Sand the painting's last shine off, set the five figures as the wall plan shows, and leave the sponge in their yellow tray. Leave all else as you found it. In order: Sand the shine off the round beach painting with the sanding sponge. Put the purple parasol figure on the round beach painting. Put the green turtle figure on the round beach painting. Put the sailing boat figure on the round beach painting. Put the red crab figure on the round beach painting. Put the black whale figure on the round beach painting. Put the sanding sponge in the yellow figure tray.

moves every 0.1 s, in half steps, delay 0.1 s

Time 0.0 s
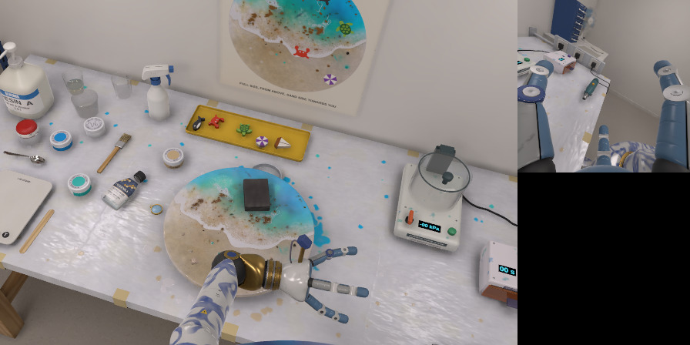C551 R560737371599508491491506401142t500418647i571541647m429541647e486701302

hold
R500494500
R500482500e500484500
R500468500e499466502
R502456501e500454500
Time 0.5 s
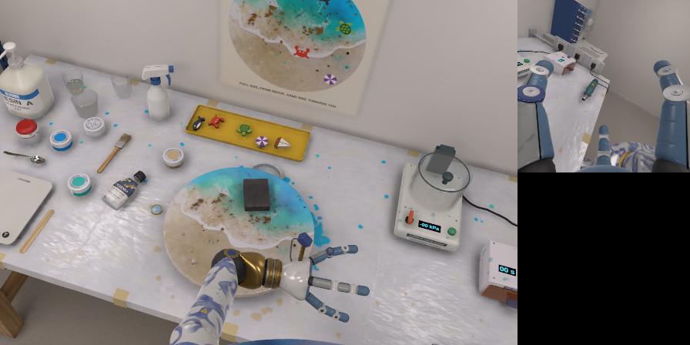C551 R560735371599508491491506401142t500418647i571541647m429541647e486700301

R502446501e504452497
R500448500e504454497
R500456500e500458500
R500458500e500458500
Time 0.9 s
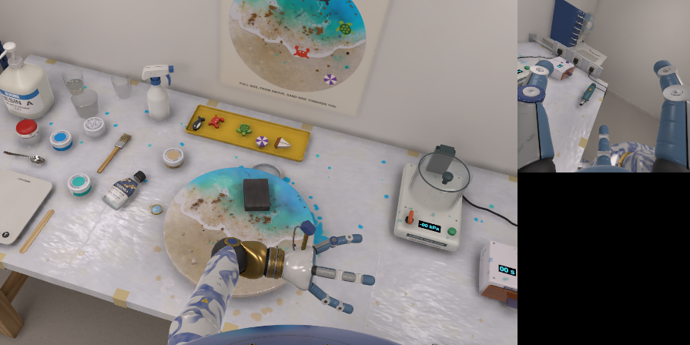C551 R560724371599508491491506401142t500418647i571541647m429541647e487690301

R500458500e500458500
R501460498e500460500
R500468500e496464503
R500482500e493476505
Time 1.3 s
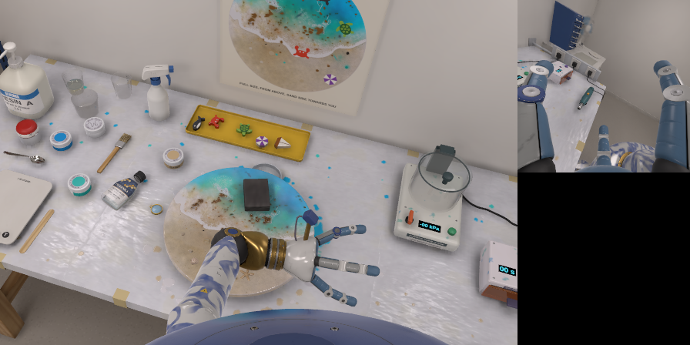C551 R560715371599508491491506401142t500418647i571541647m429541647e487681301

hold
R500500500
hold
hold
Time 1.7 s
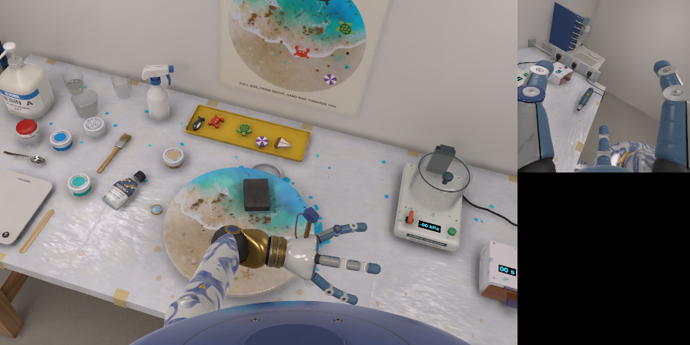C551 R560714371599508491491506401142t500418647i571541647m429541647e486678302

hold
B500501500
B500504499
B499508498
B499512497
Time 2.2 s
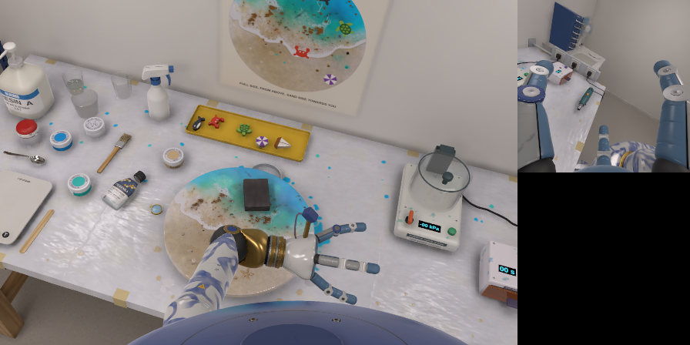C551 R559714371599508491491506401142t500418647i571541647m429541647e485678302

B499516496
B499520495
B499523494
B499526493
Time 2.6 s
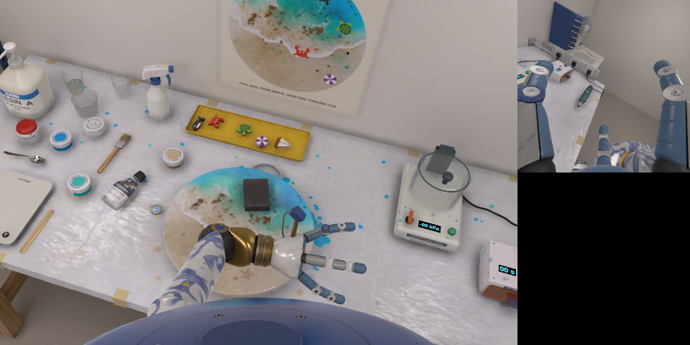C551 R553714370599508490489506401142t500418647i571541647m429541647e479678303

B498530492
B498533492
B498536491
B498539490
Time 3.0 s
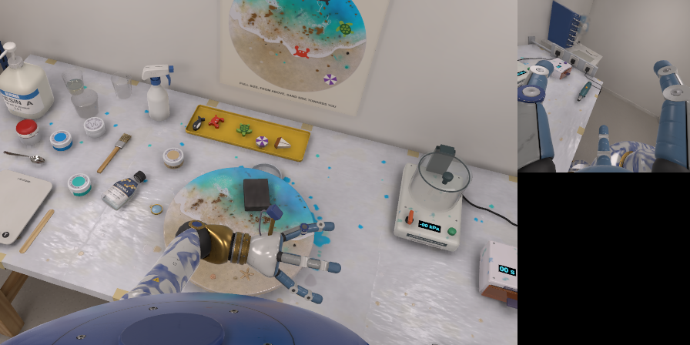C551 R541714370599508487487506401142t500418647i571541647m429541647e466678304

B497541490
B497543490
B498544489
B498546488
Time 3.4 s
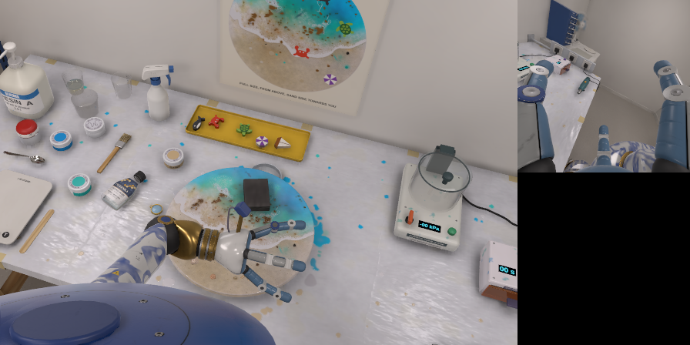C551 R526714371598508484484506401142t500418647i571541647m429541647e449678307

B497547488
B497548488
B498549488
B498549488
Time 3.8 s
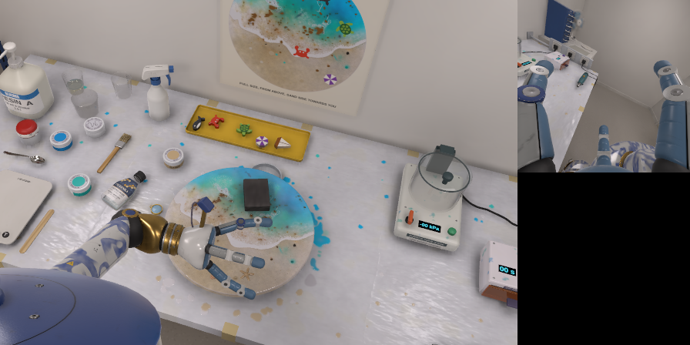C551 R509714372598508481480506402142t500418647i571541647m429541647e430678311

B497549488
B497548488
B497547488
B498546488
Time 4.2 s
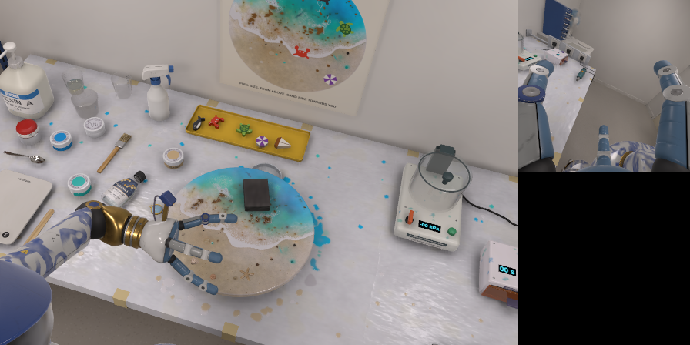C551 R491714374597508477477506403142t500418647i571541647m429541647e410678316

B498545488
B497543489
B497541490
B498539491
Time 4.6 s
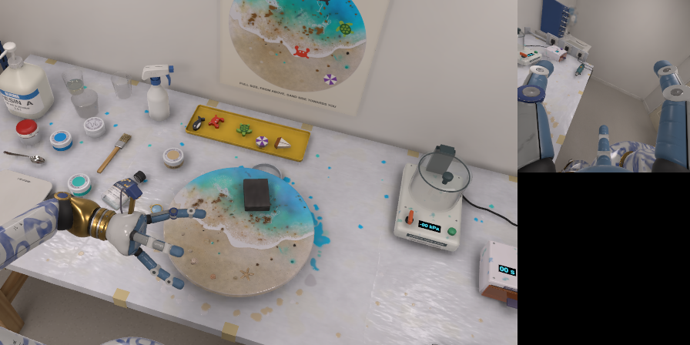C551 R475714376596508474474506404142t500418647i571541647m429541647e392678321

B498537491
B498534491
B498530492
B498527493
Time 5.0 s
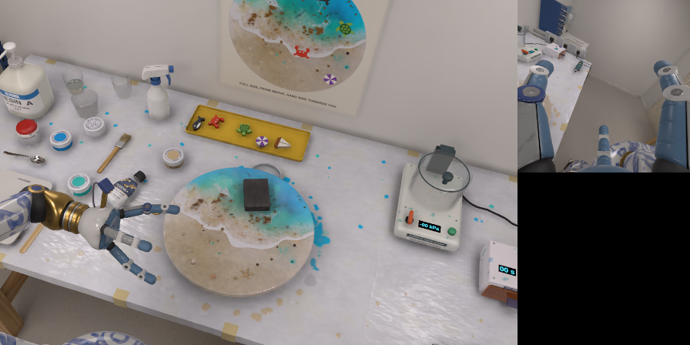C551 R461714378596508472471506404142t500418647i571541647m429541647e377678325

B499524494
B499520495
B499516496
B499513497
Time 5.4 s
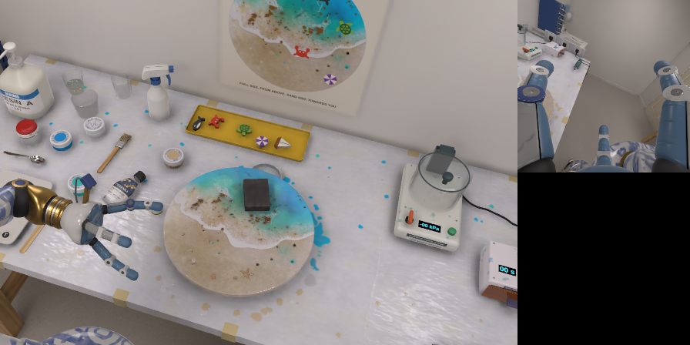C551 R453714380595508470469506405142t500418647i571541647m429541647e367678328

B500509498
B500505499
hold
hold
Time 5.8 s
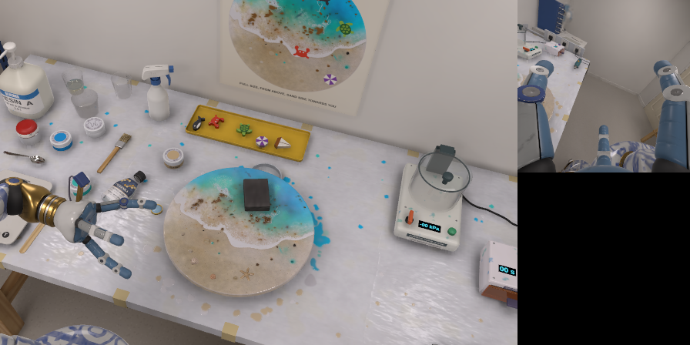C551 R451714381595508469469506405142t500418647i571541647m429541647e363678330

hold
hold
R500500500502500501500
R501500503508500502500
R501498510519498508500
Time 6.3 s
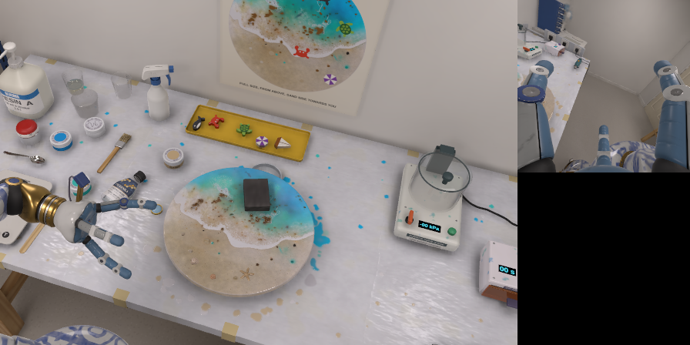C551 R451714380595508470469507405142t500418647i571541647m429541647e363678330

R499496518535498515500e527470488
R499496527550500521500e541456484
R500494537565502526500e552450480
R501488544578508533500e565444476
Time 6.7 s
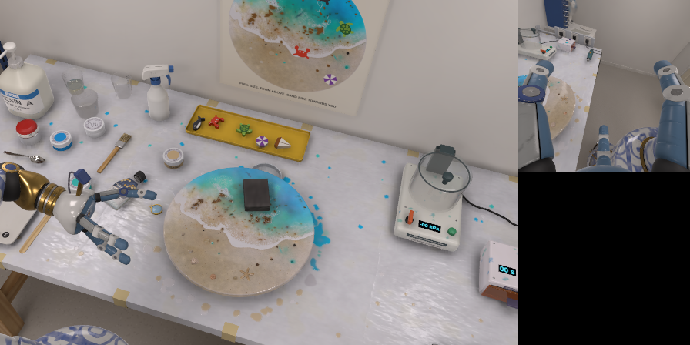C551 R450714385593528475467531411142t500418647i571541647m429541647e368673327

R504484552587516541500e580438478
R508480561592524548500e596438482
R515474569596536554500e611440488
R524472577596550562500e625446495
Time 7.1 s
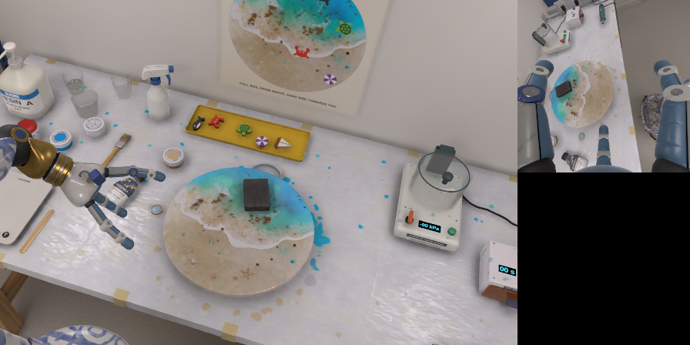C551 R451711398575565494441564451142t500418647i571541647m429541647e385660323

R539472583592562569500e635454507
R556478590584574575500e642466520
R572488594575584580500e646482534
R589504596563594580500e643498546
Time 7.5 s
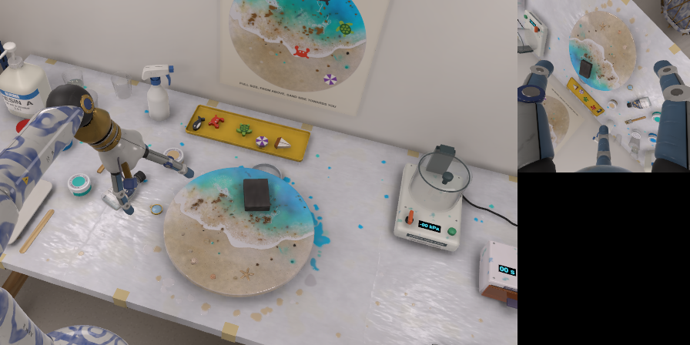C551 R459706416537591519409531527142t500418647i571541647m429541647e413650324

R599524597552600581500e636512560
R609544596539602578500e625528571
R614568592526602573500e612542579
R611588585516602566500e598552583
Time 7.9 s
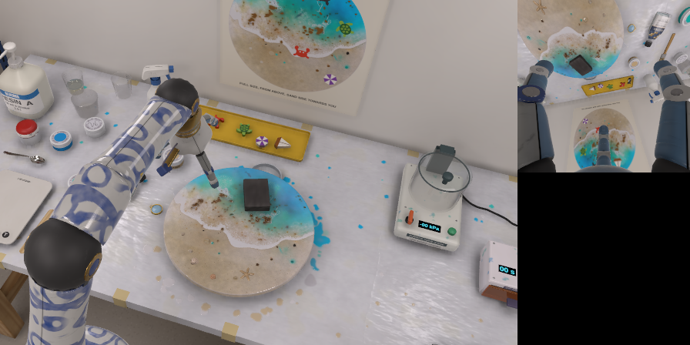C551 R480713437503593537455468583142t500418647i571541647m429541647e443653337

R604604577510598558500e583560582
R596614566504590550500e568566580
R586616556500582541500e552566576
R573614546498576533500e538564568
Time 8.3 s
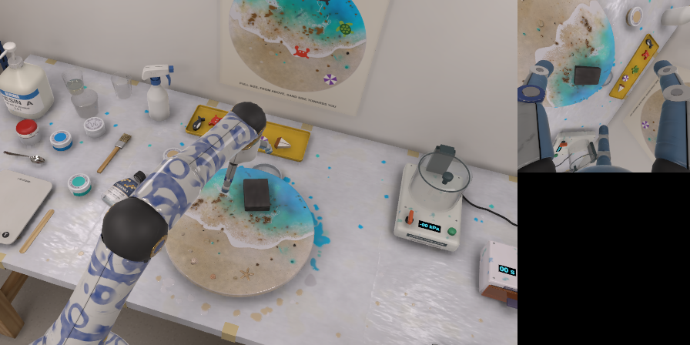C551 R502735453492590543534462586142t500418647i571541647m429541647e462666355

R558606536497566526500e527560560
R546592528496554520500e518554551
R537576520497544514500e512546541
R526558514498534508500
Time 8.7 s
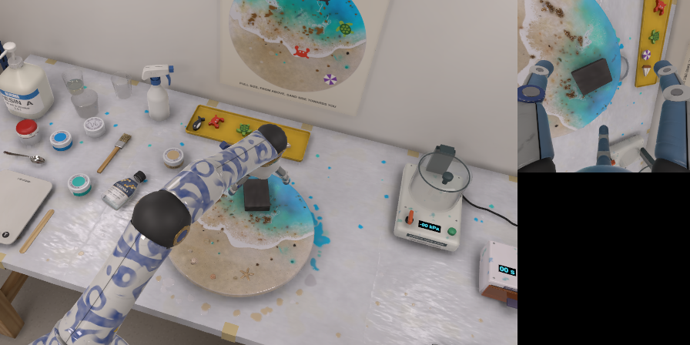C551 R514757460494590543575475562142t500418647i571541647m429541647e469680369

R516538509498522504500
R509520505499512502500
hold
hold
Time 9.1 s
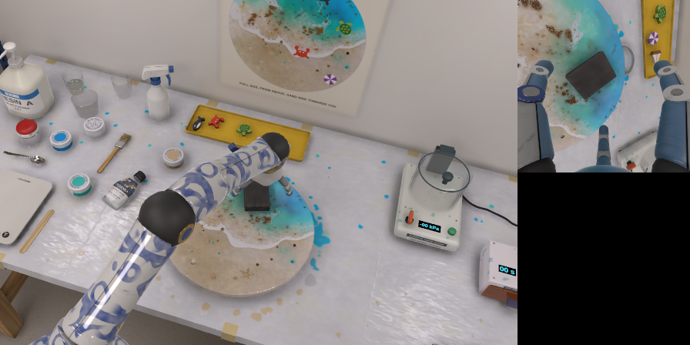C551 R517765462497591542584479551142t500418647i571541647m429541647e471686374

hold
hold
R497512501t500504500i497498500m503498500
R496524503t500508500i493496500m507496500
R495530504t500512500i490494500m510494500
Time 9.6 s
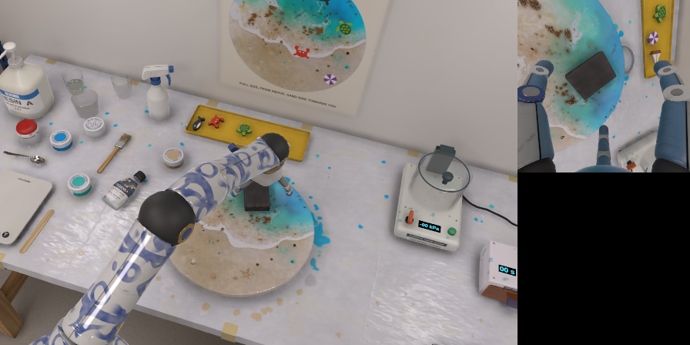C551 R517765462497591542584479551142t500419647i570540647m430540647e471686374

R495530504t500510500i491495500m510495500
R494530503t500508500i491495500m509495500
R494528503t500506500i491495500m509495500
R495530504t500505500i491495500m509494500
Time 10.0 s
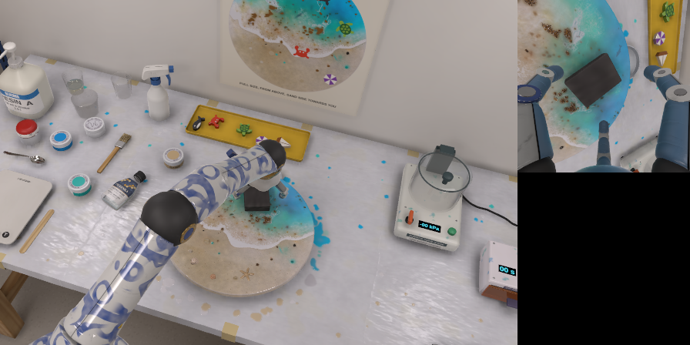C551 R516772463497591542583479551119t500432647i559534647m442534647e471688375

R496532503500498500500t500506500i491495500m509495500
R498532504t500507500i497498500m503498500
R500532504t500508500i497498500m503498500
R499534506t500498500i497498500m503498500
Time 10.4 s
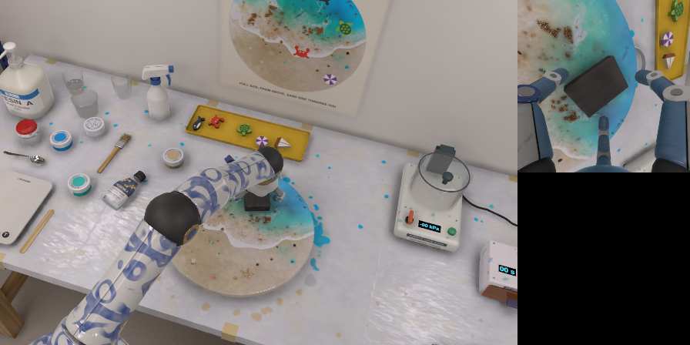C551 R515779464497591542583479552099t500440647i549528647m451528647e472691377

R500532504t500503500i489494499m511493499
R499522502t500501500i497498500m503498500
R500508500t500505500i499499500m501500500
R500504500t500505500i502501500
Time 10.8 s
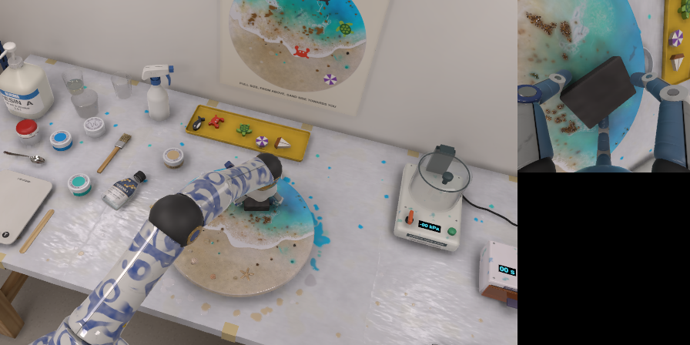C551 R515785465497591542583479552087t500443647i542524647m458524647e473694378

Rt500505500
Rt500507500i498499500m502499500
Rt500511500i493496500m506496500
Rt500512500i490494500m510494500
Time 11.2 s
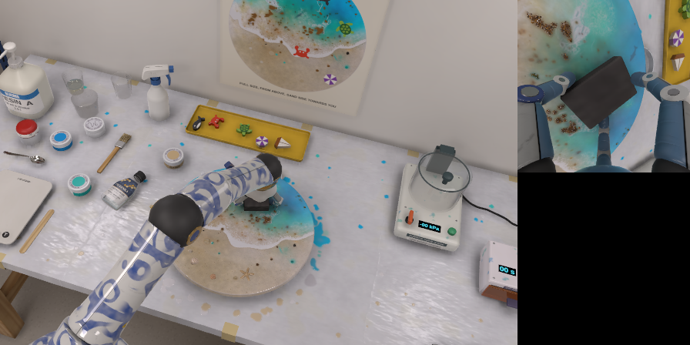C551 R515785464497591542583479552084t500449647i543525647m458525647e473694378

Rt500512500i490494500m510494500
Rt500512500i490495500m510493500
Rt500507499i494497499m507494499
Rt500515496i485491495m517487495
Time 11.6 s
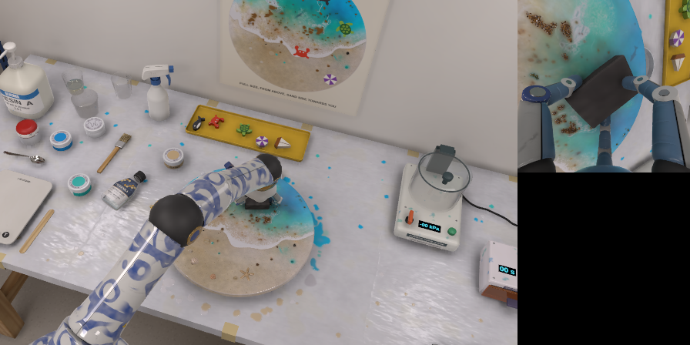C551 R515785465497591542583479552065t500458648i532518647m464524647e473694378

Rt500522493i478487490m526481490
R500496500t500522493i480488491m526481490
R500480500t500520494i485492494m523483491
R500464500t500518495
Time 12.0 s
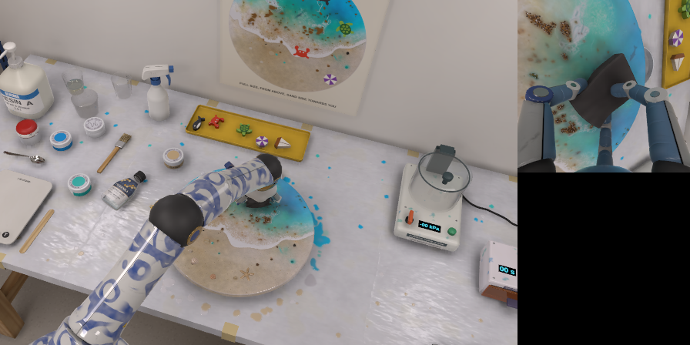C551 R515785465497591542583479552040t500466645i516509641m475520645e473694378

R500454500t500515496i495498499m514486494
R500456500t500510498i500500502m508489497
R500472500t500507499i503502503m505490498
R500490500t500506499i504503503m503491499
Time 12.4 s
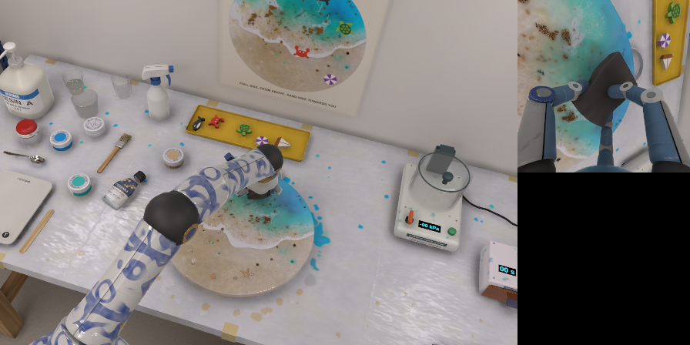C551 R515776465497591542583479552037t500468646i514508642m477520645e472691377

Rt500506499i505503503m502492499
Rt500505499i505504502m501492499
R499498497t500505499i506503502m501492499
R485494474491496500500t500505499i505503501m502492499
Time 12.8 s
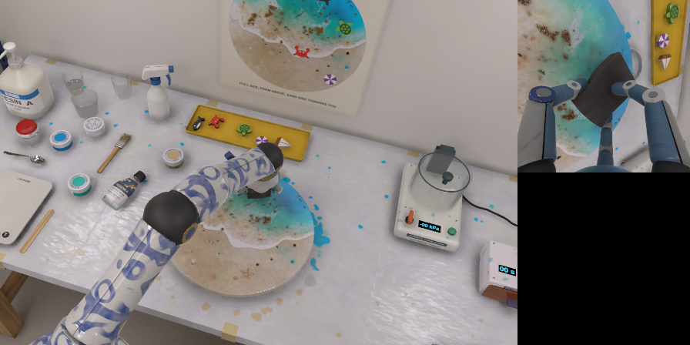C551 R515775465497591542583479552046t500465647i519511645m472522647e471690377

R463490443480488498500t500505499i504502501m503493499
R445488417472484496500t500505499m503493499
R436492404467480493500t500505499
R433496397465478493500t500505499i501501501
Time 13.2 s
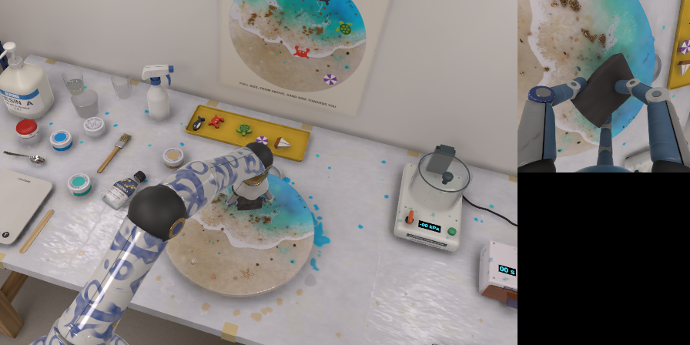C551 R506774451496596529578485561052t500464647i524513646m469523648e467683374

R431498396463478493500
R431498396464478492500m504492499
R431500396465478490500t500505499
R432502399465480490500
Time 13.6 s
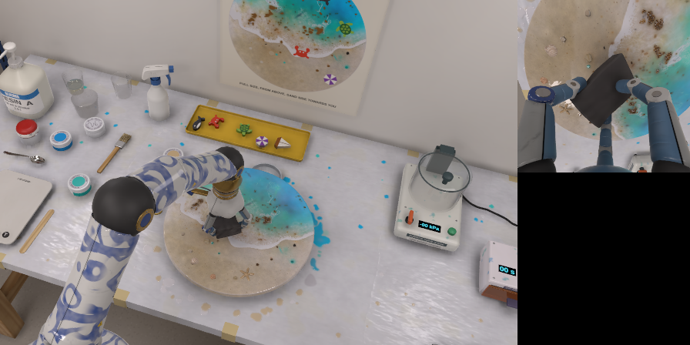C551 R492774429500600505566497575053t500464647i524514646m469523648e455671369

R435508406466480488500
R451522428472484489500
R469536453481490492500
R485544478489494496500
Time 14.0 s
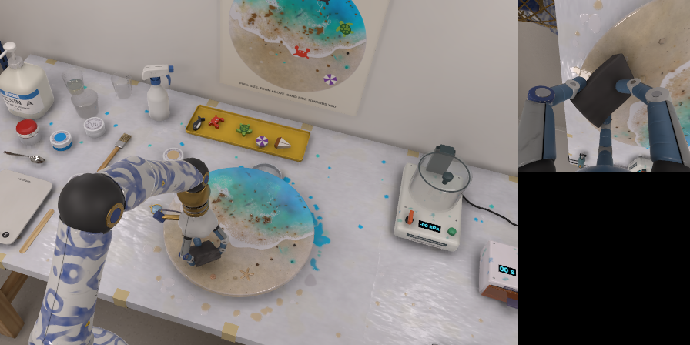C551 R480777411508598485557508582054t500463648i524514646m468523648e445665365

R495546493
R499534497
R498520499t500507499i502500502m509492498
Rt500510498i502500502m512492497
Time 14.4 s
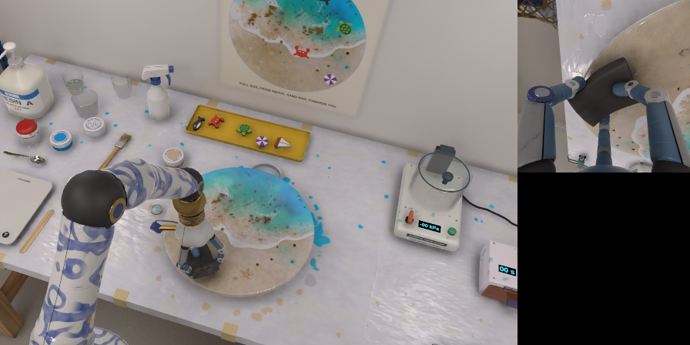C551 R479784409510598482555510583052t500462648i519512643m465521648e444667369

Ri502500502m513491497
R500510500t500509498i504500502m512492497
R518510512t500508498i505501503m510493498
R538510526t500507498i506502503
R496510500m509494498
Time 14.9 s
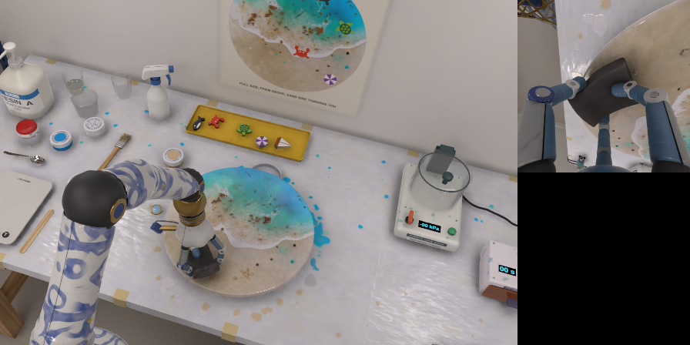C551 R480784410509598482555510583049t500463648i518510643m466521648e445668369

R433508459
R466506479t500509498i503501502m509492497
R550508530t500510498i503496502m513490497
R533512518t500512497i499495500m517489495
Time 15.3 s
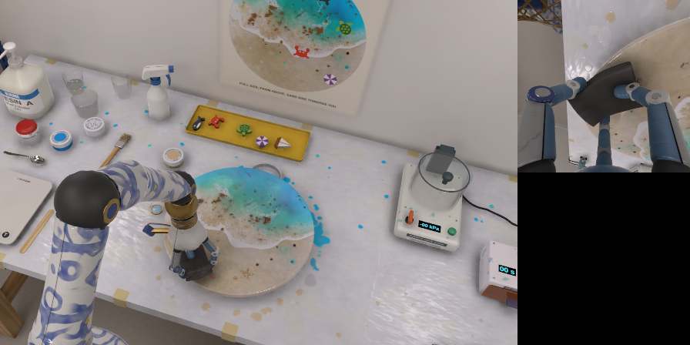C551 R476784408510598483555509583051t500464647i518515643m465522648e443666368

R452510467i497500501
R467506477t500510498i499502502m511491497
R548508529t500507499i504498503m509492498
R533512518t500506499i504500503m508493498
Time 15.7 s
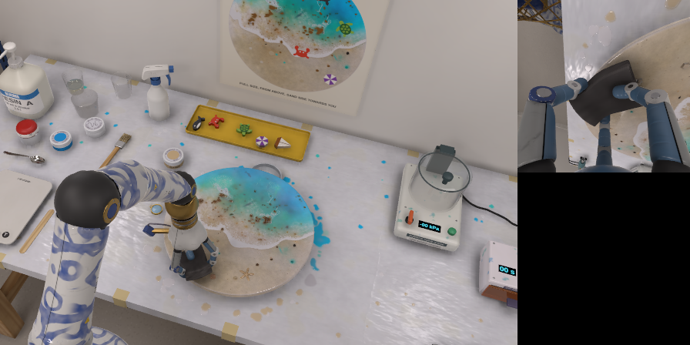C551 R476784408510598483555509583046t500466647i517513643m468521647e443666368

R452508467t500506498i503504503m507493498
R467504477i504505503m505494498
R548508529
R535512519t500506499m508493498
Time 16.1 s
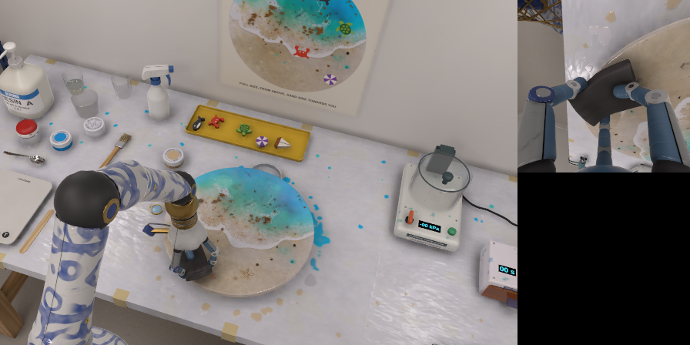C551 R476784408510598483555509583050t500464647i518514643m466522648e443666368

R452510467t500509498i500502502m510491497
R467506477t500513497i496501501m514489496
R548508529i500496501m515489496
R535512519t500510498i501497502m513490497
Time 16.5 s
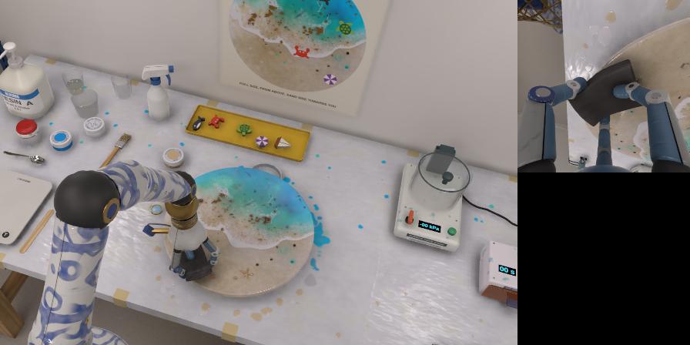C551 R476784408510598483555509583049t500465647i518513643m467521648e443666368

R452510467t500508498i501503502m509492497
R467504477t500507498i502504503m506493498
R548508529t500506499i506499503m507493498
R535512519t500505499i506500503m507494498
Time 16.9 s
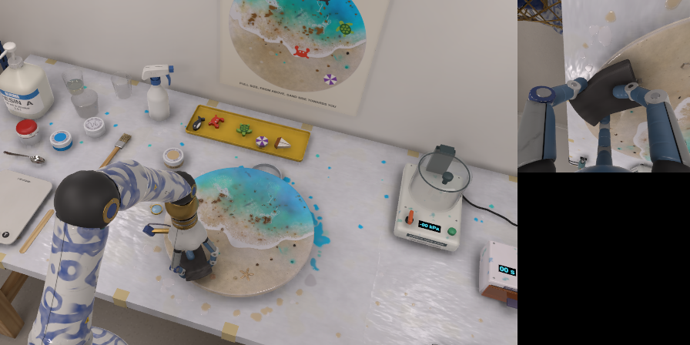C551 R476784408510598483555509583048t500465647i518513643m468521648e443666368

R450510466
R465504476m505494499
R548508529i506499503m508493498
R535512519t500508498i503499503m511491498
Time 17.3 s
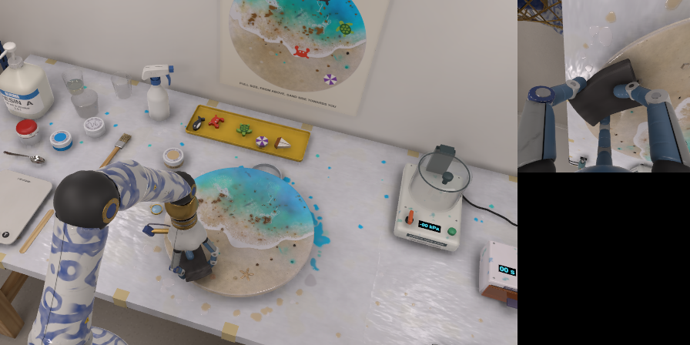C551 R476784408510598483555509583051t500463648i519514643m466522648e443666368

R451510469t500510498i500502502m511491497
R467504477
R548508529t500508498i504498502m510492497
R535512519t500506499i504499503m509493498
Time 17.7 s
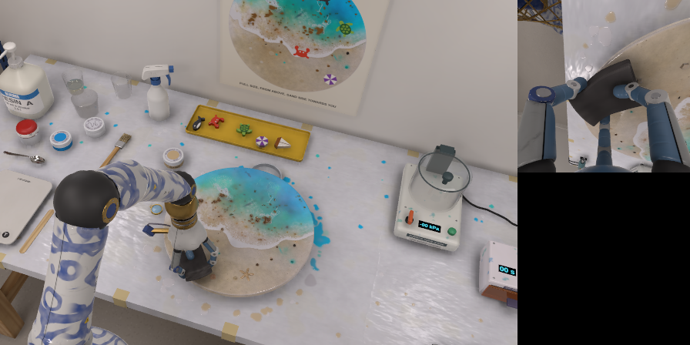C551 R476784408510598483555509583049t500464647i518513643m467521648e443666368

R452510467i503504503m507493498
R467504477i504505503m506493498
R548508529t500506498m507493498
R535512519i506500503
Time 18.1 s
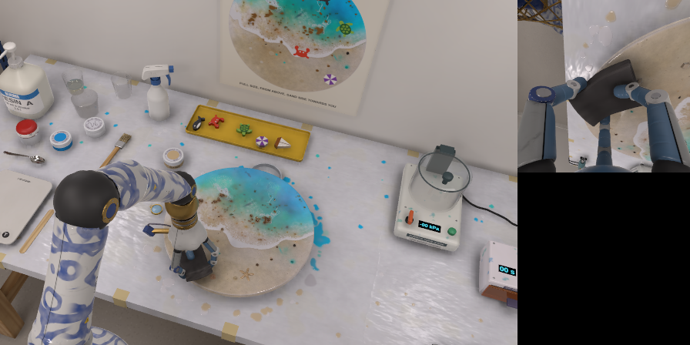C551 R476784408510598483555509583050t500464648i518514643m466522648e443666368

R451510469
R467506477t500510498i501503503m509491498
R548508529t500512497i499495501m515489496
R533512518t500515496i495493499m520487494
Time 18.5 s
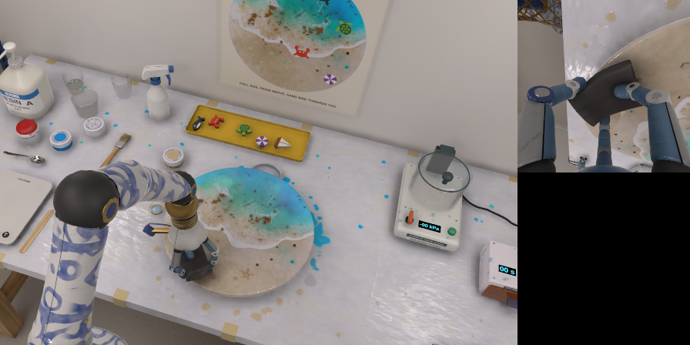C551 R476784408510598483555509583051t500464647i519514643m465522648e443666368

R449510468t500514497i496499500m516488495
R465504476t500511498i499502502m511491497
R550506530t500507499i504498503m509492498
R559486534496496503500t500505499i504500503m507493498
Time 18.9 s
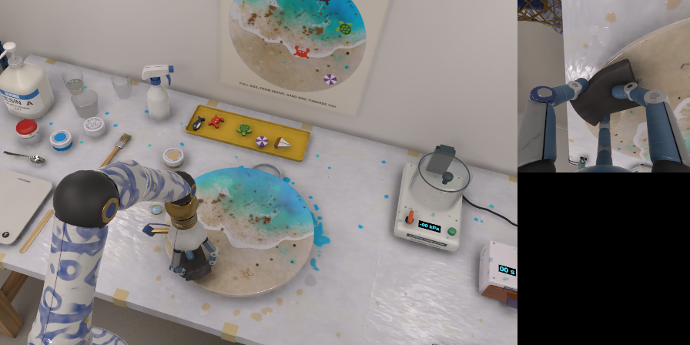C551 R476784408510598483555509583045t500466647i517512643m470520647e442666368

R497456496497488501500i503504502m506493498
R463454484499470497500t500506498i503504502m505493498
R472480501501450498500m505493498
R488498518499440502500t500505499m505493499
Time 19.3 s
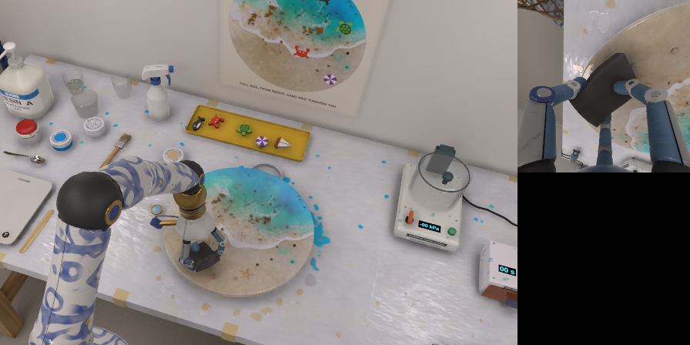C551 R479777410511598483546510588050t500464648i522513645m469522647e443665366

R489500521497438501500i501501501m505493499
R484498521498440499500m505493499
R484500521500440500500i501501500
R481502522502438501500
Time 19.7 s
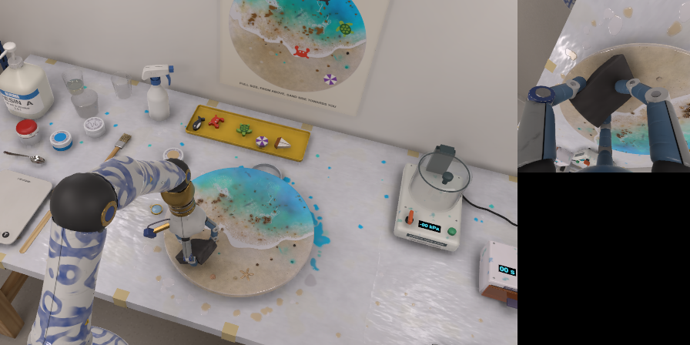C551 R476777414518598489503511599053t500463648i524514646m468523648e442663364

R480504521502440501500m505493499
R487526516500454500500
R495554509500474500500
R498550504500488500500i501500501
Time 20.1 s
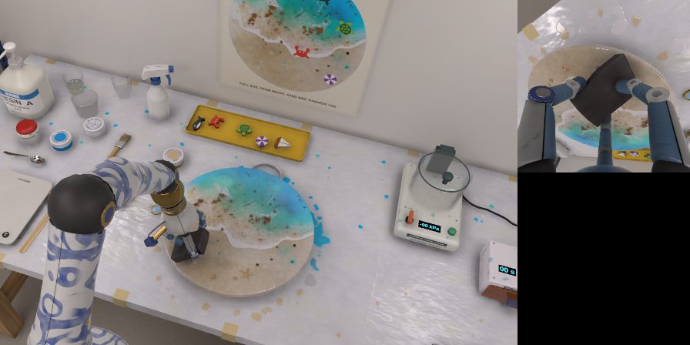C551 R473779419521598497463511592053t500463648i524514646m468523648e442663364

R497526501m506493498
R498512499500500500500
R500512500t500508498i504503503m509494498
R499512502t500509498i504502503m511493498
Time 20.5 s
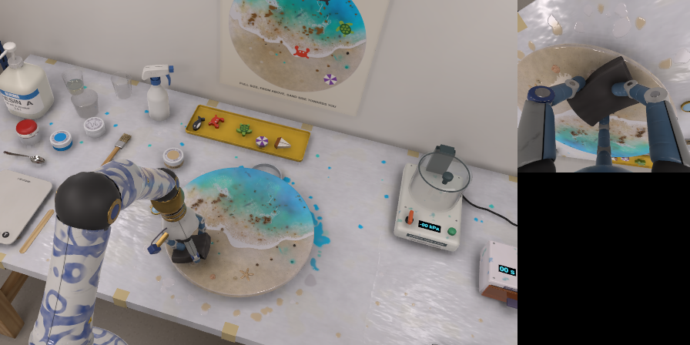C551 R473784420520598499457510590051t500462648i519511643m465521648e443665366

R499510522i503502503
R498508545t500510498i502502503m513492497
R499510497i502503503m511492497
R500510425t500509498i502504503m509493498
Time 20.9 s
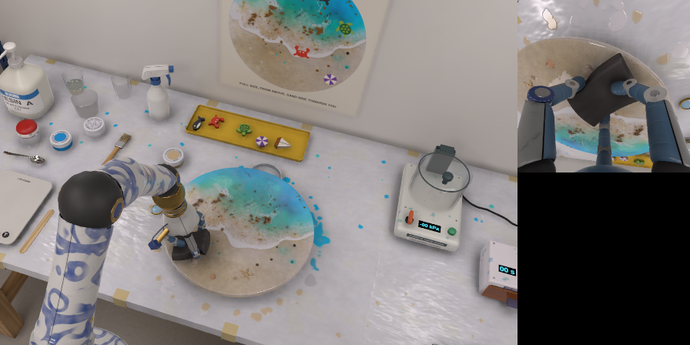C551 R473784424520598498457510590050t500462648i520508643m467521648e444667369

R500508462t500508498i504504503m507493498
R502508556
R502510538t500506499i505502503m508494498
R501510444m507494498
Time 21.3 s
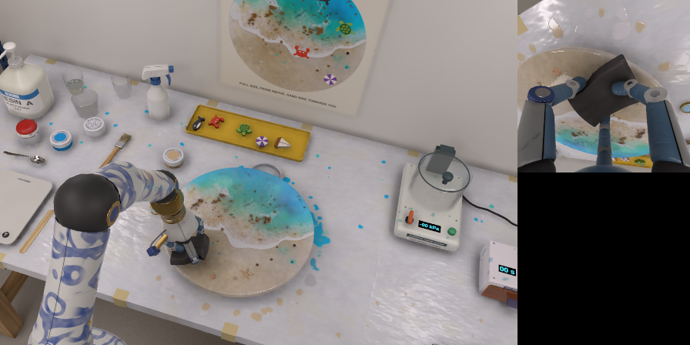C551 R472784422520598499457510590051t500462648i521509643m467522648e443666368

R501506460t500508498i502504503m508493498
R503508554t500509498i503499503m510491498
R502512538t500508498i503500502m510492498
R501510444
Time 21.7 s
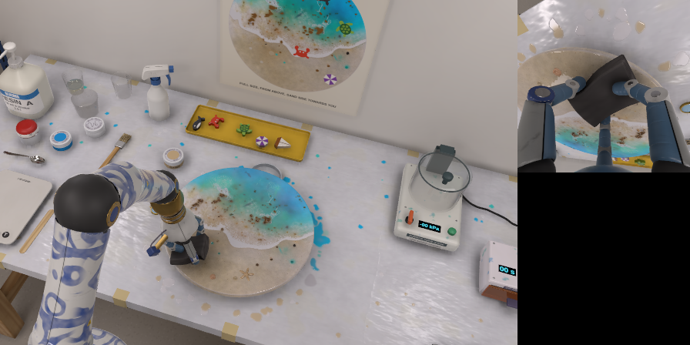C551 R472784422520598499457510590051t500462648i521510643m467522648e443666367

R501506460i503504503m507493498
R503508554t500507499
R502510538
R501510444
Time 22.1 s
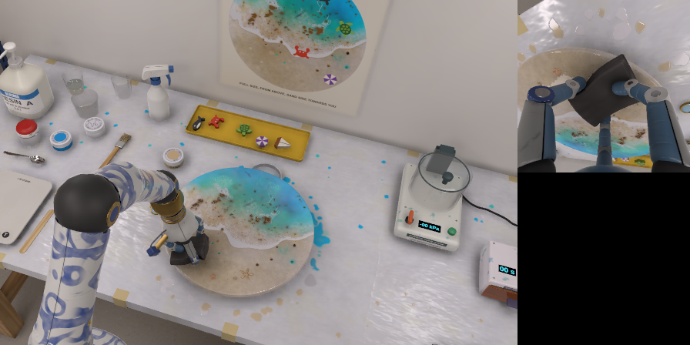C551 R472784422520598499457510590050t500463648i521509643m468522648e443666368

R501506460
R503508554i505501503
R502512538t500506498m507493498
R501510444
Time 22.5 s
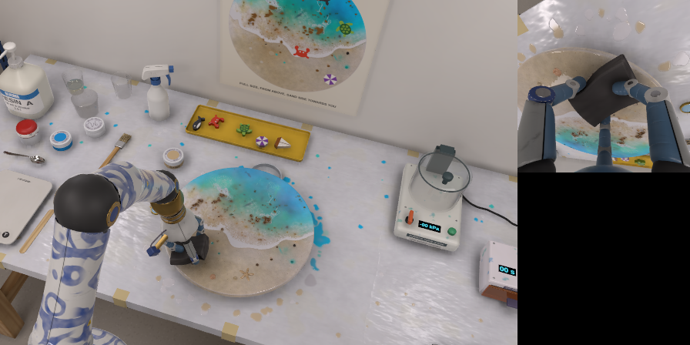C551 R472784422520598499457510590051t500462648i521510643m467522648e443666367

R501506460
R503508554t500509498i502499502m511491497
R502510538t500513497i498497500m515489496
R501510444t500516496i493498499m517487495
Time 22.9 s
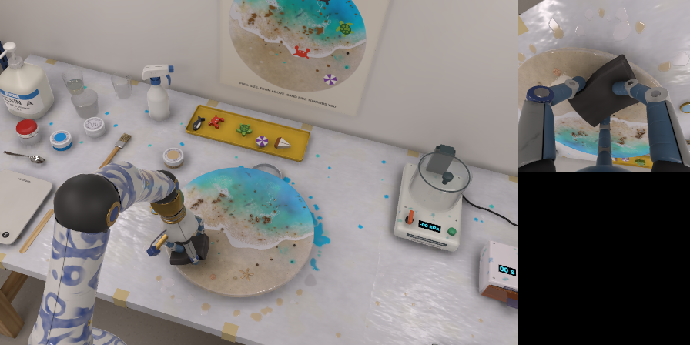C551 R472784422520598499457510590051t500462647i521510643m467522648e443666368

R503506461t500515496i495500500
R503508554t500510497i500498501m513490496
R502510538t500507498i502500502m510492497
R501508444t500506499i502504503m507493498
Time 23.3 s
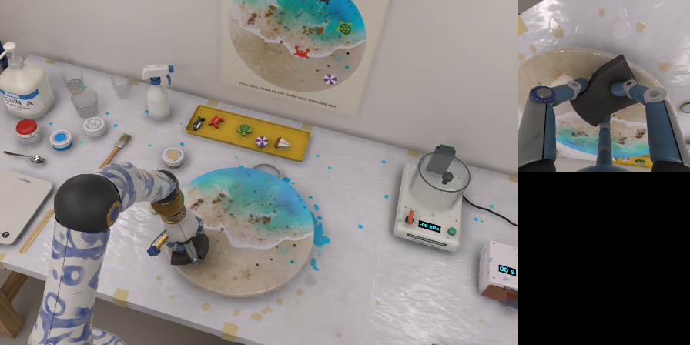C551 R473785422520598499457510590045t500466647i519508642m471520647e443666368

R501506460m506494499
R503508554t500506499i505501503m506494498
R502510538t500506499
R501508444i503505503m505493498
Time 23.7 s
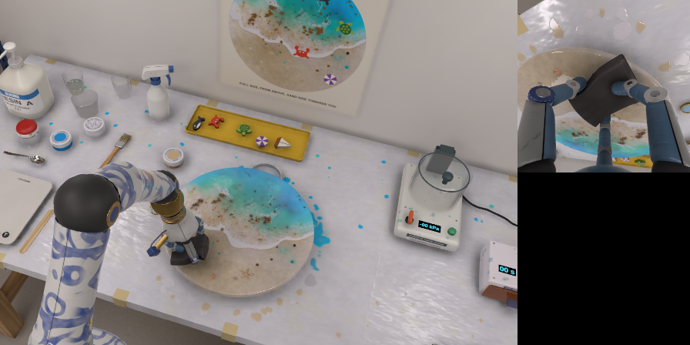C551 R473784422520598499457510590049t500463648i521509643m469522648e443666368

R501506460m505493499
R503508554t500506499
R501512539
R501510444
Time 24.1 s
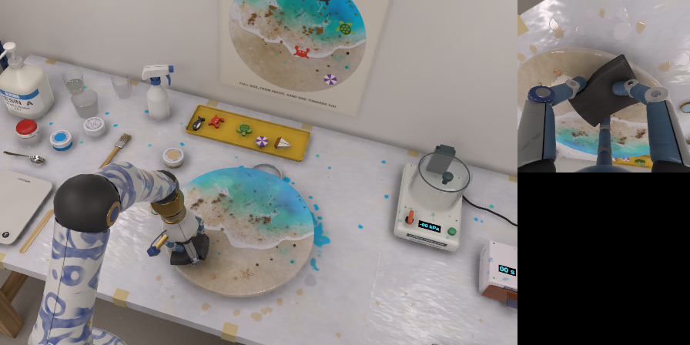C551 R473784422520598499457510590051t500462648i521510643m467522648e443666367

R501506460
R503508554i506501503
R502510538m507494498
R501510444
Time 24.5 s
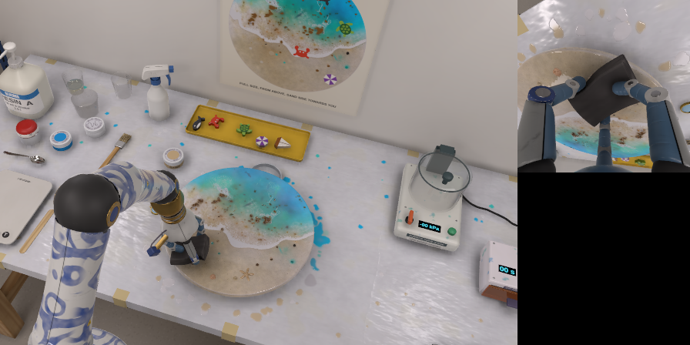C551 R473784422520598499457510590051t500462648i521510643m467522648e443666368

R501506460
R503508554i505500503m508492498
R502510538t500508498i503500503m510491498
R501508444
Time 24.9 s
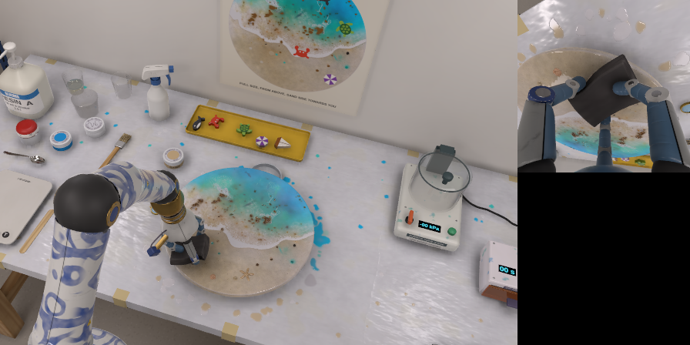C551 R473784422520598499457510590052t500462648i522510643m467523648e443666368

R501506460
R502508556m509492498
R501512539t500507498i504501502m508493498
R501510444
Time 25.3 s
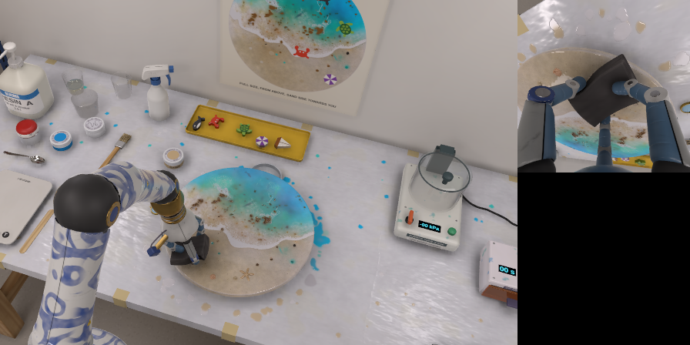C551 R473784422520598499457510590051t500462648i521509644m467522648e443666367

R501506460m506493498
R503508554t500508498i503500502m510491497
R502510538t500511497i499498501m514489496
R501510444t500513497i495500501m514489496
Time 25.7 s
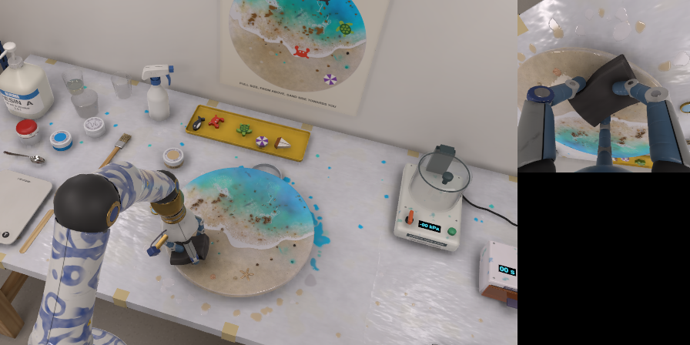C551 R473784422520598499457510590051t500462647i521510643m467522648e443666368

R501506460t500513497i496500501m514489496
R503508554i499498501m513490496
R502510538t500508498i501500501m510491497
R502508442t500507498i501504502m507493498
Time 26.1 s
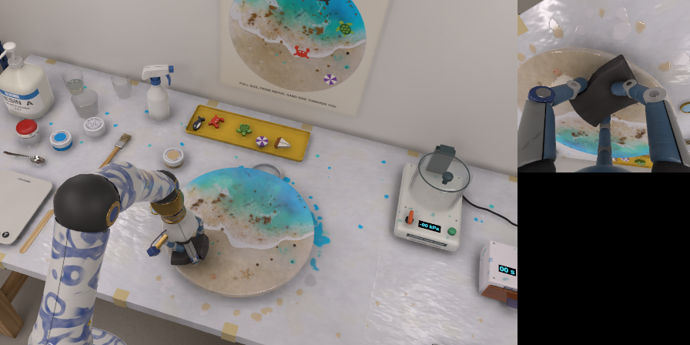C551 R473784422520598499457510590046t500465647i520508643m470521647e443666368

R501506435t500506499i503504503m506493498
R502508505i505501503m507493498
R501510539t500505499m507493498
Ri504503503
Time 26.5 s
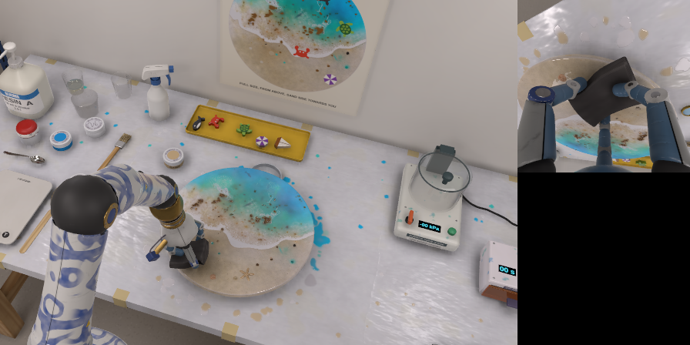C551 R473785417520598499457510590049t500464648i520510643m468521647e443664365

Rt500508498i502505503
R501508503t500511498i499503502m510492498
R502506505t500512497i497502501m512490497
R503482504501496498500
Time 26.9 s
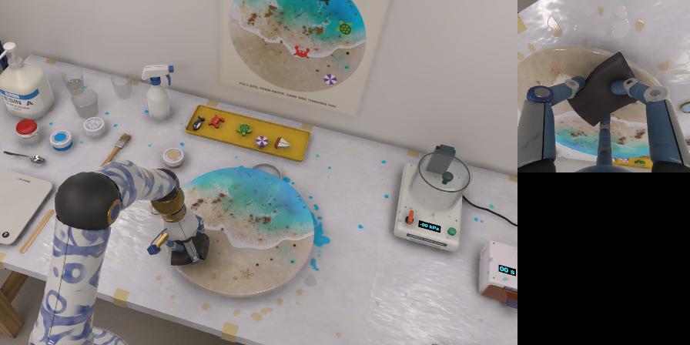C551 R472785419520598498457510590050t500462648i521508643m468521647e443665366

R501454507501488498500t500510497i500504502m509492497
R482456533501466498500t500508498i501503502m507493498
R461480563498446499500t500507499i501502501m506493498
R464524558498450499500t500506499i501501501m505493499
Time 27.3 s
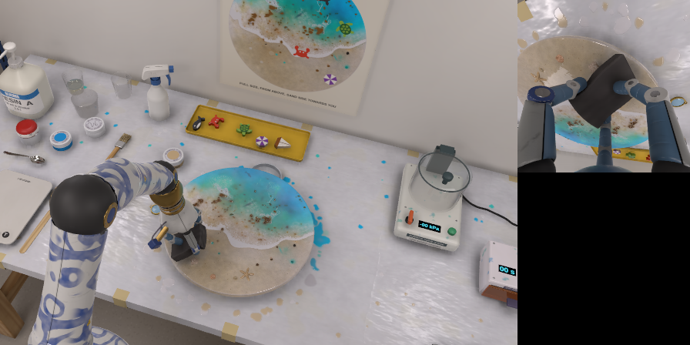C551 R471778423520598502446510584049t500464647i522512645m470522647e442663363

R481558531500468500500m504493499
R486550529502486501500t500506499i502501501
R481524544
R500514496m506494498
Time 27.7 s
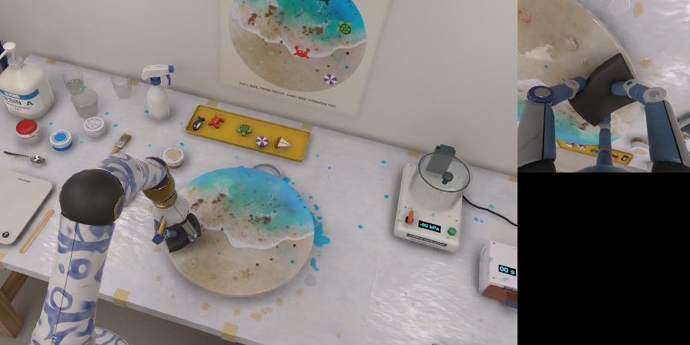C551 R466784432519598506426511566049t500462648i520509643m468522648e443668370

R532512424i504507503
R518510459
R479510555t500508498i505500503m509492498
R487512536499500497500t500509498i503500502m511491497
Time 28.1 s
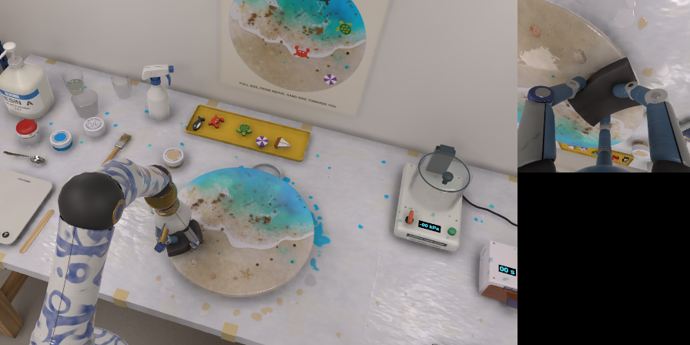C551 R467784427519598507426510566051t500463648i519513643m466523648e444666367

R524510443t500510497i500502502m511491497
R518508459t500510498
R480510553i503500503m510491498
R486512538i503501503
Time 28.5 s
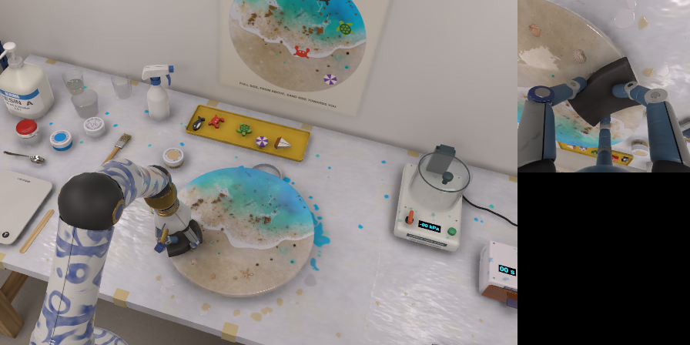C551 R467784427519598507426510566049t500464647i518512643m467522648e444666367

R524510443t500508498i503504503m507492498
R519508458t500507498i504504503m506493498
R480510553i506501503
R486512538t500506499
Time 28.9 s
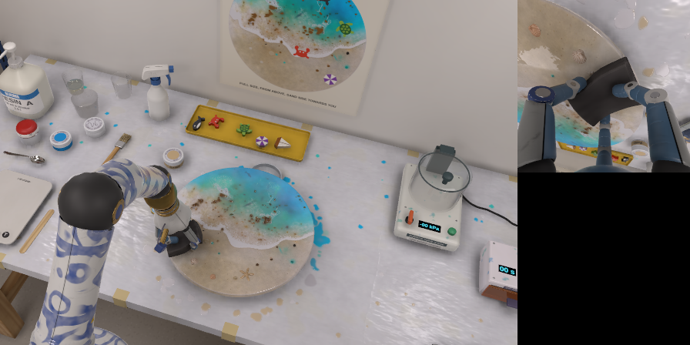C551 R467784427519598507426510566049t500463648i518512643m467521648e444666367

R524510443t500509498i503505503
R519506458t500512498i500502503m511491497
R480510553t500513497i500498501m514489496
R486512538t500511497i500498501
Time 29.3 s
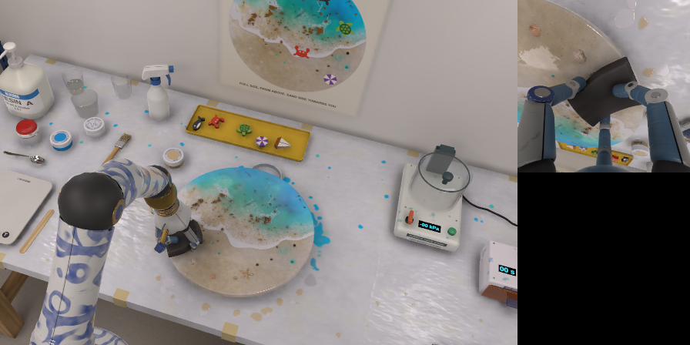C551 R467784427519598507426510566050t500463647i518512643m467522648e444666367

R524510443t500510498i500503502m509491497
R519506458t500508498i503504503m507493498
R480508553t500507499m507494499
R486512538t500506498i505502503m506494498
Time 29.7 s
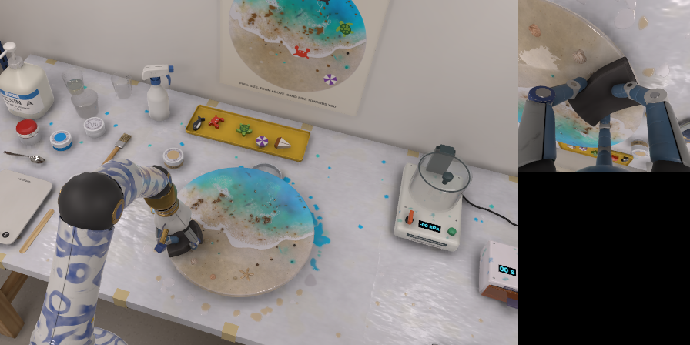C551 R467784427519598507426510566047t500464647i518511643m469521647e444666367

R524510443t500507499
R519508458t500507499i504505504m505493499
R480510553t500508498i504500503m509492498
R486512538t500509498m510491498
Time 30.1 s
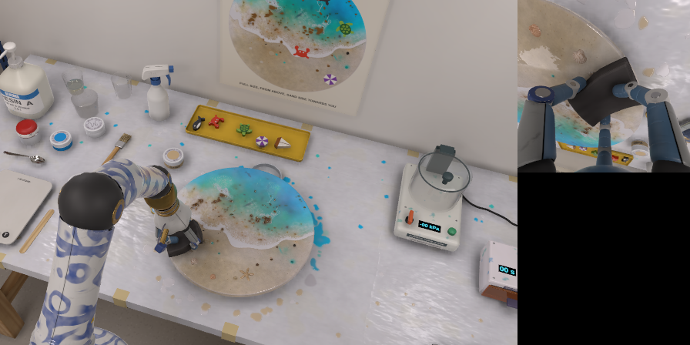C551 R467785427519598507426510566050t500463648i518512643m467522648e444666367

R524510443t500509498m508492498
R519508458t500508498i504504503m507493498
R480510553t500506498
R486512538i506502503m507493498
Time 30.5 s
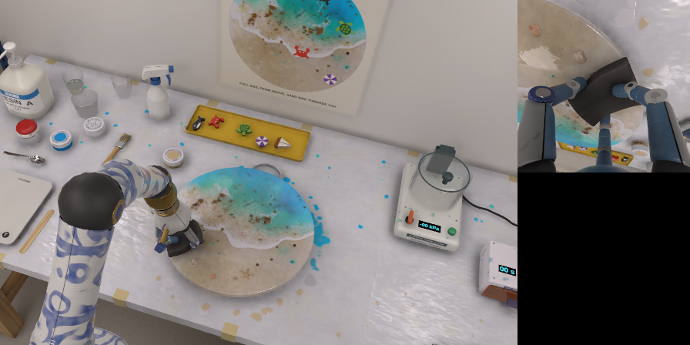C551 R467785427519598507426510566049t500463648i518512643m467521648e444666367

R524510443t500508498i503504503m507493498
R519506458t500512498i500502503m511490497
R480508553t500515497i497496501m517488495
R486512538i496496500m518487495
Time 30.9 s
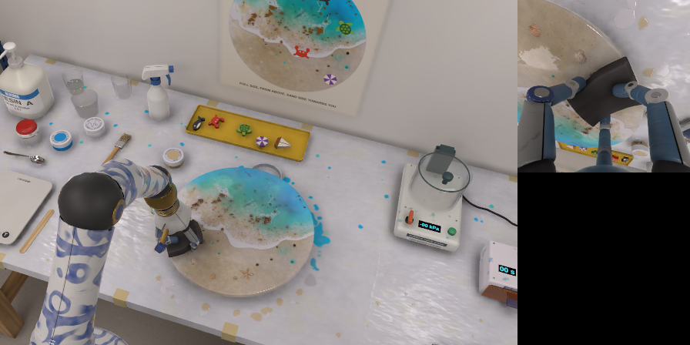C551 R467784427519598507426510566050t500463647i519512643m467522648e444666367

R524510443t500512497i498501501m512490496
R519508458t500509497i501503502m508492497
R479508555t500507498i504501503m507493498
R474484564498498499500t500506498i505502503m506494498
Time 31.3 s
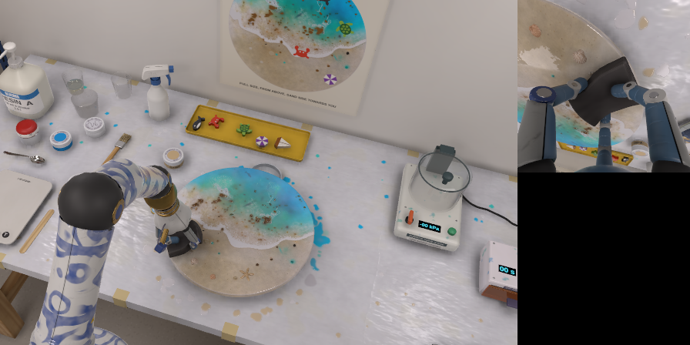C551 R467785427519598507426510566045t500465647i517511643m470520647e444666367

R504452493501492498500m505494498
R535452432503476499500t500506499i503504503m504493499
R546478416500458500500m505493499
R548498417500450500500i502501501m505493499
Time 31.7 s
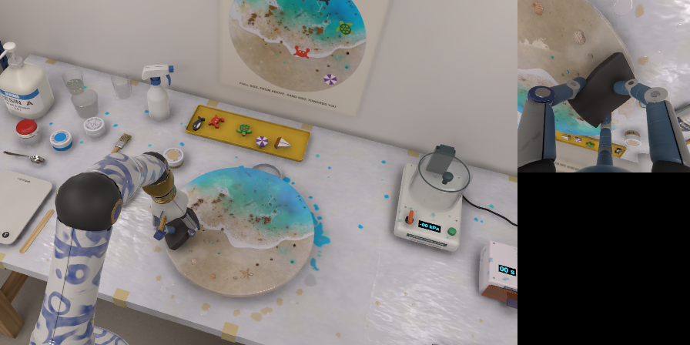C551 R467778429519598509420510559050t500464647i522513646m469522647e444663363

R545502417500450500500t500506499m505493499
R530524441500462500500i501501500
R511554479497476501500t500506499
R500550500i501501500
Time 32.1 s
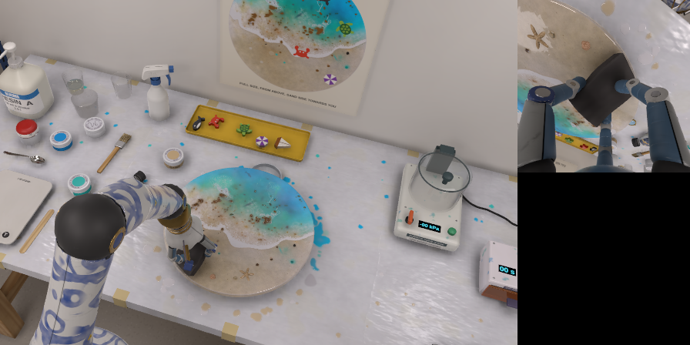C551 R476779413515598515405510529053t500463648i523513646m468523648e449659351

R497524501m506493498
hold
Rt500509498i503502503m510493498
R499510502t500510497i501501502m512491497
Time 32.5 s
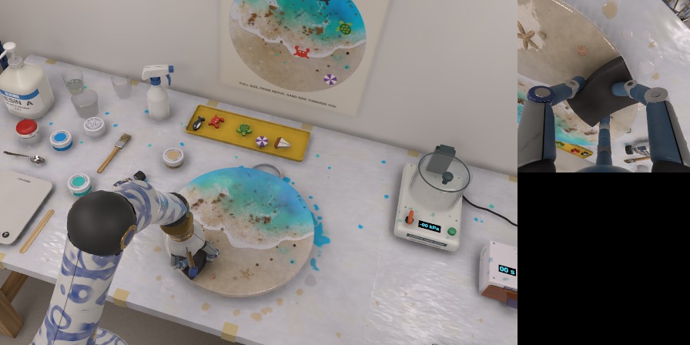C551 R476784413514598515403510524051t500462648i519511643m465522648e451661354

R481510515501500498500
R461510529t500510498
R503508499m511492497
R564508450
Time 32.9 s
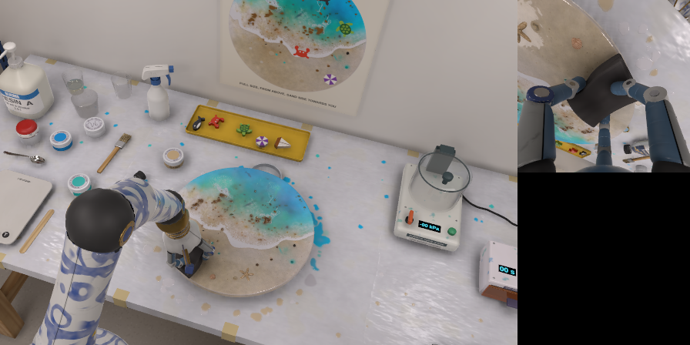C551 R472784416514598514403511523049t500463647i520508643m468521648e450661356

R532508474t500509498i502502502
R454508539t500507499i505499503m509493498
R469508528t500506499m508493498
R547508464i503504503
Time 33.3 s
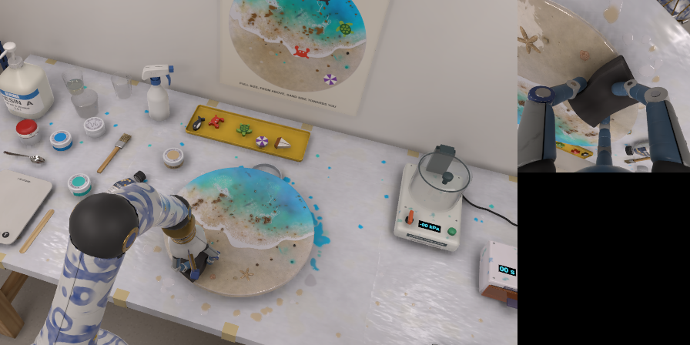C551 R474784414514598515403510523049t500463648i521509643m468521648e450661355

R534508475t500507498m506493498
R457508538i506500503
R469508528t500506498
R546508466t500510498i500504503m509492498
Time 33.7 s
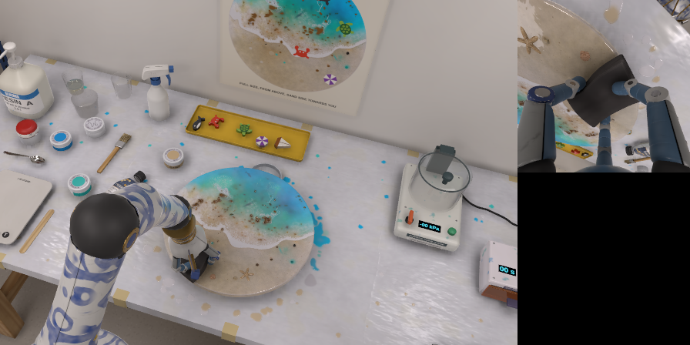C551 R474784414514598515403510524051t500462648i522509643m468522647e451661355

R534508475t500513497i497500501m513489496
R457508538t500514496i496495500m517488495
R469508528t500512497i497497500m515489496
R547508464t500510498i498503502m509491498
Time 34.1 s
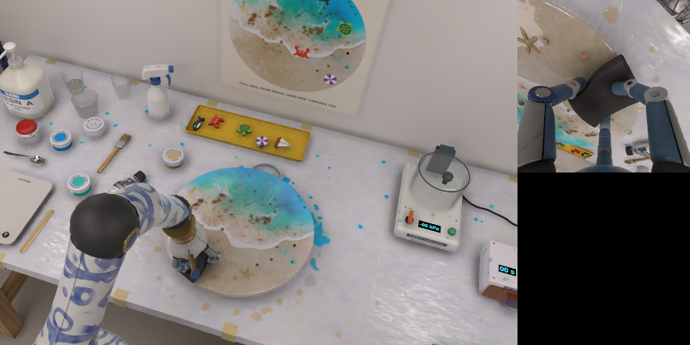C551 R474784414514598514403510524047t500464647i521508643m470520647e451661355

R534508475t500508498i501503502m507492498
R457508538t500506499i504500503m507493498
R469508528t500506499i504501503m506494498
R546508466t500506499i502505503
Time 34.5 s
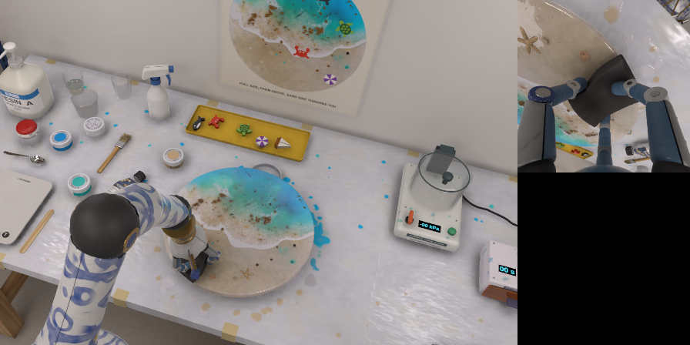C551 R474784414514598515403510524048t500464647i521509643m469521648e451661355

R534508475i503504503m505494499
R457508538
R470508529i505501503
R547508464t500508498i501504503m507492498
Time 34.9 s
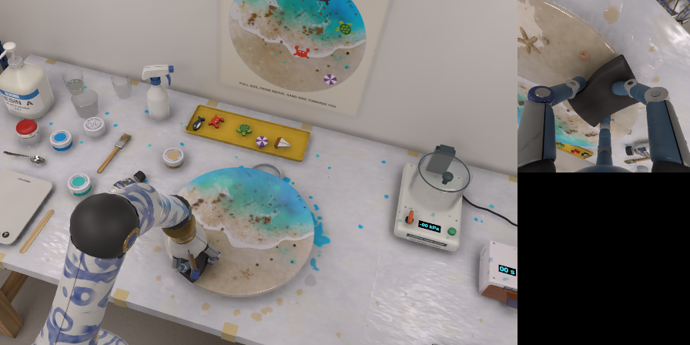C551 R474784414514598514403510524051t500462648i521509643m468522648e451661355

R534508475
R457508538
R470508529
R546508466t500509498i500503502m509492498
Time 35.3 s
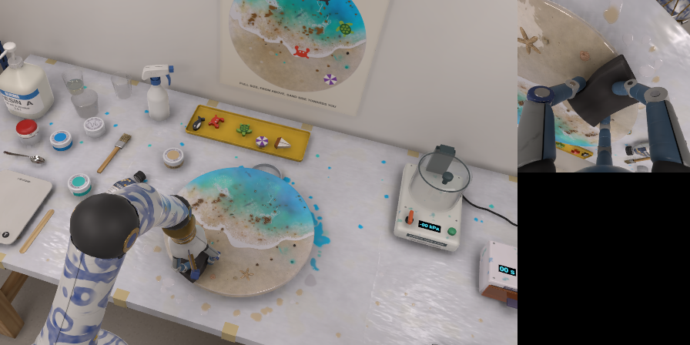C551 R474784414514598514403510524050t500462648i521509643m468522648e451661355

R534508475t500510498
R457508538i502498502m511491497
R469508528
R546508466t500508498i501504502m508492497
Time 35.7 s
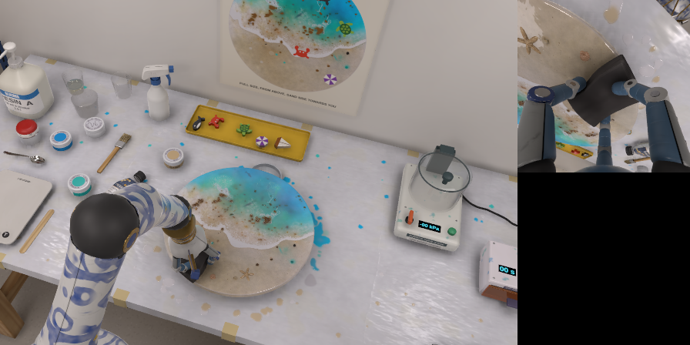C551 R474784414514598514403510524049t500463647i521509643m469521648e451661355

R534508475i502503502m506493498
R457508538t500506499i505500503
R470508529i504501502
R547508464t500510498i499503502m510491498
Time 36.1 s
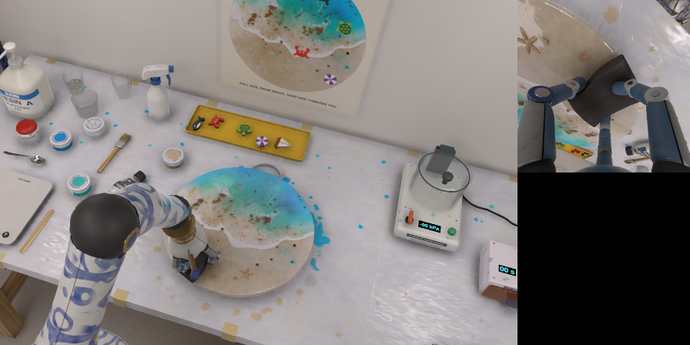C551 R474784414514598514403510524050t500463647i521509643m468522647e451661355

R534508475t500511497i498501501m511490497
R457508538i501497502
R470508529t500508498i502499502m510492497
R549506465t500508499i501504503m507493498
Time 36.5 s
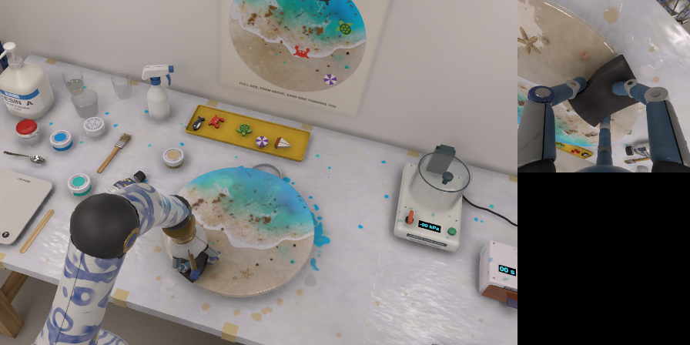C551 R474784414514598514403510524048t500463647i521509643m469521647e451661355

R555482457t500507499i502504503m506493499
R499454506502504501500t500506499i504500503
R477458556501506498500i503500502m506493499
R499480572501508498500t500506499i502500501
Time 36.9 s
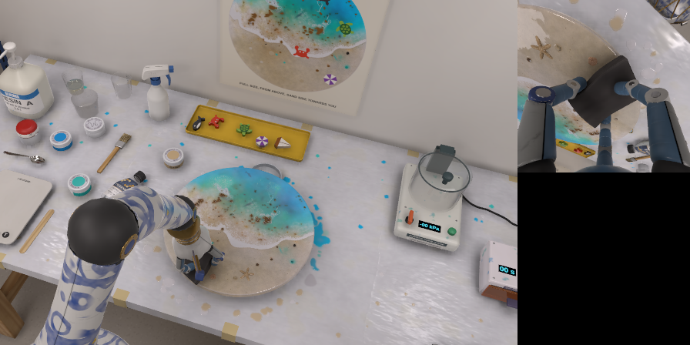C551 R478780411514598515404510524051t500464648i522513645m468523648e451659350

R524496577500510500500
R528502574500510500500i501500500
R515526552501508498500
R506556522t500506498i501501500
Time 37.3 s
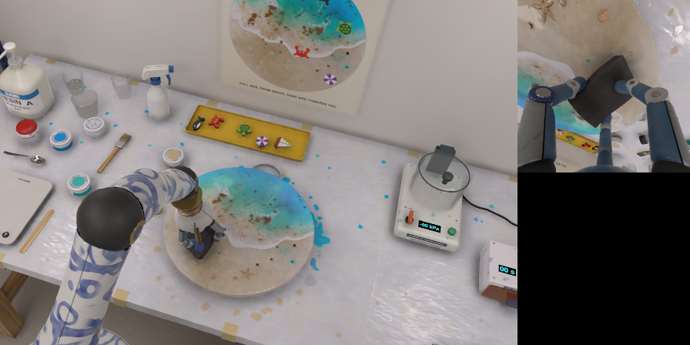C551 R481778427515598513405510530053t500463648i523514646m468523648e454664359

R485550519
R467526527m506493498
R500514496i503504503m507493498
R554512447t500512498i499503502m511491497
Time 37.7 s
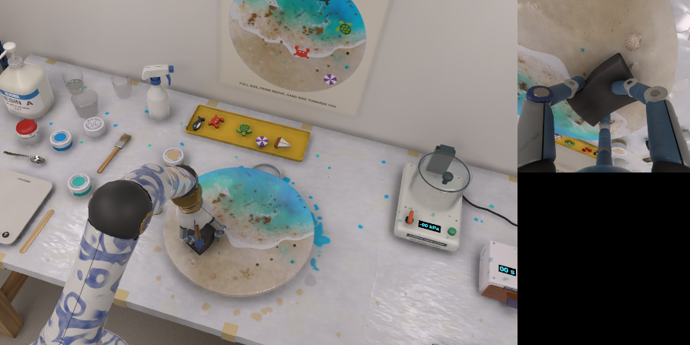C551 R479784432515598513406511532052t500461648i521509643m467522648e454669366

R527510471t500515497i496499501m516488495
R459510537t500515496i497495500m519487494
R474512527t500511497i500497501m515489496
R540512460t500509498i500503502m509492497
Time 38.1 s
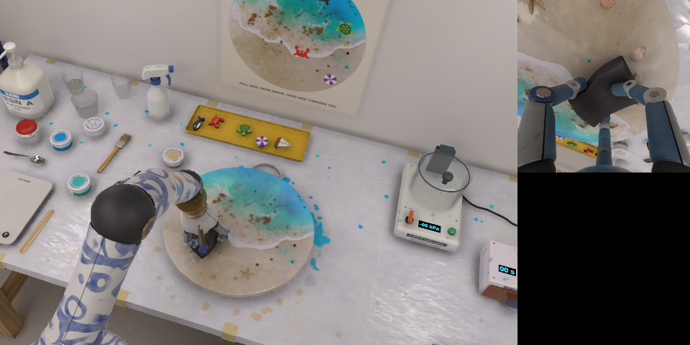C551 R480785431515598513406510532046t500464647i519508643m470520647e455668365

R530508471t500507499i502504503m507493498
R461510538t500506499i505501503m507494498
R455512546i505501503m507494498
R503510495t500507498i504505503m506494498
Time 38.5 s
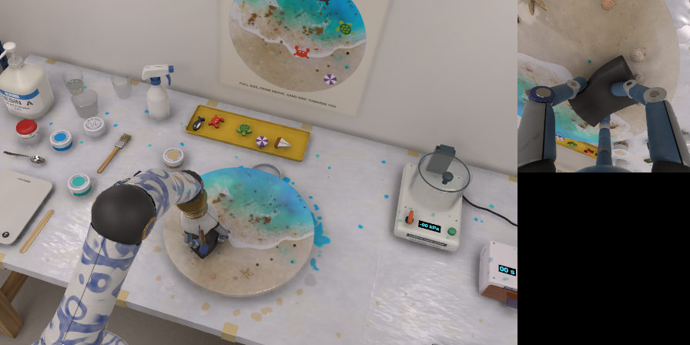C551 R480785431515598513406510532048t500463648i520509643m469521647e455668365

R528508470t500507498
Rm506493499
R505510496t500507499i505500503m508492499
Rt500510498i502498502m512490497
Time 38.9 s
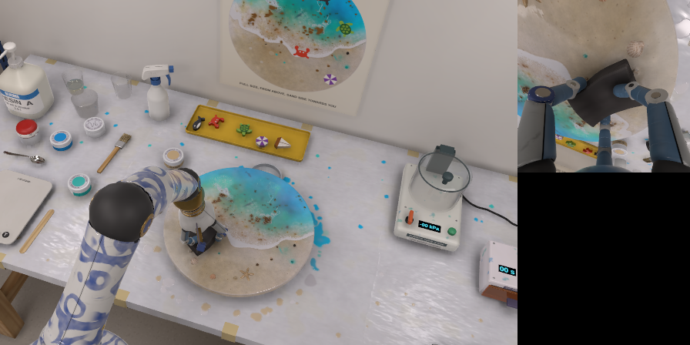C551 R481785430515598513406510532050t500464647i518514643m466522648e456668364

Rt500511497i500497501m515489496
Rm514489496
R491510509t500507498i504499502m510491497
R474512527t500505499i505499503m509492498
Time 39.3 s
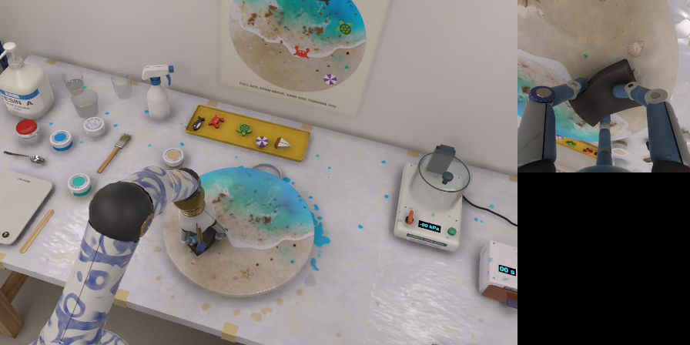C551 R481785430515598513406510532048t500466647i517513643m467522648e456668364

R493512510i505501503m508493498
R544510458
R541510458i502504503m508493498
R477510522t500508498
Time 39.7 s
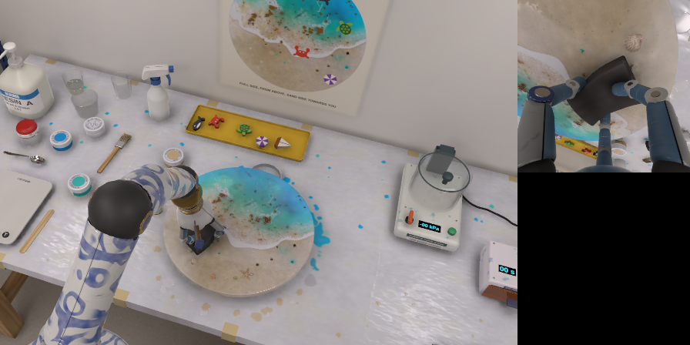C551 R482785429515598513406511532050t500463648i518513643m467522648e456668364

R463512539t500508498i503499503m510492498
R524512477t500509498
R540508460m509491498
R478510520
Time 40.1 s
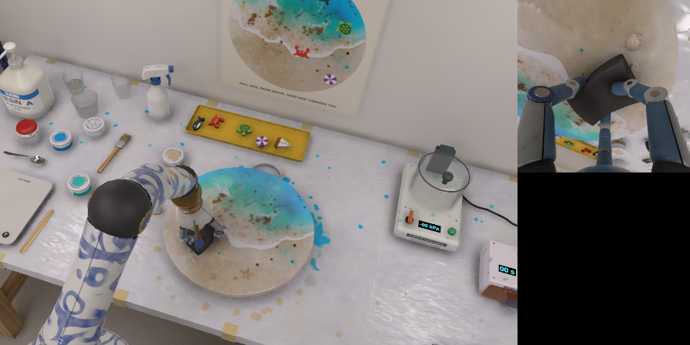C551 R482785430515598513406511532049t500463647i518512643m468522648e456668364

R463512539t500507499i504499503m509492498
R523512478i503503503m507493498
R540510460t500507498i503505503
R478510520i506502503m507493498
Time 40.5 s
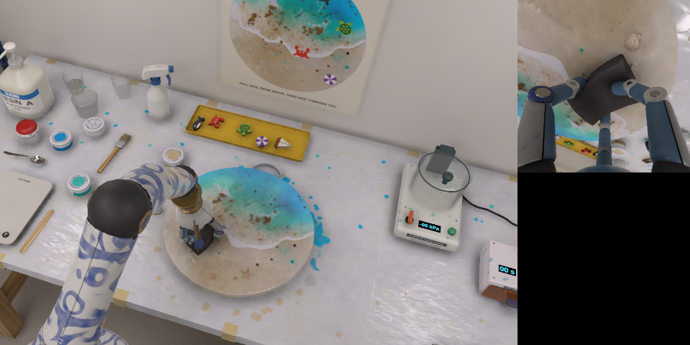C551 R481785430515598513406511532049t500463648i518512643m467522648e456668364

R463512539
R524512477i504503503
R540508460t500511498i499502502m512490497
R480510521t500514497i497497501m516488496
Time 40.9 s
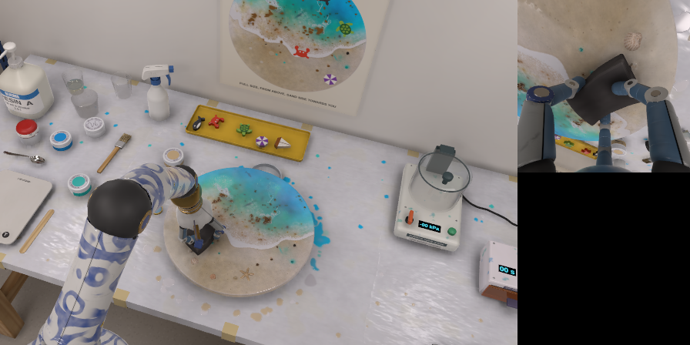C551 R481785430515598513406511532051t500463647i519513643m467522648e456668364

R463512539i498495500m517488495
R524512477t500511497i498500501m513490496
R540508460t500509498i500503502m509492497
R478510520t500507499i504501503m507493498
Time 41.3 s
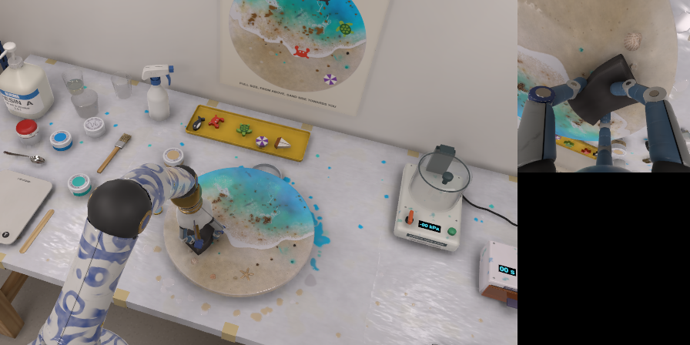C551 R482785430515598513406511532045t500465647i517511642m470520647e456668364

R461512538t500506499i505501503m507494498
R524510477i504504503m506494498
R540508460t500507498m505494498
R478510520i505502503
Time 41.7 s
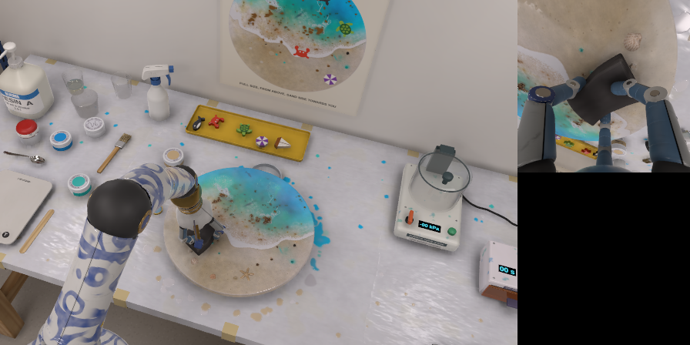C551 R482785430516598513406511532049t500463648i519512643m468521648e456668364

R461512538t500506499m507493499
R524512477t500508498i503503503m508492498
R542508461t500511497i499502502m512490497
R480510521
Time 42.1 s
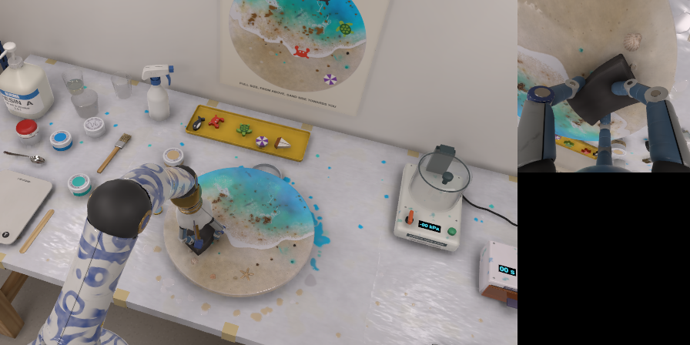C551 R482785429515598513406511532050t500463648i519512643m467522648e456668364

R461512538m512490497
R523510478t500509498i500502502m510491497
R540508460t500508499i501504503m508493498
R478510520i504502503m507493498
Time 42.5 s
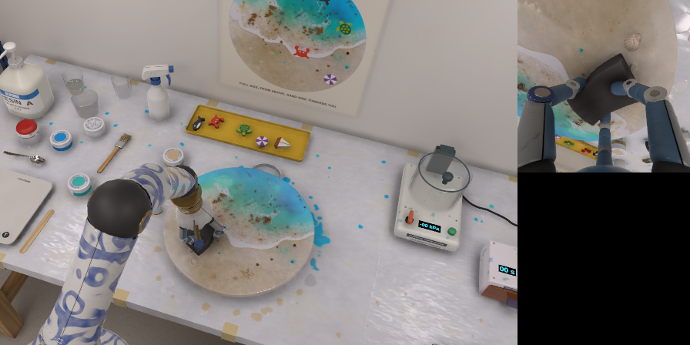C551 R482785430515598513406511532047t500464647i518511643m469521648e456668364

R450494550t500506499i505501503
R490462510501498498500i504504503m506494498
R534450450503494499500
R546468411502490501500t500507499i502503502
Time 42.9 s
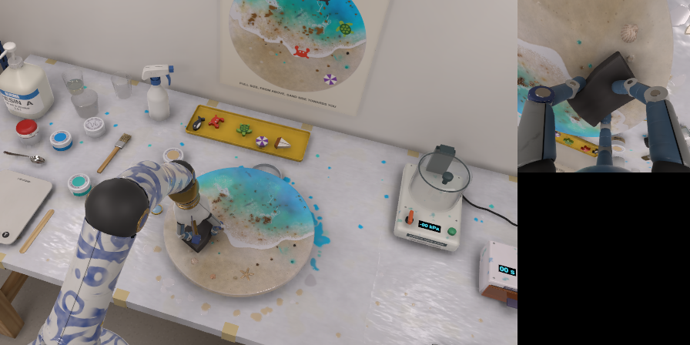C551 R479781432515598513406511531051t500463648i522511644m469522648e454667364

R541492395500486500500t500506499
R540500390500486500500m505492499
R532516413500488500500
R514544458499492502500
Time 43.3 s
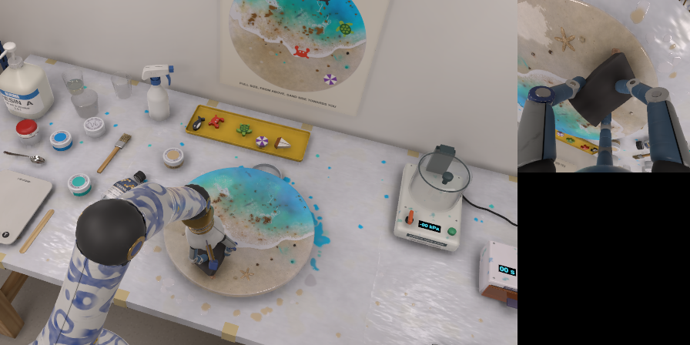C551 R488777411515598516403511523053t500463648i524514646m468523648e455660348

R490550501497496501500i501500500
R462530527
R485512510m507494498
R551510464t500508498i502505503m508493498
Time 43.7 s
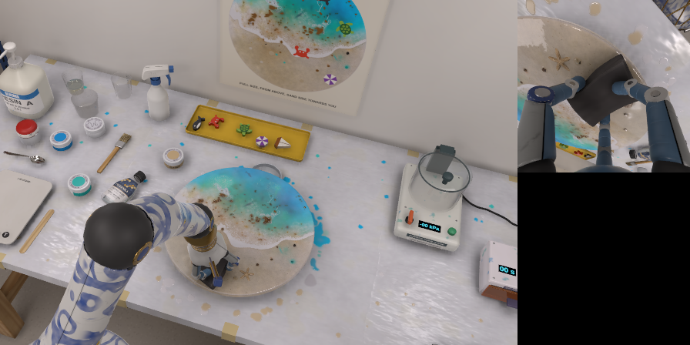C551 R487784408513598515402510519052t500461648i521509643m466522648e457661350

R550510466t500509498m509492498
R471508520t500509498i503498502m511491497
R453508536t500510497i501496501m514490496
R527508483
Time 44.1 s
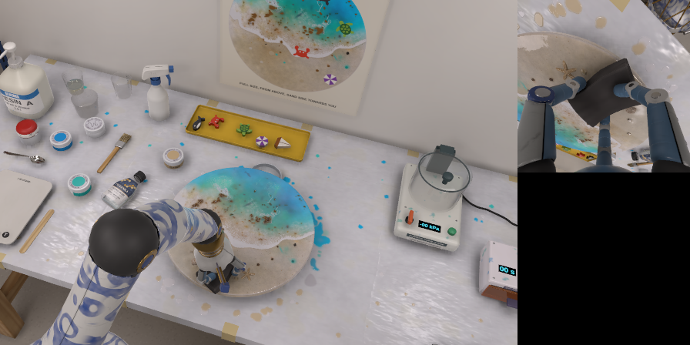C551 R490784406513598515402510519051t500463648i520511643m466522648e459661349

R548508467t500509498i500503502m509491498
R473508520i503500502m508492498
R453508536t500507499
R527506483
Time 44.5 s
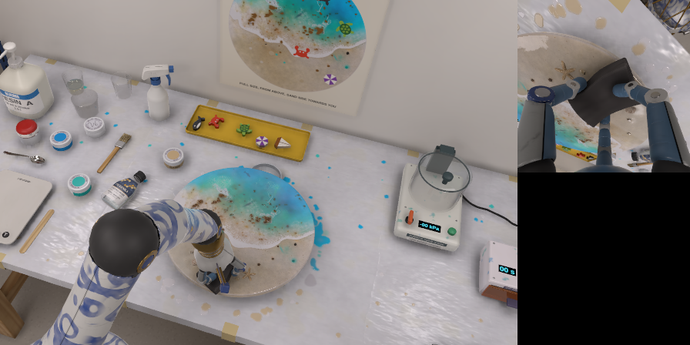C551 R490784406513598515402510519049t500463647i519511643m468521648e459661349

R548506467i503504503m507493498
R473508520t500507499
R455508537t500506499m507493499
R527506483i504503503
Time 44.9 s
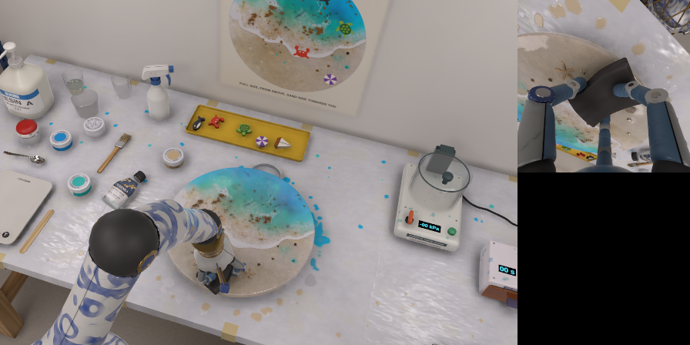C551 R490784406513598515402510519050t500463648i520511643m467522648e459661349

R562506457
R514508492t500506498m507493498
R470508525i506499503
R475506521
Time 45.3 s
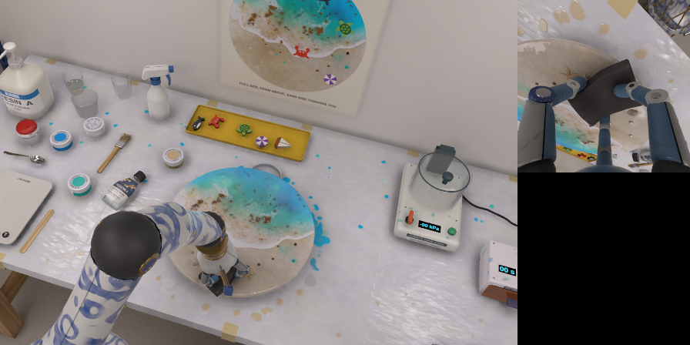C551 R493784403513598515402510519052t500463648i519513643m466522648e460661347

R492508507t500510498i501503502m509492497
R498508504t500513497i497501501m513489496
Rt500517496i493499499m517487494
hold
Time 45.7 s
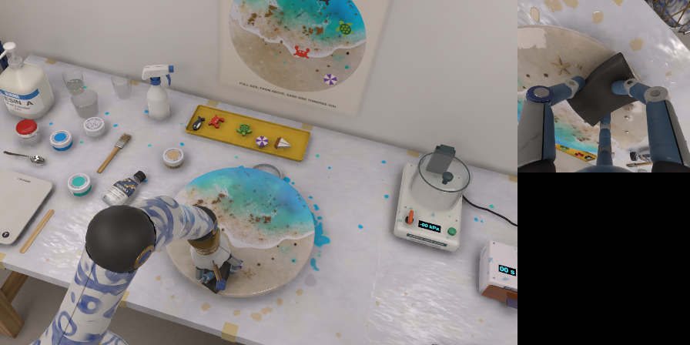C551 R490784406513598515402510519050t500462648i521509643m468522647e459661348

Rt500513497i496501500m512490496
Rt500509498i499503502m508492498
R505506498t500507498i501504502m506493498
R532506483503498499500i502504503m505494499
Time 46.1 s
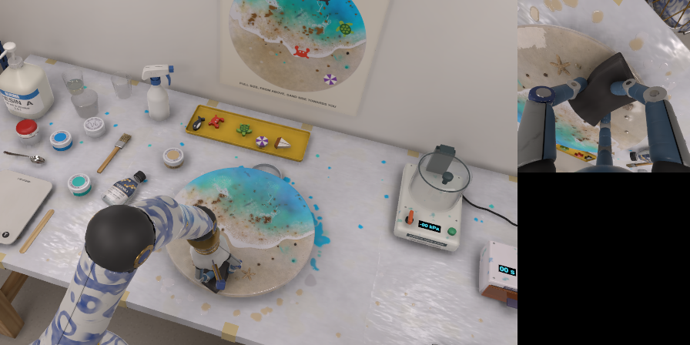C551 R490784406513598515402510519046t500465647i520509643m471520647e459661349

R538508480503496499500t500506499i503504503m505494499
R483508518i505501503
R438508546t500505499i506500503m507493498
R493508508
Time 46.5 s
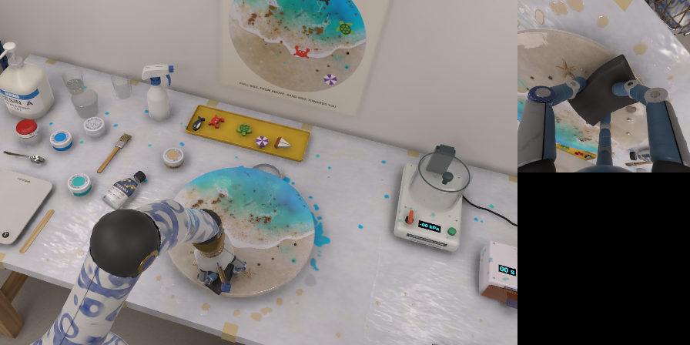C551 R490784406513598516402510517050t500463648i521509643m468522648e460661347

R556508464500500500500m505493498
R510506494
R447508539t500508498i504498502m510491497
R491508509t500511497i500499501m513490496
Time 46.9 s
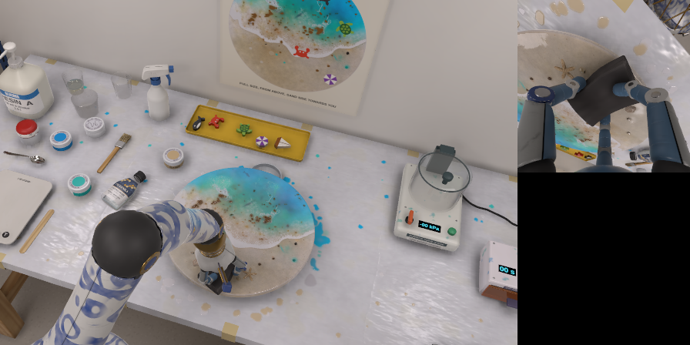C551 R491784406512598515402510517051t500462648i520511643m466522648e461662347

R554506463t500513497i497501501m513489496
R511506492
R447508539t500509498m512490497
R490508510t500508498i502500502m510492497
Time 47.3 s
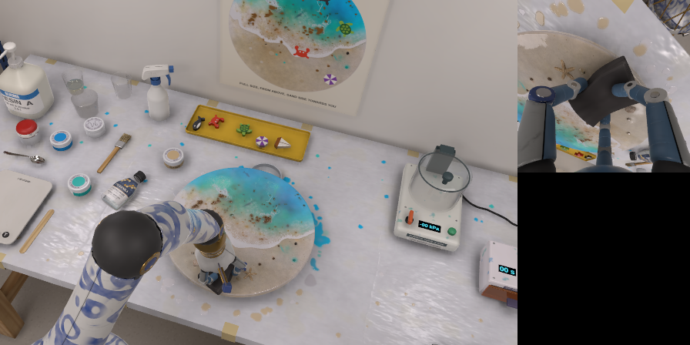C551 R491784406512598515402510517046t500465647i519510643m469521647e461661347

R556506464t500507498i502504502m507493498
R513506493t500506499i504503503m506493499
R447508539m507493499
R488508509t500506499i505502503
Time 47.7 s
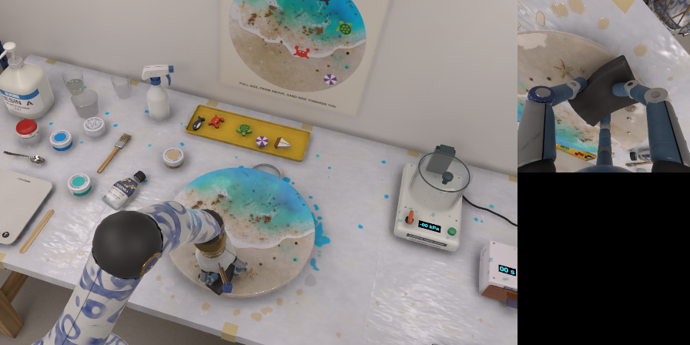C551 R491784406512598516402510517049t500463648i520510643m468522648e461662347

R554506463m506493498
R511506492t500507498m506493498
R447508539t500506499m507493498
R490508510
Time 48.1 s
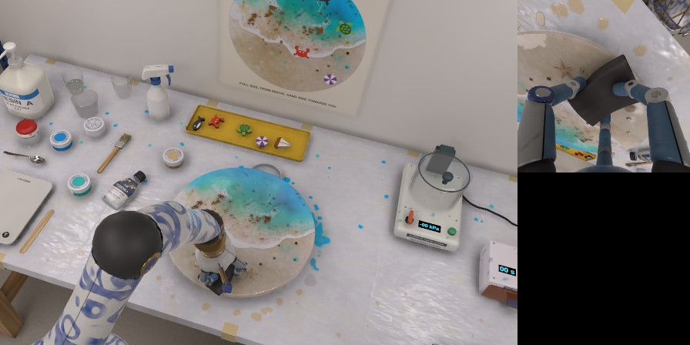C551 R491784406512598515402510517051t500462648i521510643m467522648e461661347

R556506464t500510498i500503502m509491498
R510506494t500511497i500500501m511490497
R447508539t500509498i502497502m512490497
R490508510t500507498i503501502m509491497
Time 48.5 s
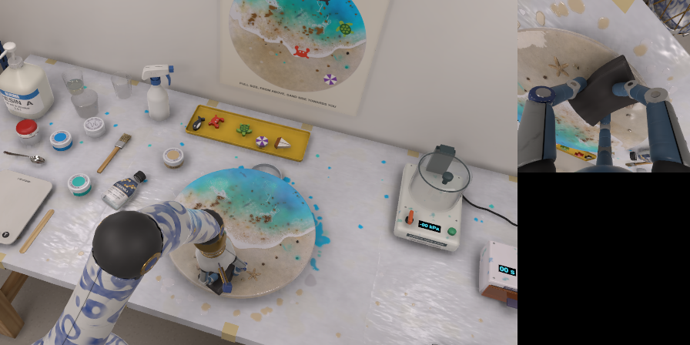C551 R491784406512598516402510517049t500464648i520510643m468522648e461662347

R554506463i502504503m506493498
R510506494t500507499i503504503
R445506538501500498500t500506499i506500503m507493499
R491508509t500507498i503501502m509492498
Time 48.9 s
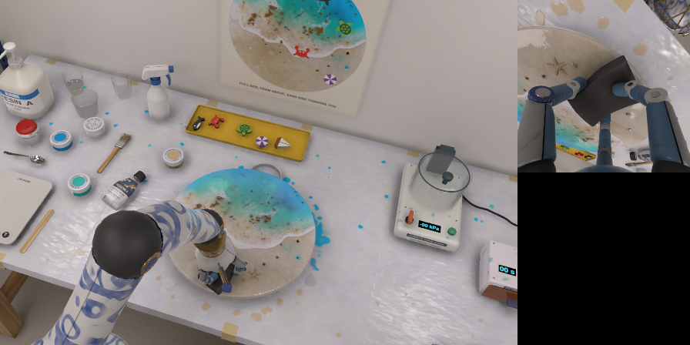C551 R491784406512598516402510517050t500463648i520510643m467522648e461662347

R554506463t500508498i502504503
R510506494i503503503m507492498
R448508538i505499503
R490508510i503502502m509492498
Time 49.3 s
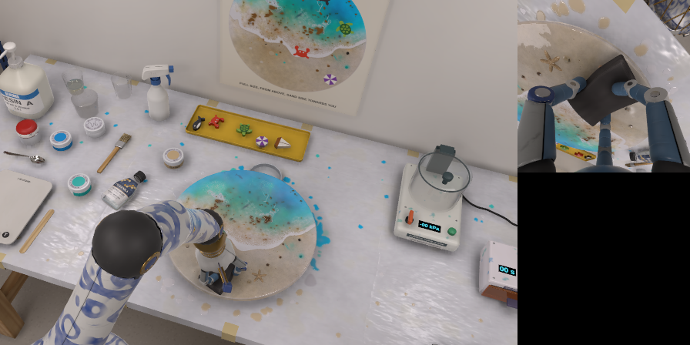C551 R491784406513598516402510517050t500463648i520509643m468522648e461662347

R553506465
R511506492
R445506538m508492498
R489508508
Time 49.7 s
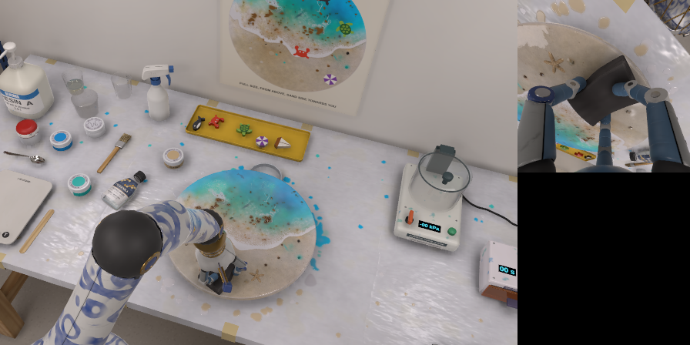C551 R491784406513598515402510517050t500463648i520510643m468522648e461662347

R560500460i502505503
R539474474502494501500m506492498
R480454521502482501500m508492498
R470464552501462498500
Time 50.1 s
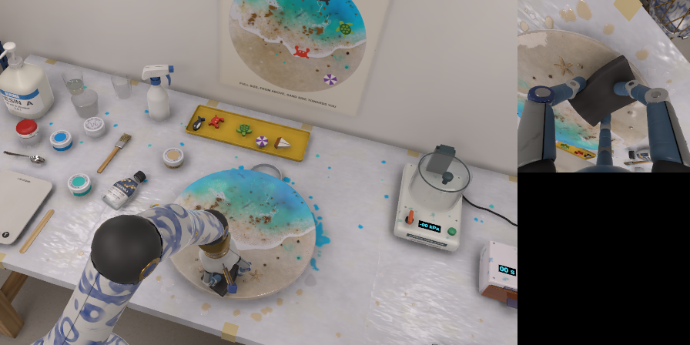C551 R494781403512598516401510513052t500463648i521513645m468523648e461661344

R496486557501446498500m507492498
R513500555502438501500t500506498i501500500m506492498
R510508549501440503500t500506499
R503536529502456501500
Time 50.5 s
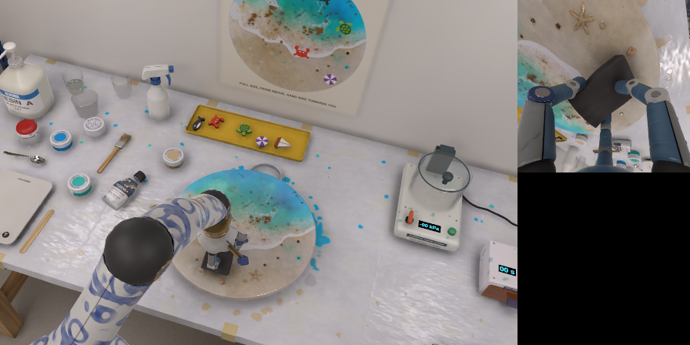C551 R493778415505598520404510474053t500463647i523513646m468523648e465663344

R506558510502476501500t500507499
R530544498t500508498i500500501m508491498
R537520495500498500500t500510498i502500502m510491498
R472512496t500512497i502497501m515490496
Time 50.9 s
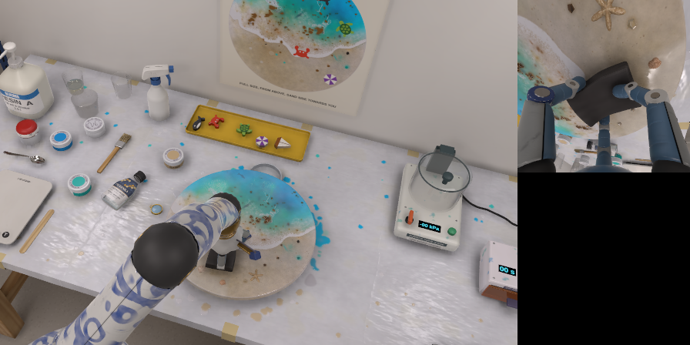C551 R496785418501598520409510459051t500463648i516514643m465521648e475670347

R423512499t500512497i502496501m517490496
R491512500t500511497i501499502m515491496
R567510498t500510498i501504503m510492497
R511510497502502501500t500508498i503504504m507493498
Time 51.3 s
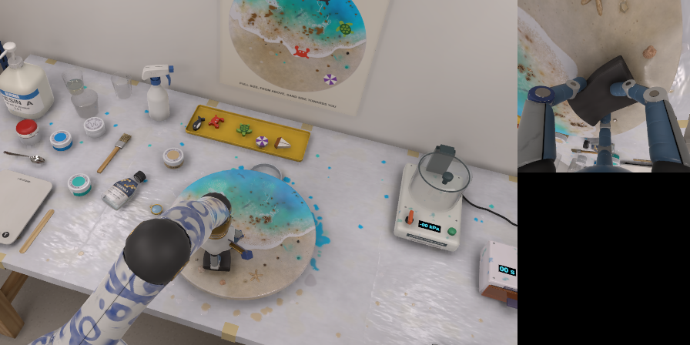C551 R493785418502598520410510458046t500464647i517511642m469521647e472669348

R434510500t500507499i506501504m507493499
R488510500t500506499i506503504
R566510500m506494499
R511512497
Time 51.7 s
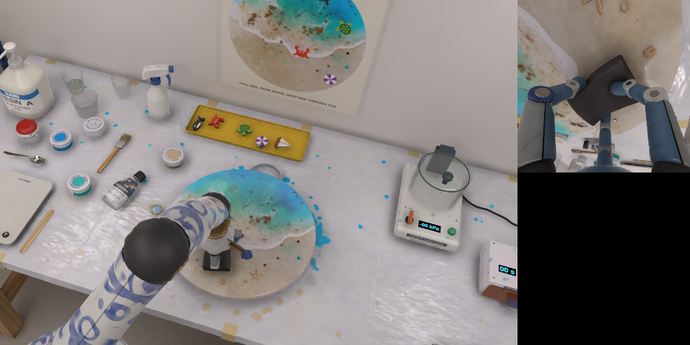C551 R493785418503598520410511458049t500463648i518511643m468522648e472669348

R426512498t500506499i507501504m507493498
R450510500i506503504
R523510499m506493498
R539510499
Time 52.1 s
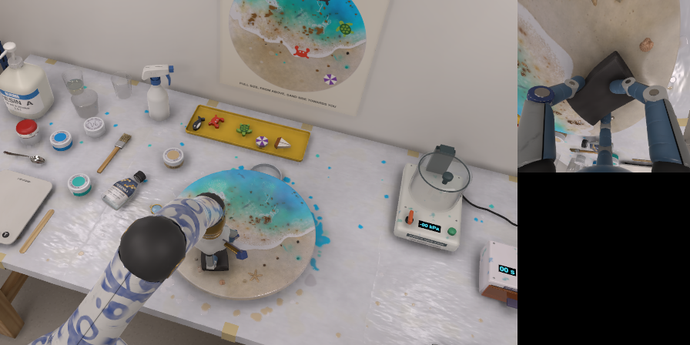C551 R489785418503598520410511458050t500461648i520508643m468522648e471668348

R517510498
hold
hold
R503480499
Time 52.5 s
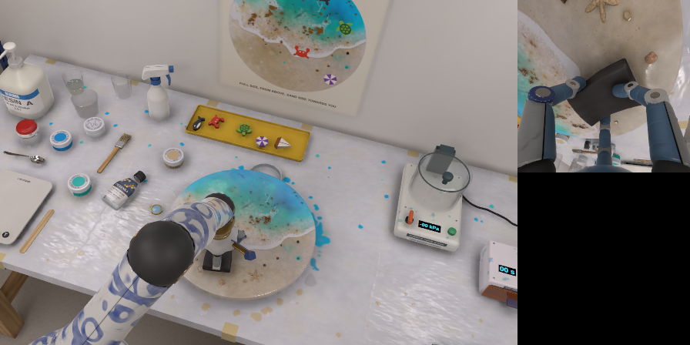C551 R492785417502598520410510458051t500463648i518513643m466523648e473669347

R504454497502500501500
R514460487503490499500
R523486478502480501500i503501501
R519528485500484500500
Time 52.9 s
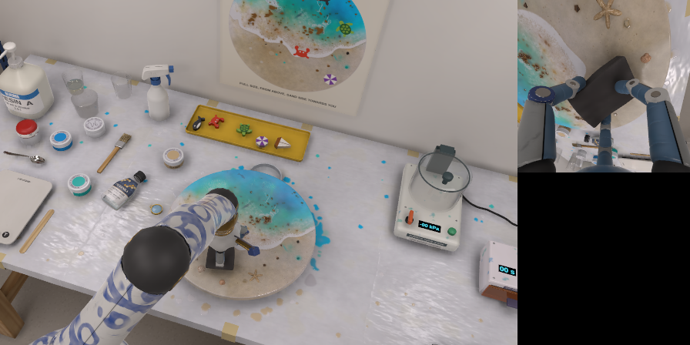C551 R494778416501598521412511454054t500463648i523514646m466523648e472667343

R512556495e525524521
R529546502e526526519
R542522502i504502502e527522505
R482512495t500507498i506500503m510493498e491496504
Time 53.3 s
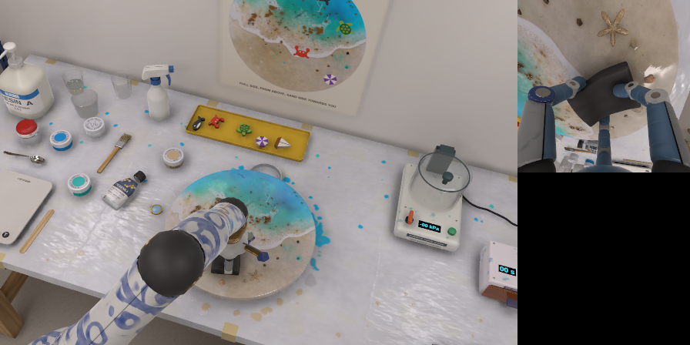C551 R499785415500598520414510449052t500463648i517515643m464522648e477670344

R421512491t500509498i505498503m513492498e459472509
R479510497i503500502m513492497e494496503
R567510507t500513497i498502502m514490496e539530496
R524512502t500512497i500501502e514510499
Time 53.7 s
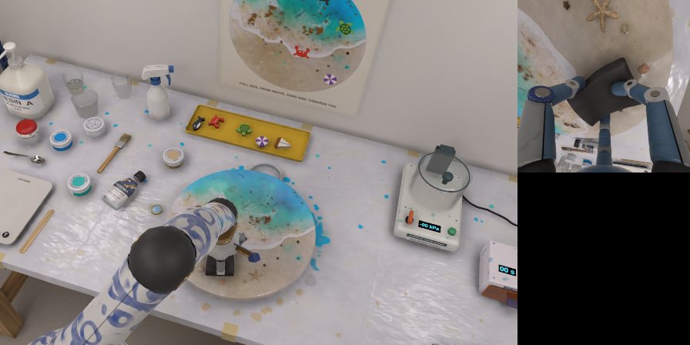C551 R495785414501598520414511449050t500463648i518512643m466522648e475669345

R435510494t500509498i503499503m511492497e468478505
R476508498t500507498i505501503m510493498e494496503
R565510506t500507498i504505503m508493498e537528495
R524512502t500506498m507493498e513510498
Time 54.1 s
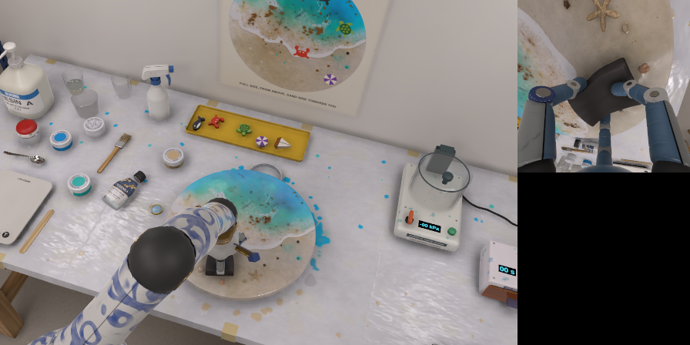C551 R495785415501598520414511449049t500464648i518512643m467521648e475669345

R436510492i506500503e469478506
R476508498e494496503
R565510506t500511498i500503503m512491497e537528495
R524510502t500515496i496498500m517488495e513510498
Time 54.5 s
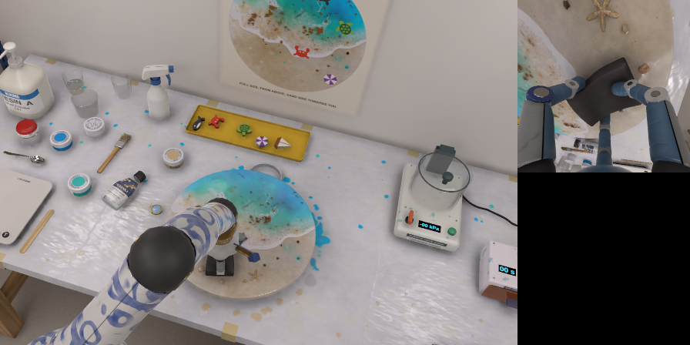C551 R495785415501598520414511449050t500463647i518512643m466522648e475669345

R435510494t500516496i496495500m520487494e469478506
R476508498t500513497i498498501m517489495e494496503
R565508506t500510498i500503502m511492497e537528495
R524510502t500507499i502503503m507493498e513510498
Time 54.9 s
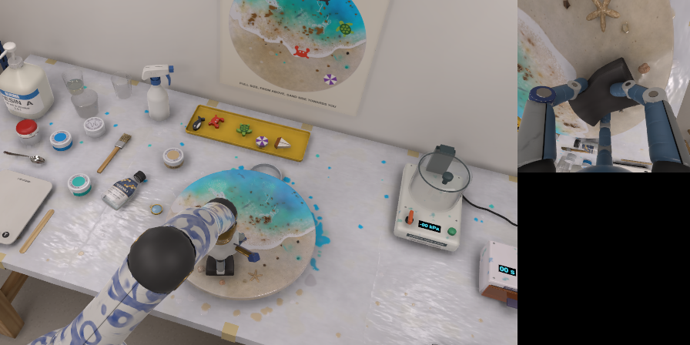C551 R495785415501598520414511449043t500466647i516511642m471520647e475669345

R436510492t500506499i505501503m507493498e469478506
R476508498t500506498i506503503m507494498e494496503
R565510506t500506498m506494498e539528496
R524510502i505504503m506494498e514510499
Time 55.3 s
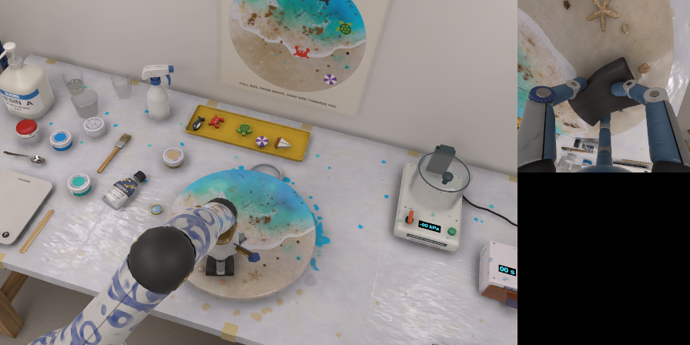C551 R495785415501598520414511449048t500464648i518512643m468521648e475669345

R436510492m507493499e469478506
R476508498t500508499i505502504m509493498e492496502
R565508506t500512498i499502503m513490497e537528495
R524510502t500513497i498500501m515489496e513510498
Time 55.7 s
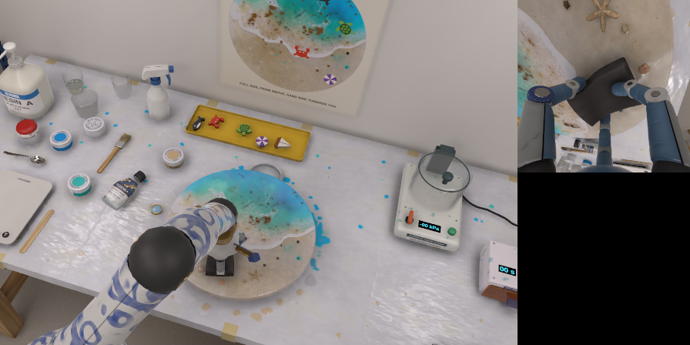C551 R495785415501598520414511449049t500464648i518512643m467522648e475669345

R435510494t500510497i501498502m513490496e469478506
R476508498t500508498i504501503m511492497e494496503
R565510506t500507498i503505503m507493498e537528495
R524510502t500506498i504503503m506493498e513510498
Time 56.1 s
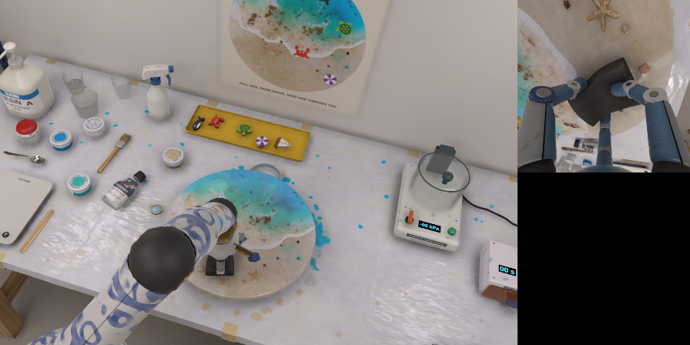C551 R495785415501598520414511449047t500465647i517511643m468521648e475669345

R436510492i506501503m507493498e469478506
R476508498t500506499i507502504m508494498e494494503
R565510506t500508498i503505503m509493498e537528495
R524510502t500511498i501501502m512491497e513510498
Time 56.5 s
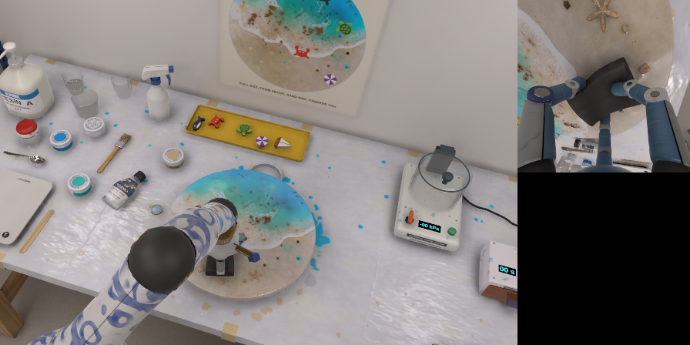C551 R495785415501598520414511449050t500463647i518512643m466522648e475669345

R429504493i502498502e464474503
R441474495e464470492
R519450506t500509498i501503503m510492497e494486478
R542460532t500507498i501503502m507492498e513506498
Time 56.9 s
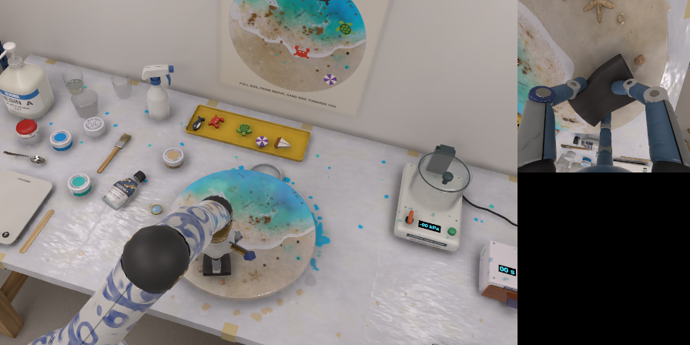C551 R491781414501598520414511449048t500464647i521511644m469522648e472667344

R515490552i501502501m506492498e513518526
R495530543t500506499i502502501e517526536
R491556516t500506499m505492499e515526531
R471546495m505492499e498508520
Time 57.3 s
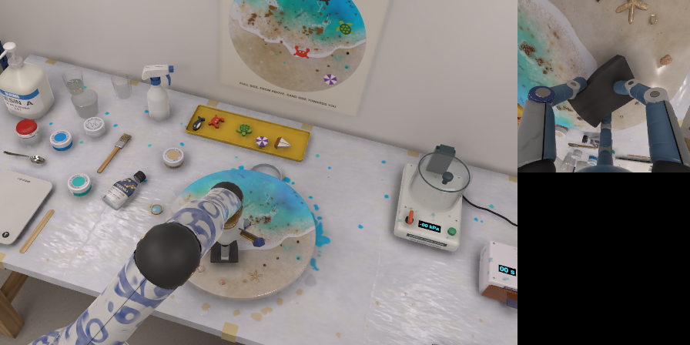C551 R495782422500598520414510450050t500464648i521512645m469523648e475670347

R457522490t500506499i504503502e484492509
R519512499m506494498e513510500
R580512507i505508504e543534496
R522512501e513510498
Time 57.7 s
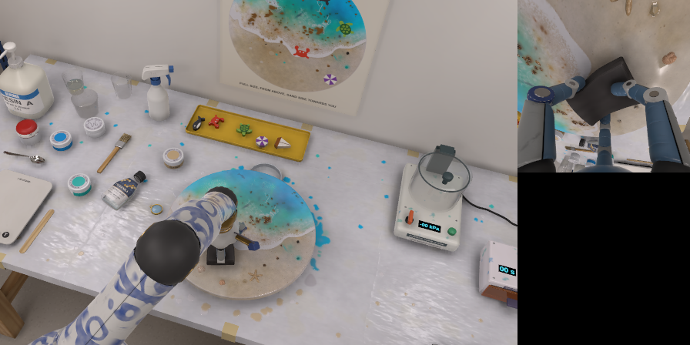C551 R495785422500598520414511449050t500462648i517512643m466522648e476671349

R434512491e469478503
R477510496t500507498i507502504m510493498e493496501
R565510506t500509498i504505504m511492498e537528495
R524512502t500510498i502502503m511491498e513508498
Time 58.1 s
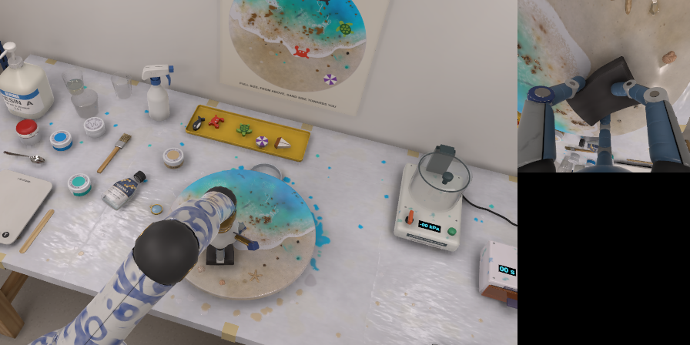C551 R495785422501598520414511449051t500462648i517512643m466523648e475672349

R430512491t500510498m513490497
R443508492
R519510499t500509498i504506503m509492497
R542512502t500508498i504506503m507493498
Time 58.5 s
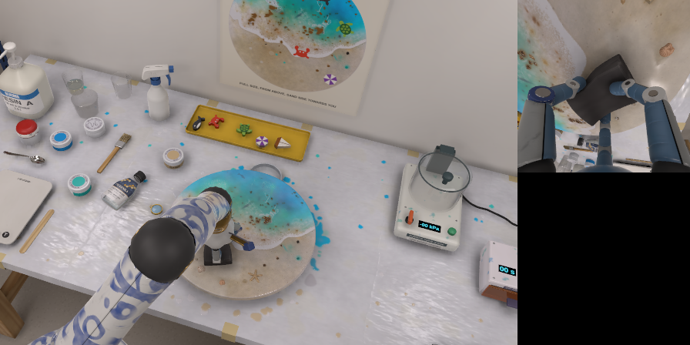C551 R491785422501598520414511449047t500463648i518509643m468521648e474670350

R521510500t500507498m507493498
Ri508501504
Rt500506499m508493498
R500510500m509493498
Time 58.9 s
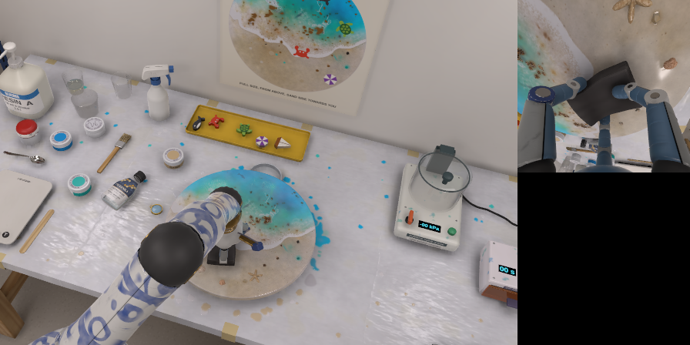C551 R495785422500598520414510450049t500464647i516513642m465522648e477672349

R472510496t500507499i506500504m510492498
R460512494t500508498
R520512502m510492498
R580512507t500508498i504505504
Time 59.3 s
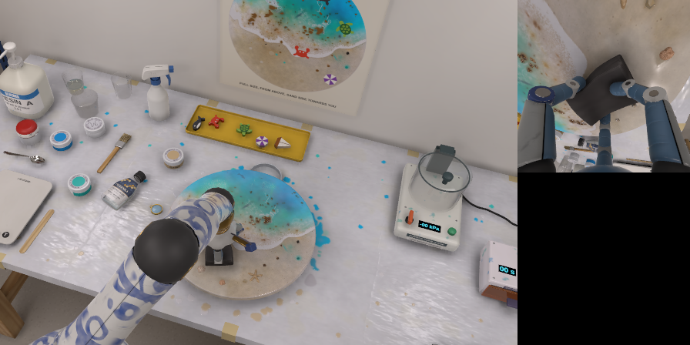C551 R491785421501598520414511449049t500462648i519508642m467522648e474671349

R521512500i506503503m508493498
R436512492t500506499i508500504m508493498
R478510499t500506499i508503504
R564510508t500509498i504506504m509492498
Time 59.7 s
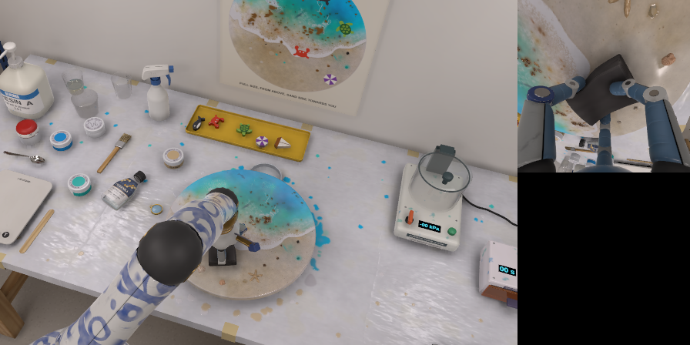C551 R491785421500598520414511449050t500462648i519507642m467522648e475671349

R522512501i503503503
R436512492t500509498i504499503m512491497
R477510496i504501503m511491497
R565510506t500509498i503506504
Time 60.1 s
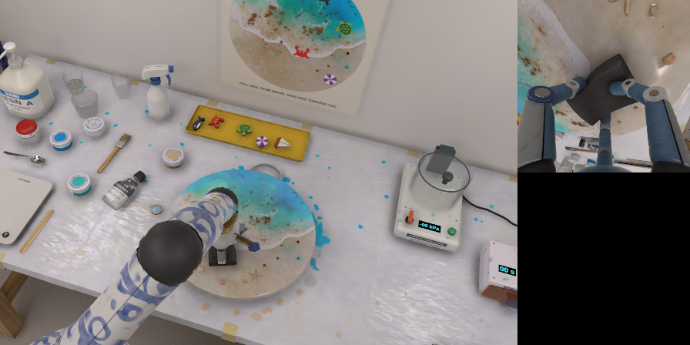C551 R491785422500598520415511449048t500463648i519507642m468522648e476671349

R524512502t500508498m507492498
R436512492t500506499i507501504
R476510498m507493499
R565510506m507493498
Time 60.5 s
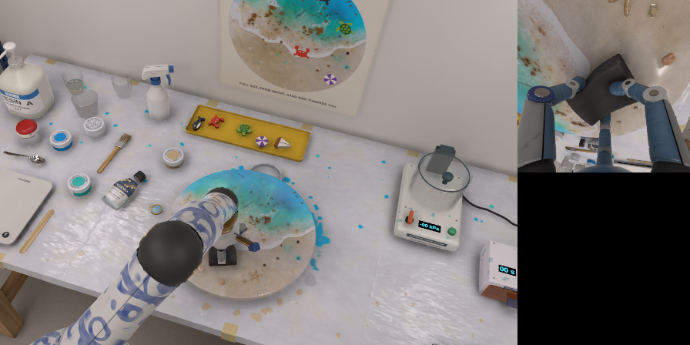C551 R491785421501598520415511449049t500462648i519507642m468522648e476671349

R524512502t500508498
R436512492
R476510498t500506498i507503504m508493498
R565510506t500509498i503506503m508492498
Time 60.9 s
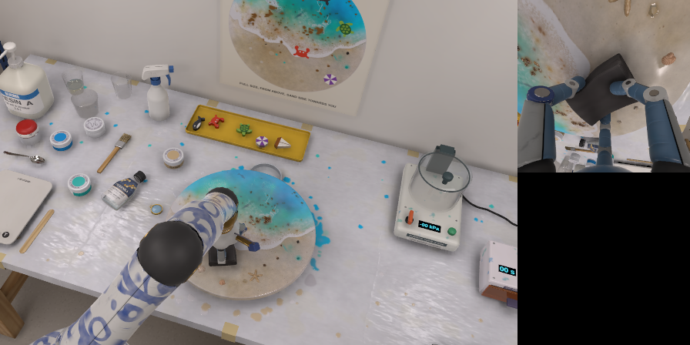C551 R491785422501598520415511449050t500462648i520508642m467522648e476671349

R525512500t500510498i502503503m510490498
R436512492t500512497i501497501m515488496
R476510498i500499502m516488496
R565510506t500511497i500504502m511490496
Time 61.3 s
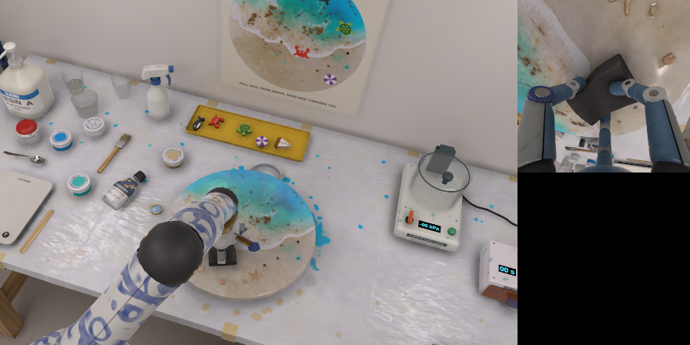C551 R491785422500598520415511449047t500463647i519507642m469521648e476672349

R524512502t500509498i503503503m509492497
R436510492t500506499i506501504m508493498
R476508498i506503504m507494498
R565510506t500507498i504507504
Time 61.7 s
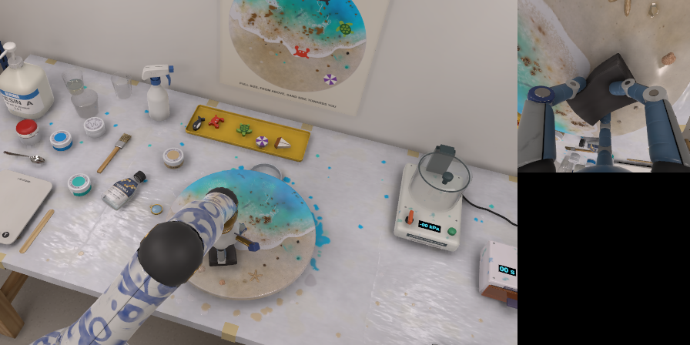C551 R491785422501598520415511449047t500463648i519507642m469522647e476672349

R525512500t500507499i505505504m505493499
R436512492t500506499
R476510498i506502503m509492498
R565510506t500508498i503506504
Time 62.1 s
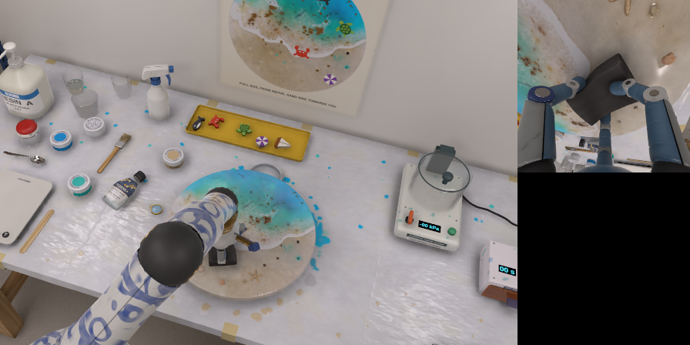C551 R491785422501598520415511449049t500462648i520507642m468522648e476672349

R525512500i504504503m507492498
R436512492i507501504
R476510498t500506498m507493498
R565510506t500510498i502506504m509492498
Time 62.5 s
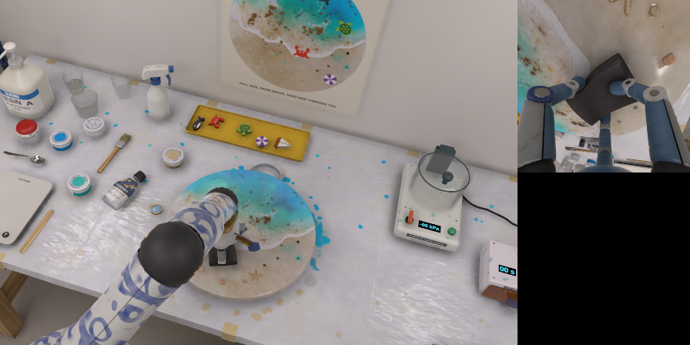C551 R491785422501598520415511449050t500462648i520507642m468522648e476672349

R524512502t500511498i501503503m511490497
R430506491t500512497i501497501m515488496
R442476493t500511497i501500502m514489496e463466493
R523452495502502501500t500510498i501504503m509491497e491482475
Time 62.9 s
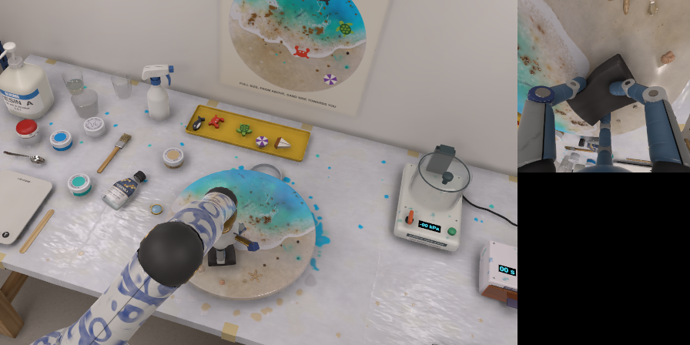C551 R489784421500598520414510449047t500464647i519508642m469521648e476671349

R571460466501506503500t500508498i502503502m507492498
R569482428502508501500t500506499i502502501m506492498
R561496408502508501500i502502501m505492499
R558504411500506500500t500505499i502502501m505492499
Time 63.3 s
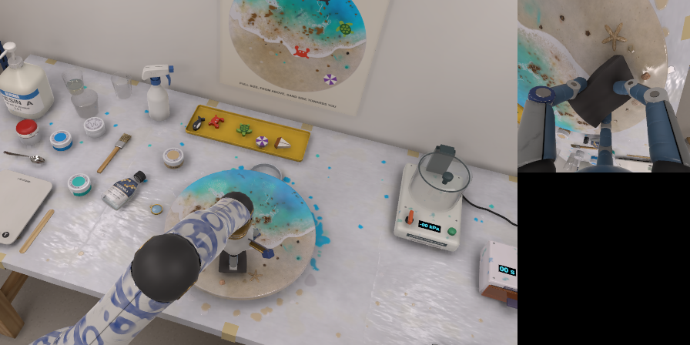C551 R502778411501598521412511453049t500464647i521512645m470522648e475668341

R540532444500504500500m505492499
R519554481500504500500i502501500m505492498
R528544499
R538520500t500506499i505502502m506493498
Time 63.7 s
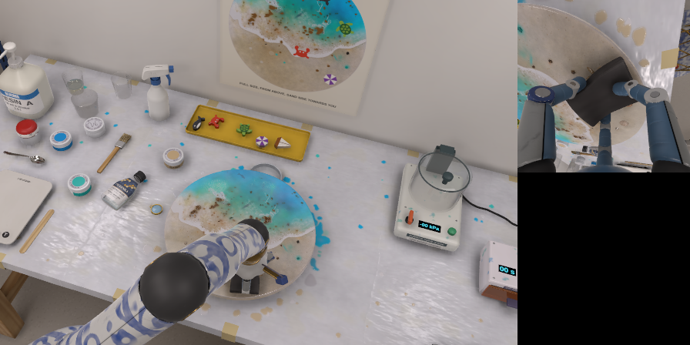C551 R510784402501598521411510456050t500463648i518512643m466522648e479669334

R482512499t500507499i506501504m509493498
R427510501t500510498i503497503m514490497
R478510502t500513497i499499502m516489496
R560510503t500512497i499502502m513490496
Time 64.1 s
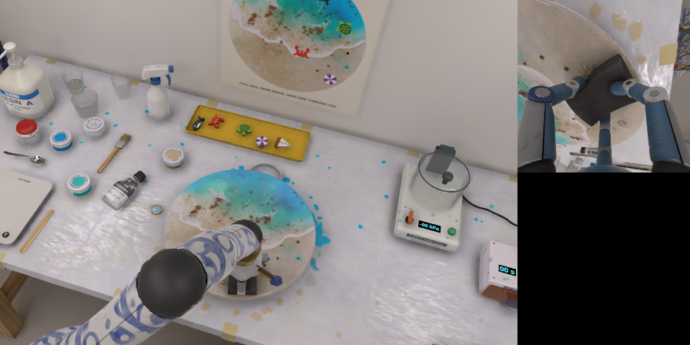C551 R505784402502598520411511456049t500462648i519508643m468522648e478668335

R520510502t500510498i502502502m510491497
R439510499t500507498i505500502m509492497
R477508501t500506498i505502503m508493498
R559510505i504505503m507494498
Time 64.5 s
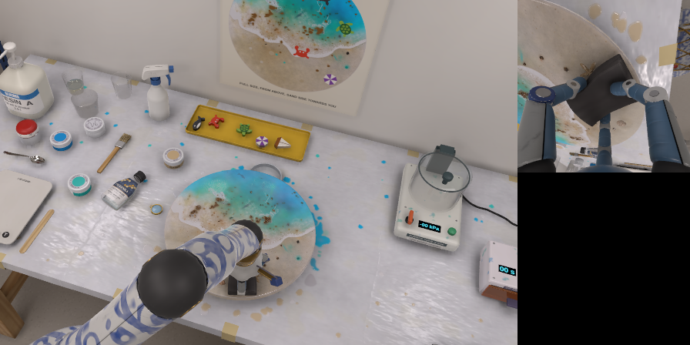C551 R505785401502598520411511456048t500463648i519509642m468521648e478668335

R521510503t500506499i505503504m506493499
R435510499m508493498
R445508500t500508498i503501503m510491497
R514508503t500510497m510491497
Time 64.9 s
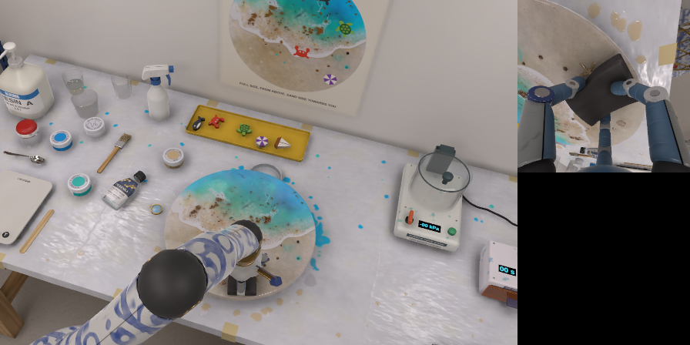C551 R504785401502598520411511456050t500462648i520508643m468522648e478668335

R537510504t500510498
R519508503m509492498
hold
Rt500507499i505499503
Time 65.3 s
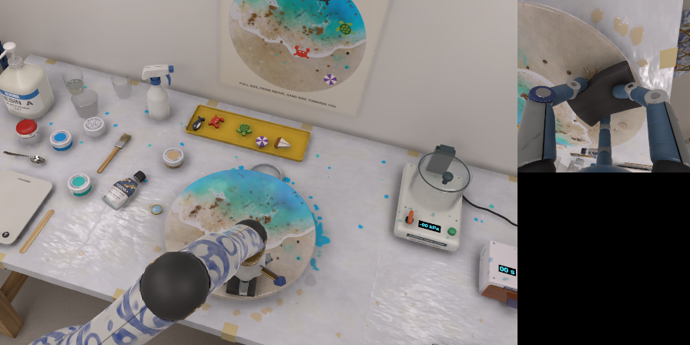C551 R508785401501598520411510456049t500465647i517514643m467522648e479670335

R508510502t500506499i506499503m508492498
R530510503i507499503m508493498
R541510504t500505498
R483510502t500505499i507499504
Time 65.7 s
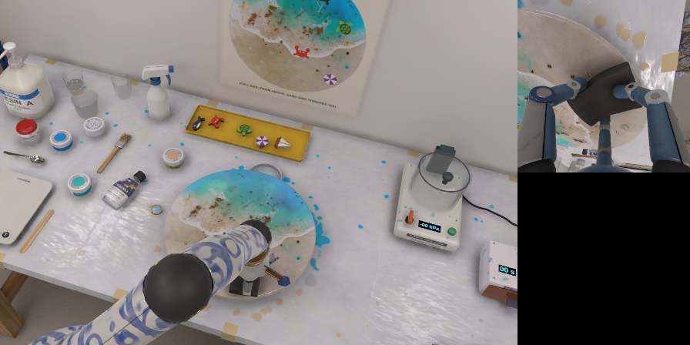C551 R512785401501598520411510456050t500464648i517514643m466522648e481671334

R427508501i508500504m508493499
R480508503t500508498i504501503m510492498
R562510504t500511497i500503502m511490497
R520512502m511490497
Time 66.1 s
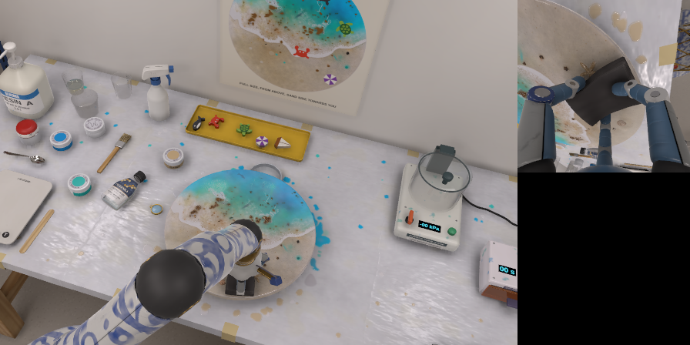C551 R509785402502598520411511456050t500463648i518513643m467523648e478669335

R439510499i504499502m511491497
R476508503t500508498i504501503m510492497
R559510505m508492498
R521510503
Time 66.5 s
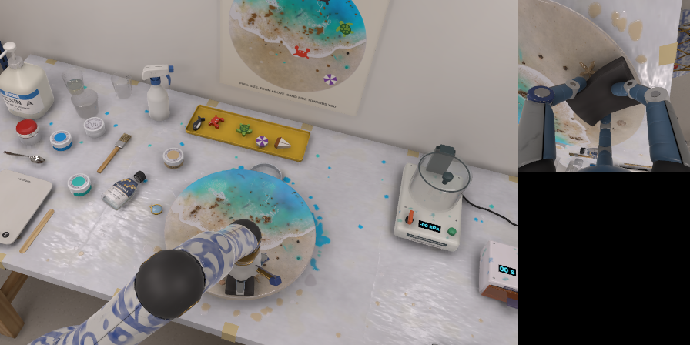C551 R508785402502598520411511456049t500464647i518512642m468522648e479669335

R441510500t500509498i503499502m511491497
R477508501i502500503m512491497
R560510503
R521510503m510491497
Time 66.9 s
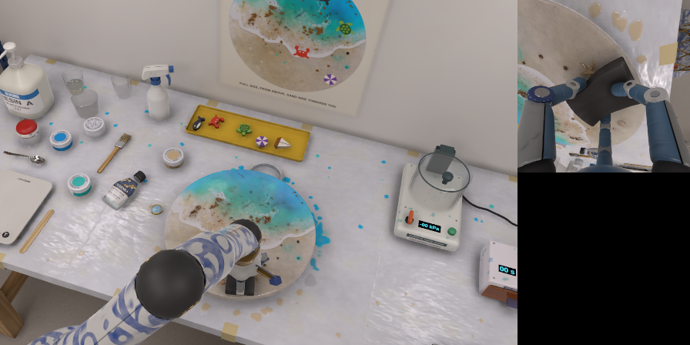C551 R508785402502598520411511456048t500464647i517512642m468522648e479669335

R439510499t500507499i505500503m509492498
R477508501i505502503m508493498
R560510503t500507499i504505504
R521510503i505504503m506493498
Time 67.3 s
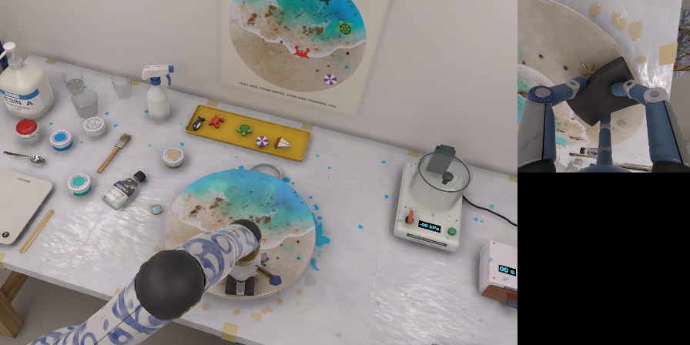C551 R508785402502598520411511456049t500464648i518512643m467522648e479669335

R439510499t500506499
R477508501
R560510503i505505504m506494499
R521510503t500506499
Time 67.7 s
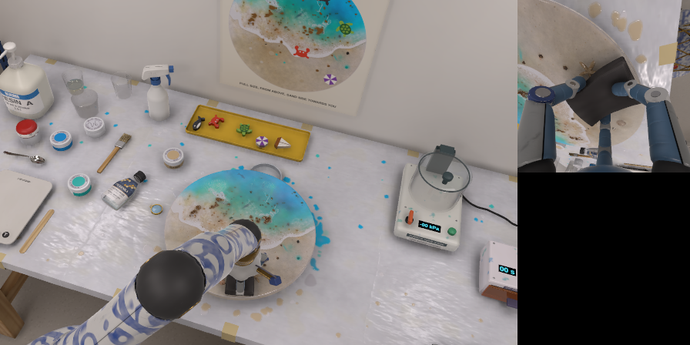C551 R508785402502598520411511456050t500463648i518513643m467522648e479669335

R439510499
R478508502t500507498e491494509
R559510505i503505503m508492498
R521512503
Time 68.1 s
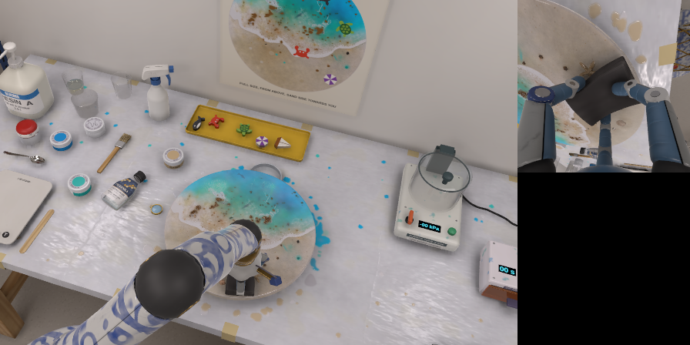C551 R508785402502598520411511456051t500463648i518513643m466523648e478669335

R439510499t500508498i504499503m511491497
R477508501t500510498i502500503m513490497
R559510505t500513497i498502502m514489496
R520510504m513489496
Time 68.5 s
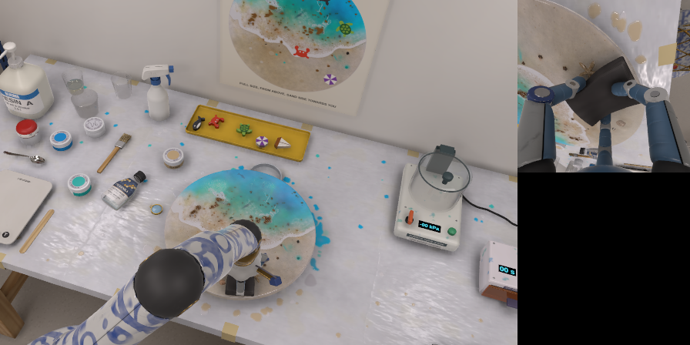C551 R508785401502598520411511456049t500464647i518512643m467522648e478669335

R440510501t500509498i503498502m511490497
R476508503t500507499i504501503m509492498
R559510505t500507498i503505503m507493498
R521510503t500506498i504504503m506493498
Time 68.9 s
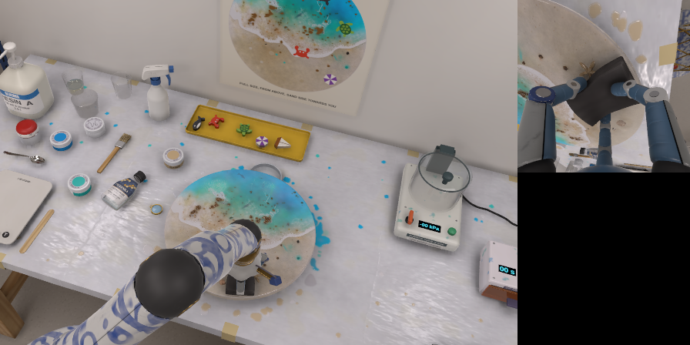C551 R508785402502598520411511456048t500464648i517512643m468522648e478669335

R439510499i507501503
R477508501t500506499i507502504m507493498
R559510505t500510498i502504503m510492498
R521510503t500513497i498499501m514489496
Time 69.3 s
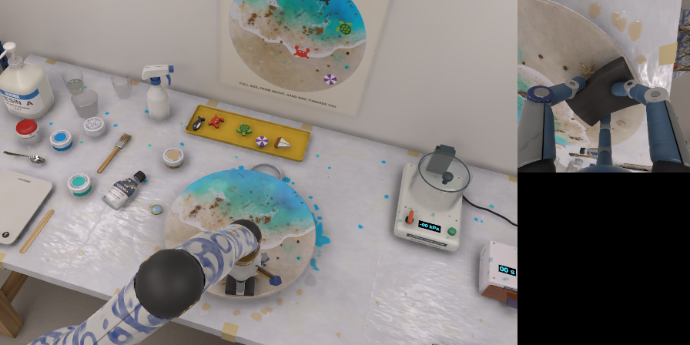C551 R508785402502598520411511456050t500463647i518512643m467522648e478669335

R439510499t500513497i499496501m516488496
R477508501t500511497i500499502m514489496
R560510503t500510498i501504503m509492497
R521510503t500508498i503503503m507493498
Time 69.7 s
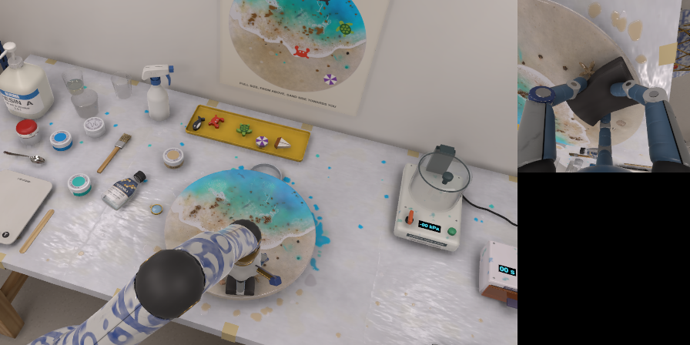C551 R508785402502598520411511456045t500465647i517511642m470521647e479669335

R434504500t500506499i506501503m507493498
R445476500501498498500t500506499i506503504
R520456504500496500500t500506499m506493499
R566464513501492503500i503504503m505493499
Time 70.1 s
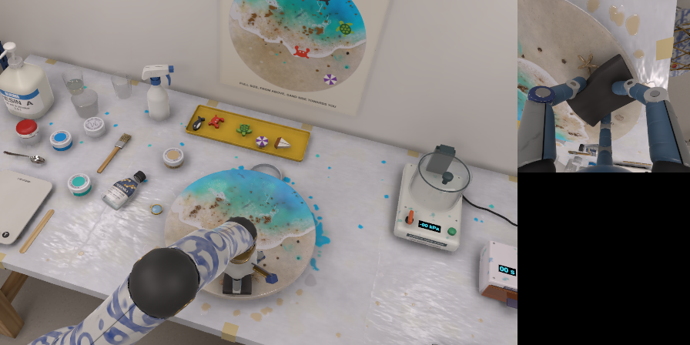C551 R505781401502598520411511455050t500463648i521512645m469522647e476667334

R571484520501488503500
R568496526502486501500i502501500
R564506524501486498500t500506499
R540534515501490498500
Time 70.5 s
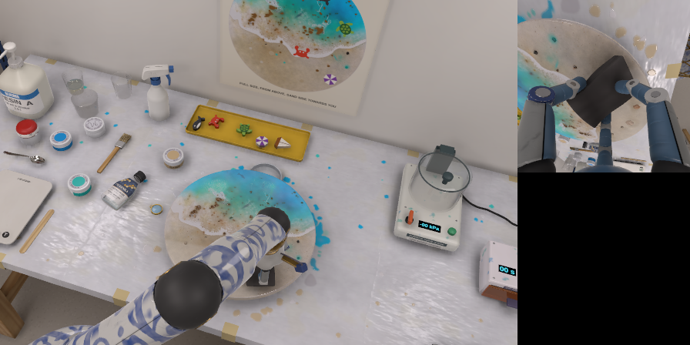C551 R520778406499598520416510447053t500463648i523514646m468523648e484673333

R511558506501494498500m505493498
R500546500
Ri505502503
R499514497t500508498i505502504m510493498
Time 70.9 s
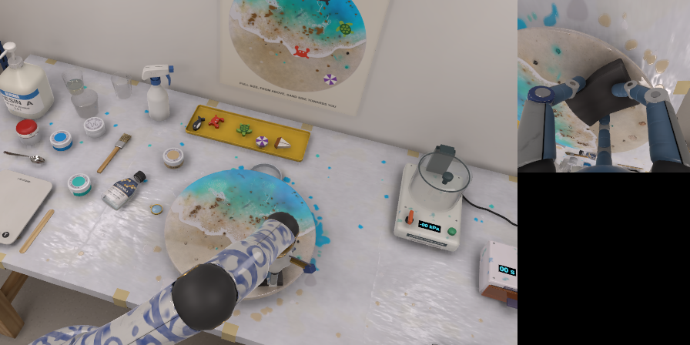C551 R523785407499598520418510444051t500462648i518511642m464522648e489680335

Rt500512497i501500503m515490497
R493512496t500513497i500499502m517489496
R468512492
R457512490t500510497i503502503m513492496
R518512501t500509498i504505504m509494498
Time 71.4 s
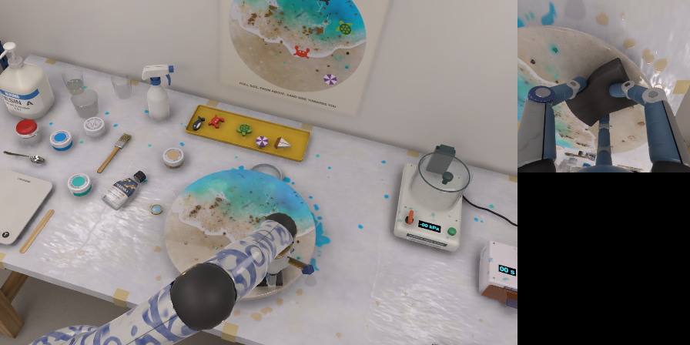C551 R521785406499598520418511444046t500463648i517507642m468520648e488678335

R577512513t500508498i504507504m507494498
R517512502i506505504m506494498
R432512488t500506499
R475510496i507503504m508494498
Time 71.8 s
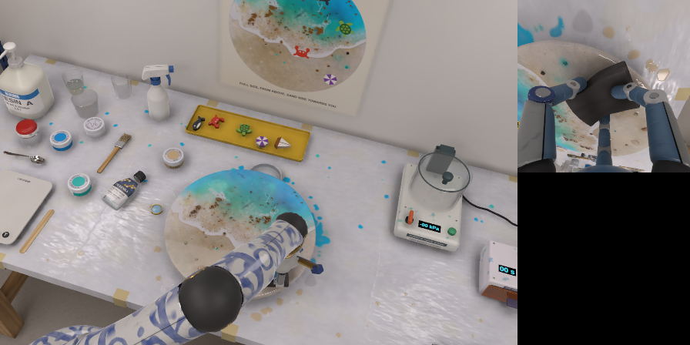C551 R526785407498598520418510444048t500463647i516510642m466521648e490681335

R562512511
R520514504t500509498i503504503m509492498
R433512489t500509498
R475508496
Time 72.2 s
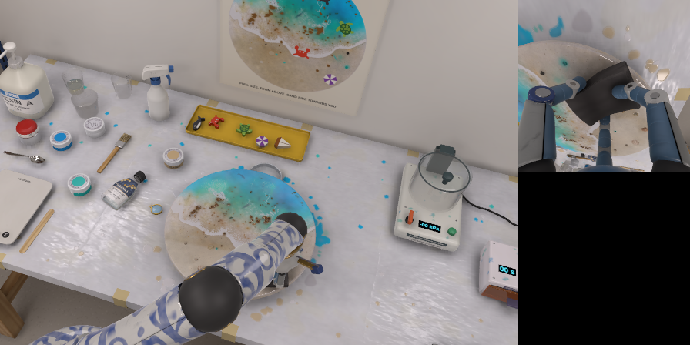C551 R526785407498598520418510444049t500463648i517511642m466522648e490681335

R562510511
R520514504t500508498m508492498
R433512489502500501500i506501504m508492498
R475508496t500506498i507502504m508493498
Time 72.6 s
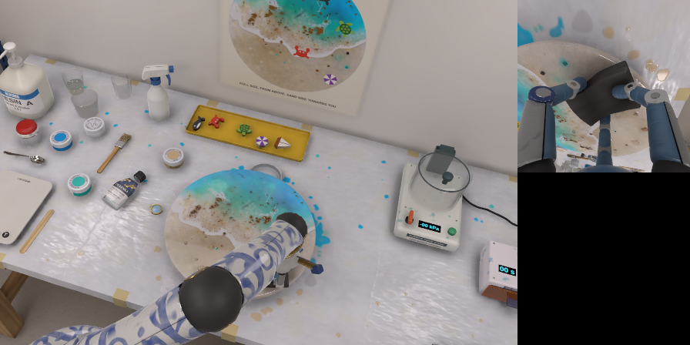C551 R526785407498598520418510444048t500464648i517511642m467522648e490681335

R564512512t500508498i504506504m508493498
R520514504t500509498i503503503m509492498
R432512488t500510498i502499503m512490497
R475510496t500512497i501499502m515489496
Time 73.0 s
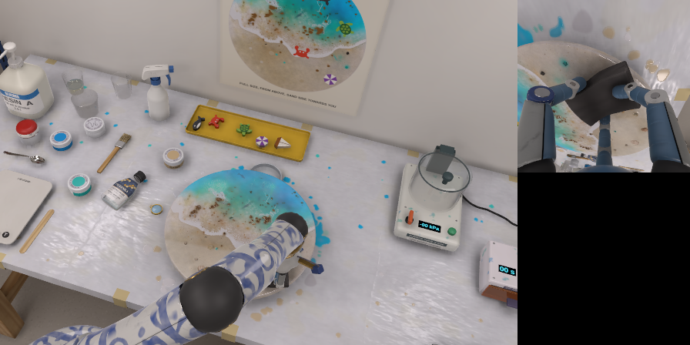C551 R526785407498598520418510444049t500463647i517511642m466522648e491681335

R564510512m512490496
R520514504t500510498i502503503m509491497
R432512488t500507499i506501504m508492498
R475508496t500506499m508494498
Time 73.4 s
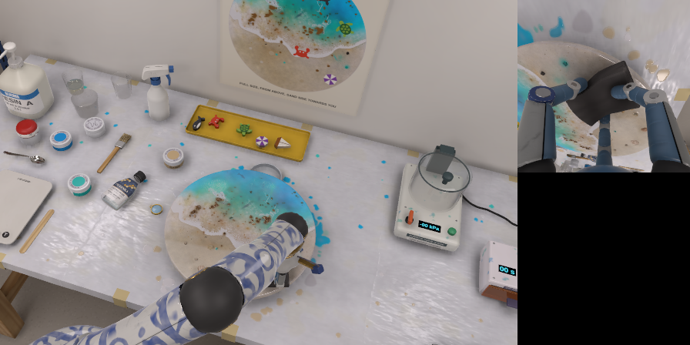C551 R526785407498598520418510444045t500465647i516510642m468521648e491681335

R564510512i505506504m507494498
R520514504t500506498m506493498
R432512488i508502503m507493498
R474510497t500506499
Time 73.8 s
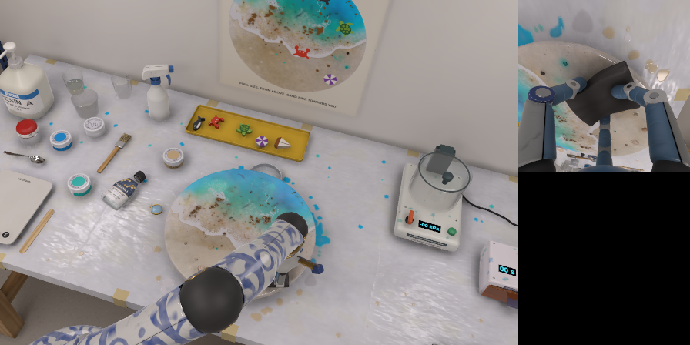C551 R526785407498598520418510444048t500463648i517511642m466522648e491681335

R564512512t500510498i503506503m509492498
R520514504t500513497i499501501m513489496
R432510488t500515496i498496501m518487495
R475508496t500513497i500498502m517489495
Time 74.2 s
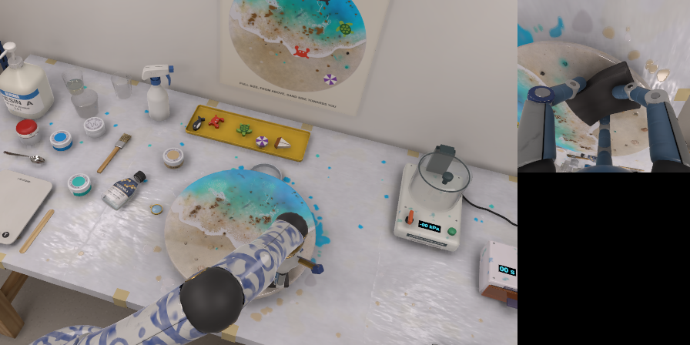C551 R526786407498598520418510444048t500463647i516511641m466521648e491681335

R564510512t500511497i500503503m511491497
R522514505t500508498i502503503m508492498
R433510489t500506498i505501503m507493498
R475508496t500506499i506503504m507493498
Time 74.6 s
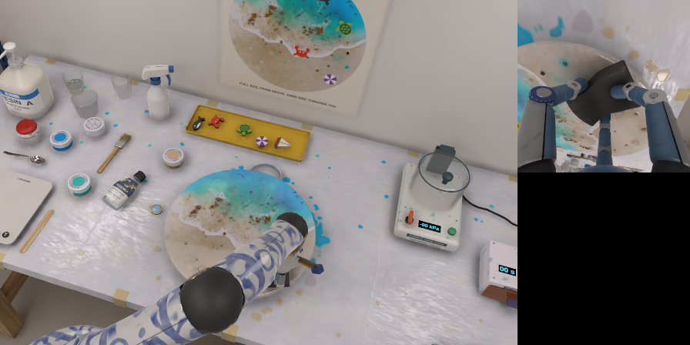C551 R526785407498598520418510444044t500465647i516510642m469520648e491681335

R562512511t500507499i505507504m506494498
R520514504t500507499m505493499
R432510488t500506499i508502504m507493498
R475508496
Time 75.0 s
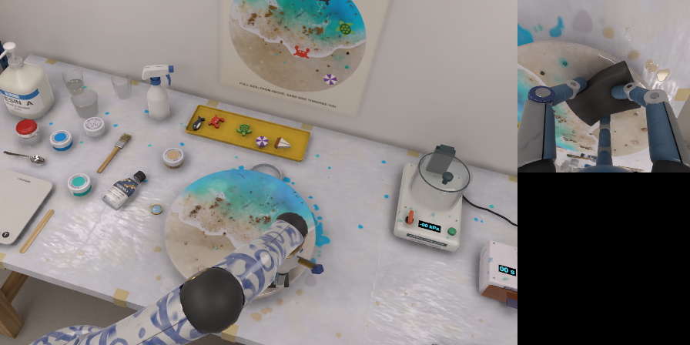C551 R526785407498598520418510444048t500463648i516511642m467522648e491681335

R564512512m506494498
R520514504m507493498
R432510488i506501504m509492498
R475508496t500509498i505501504m511491498
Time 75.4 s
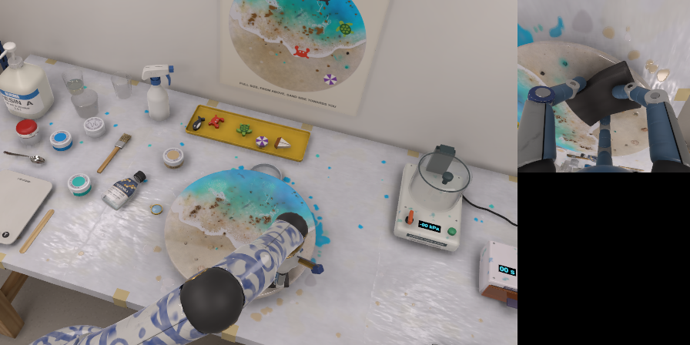C551 R526785407498598520418510444050t500463648i517511642m466523648e491681335

R564512512t500511497i501504503m511490497
R522514505t500510498m510491498
R433512489t500508498i506500503m509492498
R475508496t500507499i507502504m508493498
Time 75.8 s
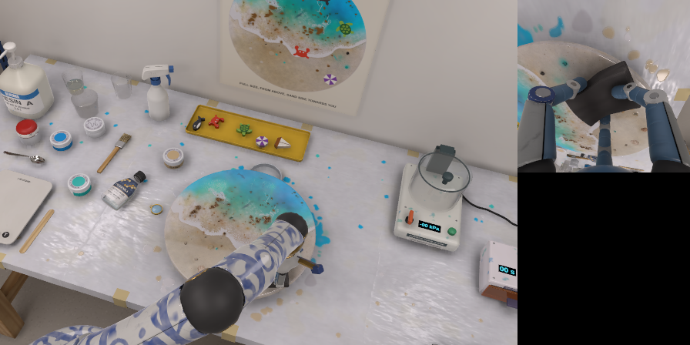C551 R526785407498598520418510444047t500464647i516511642m467522648e491681335

R562510511t500507498i505506504
R520514504i505505504
R433512489t500506499m507493499
R475510496t500507499m508493498
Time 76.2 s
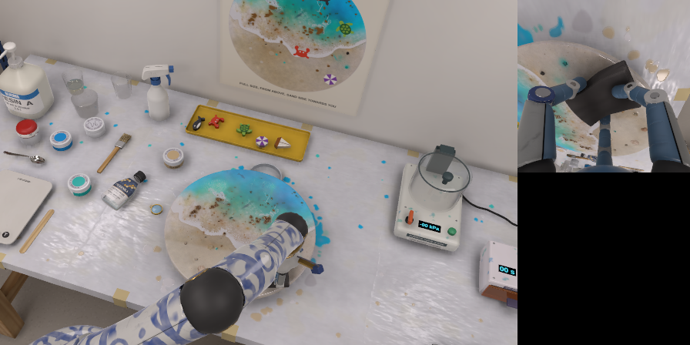C551 R526785407498598520418510444049t500463647i517511642m466522648e491681335

R562510511t500511498i501504503m511491497
R520514504
R433512489t500508498i505500503m510491497e470464497
R474508497t500507498i506502504m509492498
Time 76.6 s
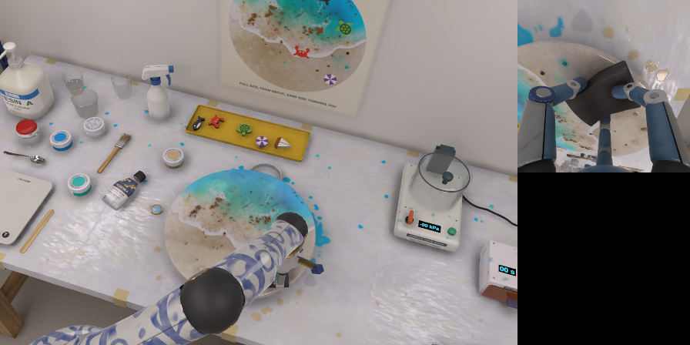C551 R526785407498598520418510444048t500464648i516511642m467522648e491681335

R561510513i505507504m506493498
R520514504t500507499
R427512488t500506499
R442508489t500507499
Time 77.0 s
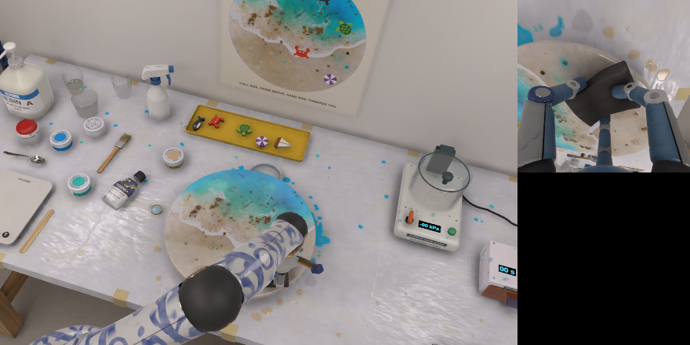C551 R526785407498598520418510444049t500463648i517511642m466522648e490681336

R517512502i504506504
R539514508t500509498i503506503m508492498
hold
Ri507500504m509492498
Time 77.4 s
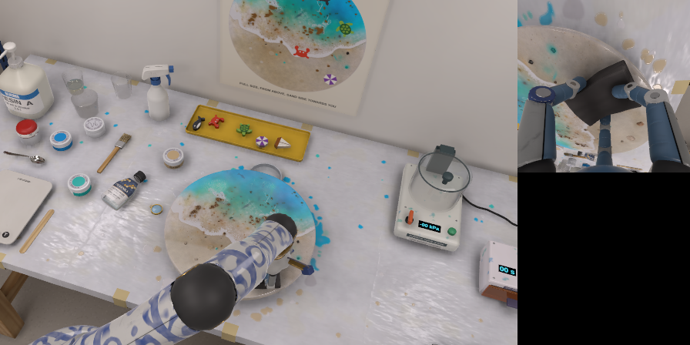C551 R523785406498598520418510444049t500463648i516513642m466522647e489679335

hold
R502506501
R502478501
R510452507503502499500
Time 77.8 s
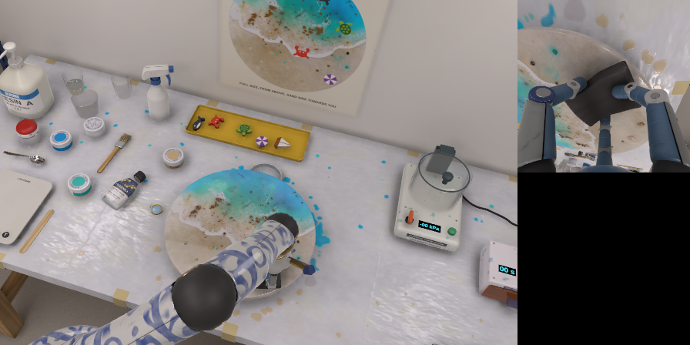C551 R523785406498598520418510444049t500464648i516513642m466523648e489679335

R542460541503506499500
R568490567502508501500t500506498i503501501
R554534555500506500500t500506499i502501501m507492499
R516558520501504498500
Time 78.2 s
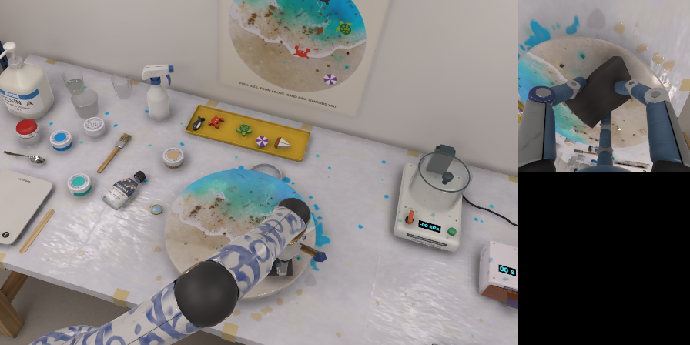C551 R531778414499598521416510447052t500464648i522513646m467524647e491683339

R471544498i502500501m508491499
R458524493
R518516501t500508498m509493498
R573514508t500508498i505507504
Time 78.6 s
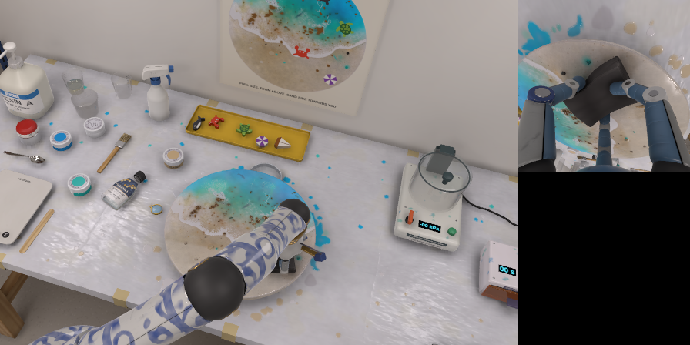C551 R530785416500598521415511448050t500462648i519507642m466522648e492685342

R517516502m508493498
R436514492m509493498
R477510496t500509498i505501503m512492497
R558512507t500512498i501503503m513491497
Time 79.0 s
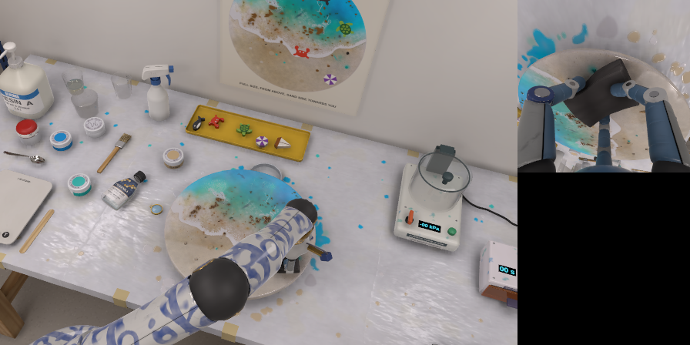C551 R532785416500598520415511448050t500462648i518508642m466522648e493686342

R519516503t500512497i500501502m514489496
R437514491i503498503m513490497
R479510497t500508498i506501504m512492497
R560512507t500508498i505505504m509494498
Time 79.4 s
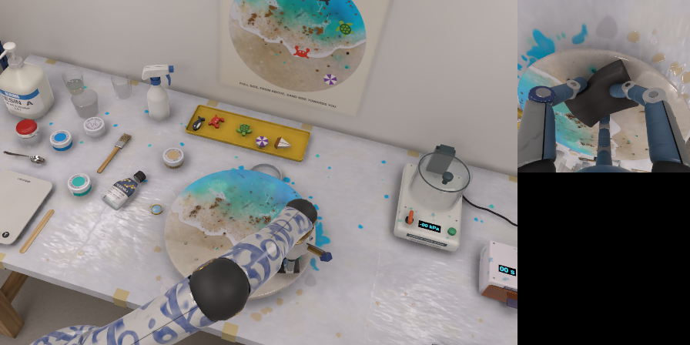C551 R531785416500598520415511448046t500464647i517507641m468520648e493686342

R519514503t500507499i506504504m507493498
R436512492t500506499i508501504m508493498
R479510497t500506499m508494498
R560512507i506506504m507494498
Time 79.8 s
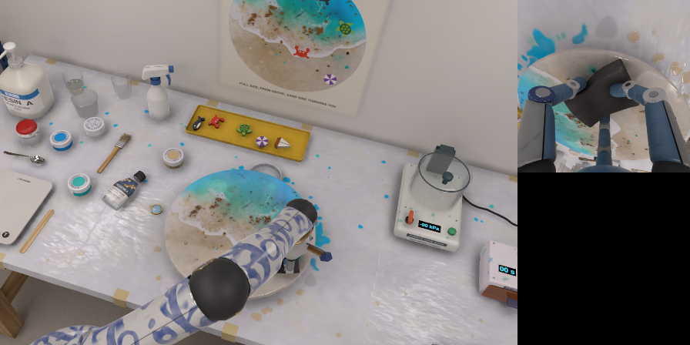C551 R531785416500598520415511448048t500463648i518508642m467521648e493686342

R520514502t500507498i507504504
R436512492
R477510496
R560512507t500511497i502504503m512491497
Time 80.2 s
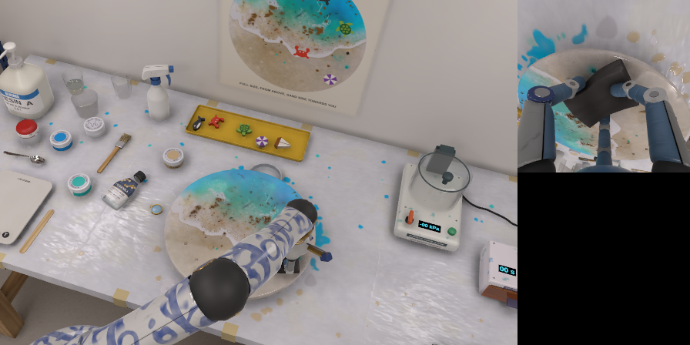C551 R531785416500598520415511448050t500462648i518508642m466522648e493686342

R520514504t500514497i499500502m515488496
R436512492t500514497i499496501m517488495
R477510496t500512497i501498502
R560512507t500510498i502504503m511492497
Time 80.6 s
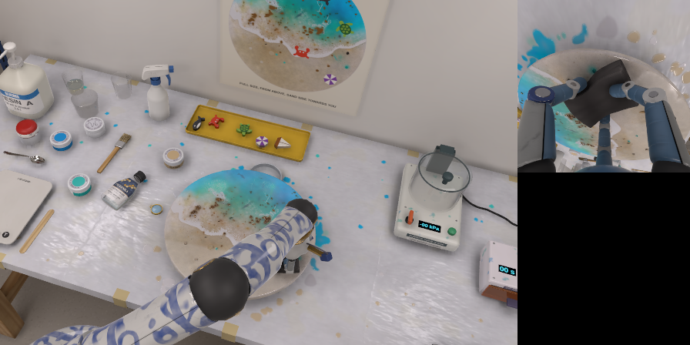C551 R531785416500598520415511448044t500464647i516507641m469520647e493686342

R521514503t500508498i505503504m508492498
R436512492t500506499i507501504m507493498
R477510496t500506499i508503505m507493498
R560512507t500506499i507506505m506494499
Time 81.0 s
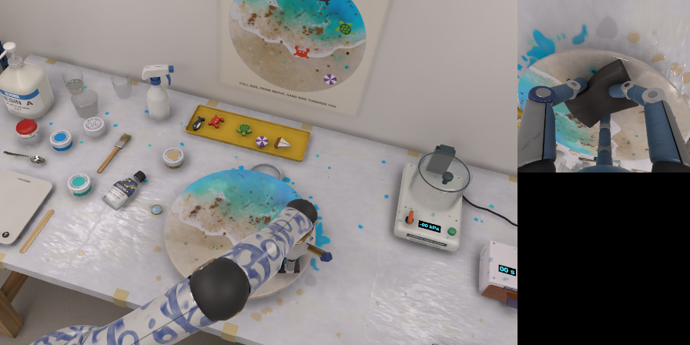C551 R531785416500598520415511448045t500464647i516507641m469521647e493686342

R519514503i507505504m505494498
R436512492m506493498
R477510496i509503505
R560512507
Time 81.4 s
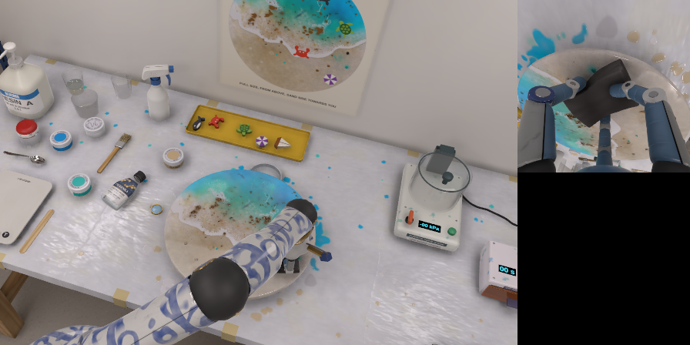C551 R531785416500598520415511448047t500462648i517508642m468521648e493686342

R520514504t500507499
R436512492m507493499
R477510496i509503505
R561512506t500507498
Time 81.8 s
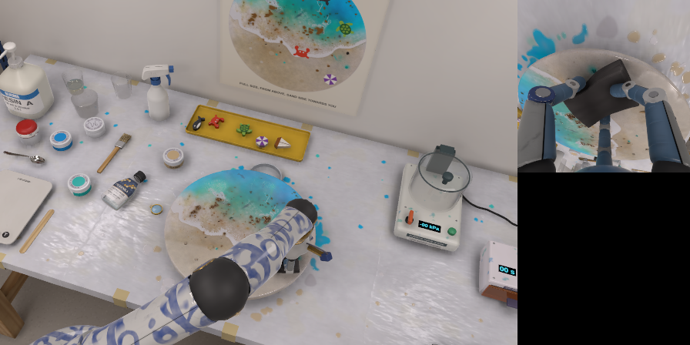C551 R531785416500598520415511448048t500462648i517508642m467522648e493686342

R521514503
R436512492m507493498
R476510498
R560512507
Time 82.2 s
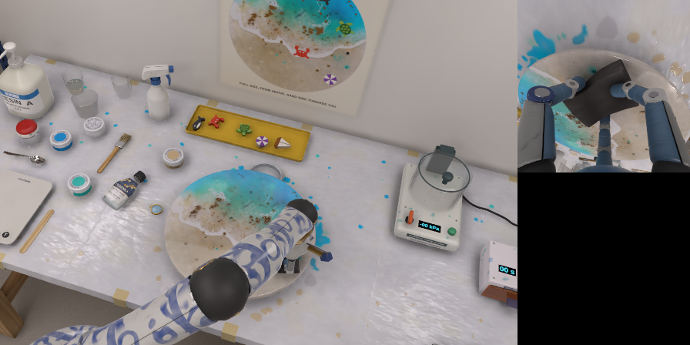C551 R531785416500598520415511448049t500461648i517508642m467522648e493686342

R520514502t500509499i506503504m508492498
R436512492t500509498i507500503m510491497
R477510496m511491497
R560512507t500509498i505505504m508493498
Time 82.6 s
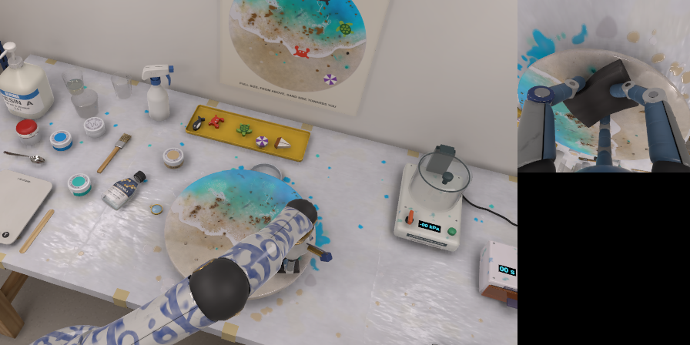C551 R531785416500598520415511448048t500462648i517508642m467521648e493686342

R520514504i506504504
R436512492m507493498
R477510496t500506499i509502505
R560512507
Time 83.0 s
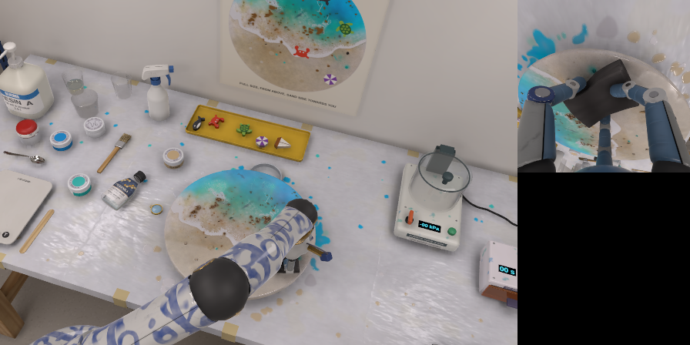C551 R531785416500598520415511448048t500463648i517508642m468522648e493686342

R520514504m506493499
R436512492
R477510496
R564512508
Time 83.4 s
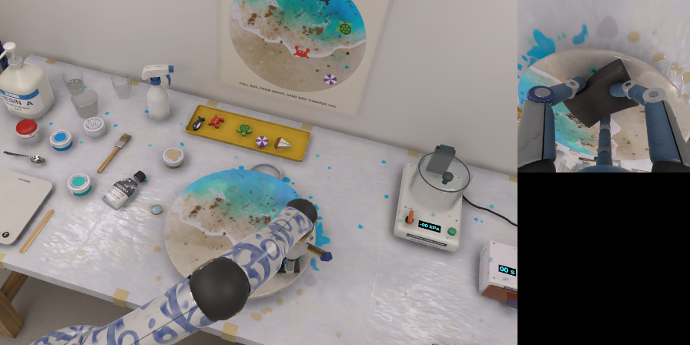C551 R531785416500598520415511448048t500462648i518508642m467522648e493686342

R552514505i507505504
R481512497
R460510494
Rm507493498
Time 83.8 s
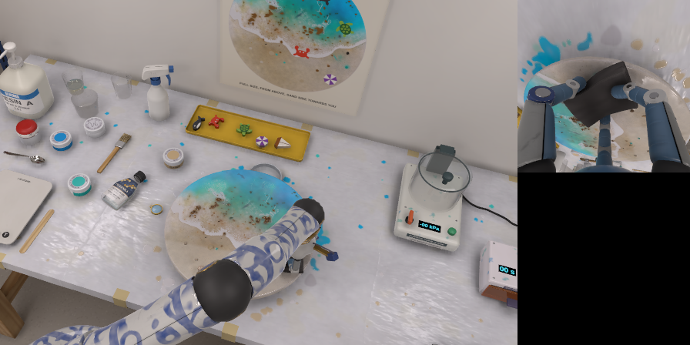C551 R536785416500598520415511448049t500463648i517510642m466522648e495690343

hold
R496512500
R491512500
R468512496
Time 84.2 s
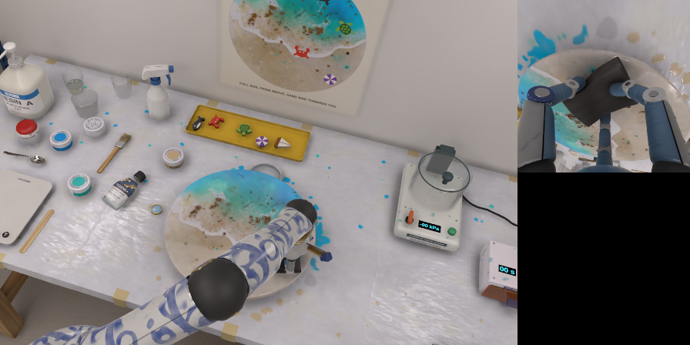C551 R534785416500598520415511448049t500462648i518508642m467522648e494688343

R455512494
R513512500
R573514508
R517514502t500507499
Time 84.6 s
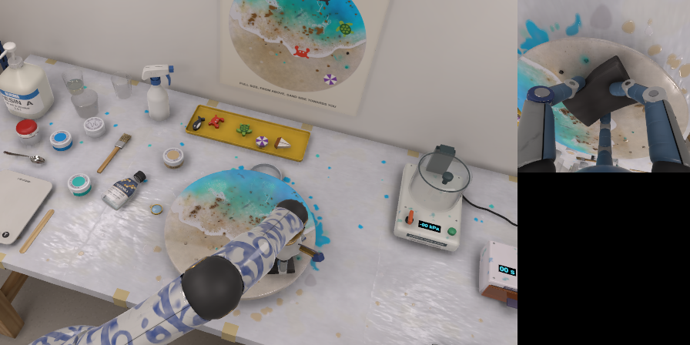C551 R532785416500598520415511448049t500462648i517510642m467522648e493687342

R435512494
R479510497
R566508509501502503500t500508498m507493498
R552482505501506503500
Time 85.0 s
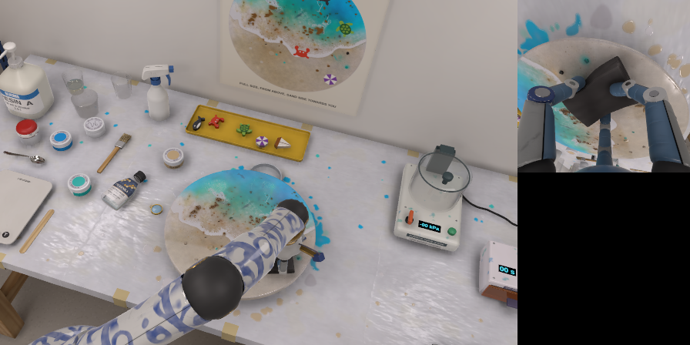C551 R531785416501598520415511448049t500462648i517510642m467522648e493687343

R479454497500512500500
R434456496502526496500t500506499
R432482499501540498500
R437498502500546500500
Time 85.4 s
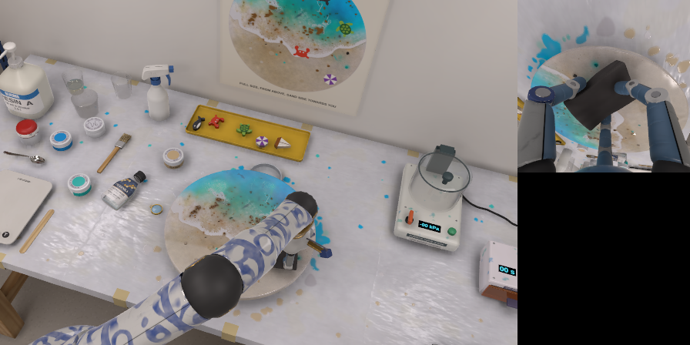C551 R532778416502598520410511457053t500463648i523514646m467523648e490683342

R443504501500544500500
R464530499500532500500m506492499
R495556497499518502500
R530548491
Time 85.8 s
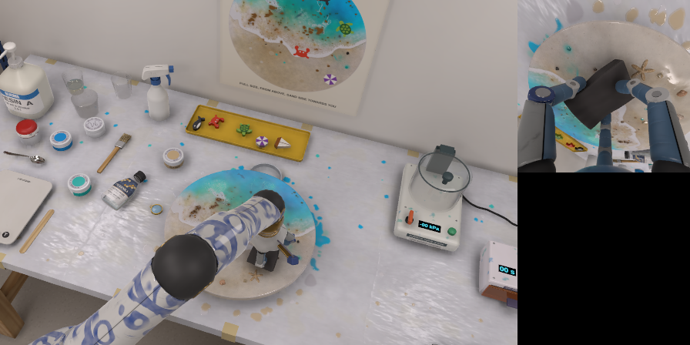C551 R521781417508598520402511486054t500463648i523514646m467523648e482675346

R540526485500502500500
R482516504i507501504m510493498
R426514523t500509498i506497504m514492497
R483512507
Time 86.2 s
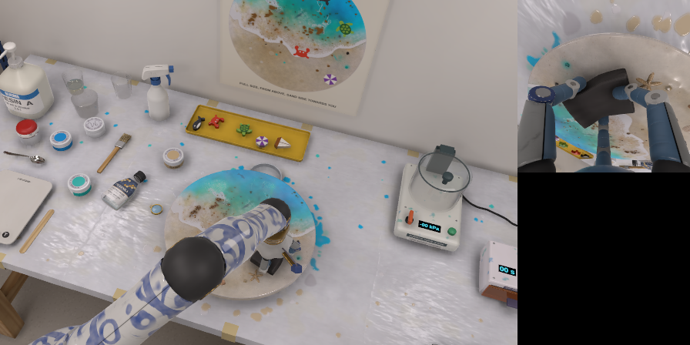C551 R523785416508598519401510490051t500463648i516512641m463521648e483678347

R564512478500498500500t500509498i504505504
R523512492t500507498i506504504m510493497
R441512520m510493498
R480512507t500505499i508503505m510494498
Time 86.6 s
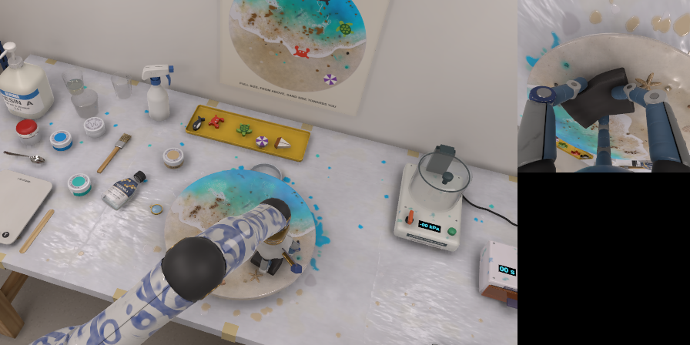C551 R524785416508598519401510490048t500464648i515511641m464521648e484678347

R563512480t500507499
R525512491t500508498i504503504m511492497
R442512519m512492497
R478510506i507502505
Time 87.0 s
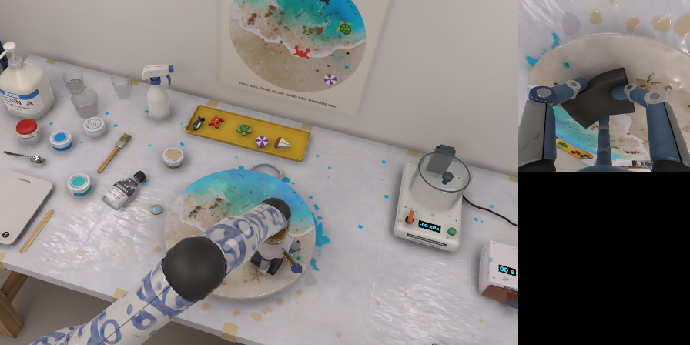C551 R524785416508598519401510490048t500464648i515511641m464521648e484678347

R562512479t500507498i506506505m509494498
R524512493t500506499
R441512520t500506499
R480510507t500507498i507501504m513492497
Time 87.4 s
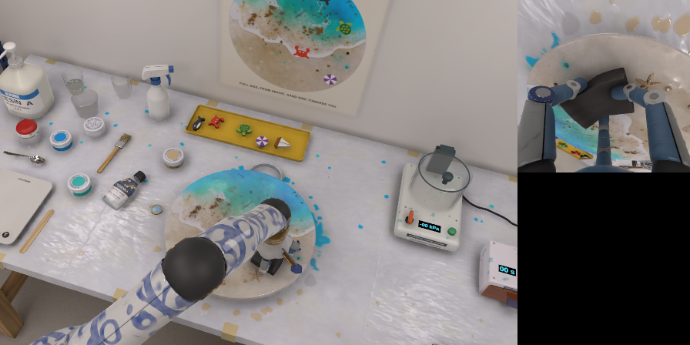C551 R524785416508598519401510490048t500464647i515511641m464521648e484678347

R563512480i504505504
R524512490t500508498i505503504m510492498
R439512519t500506499i507501504m510493498
R478510506t500507499m512493498
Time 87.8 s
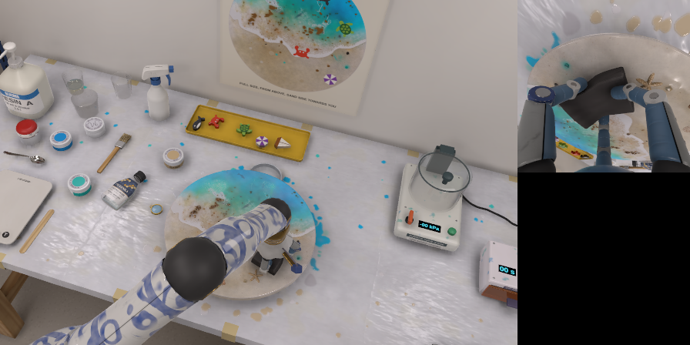C551 R524785416508598519401510490047t500465647i515510641m465520648e484678347

R563510480m510493498
R525512491t500507499m509493498
R441512520t500505499i508501505
R478510506i508503505m510494498
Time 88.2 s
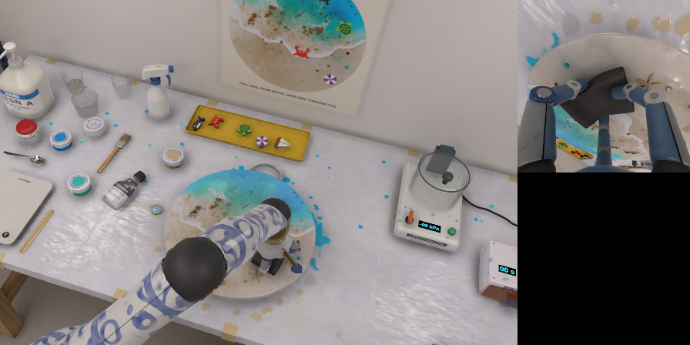C551 R524785416508598519401510490047t500465647i515510641m465521648e484678347

R562510479i507507505m508494498
R525512491t500506499m508494498
R441512520
R478510506t500505499
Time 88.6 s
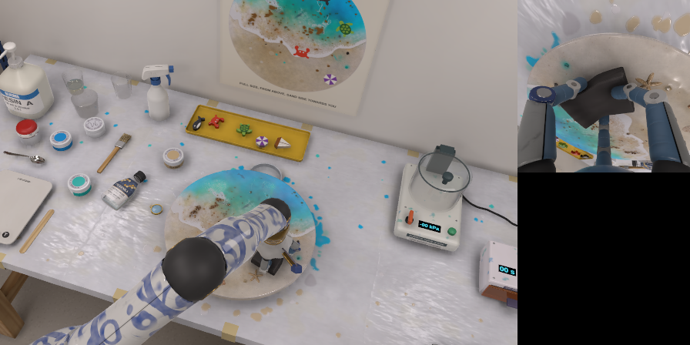C551 R524785416508598519401510490048t500464648i515511641m464521648e484678347

R562512479i507507505m508494498
R525512491
R441512520
R480510507i508502505m511493498
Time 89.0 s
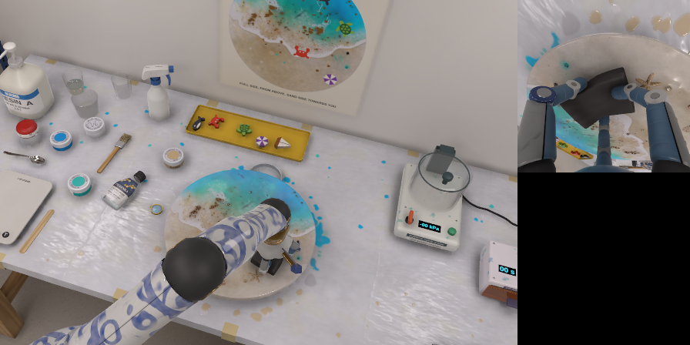C551 R524785416508598519401510490049t500464648i516511641m464522648e484678347

R563510480t500507498i505505505m510493498
R525512491t500508498m511492498
R439512519m511492498
R477510508t500506499i508503505
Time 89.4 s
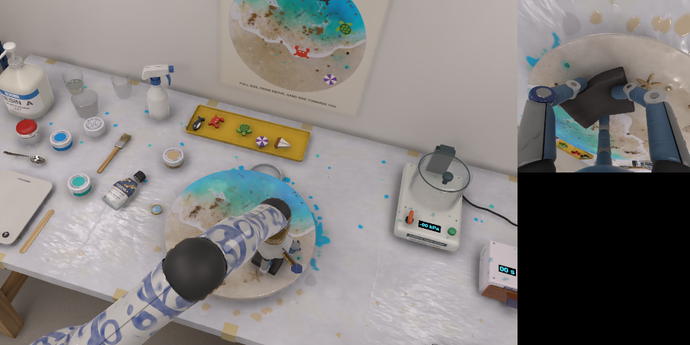C551 R524785416508598519401510490048t500464648i516510641m464521648e484678347

R562512479m508494498
R525512491i507505504
R442512519t500505499i509502505
R480510507t500505499
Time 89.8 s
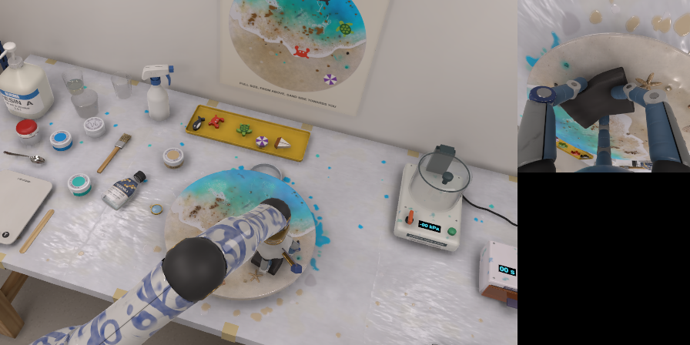C551 R524785416508598519401510490048t500464648i516510641m464521648e484678347

R567512477m508494498
R556512481
R486512504
R461510513i510502505
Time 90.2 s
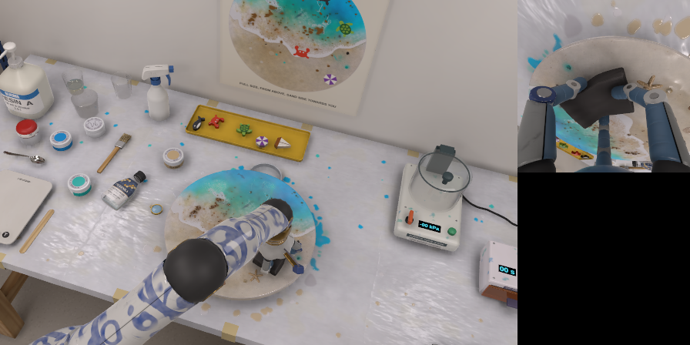C551 R526785415507598519401510489049t500464648i515512642m463522648e485679346

hold
hold
R496512500t500506498
R495508502499500502500
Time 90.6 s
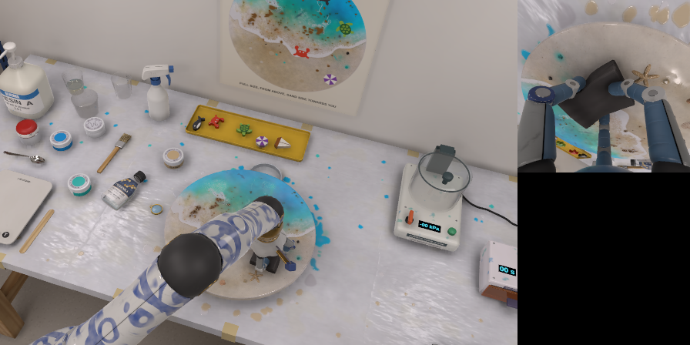C551 R522785416509598519401511489049t500462648i518506641m465521648e483677347

R494488503490500506500
R490468510478498511500t500510498i503506504m512492498
R480468523461498517500t500514497i498503501m515489496
R473480533445500522500i495500499m515488496
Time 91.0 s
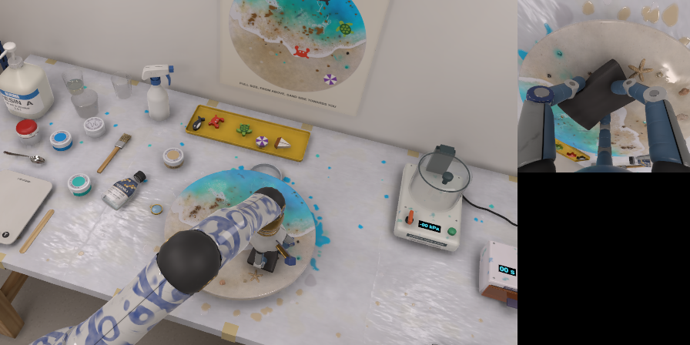C551 R520782417505599511401506489051t500463647i521510644m467523648e482678350

R471498537439500524500t500510497i497500499m511489496
R470512534442500523500t500507498i500501500m508491497
R477530522458498518500t500505499i502502501m506492498
R486540508476498510500i503502501m505492498
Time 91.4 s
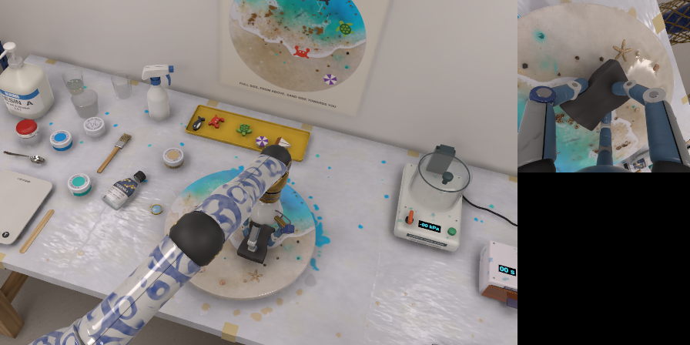C551 R514780423488595472402485491046t500466647i520511644m470522647e483699373

R496528500488500505500t500504499i503502501m505493499
R498510499i503502501m504493499
Rt500500499i507504501m500495499
Rt500492500i515509502m492499500
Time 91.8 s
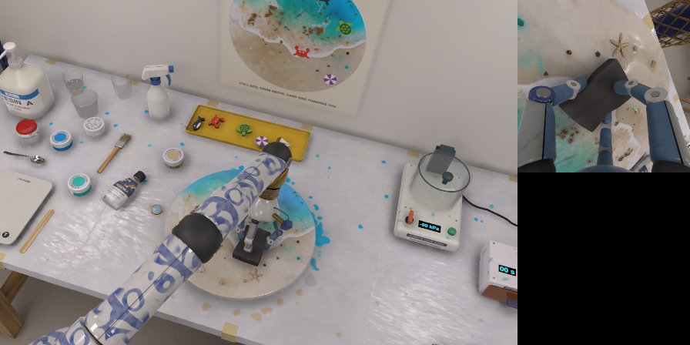C551 R512786424483591461403478493050t500464647i522512645m470523647e482712380

Rt500487499i520512501m488502499
Rt500489499m488502499
Rt500491499m490501499
Rt500493500
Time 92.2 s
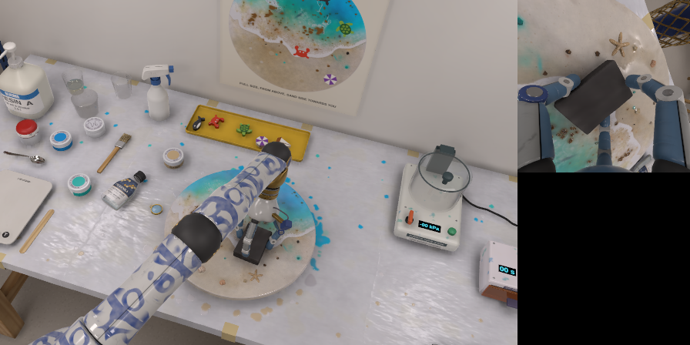C551 R512786424483591461403479493077t500453647i539523647m460525647e482712380

Ri502501500m494500500
R502502501500498500500t500496500m495500500
R504502509
R505504516500500500500t500501500i497499500m501498500
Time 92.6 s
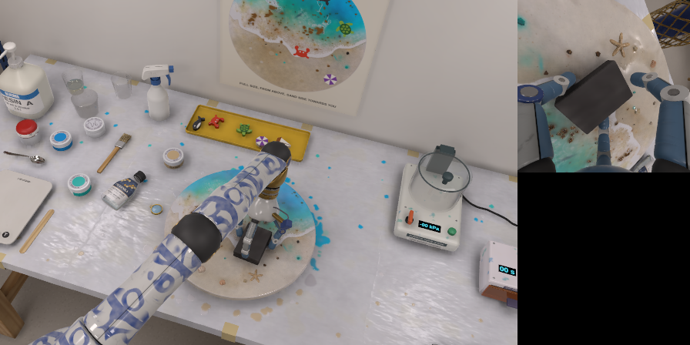C551 R512785424484591461403479492087t500447646i543525646m456526646e482712380

R504504514t500510500i492496500m508495500
Rt500512500i490494500m511494500
Rt500512500i490494500m510494500
Rt500512500i495497500m510493500
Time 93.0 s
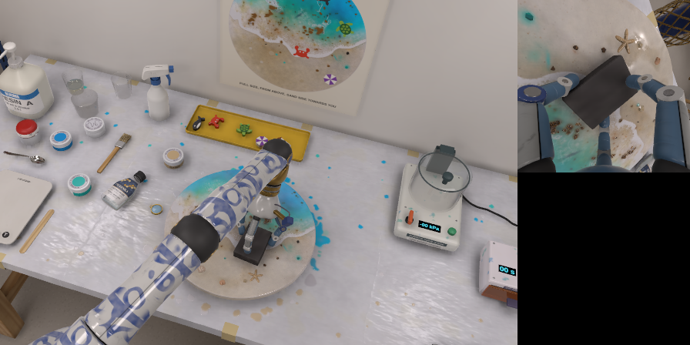C551 R513786426484591461402479492073t500454646i536521647m461524646e481716383

Rt500499500i496497500m499499500
Rt500503499i496498499m503495499
Rt500511498i487492496m513489497
Rt500520496i479488492m523484493
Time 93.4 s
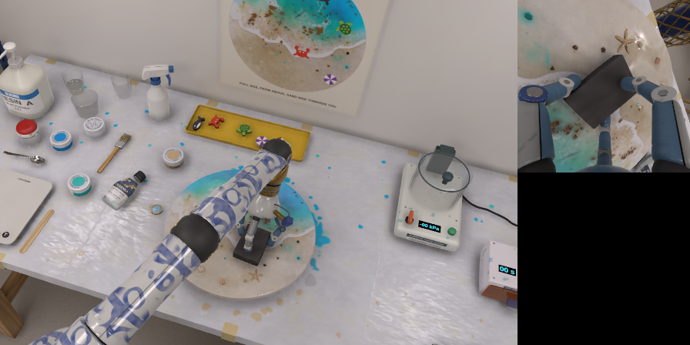C551 R513786426484591461402479492067t500456646i530517646m462524646e480716383

Rt500522495i479488492m525483492
R500496500502500501500t500521494i483491493m523483491
R502476496508500498500t500520494i486492494m521484492
R507460490518500492500t500517495i490494496m518485493
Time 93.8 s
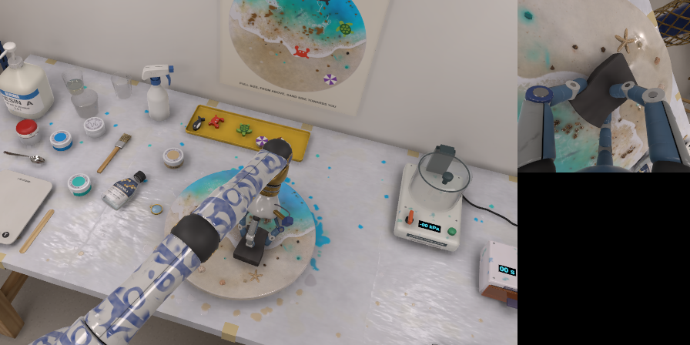C551 R513785426484591462403479492040t500466645i515509641m474519645e481716383

R514460478533500486500t500513497i495497499m513488495
R520472468546500482500t500508498i502501502m506491498
R524486461554500480500t500506499i504503503m503492499
R524498456557500479500t500505499i505504503m501493499
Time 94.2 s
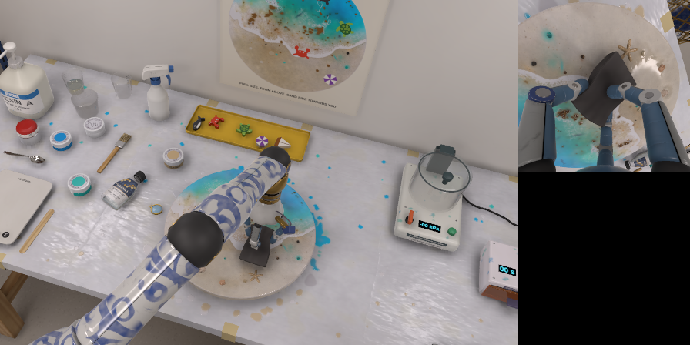C551 R517779422495599487401493488037t500467646i513507642m476520646e483692367

R519512465547500480500t500504500i505504503m501493500
R513524475535500485500i506503503
R508536489520500493500t500504499m502493499
R506542494508500498500t500505499i508503504
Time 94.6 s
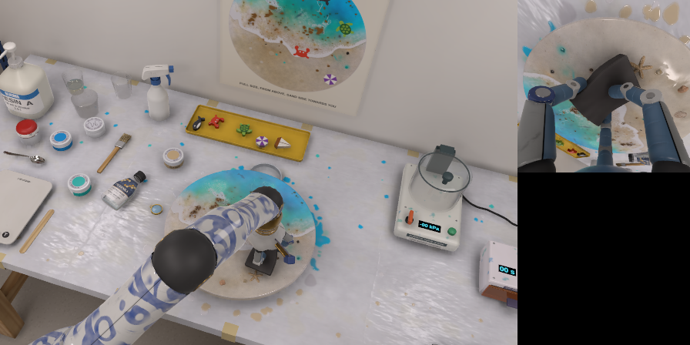C551 R521782417508598517401510489043t500464647i513509642m470522648e481676348

R502534496t500505499i509504504
Rm505494499
Rt500506499
Ri513506507
Rt500506499
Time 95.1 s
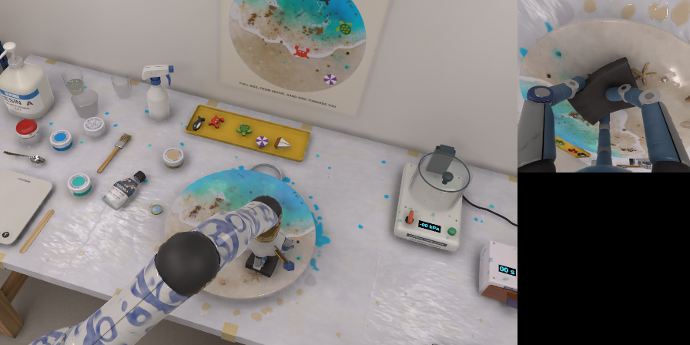C551 R521785417509598519401511489044t500462648i510507639m466522648e482677348

R484514505
R457514515
R491514504
R569512478
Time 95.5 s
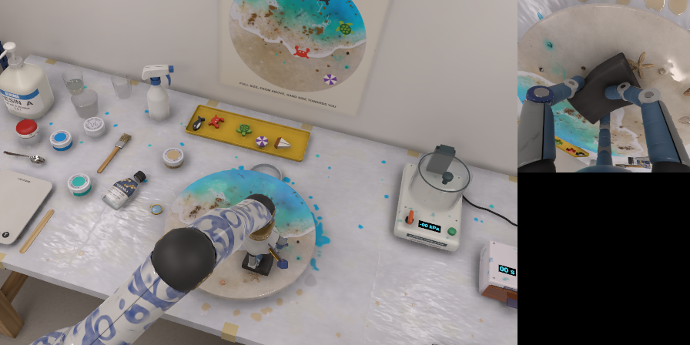C551 R516785418509598519401511489045t500461648i512504640m467522648e480676349

R553512481
R457514513
R450512516m507493498
R543512487
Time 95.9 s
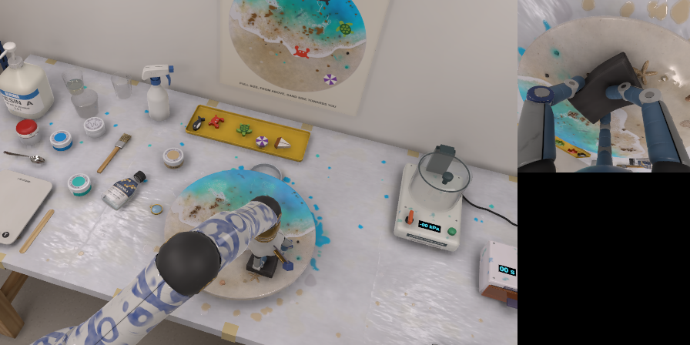C551 R518785418508598519401511489045t500461648i512505640m467522648e482676348

R553514483
R459514512
R450512516
R543512487
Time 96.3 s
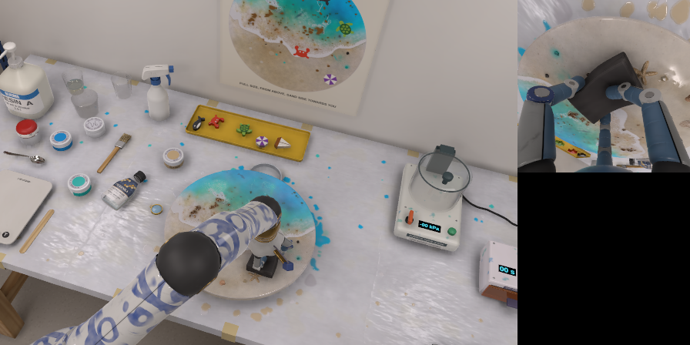C551 R518785418508598519401511489046t500461648i512505640m467523648e482676348

R554512484
R461514513
R450512516
R542512486
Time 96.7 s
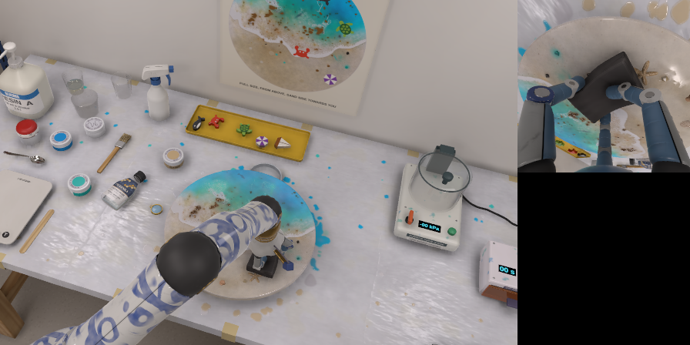C551 R518785418508598519401511489046t500461648i513505640m467523648e482677348

R574492477502504501500
R512462495502512501500
R460456503501528498500
R458474489501548498500
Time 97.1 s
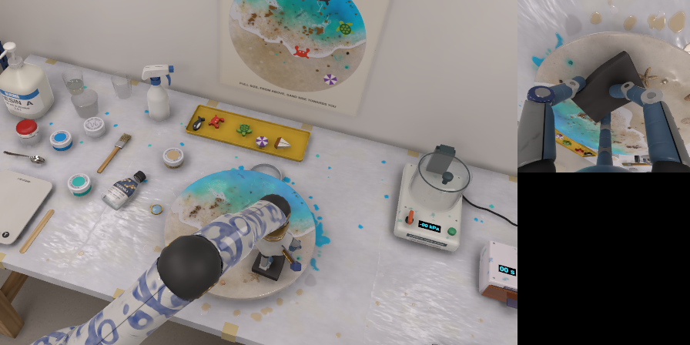C551 R523780415509598519401510495049t500462648i516510644m467523648e482676346

R475494470500562500500
R478500465500566500500
R482522474498552499500
R494554485497532501500
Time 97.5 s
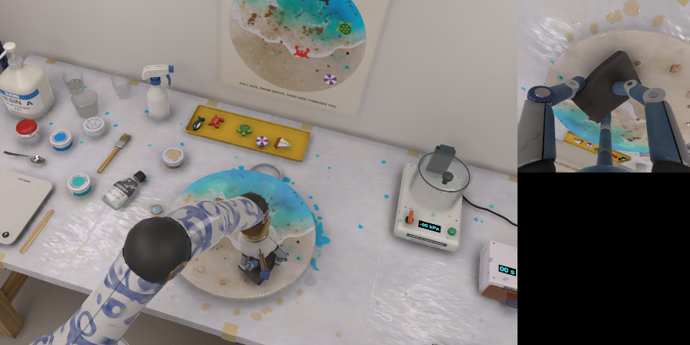C551 R517779410517598513408511538051t500462648i520512645m467523648e471668348

R513556480499516502500
R528532461
R504518489t500507498i507502504m509494498
R460516556t500509498i507498504m514492497
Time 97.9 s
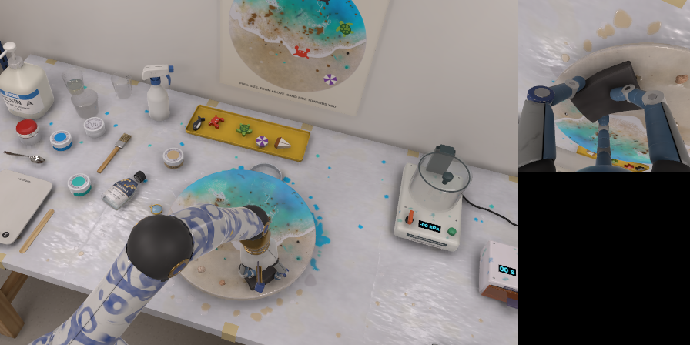C551 R520785405517598511413510548049t500462648i511513641m462521648e472669350

R469516545t500511497i506498504m517491496
R527516462t500513497i502502503m516491496
R531512455
R475514534t500510498i506500504m512492497
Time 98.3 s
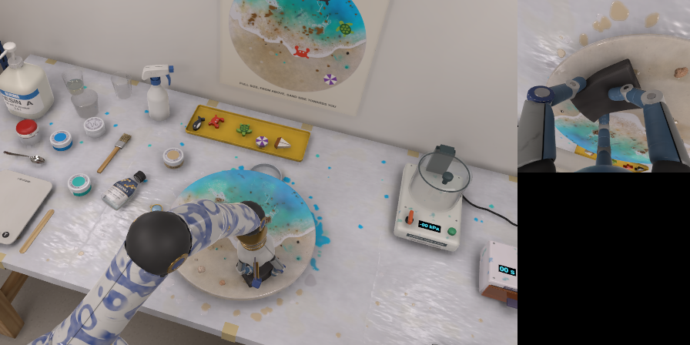C551 R519785405517598511413510548044t500464647i510511640m467520647e472670352

R470514543t500507498i509500505m511494497
R526514464t500507499i508505506m508495498
R531512455t500507499
R475514534t500506499i510502506m507495499
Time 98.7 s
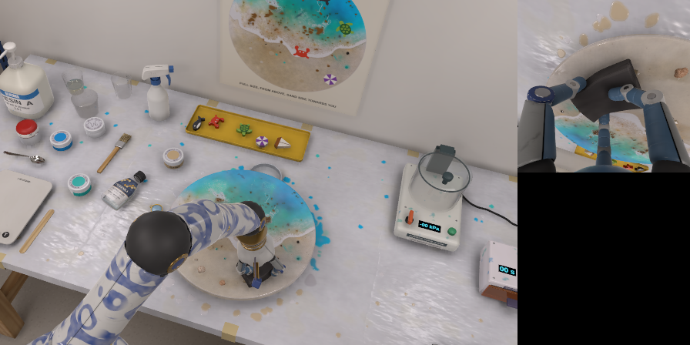C551 R519785405517598511413510548045t500464647i510511640m465520648e472670352

R469514545t500505499i511502506
R525514466i509506506
R533512456
R475514534i511503506m508495498
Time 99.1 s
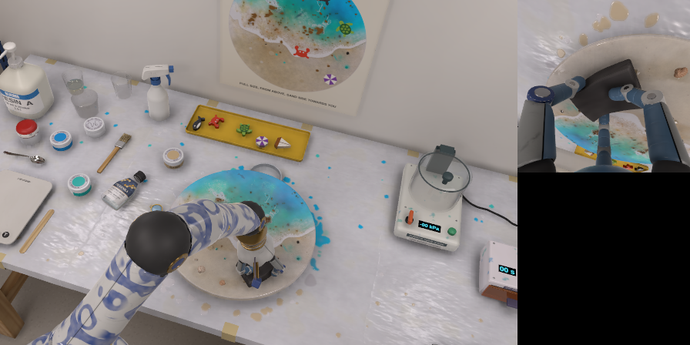C551 R519785405517598511413510548047t500463648i511512640m464521648e472670352

R470514543t500505499
R525514466
R533512456
R475514534
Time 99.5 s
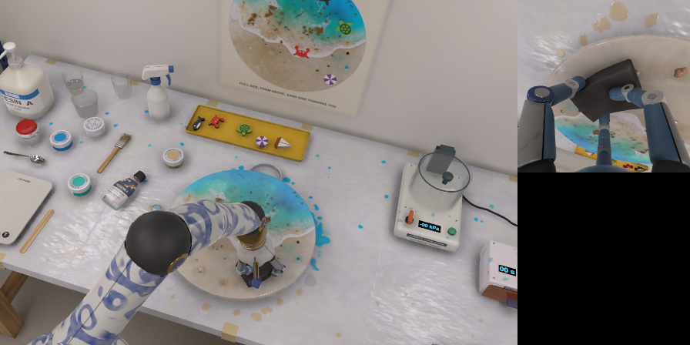C551 R519785406517598511413510548048t500462648i511512641m464522648e472670352

R470514543t500506498i511501505
R526514464t500508498i508504505m509494498
R533512456t500509498i506505505m509493498
R475514534t500510498i506499504m512491497
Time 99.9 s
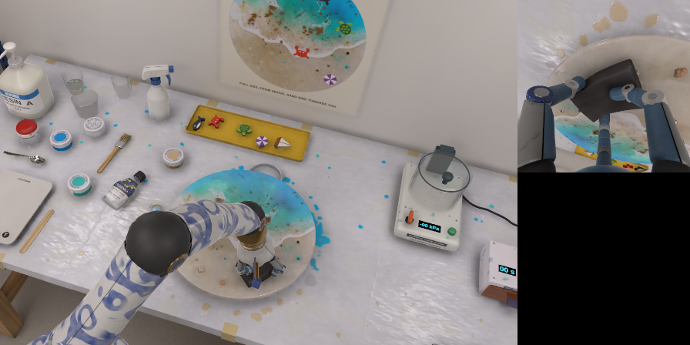C551 R519785405517598511413510548048t500463647i511512641m464522648e472670352

R469514545t500510498i506498504m515491497
R525514466m513492497
R533512456t500509498i505505505m510493498
R476512535t500506498i509501505m509494497
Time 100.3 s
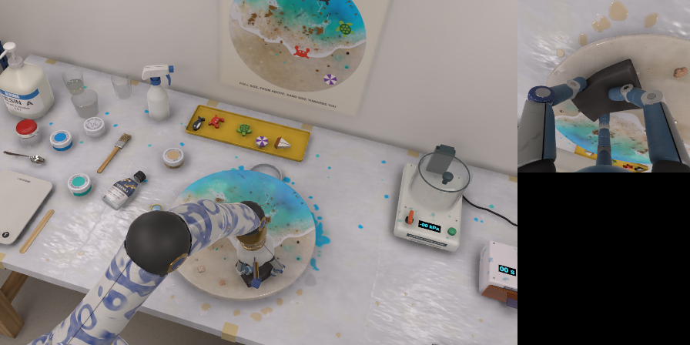C551 R519785405517598511413510548044t500464647i510511640m466520648e472670352

R470514543i510501506m509494498
R526514464t500506499i509505506m507495498
R533512456
R476514535t500507499i509501505m509494498
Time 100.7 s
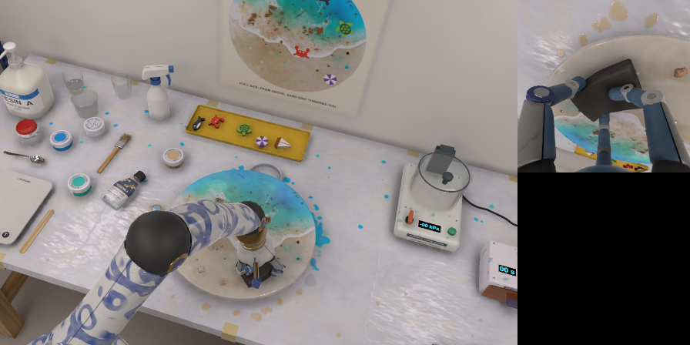C551 R519785405517598511413510548047t500463647i511511641m465521648e472670352

R470514543i510501505
R526514464m508494498
R544512440t500507498i508507505
R505514491m508494498
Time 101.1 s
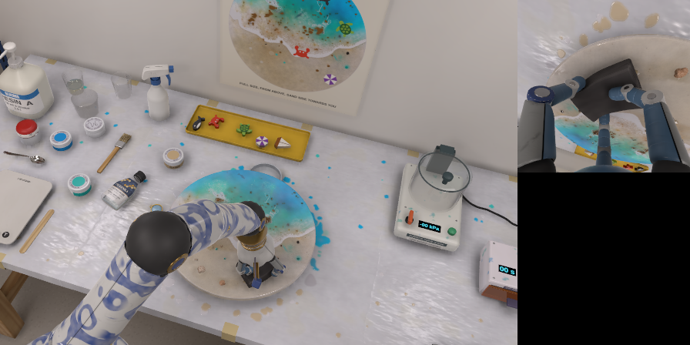C551 R520785405517598511413510548047t500463648i511511640m464521648e472670352

R477514533t500505499m509495498
Rt500508499i509502506m511494498
R493514508t500513497i503504504m514492496
R498514504t500517496i499502503m517489495
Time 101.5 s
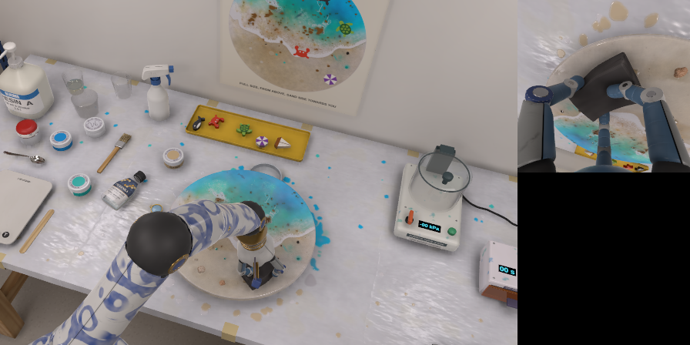C551 R518785408517598511413510548047t500460648i514506640m467520648e471670352

Rt500515496i501503503m515490495
Rt500512497i503504504m512492497
Rt500509498i505506505m509494498
R505512496t500507499i507507506m506495499
R522512473i508507506
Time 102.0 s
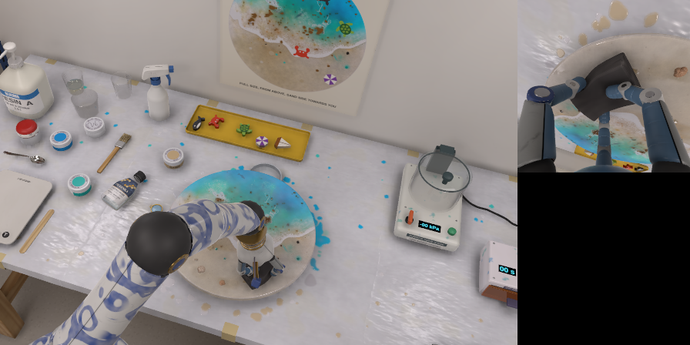C551 R517785408517598511413510548042t500463647i513505640m469519648e471670352

R521512475t500506499m506495498
R479512530i510504506m507495498
R456512560i511503506m508495498
R500514500m507495498
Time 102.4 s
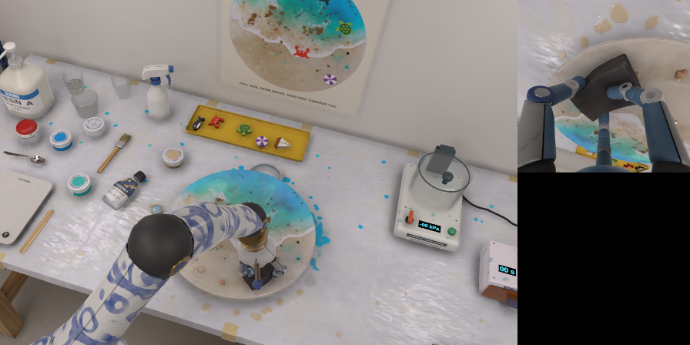C551 R516785409517598511413510548046t500461648i514506641m467520648e472670352

R539514449t500507498
R501512498i509505505
R463514551
R502514501t500508499i508502505m511493498
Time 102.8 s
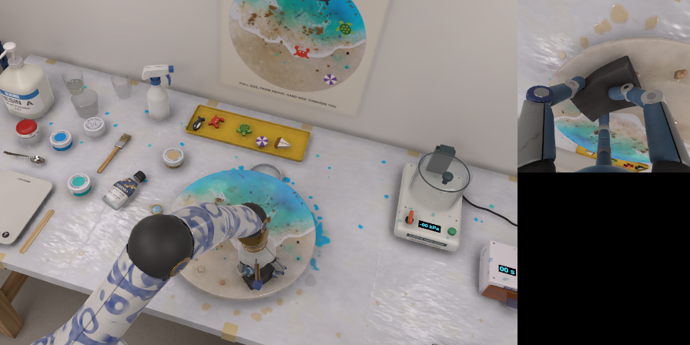C551 R516785409517598511413509548047t500461647i514508641m465521648e472670352

R539512449t500513497i502503503m514491496
R501512498t500516496i499498501m518488494
R462514552t500511497i504497503m516490495
R501514503t500508498i506501504m512492497
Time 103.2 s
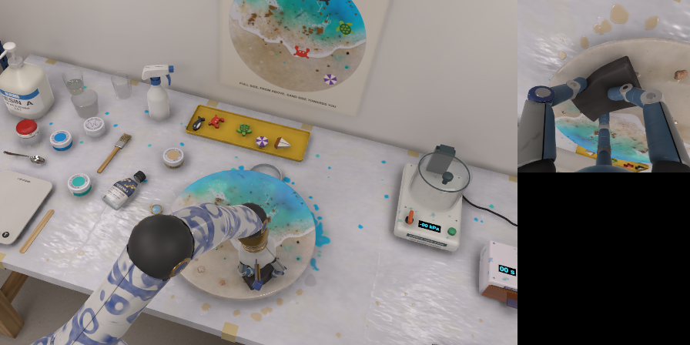C551 R517785409517598511413509548041t500465647i512507640m469519647e472670352

R540512447t500507498i506505505m507495498
R502512496t500506499i508504506m506495499
R462512552t500505499m508495498
R499514502i510504506m507495499
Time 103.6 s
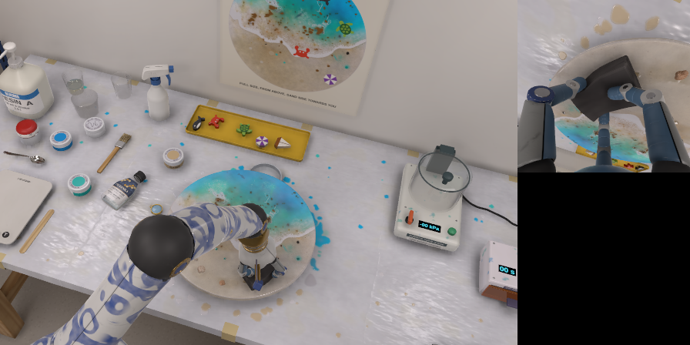C551 R517785409517598511413509548044t500463647i513507641m467520648e472670352

R538514448t500506499
R502512496
R464514553
R501514503i510504505m508495498
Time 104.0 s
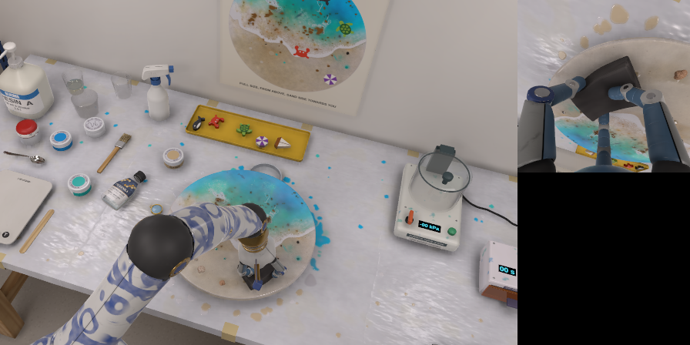C551 R517785409517598511413509548047t500461648i513507641m466521648e472670351

R538512448i508507505
R502512496
R465514552
R501514503m509494498
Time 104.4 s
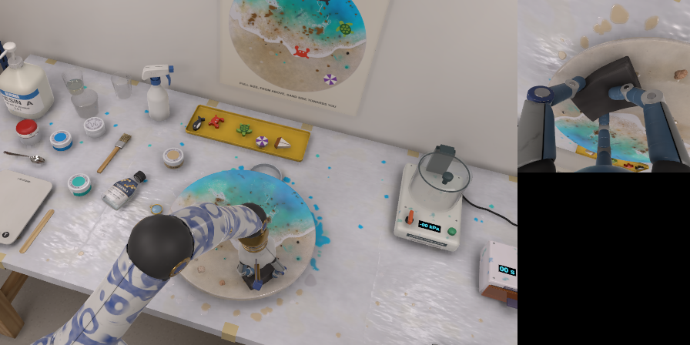C551 R517785409517598511413510548048t500461648i514507641m465521648e472670352

R544504440501502498500t500508498i506505505m508493498
R526472464501508498500t500509498i506502504m510492497
R482454515498516499500
R455466519499532497500i505501503m509493498
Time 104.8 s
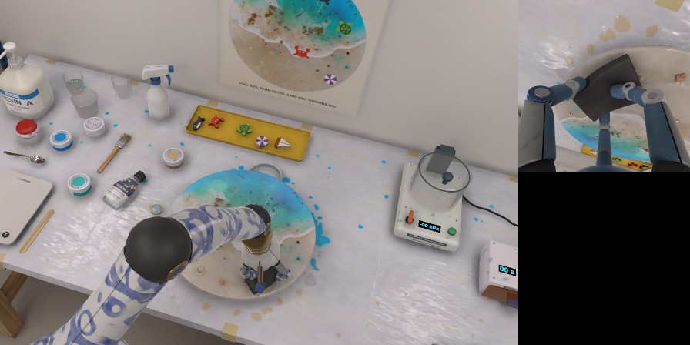C551 R519781405518598510415510552048t500463647i517510644m467522648e471668349

R454486489501548498500t500506499i503502502
R454496471500556500500i503502501m506493499
R457508474500552500500m505494499
R474538486498534499500t500505499i502501501
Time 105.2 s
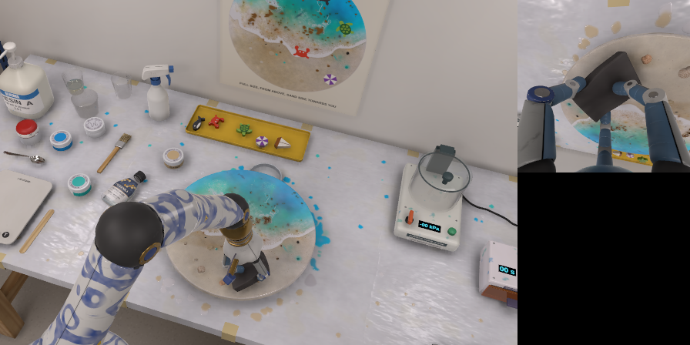C551 R509778403521598504438510578050t500463647i520512645m468522648e461663352

R492554502497518501500
R498540533499508502500i503501502
R496518532m505494499
R503514465t500509498i503505503m507493498
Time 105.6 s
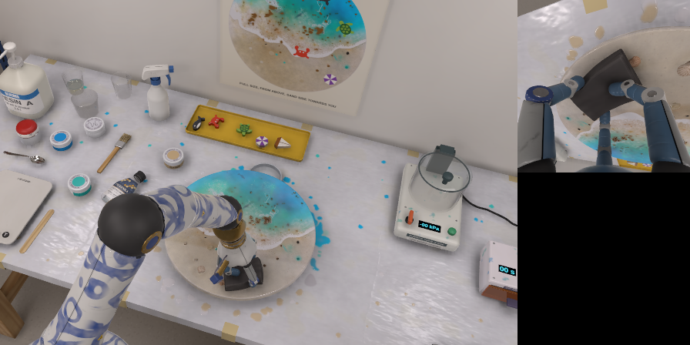C551 R507785405520598501448510585049t500460648i517507642m467521648e460666357

R508512427t500511497i501504502m510492497
R502512501
R495512563t500509498
R502512501
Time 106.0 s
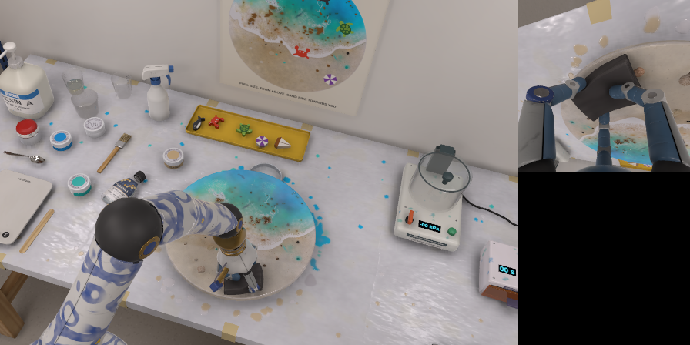C551 R507785402520598501448510585046t500463647i515507641m468520647e460665355

R507510438t500511498i501503503m511492497
R501510498t500510498m511492497
R495510563t500507499i505500504m510493498
R501512503t500506499i506502504m508494498
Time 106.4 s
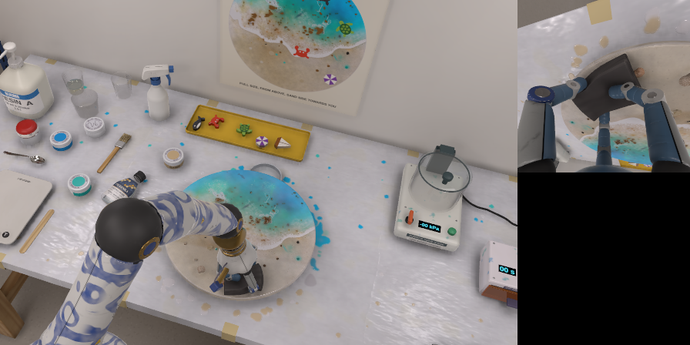C551 R507785402520598501448510585044t500464647i515507641m468520647e460665355

R507510438t500507499i505506505
R502510496t500506499i507503505m506495499
R495512563i509501505
R501512503i508503504m507495498
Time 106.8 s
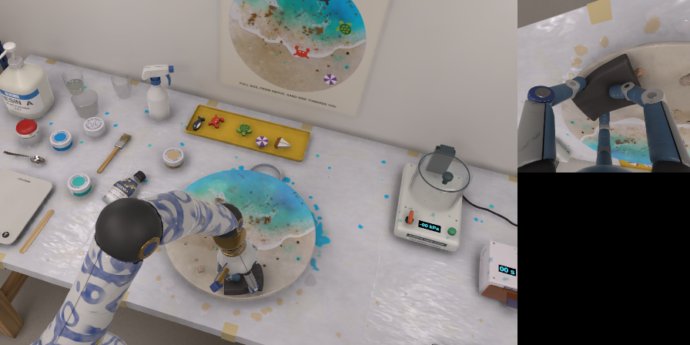C551 R507785402520598501448510585047t500462648i516507642m467520648e460665355

R507510438t500507498
R501510498m506495498
R495512563
R501512503t500508499i505502504m510492498
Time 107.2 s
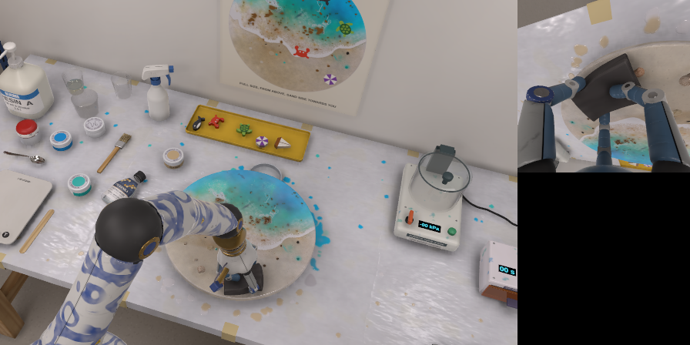C551 R507785402520598501448510585048t500461647i516507642m466521648e460665355

R507510438t500513497i499503502m513490496
R501510498t500516496i496498500m518488494
R495510563t500512496i500496501m517489495
R502512501t500509498i503500503m512492497
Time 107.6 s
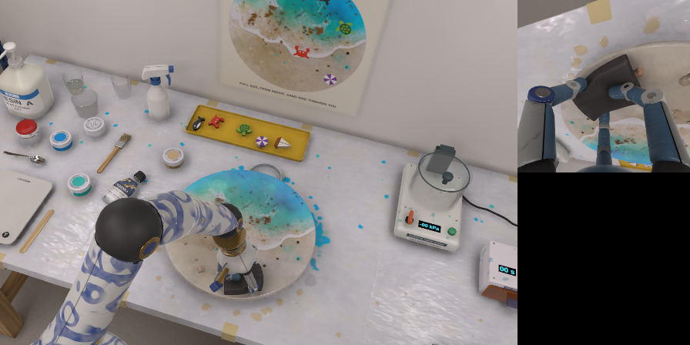C551 R507785402520598501448510585042t500465647i514507641m470519647e460665355

R508510427t500507498i504505504m507495498
R505508457t500506499i507503504m506495498
R499510527t500505499m507495498
R498512538t500504499i508502504m507495498
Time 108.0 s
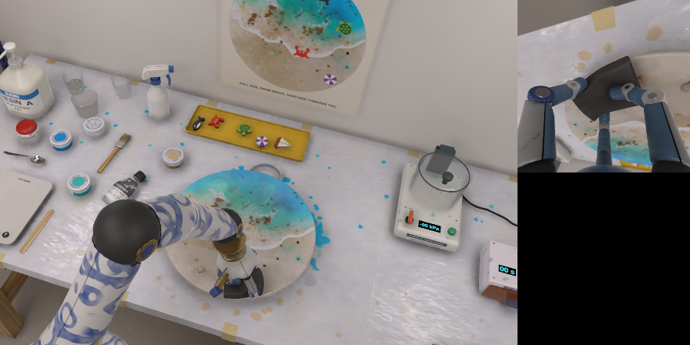C551 R508785398520598501448509585045t500464647i514509641m468520647e460664354

Ri506505505m506495499
R501510503t500508499m507494499
Rt500512498i501503503m511492497
R500510513t500513497i499502502m513491496
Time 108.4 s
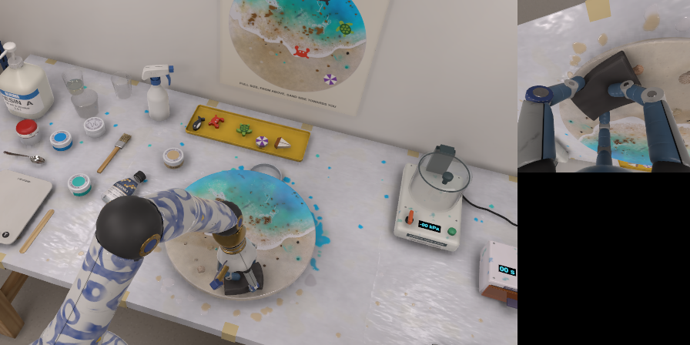C551 R507785401520598501448510585047t500461648i516507642m468520648e460665356

R496510537t500511498i501503503m511492497
R498510533t500509498i503505504m507494498
R505510466t500508498i504507504m505495498
R510510428501500498500t500507499i505507505m504496499
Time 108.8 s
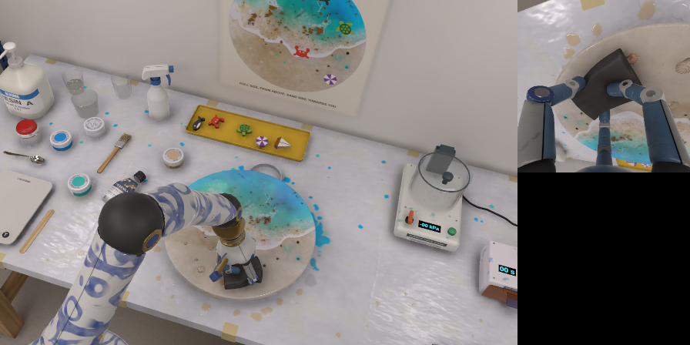C551 R507785405520598500448510585044t500462647i516506641m470519647e460666358

R502510501
R495510563t500505499i509501505m507495499
R502512501
R507510438i506507504
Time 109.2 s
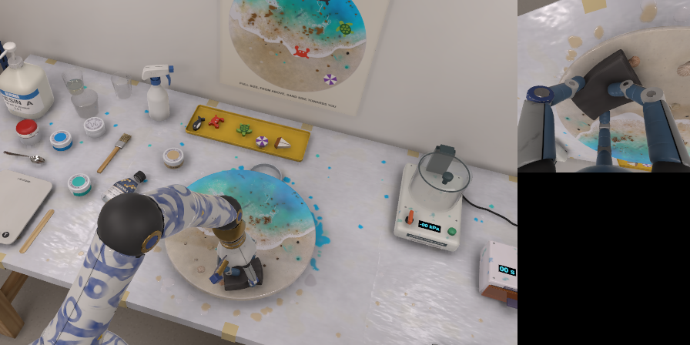C551 R507785405520598500448510585047t500461648i516506642m468521648e460666358

R501510498m506495498
R495512563t500505499
R502512501t500506499
R507510438t500509498i503505504m508493498
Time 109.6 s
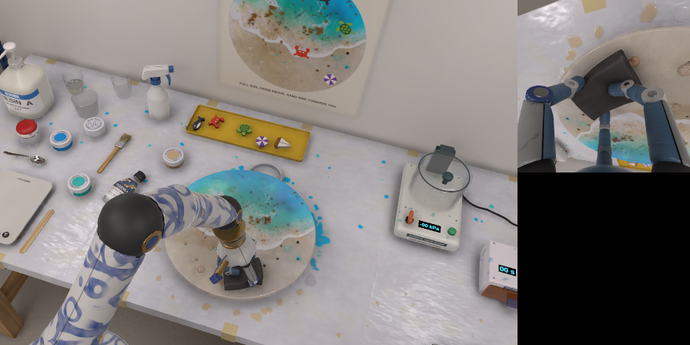C551 R507785405520598500448510585048t500461648i517507642m467521647e460666358

R502510496t500512497i501500502m513490496
R495510563t500512497i502497502m515490496
R501512503t500510498i502500503m513491497
R507510438t500509498i503504503m508494498
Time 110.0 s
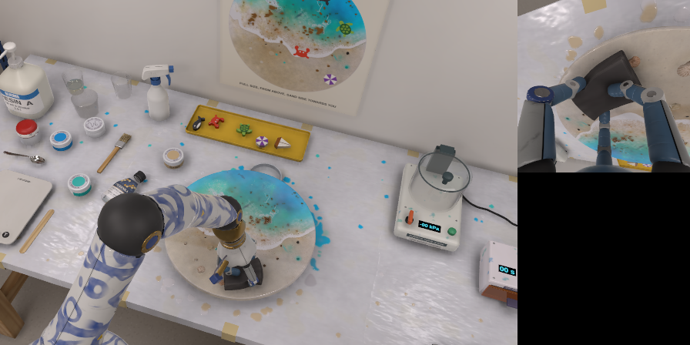C551 R507785405520598500448510585044t500463647i515506641m470519647e460666358

R502508496t500507499i506503504m507494499
R495510563t500505499i508501504m507494498
R501512503t500505499m506495498
R507510438i505506504
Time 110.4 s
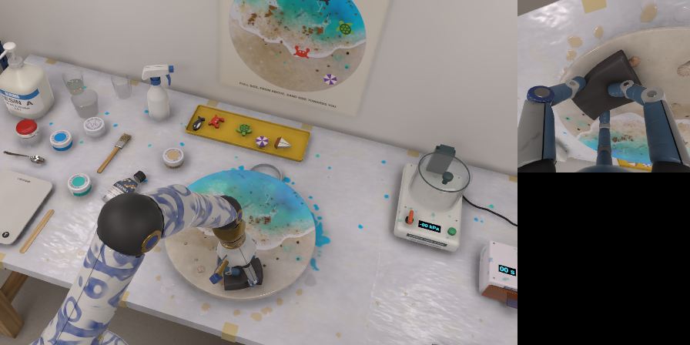C551 R507785405520598500448510585046t500462648i516507642m469520648e460666358

R502510496t500506499i507504505m506495499
R495510563
R501512503t500507498i506502504m509493498
R507510438t500508498m507494498
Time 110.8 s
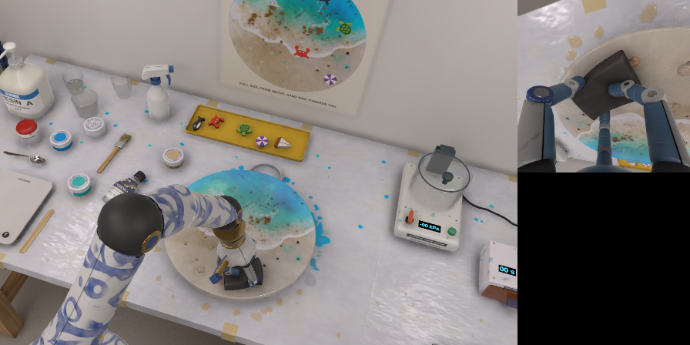C551 R507785405520598500448510585048t500461648i517507642m468521648e460666358

R502510496i507503504m507494498
R495512563i508501504
R501512503t500507499i505502504m509493498
R508500427t500510498i501504503m510492497
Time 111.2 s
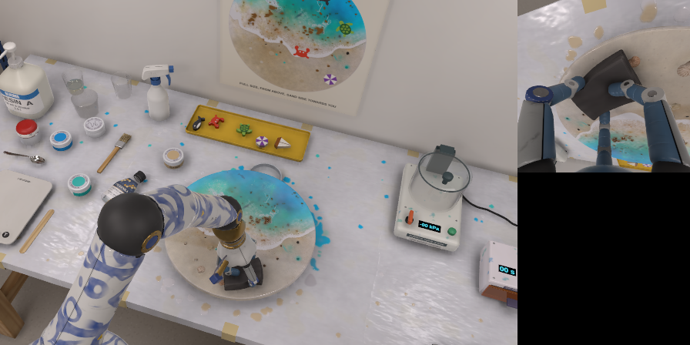C551 R507785405520598500448510585047t500461647i517507642m468521647e460666358

R506472455501506498500t500512497i501500502m513491496
R482456529498516499500t500509498i504499502m511492497
R431468560498530499500t500507499i503500502m508493498
R400496546498538499500t500505499i502501501m505493499
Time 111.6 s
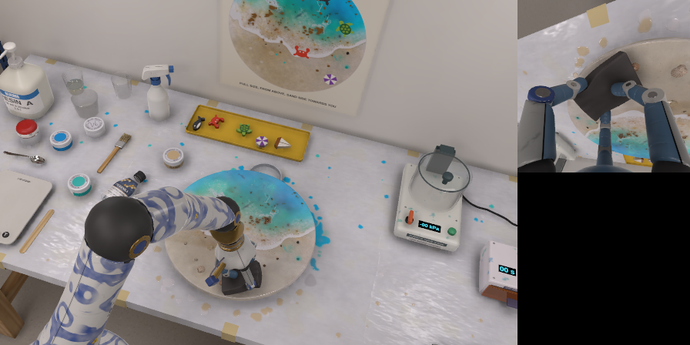C551 R505779401521598499456510589046t500465647i518510644m470521647e457662353

R429536521500530500500t500505499i503501501m504494499
R479558514500518500500t500505499i503501501
R506544535t500505499i504502502m504494499e522532539
R504518534t500505499i507505504
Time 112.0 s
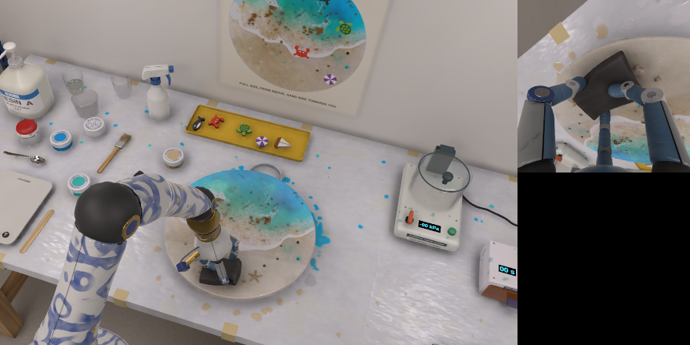C551 R493785406520598494474511596046t500462648i515506641m468520648e451664361

R492514464
R487512427t500508498
R502512501t500509498i507504505m508494498
R513512564
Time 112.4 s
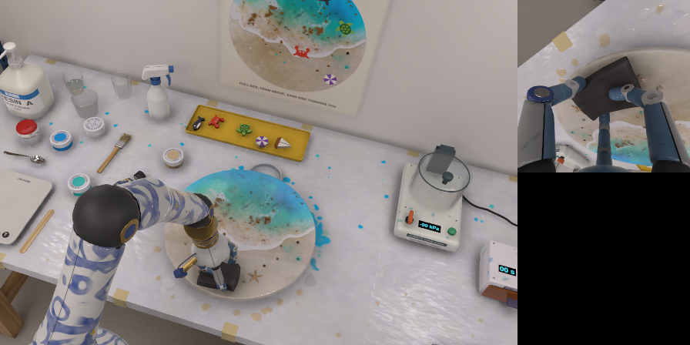C551 R492785401520598496474510596047t500463647i512511641m465522648e452663359

R502514501
R490512435i505506505m508493498
R501510498m507494498
R513512564t500506499i509502505
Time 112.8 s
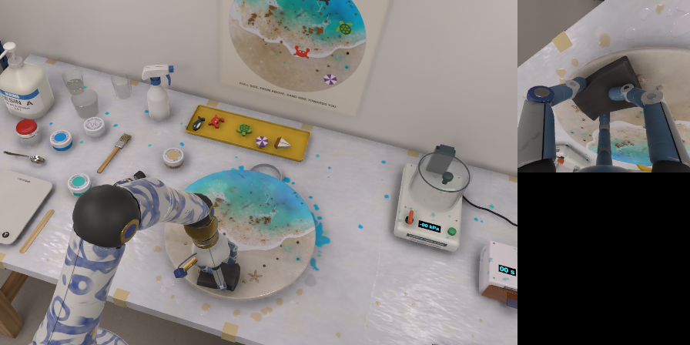C551 R492785401520598496474510596045t500464647i512510641m466521648e452663359

R502514501t500506499i508504505m507494498
R488510434t500507499
R499510497m505495499
R513514564t500505499i510503506
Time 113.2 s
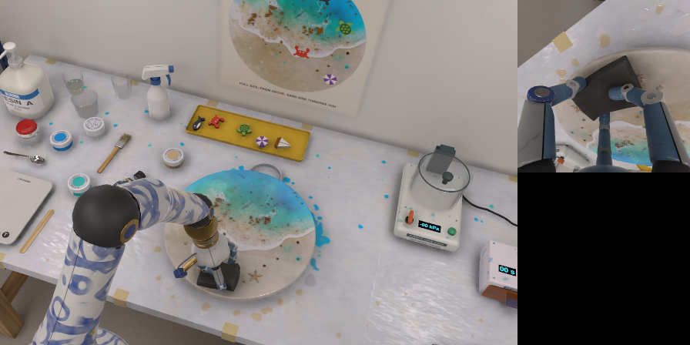C551 R492785401520598495474510596046t500463647i512510641m466521648e452663359

R504514502i509505505
R490510435
R501510498t500508498i508505505m507494498
R513512564t500506499m508494498
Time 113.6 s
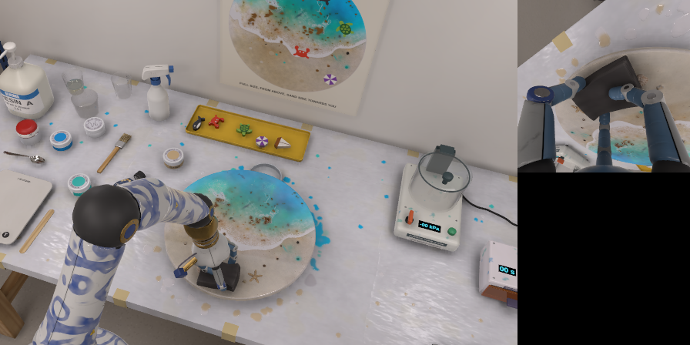C551 R492785401520598495474510596047t500463647i512510641m466522648e452663359

R502514501
R488510434t500509498i505507504m507494498
R501510498i506504504m508493498
R513514564i508502505m509493498
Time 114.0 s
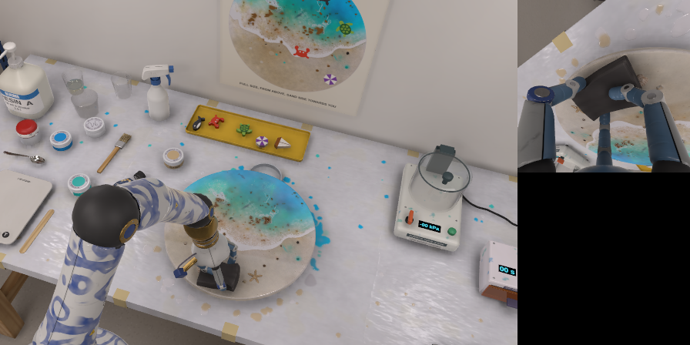C551 R492785401520598495474510596046t500463647i512510641m466522648e452663359

R502514501t500506499i507504505m508493498
R487510424t500508499
R493510458i506504504m507493498
R506512526i509502505m508493498
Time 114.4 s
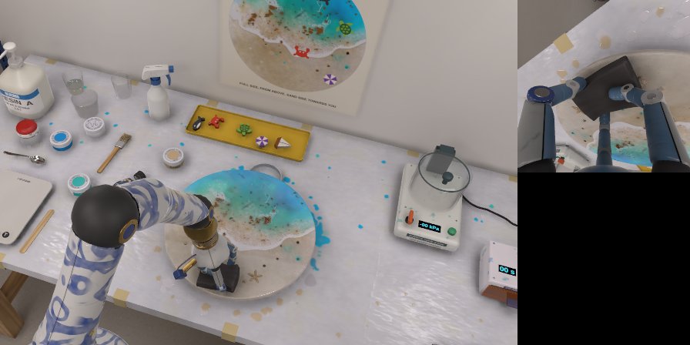C551 R491785400520598496474510596046t500463647i512510641m466522648e451663358

R509514537t500506499
R505512516i507507505m506495498
Rt500507498i507508505m505495499
hold
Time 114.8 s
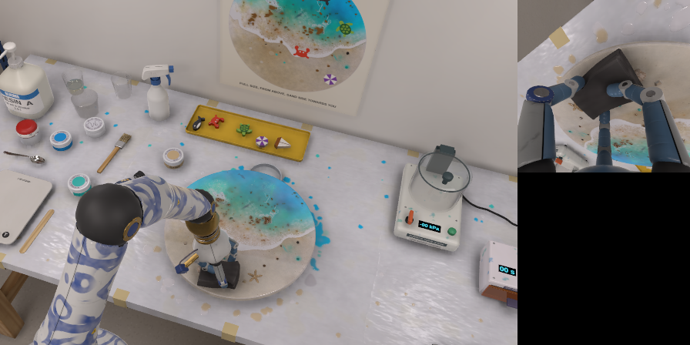C551 R492785404519598494474511596046t500461648i515505641m469520647e452664361

R504512514
R508510539t500509498i505507504m507494498
R509510537t500513498i501505504m511492497
R496510466t500513497i500505503m511491496
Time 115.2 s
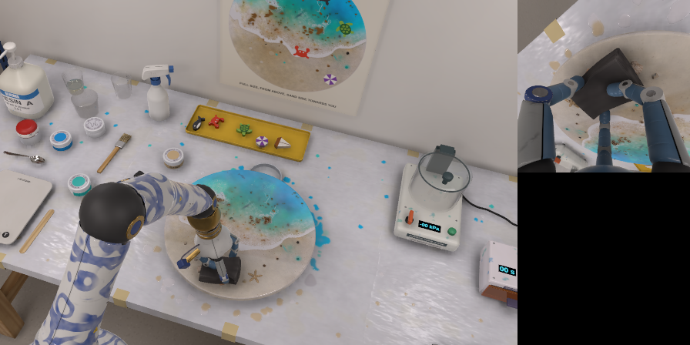C551 R493785409519598494474511596046t500460647i516504641m469520647e453666362

R487508427i501506503m509492497
R502510501t500509498i505504504m507493498
R515512565t500506499i508502505m507494498
R502512501t500505499i507505505m506494499
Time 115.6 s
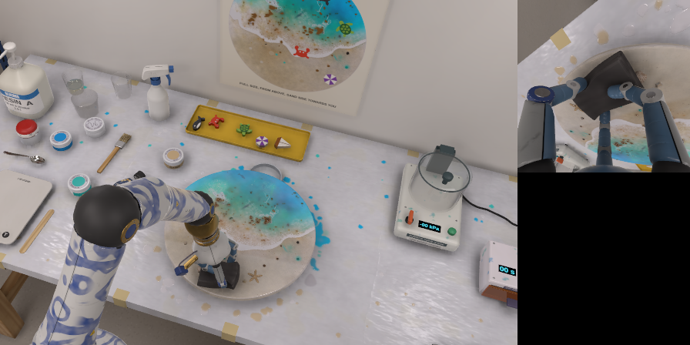C551 R493785406520598495474510596043t500464647i514506641m470520647e452664360

R490510435m505495499
R501510498t500506499i508505505m505495499
R513512564i510503505m506494498
R502512501t500505499
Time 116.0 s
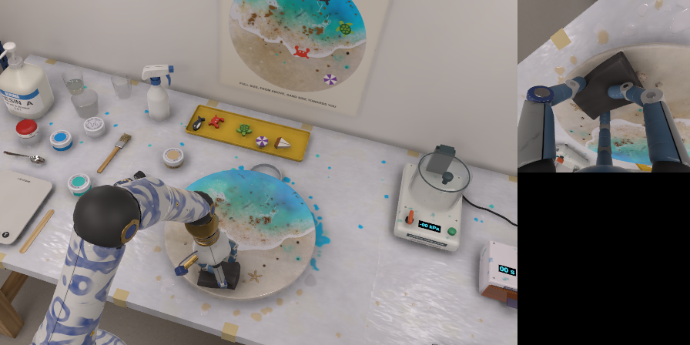C551 R493785406520598495474510596045t500462647i514506641m468521648e452664360

R490510435
R501510498m505495499
R513512564t500506499m507494499
R502512501t500508498i506503504m509492498
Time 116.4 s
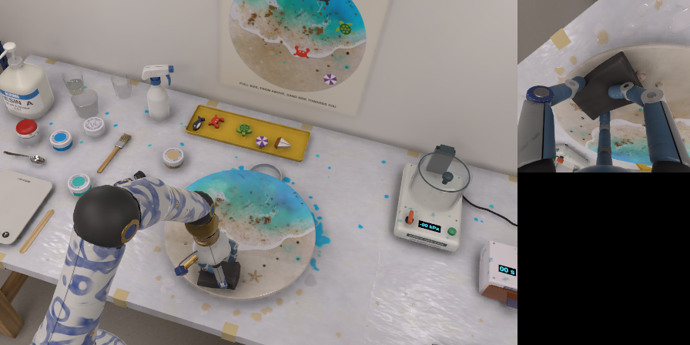C551 R493785406520598495474510596047t500462647i515507641m467521648e452664360

R490510435t500510498i503505504m509492497
R502510496i505504504
R513512564t500506499i508502505m508493498
R502512501i507504505
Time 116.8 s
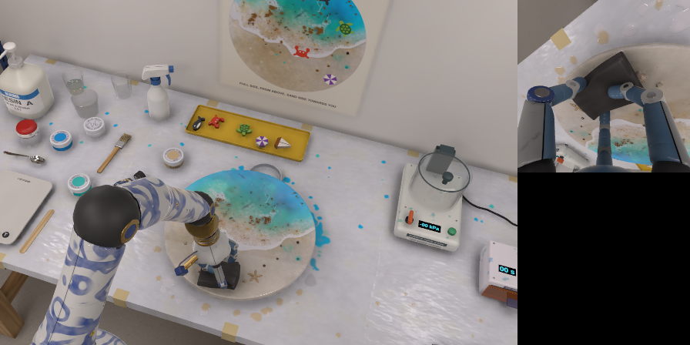C551 R493785406520598495474510596044t500463647i514507641m468521647e452664360

R490510435t500506499i507507505m505495499
R501510498m505495499
R513512564
R502512501
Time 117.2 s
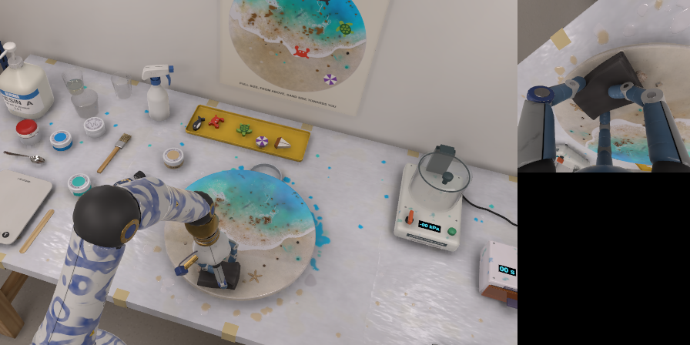C551 R493785406520598495474510596046t500462648i515507641m467521648e452664360

R488510425
R493510458m505495499
R507512524t500505499i510503505
R509512537
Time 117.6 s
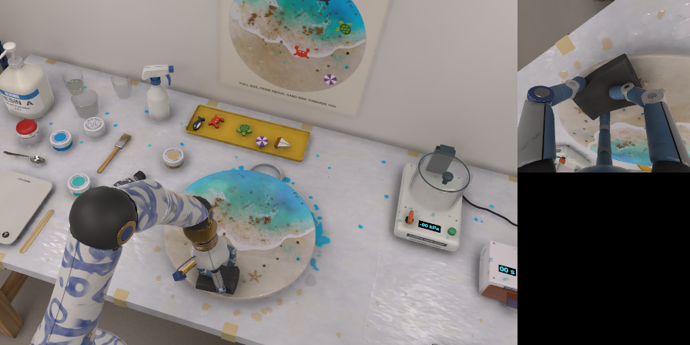C551 R492785401520598495474510596047t500462648i514508641m466522648e451663358

Rm506494498
R502512505t500508499i505506505m507494498
Rm507493498
R502502505t500509498
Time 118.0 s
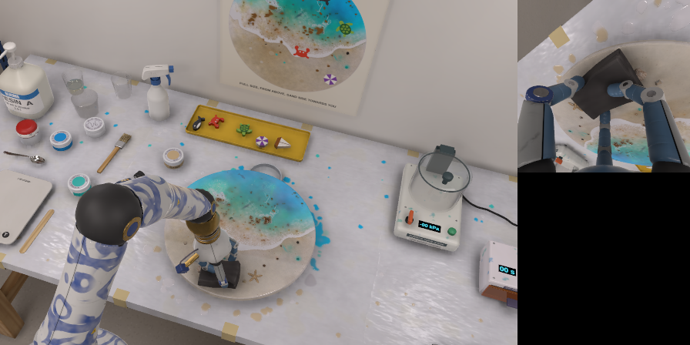C551 R493785405519598494474511596046t500461648i515505641m468521648e452664361

R502478505502506501500t500509498m506494498
R501458514503514506500t500508498i506507504
R499450531508528515500m504494499
R496456550512542525500
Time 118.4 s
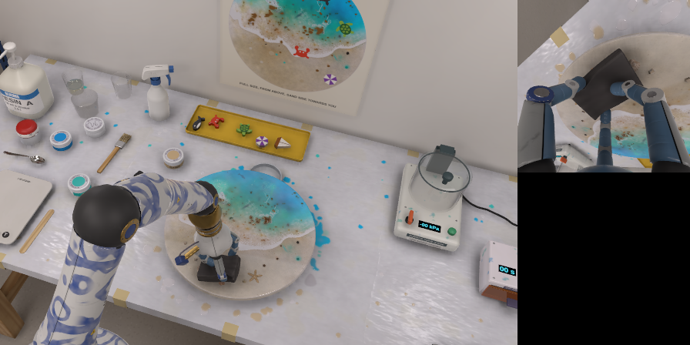C551 R492779407515599495481508598048t500463647i519510645m469522648e452663359

R492474569514550528500t500505499i502502501
R490488581519554528500
R490496586523554529500m504494498
R490500586527554526500i501501500
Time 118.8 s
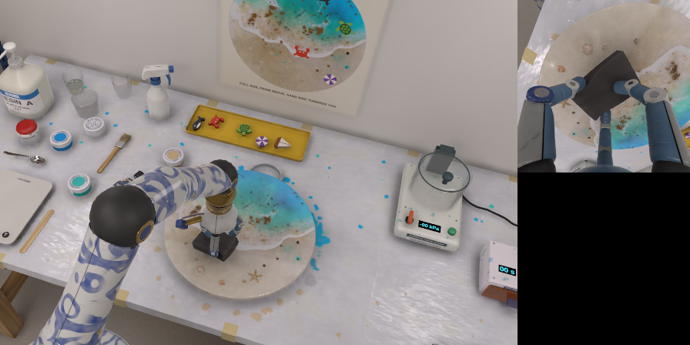C551 R490774422496600504518497598051t500463647i522512646m469522648e457666361

R489504583529554522500
R487510577530554521500
R490526565530550516500t500506499i499499500m506492499
R492540548527542513500t500508498i497498499m508491498
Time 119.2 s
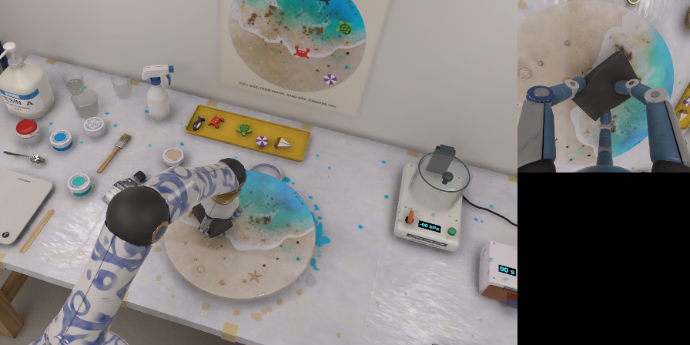C551 R487776439486595527555485582052t500463647i522513646m468522647e461671364

R497546526519528506500t500509498i496497499m509491498
R500542512512514502500t500507499i498499500m507492498
R501524503506506501500t500506499i500500501m506493498
Rt500504499i502501500m504493498
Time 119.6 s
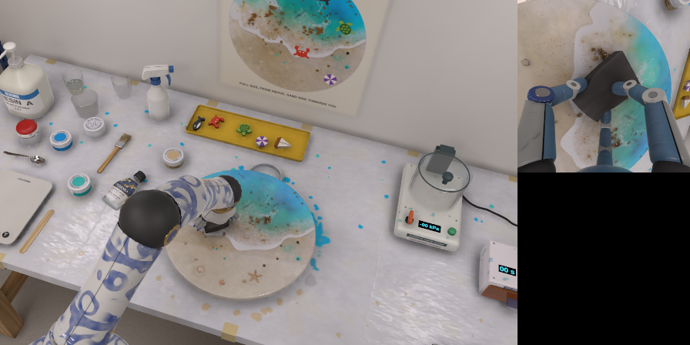C551 R486784445488591540570479569047t500465647i519511645m470522647e466674365

R502508501i502501500m503493499
hold
R500500500500500500500t500503500i502501501
hold
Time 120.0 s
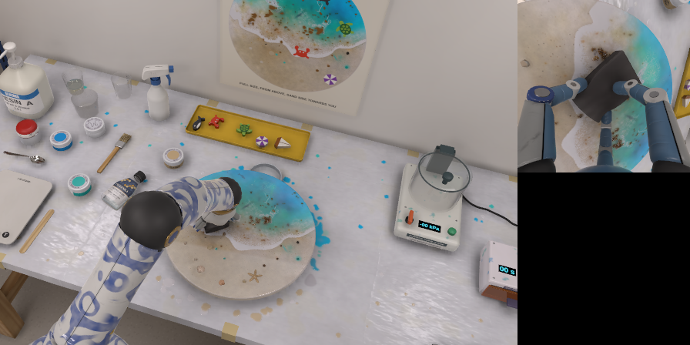C551 R486785445488591540570479568048t500465646i521512645m470523647e466674365

hold
hold
R500500500500500500500
hold
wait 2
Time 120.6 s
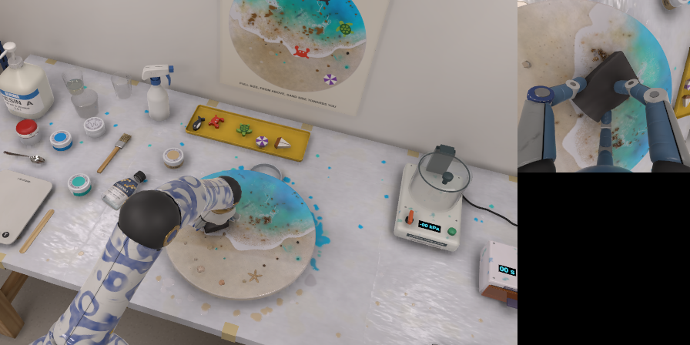C551 R486784445487591540570480568051t500464647i522513646m469523647e466674365

R500500500
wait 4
Rt500502499i503502500m502494499
Rt500495500i512507501m495498500
Rt500487500i520512501m488502500
Rt500486499i520511500m488502499
Rt500488499m489502499
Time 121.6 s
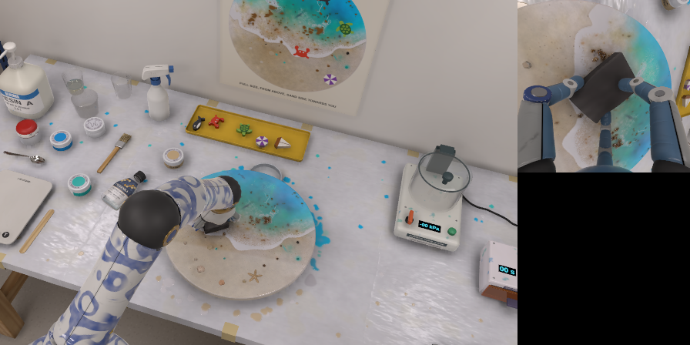C551 R486784445487591540570480568066t500457647i532518647m464525647e465674365

Rt500494499m494502499
Rt500499500m498501500
Ri501501500
hold
hold
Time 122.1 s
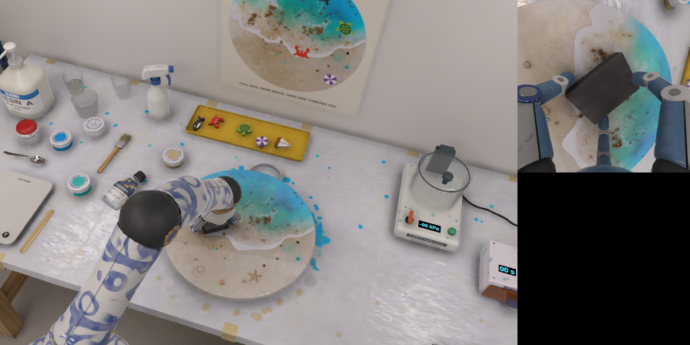C551 R486784445487591540570480568089t500447646i545526647m454526647e466674365

R498510508501498498500t500501500i499500500
R497520514504498497500t500505500i494497500m506497500
R497516510t500502500i498499500m502499500
R498512504500498500500t500507500i494497500m505496500
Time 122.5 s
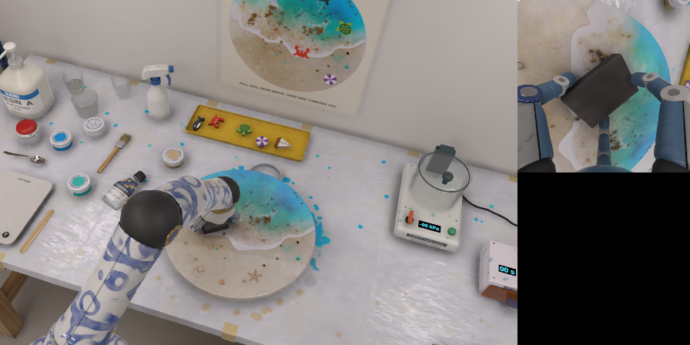C551 R486785446488590541569478568084t500449646i542525647m457526646e466675366

Rt500512501i492495500m508494500
R500512504i490494500m510493500
Rt500512500i490494500m510493500
Rt500501500i496497500m502496500
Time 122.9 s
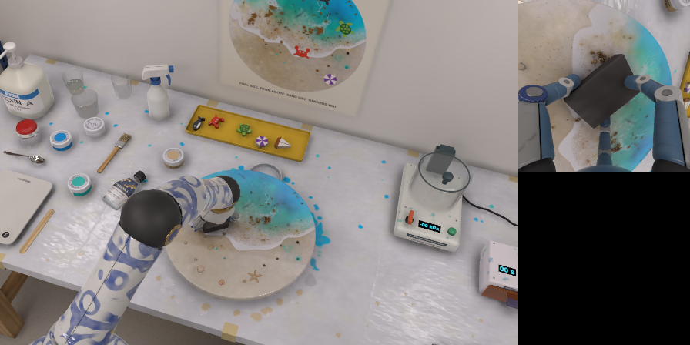C551 R485785446487591540569479569070t500455647i534520647m463525647e466675366

Rt500501500m500497500
Rt500509499i489494497m509492498
Rt500517497i480489493m519486495
R501506503t500523495i475486490m525483492
R501490503t500522494m524484491
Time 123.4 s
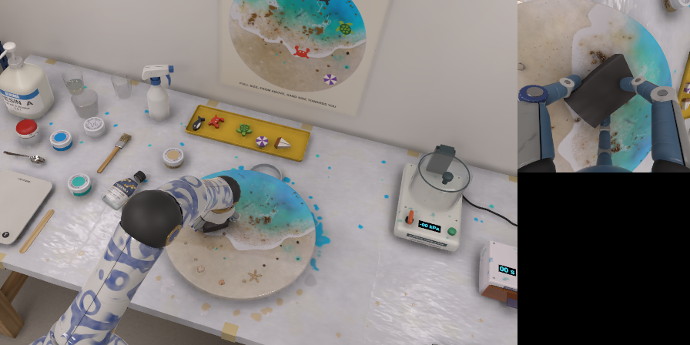C551 R485786446487591540569479569061t500458646i528516645m466522646e466675366

R499468502t500520494i482490492m522485491
R500456500t500519495i487493495m520485492
R500456500t500516496i493496498m515486494
R500472500t500511498i497499501m510488497
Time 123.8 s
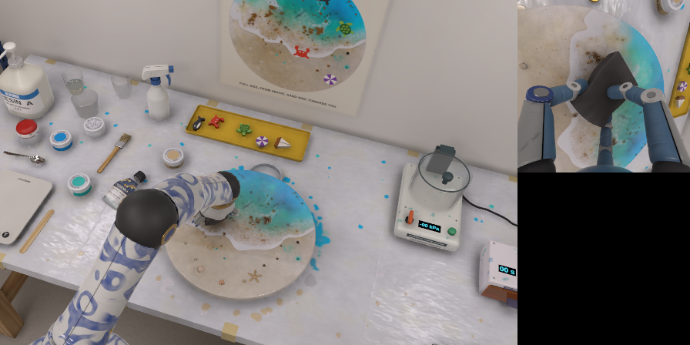C551 R486780447488591541569478569035t500468645i512507640m477519644e464673365

R500490500t500508499i500501502m506490498
Rt500506499i502502503m504492499
Rt500506499i504502502m503492499
Rt500506499i504503502m503493499
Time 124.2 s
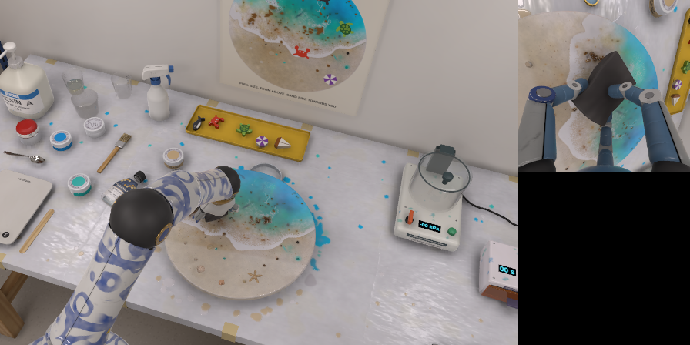C551 R486777447488591541569478569039t500466647i514508643m475520646e463671363

R498498495498502499500t500505499i504503502m503493499
R492492464488516498500t500505499i504502502m502493499
R484488430475530496500t500505499i503502501
R477488401464540494500t500504499i503501501m503492499
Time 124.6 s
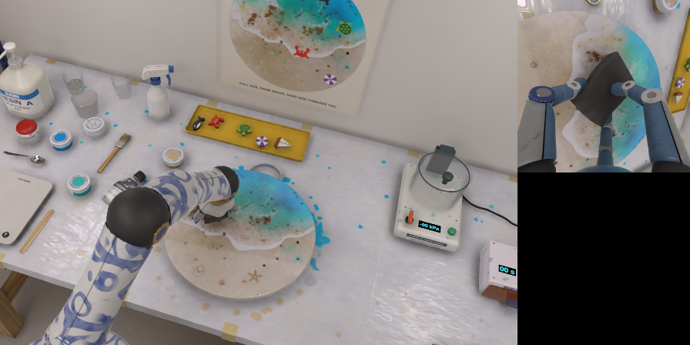C551 R485776444490592538572480567046t500465647i518511645m471522647e460669363

R474494385457546495500i502501501
R474498381454550497500m504493499
R475500379453550502500i501501500
R477504383456548506500m504493498
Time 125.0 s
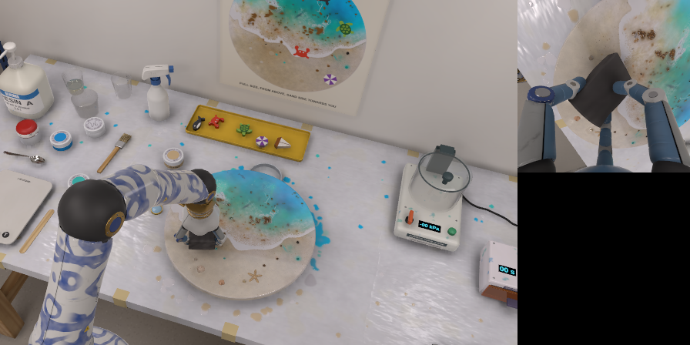C551 R480775420500599513590494544050t500463647i521512646m469523648e445661360

R480510394457546508500
R486524422466536509500
R490538451478522506500t500505499i501500500
R496546477486512504500
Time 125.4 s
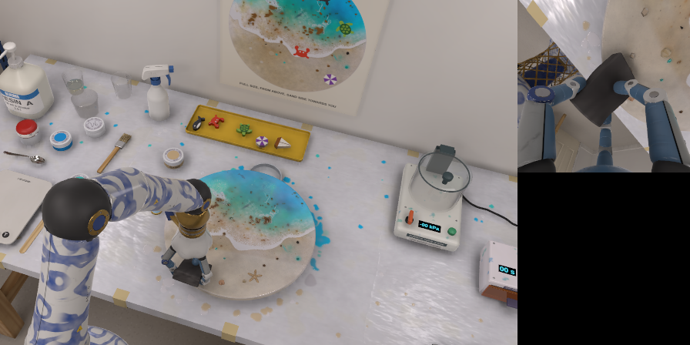C551 R475778398494599486599507514051t500463647i521512646m468523648e441661360

R499546490
R499532497
R501516498
Rt500510498i502502503m510491498
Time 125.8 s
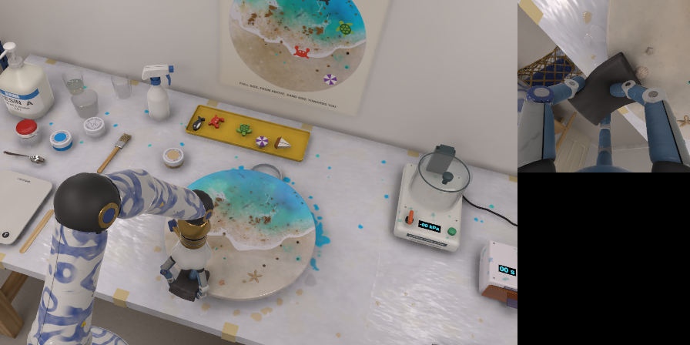C551 R474785395492598482599509508049t500462648i517509642m467522648e443664365

Rt500511498i500501503m512490497
R504510497
R525506488i502502503m510491497
R534504484t500508498i504503503m508493498
R485504503i504505504m507493498
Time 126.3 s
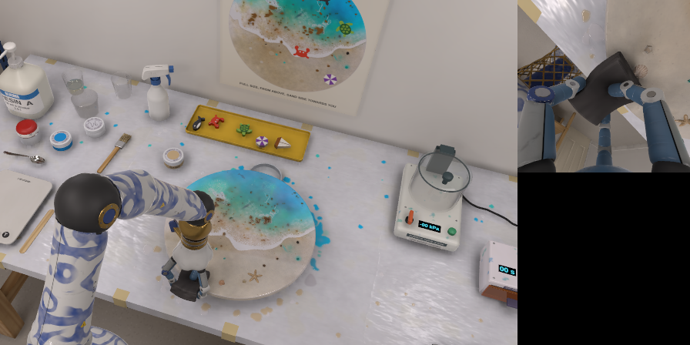C551 R476785395492598482599509508045t500463648i516506642m469521648e444664364

R435504524t500507498m506494498
R484506505i505504504
R554506480t500506499
R520506493i506503503m507494498
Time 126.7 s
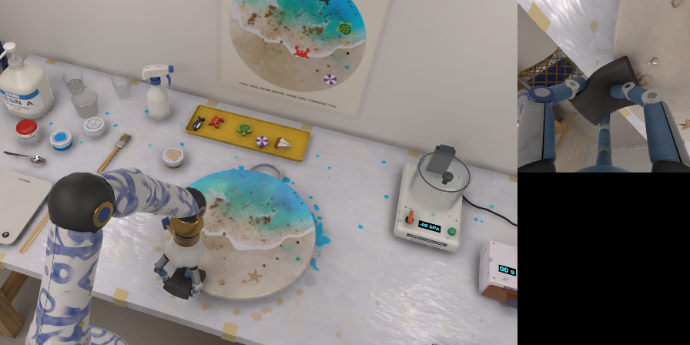C551 R472784396493598482599509508047t500463647i516509643m467522648e442664364

R448506520
R481506506
R553508479m507493499
R520506493
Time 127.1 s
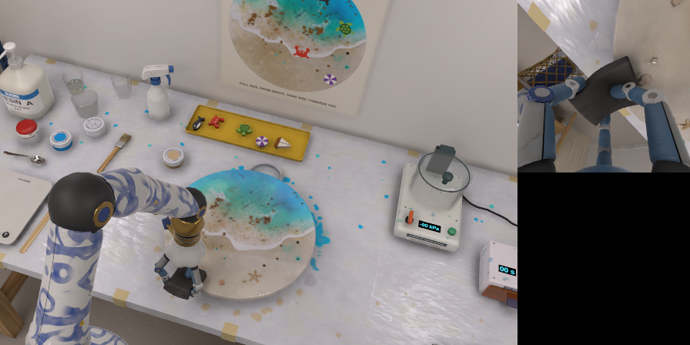C551 R472784396493598482599509508049t500462648i516510643m466522648e442664365

R446506520
R480506507
R553506479
R520506493i506503504
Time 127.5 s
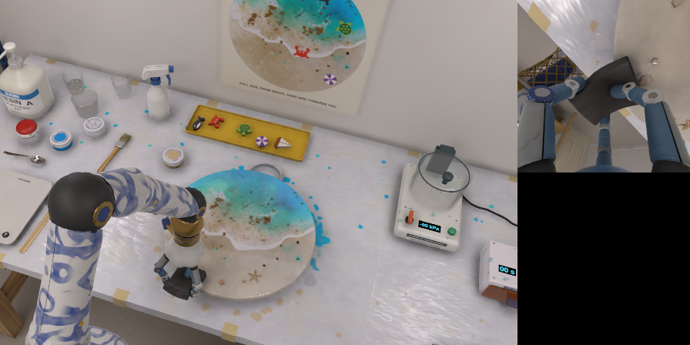C551 R472784396493598482599509508049t500462648i516510642m466522648e442664365

R447506519
R480506507
R553506479
R520508493
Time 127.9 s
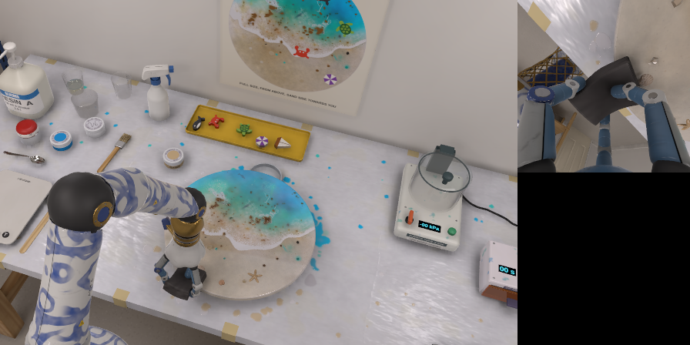C551 R472784396493598482599509508049t500462648i516510643m466522648e442664365

R448506520
R480506507t500506499
R552508480
R520506493
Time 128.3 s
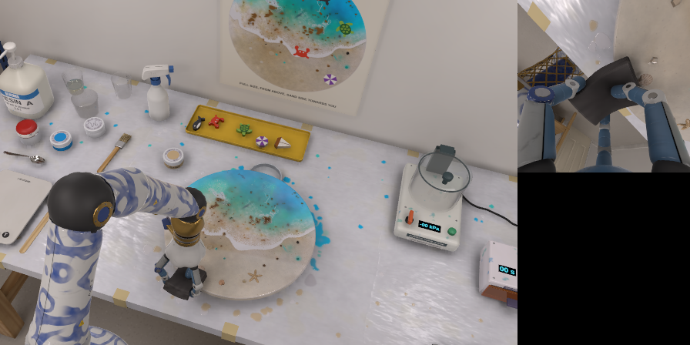C551 R472784396493598482599509508049t500462648i516510643m466522648e442664365

R448506520
R480506507
R553506479
R518508492
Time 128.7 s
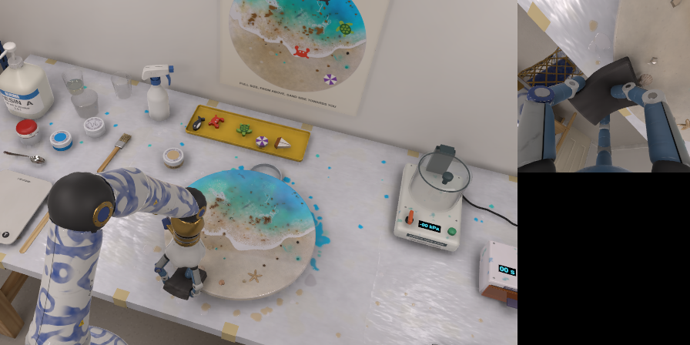C551 R472784396493598482599509508049t500462648i516510643m466522648e442664365

R443502521499498502500
R455478516498492499500
R528456490497484501500
R604464472499468502500
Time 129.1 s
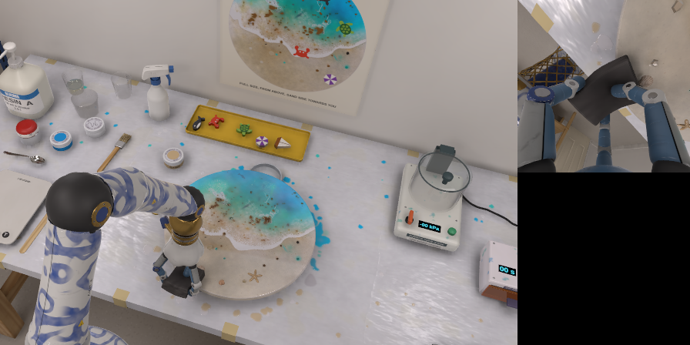C551 R470783397493598481599509510050t500462648i517512644m466522648e440663363

R646486466499450502500
R662498465499440502500
R654504468500442500500
R599530477501458498500
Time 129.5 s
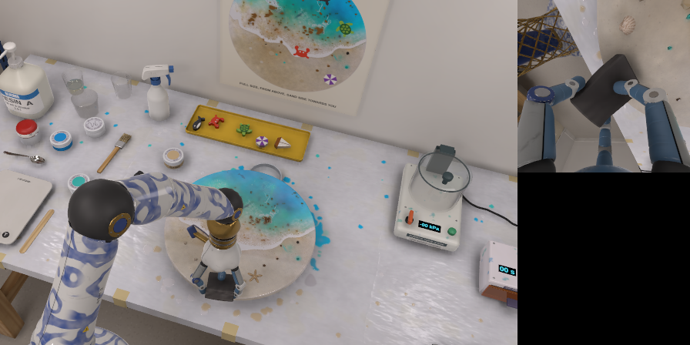C551 R497778390498598480591511541053t500462648i521512646m467523648e451665362

R539552492501476498500
R506540501499488497500
hold
hold
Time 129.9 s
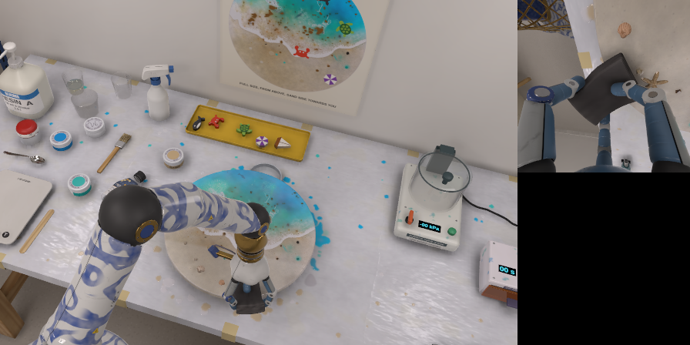C551 R510784387502598480580510559050t500461648i518510643m466521648e459669364

hold
R475508500
R462508500
R513508509
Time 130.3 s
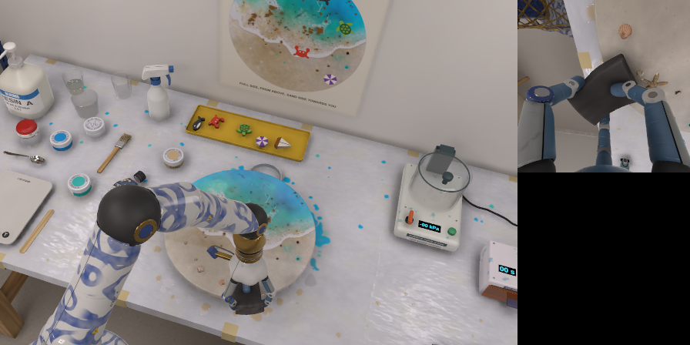C551 R509784387503598481580509560050t500461648i516511643m465521648e458668363

R566508518
R518508505
R442506489
R480506496
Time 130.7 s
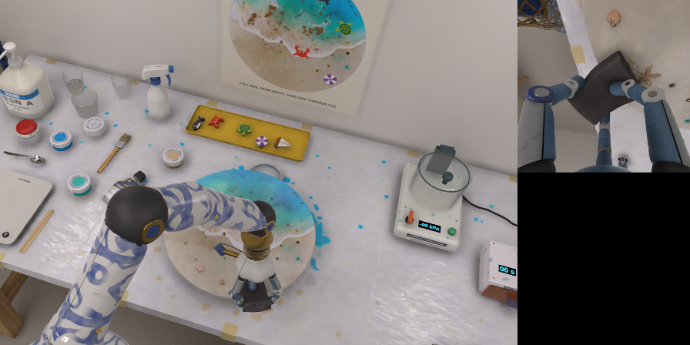C551 R513785388503598480580510559050t500461648i517510643m466522648e460670365

R555508512
R520510504
R443506487
R480504496
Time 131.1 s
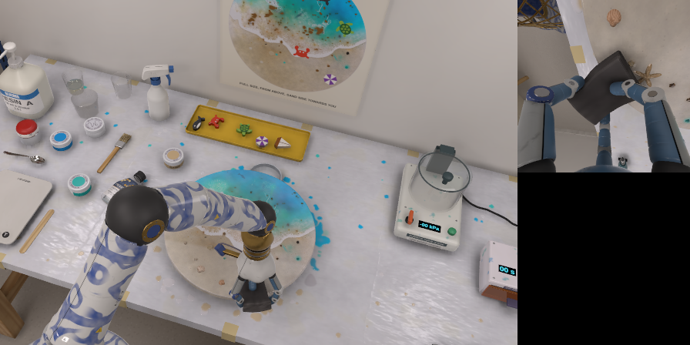C551 R513785388503598480580510559050t500461648i517509643m466522648e460670365

R555508512
R519510506
R442506489
R480504496
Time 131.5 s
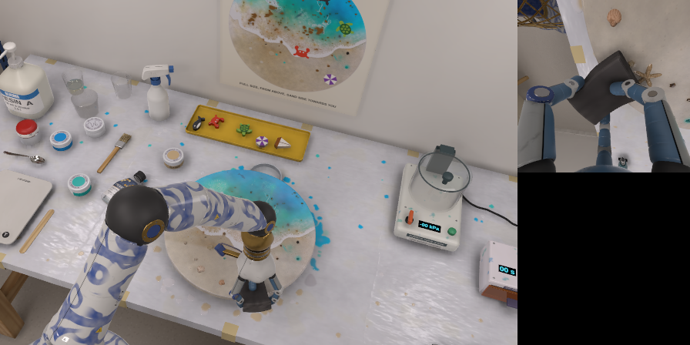C551 R513785388503598480580510559050t500461648i517509643m466522648e460670365

R557508513
R520510504
R443506487
R478504495
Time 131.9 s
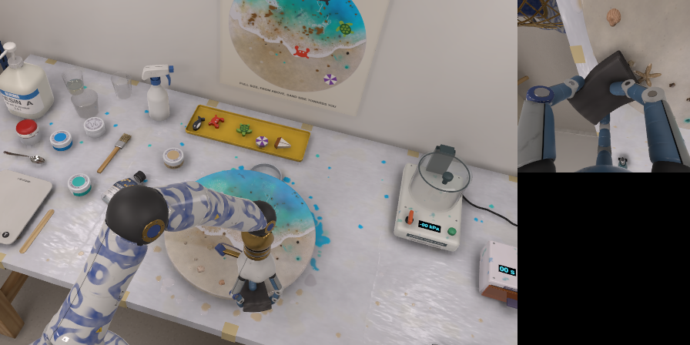C551 R513785388503598480580510559050t500461648i517509643m466522648e460670365

R555508512
R519510506
R444506490
R480504496
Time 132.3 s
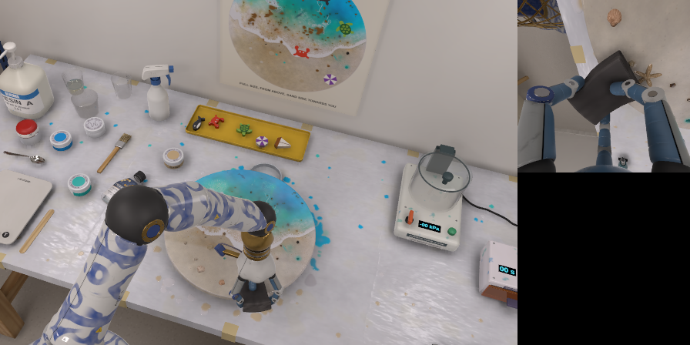C551 R513785388503598480580510559050t500461648i517510643m466522648e460670365

R555508512
R520510504
R444506490
R480504496
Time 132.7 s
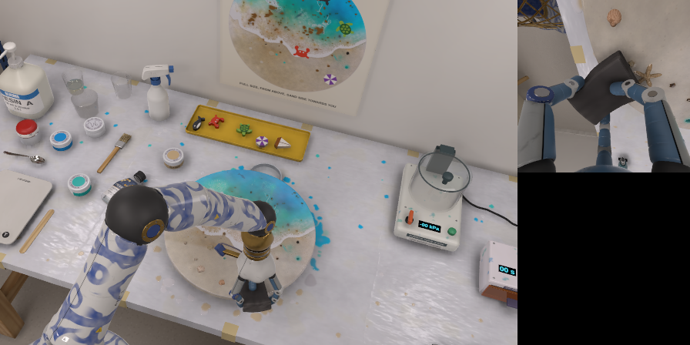C551 R513785388503598480580510559050t500461648i517509643m466522648e460670365

R555508512
R520510504
R439502487
R453476490498492499500
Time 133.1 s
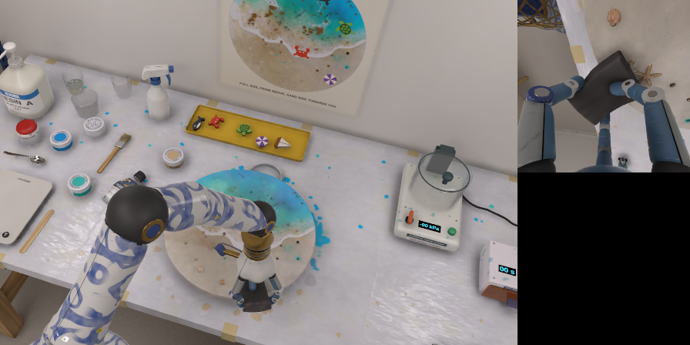C551 R513785388503598480580510559050t500461648i517509643m466522648e460670365

R519456506497480501500
R549466515499460502500
R533486518499440502500
R519496519498430499500
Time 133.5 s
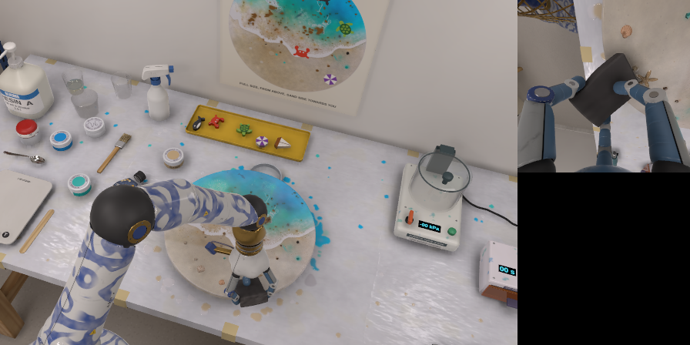C551 R511778389506598481570510571053t500462648i521513646m467523648e457667361

R518498521500428500500
R519500524500428500500
R515500526500428500500
R512500527500428500500
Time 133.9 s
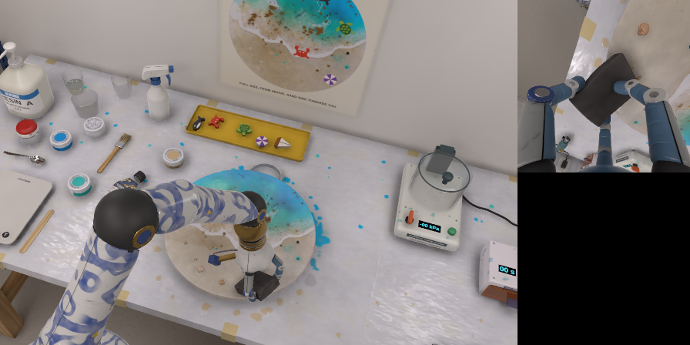C551 R516778393515598486524510596053t500462648i522513646m467523648e458666360

R510500528502428501500
R510500528502428501500
R507500529502428501500
R503500529502430501500
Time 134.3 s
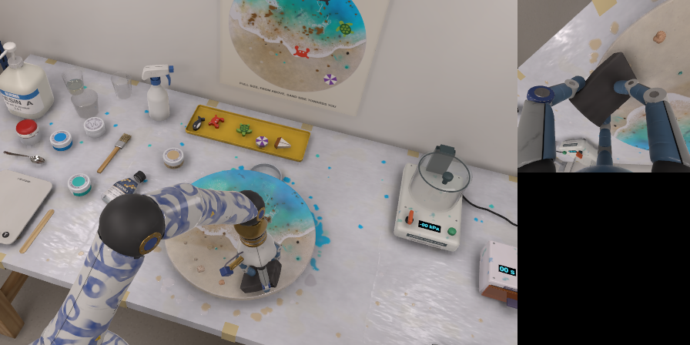C551 R518778399519598495471510595053t500462648i522513646m467523648e461666357

R501500528503430499500
R498500529501428498500
R496506525500432500500
R495538518502450501500
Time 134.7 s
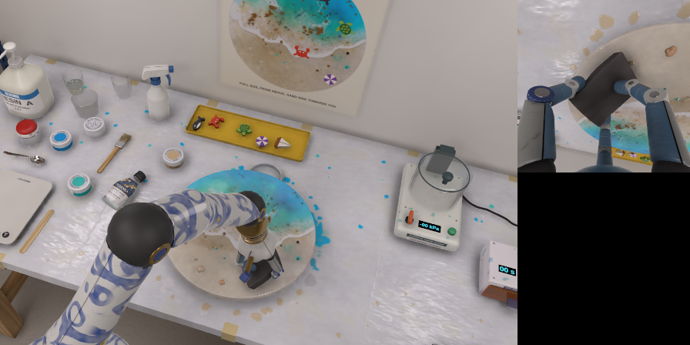C551 R519778406519598506427510568053t500462648i522513646m467523648e465666353

R497564510502472501500
R498552504500488500500
hold
Rt500508498
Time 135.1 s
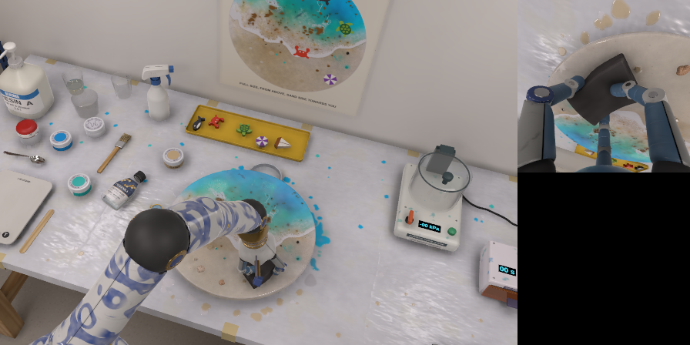C551 R518785409517598511412510547050t500461648i517509642m465521648e470670353

Rt500509498i505503504m509494498
R501516494i504503504m510494498
R516512475t500511498i502502503m512493497
R522508464t500512498i502501503m513492497
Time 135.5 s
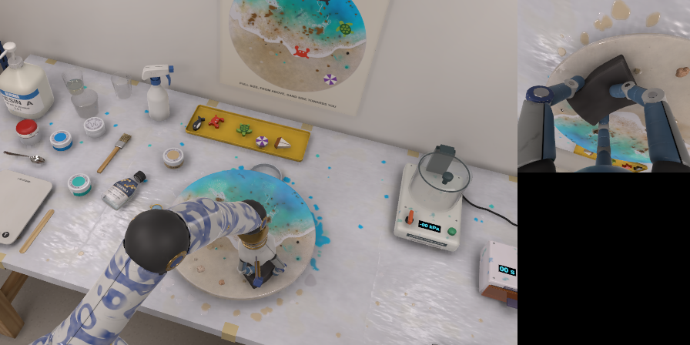C551 R518785408517598511412510546049t500461648i515510642m465520648e471670353

R486508513
R453510561t500508498i506498504m512493497
R488510514t500507498i506501503m510494497
R540510444t500507498i504504503
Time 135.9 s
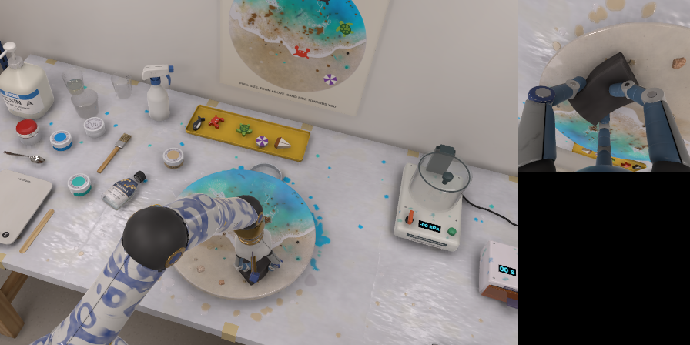C551 R515785412517598511412510546047t500463648i517508643m467521648e470670355

R514510478t500507498i505502503m507494498
R463510551t500506499i507499504
R488512518t500506499
R539510446t500508498i503503503m509493498
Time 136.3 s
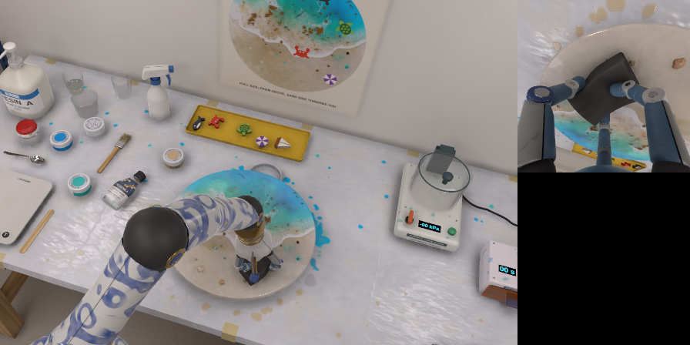C551 R515785413517598511412510546049t500462648i517509643m466521648e470670354

R515510476
R463512548
R486512517
R539510446t500509498i502503503m510493497
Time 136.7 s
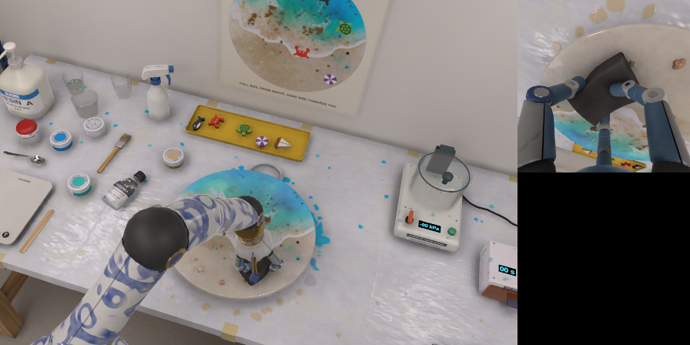C551 R515785412517598511412510546049t500462647i517508642m467521648e470670354

R516510479t500510498i502500502m511492497
R463510551
R486510517i504499503
R540510444t500508499i503503503m508493498
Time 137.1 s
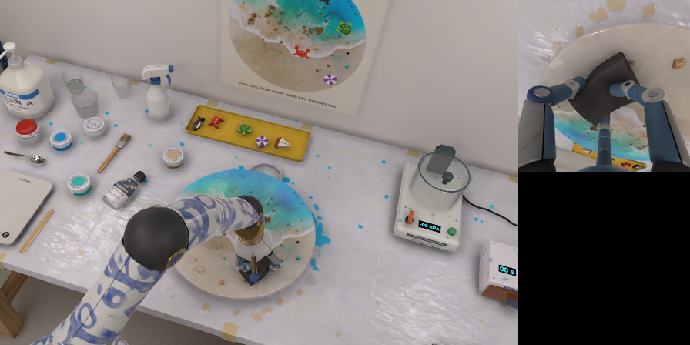C551 R515785413516598511412510546047t500463647i517508642m468521648e470670354

R515510476t500507498
R462510550t500506499i506499504
R486512517t500506499i506501504m508494499
R539510446
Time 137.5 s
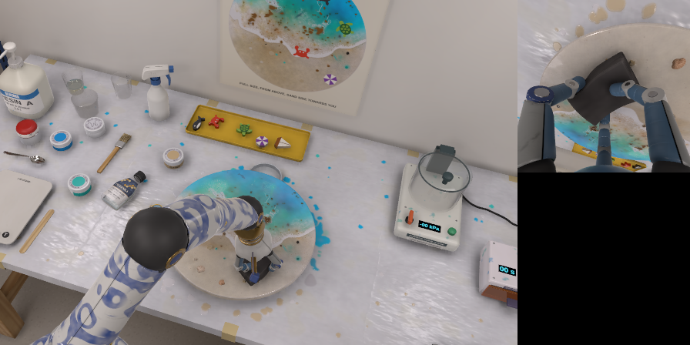C551 R515785412517598511412510546048t500462648i518508643m467521648e470670354

R517510477m507494498
R463512551t500506499
R486512517
R541510441m507494498
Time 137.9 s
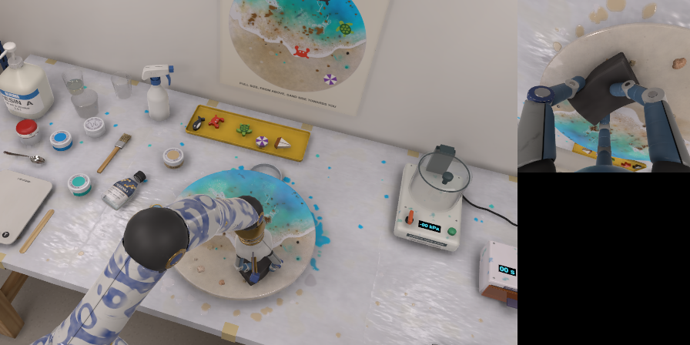C551 R515785413516598511412510546049t500462648i517508643m466521648e470670354

R534510450
R490512510i508499504
R475510534
Rt500507498
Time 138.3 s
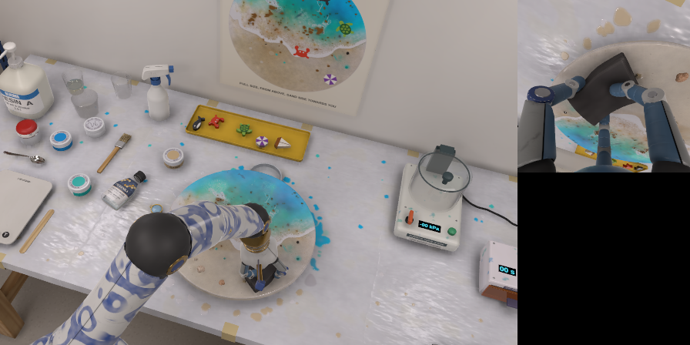C551 R518785408517598511412510547049t500461648i518507643m466521648e471669352

hold
hold
R497484505499510502500t500509498i503504503m508493498
R493460510500520504500t500511498i500503502m512491497
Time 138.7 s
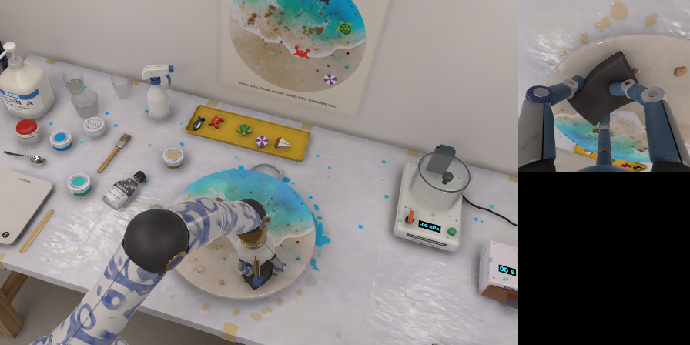C551 R517784408517598510412510547050t500461648i518508643m466521648e470670353

R483456523497538510500t500512498i498501501m512491497
R473466533493554517500t500510498i498500500m510491497
R466482545493564521500t500508498i499500500m508492498
R460494553496568523500t500506498i501501500m506492498
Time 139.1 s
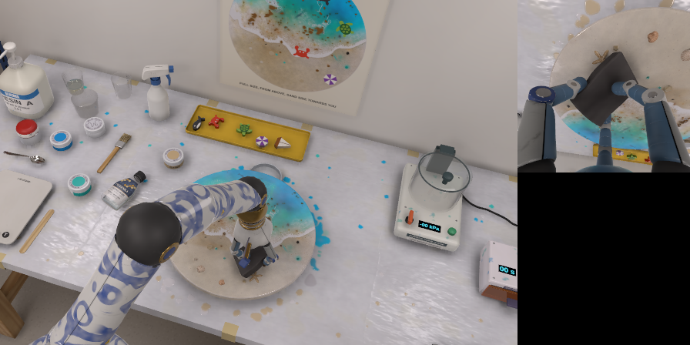C551 R513776414509600503430504571048t500464648i519511645m469522647e467669355

R457500554499568522500
R457500554501568523500t500505499i501501501m505493499
R457500554505568523500i501501501
R457502554508566523500i501501501m505493499
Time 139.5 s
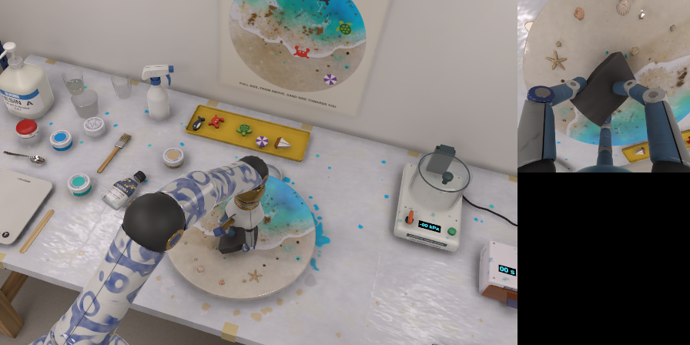C551 R503776426493600502474496596050t500463647i520512646m469523648e467674364

R456500551513566523500i501500500
R456500551516568520500m505493498
R457502549517568519500i501500500
R456508547518568517500t500505499
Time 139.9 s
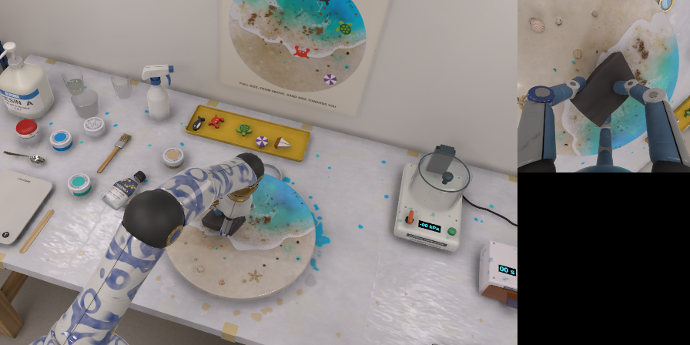C551 R494776437482597518524487596051t500463647i521512646m468523648e467676366

R463522539520564513500
R471536528520558509500
R484548516515542506500
R492548507508524502500
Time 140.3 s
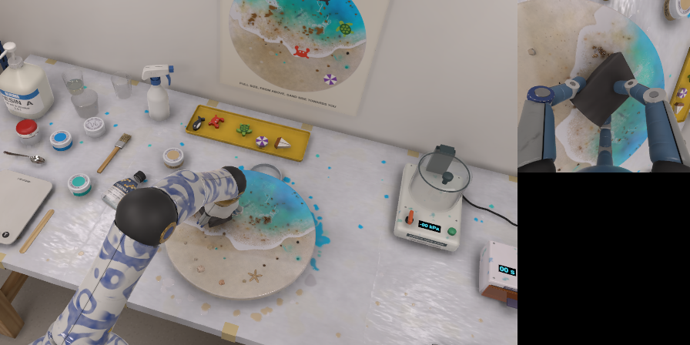C551 R487781446486592538565480574051t500463648i521512646m468523648e464674366

R499532502504510500500
hold
hold
R500510500
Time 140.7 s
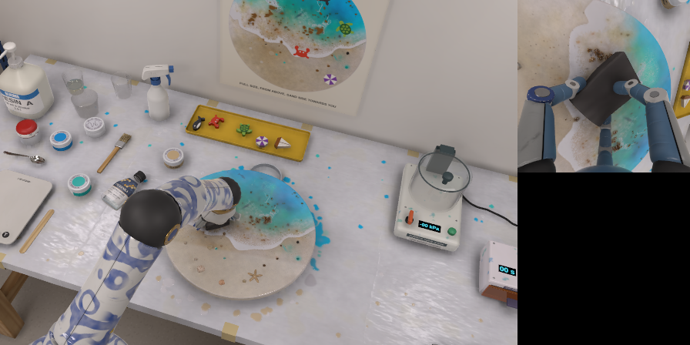C551 R486786446488590541570478568051t500463647i521512645m468523648e466675367

R502500501500500500500
hold
R499502502
hold
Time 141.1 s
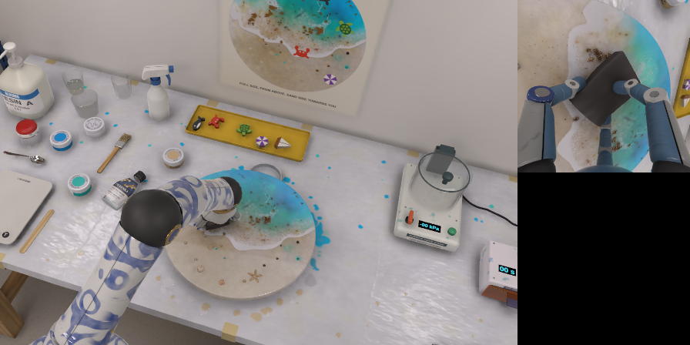C551 R487785447488590542571479567051t500463648i521512645m468523648e466675366

hold
hold
R500500500500500500500
hold
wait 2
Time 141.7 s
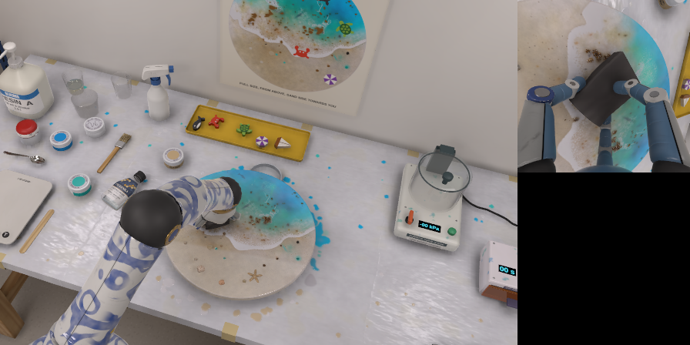C551 R486785447488590542571478567052t500463648i521512646m468523648e466675366

Ri501501501
Rt500502499i505504501m501495499
Rt500492500i516510502m493500500
Rt500484499i525515501m486504499
Rt500484499i524514500m486504499
Rt500486499i516509499m487504499
Rt500490499i507504499m488503499
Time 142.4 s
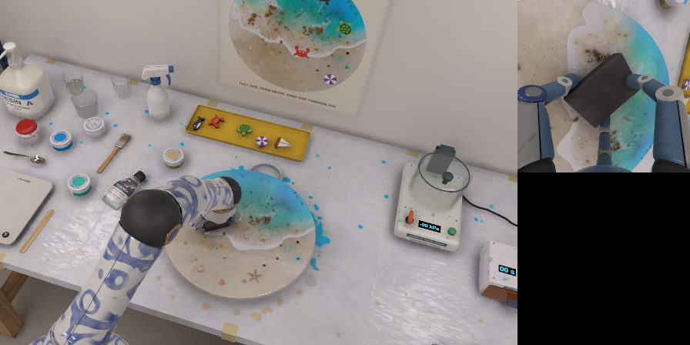C551 R486785447488590542571478567082t500450647i542524647m459526647e466675366

Rt500493499i502501500m489502499
R500502500t500496499i499499500m491501499
R503488499499502497500t500499500i499499500
R506468501499510497500t500503500i498499500m498498500
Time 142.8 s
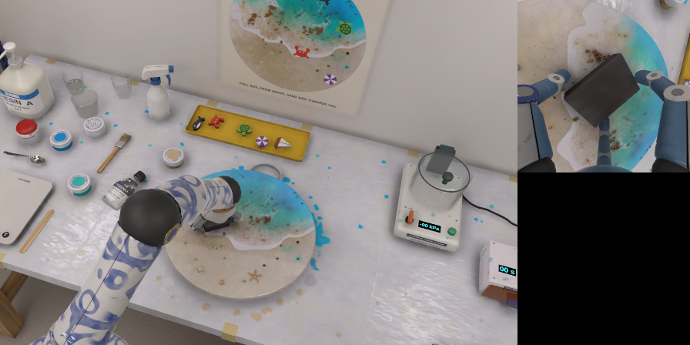C551 R486785447488590542571478567098t500440646i548528646m452529646e466675366

R514458508498528499500t500508501i496498500m505498501
R525460516500546500500t500509501i495497500m508497501
R539474528500558500500t500511501m511495501
R550486534498564499500t500508500i494497500m506497500
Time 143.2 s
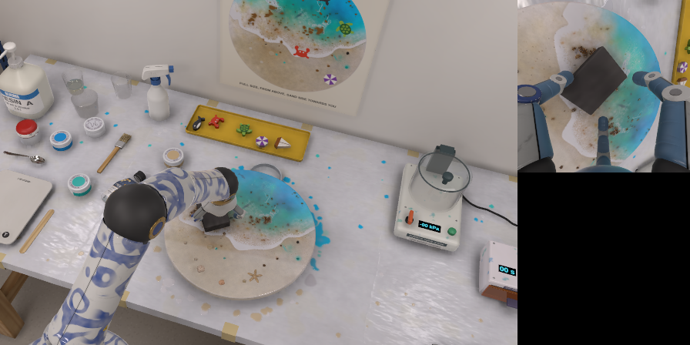C551 R490778449497590543582478552091t500447646i545526646m452527646e459671366

R554496539499566497500t500506500m508496500
R556500540499566497500t500505500i495497500
R555500537499564497500t500505500i492495500m509495500
R552504535500560496500t500505500i495497500m504498500
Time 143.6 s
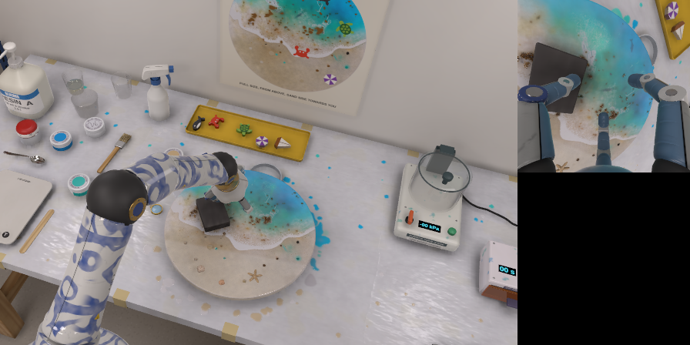C551 R501776456516591539597479509074t500455647i540523646m461523647e450676377

R539514528500546496500t500505500i496498500m504498500
R524524518501528498500t500505500i496498500m504498500
R512522507501514498500t500502499
Rt500508498i489494497m511494497
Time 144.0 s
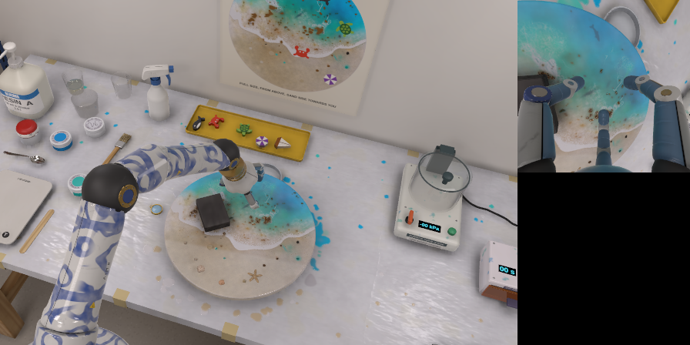C551 R510779462528591531595479476062t500462647i534520647m466520647e445685387

Rt500502500i498499500m502499500
Rt500506499i493496498m507496498
Rt500498501i503502501m496502501
B502500500
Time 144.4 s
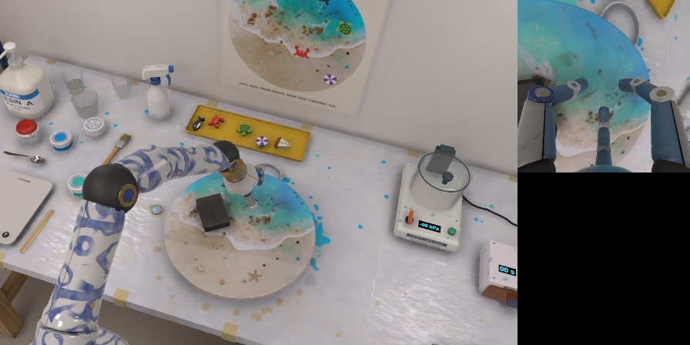C551 R511780462529590531594478474047t500467646i527516645m473516645e444686388

Rm496502501 B507502500
Ri502501501 B513503500
B519504500
B525505500
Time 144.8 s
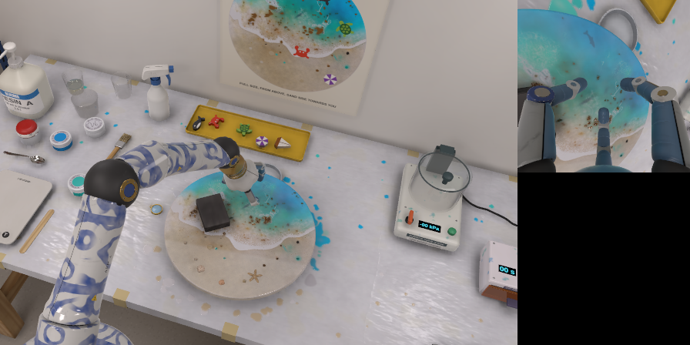C551 R511780466530590531594478474054t500465646i530518646m470518646e444686391

B530507499
B534508500
B537508500
B540509500
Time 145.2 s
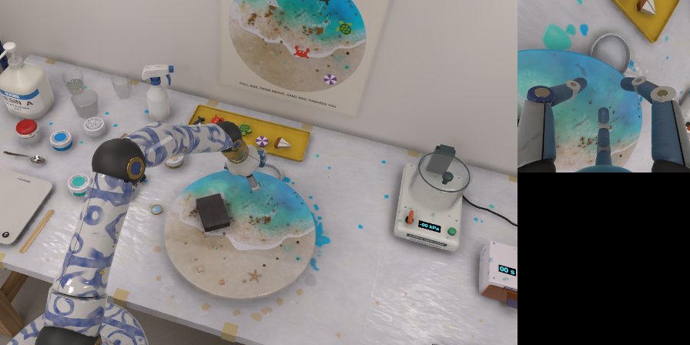C551 R512780479529590531594478474054t500465646i531518647m470518646e445686403

R502500501 B542510499
B543510500
B543509500
B542509500
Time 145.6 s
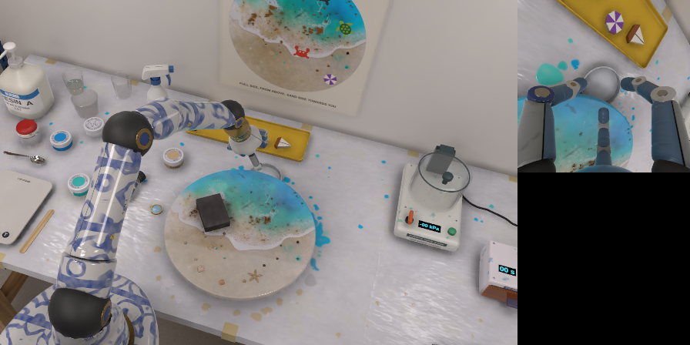C551 R513780498529590531594478474054t500465646i531518647m470518646e446687421

B540509499
B537509500
B534508500
B530506500
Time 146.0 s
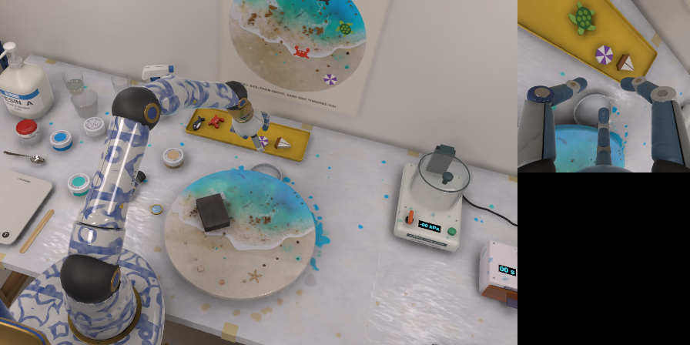C551 R514780515529590531594478474054t500465646i531518647m470518646e448687439

B525505500
B519504500
B513503500
B507502500
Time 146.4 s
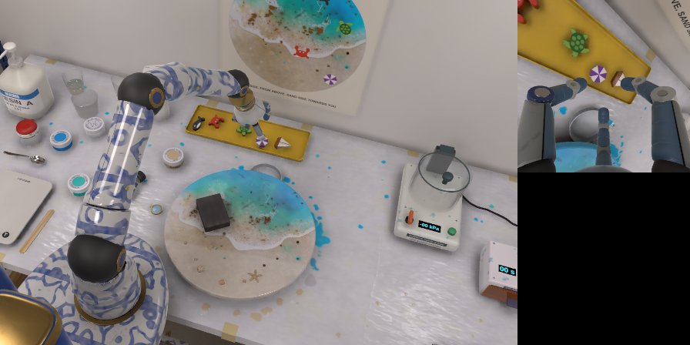C551 R515780525530590531594478474054t500465646i531518647m470518646e449687450

hold
hold
hold
hold
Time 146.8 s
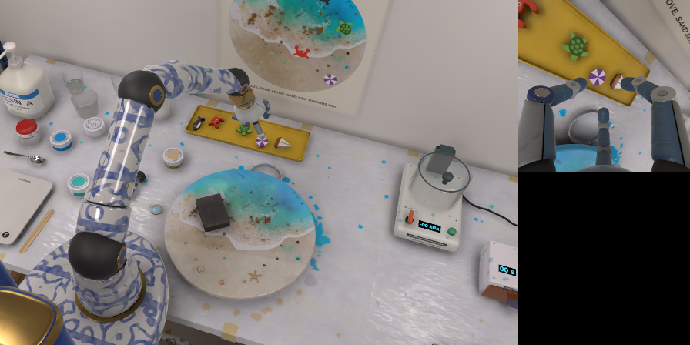C551 R515780526530590531594478474054t500465646i531518647m470518646e449687452

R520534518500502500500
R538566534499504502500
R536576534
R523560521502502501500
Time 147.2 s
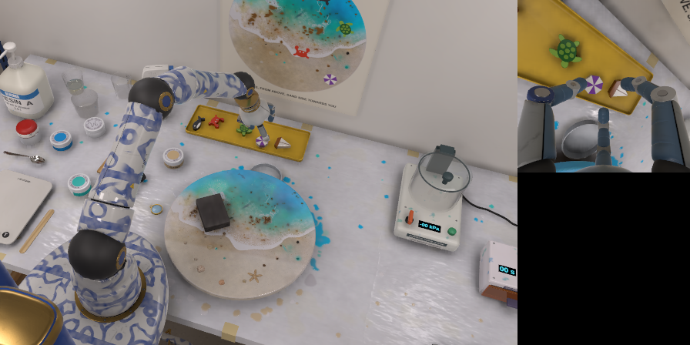C551 R520789530529591529594479473054t500465646i531518647m470518646e452694456

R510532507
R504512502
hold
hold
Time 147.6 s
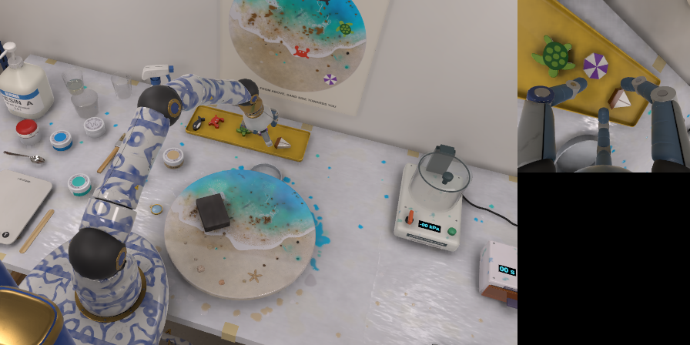C551 R522795532529591530594479472054t500465646i531518647m470518646e456702458

R500488534
R499480565501498498500
R496496562501496498500
R499514540
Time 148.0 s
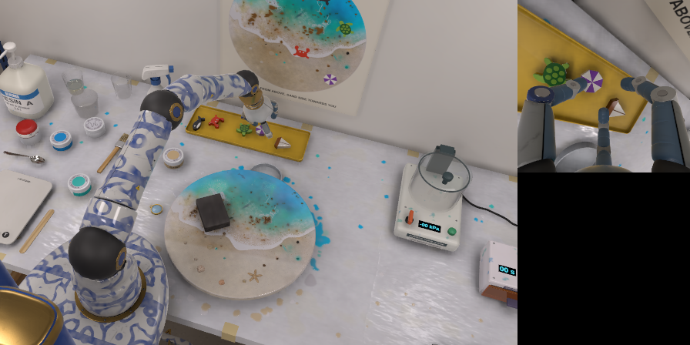C551 R522792541529591530594479473054t500465646i531518647m470518646e457707460

R500516521
hold
hold
hold
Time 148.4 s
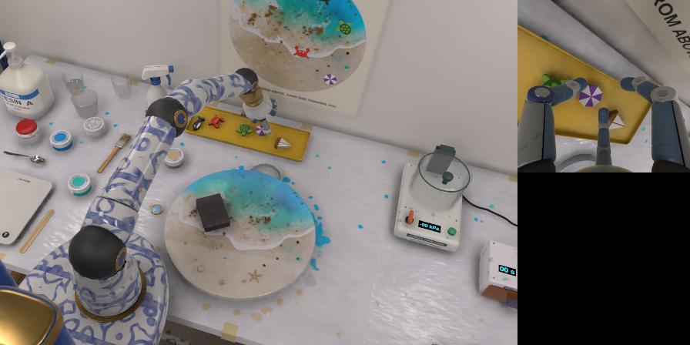C551 R522795544529590531594479474054t500465646i531518647m470518646e458714462

hold
hold
R500502500
R500506500499502502500
R501510498
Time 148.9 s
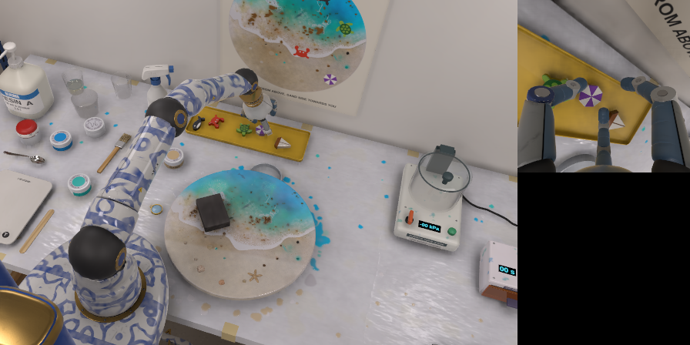C551 R522795544529590531594479474054t500465646i531518647m470518646e458714462

R501510498
R498508499
R498508499
R498508499
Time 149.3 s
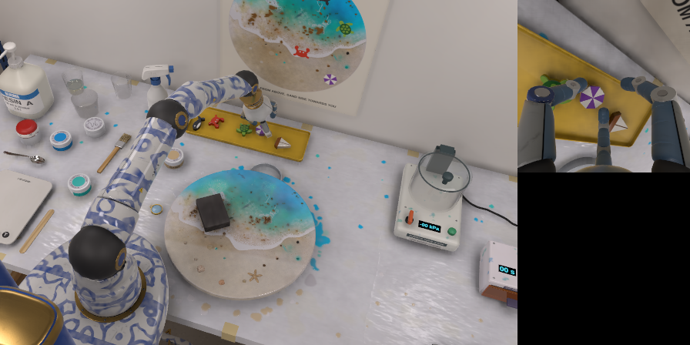C551 R522798544529591530594479473054t500465646i531518647m470518646e459716462

R500508500
R500508500
R500506500
R500504500
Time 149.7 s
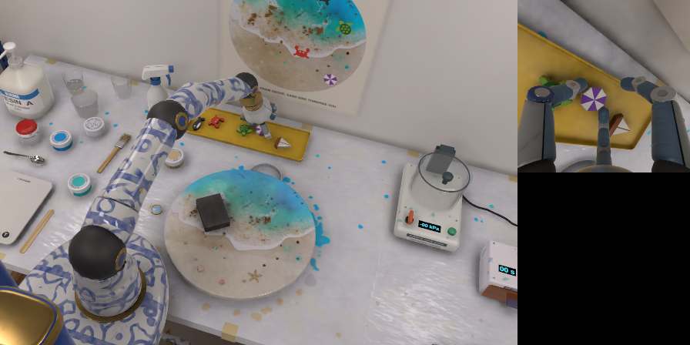C551 R522799544529591530594479473054t500465646i531518647m470518646e459717462

R500504500
R500506500
R500500500
Rt500498501
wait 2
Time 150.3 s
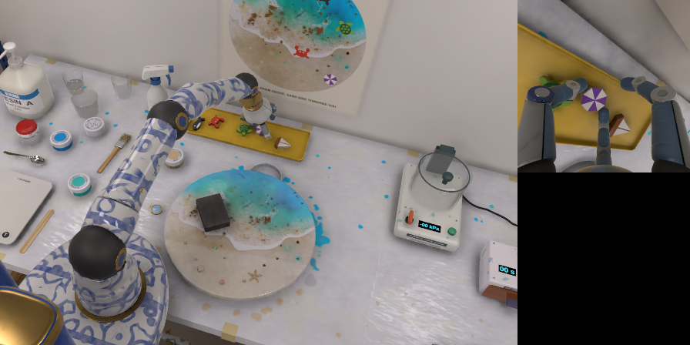C551 R522799544529591531594479473054t500465647i531518647m470518646e459717462

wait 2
Rt500505500i495497500m504498500
Rt500510500i491494500m509495500
R500502500t500504499i496498499m503498499
Rt500506498i492495497m508495498
Rt500508497i491495496m510493496
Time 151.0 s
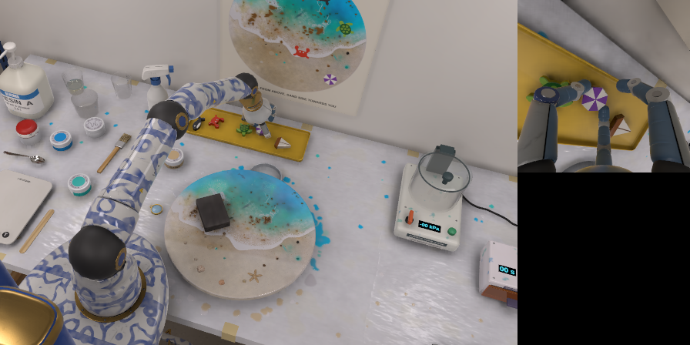C551 R522800544529591531594479473042t500471647i524514647m474516647e459717462

hold
R500490500t500509498i494496498m509492497
R500472500m508490496
R500456500m507490497
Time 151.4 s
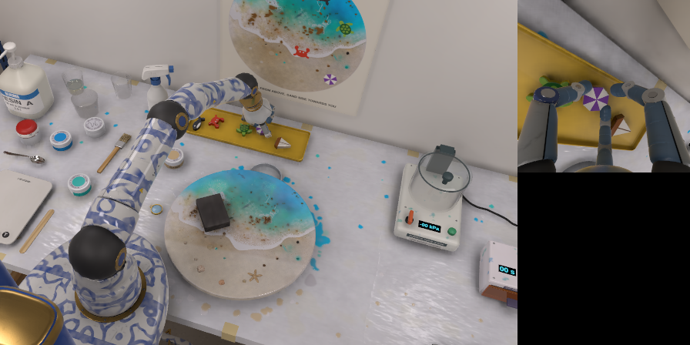C551 R522799544529591531594479473034t500472646i516509643m477517646e459717462

R500444500t500508497
R501452498
R501474498m507489496
hold
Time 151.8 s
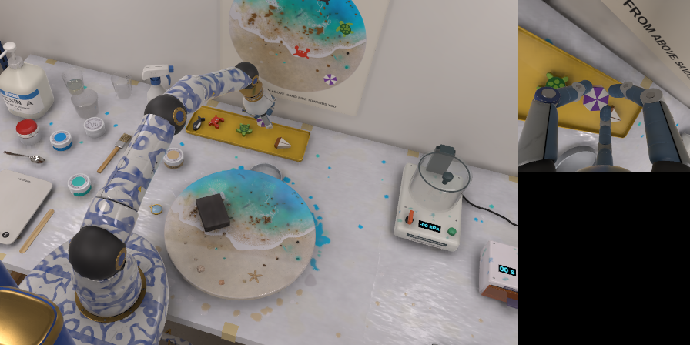C551 R522789544529591531594479473032t500473646i515508642m477517646e458711461

hold
R502456471500498500500
R506418439498496499500
R505424407500496500500m507488496
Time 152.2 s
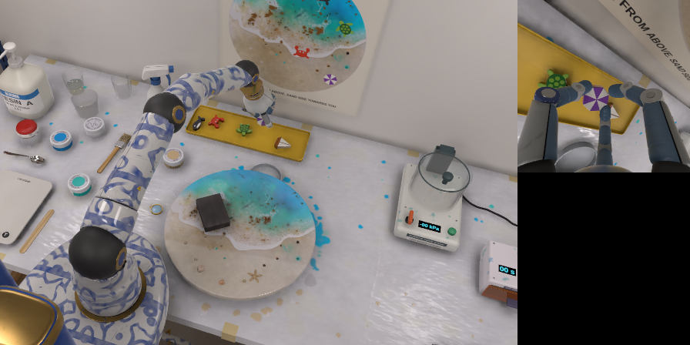C551 R522785542529591531594479474032t500473646i515508642m477516646e457706460

R508458388500496500500
R509484375497496501500
R509494366497494501500
R510500364
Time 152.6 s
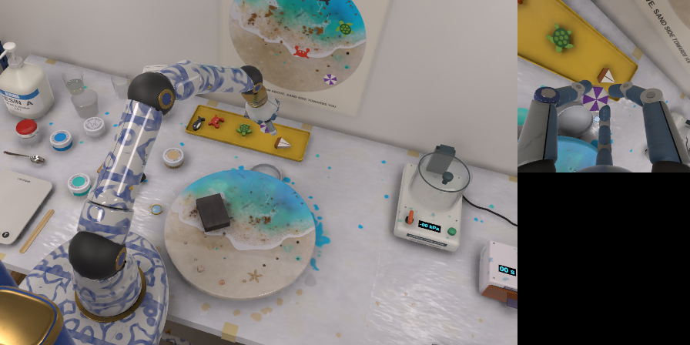C551 R524775520529590532595478476032t500472646i515508642m476516646e454683447

R511500363499496502500
R510500364498494504500
R510500364
R510500364497496501500m506488496
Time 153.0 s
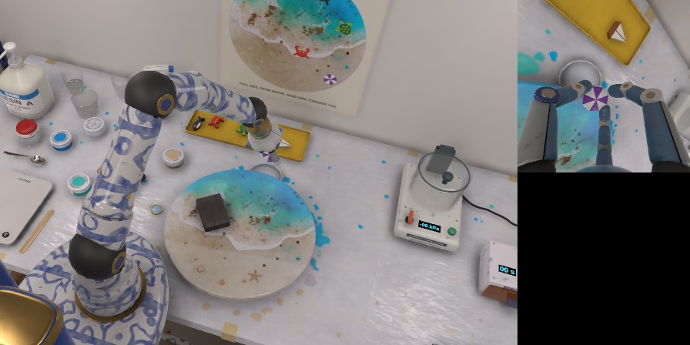C551 R526774491527590533596478480032t500472646i515508642m476516646e458668430

R510500364499494502500
R511500363499494502500
R513500364499496502500
R510500364499496502500
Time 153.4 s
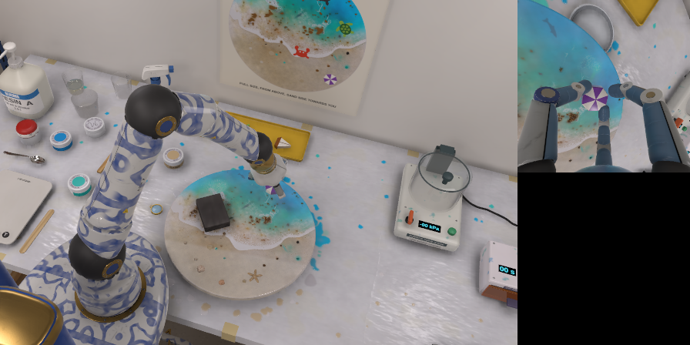C551 R528774462526590534596478484033t500472646i515508642m475515646e463660410

R510500364499494502500
R512500365499494502500
R512502365499496502500
R511510372500496500500
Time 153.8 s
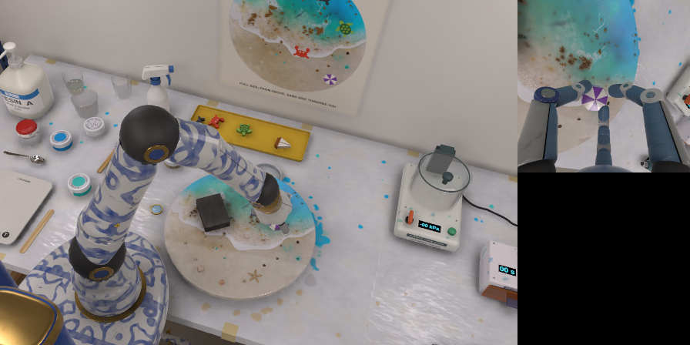C551 R530774433525591534597478487033t500472646i515508642m475515646e463656394

R510522385500496500500
R507540417499496502500
R504552450
R502548476
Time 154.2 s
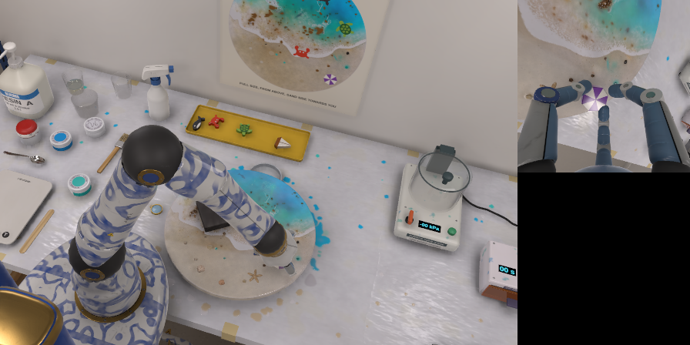C551 R531779410524590536597479490033t500472646i515508642m475515646e467658384

R500534491
R498518499
R499506502500500500500
hold
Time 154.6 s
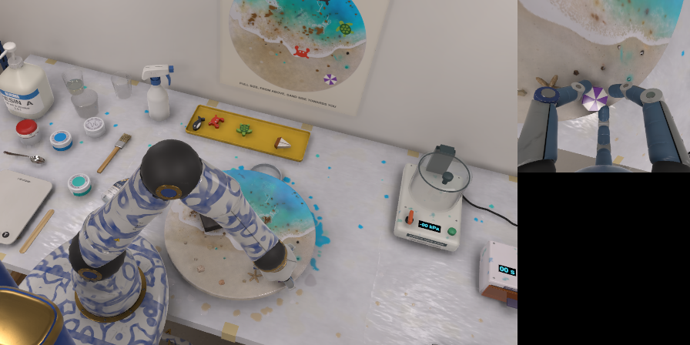C551 R532787407523591535597479491033t500472646i515508642m475515646e473661381

hold
R500500500
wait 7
Rt500506498m506493497
R500500500t500502499m502498499
Rt500499500i501500500m499500500
Rt500498500i502501500m499500500
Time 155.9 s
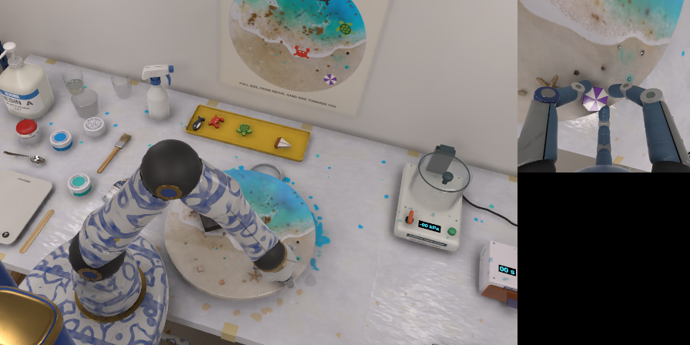C551 R532787406523591535597479491033t500472646i515508642m475515646e473661381

Rt500498500m498500500
Rt500497500i503502500m498500500
Rt500493500i509505502m494502500
Rt500492500i512507503m493503500
Rt500492501i511507503m492503501
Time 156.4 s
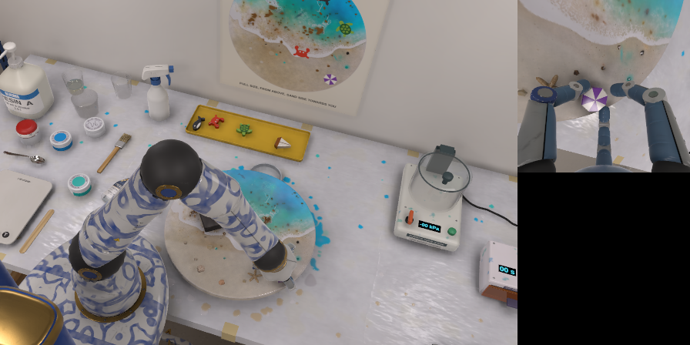C551 R532786406523591535597479491040t500469646i518510643m473517646e473661381

Rt500493501i508505502m493503501
R499494502m493502501
R500470509500498500500t500495501
R496446523500496500500t500501501i501501501m501499501
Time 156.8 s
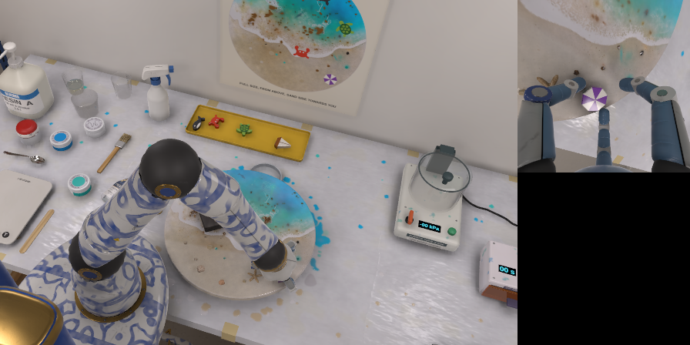C551 R531786407523591535597479491058t500461646i530517646m467520646e473661381

R489444553500494500500t500504499i497498499m506497499
R484458584500490500500t500503500i500500501m503499500
R482478609500488500500
R480492621500488500500t500504499i496498499m504498499
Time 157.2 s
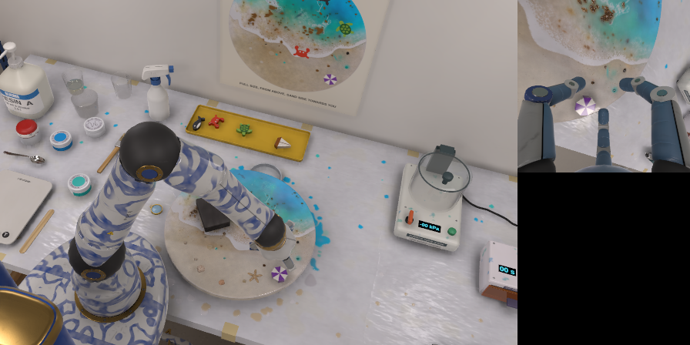C551 R529776417521591536598479495055t500463646i529516646m468518646e464656387

R477498626500488500500t500502500i499500500m503499500
R474500627500488500500t500503499i496498499m504498499
R474500627501488498500t500505499i494496498m507496498
R477500626501488498500t500500501i499500500m501500500
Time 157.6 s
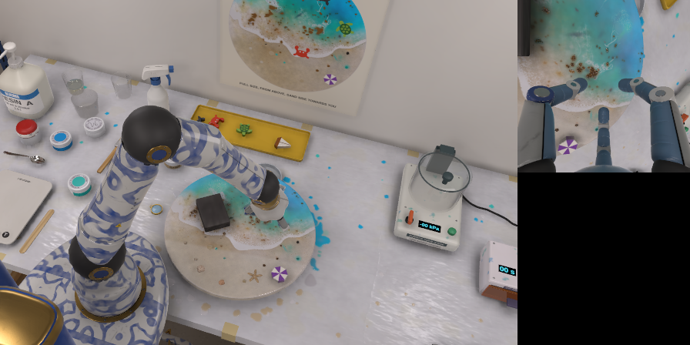C551 R525775444518591537598479504051t500465646i528516646m471517646e464657397

R477498626503488499500t500503500i497498500m504498500
R477498626502488501500t500500501i504502502m498501502
R477498626500488500500
R477500626501488498500i502501500m499500500
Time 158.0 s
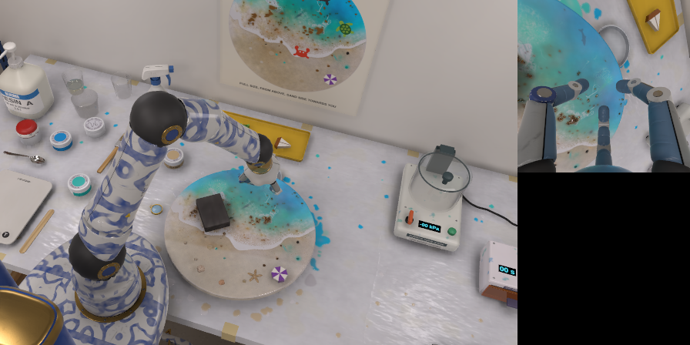C551 R520775471514591539597479513044t500468646i525514646m474515646e465661410

R477500626503488499500i501501500
R477500626503488499500t500501500i498499500m502499500
R477500626501488498500i499500500m500500501
R477500626501488498500m500500501
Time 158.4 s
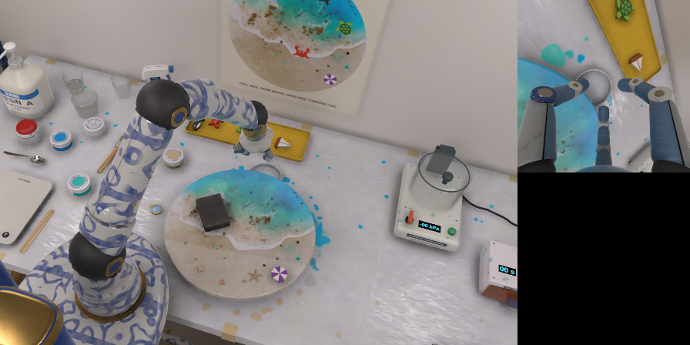C551 R515775499511591540595479521047t500468647i527516646m473515646e464668426

R479500625503488499500t500501500
R480502624503488499500i499500500m502499499
R481516615503488499500t500501500m501499499
R482536604503488499500m502499499
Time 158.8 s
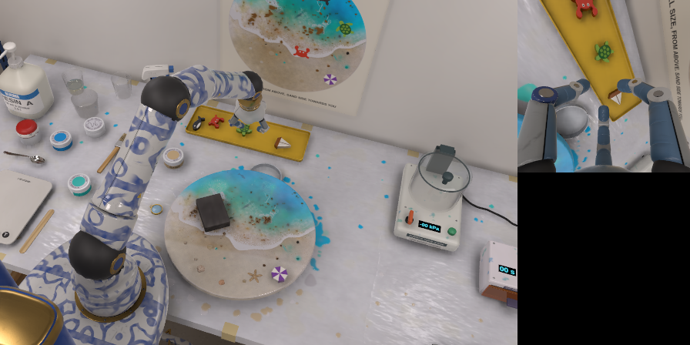C551 R510775526508591541593479530045t500469647i526515646m473515647e463681441

R487564582503488499500t500504499i496497499m505497499
R493584560503490499500t500501500i500499500m500500501
R497582535503494499500
R500564516503496499500m498501501
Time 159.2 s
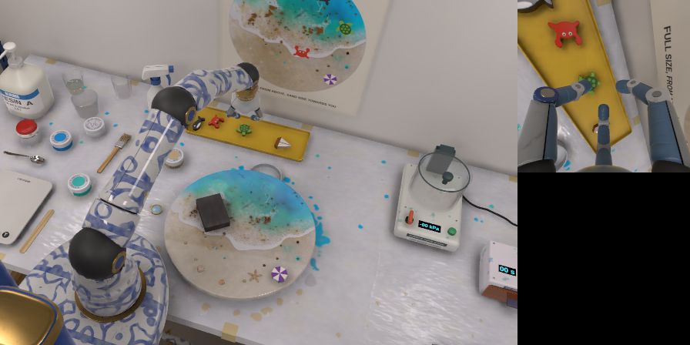C551 R506787544504591541590479538039t500472646i524514646m477513646e465700454

R503534504
R503512499502500501500
hold
hold
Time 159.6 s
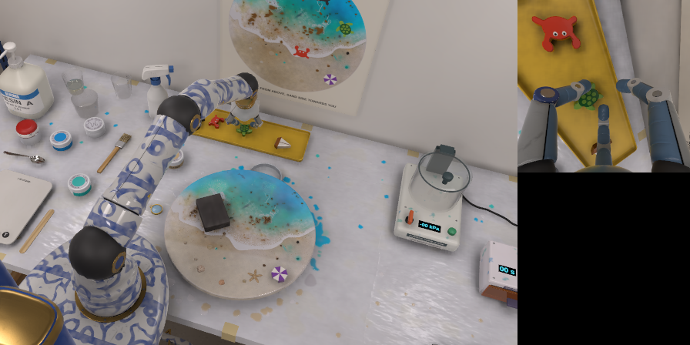C551 R506796547504591542590479539042t500471646i525514646m475514647e466707456

R499502497502498501500
R497506494
R496510495
R499514497
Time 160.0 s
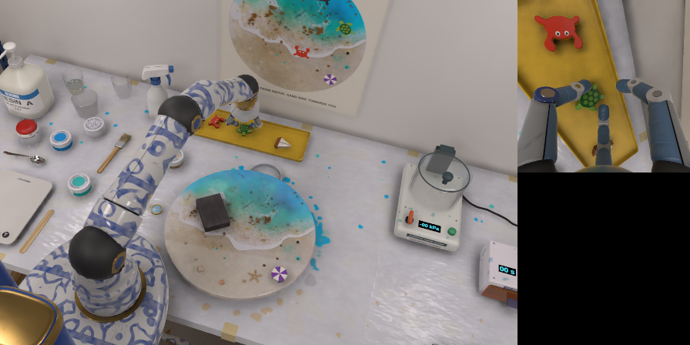C551 R506797546503590542589479540042t500471646i525514646m475514647e467706455

R500516500
R503512499
R500506500
hold
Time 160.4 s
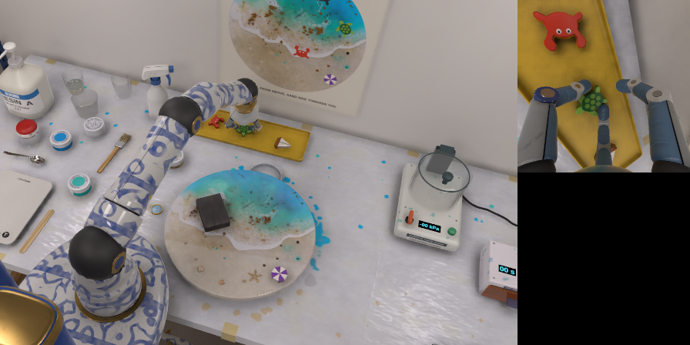C551 R506799546503590542589479540042t500471646i525514646m475514647e467707456

Rt500502500i498499500m503498500
Rt500508500i493496500m505497500
Rt500510500i491495500
Rt500505500i496498500m505497500
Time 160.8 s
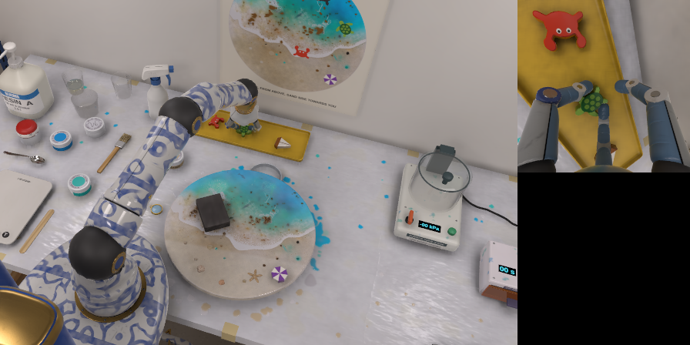C551 R505800546503591542589479540033t500476647i522512646m478513647e467708456

Rt500499500i496498500m501499500
Rt500502499i498499499m505496498
Rt500507497i493496497m508494496
Rt500511496i491495495m511493494
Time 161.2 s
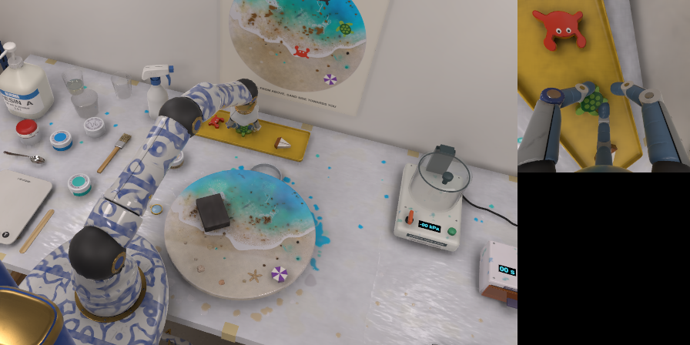C551 R506800546503591542589479540027t500478647i517510646m480512647e467708456

R501496498m510493495
R501482498m509491495
R500464500
R500450500m508489496
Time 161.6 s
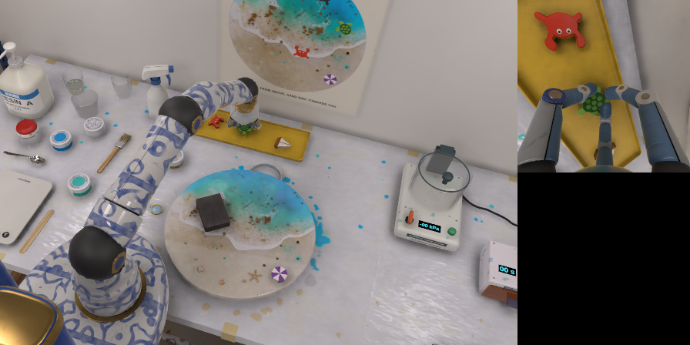C551 R506797546503590543589479539018t500480646i509505642m483514646e467707455

R500446500
R500462500
hold
Rm508488495
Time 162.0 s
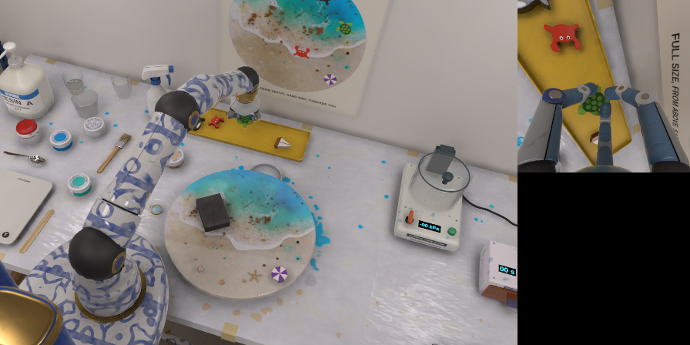C551 R506788546503590543589479539018t500480646i509505642m483513646e466701454

hold
R500492496500504500500
R506462481500528500500
R512432461500552500500
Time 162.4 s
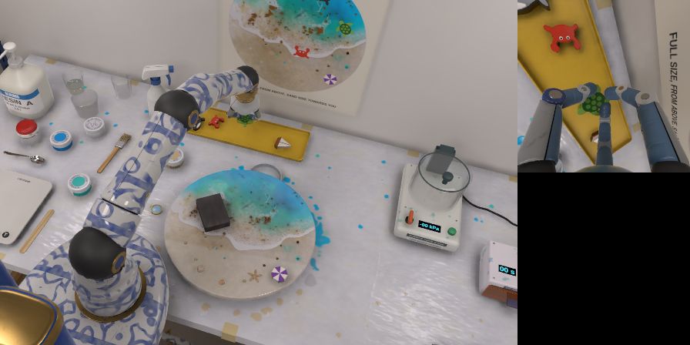C551 R506787545504591542591479536018t500480646i509505642m482513646e466701454

R518430442500564500500
R526450428498568499500m507488495
R533474415498570499500
R536490405498570499500
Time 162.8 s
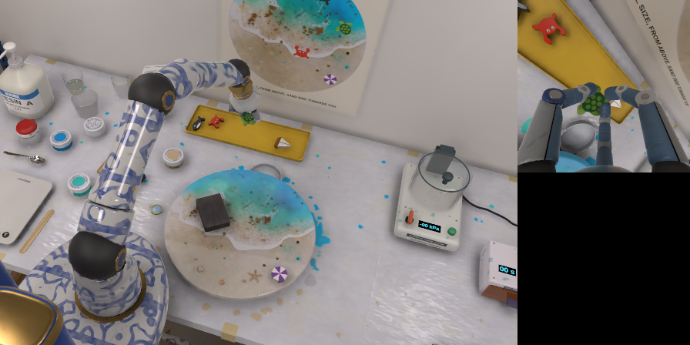C551 R511775532522590537598479492018t500480646i509505642m482512646e454686450

R537496399498568499500
R538498400496568498500
R538500400496570498500
R537500402496570498500
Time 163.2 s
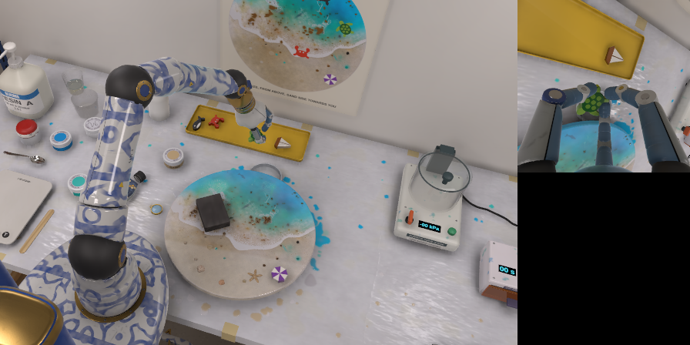C551 R519774511537590522582480446018t500480646i509505642m482512647e444680448

R538500400498568499500
R538500400498568499500
R538500400496570498500
R537500402496570498500
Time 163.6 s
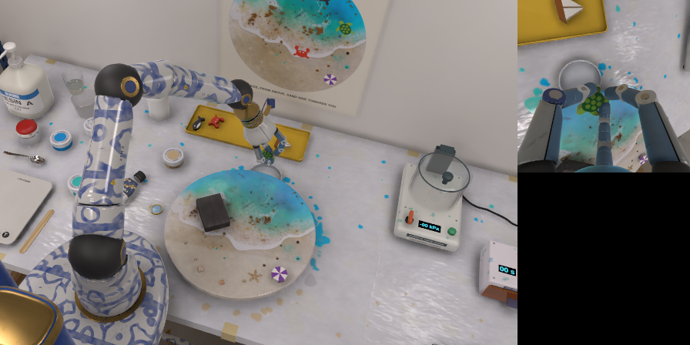C551 R527774489542591502547480414018t500480646i509505642m482512647e438681450

R540500401498568499500
R540500401498568499500
R540500401497568501500m507488495
R539502403497568501500
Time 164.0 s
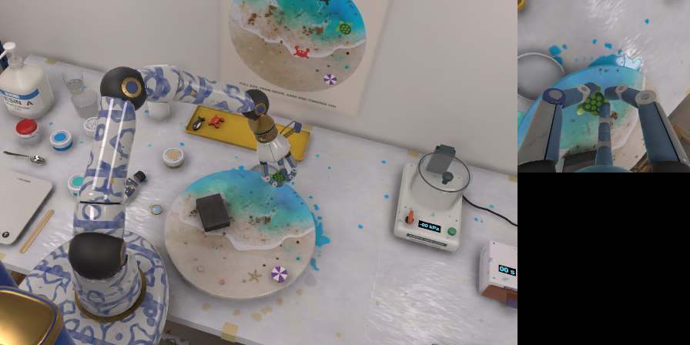C551 R534775468538591481500480402018t500480646i509505642m482512647e439686453

R537512411498566499500
R532524424498562499500
R522538448498548499500
R513546468498530499500
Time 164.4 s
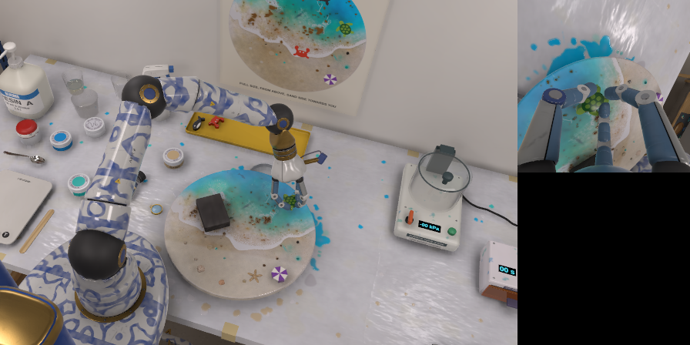C551 R541778450525591466456479413019t500480646i509505642m481512647e449693456

R505542487498514499500
R502530496
R500516500
hold
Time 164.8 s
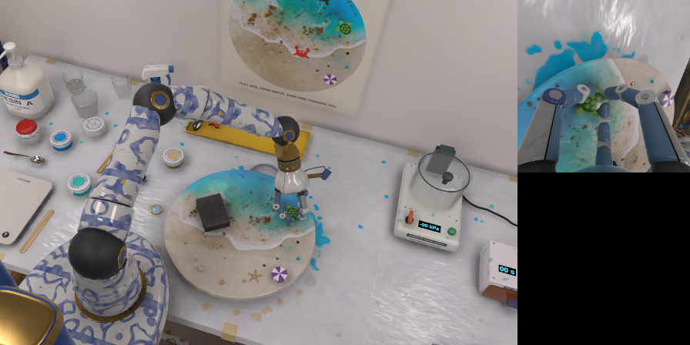C551 R542786447522590463447478418019t500480646i509505642m481512647e453700458

hold
hold
Rt500504499m504494498
Rt500499500m501500500
Ri501501500m499500500
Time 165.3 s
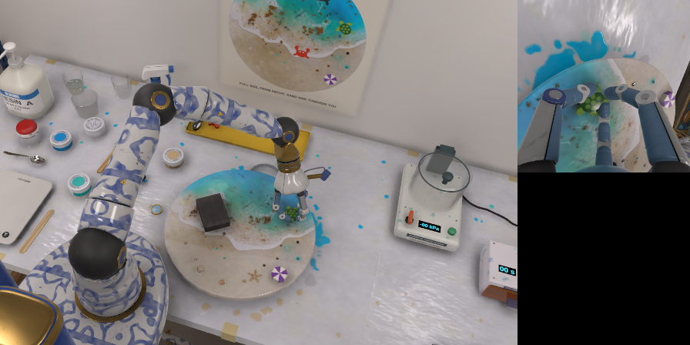C551 R542786447522590463448479418019t500480646i509505642m481512647e453700458

Rt500499499i502501500m499501499
Rt500499499i503502500m498501499
Rt500498500i503502501m497501500
Rt500493500i510506503m494502500
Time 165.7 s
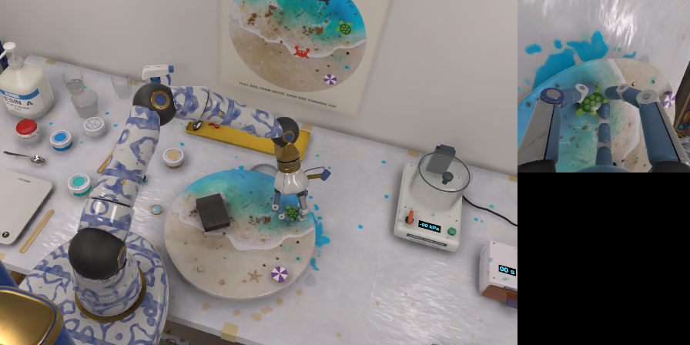C551 R542786447522590463448479418023t500477646i510506641m480513646e453700458

Ri511506504
Ri511506503m497501500
Ri507504502
R500484504502498501500
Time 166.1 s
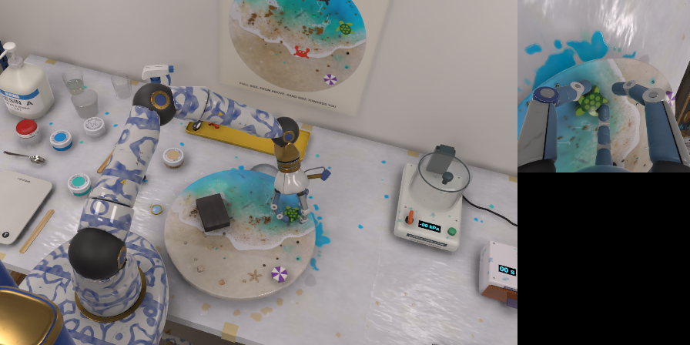C551 R542786447522590463448479418039t500471646i520512645m475515646e453700458

R499456511500494500500i503501501
R496442532500482500500t500499501i503502501m499500500
R493448562498468499500
R494466590498460499500t500499500
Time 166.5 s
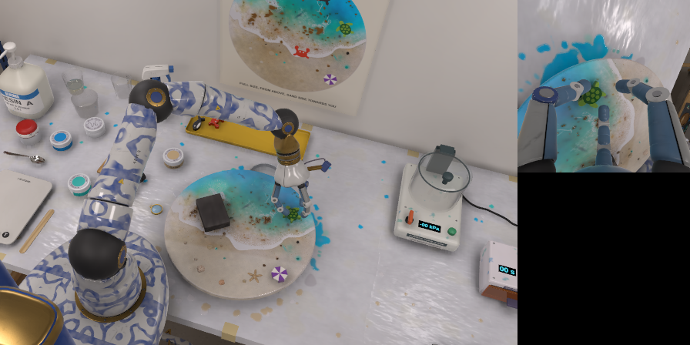C551 R542779450524590465453479414043t500470646i525514646m474515647e451696457

R493484610498456499500
R493496621498452499500t500499500i502501500m499501500
R492500623499452497500
R491502625499452497500t500498500i502501500m498501500
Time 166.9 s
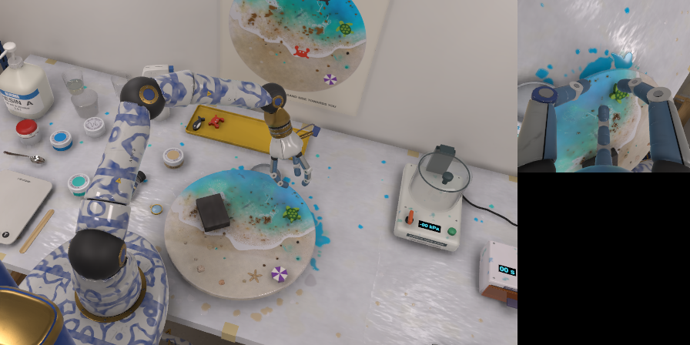C551 R541774473535590472482477404045t500469646i526515647m474515647e447697458

R491500625499452497500
R492502623501452498500t500498500i501501500m498501500
R492502623501450498500
R493510617502450496500t500498500i502501500m498501500
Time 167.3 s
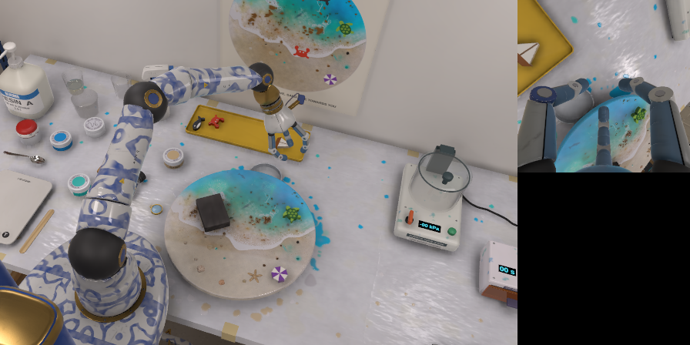C551 R539774500544589485516476404049t500467647i528516647m472516647e449702461

R495526609504452497500
R496548591503454499500
R498574570503456499500
R499584547504464497500
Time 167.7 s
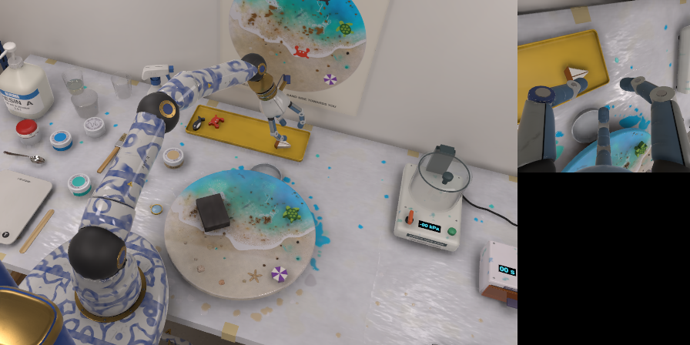C551 R538780523548588501547475415053t500465647i530517647m470517647e455712462

R500574525503478499500
R500550512503488499500
R501524503
hold
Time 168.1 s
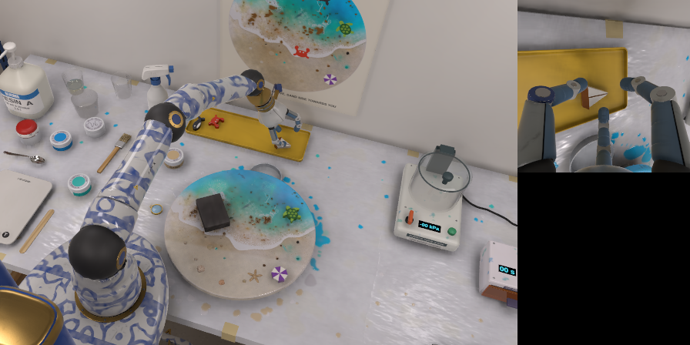C551 R538794530548587510562475425053t500465647i530517647m470517647e457720463

hold
hold
R500512500499502502500
R500522500
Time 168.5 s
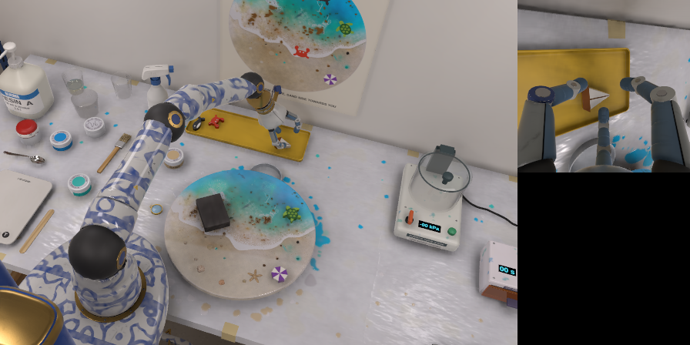C551 R538795530548587511562476425053t500465647i530517647m470517647e457720463

R501524498
R501514498
R500506500
R500502500
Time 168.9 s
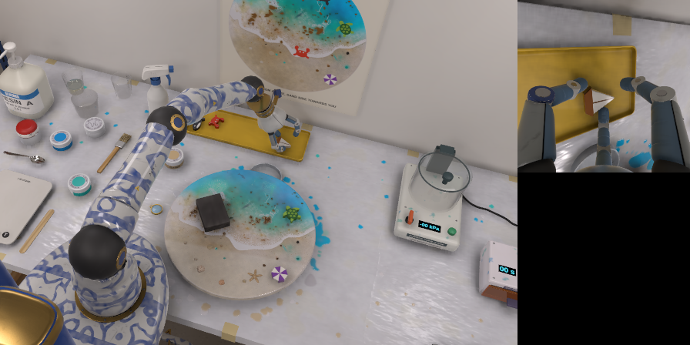C551 R538799530547588510562476425053t500465646i530517647m470517647e458723464

Rt500499500
Rt500502500i497498500m503499500
Rt500508500i493496500m507496500
Rt500501500i498499499m502499499
Rt500505499i493496498m507496498
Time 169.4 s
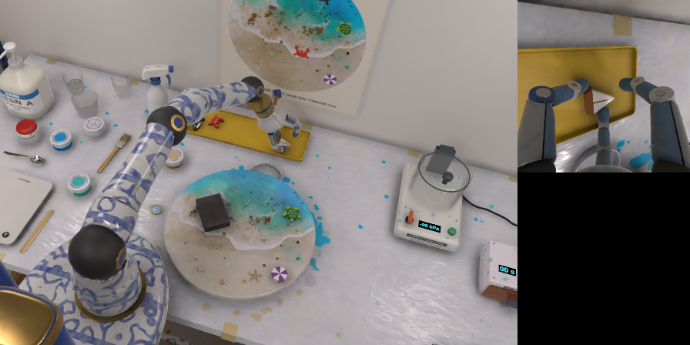C551 R538799530547588511562476425048t500468646i528516647m472516647e458723464

Rt500507498i490494496m510493496
Rt500509497i490494496m511493496
R500496500t500509498i492496498m509493497
R500482500i496498499m508491497
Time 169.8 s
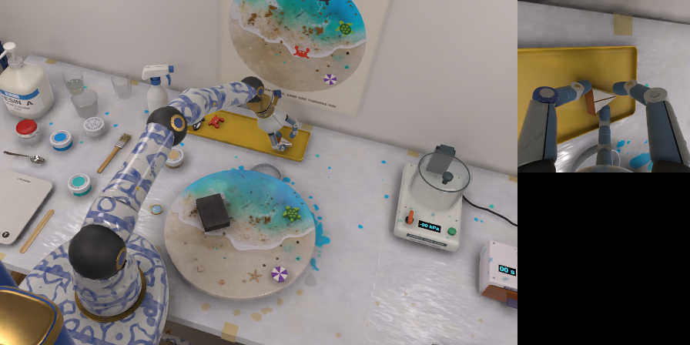C551 R538800530547588510562476425036t500471646i518510643m477516646e458723464

R500464500t500508498m507490497
R500450500m507489497
R500444500
R500462500
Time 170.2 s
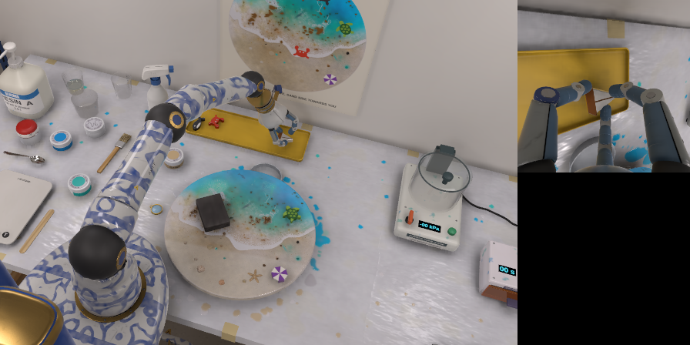C551 R538793530547588511562476425032t500472646i515509643m478516646e457719463

Rt500505498i503502501m503491498
Rt500504499i506503503m500493499
hold
R497492496500496500500t500505498i502501501m503492498e488490500
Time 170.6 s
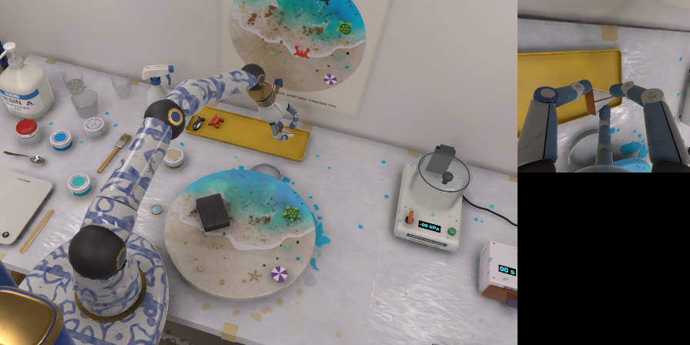C551 R538788530547588510562476425035t500471646i517510644m476515647e457717463

R487460482502472501500t500506498i498499499m506492497e466428491
R472428464502446501500t500508497i496498498m509492496e460364465
R453430440499432502500i496497498m510491496e476338435
R439456428499428502500t500509497i496498498m510491496
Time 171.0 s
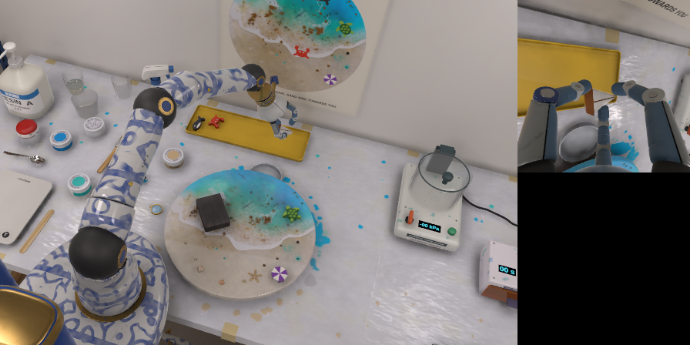C551 R535781527544587520575476438036t500471646i518510644m474514647e451702460

R430480419499428502500
R425494411499428502500
R422498410498426504500
R422498410498426504500
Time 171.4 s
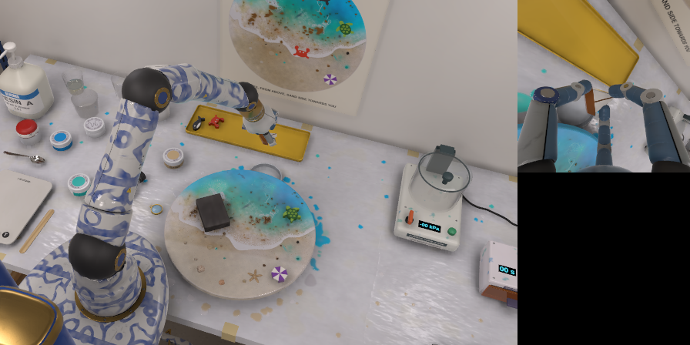C551 R520775511529587540596475484033t500472646i514509642m476515646e455674438

R424496410500426504500
R425498411500426504500
R430506416500426504500m508489496
R435516423500430504500
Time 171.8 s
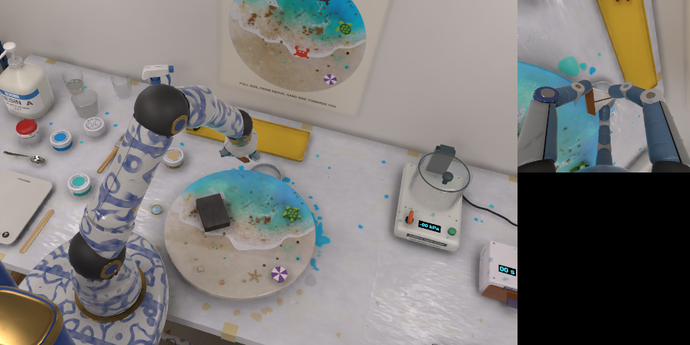C551 R503774492506587548590475536033t500472646i514508642m476515646e466663414

R454534443500442504500
R472548464500458504500
R488548484498478504500
R497536494499492502500
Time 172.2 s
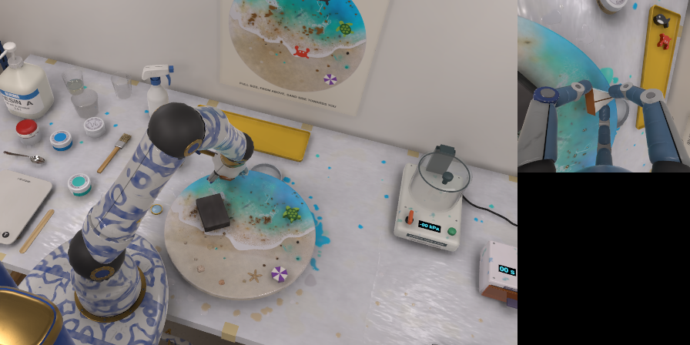C551 R492781480485588546567475570033t500472646i514508642m476515646e474664405

R499518497
hold
R500500500
Rm507488496
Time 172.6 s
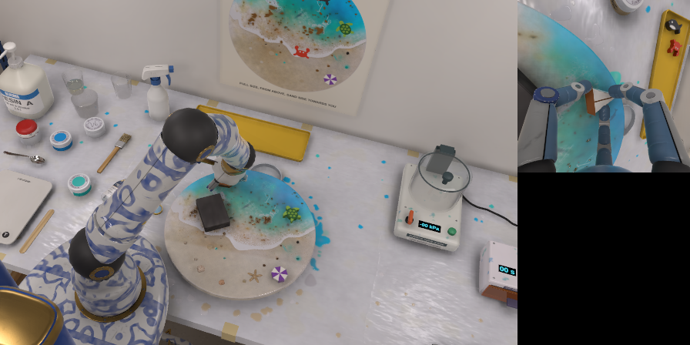C551 R491786479483588545565476572033t500472646i514508642m476515646e478667406

Rt500507498m507492497
Rt500503499m502497499
Rt500499500m500501500
Rt500499500i501501500m499500500
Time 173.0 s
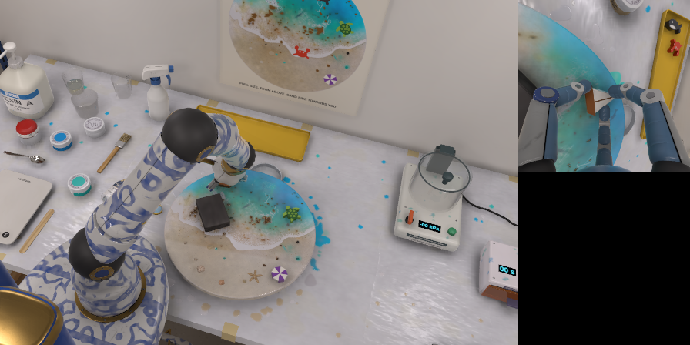C551 R491786479483588545565476572033t500471646i514508642m476516646e478667406

Rt500498500i502501500m499500500
Rt500498500i503502501m498501500
Rt500495500i507504501m495502500
Rt500494500i512506503m495502500
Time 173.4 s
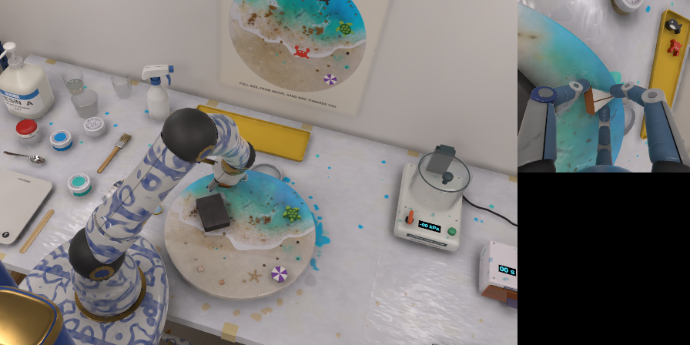C551 R491786479483588545565476572038t500469646i516510643m474517647e478667406

Rt500497500i512506503m496501500
Ri509505503
R499496502i505503502
R498474508500504500500t500499501i503502501m499499500
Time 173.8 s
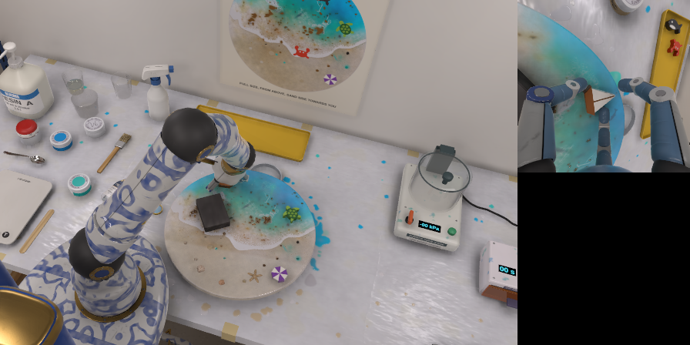C551 R491786479483588545565476572053t500465646i528516646m470518647e478667406

R497446519500508500500t500501500i501500500m501499500
R492444548498518499500t500503499i496498499m504497499
R489458583497528501500t500502500i499499500m501499500
R485478610496534500500t500502500i498499500m502499500
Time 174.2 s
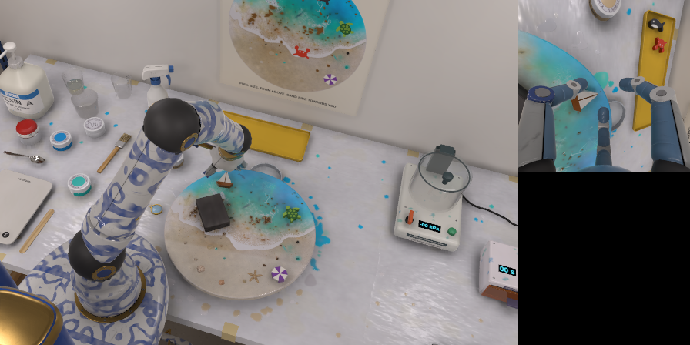C551 R490776486487588546572476566050t500466646i528516646m471517646e471663407

R483492623496538498500t500505499i494497498m506497498
R479500630499538497500t500503500i498499500m502499500
R481500631499538497500t500503499i497498499m503498499
R481500631498540499500t500499501i501501501m499501501
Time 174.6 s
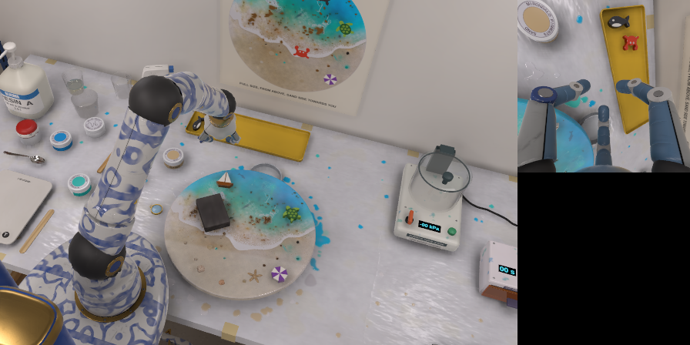C551 R487775512499589545587478545043t500470646i525514646m474515646e461666425

R482502629498540499500t500501500i499500500m501500500
R483514623497540496500t500504499i495497499m505497499
R486532613497538496500t500503501i498498501m502499501
R487560591499536497500t500503501i498499501m502498501
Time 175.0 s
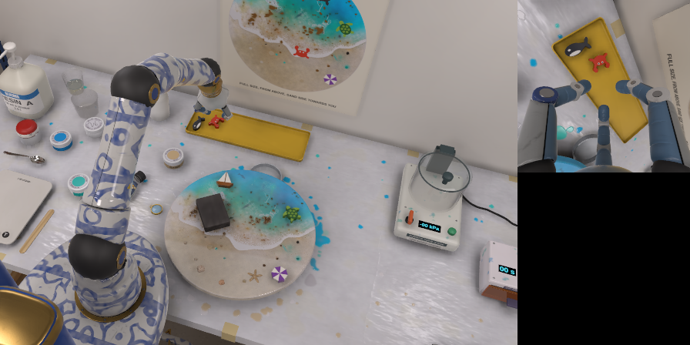C551 R484776539511590541596480519038t500472646i523513645m477514645e447678446

R491584566501534498500t500501500i498499500m502499500
R494586540501524498500t500501500i499500500m501499500
R497572521501514498500
R501544507i501500501
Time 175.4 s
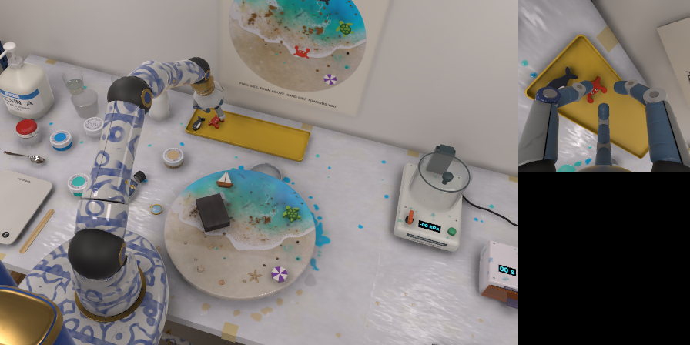C551 R482792552519591537598480500035t500474646i521513646m478513646e440699461

hold
hold
hold
hold
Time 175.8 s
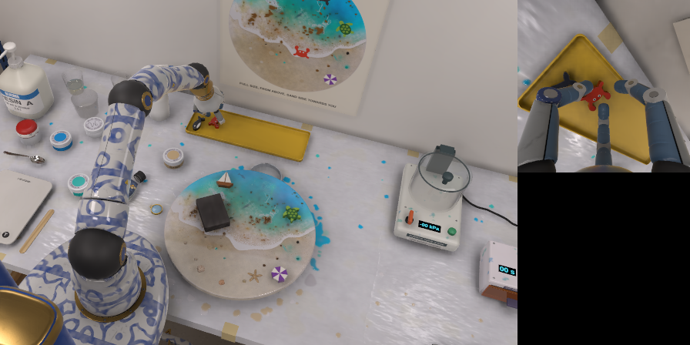C551 R482796552520591537598479498036t500474647i522513647m478513646e439703462

hold
R502510501
R502522501500498500500
R502522501
R500514500
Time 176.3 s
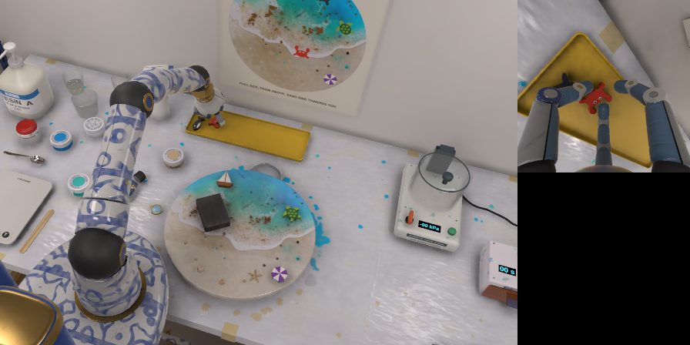C551 R482799552520591537598479499036t500474647i522513647m478513646e440704463

R500506500
R500502500
Rt500503500i497498499m502499500
Rt500508500i495497499m507496500
Rt500510500i495497500m509495500
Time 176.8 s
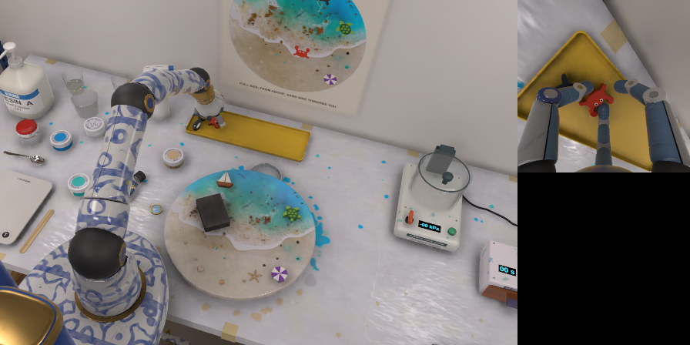C551 R482800552520591537598479499034t500475646i522512647m478513646e440705463

Rt500505500i496498500m504498500
Rt500499499i496498500m499500499
Rt500503499i499500499m503497498
Rt500506498i495498498m508494497
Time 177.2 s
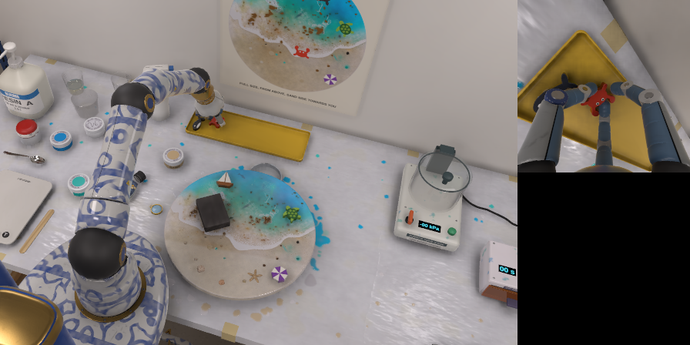C551 R482800552520591537598479499025t500480647i517509647m482512647e440705463

Rt500510497i492496496m512492495
R500496500t500511496i491495496m513491494
R500482500m511490494
R500464500t500509496m510488494
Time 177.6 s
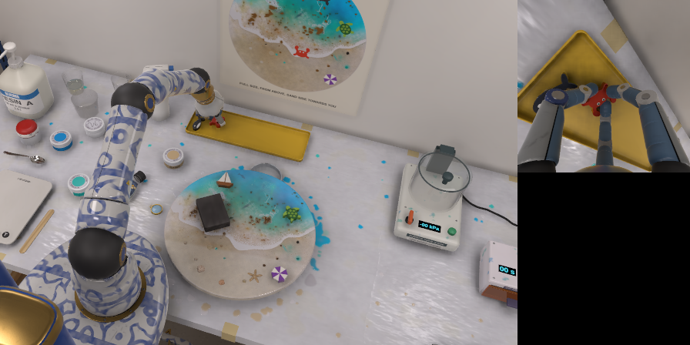C551 R482800552520591537598479499017t500482647i510506643m485513647e440705463

R501450498i499498499
R501446498
R500464500m508487494
R500484500
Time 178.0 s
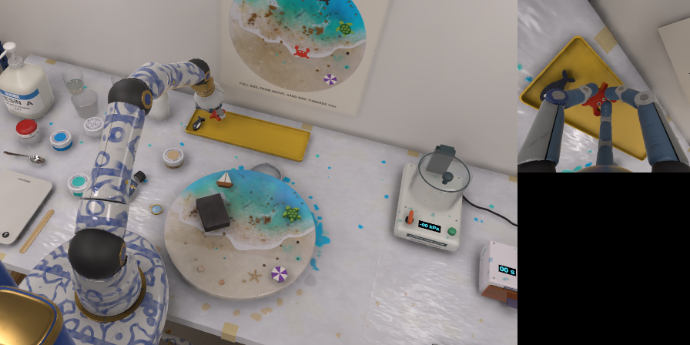C551 R482791552520591537598479499016t500482647i508506643m485513647e439700461

R500498500
hold
R500494496500496500500m508486495
R505458473500480500500
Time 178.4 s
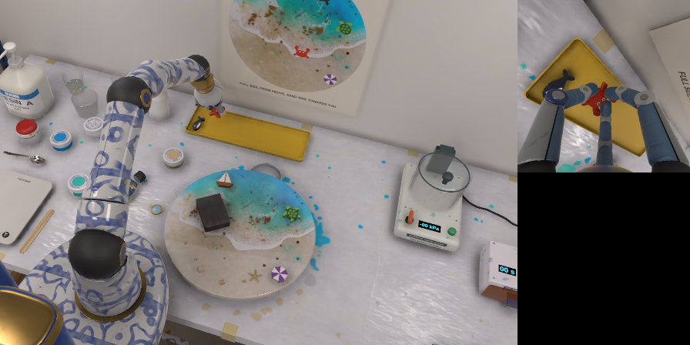C551 R482789552520591537598479499016t500482647i508506643m485513646e439699461

R514424446500462500500
R520428417500452500500
R523454399499450502500
R525478386499450502500
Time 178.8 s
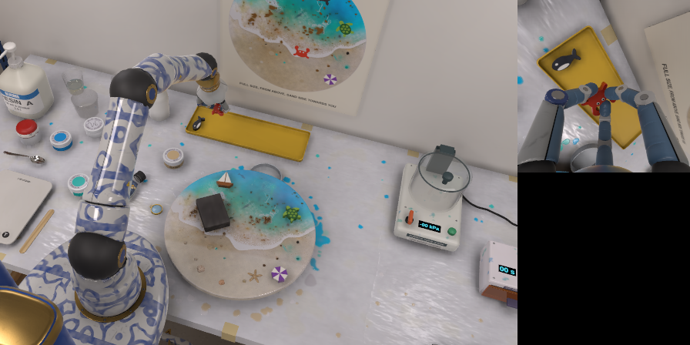C551 R485777542512590541595478521016t500482647i508505643m484512647e446684451

R526490377499450502500
R528498374499450502500
R528500374498450504500
R528498374498450504500
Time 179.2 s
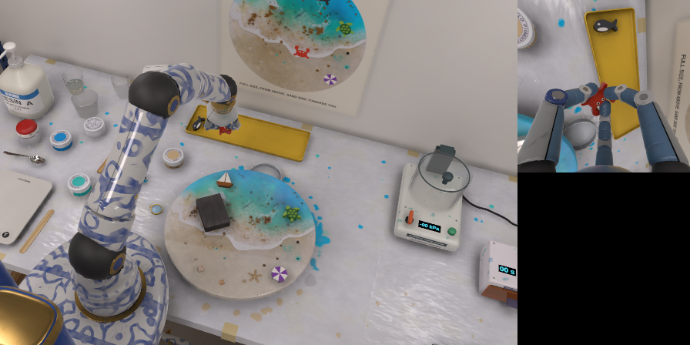C551 R489775517497590543582477553016t500482647i508504642m484512647e461670431

R528498374499450502500
R528500374499450502500
R529500375499450502500
R529500375499450502500
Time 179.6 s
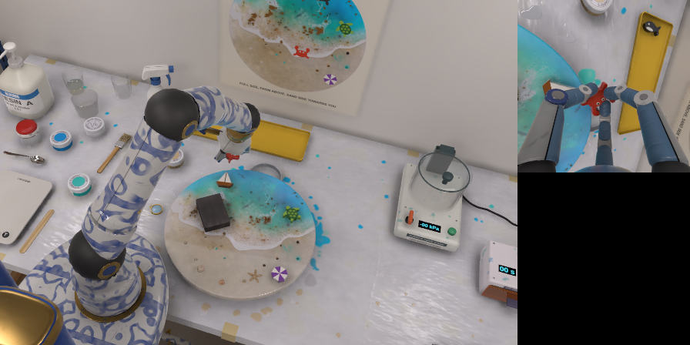C551 R495775490482590539558477579016t500482647i508504642m484512647e470665414

R528500374496450503500
R528500374496450503500
R529500375499450502500i499500500m508486494
R529500375499450502500
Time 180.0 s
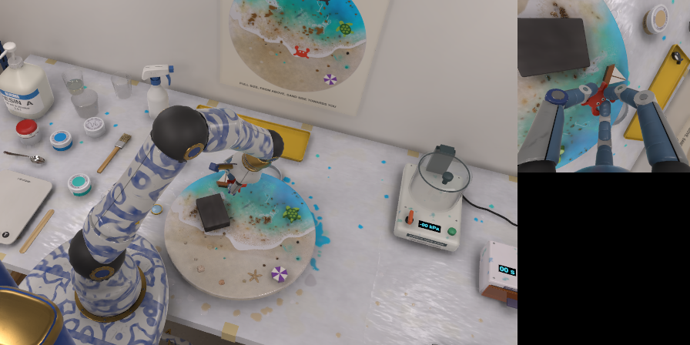C551 R500775463470591530526478594016t500482647i508504642m484512647e475664402

R527502376497450501500
R525510384497452501500
R522522398497454501500
R517540427497464501500
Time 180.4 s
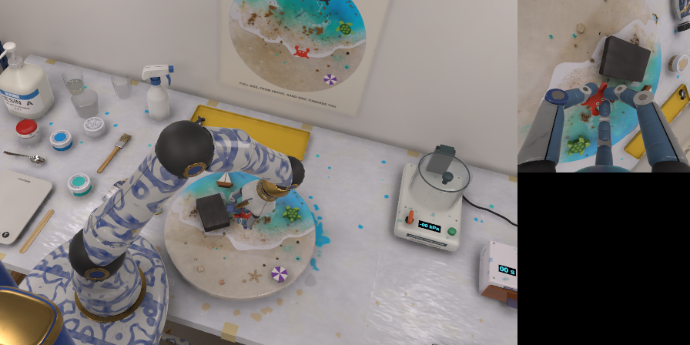C551 R505776437461591517492478597015t500481647i507504642m483511647e478664394

R511552456497476501500
R506546481497486501500
R501532494
hold
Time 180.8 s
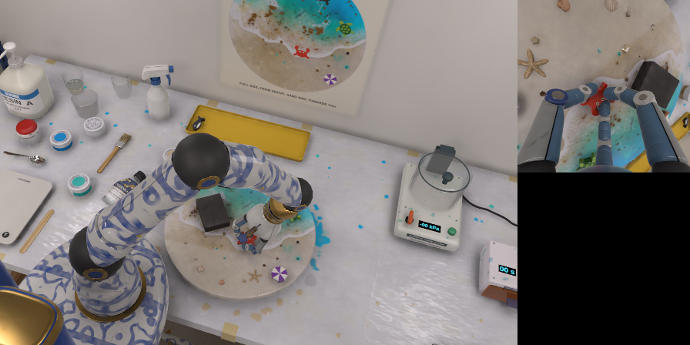C551 R507785426458590509473479594015t500481647i507504642m483511647e485669392

R498504499
hold
R500500500
Rt500508497m508492496
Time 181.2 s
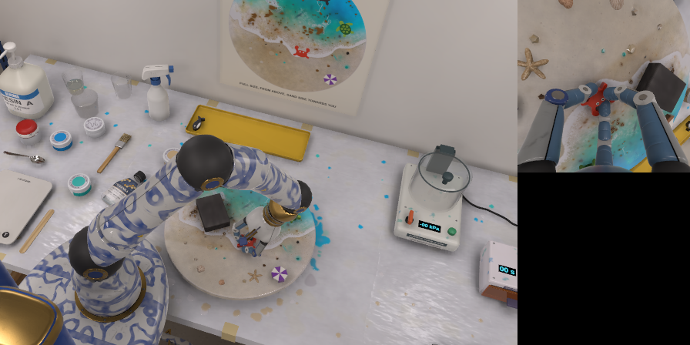C551 R507787426458591508473479594015t500481647i507504642m483511647e486670393

Rt500503499m502496499
Rt500499500m499500500
Rt500499500i501501500
Rt500498499i502501500m498500499
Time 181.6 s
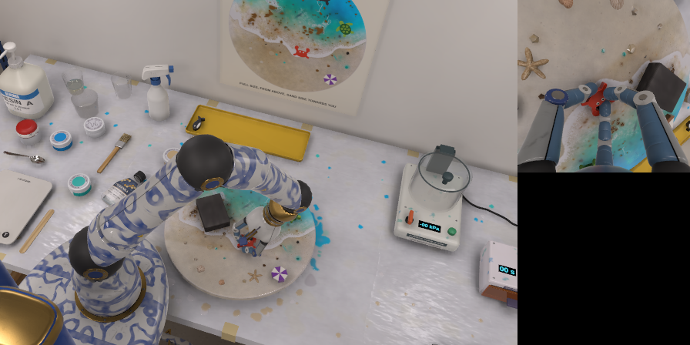C551 R507787426458591508473479594017t500480647i507504642m483512648e486670393

Rt500498499i503502500m498501499
Rt500495499i508504501m495502499
Rt500493500i512507503m493502500
Rt500495500i512507504m495501500
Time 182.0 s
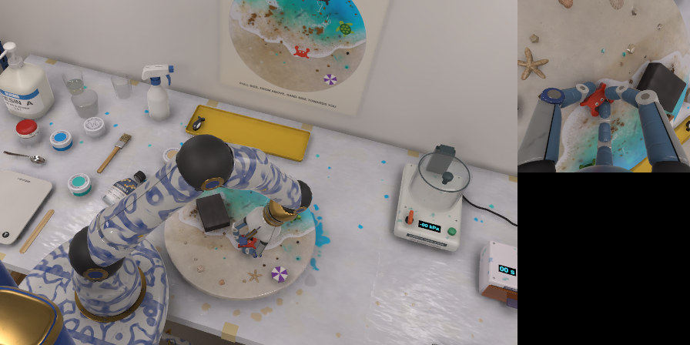C551 R507787426458591508473479594023t500477646i510506642m480513647e486670393

Ri509505503
R499496502t500498500
R498470508501500498500i503502501
R493442521503498495500t500500501i501500501m500499500
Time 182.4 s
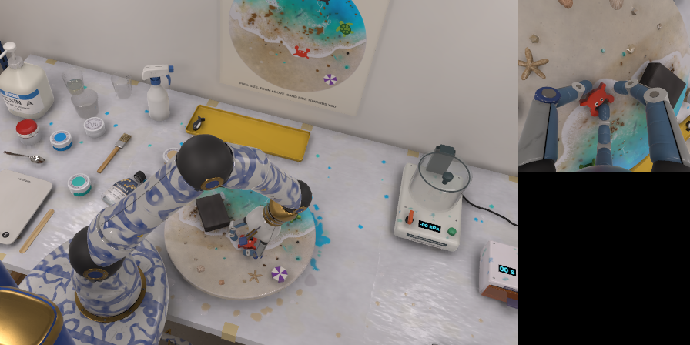C551 R507786426458591508473479594038t500472646i522513646m476514647e486670393

R484440550506496489500t500501500i501500500m501499500
R472456580507494488500t500502500i499500500m502499500
R465478606508494486500t500503499i496498499m504498499
R463492619509494484500t500502500i499499500m502499500
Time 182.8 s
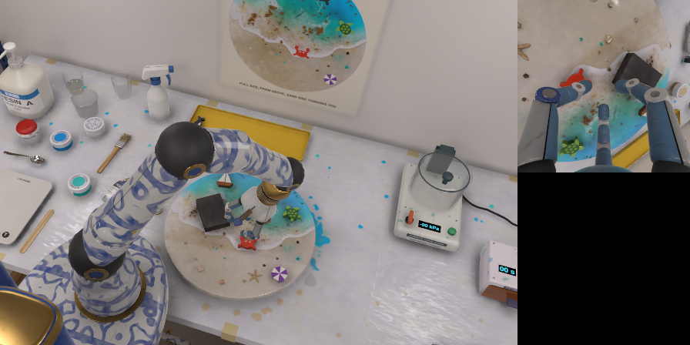C551 R504776436464593510469478592038t500473647i523513646m477513647e477664395

R460498624511494483500t500503499i497498499m504498499
R459500626511494483500t500501500i500500501m501500500
R459500626510494482500t500502499i497498499m503498499
R461500627510494482500t500501501i500500501m500500501
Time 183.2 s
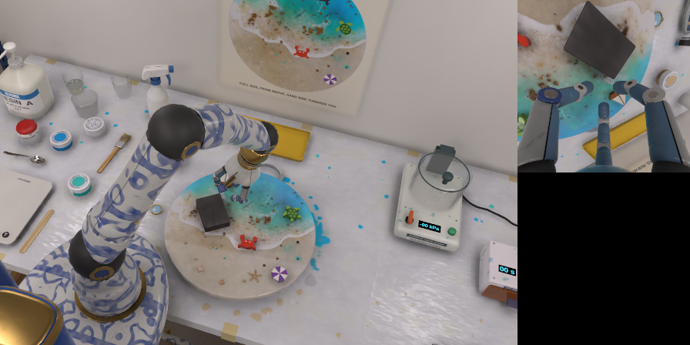C551 R496775462475596514461477589032t500475646i521512646m480512646e472663405

R459500626511494483500t500501500i497499499m502498499
R459500626511494483500t500505499i494497498m506496498
R461502627511494483500t500501500i499500500m501500500
R461502627511494481500t500503499i497498499m503498499
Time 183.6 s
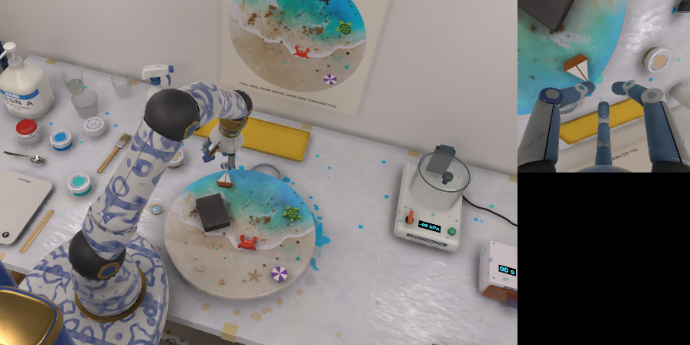C551 R488774490486597519454476586027t500477646i518510646m482510645e469666418

R461500627511494481500t500499501i502501502m497502502
R461500627512494482500t500502500i498499500m502499500
R461502627512494482500t500500501i501501501m499501501
R461504627511494481500t500502499i497498499m503498499
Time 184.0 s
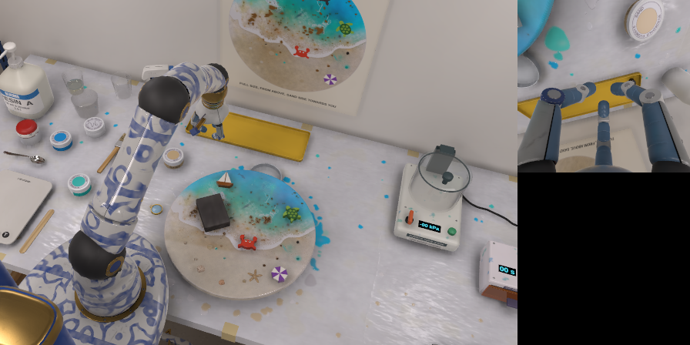C551 R480775517497597525447477582024t500479646i517510646m483510646e463673433

R463514619511494481500t500500501i501500501m499501501
R467532607512494482500t500499500i501500500
R474560586511494483500t500502500i497498499m503498499
R482584563510494485500t500501500i500501500m500499500
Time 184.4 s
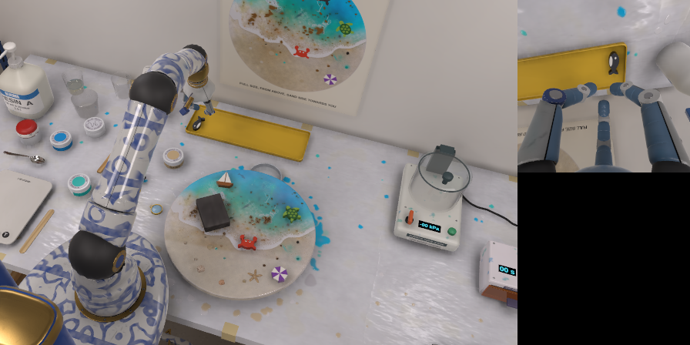C551 R472778542507595531441479578023t500480646i517509646m483510646e455685449

R490584540508496489500m499500500
R496568520507498492500i502501501m498501501
R499540506
hold
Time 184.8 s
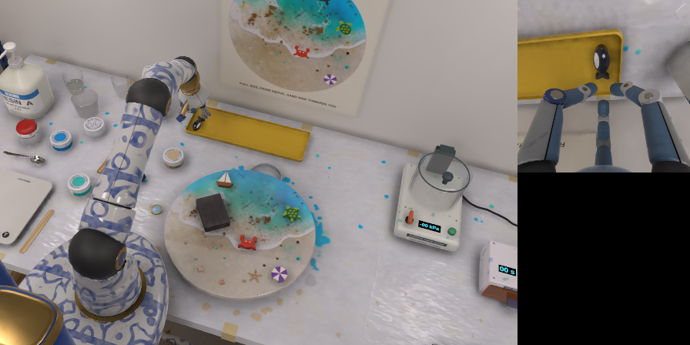C551 R469794552513592536436480575022t500481646i516510646m483509646e450697458

R503502499
R503500499
hold
hold
hold
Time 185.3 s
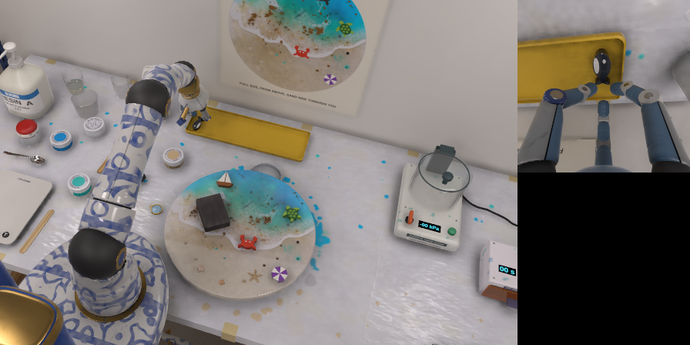C551 R469795552514592537436480574023t500481646i517510647m483510647e450698458

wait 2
R502500496
R502502492498498499500
R501504489
R499506493
R499510497
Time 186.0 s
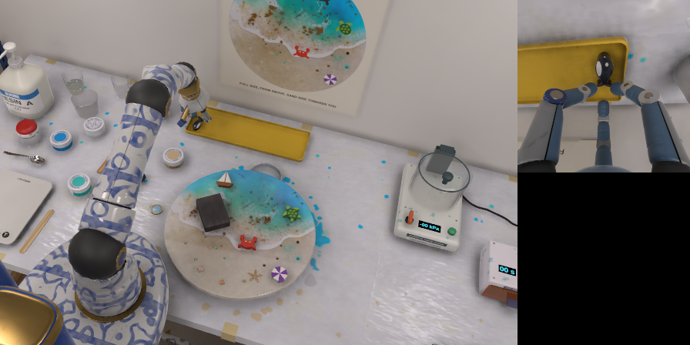C551 R470796551514592536436481574023t500481646i517510647m483510647e450698458

R500512500
R500512500i499500500m501500500
R501508498t500502500i497498499m504498499
R501504498t500505498i493496497m508496497
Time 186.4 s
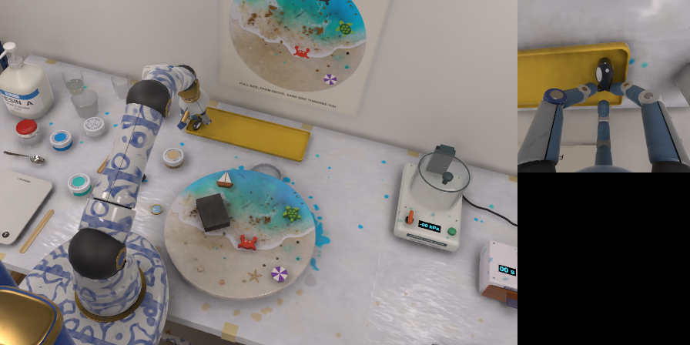C551 R469798550514592536436481574023t500481646i517510647m483510647e450699459

R504502497500506500500t500501499i499499499m502499499
R504504497500516500500t500504499i496497498m504497498
R504504497500520500500t500497501i503502501m497501501
R504504497500522500500t500501500i498499500m502499500
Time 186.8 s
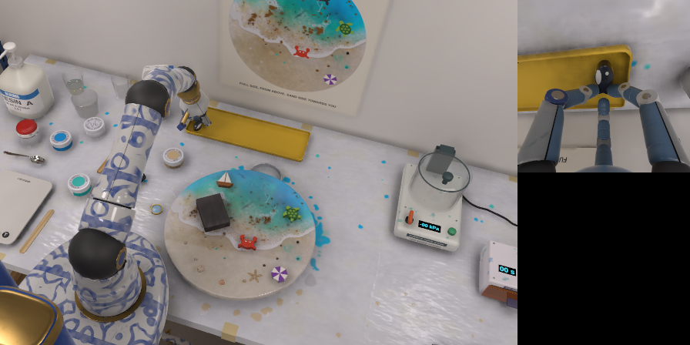C551 R470799550516592535440481577014t500484645i513507645m488507645e449699459

R504504497500518500500t500503499i495497498m505497498
R501504498t500502499i497498499m503499499
Rt500502499m502499499
R500504500t500501500i500498500m499501501
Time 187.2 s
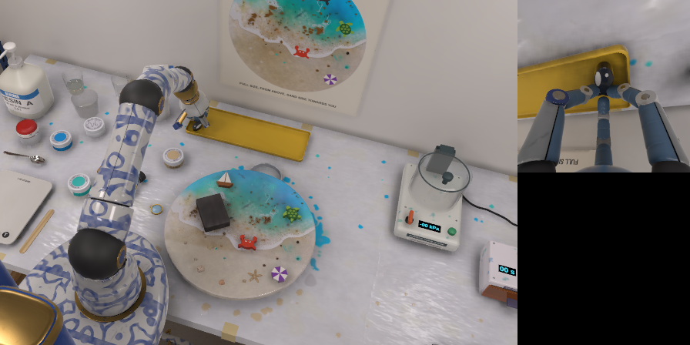C551 R471800549520592533449481584010t500484645i511508645m491505644e446700460

R500506500
R500506500
R500500500m501500500
hold
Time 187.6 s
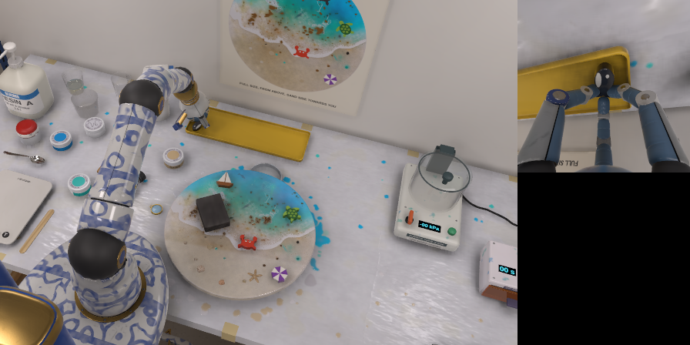C551 R471801549520592533449481584011t500485645i511508645m490506645e446700460

hold
hold
R500500500
hold
Rt500502500i498497499m501499500
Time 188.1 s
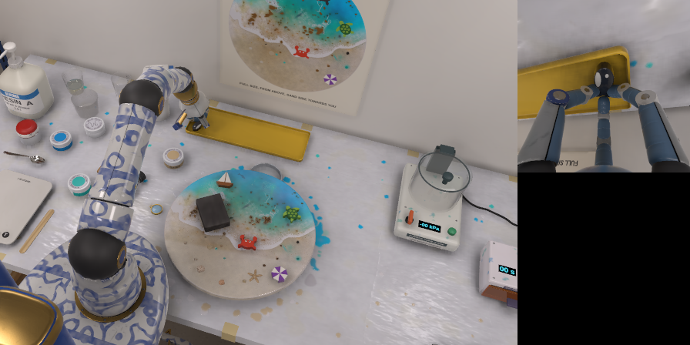C551 R471801549520592533449481584011t500485646i512507645m491506645e446700460

Rt500504498i495496497m504498498
Rt500505498i494495497
R500496500t500505498m504498498
R500488500
R500476500m502499499
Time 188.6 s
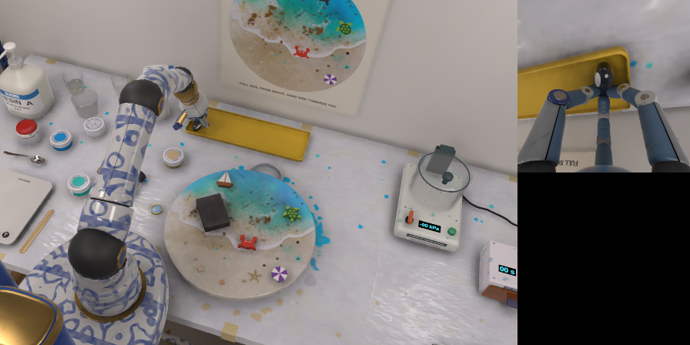C551 R471800549520592533449481584008t500486645i511507645m492504644e446700460

R500466500
R500456500
R500452500
R501466498
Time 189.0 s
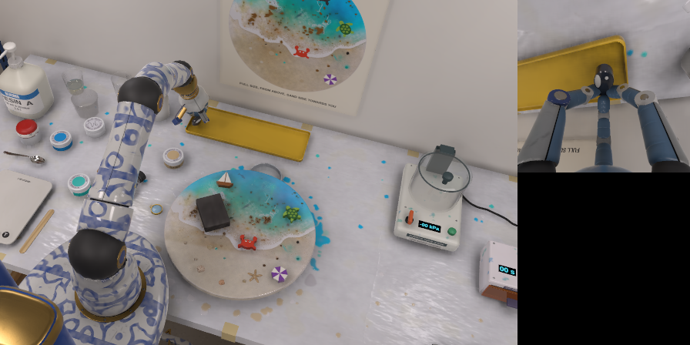C551 R471794549520592533449481584007t500486646i511507645m493504644e446696458

R500486500
Ri496494497
R500500500
R502494496500502500500
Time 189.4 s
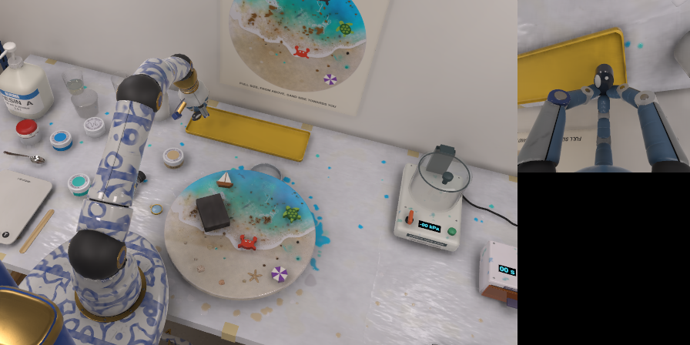C551 R471789549520592533449481584007t500486646i511507645m493504644e446694457

R514460483500518500500m500501500
R527424462501536498500
R542424439501546498500
R556448423498548499500t500506497i494493496m502499499
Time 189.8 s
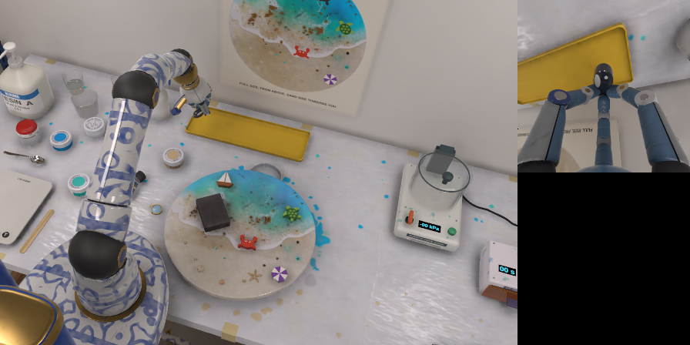C551 R474781546524592531460480590008t500486646i511507645m493504644e444688454

R566476413497548501500t500507497i493492496m503498499
R571492404498548499500i492492495
R573496399498548499500
R575498400498548499500
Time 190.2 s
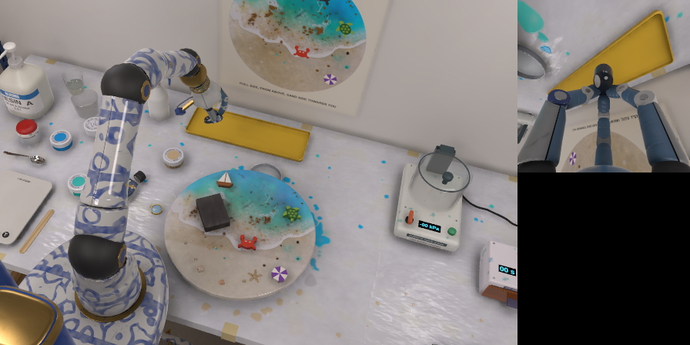C551 R487775527533592521493480598007t500486646i511506645m493504644e442678447

R575500400498548499500
R575500400498548499500
R575500400498548499500
R575500400497548501500
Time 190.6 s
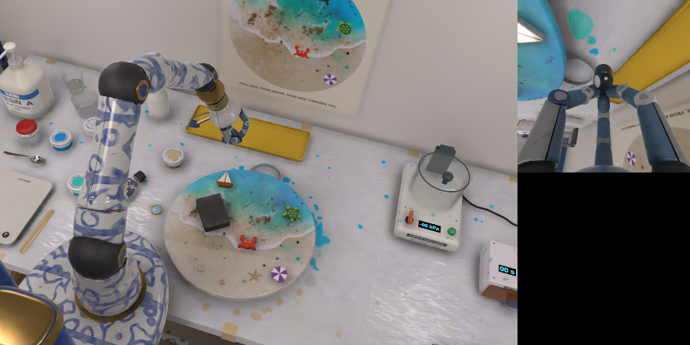C551 R503774505538592509527480594007t500486646i510506645m494504644e443673441

R572500401497548501500
R571502402498546499500i494492496m500501500
R568510409498546499500t500506497i495493496m499501501
R562524420500544500500i496493496m498502501
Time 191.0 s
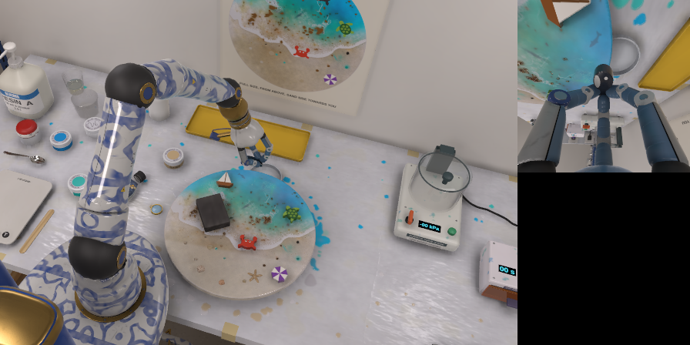C551 R518775484538592495557481580007t500486646i510506645m493504644e448671438

R545540443498534499500
R524548468498522499500
R509544487
R503532495500504500500
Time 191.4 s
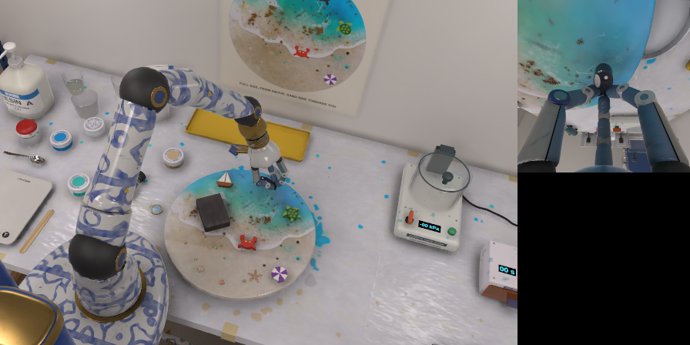C551 R528782471536592485576481563008t500486646i511506645m492505645e453676441

R501516498
hold
Rt500503499i498497499m501499500
hold
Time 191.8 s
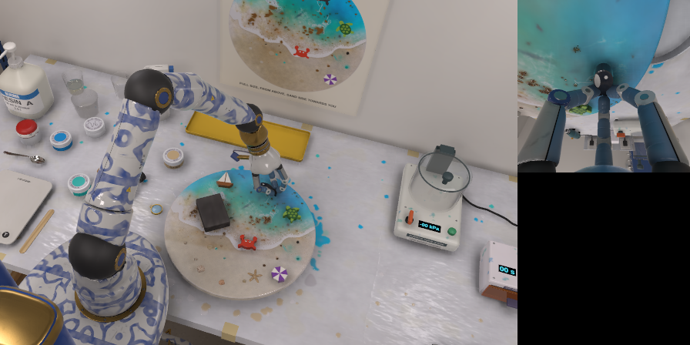C551 R528787470535592484577481561008t500486646i511506645m492505645e454678443

hold
Ri497496498
hold
R497500501
hold
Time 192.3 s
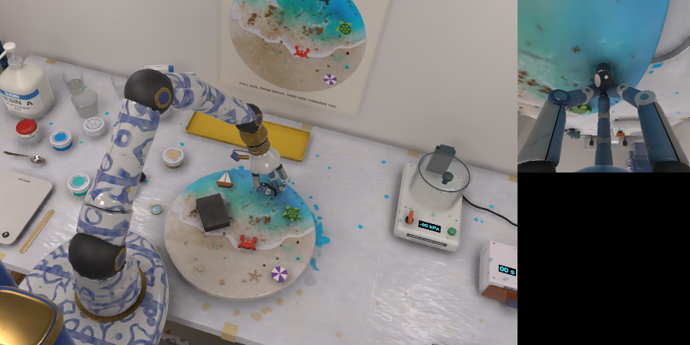C551 R528787470535592484577481561009t500486646i511507645m492505645e454678443

Rm499500500
Rt500504498i496495497m501499499
Ri496496498
Rt500502499i498498499m501500500
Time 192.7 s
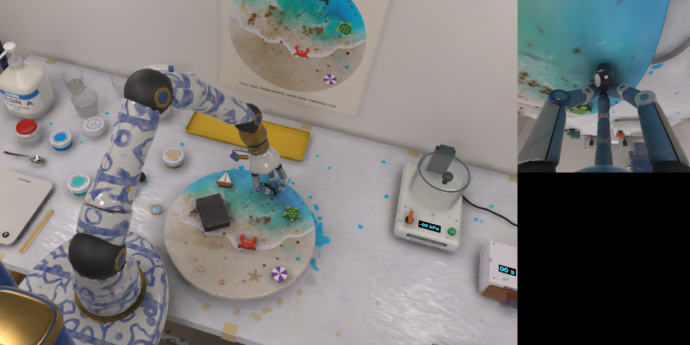C551 R528787470535592484577481561009t500486646i511507645m492505645e454678443

Rt500500501i500499500m500500501
Rt500499500i501500500m499501500
Rt500498500i502501500m498501500
Rt500498499i502501500m497502500
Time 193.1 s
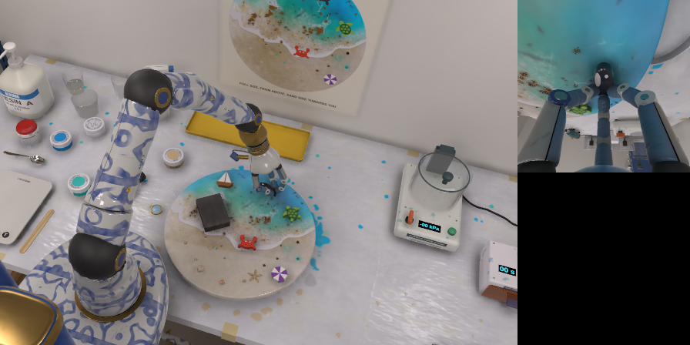C551 R528787470535592484577481561010t500485647i512507646m492505645e454678443

Rt500497500i503501500m497502501
Rt500495500i505503500m492505501
Ri505503500m492505501
Rt500497500i504502501m493504501
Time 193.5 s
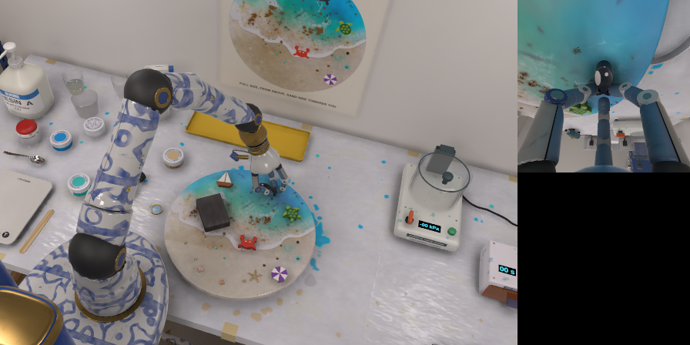C551 R528787470535592484577481561017t500481646i515509646m488507645e454678443

hold
R499486497502500501500t500497501i503501501m496502501
R494458494505498503500
R478440486512494511500t500495500i505503500m495503500
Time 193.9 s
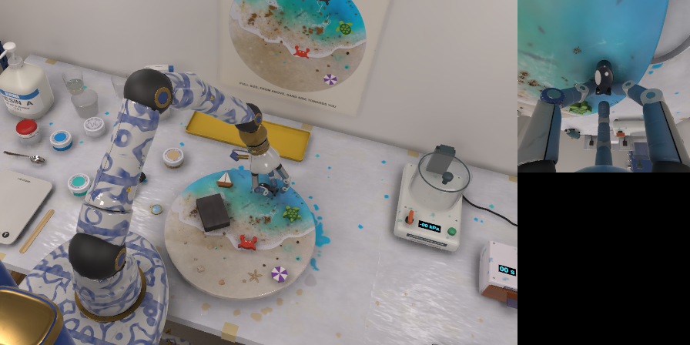C551 R528786470535592484577481561028t500478646i519511647m481511646e454677442

R454438471521488520500t500492500i507504500m493504500
R433448456529484527500t500497500i503502500m497502500
R413462446533484532500t500494500i506503500m494503500
R402474442536482534500t500497500i503502500m496502500
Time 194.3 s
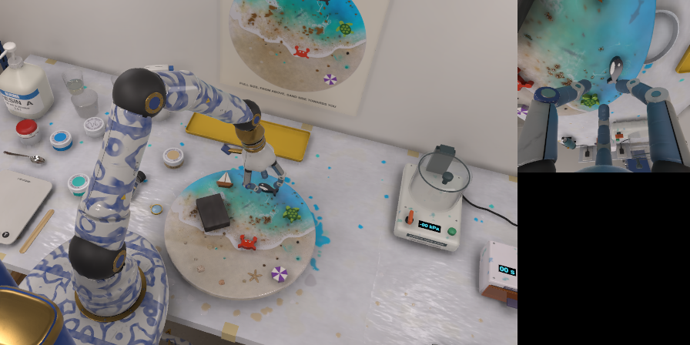C551 R519774465525597500574481564041t500471647i525514647m475514647e453663424

R398478440538482534500t500491500i508504500m492504500
R399478438535482535500t500497500i503502500m497502500
R401480439535482535500t500493500i506504500m494503500
R422484455529484530500t500490500i509505500m491505500
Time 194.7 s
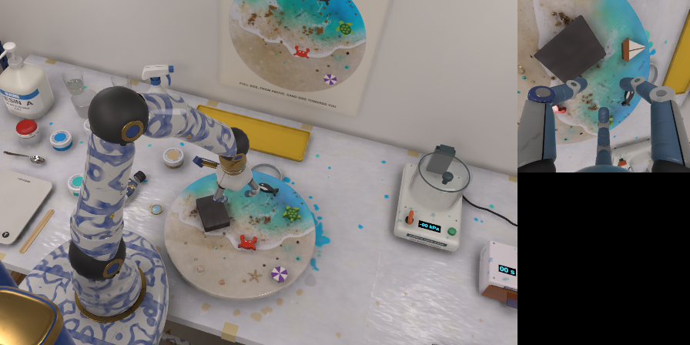C551 R497769453501596528570480568055t500464647i530517647m469518647e449653400

R460492478t500485500i513508500m487508500
Rt500486500i513508500m487508500
R499502502501498503500
R500500500
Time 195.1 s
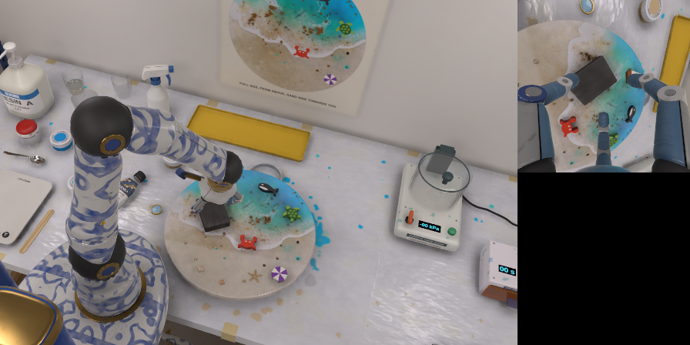C551 R486767447488591539568479571082t500450647i542524647m458524647e446651394

hold
Ri501500500
R500516500
R500548500
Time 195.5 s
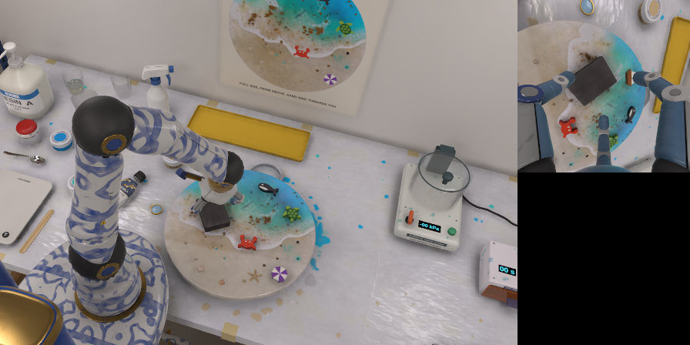C551 R486767447487591540567479571091t500446647i546527647m454527647e446651394

R501566503
R501562503
R498550504
R498542504502500501500
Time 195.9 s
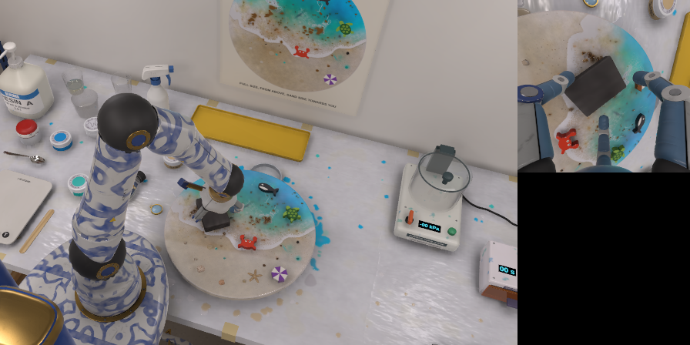C551 R487778448486591539567479571091t500446647i546527647m454527647e455654399

R498532504i499500500m501499500
R499518502t500505500i493496500m507496500
Rt500501500i499499500m501499500
Rt500504500i495497500m505496500
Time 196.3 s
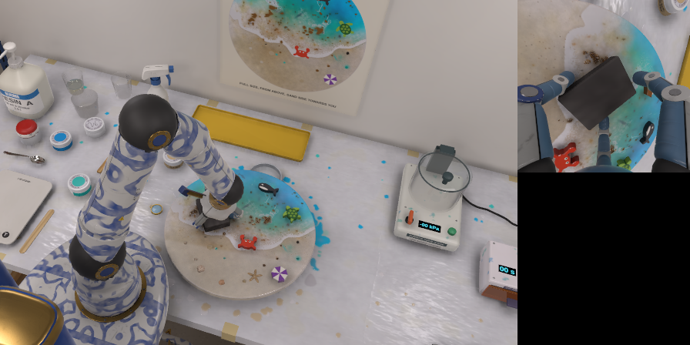C551 R486785448486591540567479571089t500447647i545526647m455527646e462657402

Rt500500499i501501500m498500500
Rt500505500i496497500m504497500
Rt500509500i492495500m508495500
Rt500512500i490494500m510493500
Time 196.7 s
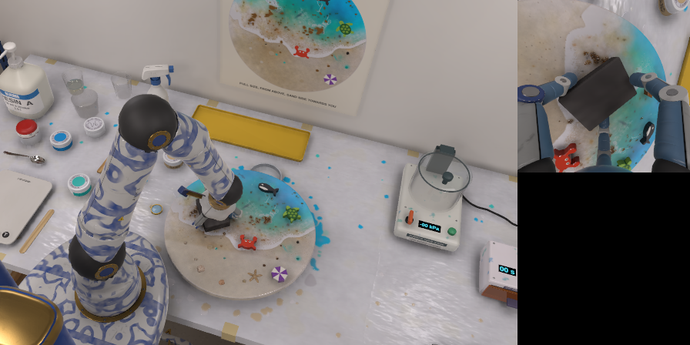C551 R486785448486591540567479571080t500451647i541524647m459525647e462657402

Rt500512500i489494500m510493500
Rt500504499i496498499m504496499
Rt500512497i488493496m514489496
Rt500520495i480488492m524483492
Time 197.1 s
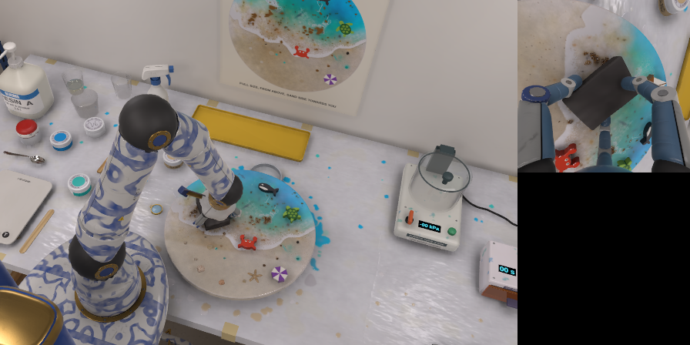C551 R486785448486591540567479571067t500457647i531518647m463525647e462657402

Rt500523494i479488491m526482491
R500492500t500521494i483491493m523483491
R500474500t500520494i487493495m521483491
R500458500t500517495i491495497m517485493
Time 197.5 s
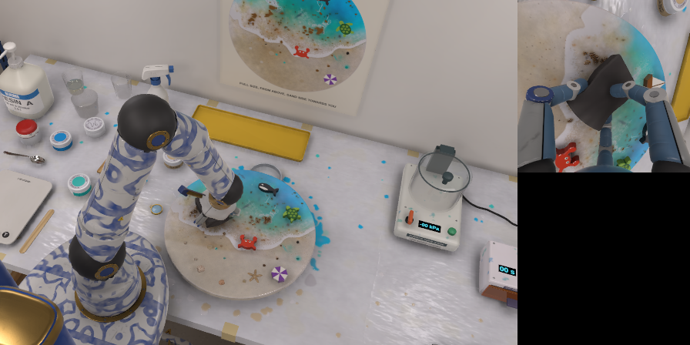C551 R486784448486591540567479571039t500467645i515508641m475520644e461657402

R500454500t500513497i497499500m511487496
R500462500t500509499i502502503m506489498
R500480500t500506499i505503503m504491499
Rt500506499i506503503m503491499
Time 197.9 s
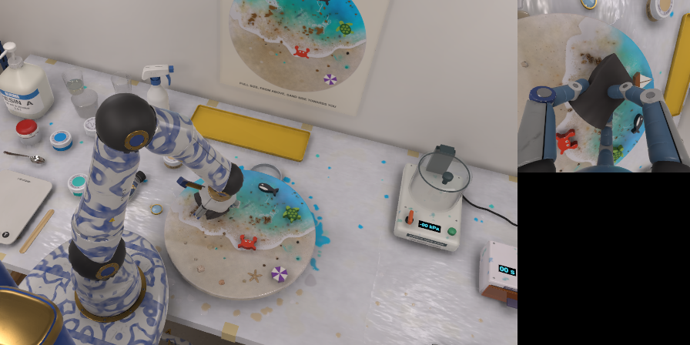C551 R486776448486590540567479571037t500467646i514508642m476521646e454654399

Rt500506499i506503503m502492499
Rt500505499i505503503m502492499
Rt500505499i504503502m502492499
hold
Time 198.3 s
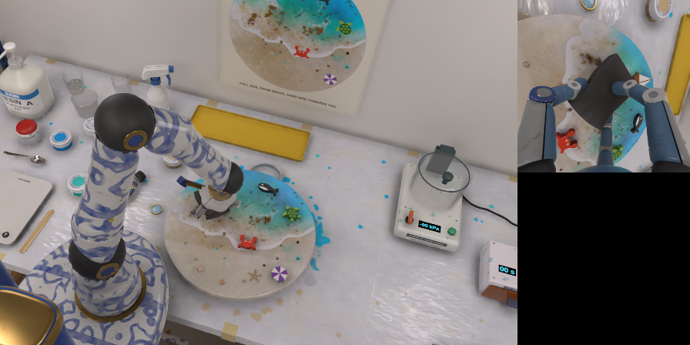C551 R486775448486590540567479571046t500465647i520511645m472523647e453653398

R504494518498504499500i502502501m503492499
R514484558498514499500t500505499m503492499
R523478597500520500500i502501500
R526486619500524500500
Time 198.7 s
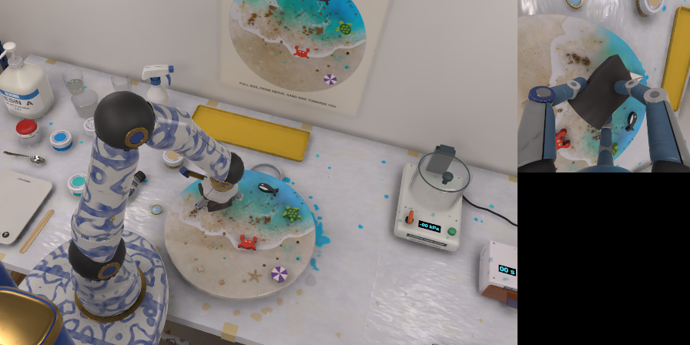C551 R488773456489591540572480567051t500464648i522513646m470523648e453654400

R527494626501524498500m504492499
R528498629501524498500
R528500629501526498500
R529500630503526499500
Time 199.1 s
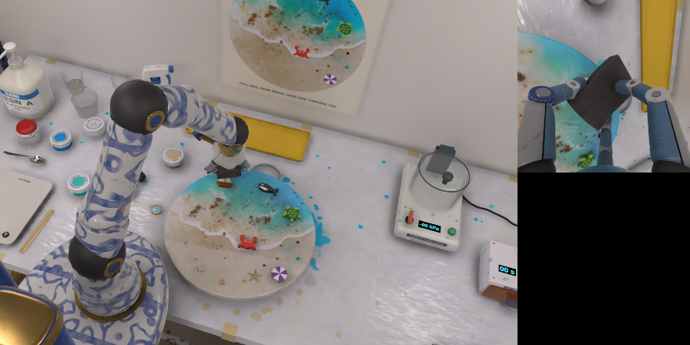C551 R495772483496591541582480553052t500464648i523514646m469524648e456658412

R529500630503526499500
R529500627501526498500
R529502627501524498500
R528510624502524496500
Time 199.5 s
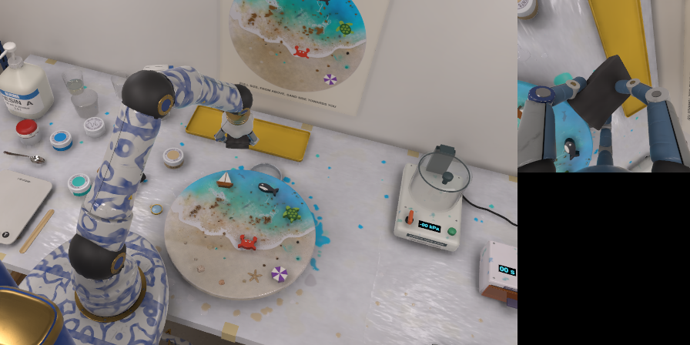C551 R501772510503591541591480538053t500464648i523514646m469524648e457668430

R526528612502526496500
R521560591504526497500
R516584570504522497500
R513592551503518499500
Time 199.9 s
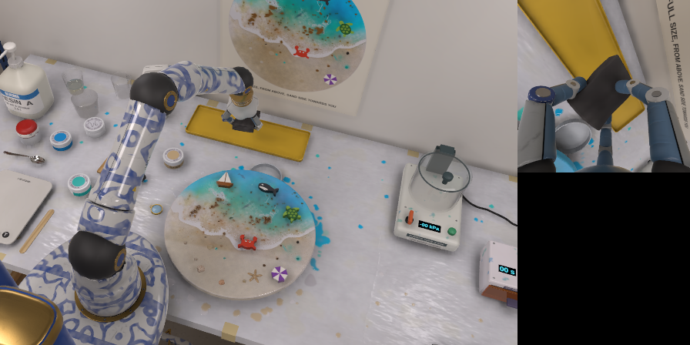C551 R506781532511591540596480521053t500464648i524514646m468524648e456684448

R507584533503514499500
R503570515
R503550504501504498500
R504524497
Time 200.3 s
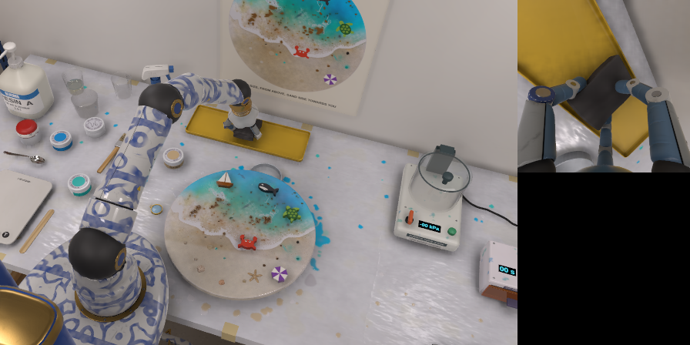C551 R507797538514591539597480513053t500464648i524514646m468524648e457699456

R501508498
hold
hold
R500500500
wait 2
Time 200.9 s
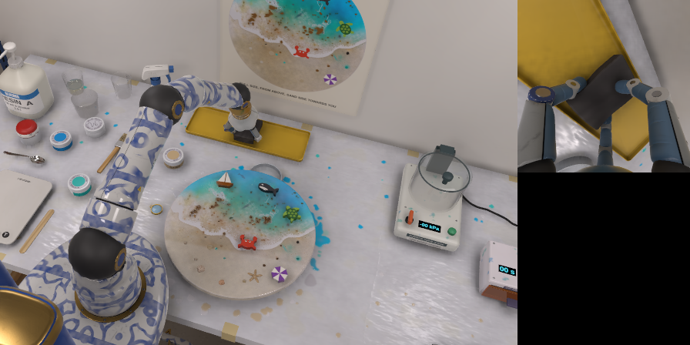C551 R508799538514591539597479512053t500463648i524514646m468524648e457700457

hold
Rt500505499i501501501m504492499
Rt500500499i506504501m500494499
Rt500492499i514508501m493498499
Rt500488499i519511501m489501499
Rt500490499i518510500m491500498
R500502500t500492500i510506500m492500499
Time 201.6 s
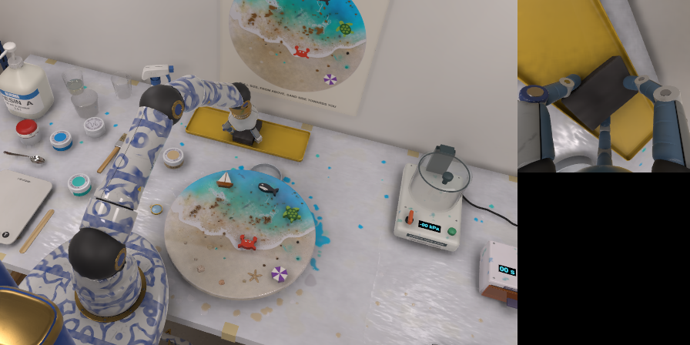C551 R508799538514591539597479512075t500454647i537522647m461525647e457700457

Rt500494500i504502500
Rt500495500m494501500
R500496500t500493500i502501500m493502500
R499474497t500491500i504502500m490504500
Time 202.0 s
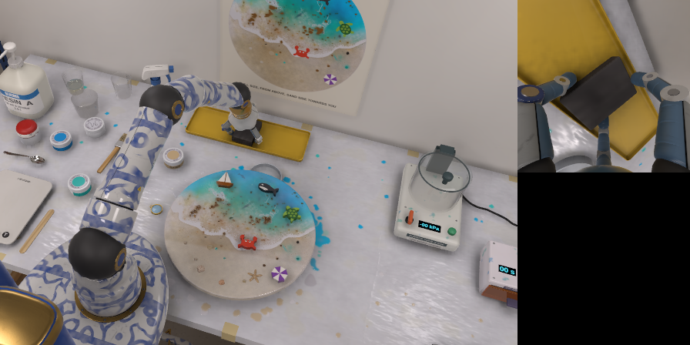C551 R508799538514591539597479512086t500448646i544525647m457525646e457700457

R499446493t500496500i503502500m493503500
R496424482t500496500i507504500m495504500
R491414470t500499500i504503500m500502500
R484414459t500494500i508505500m496504500
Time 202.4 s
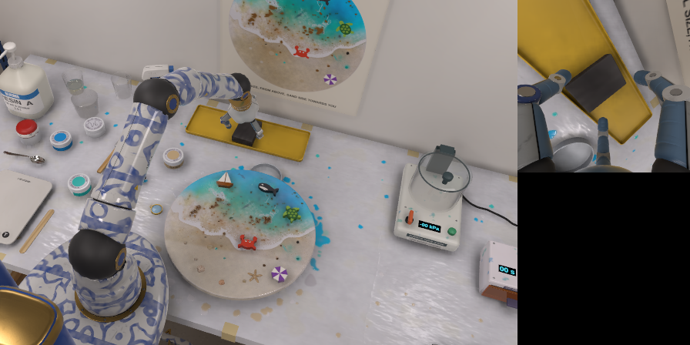C551 R507786536515591539597479512101t500441647i549528647m448529646e455693454

R474418447t500499500i503501500m500501500
R466424433t500494500i506503500m495503500
R460428423t500499500i501501500m499501500
R455430419t500493500i506504500m494503500
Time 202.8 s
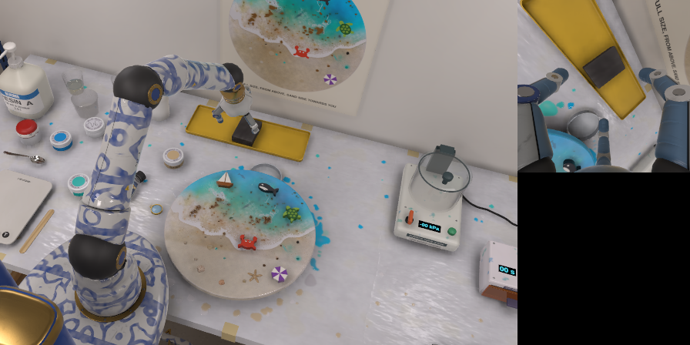C551 R501770523515591540597479512110t500437647i555531647m445532647e449676443

R459438425t500490500i509505500m491505500
R475464454t500483500i514508500m487508500
Ri512507500m488507500
Rt500491500
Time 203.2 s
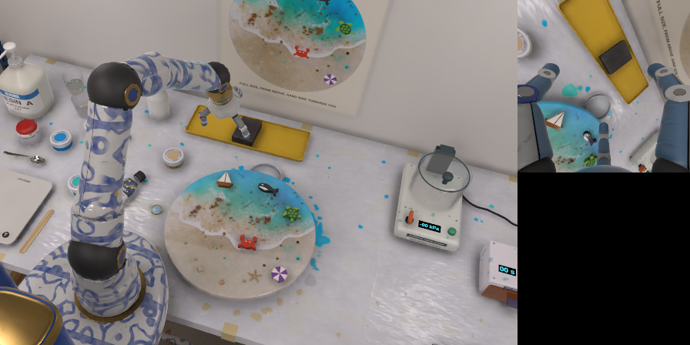C551 R494759511515590540597479512138t500422647i567538647m434538647e442663429

hold
Rt500499500
Rt500501500
hold
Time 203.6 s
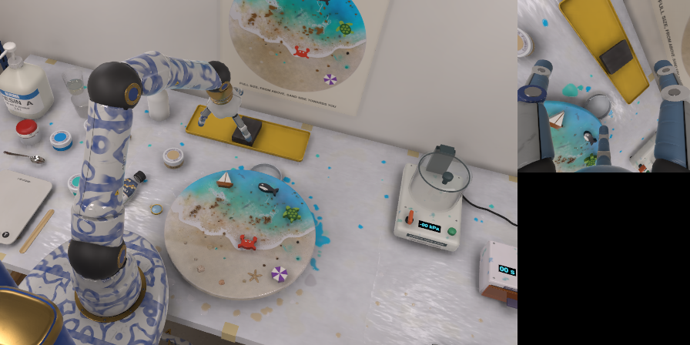C551 R494759511514591539597479512142t500417647i571541647m429541647e442663430

hold
hold
hold
hold
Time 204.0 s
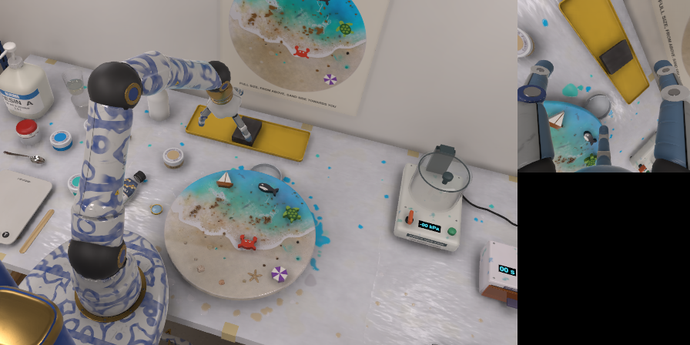C551 R494760511514591539597479512142t500418647i571541647m429541647e442663430

hold
hold
hold
hold
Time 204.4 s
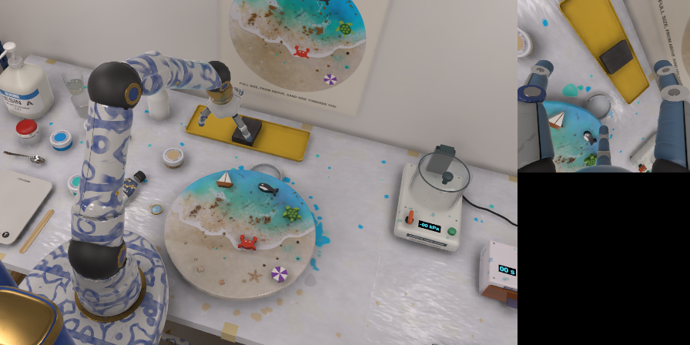C551 R494760511514591539597479512142t500418647i571541647m429541647e442663430

done
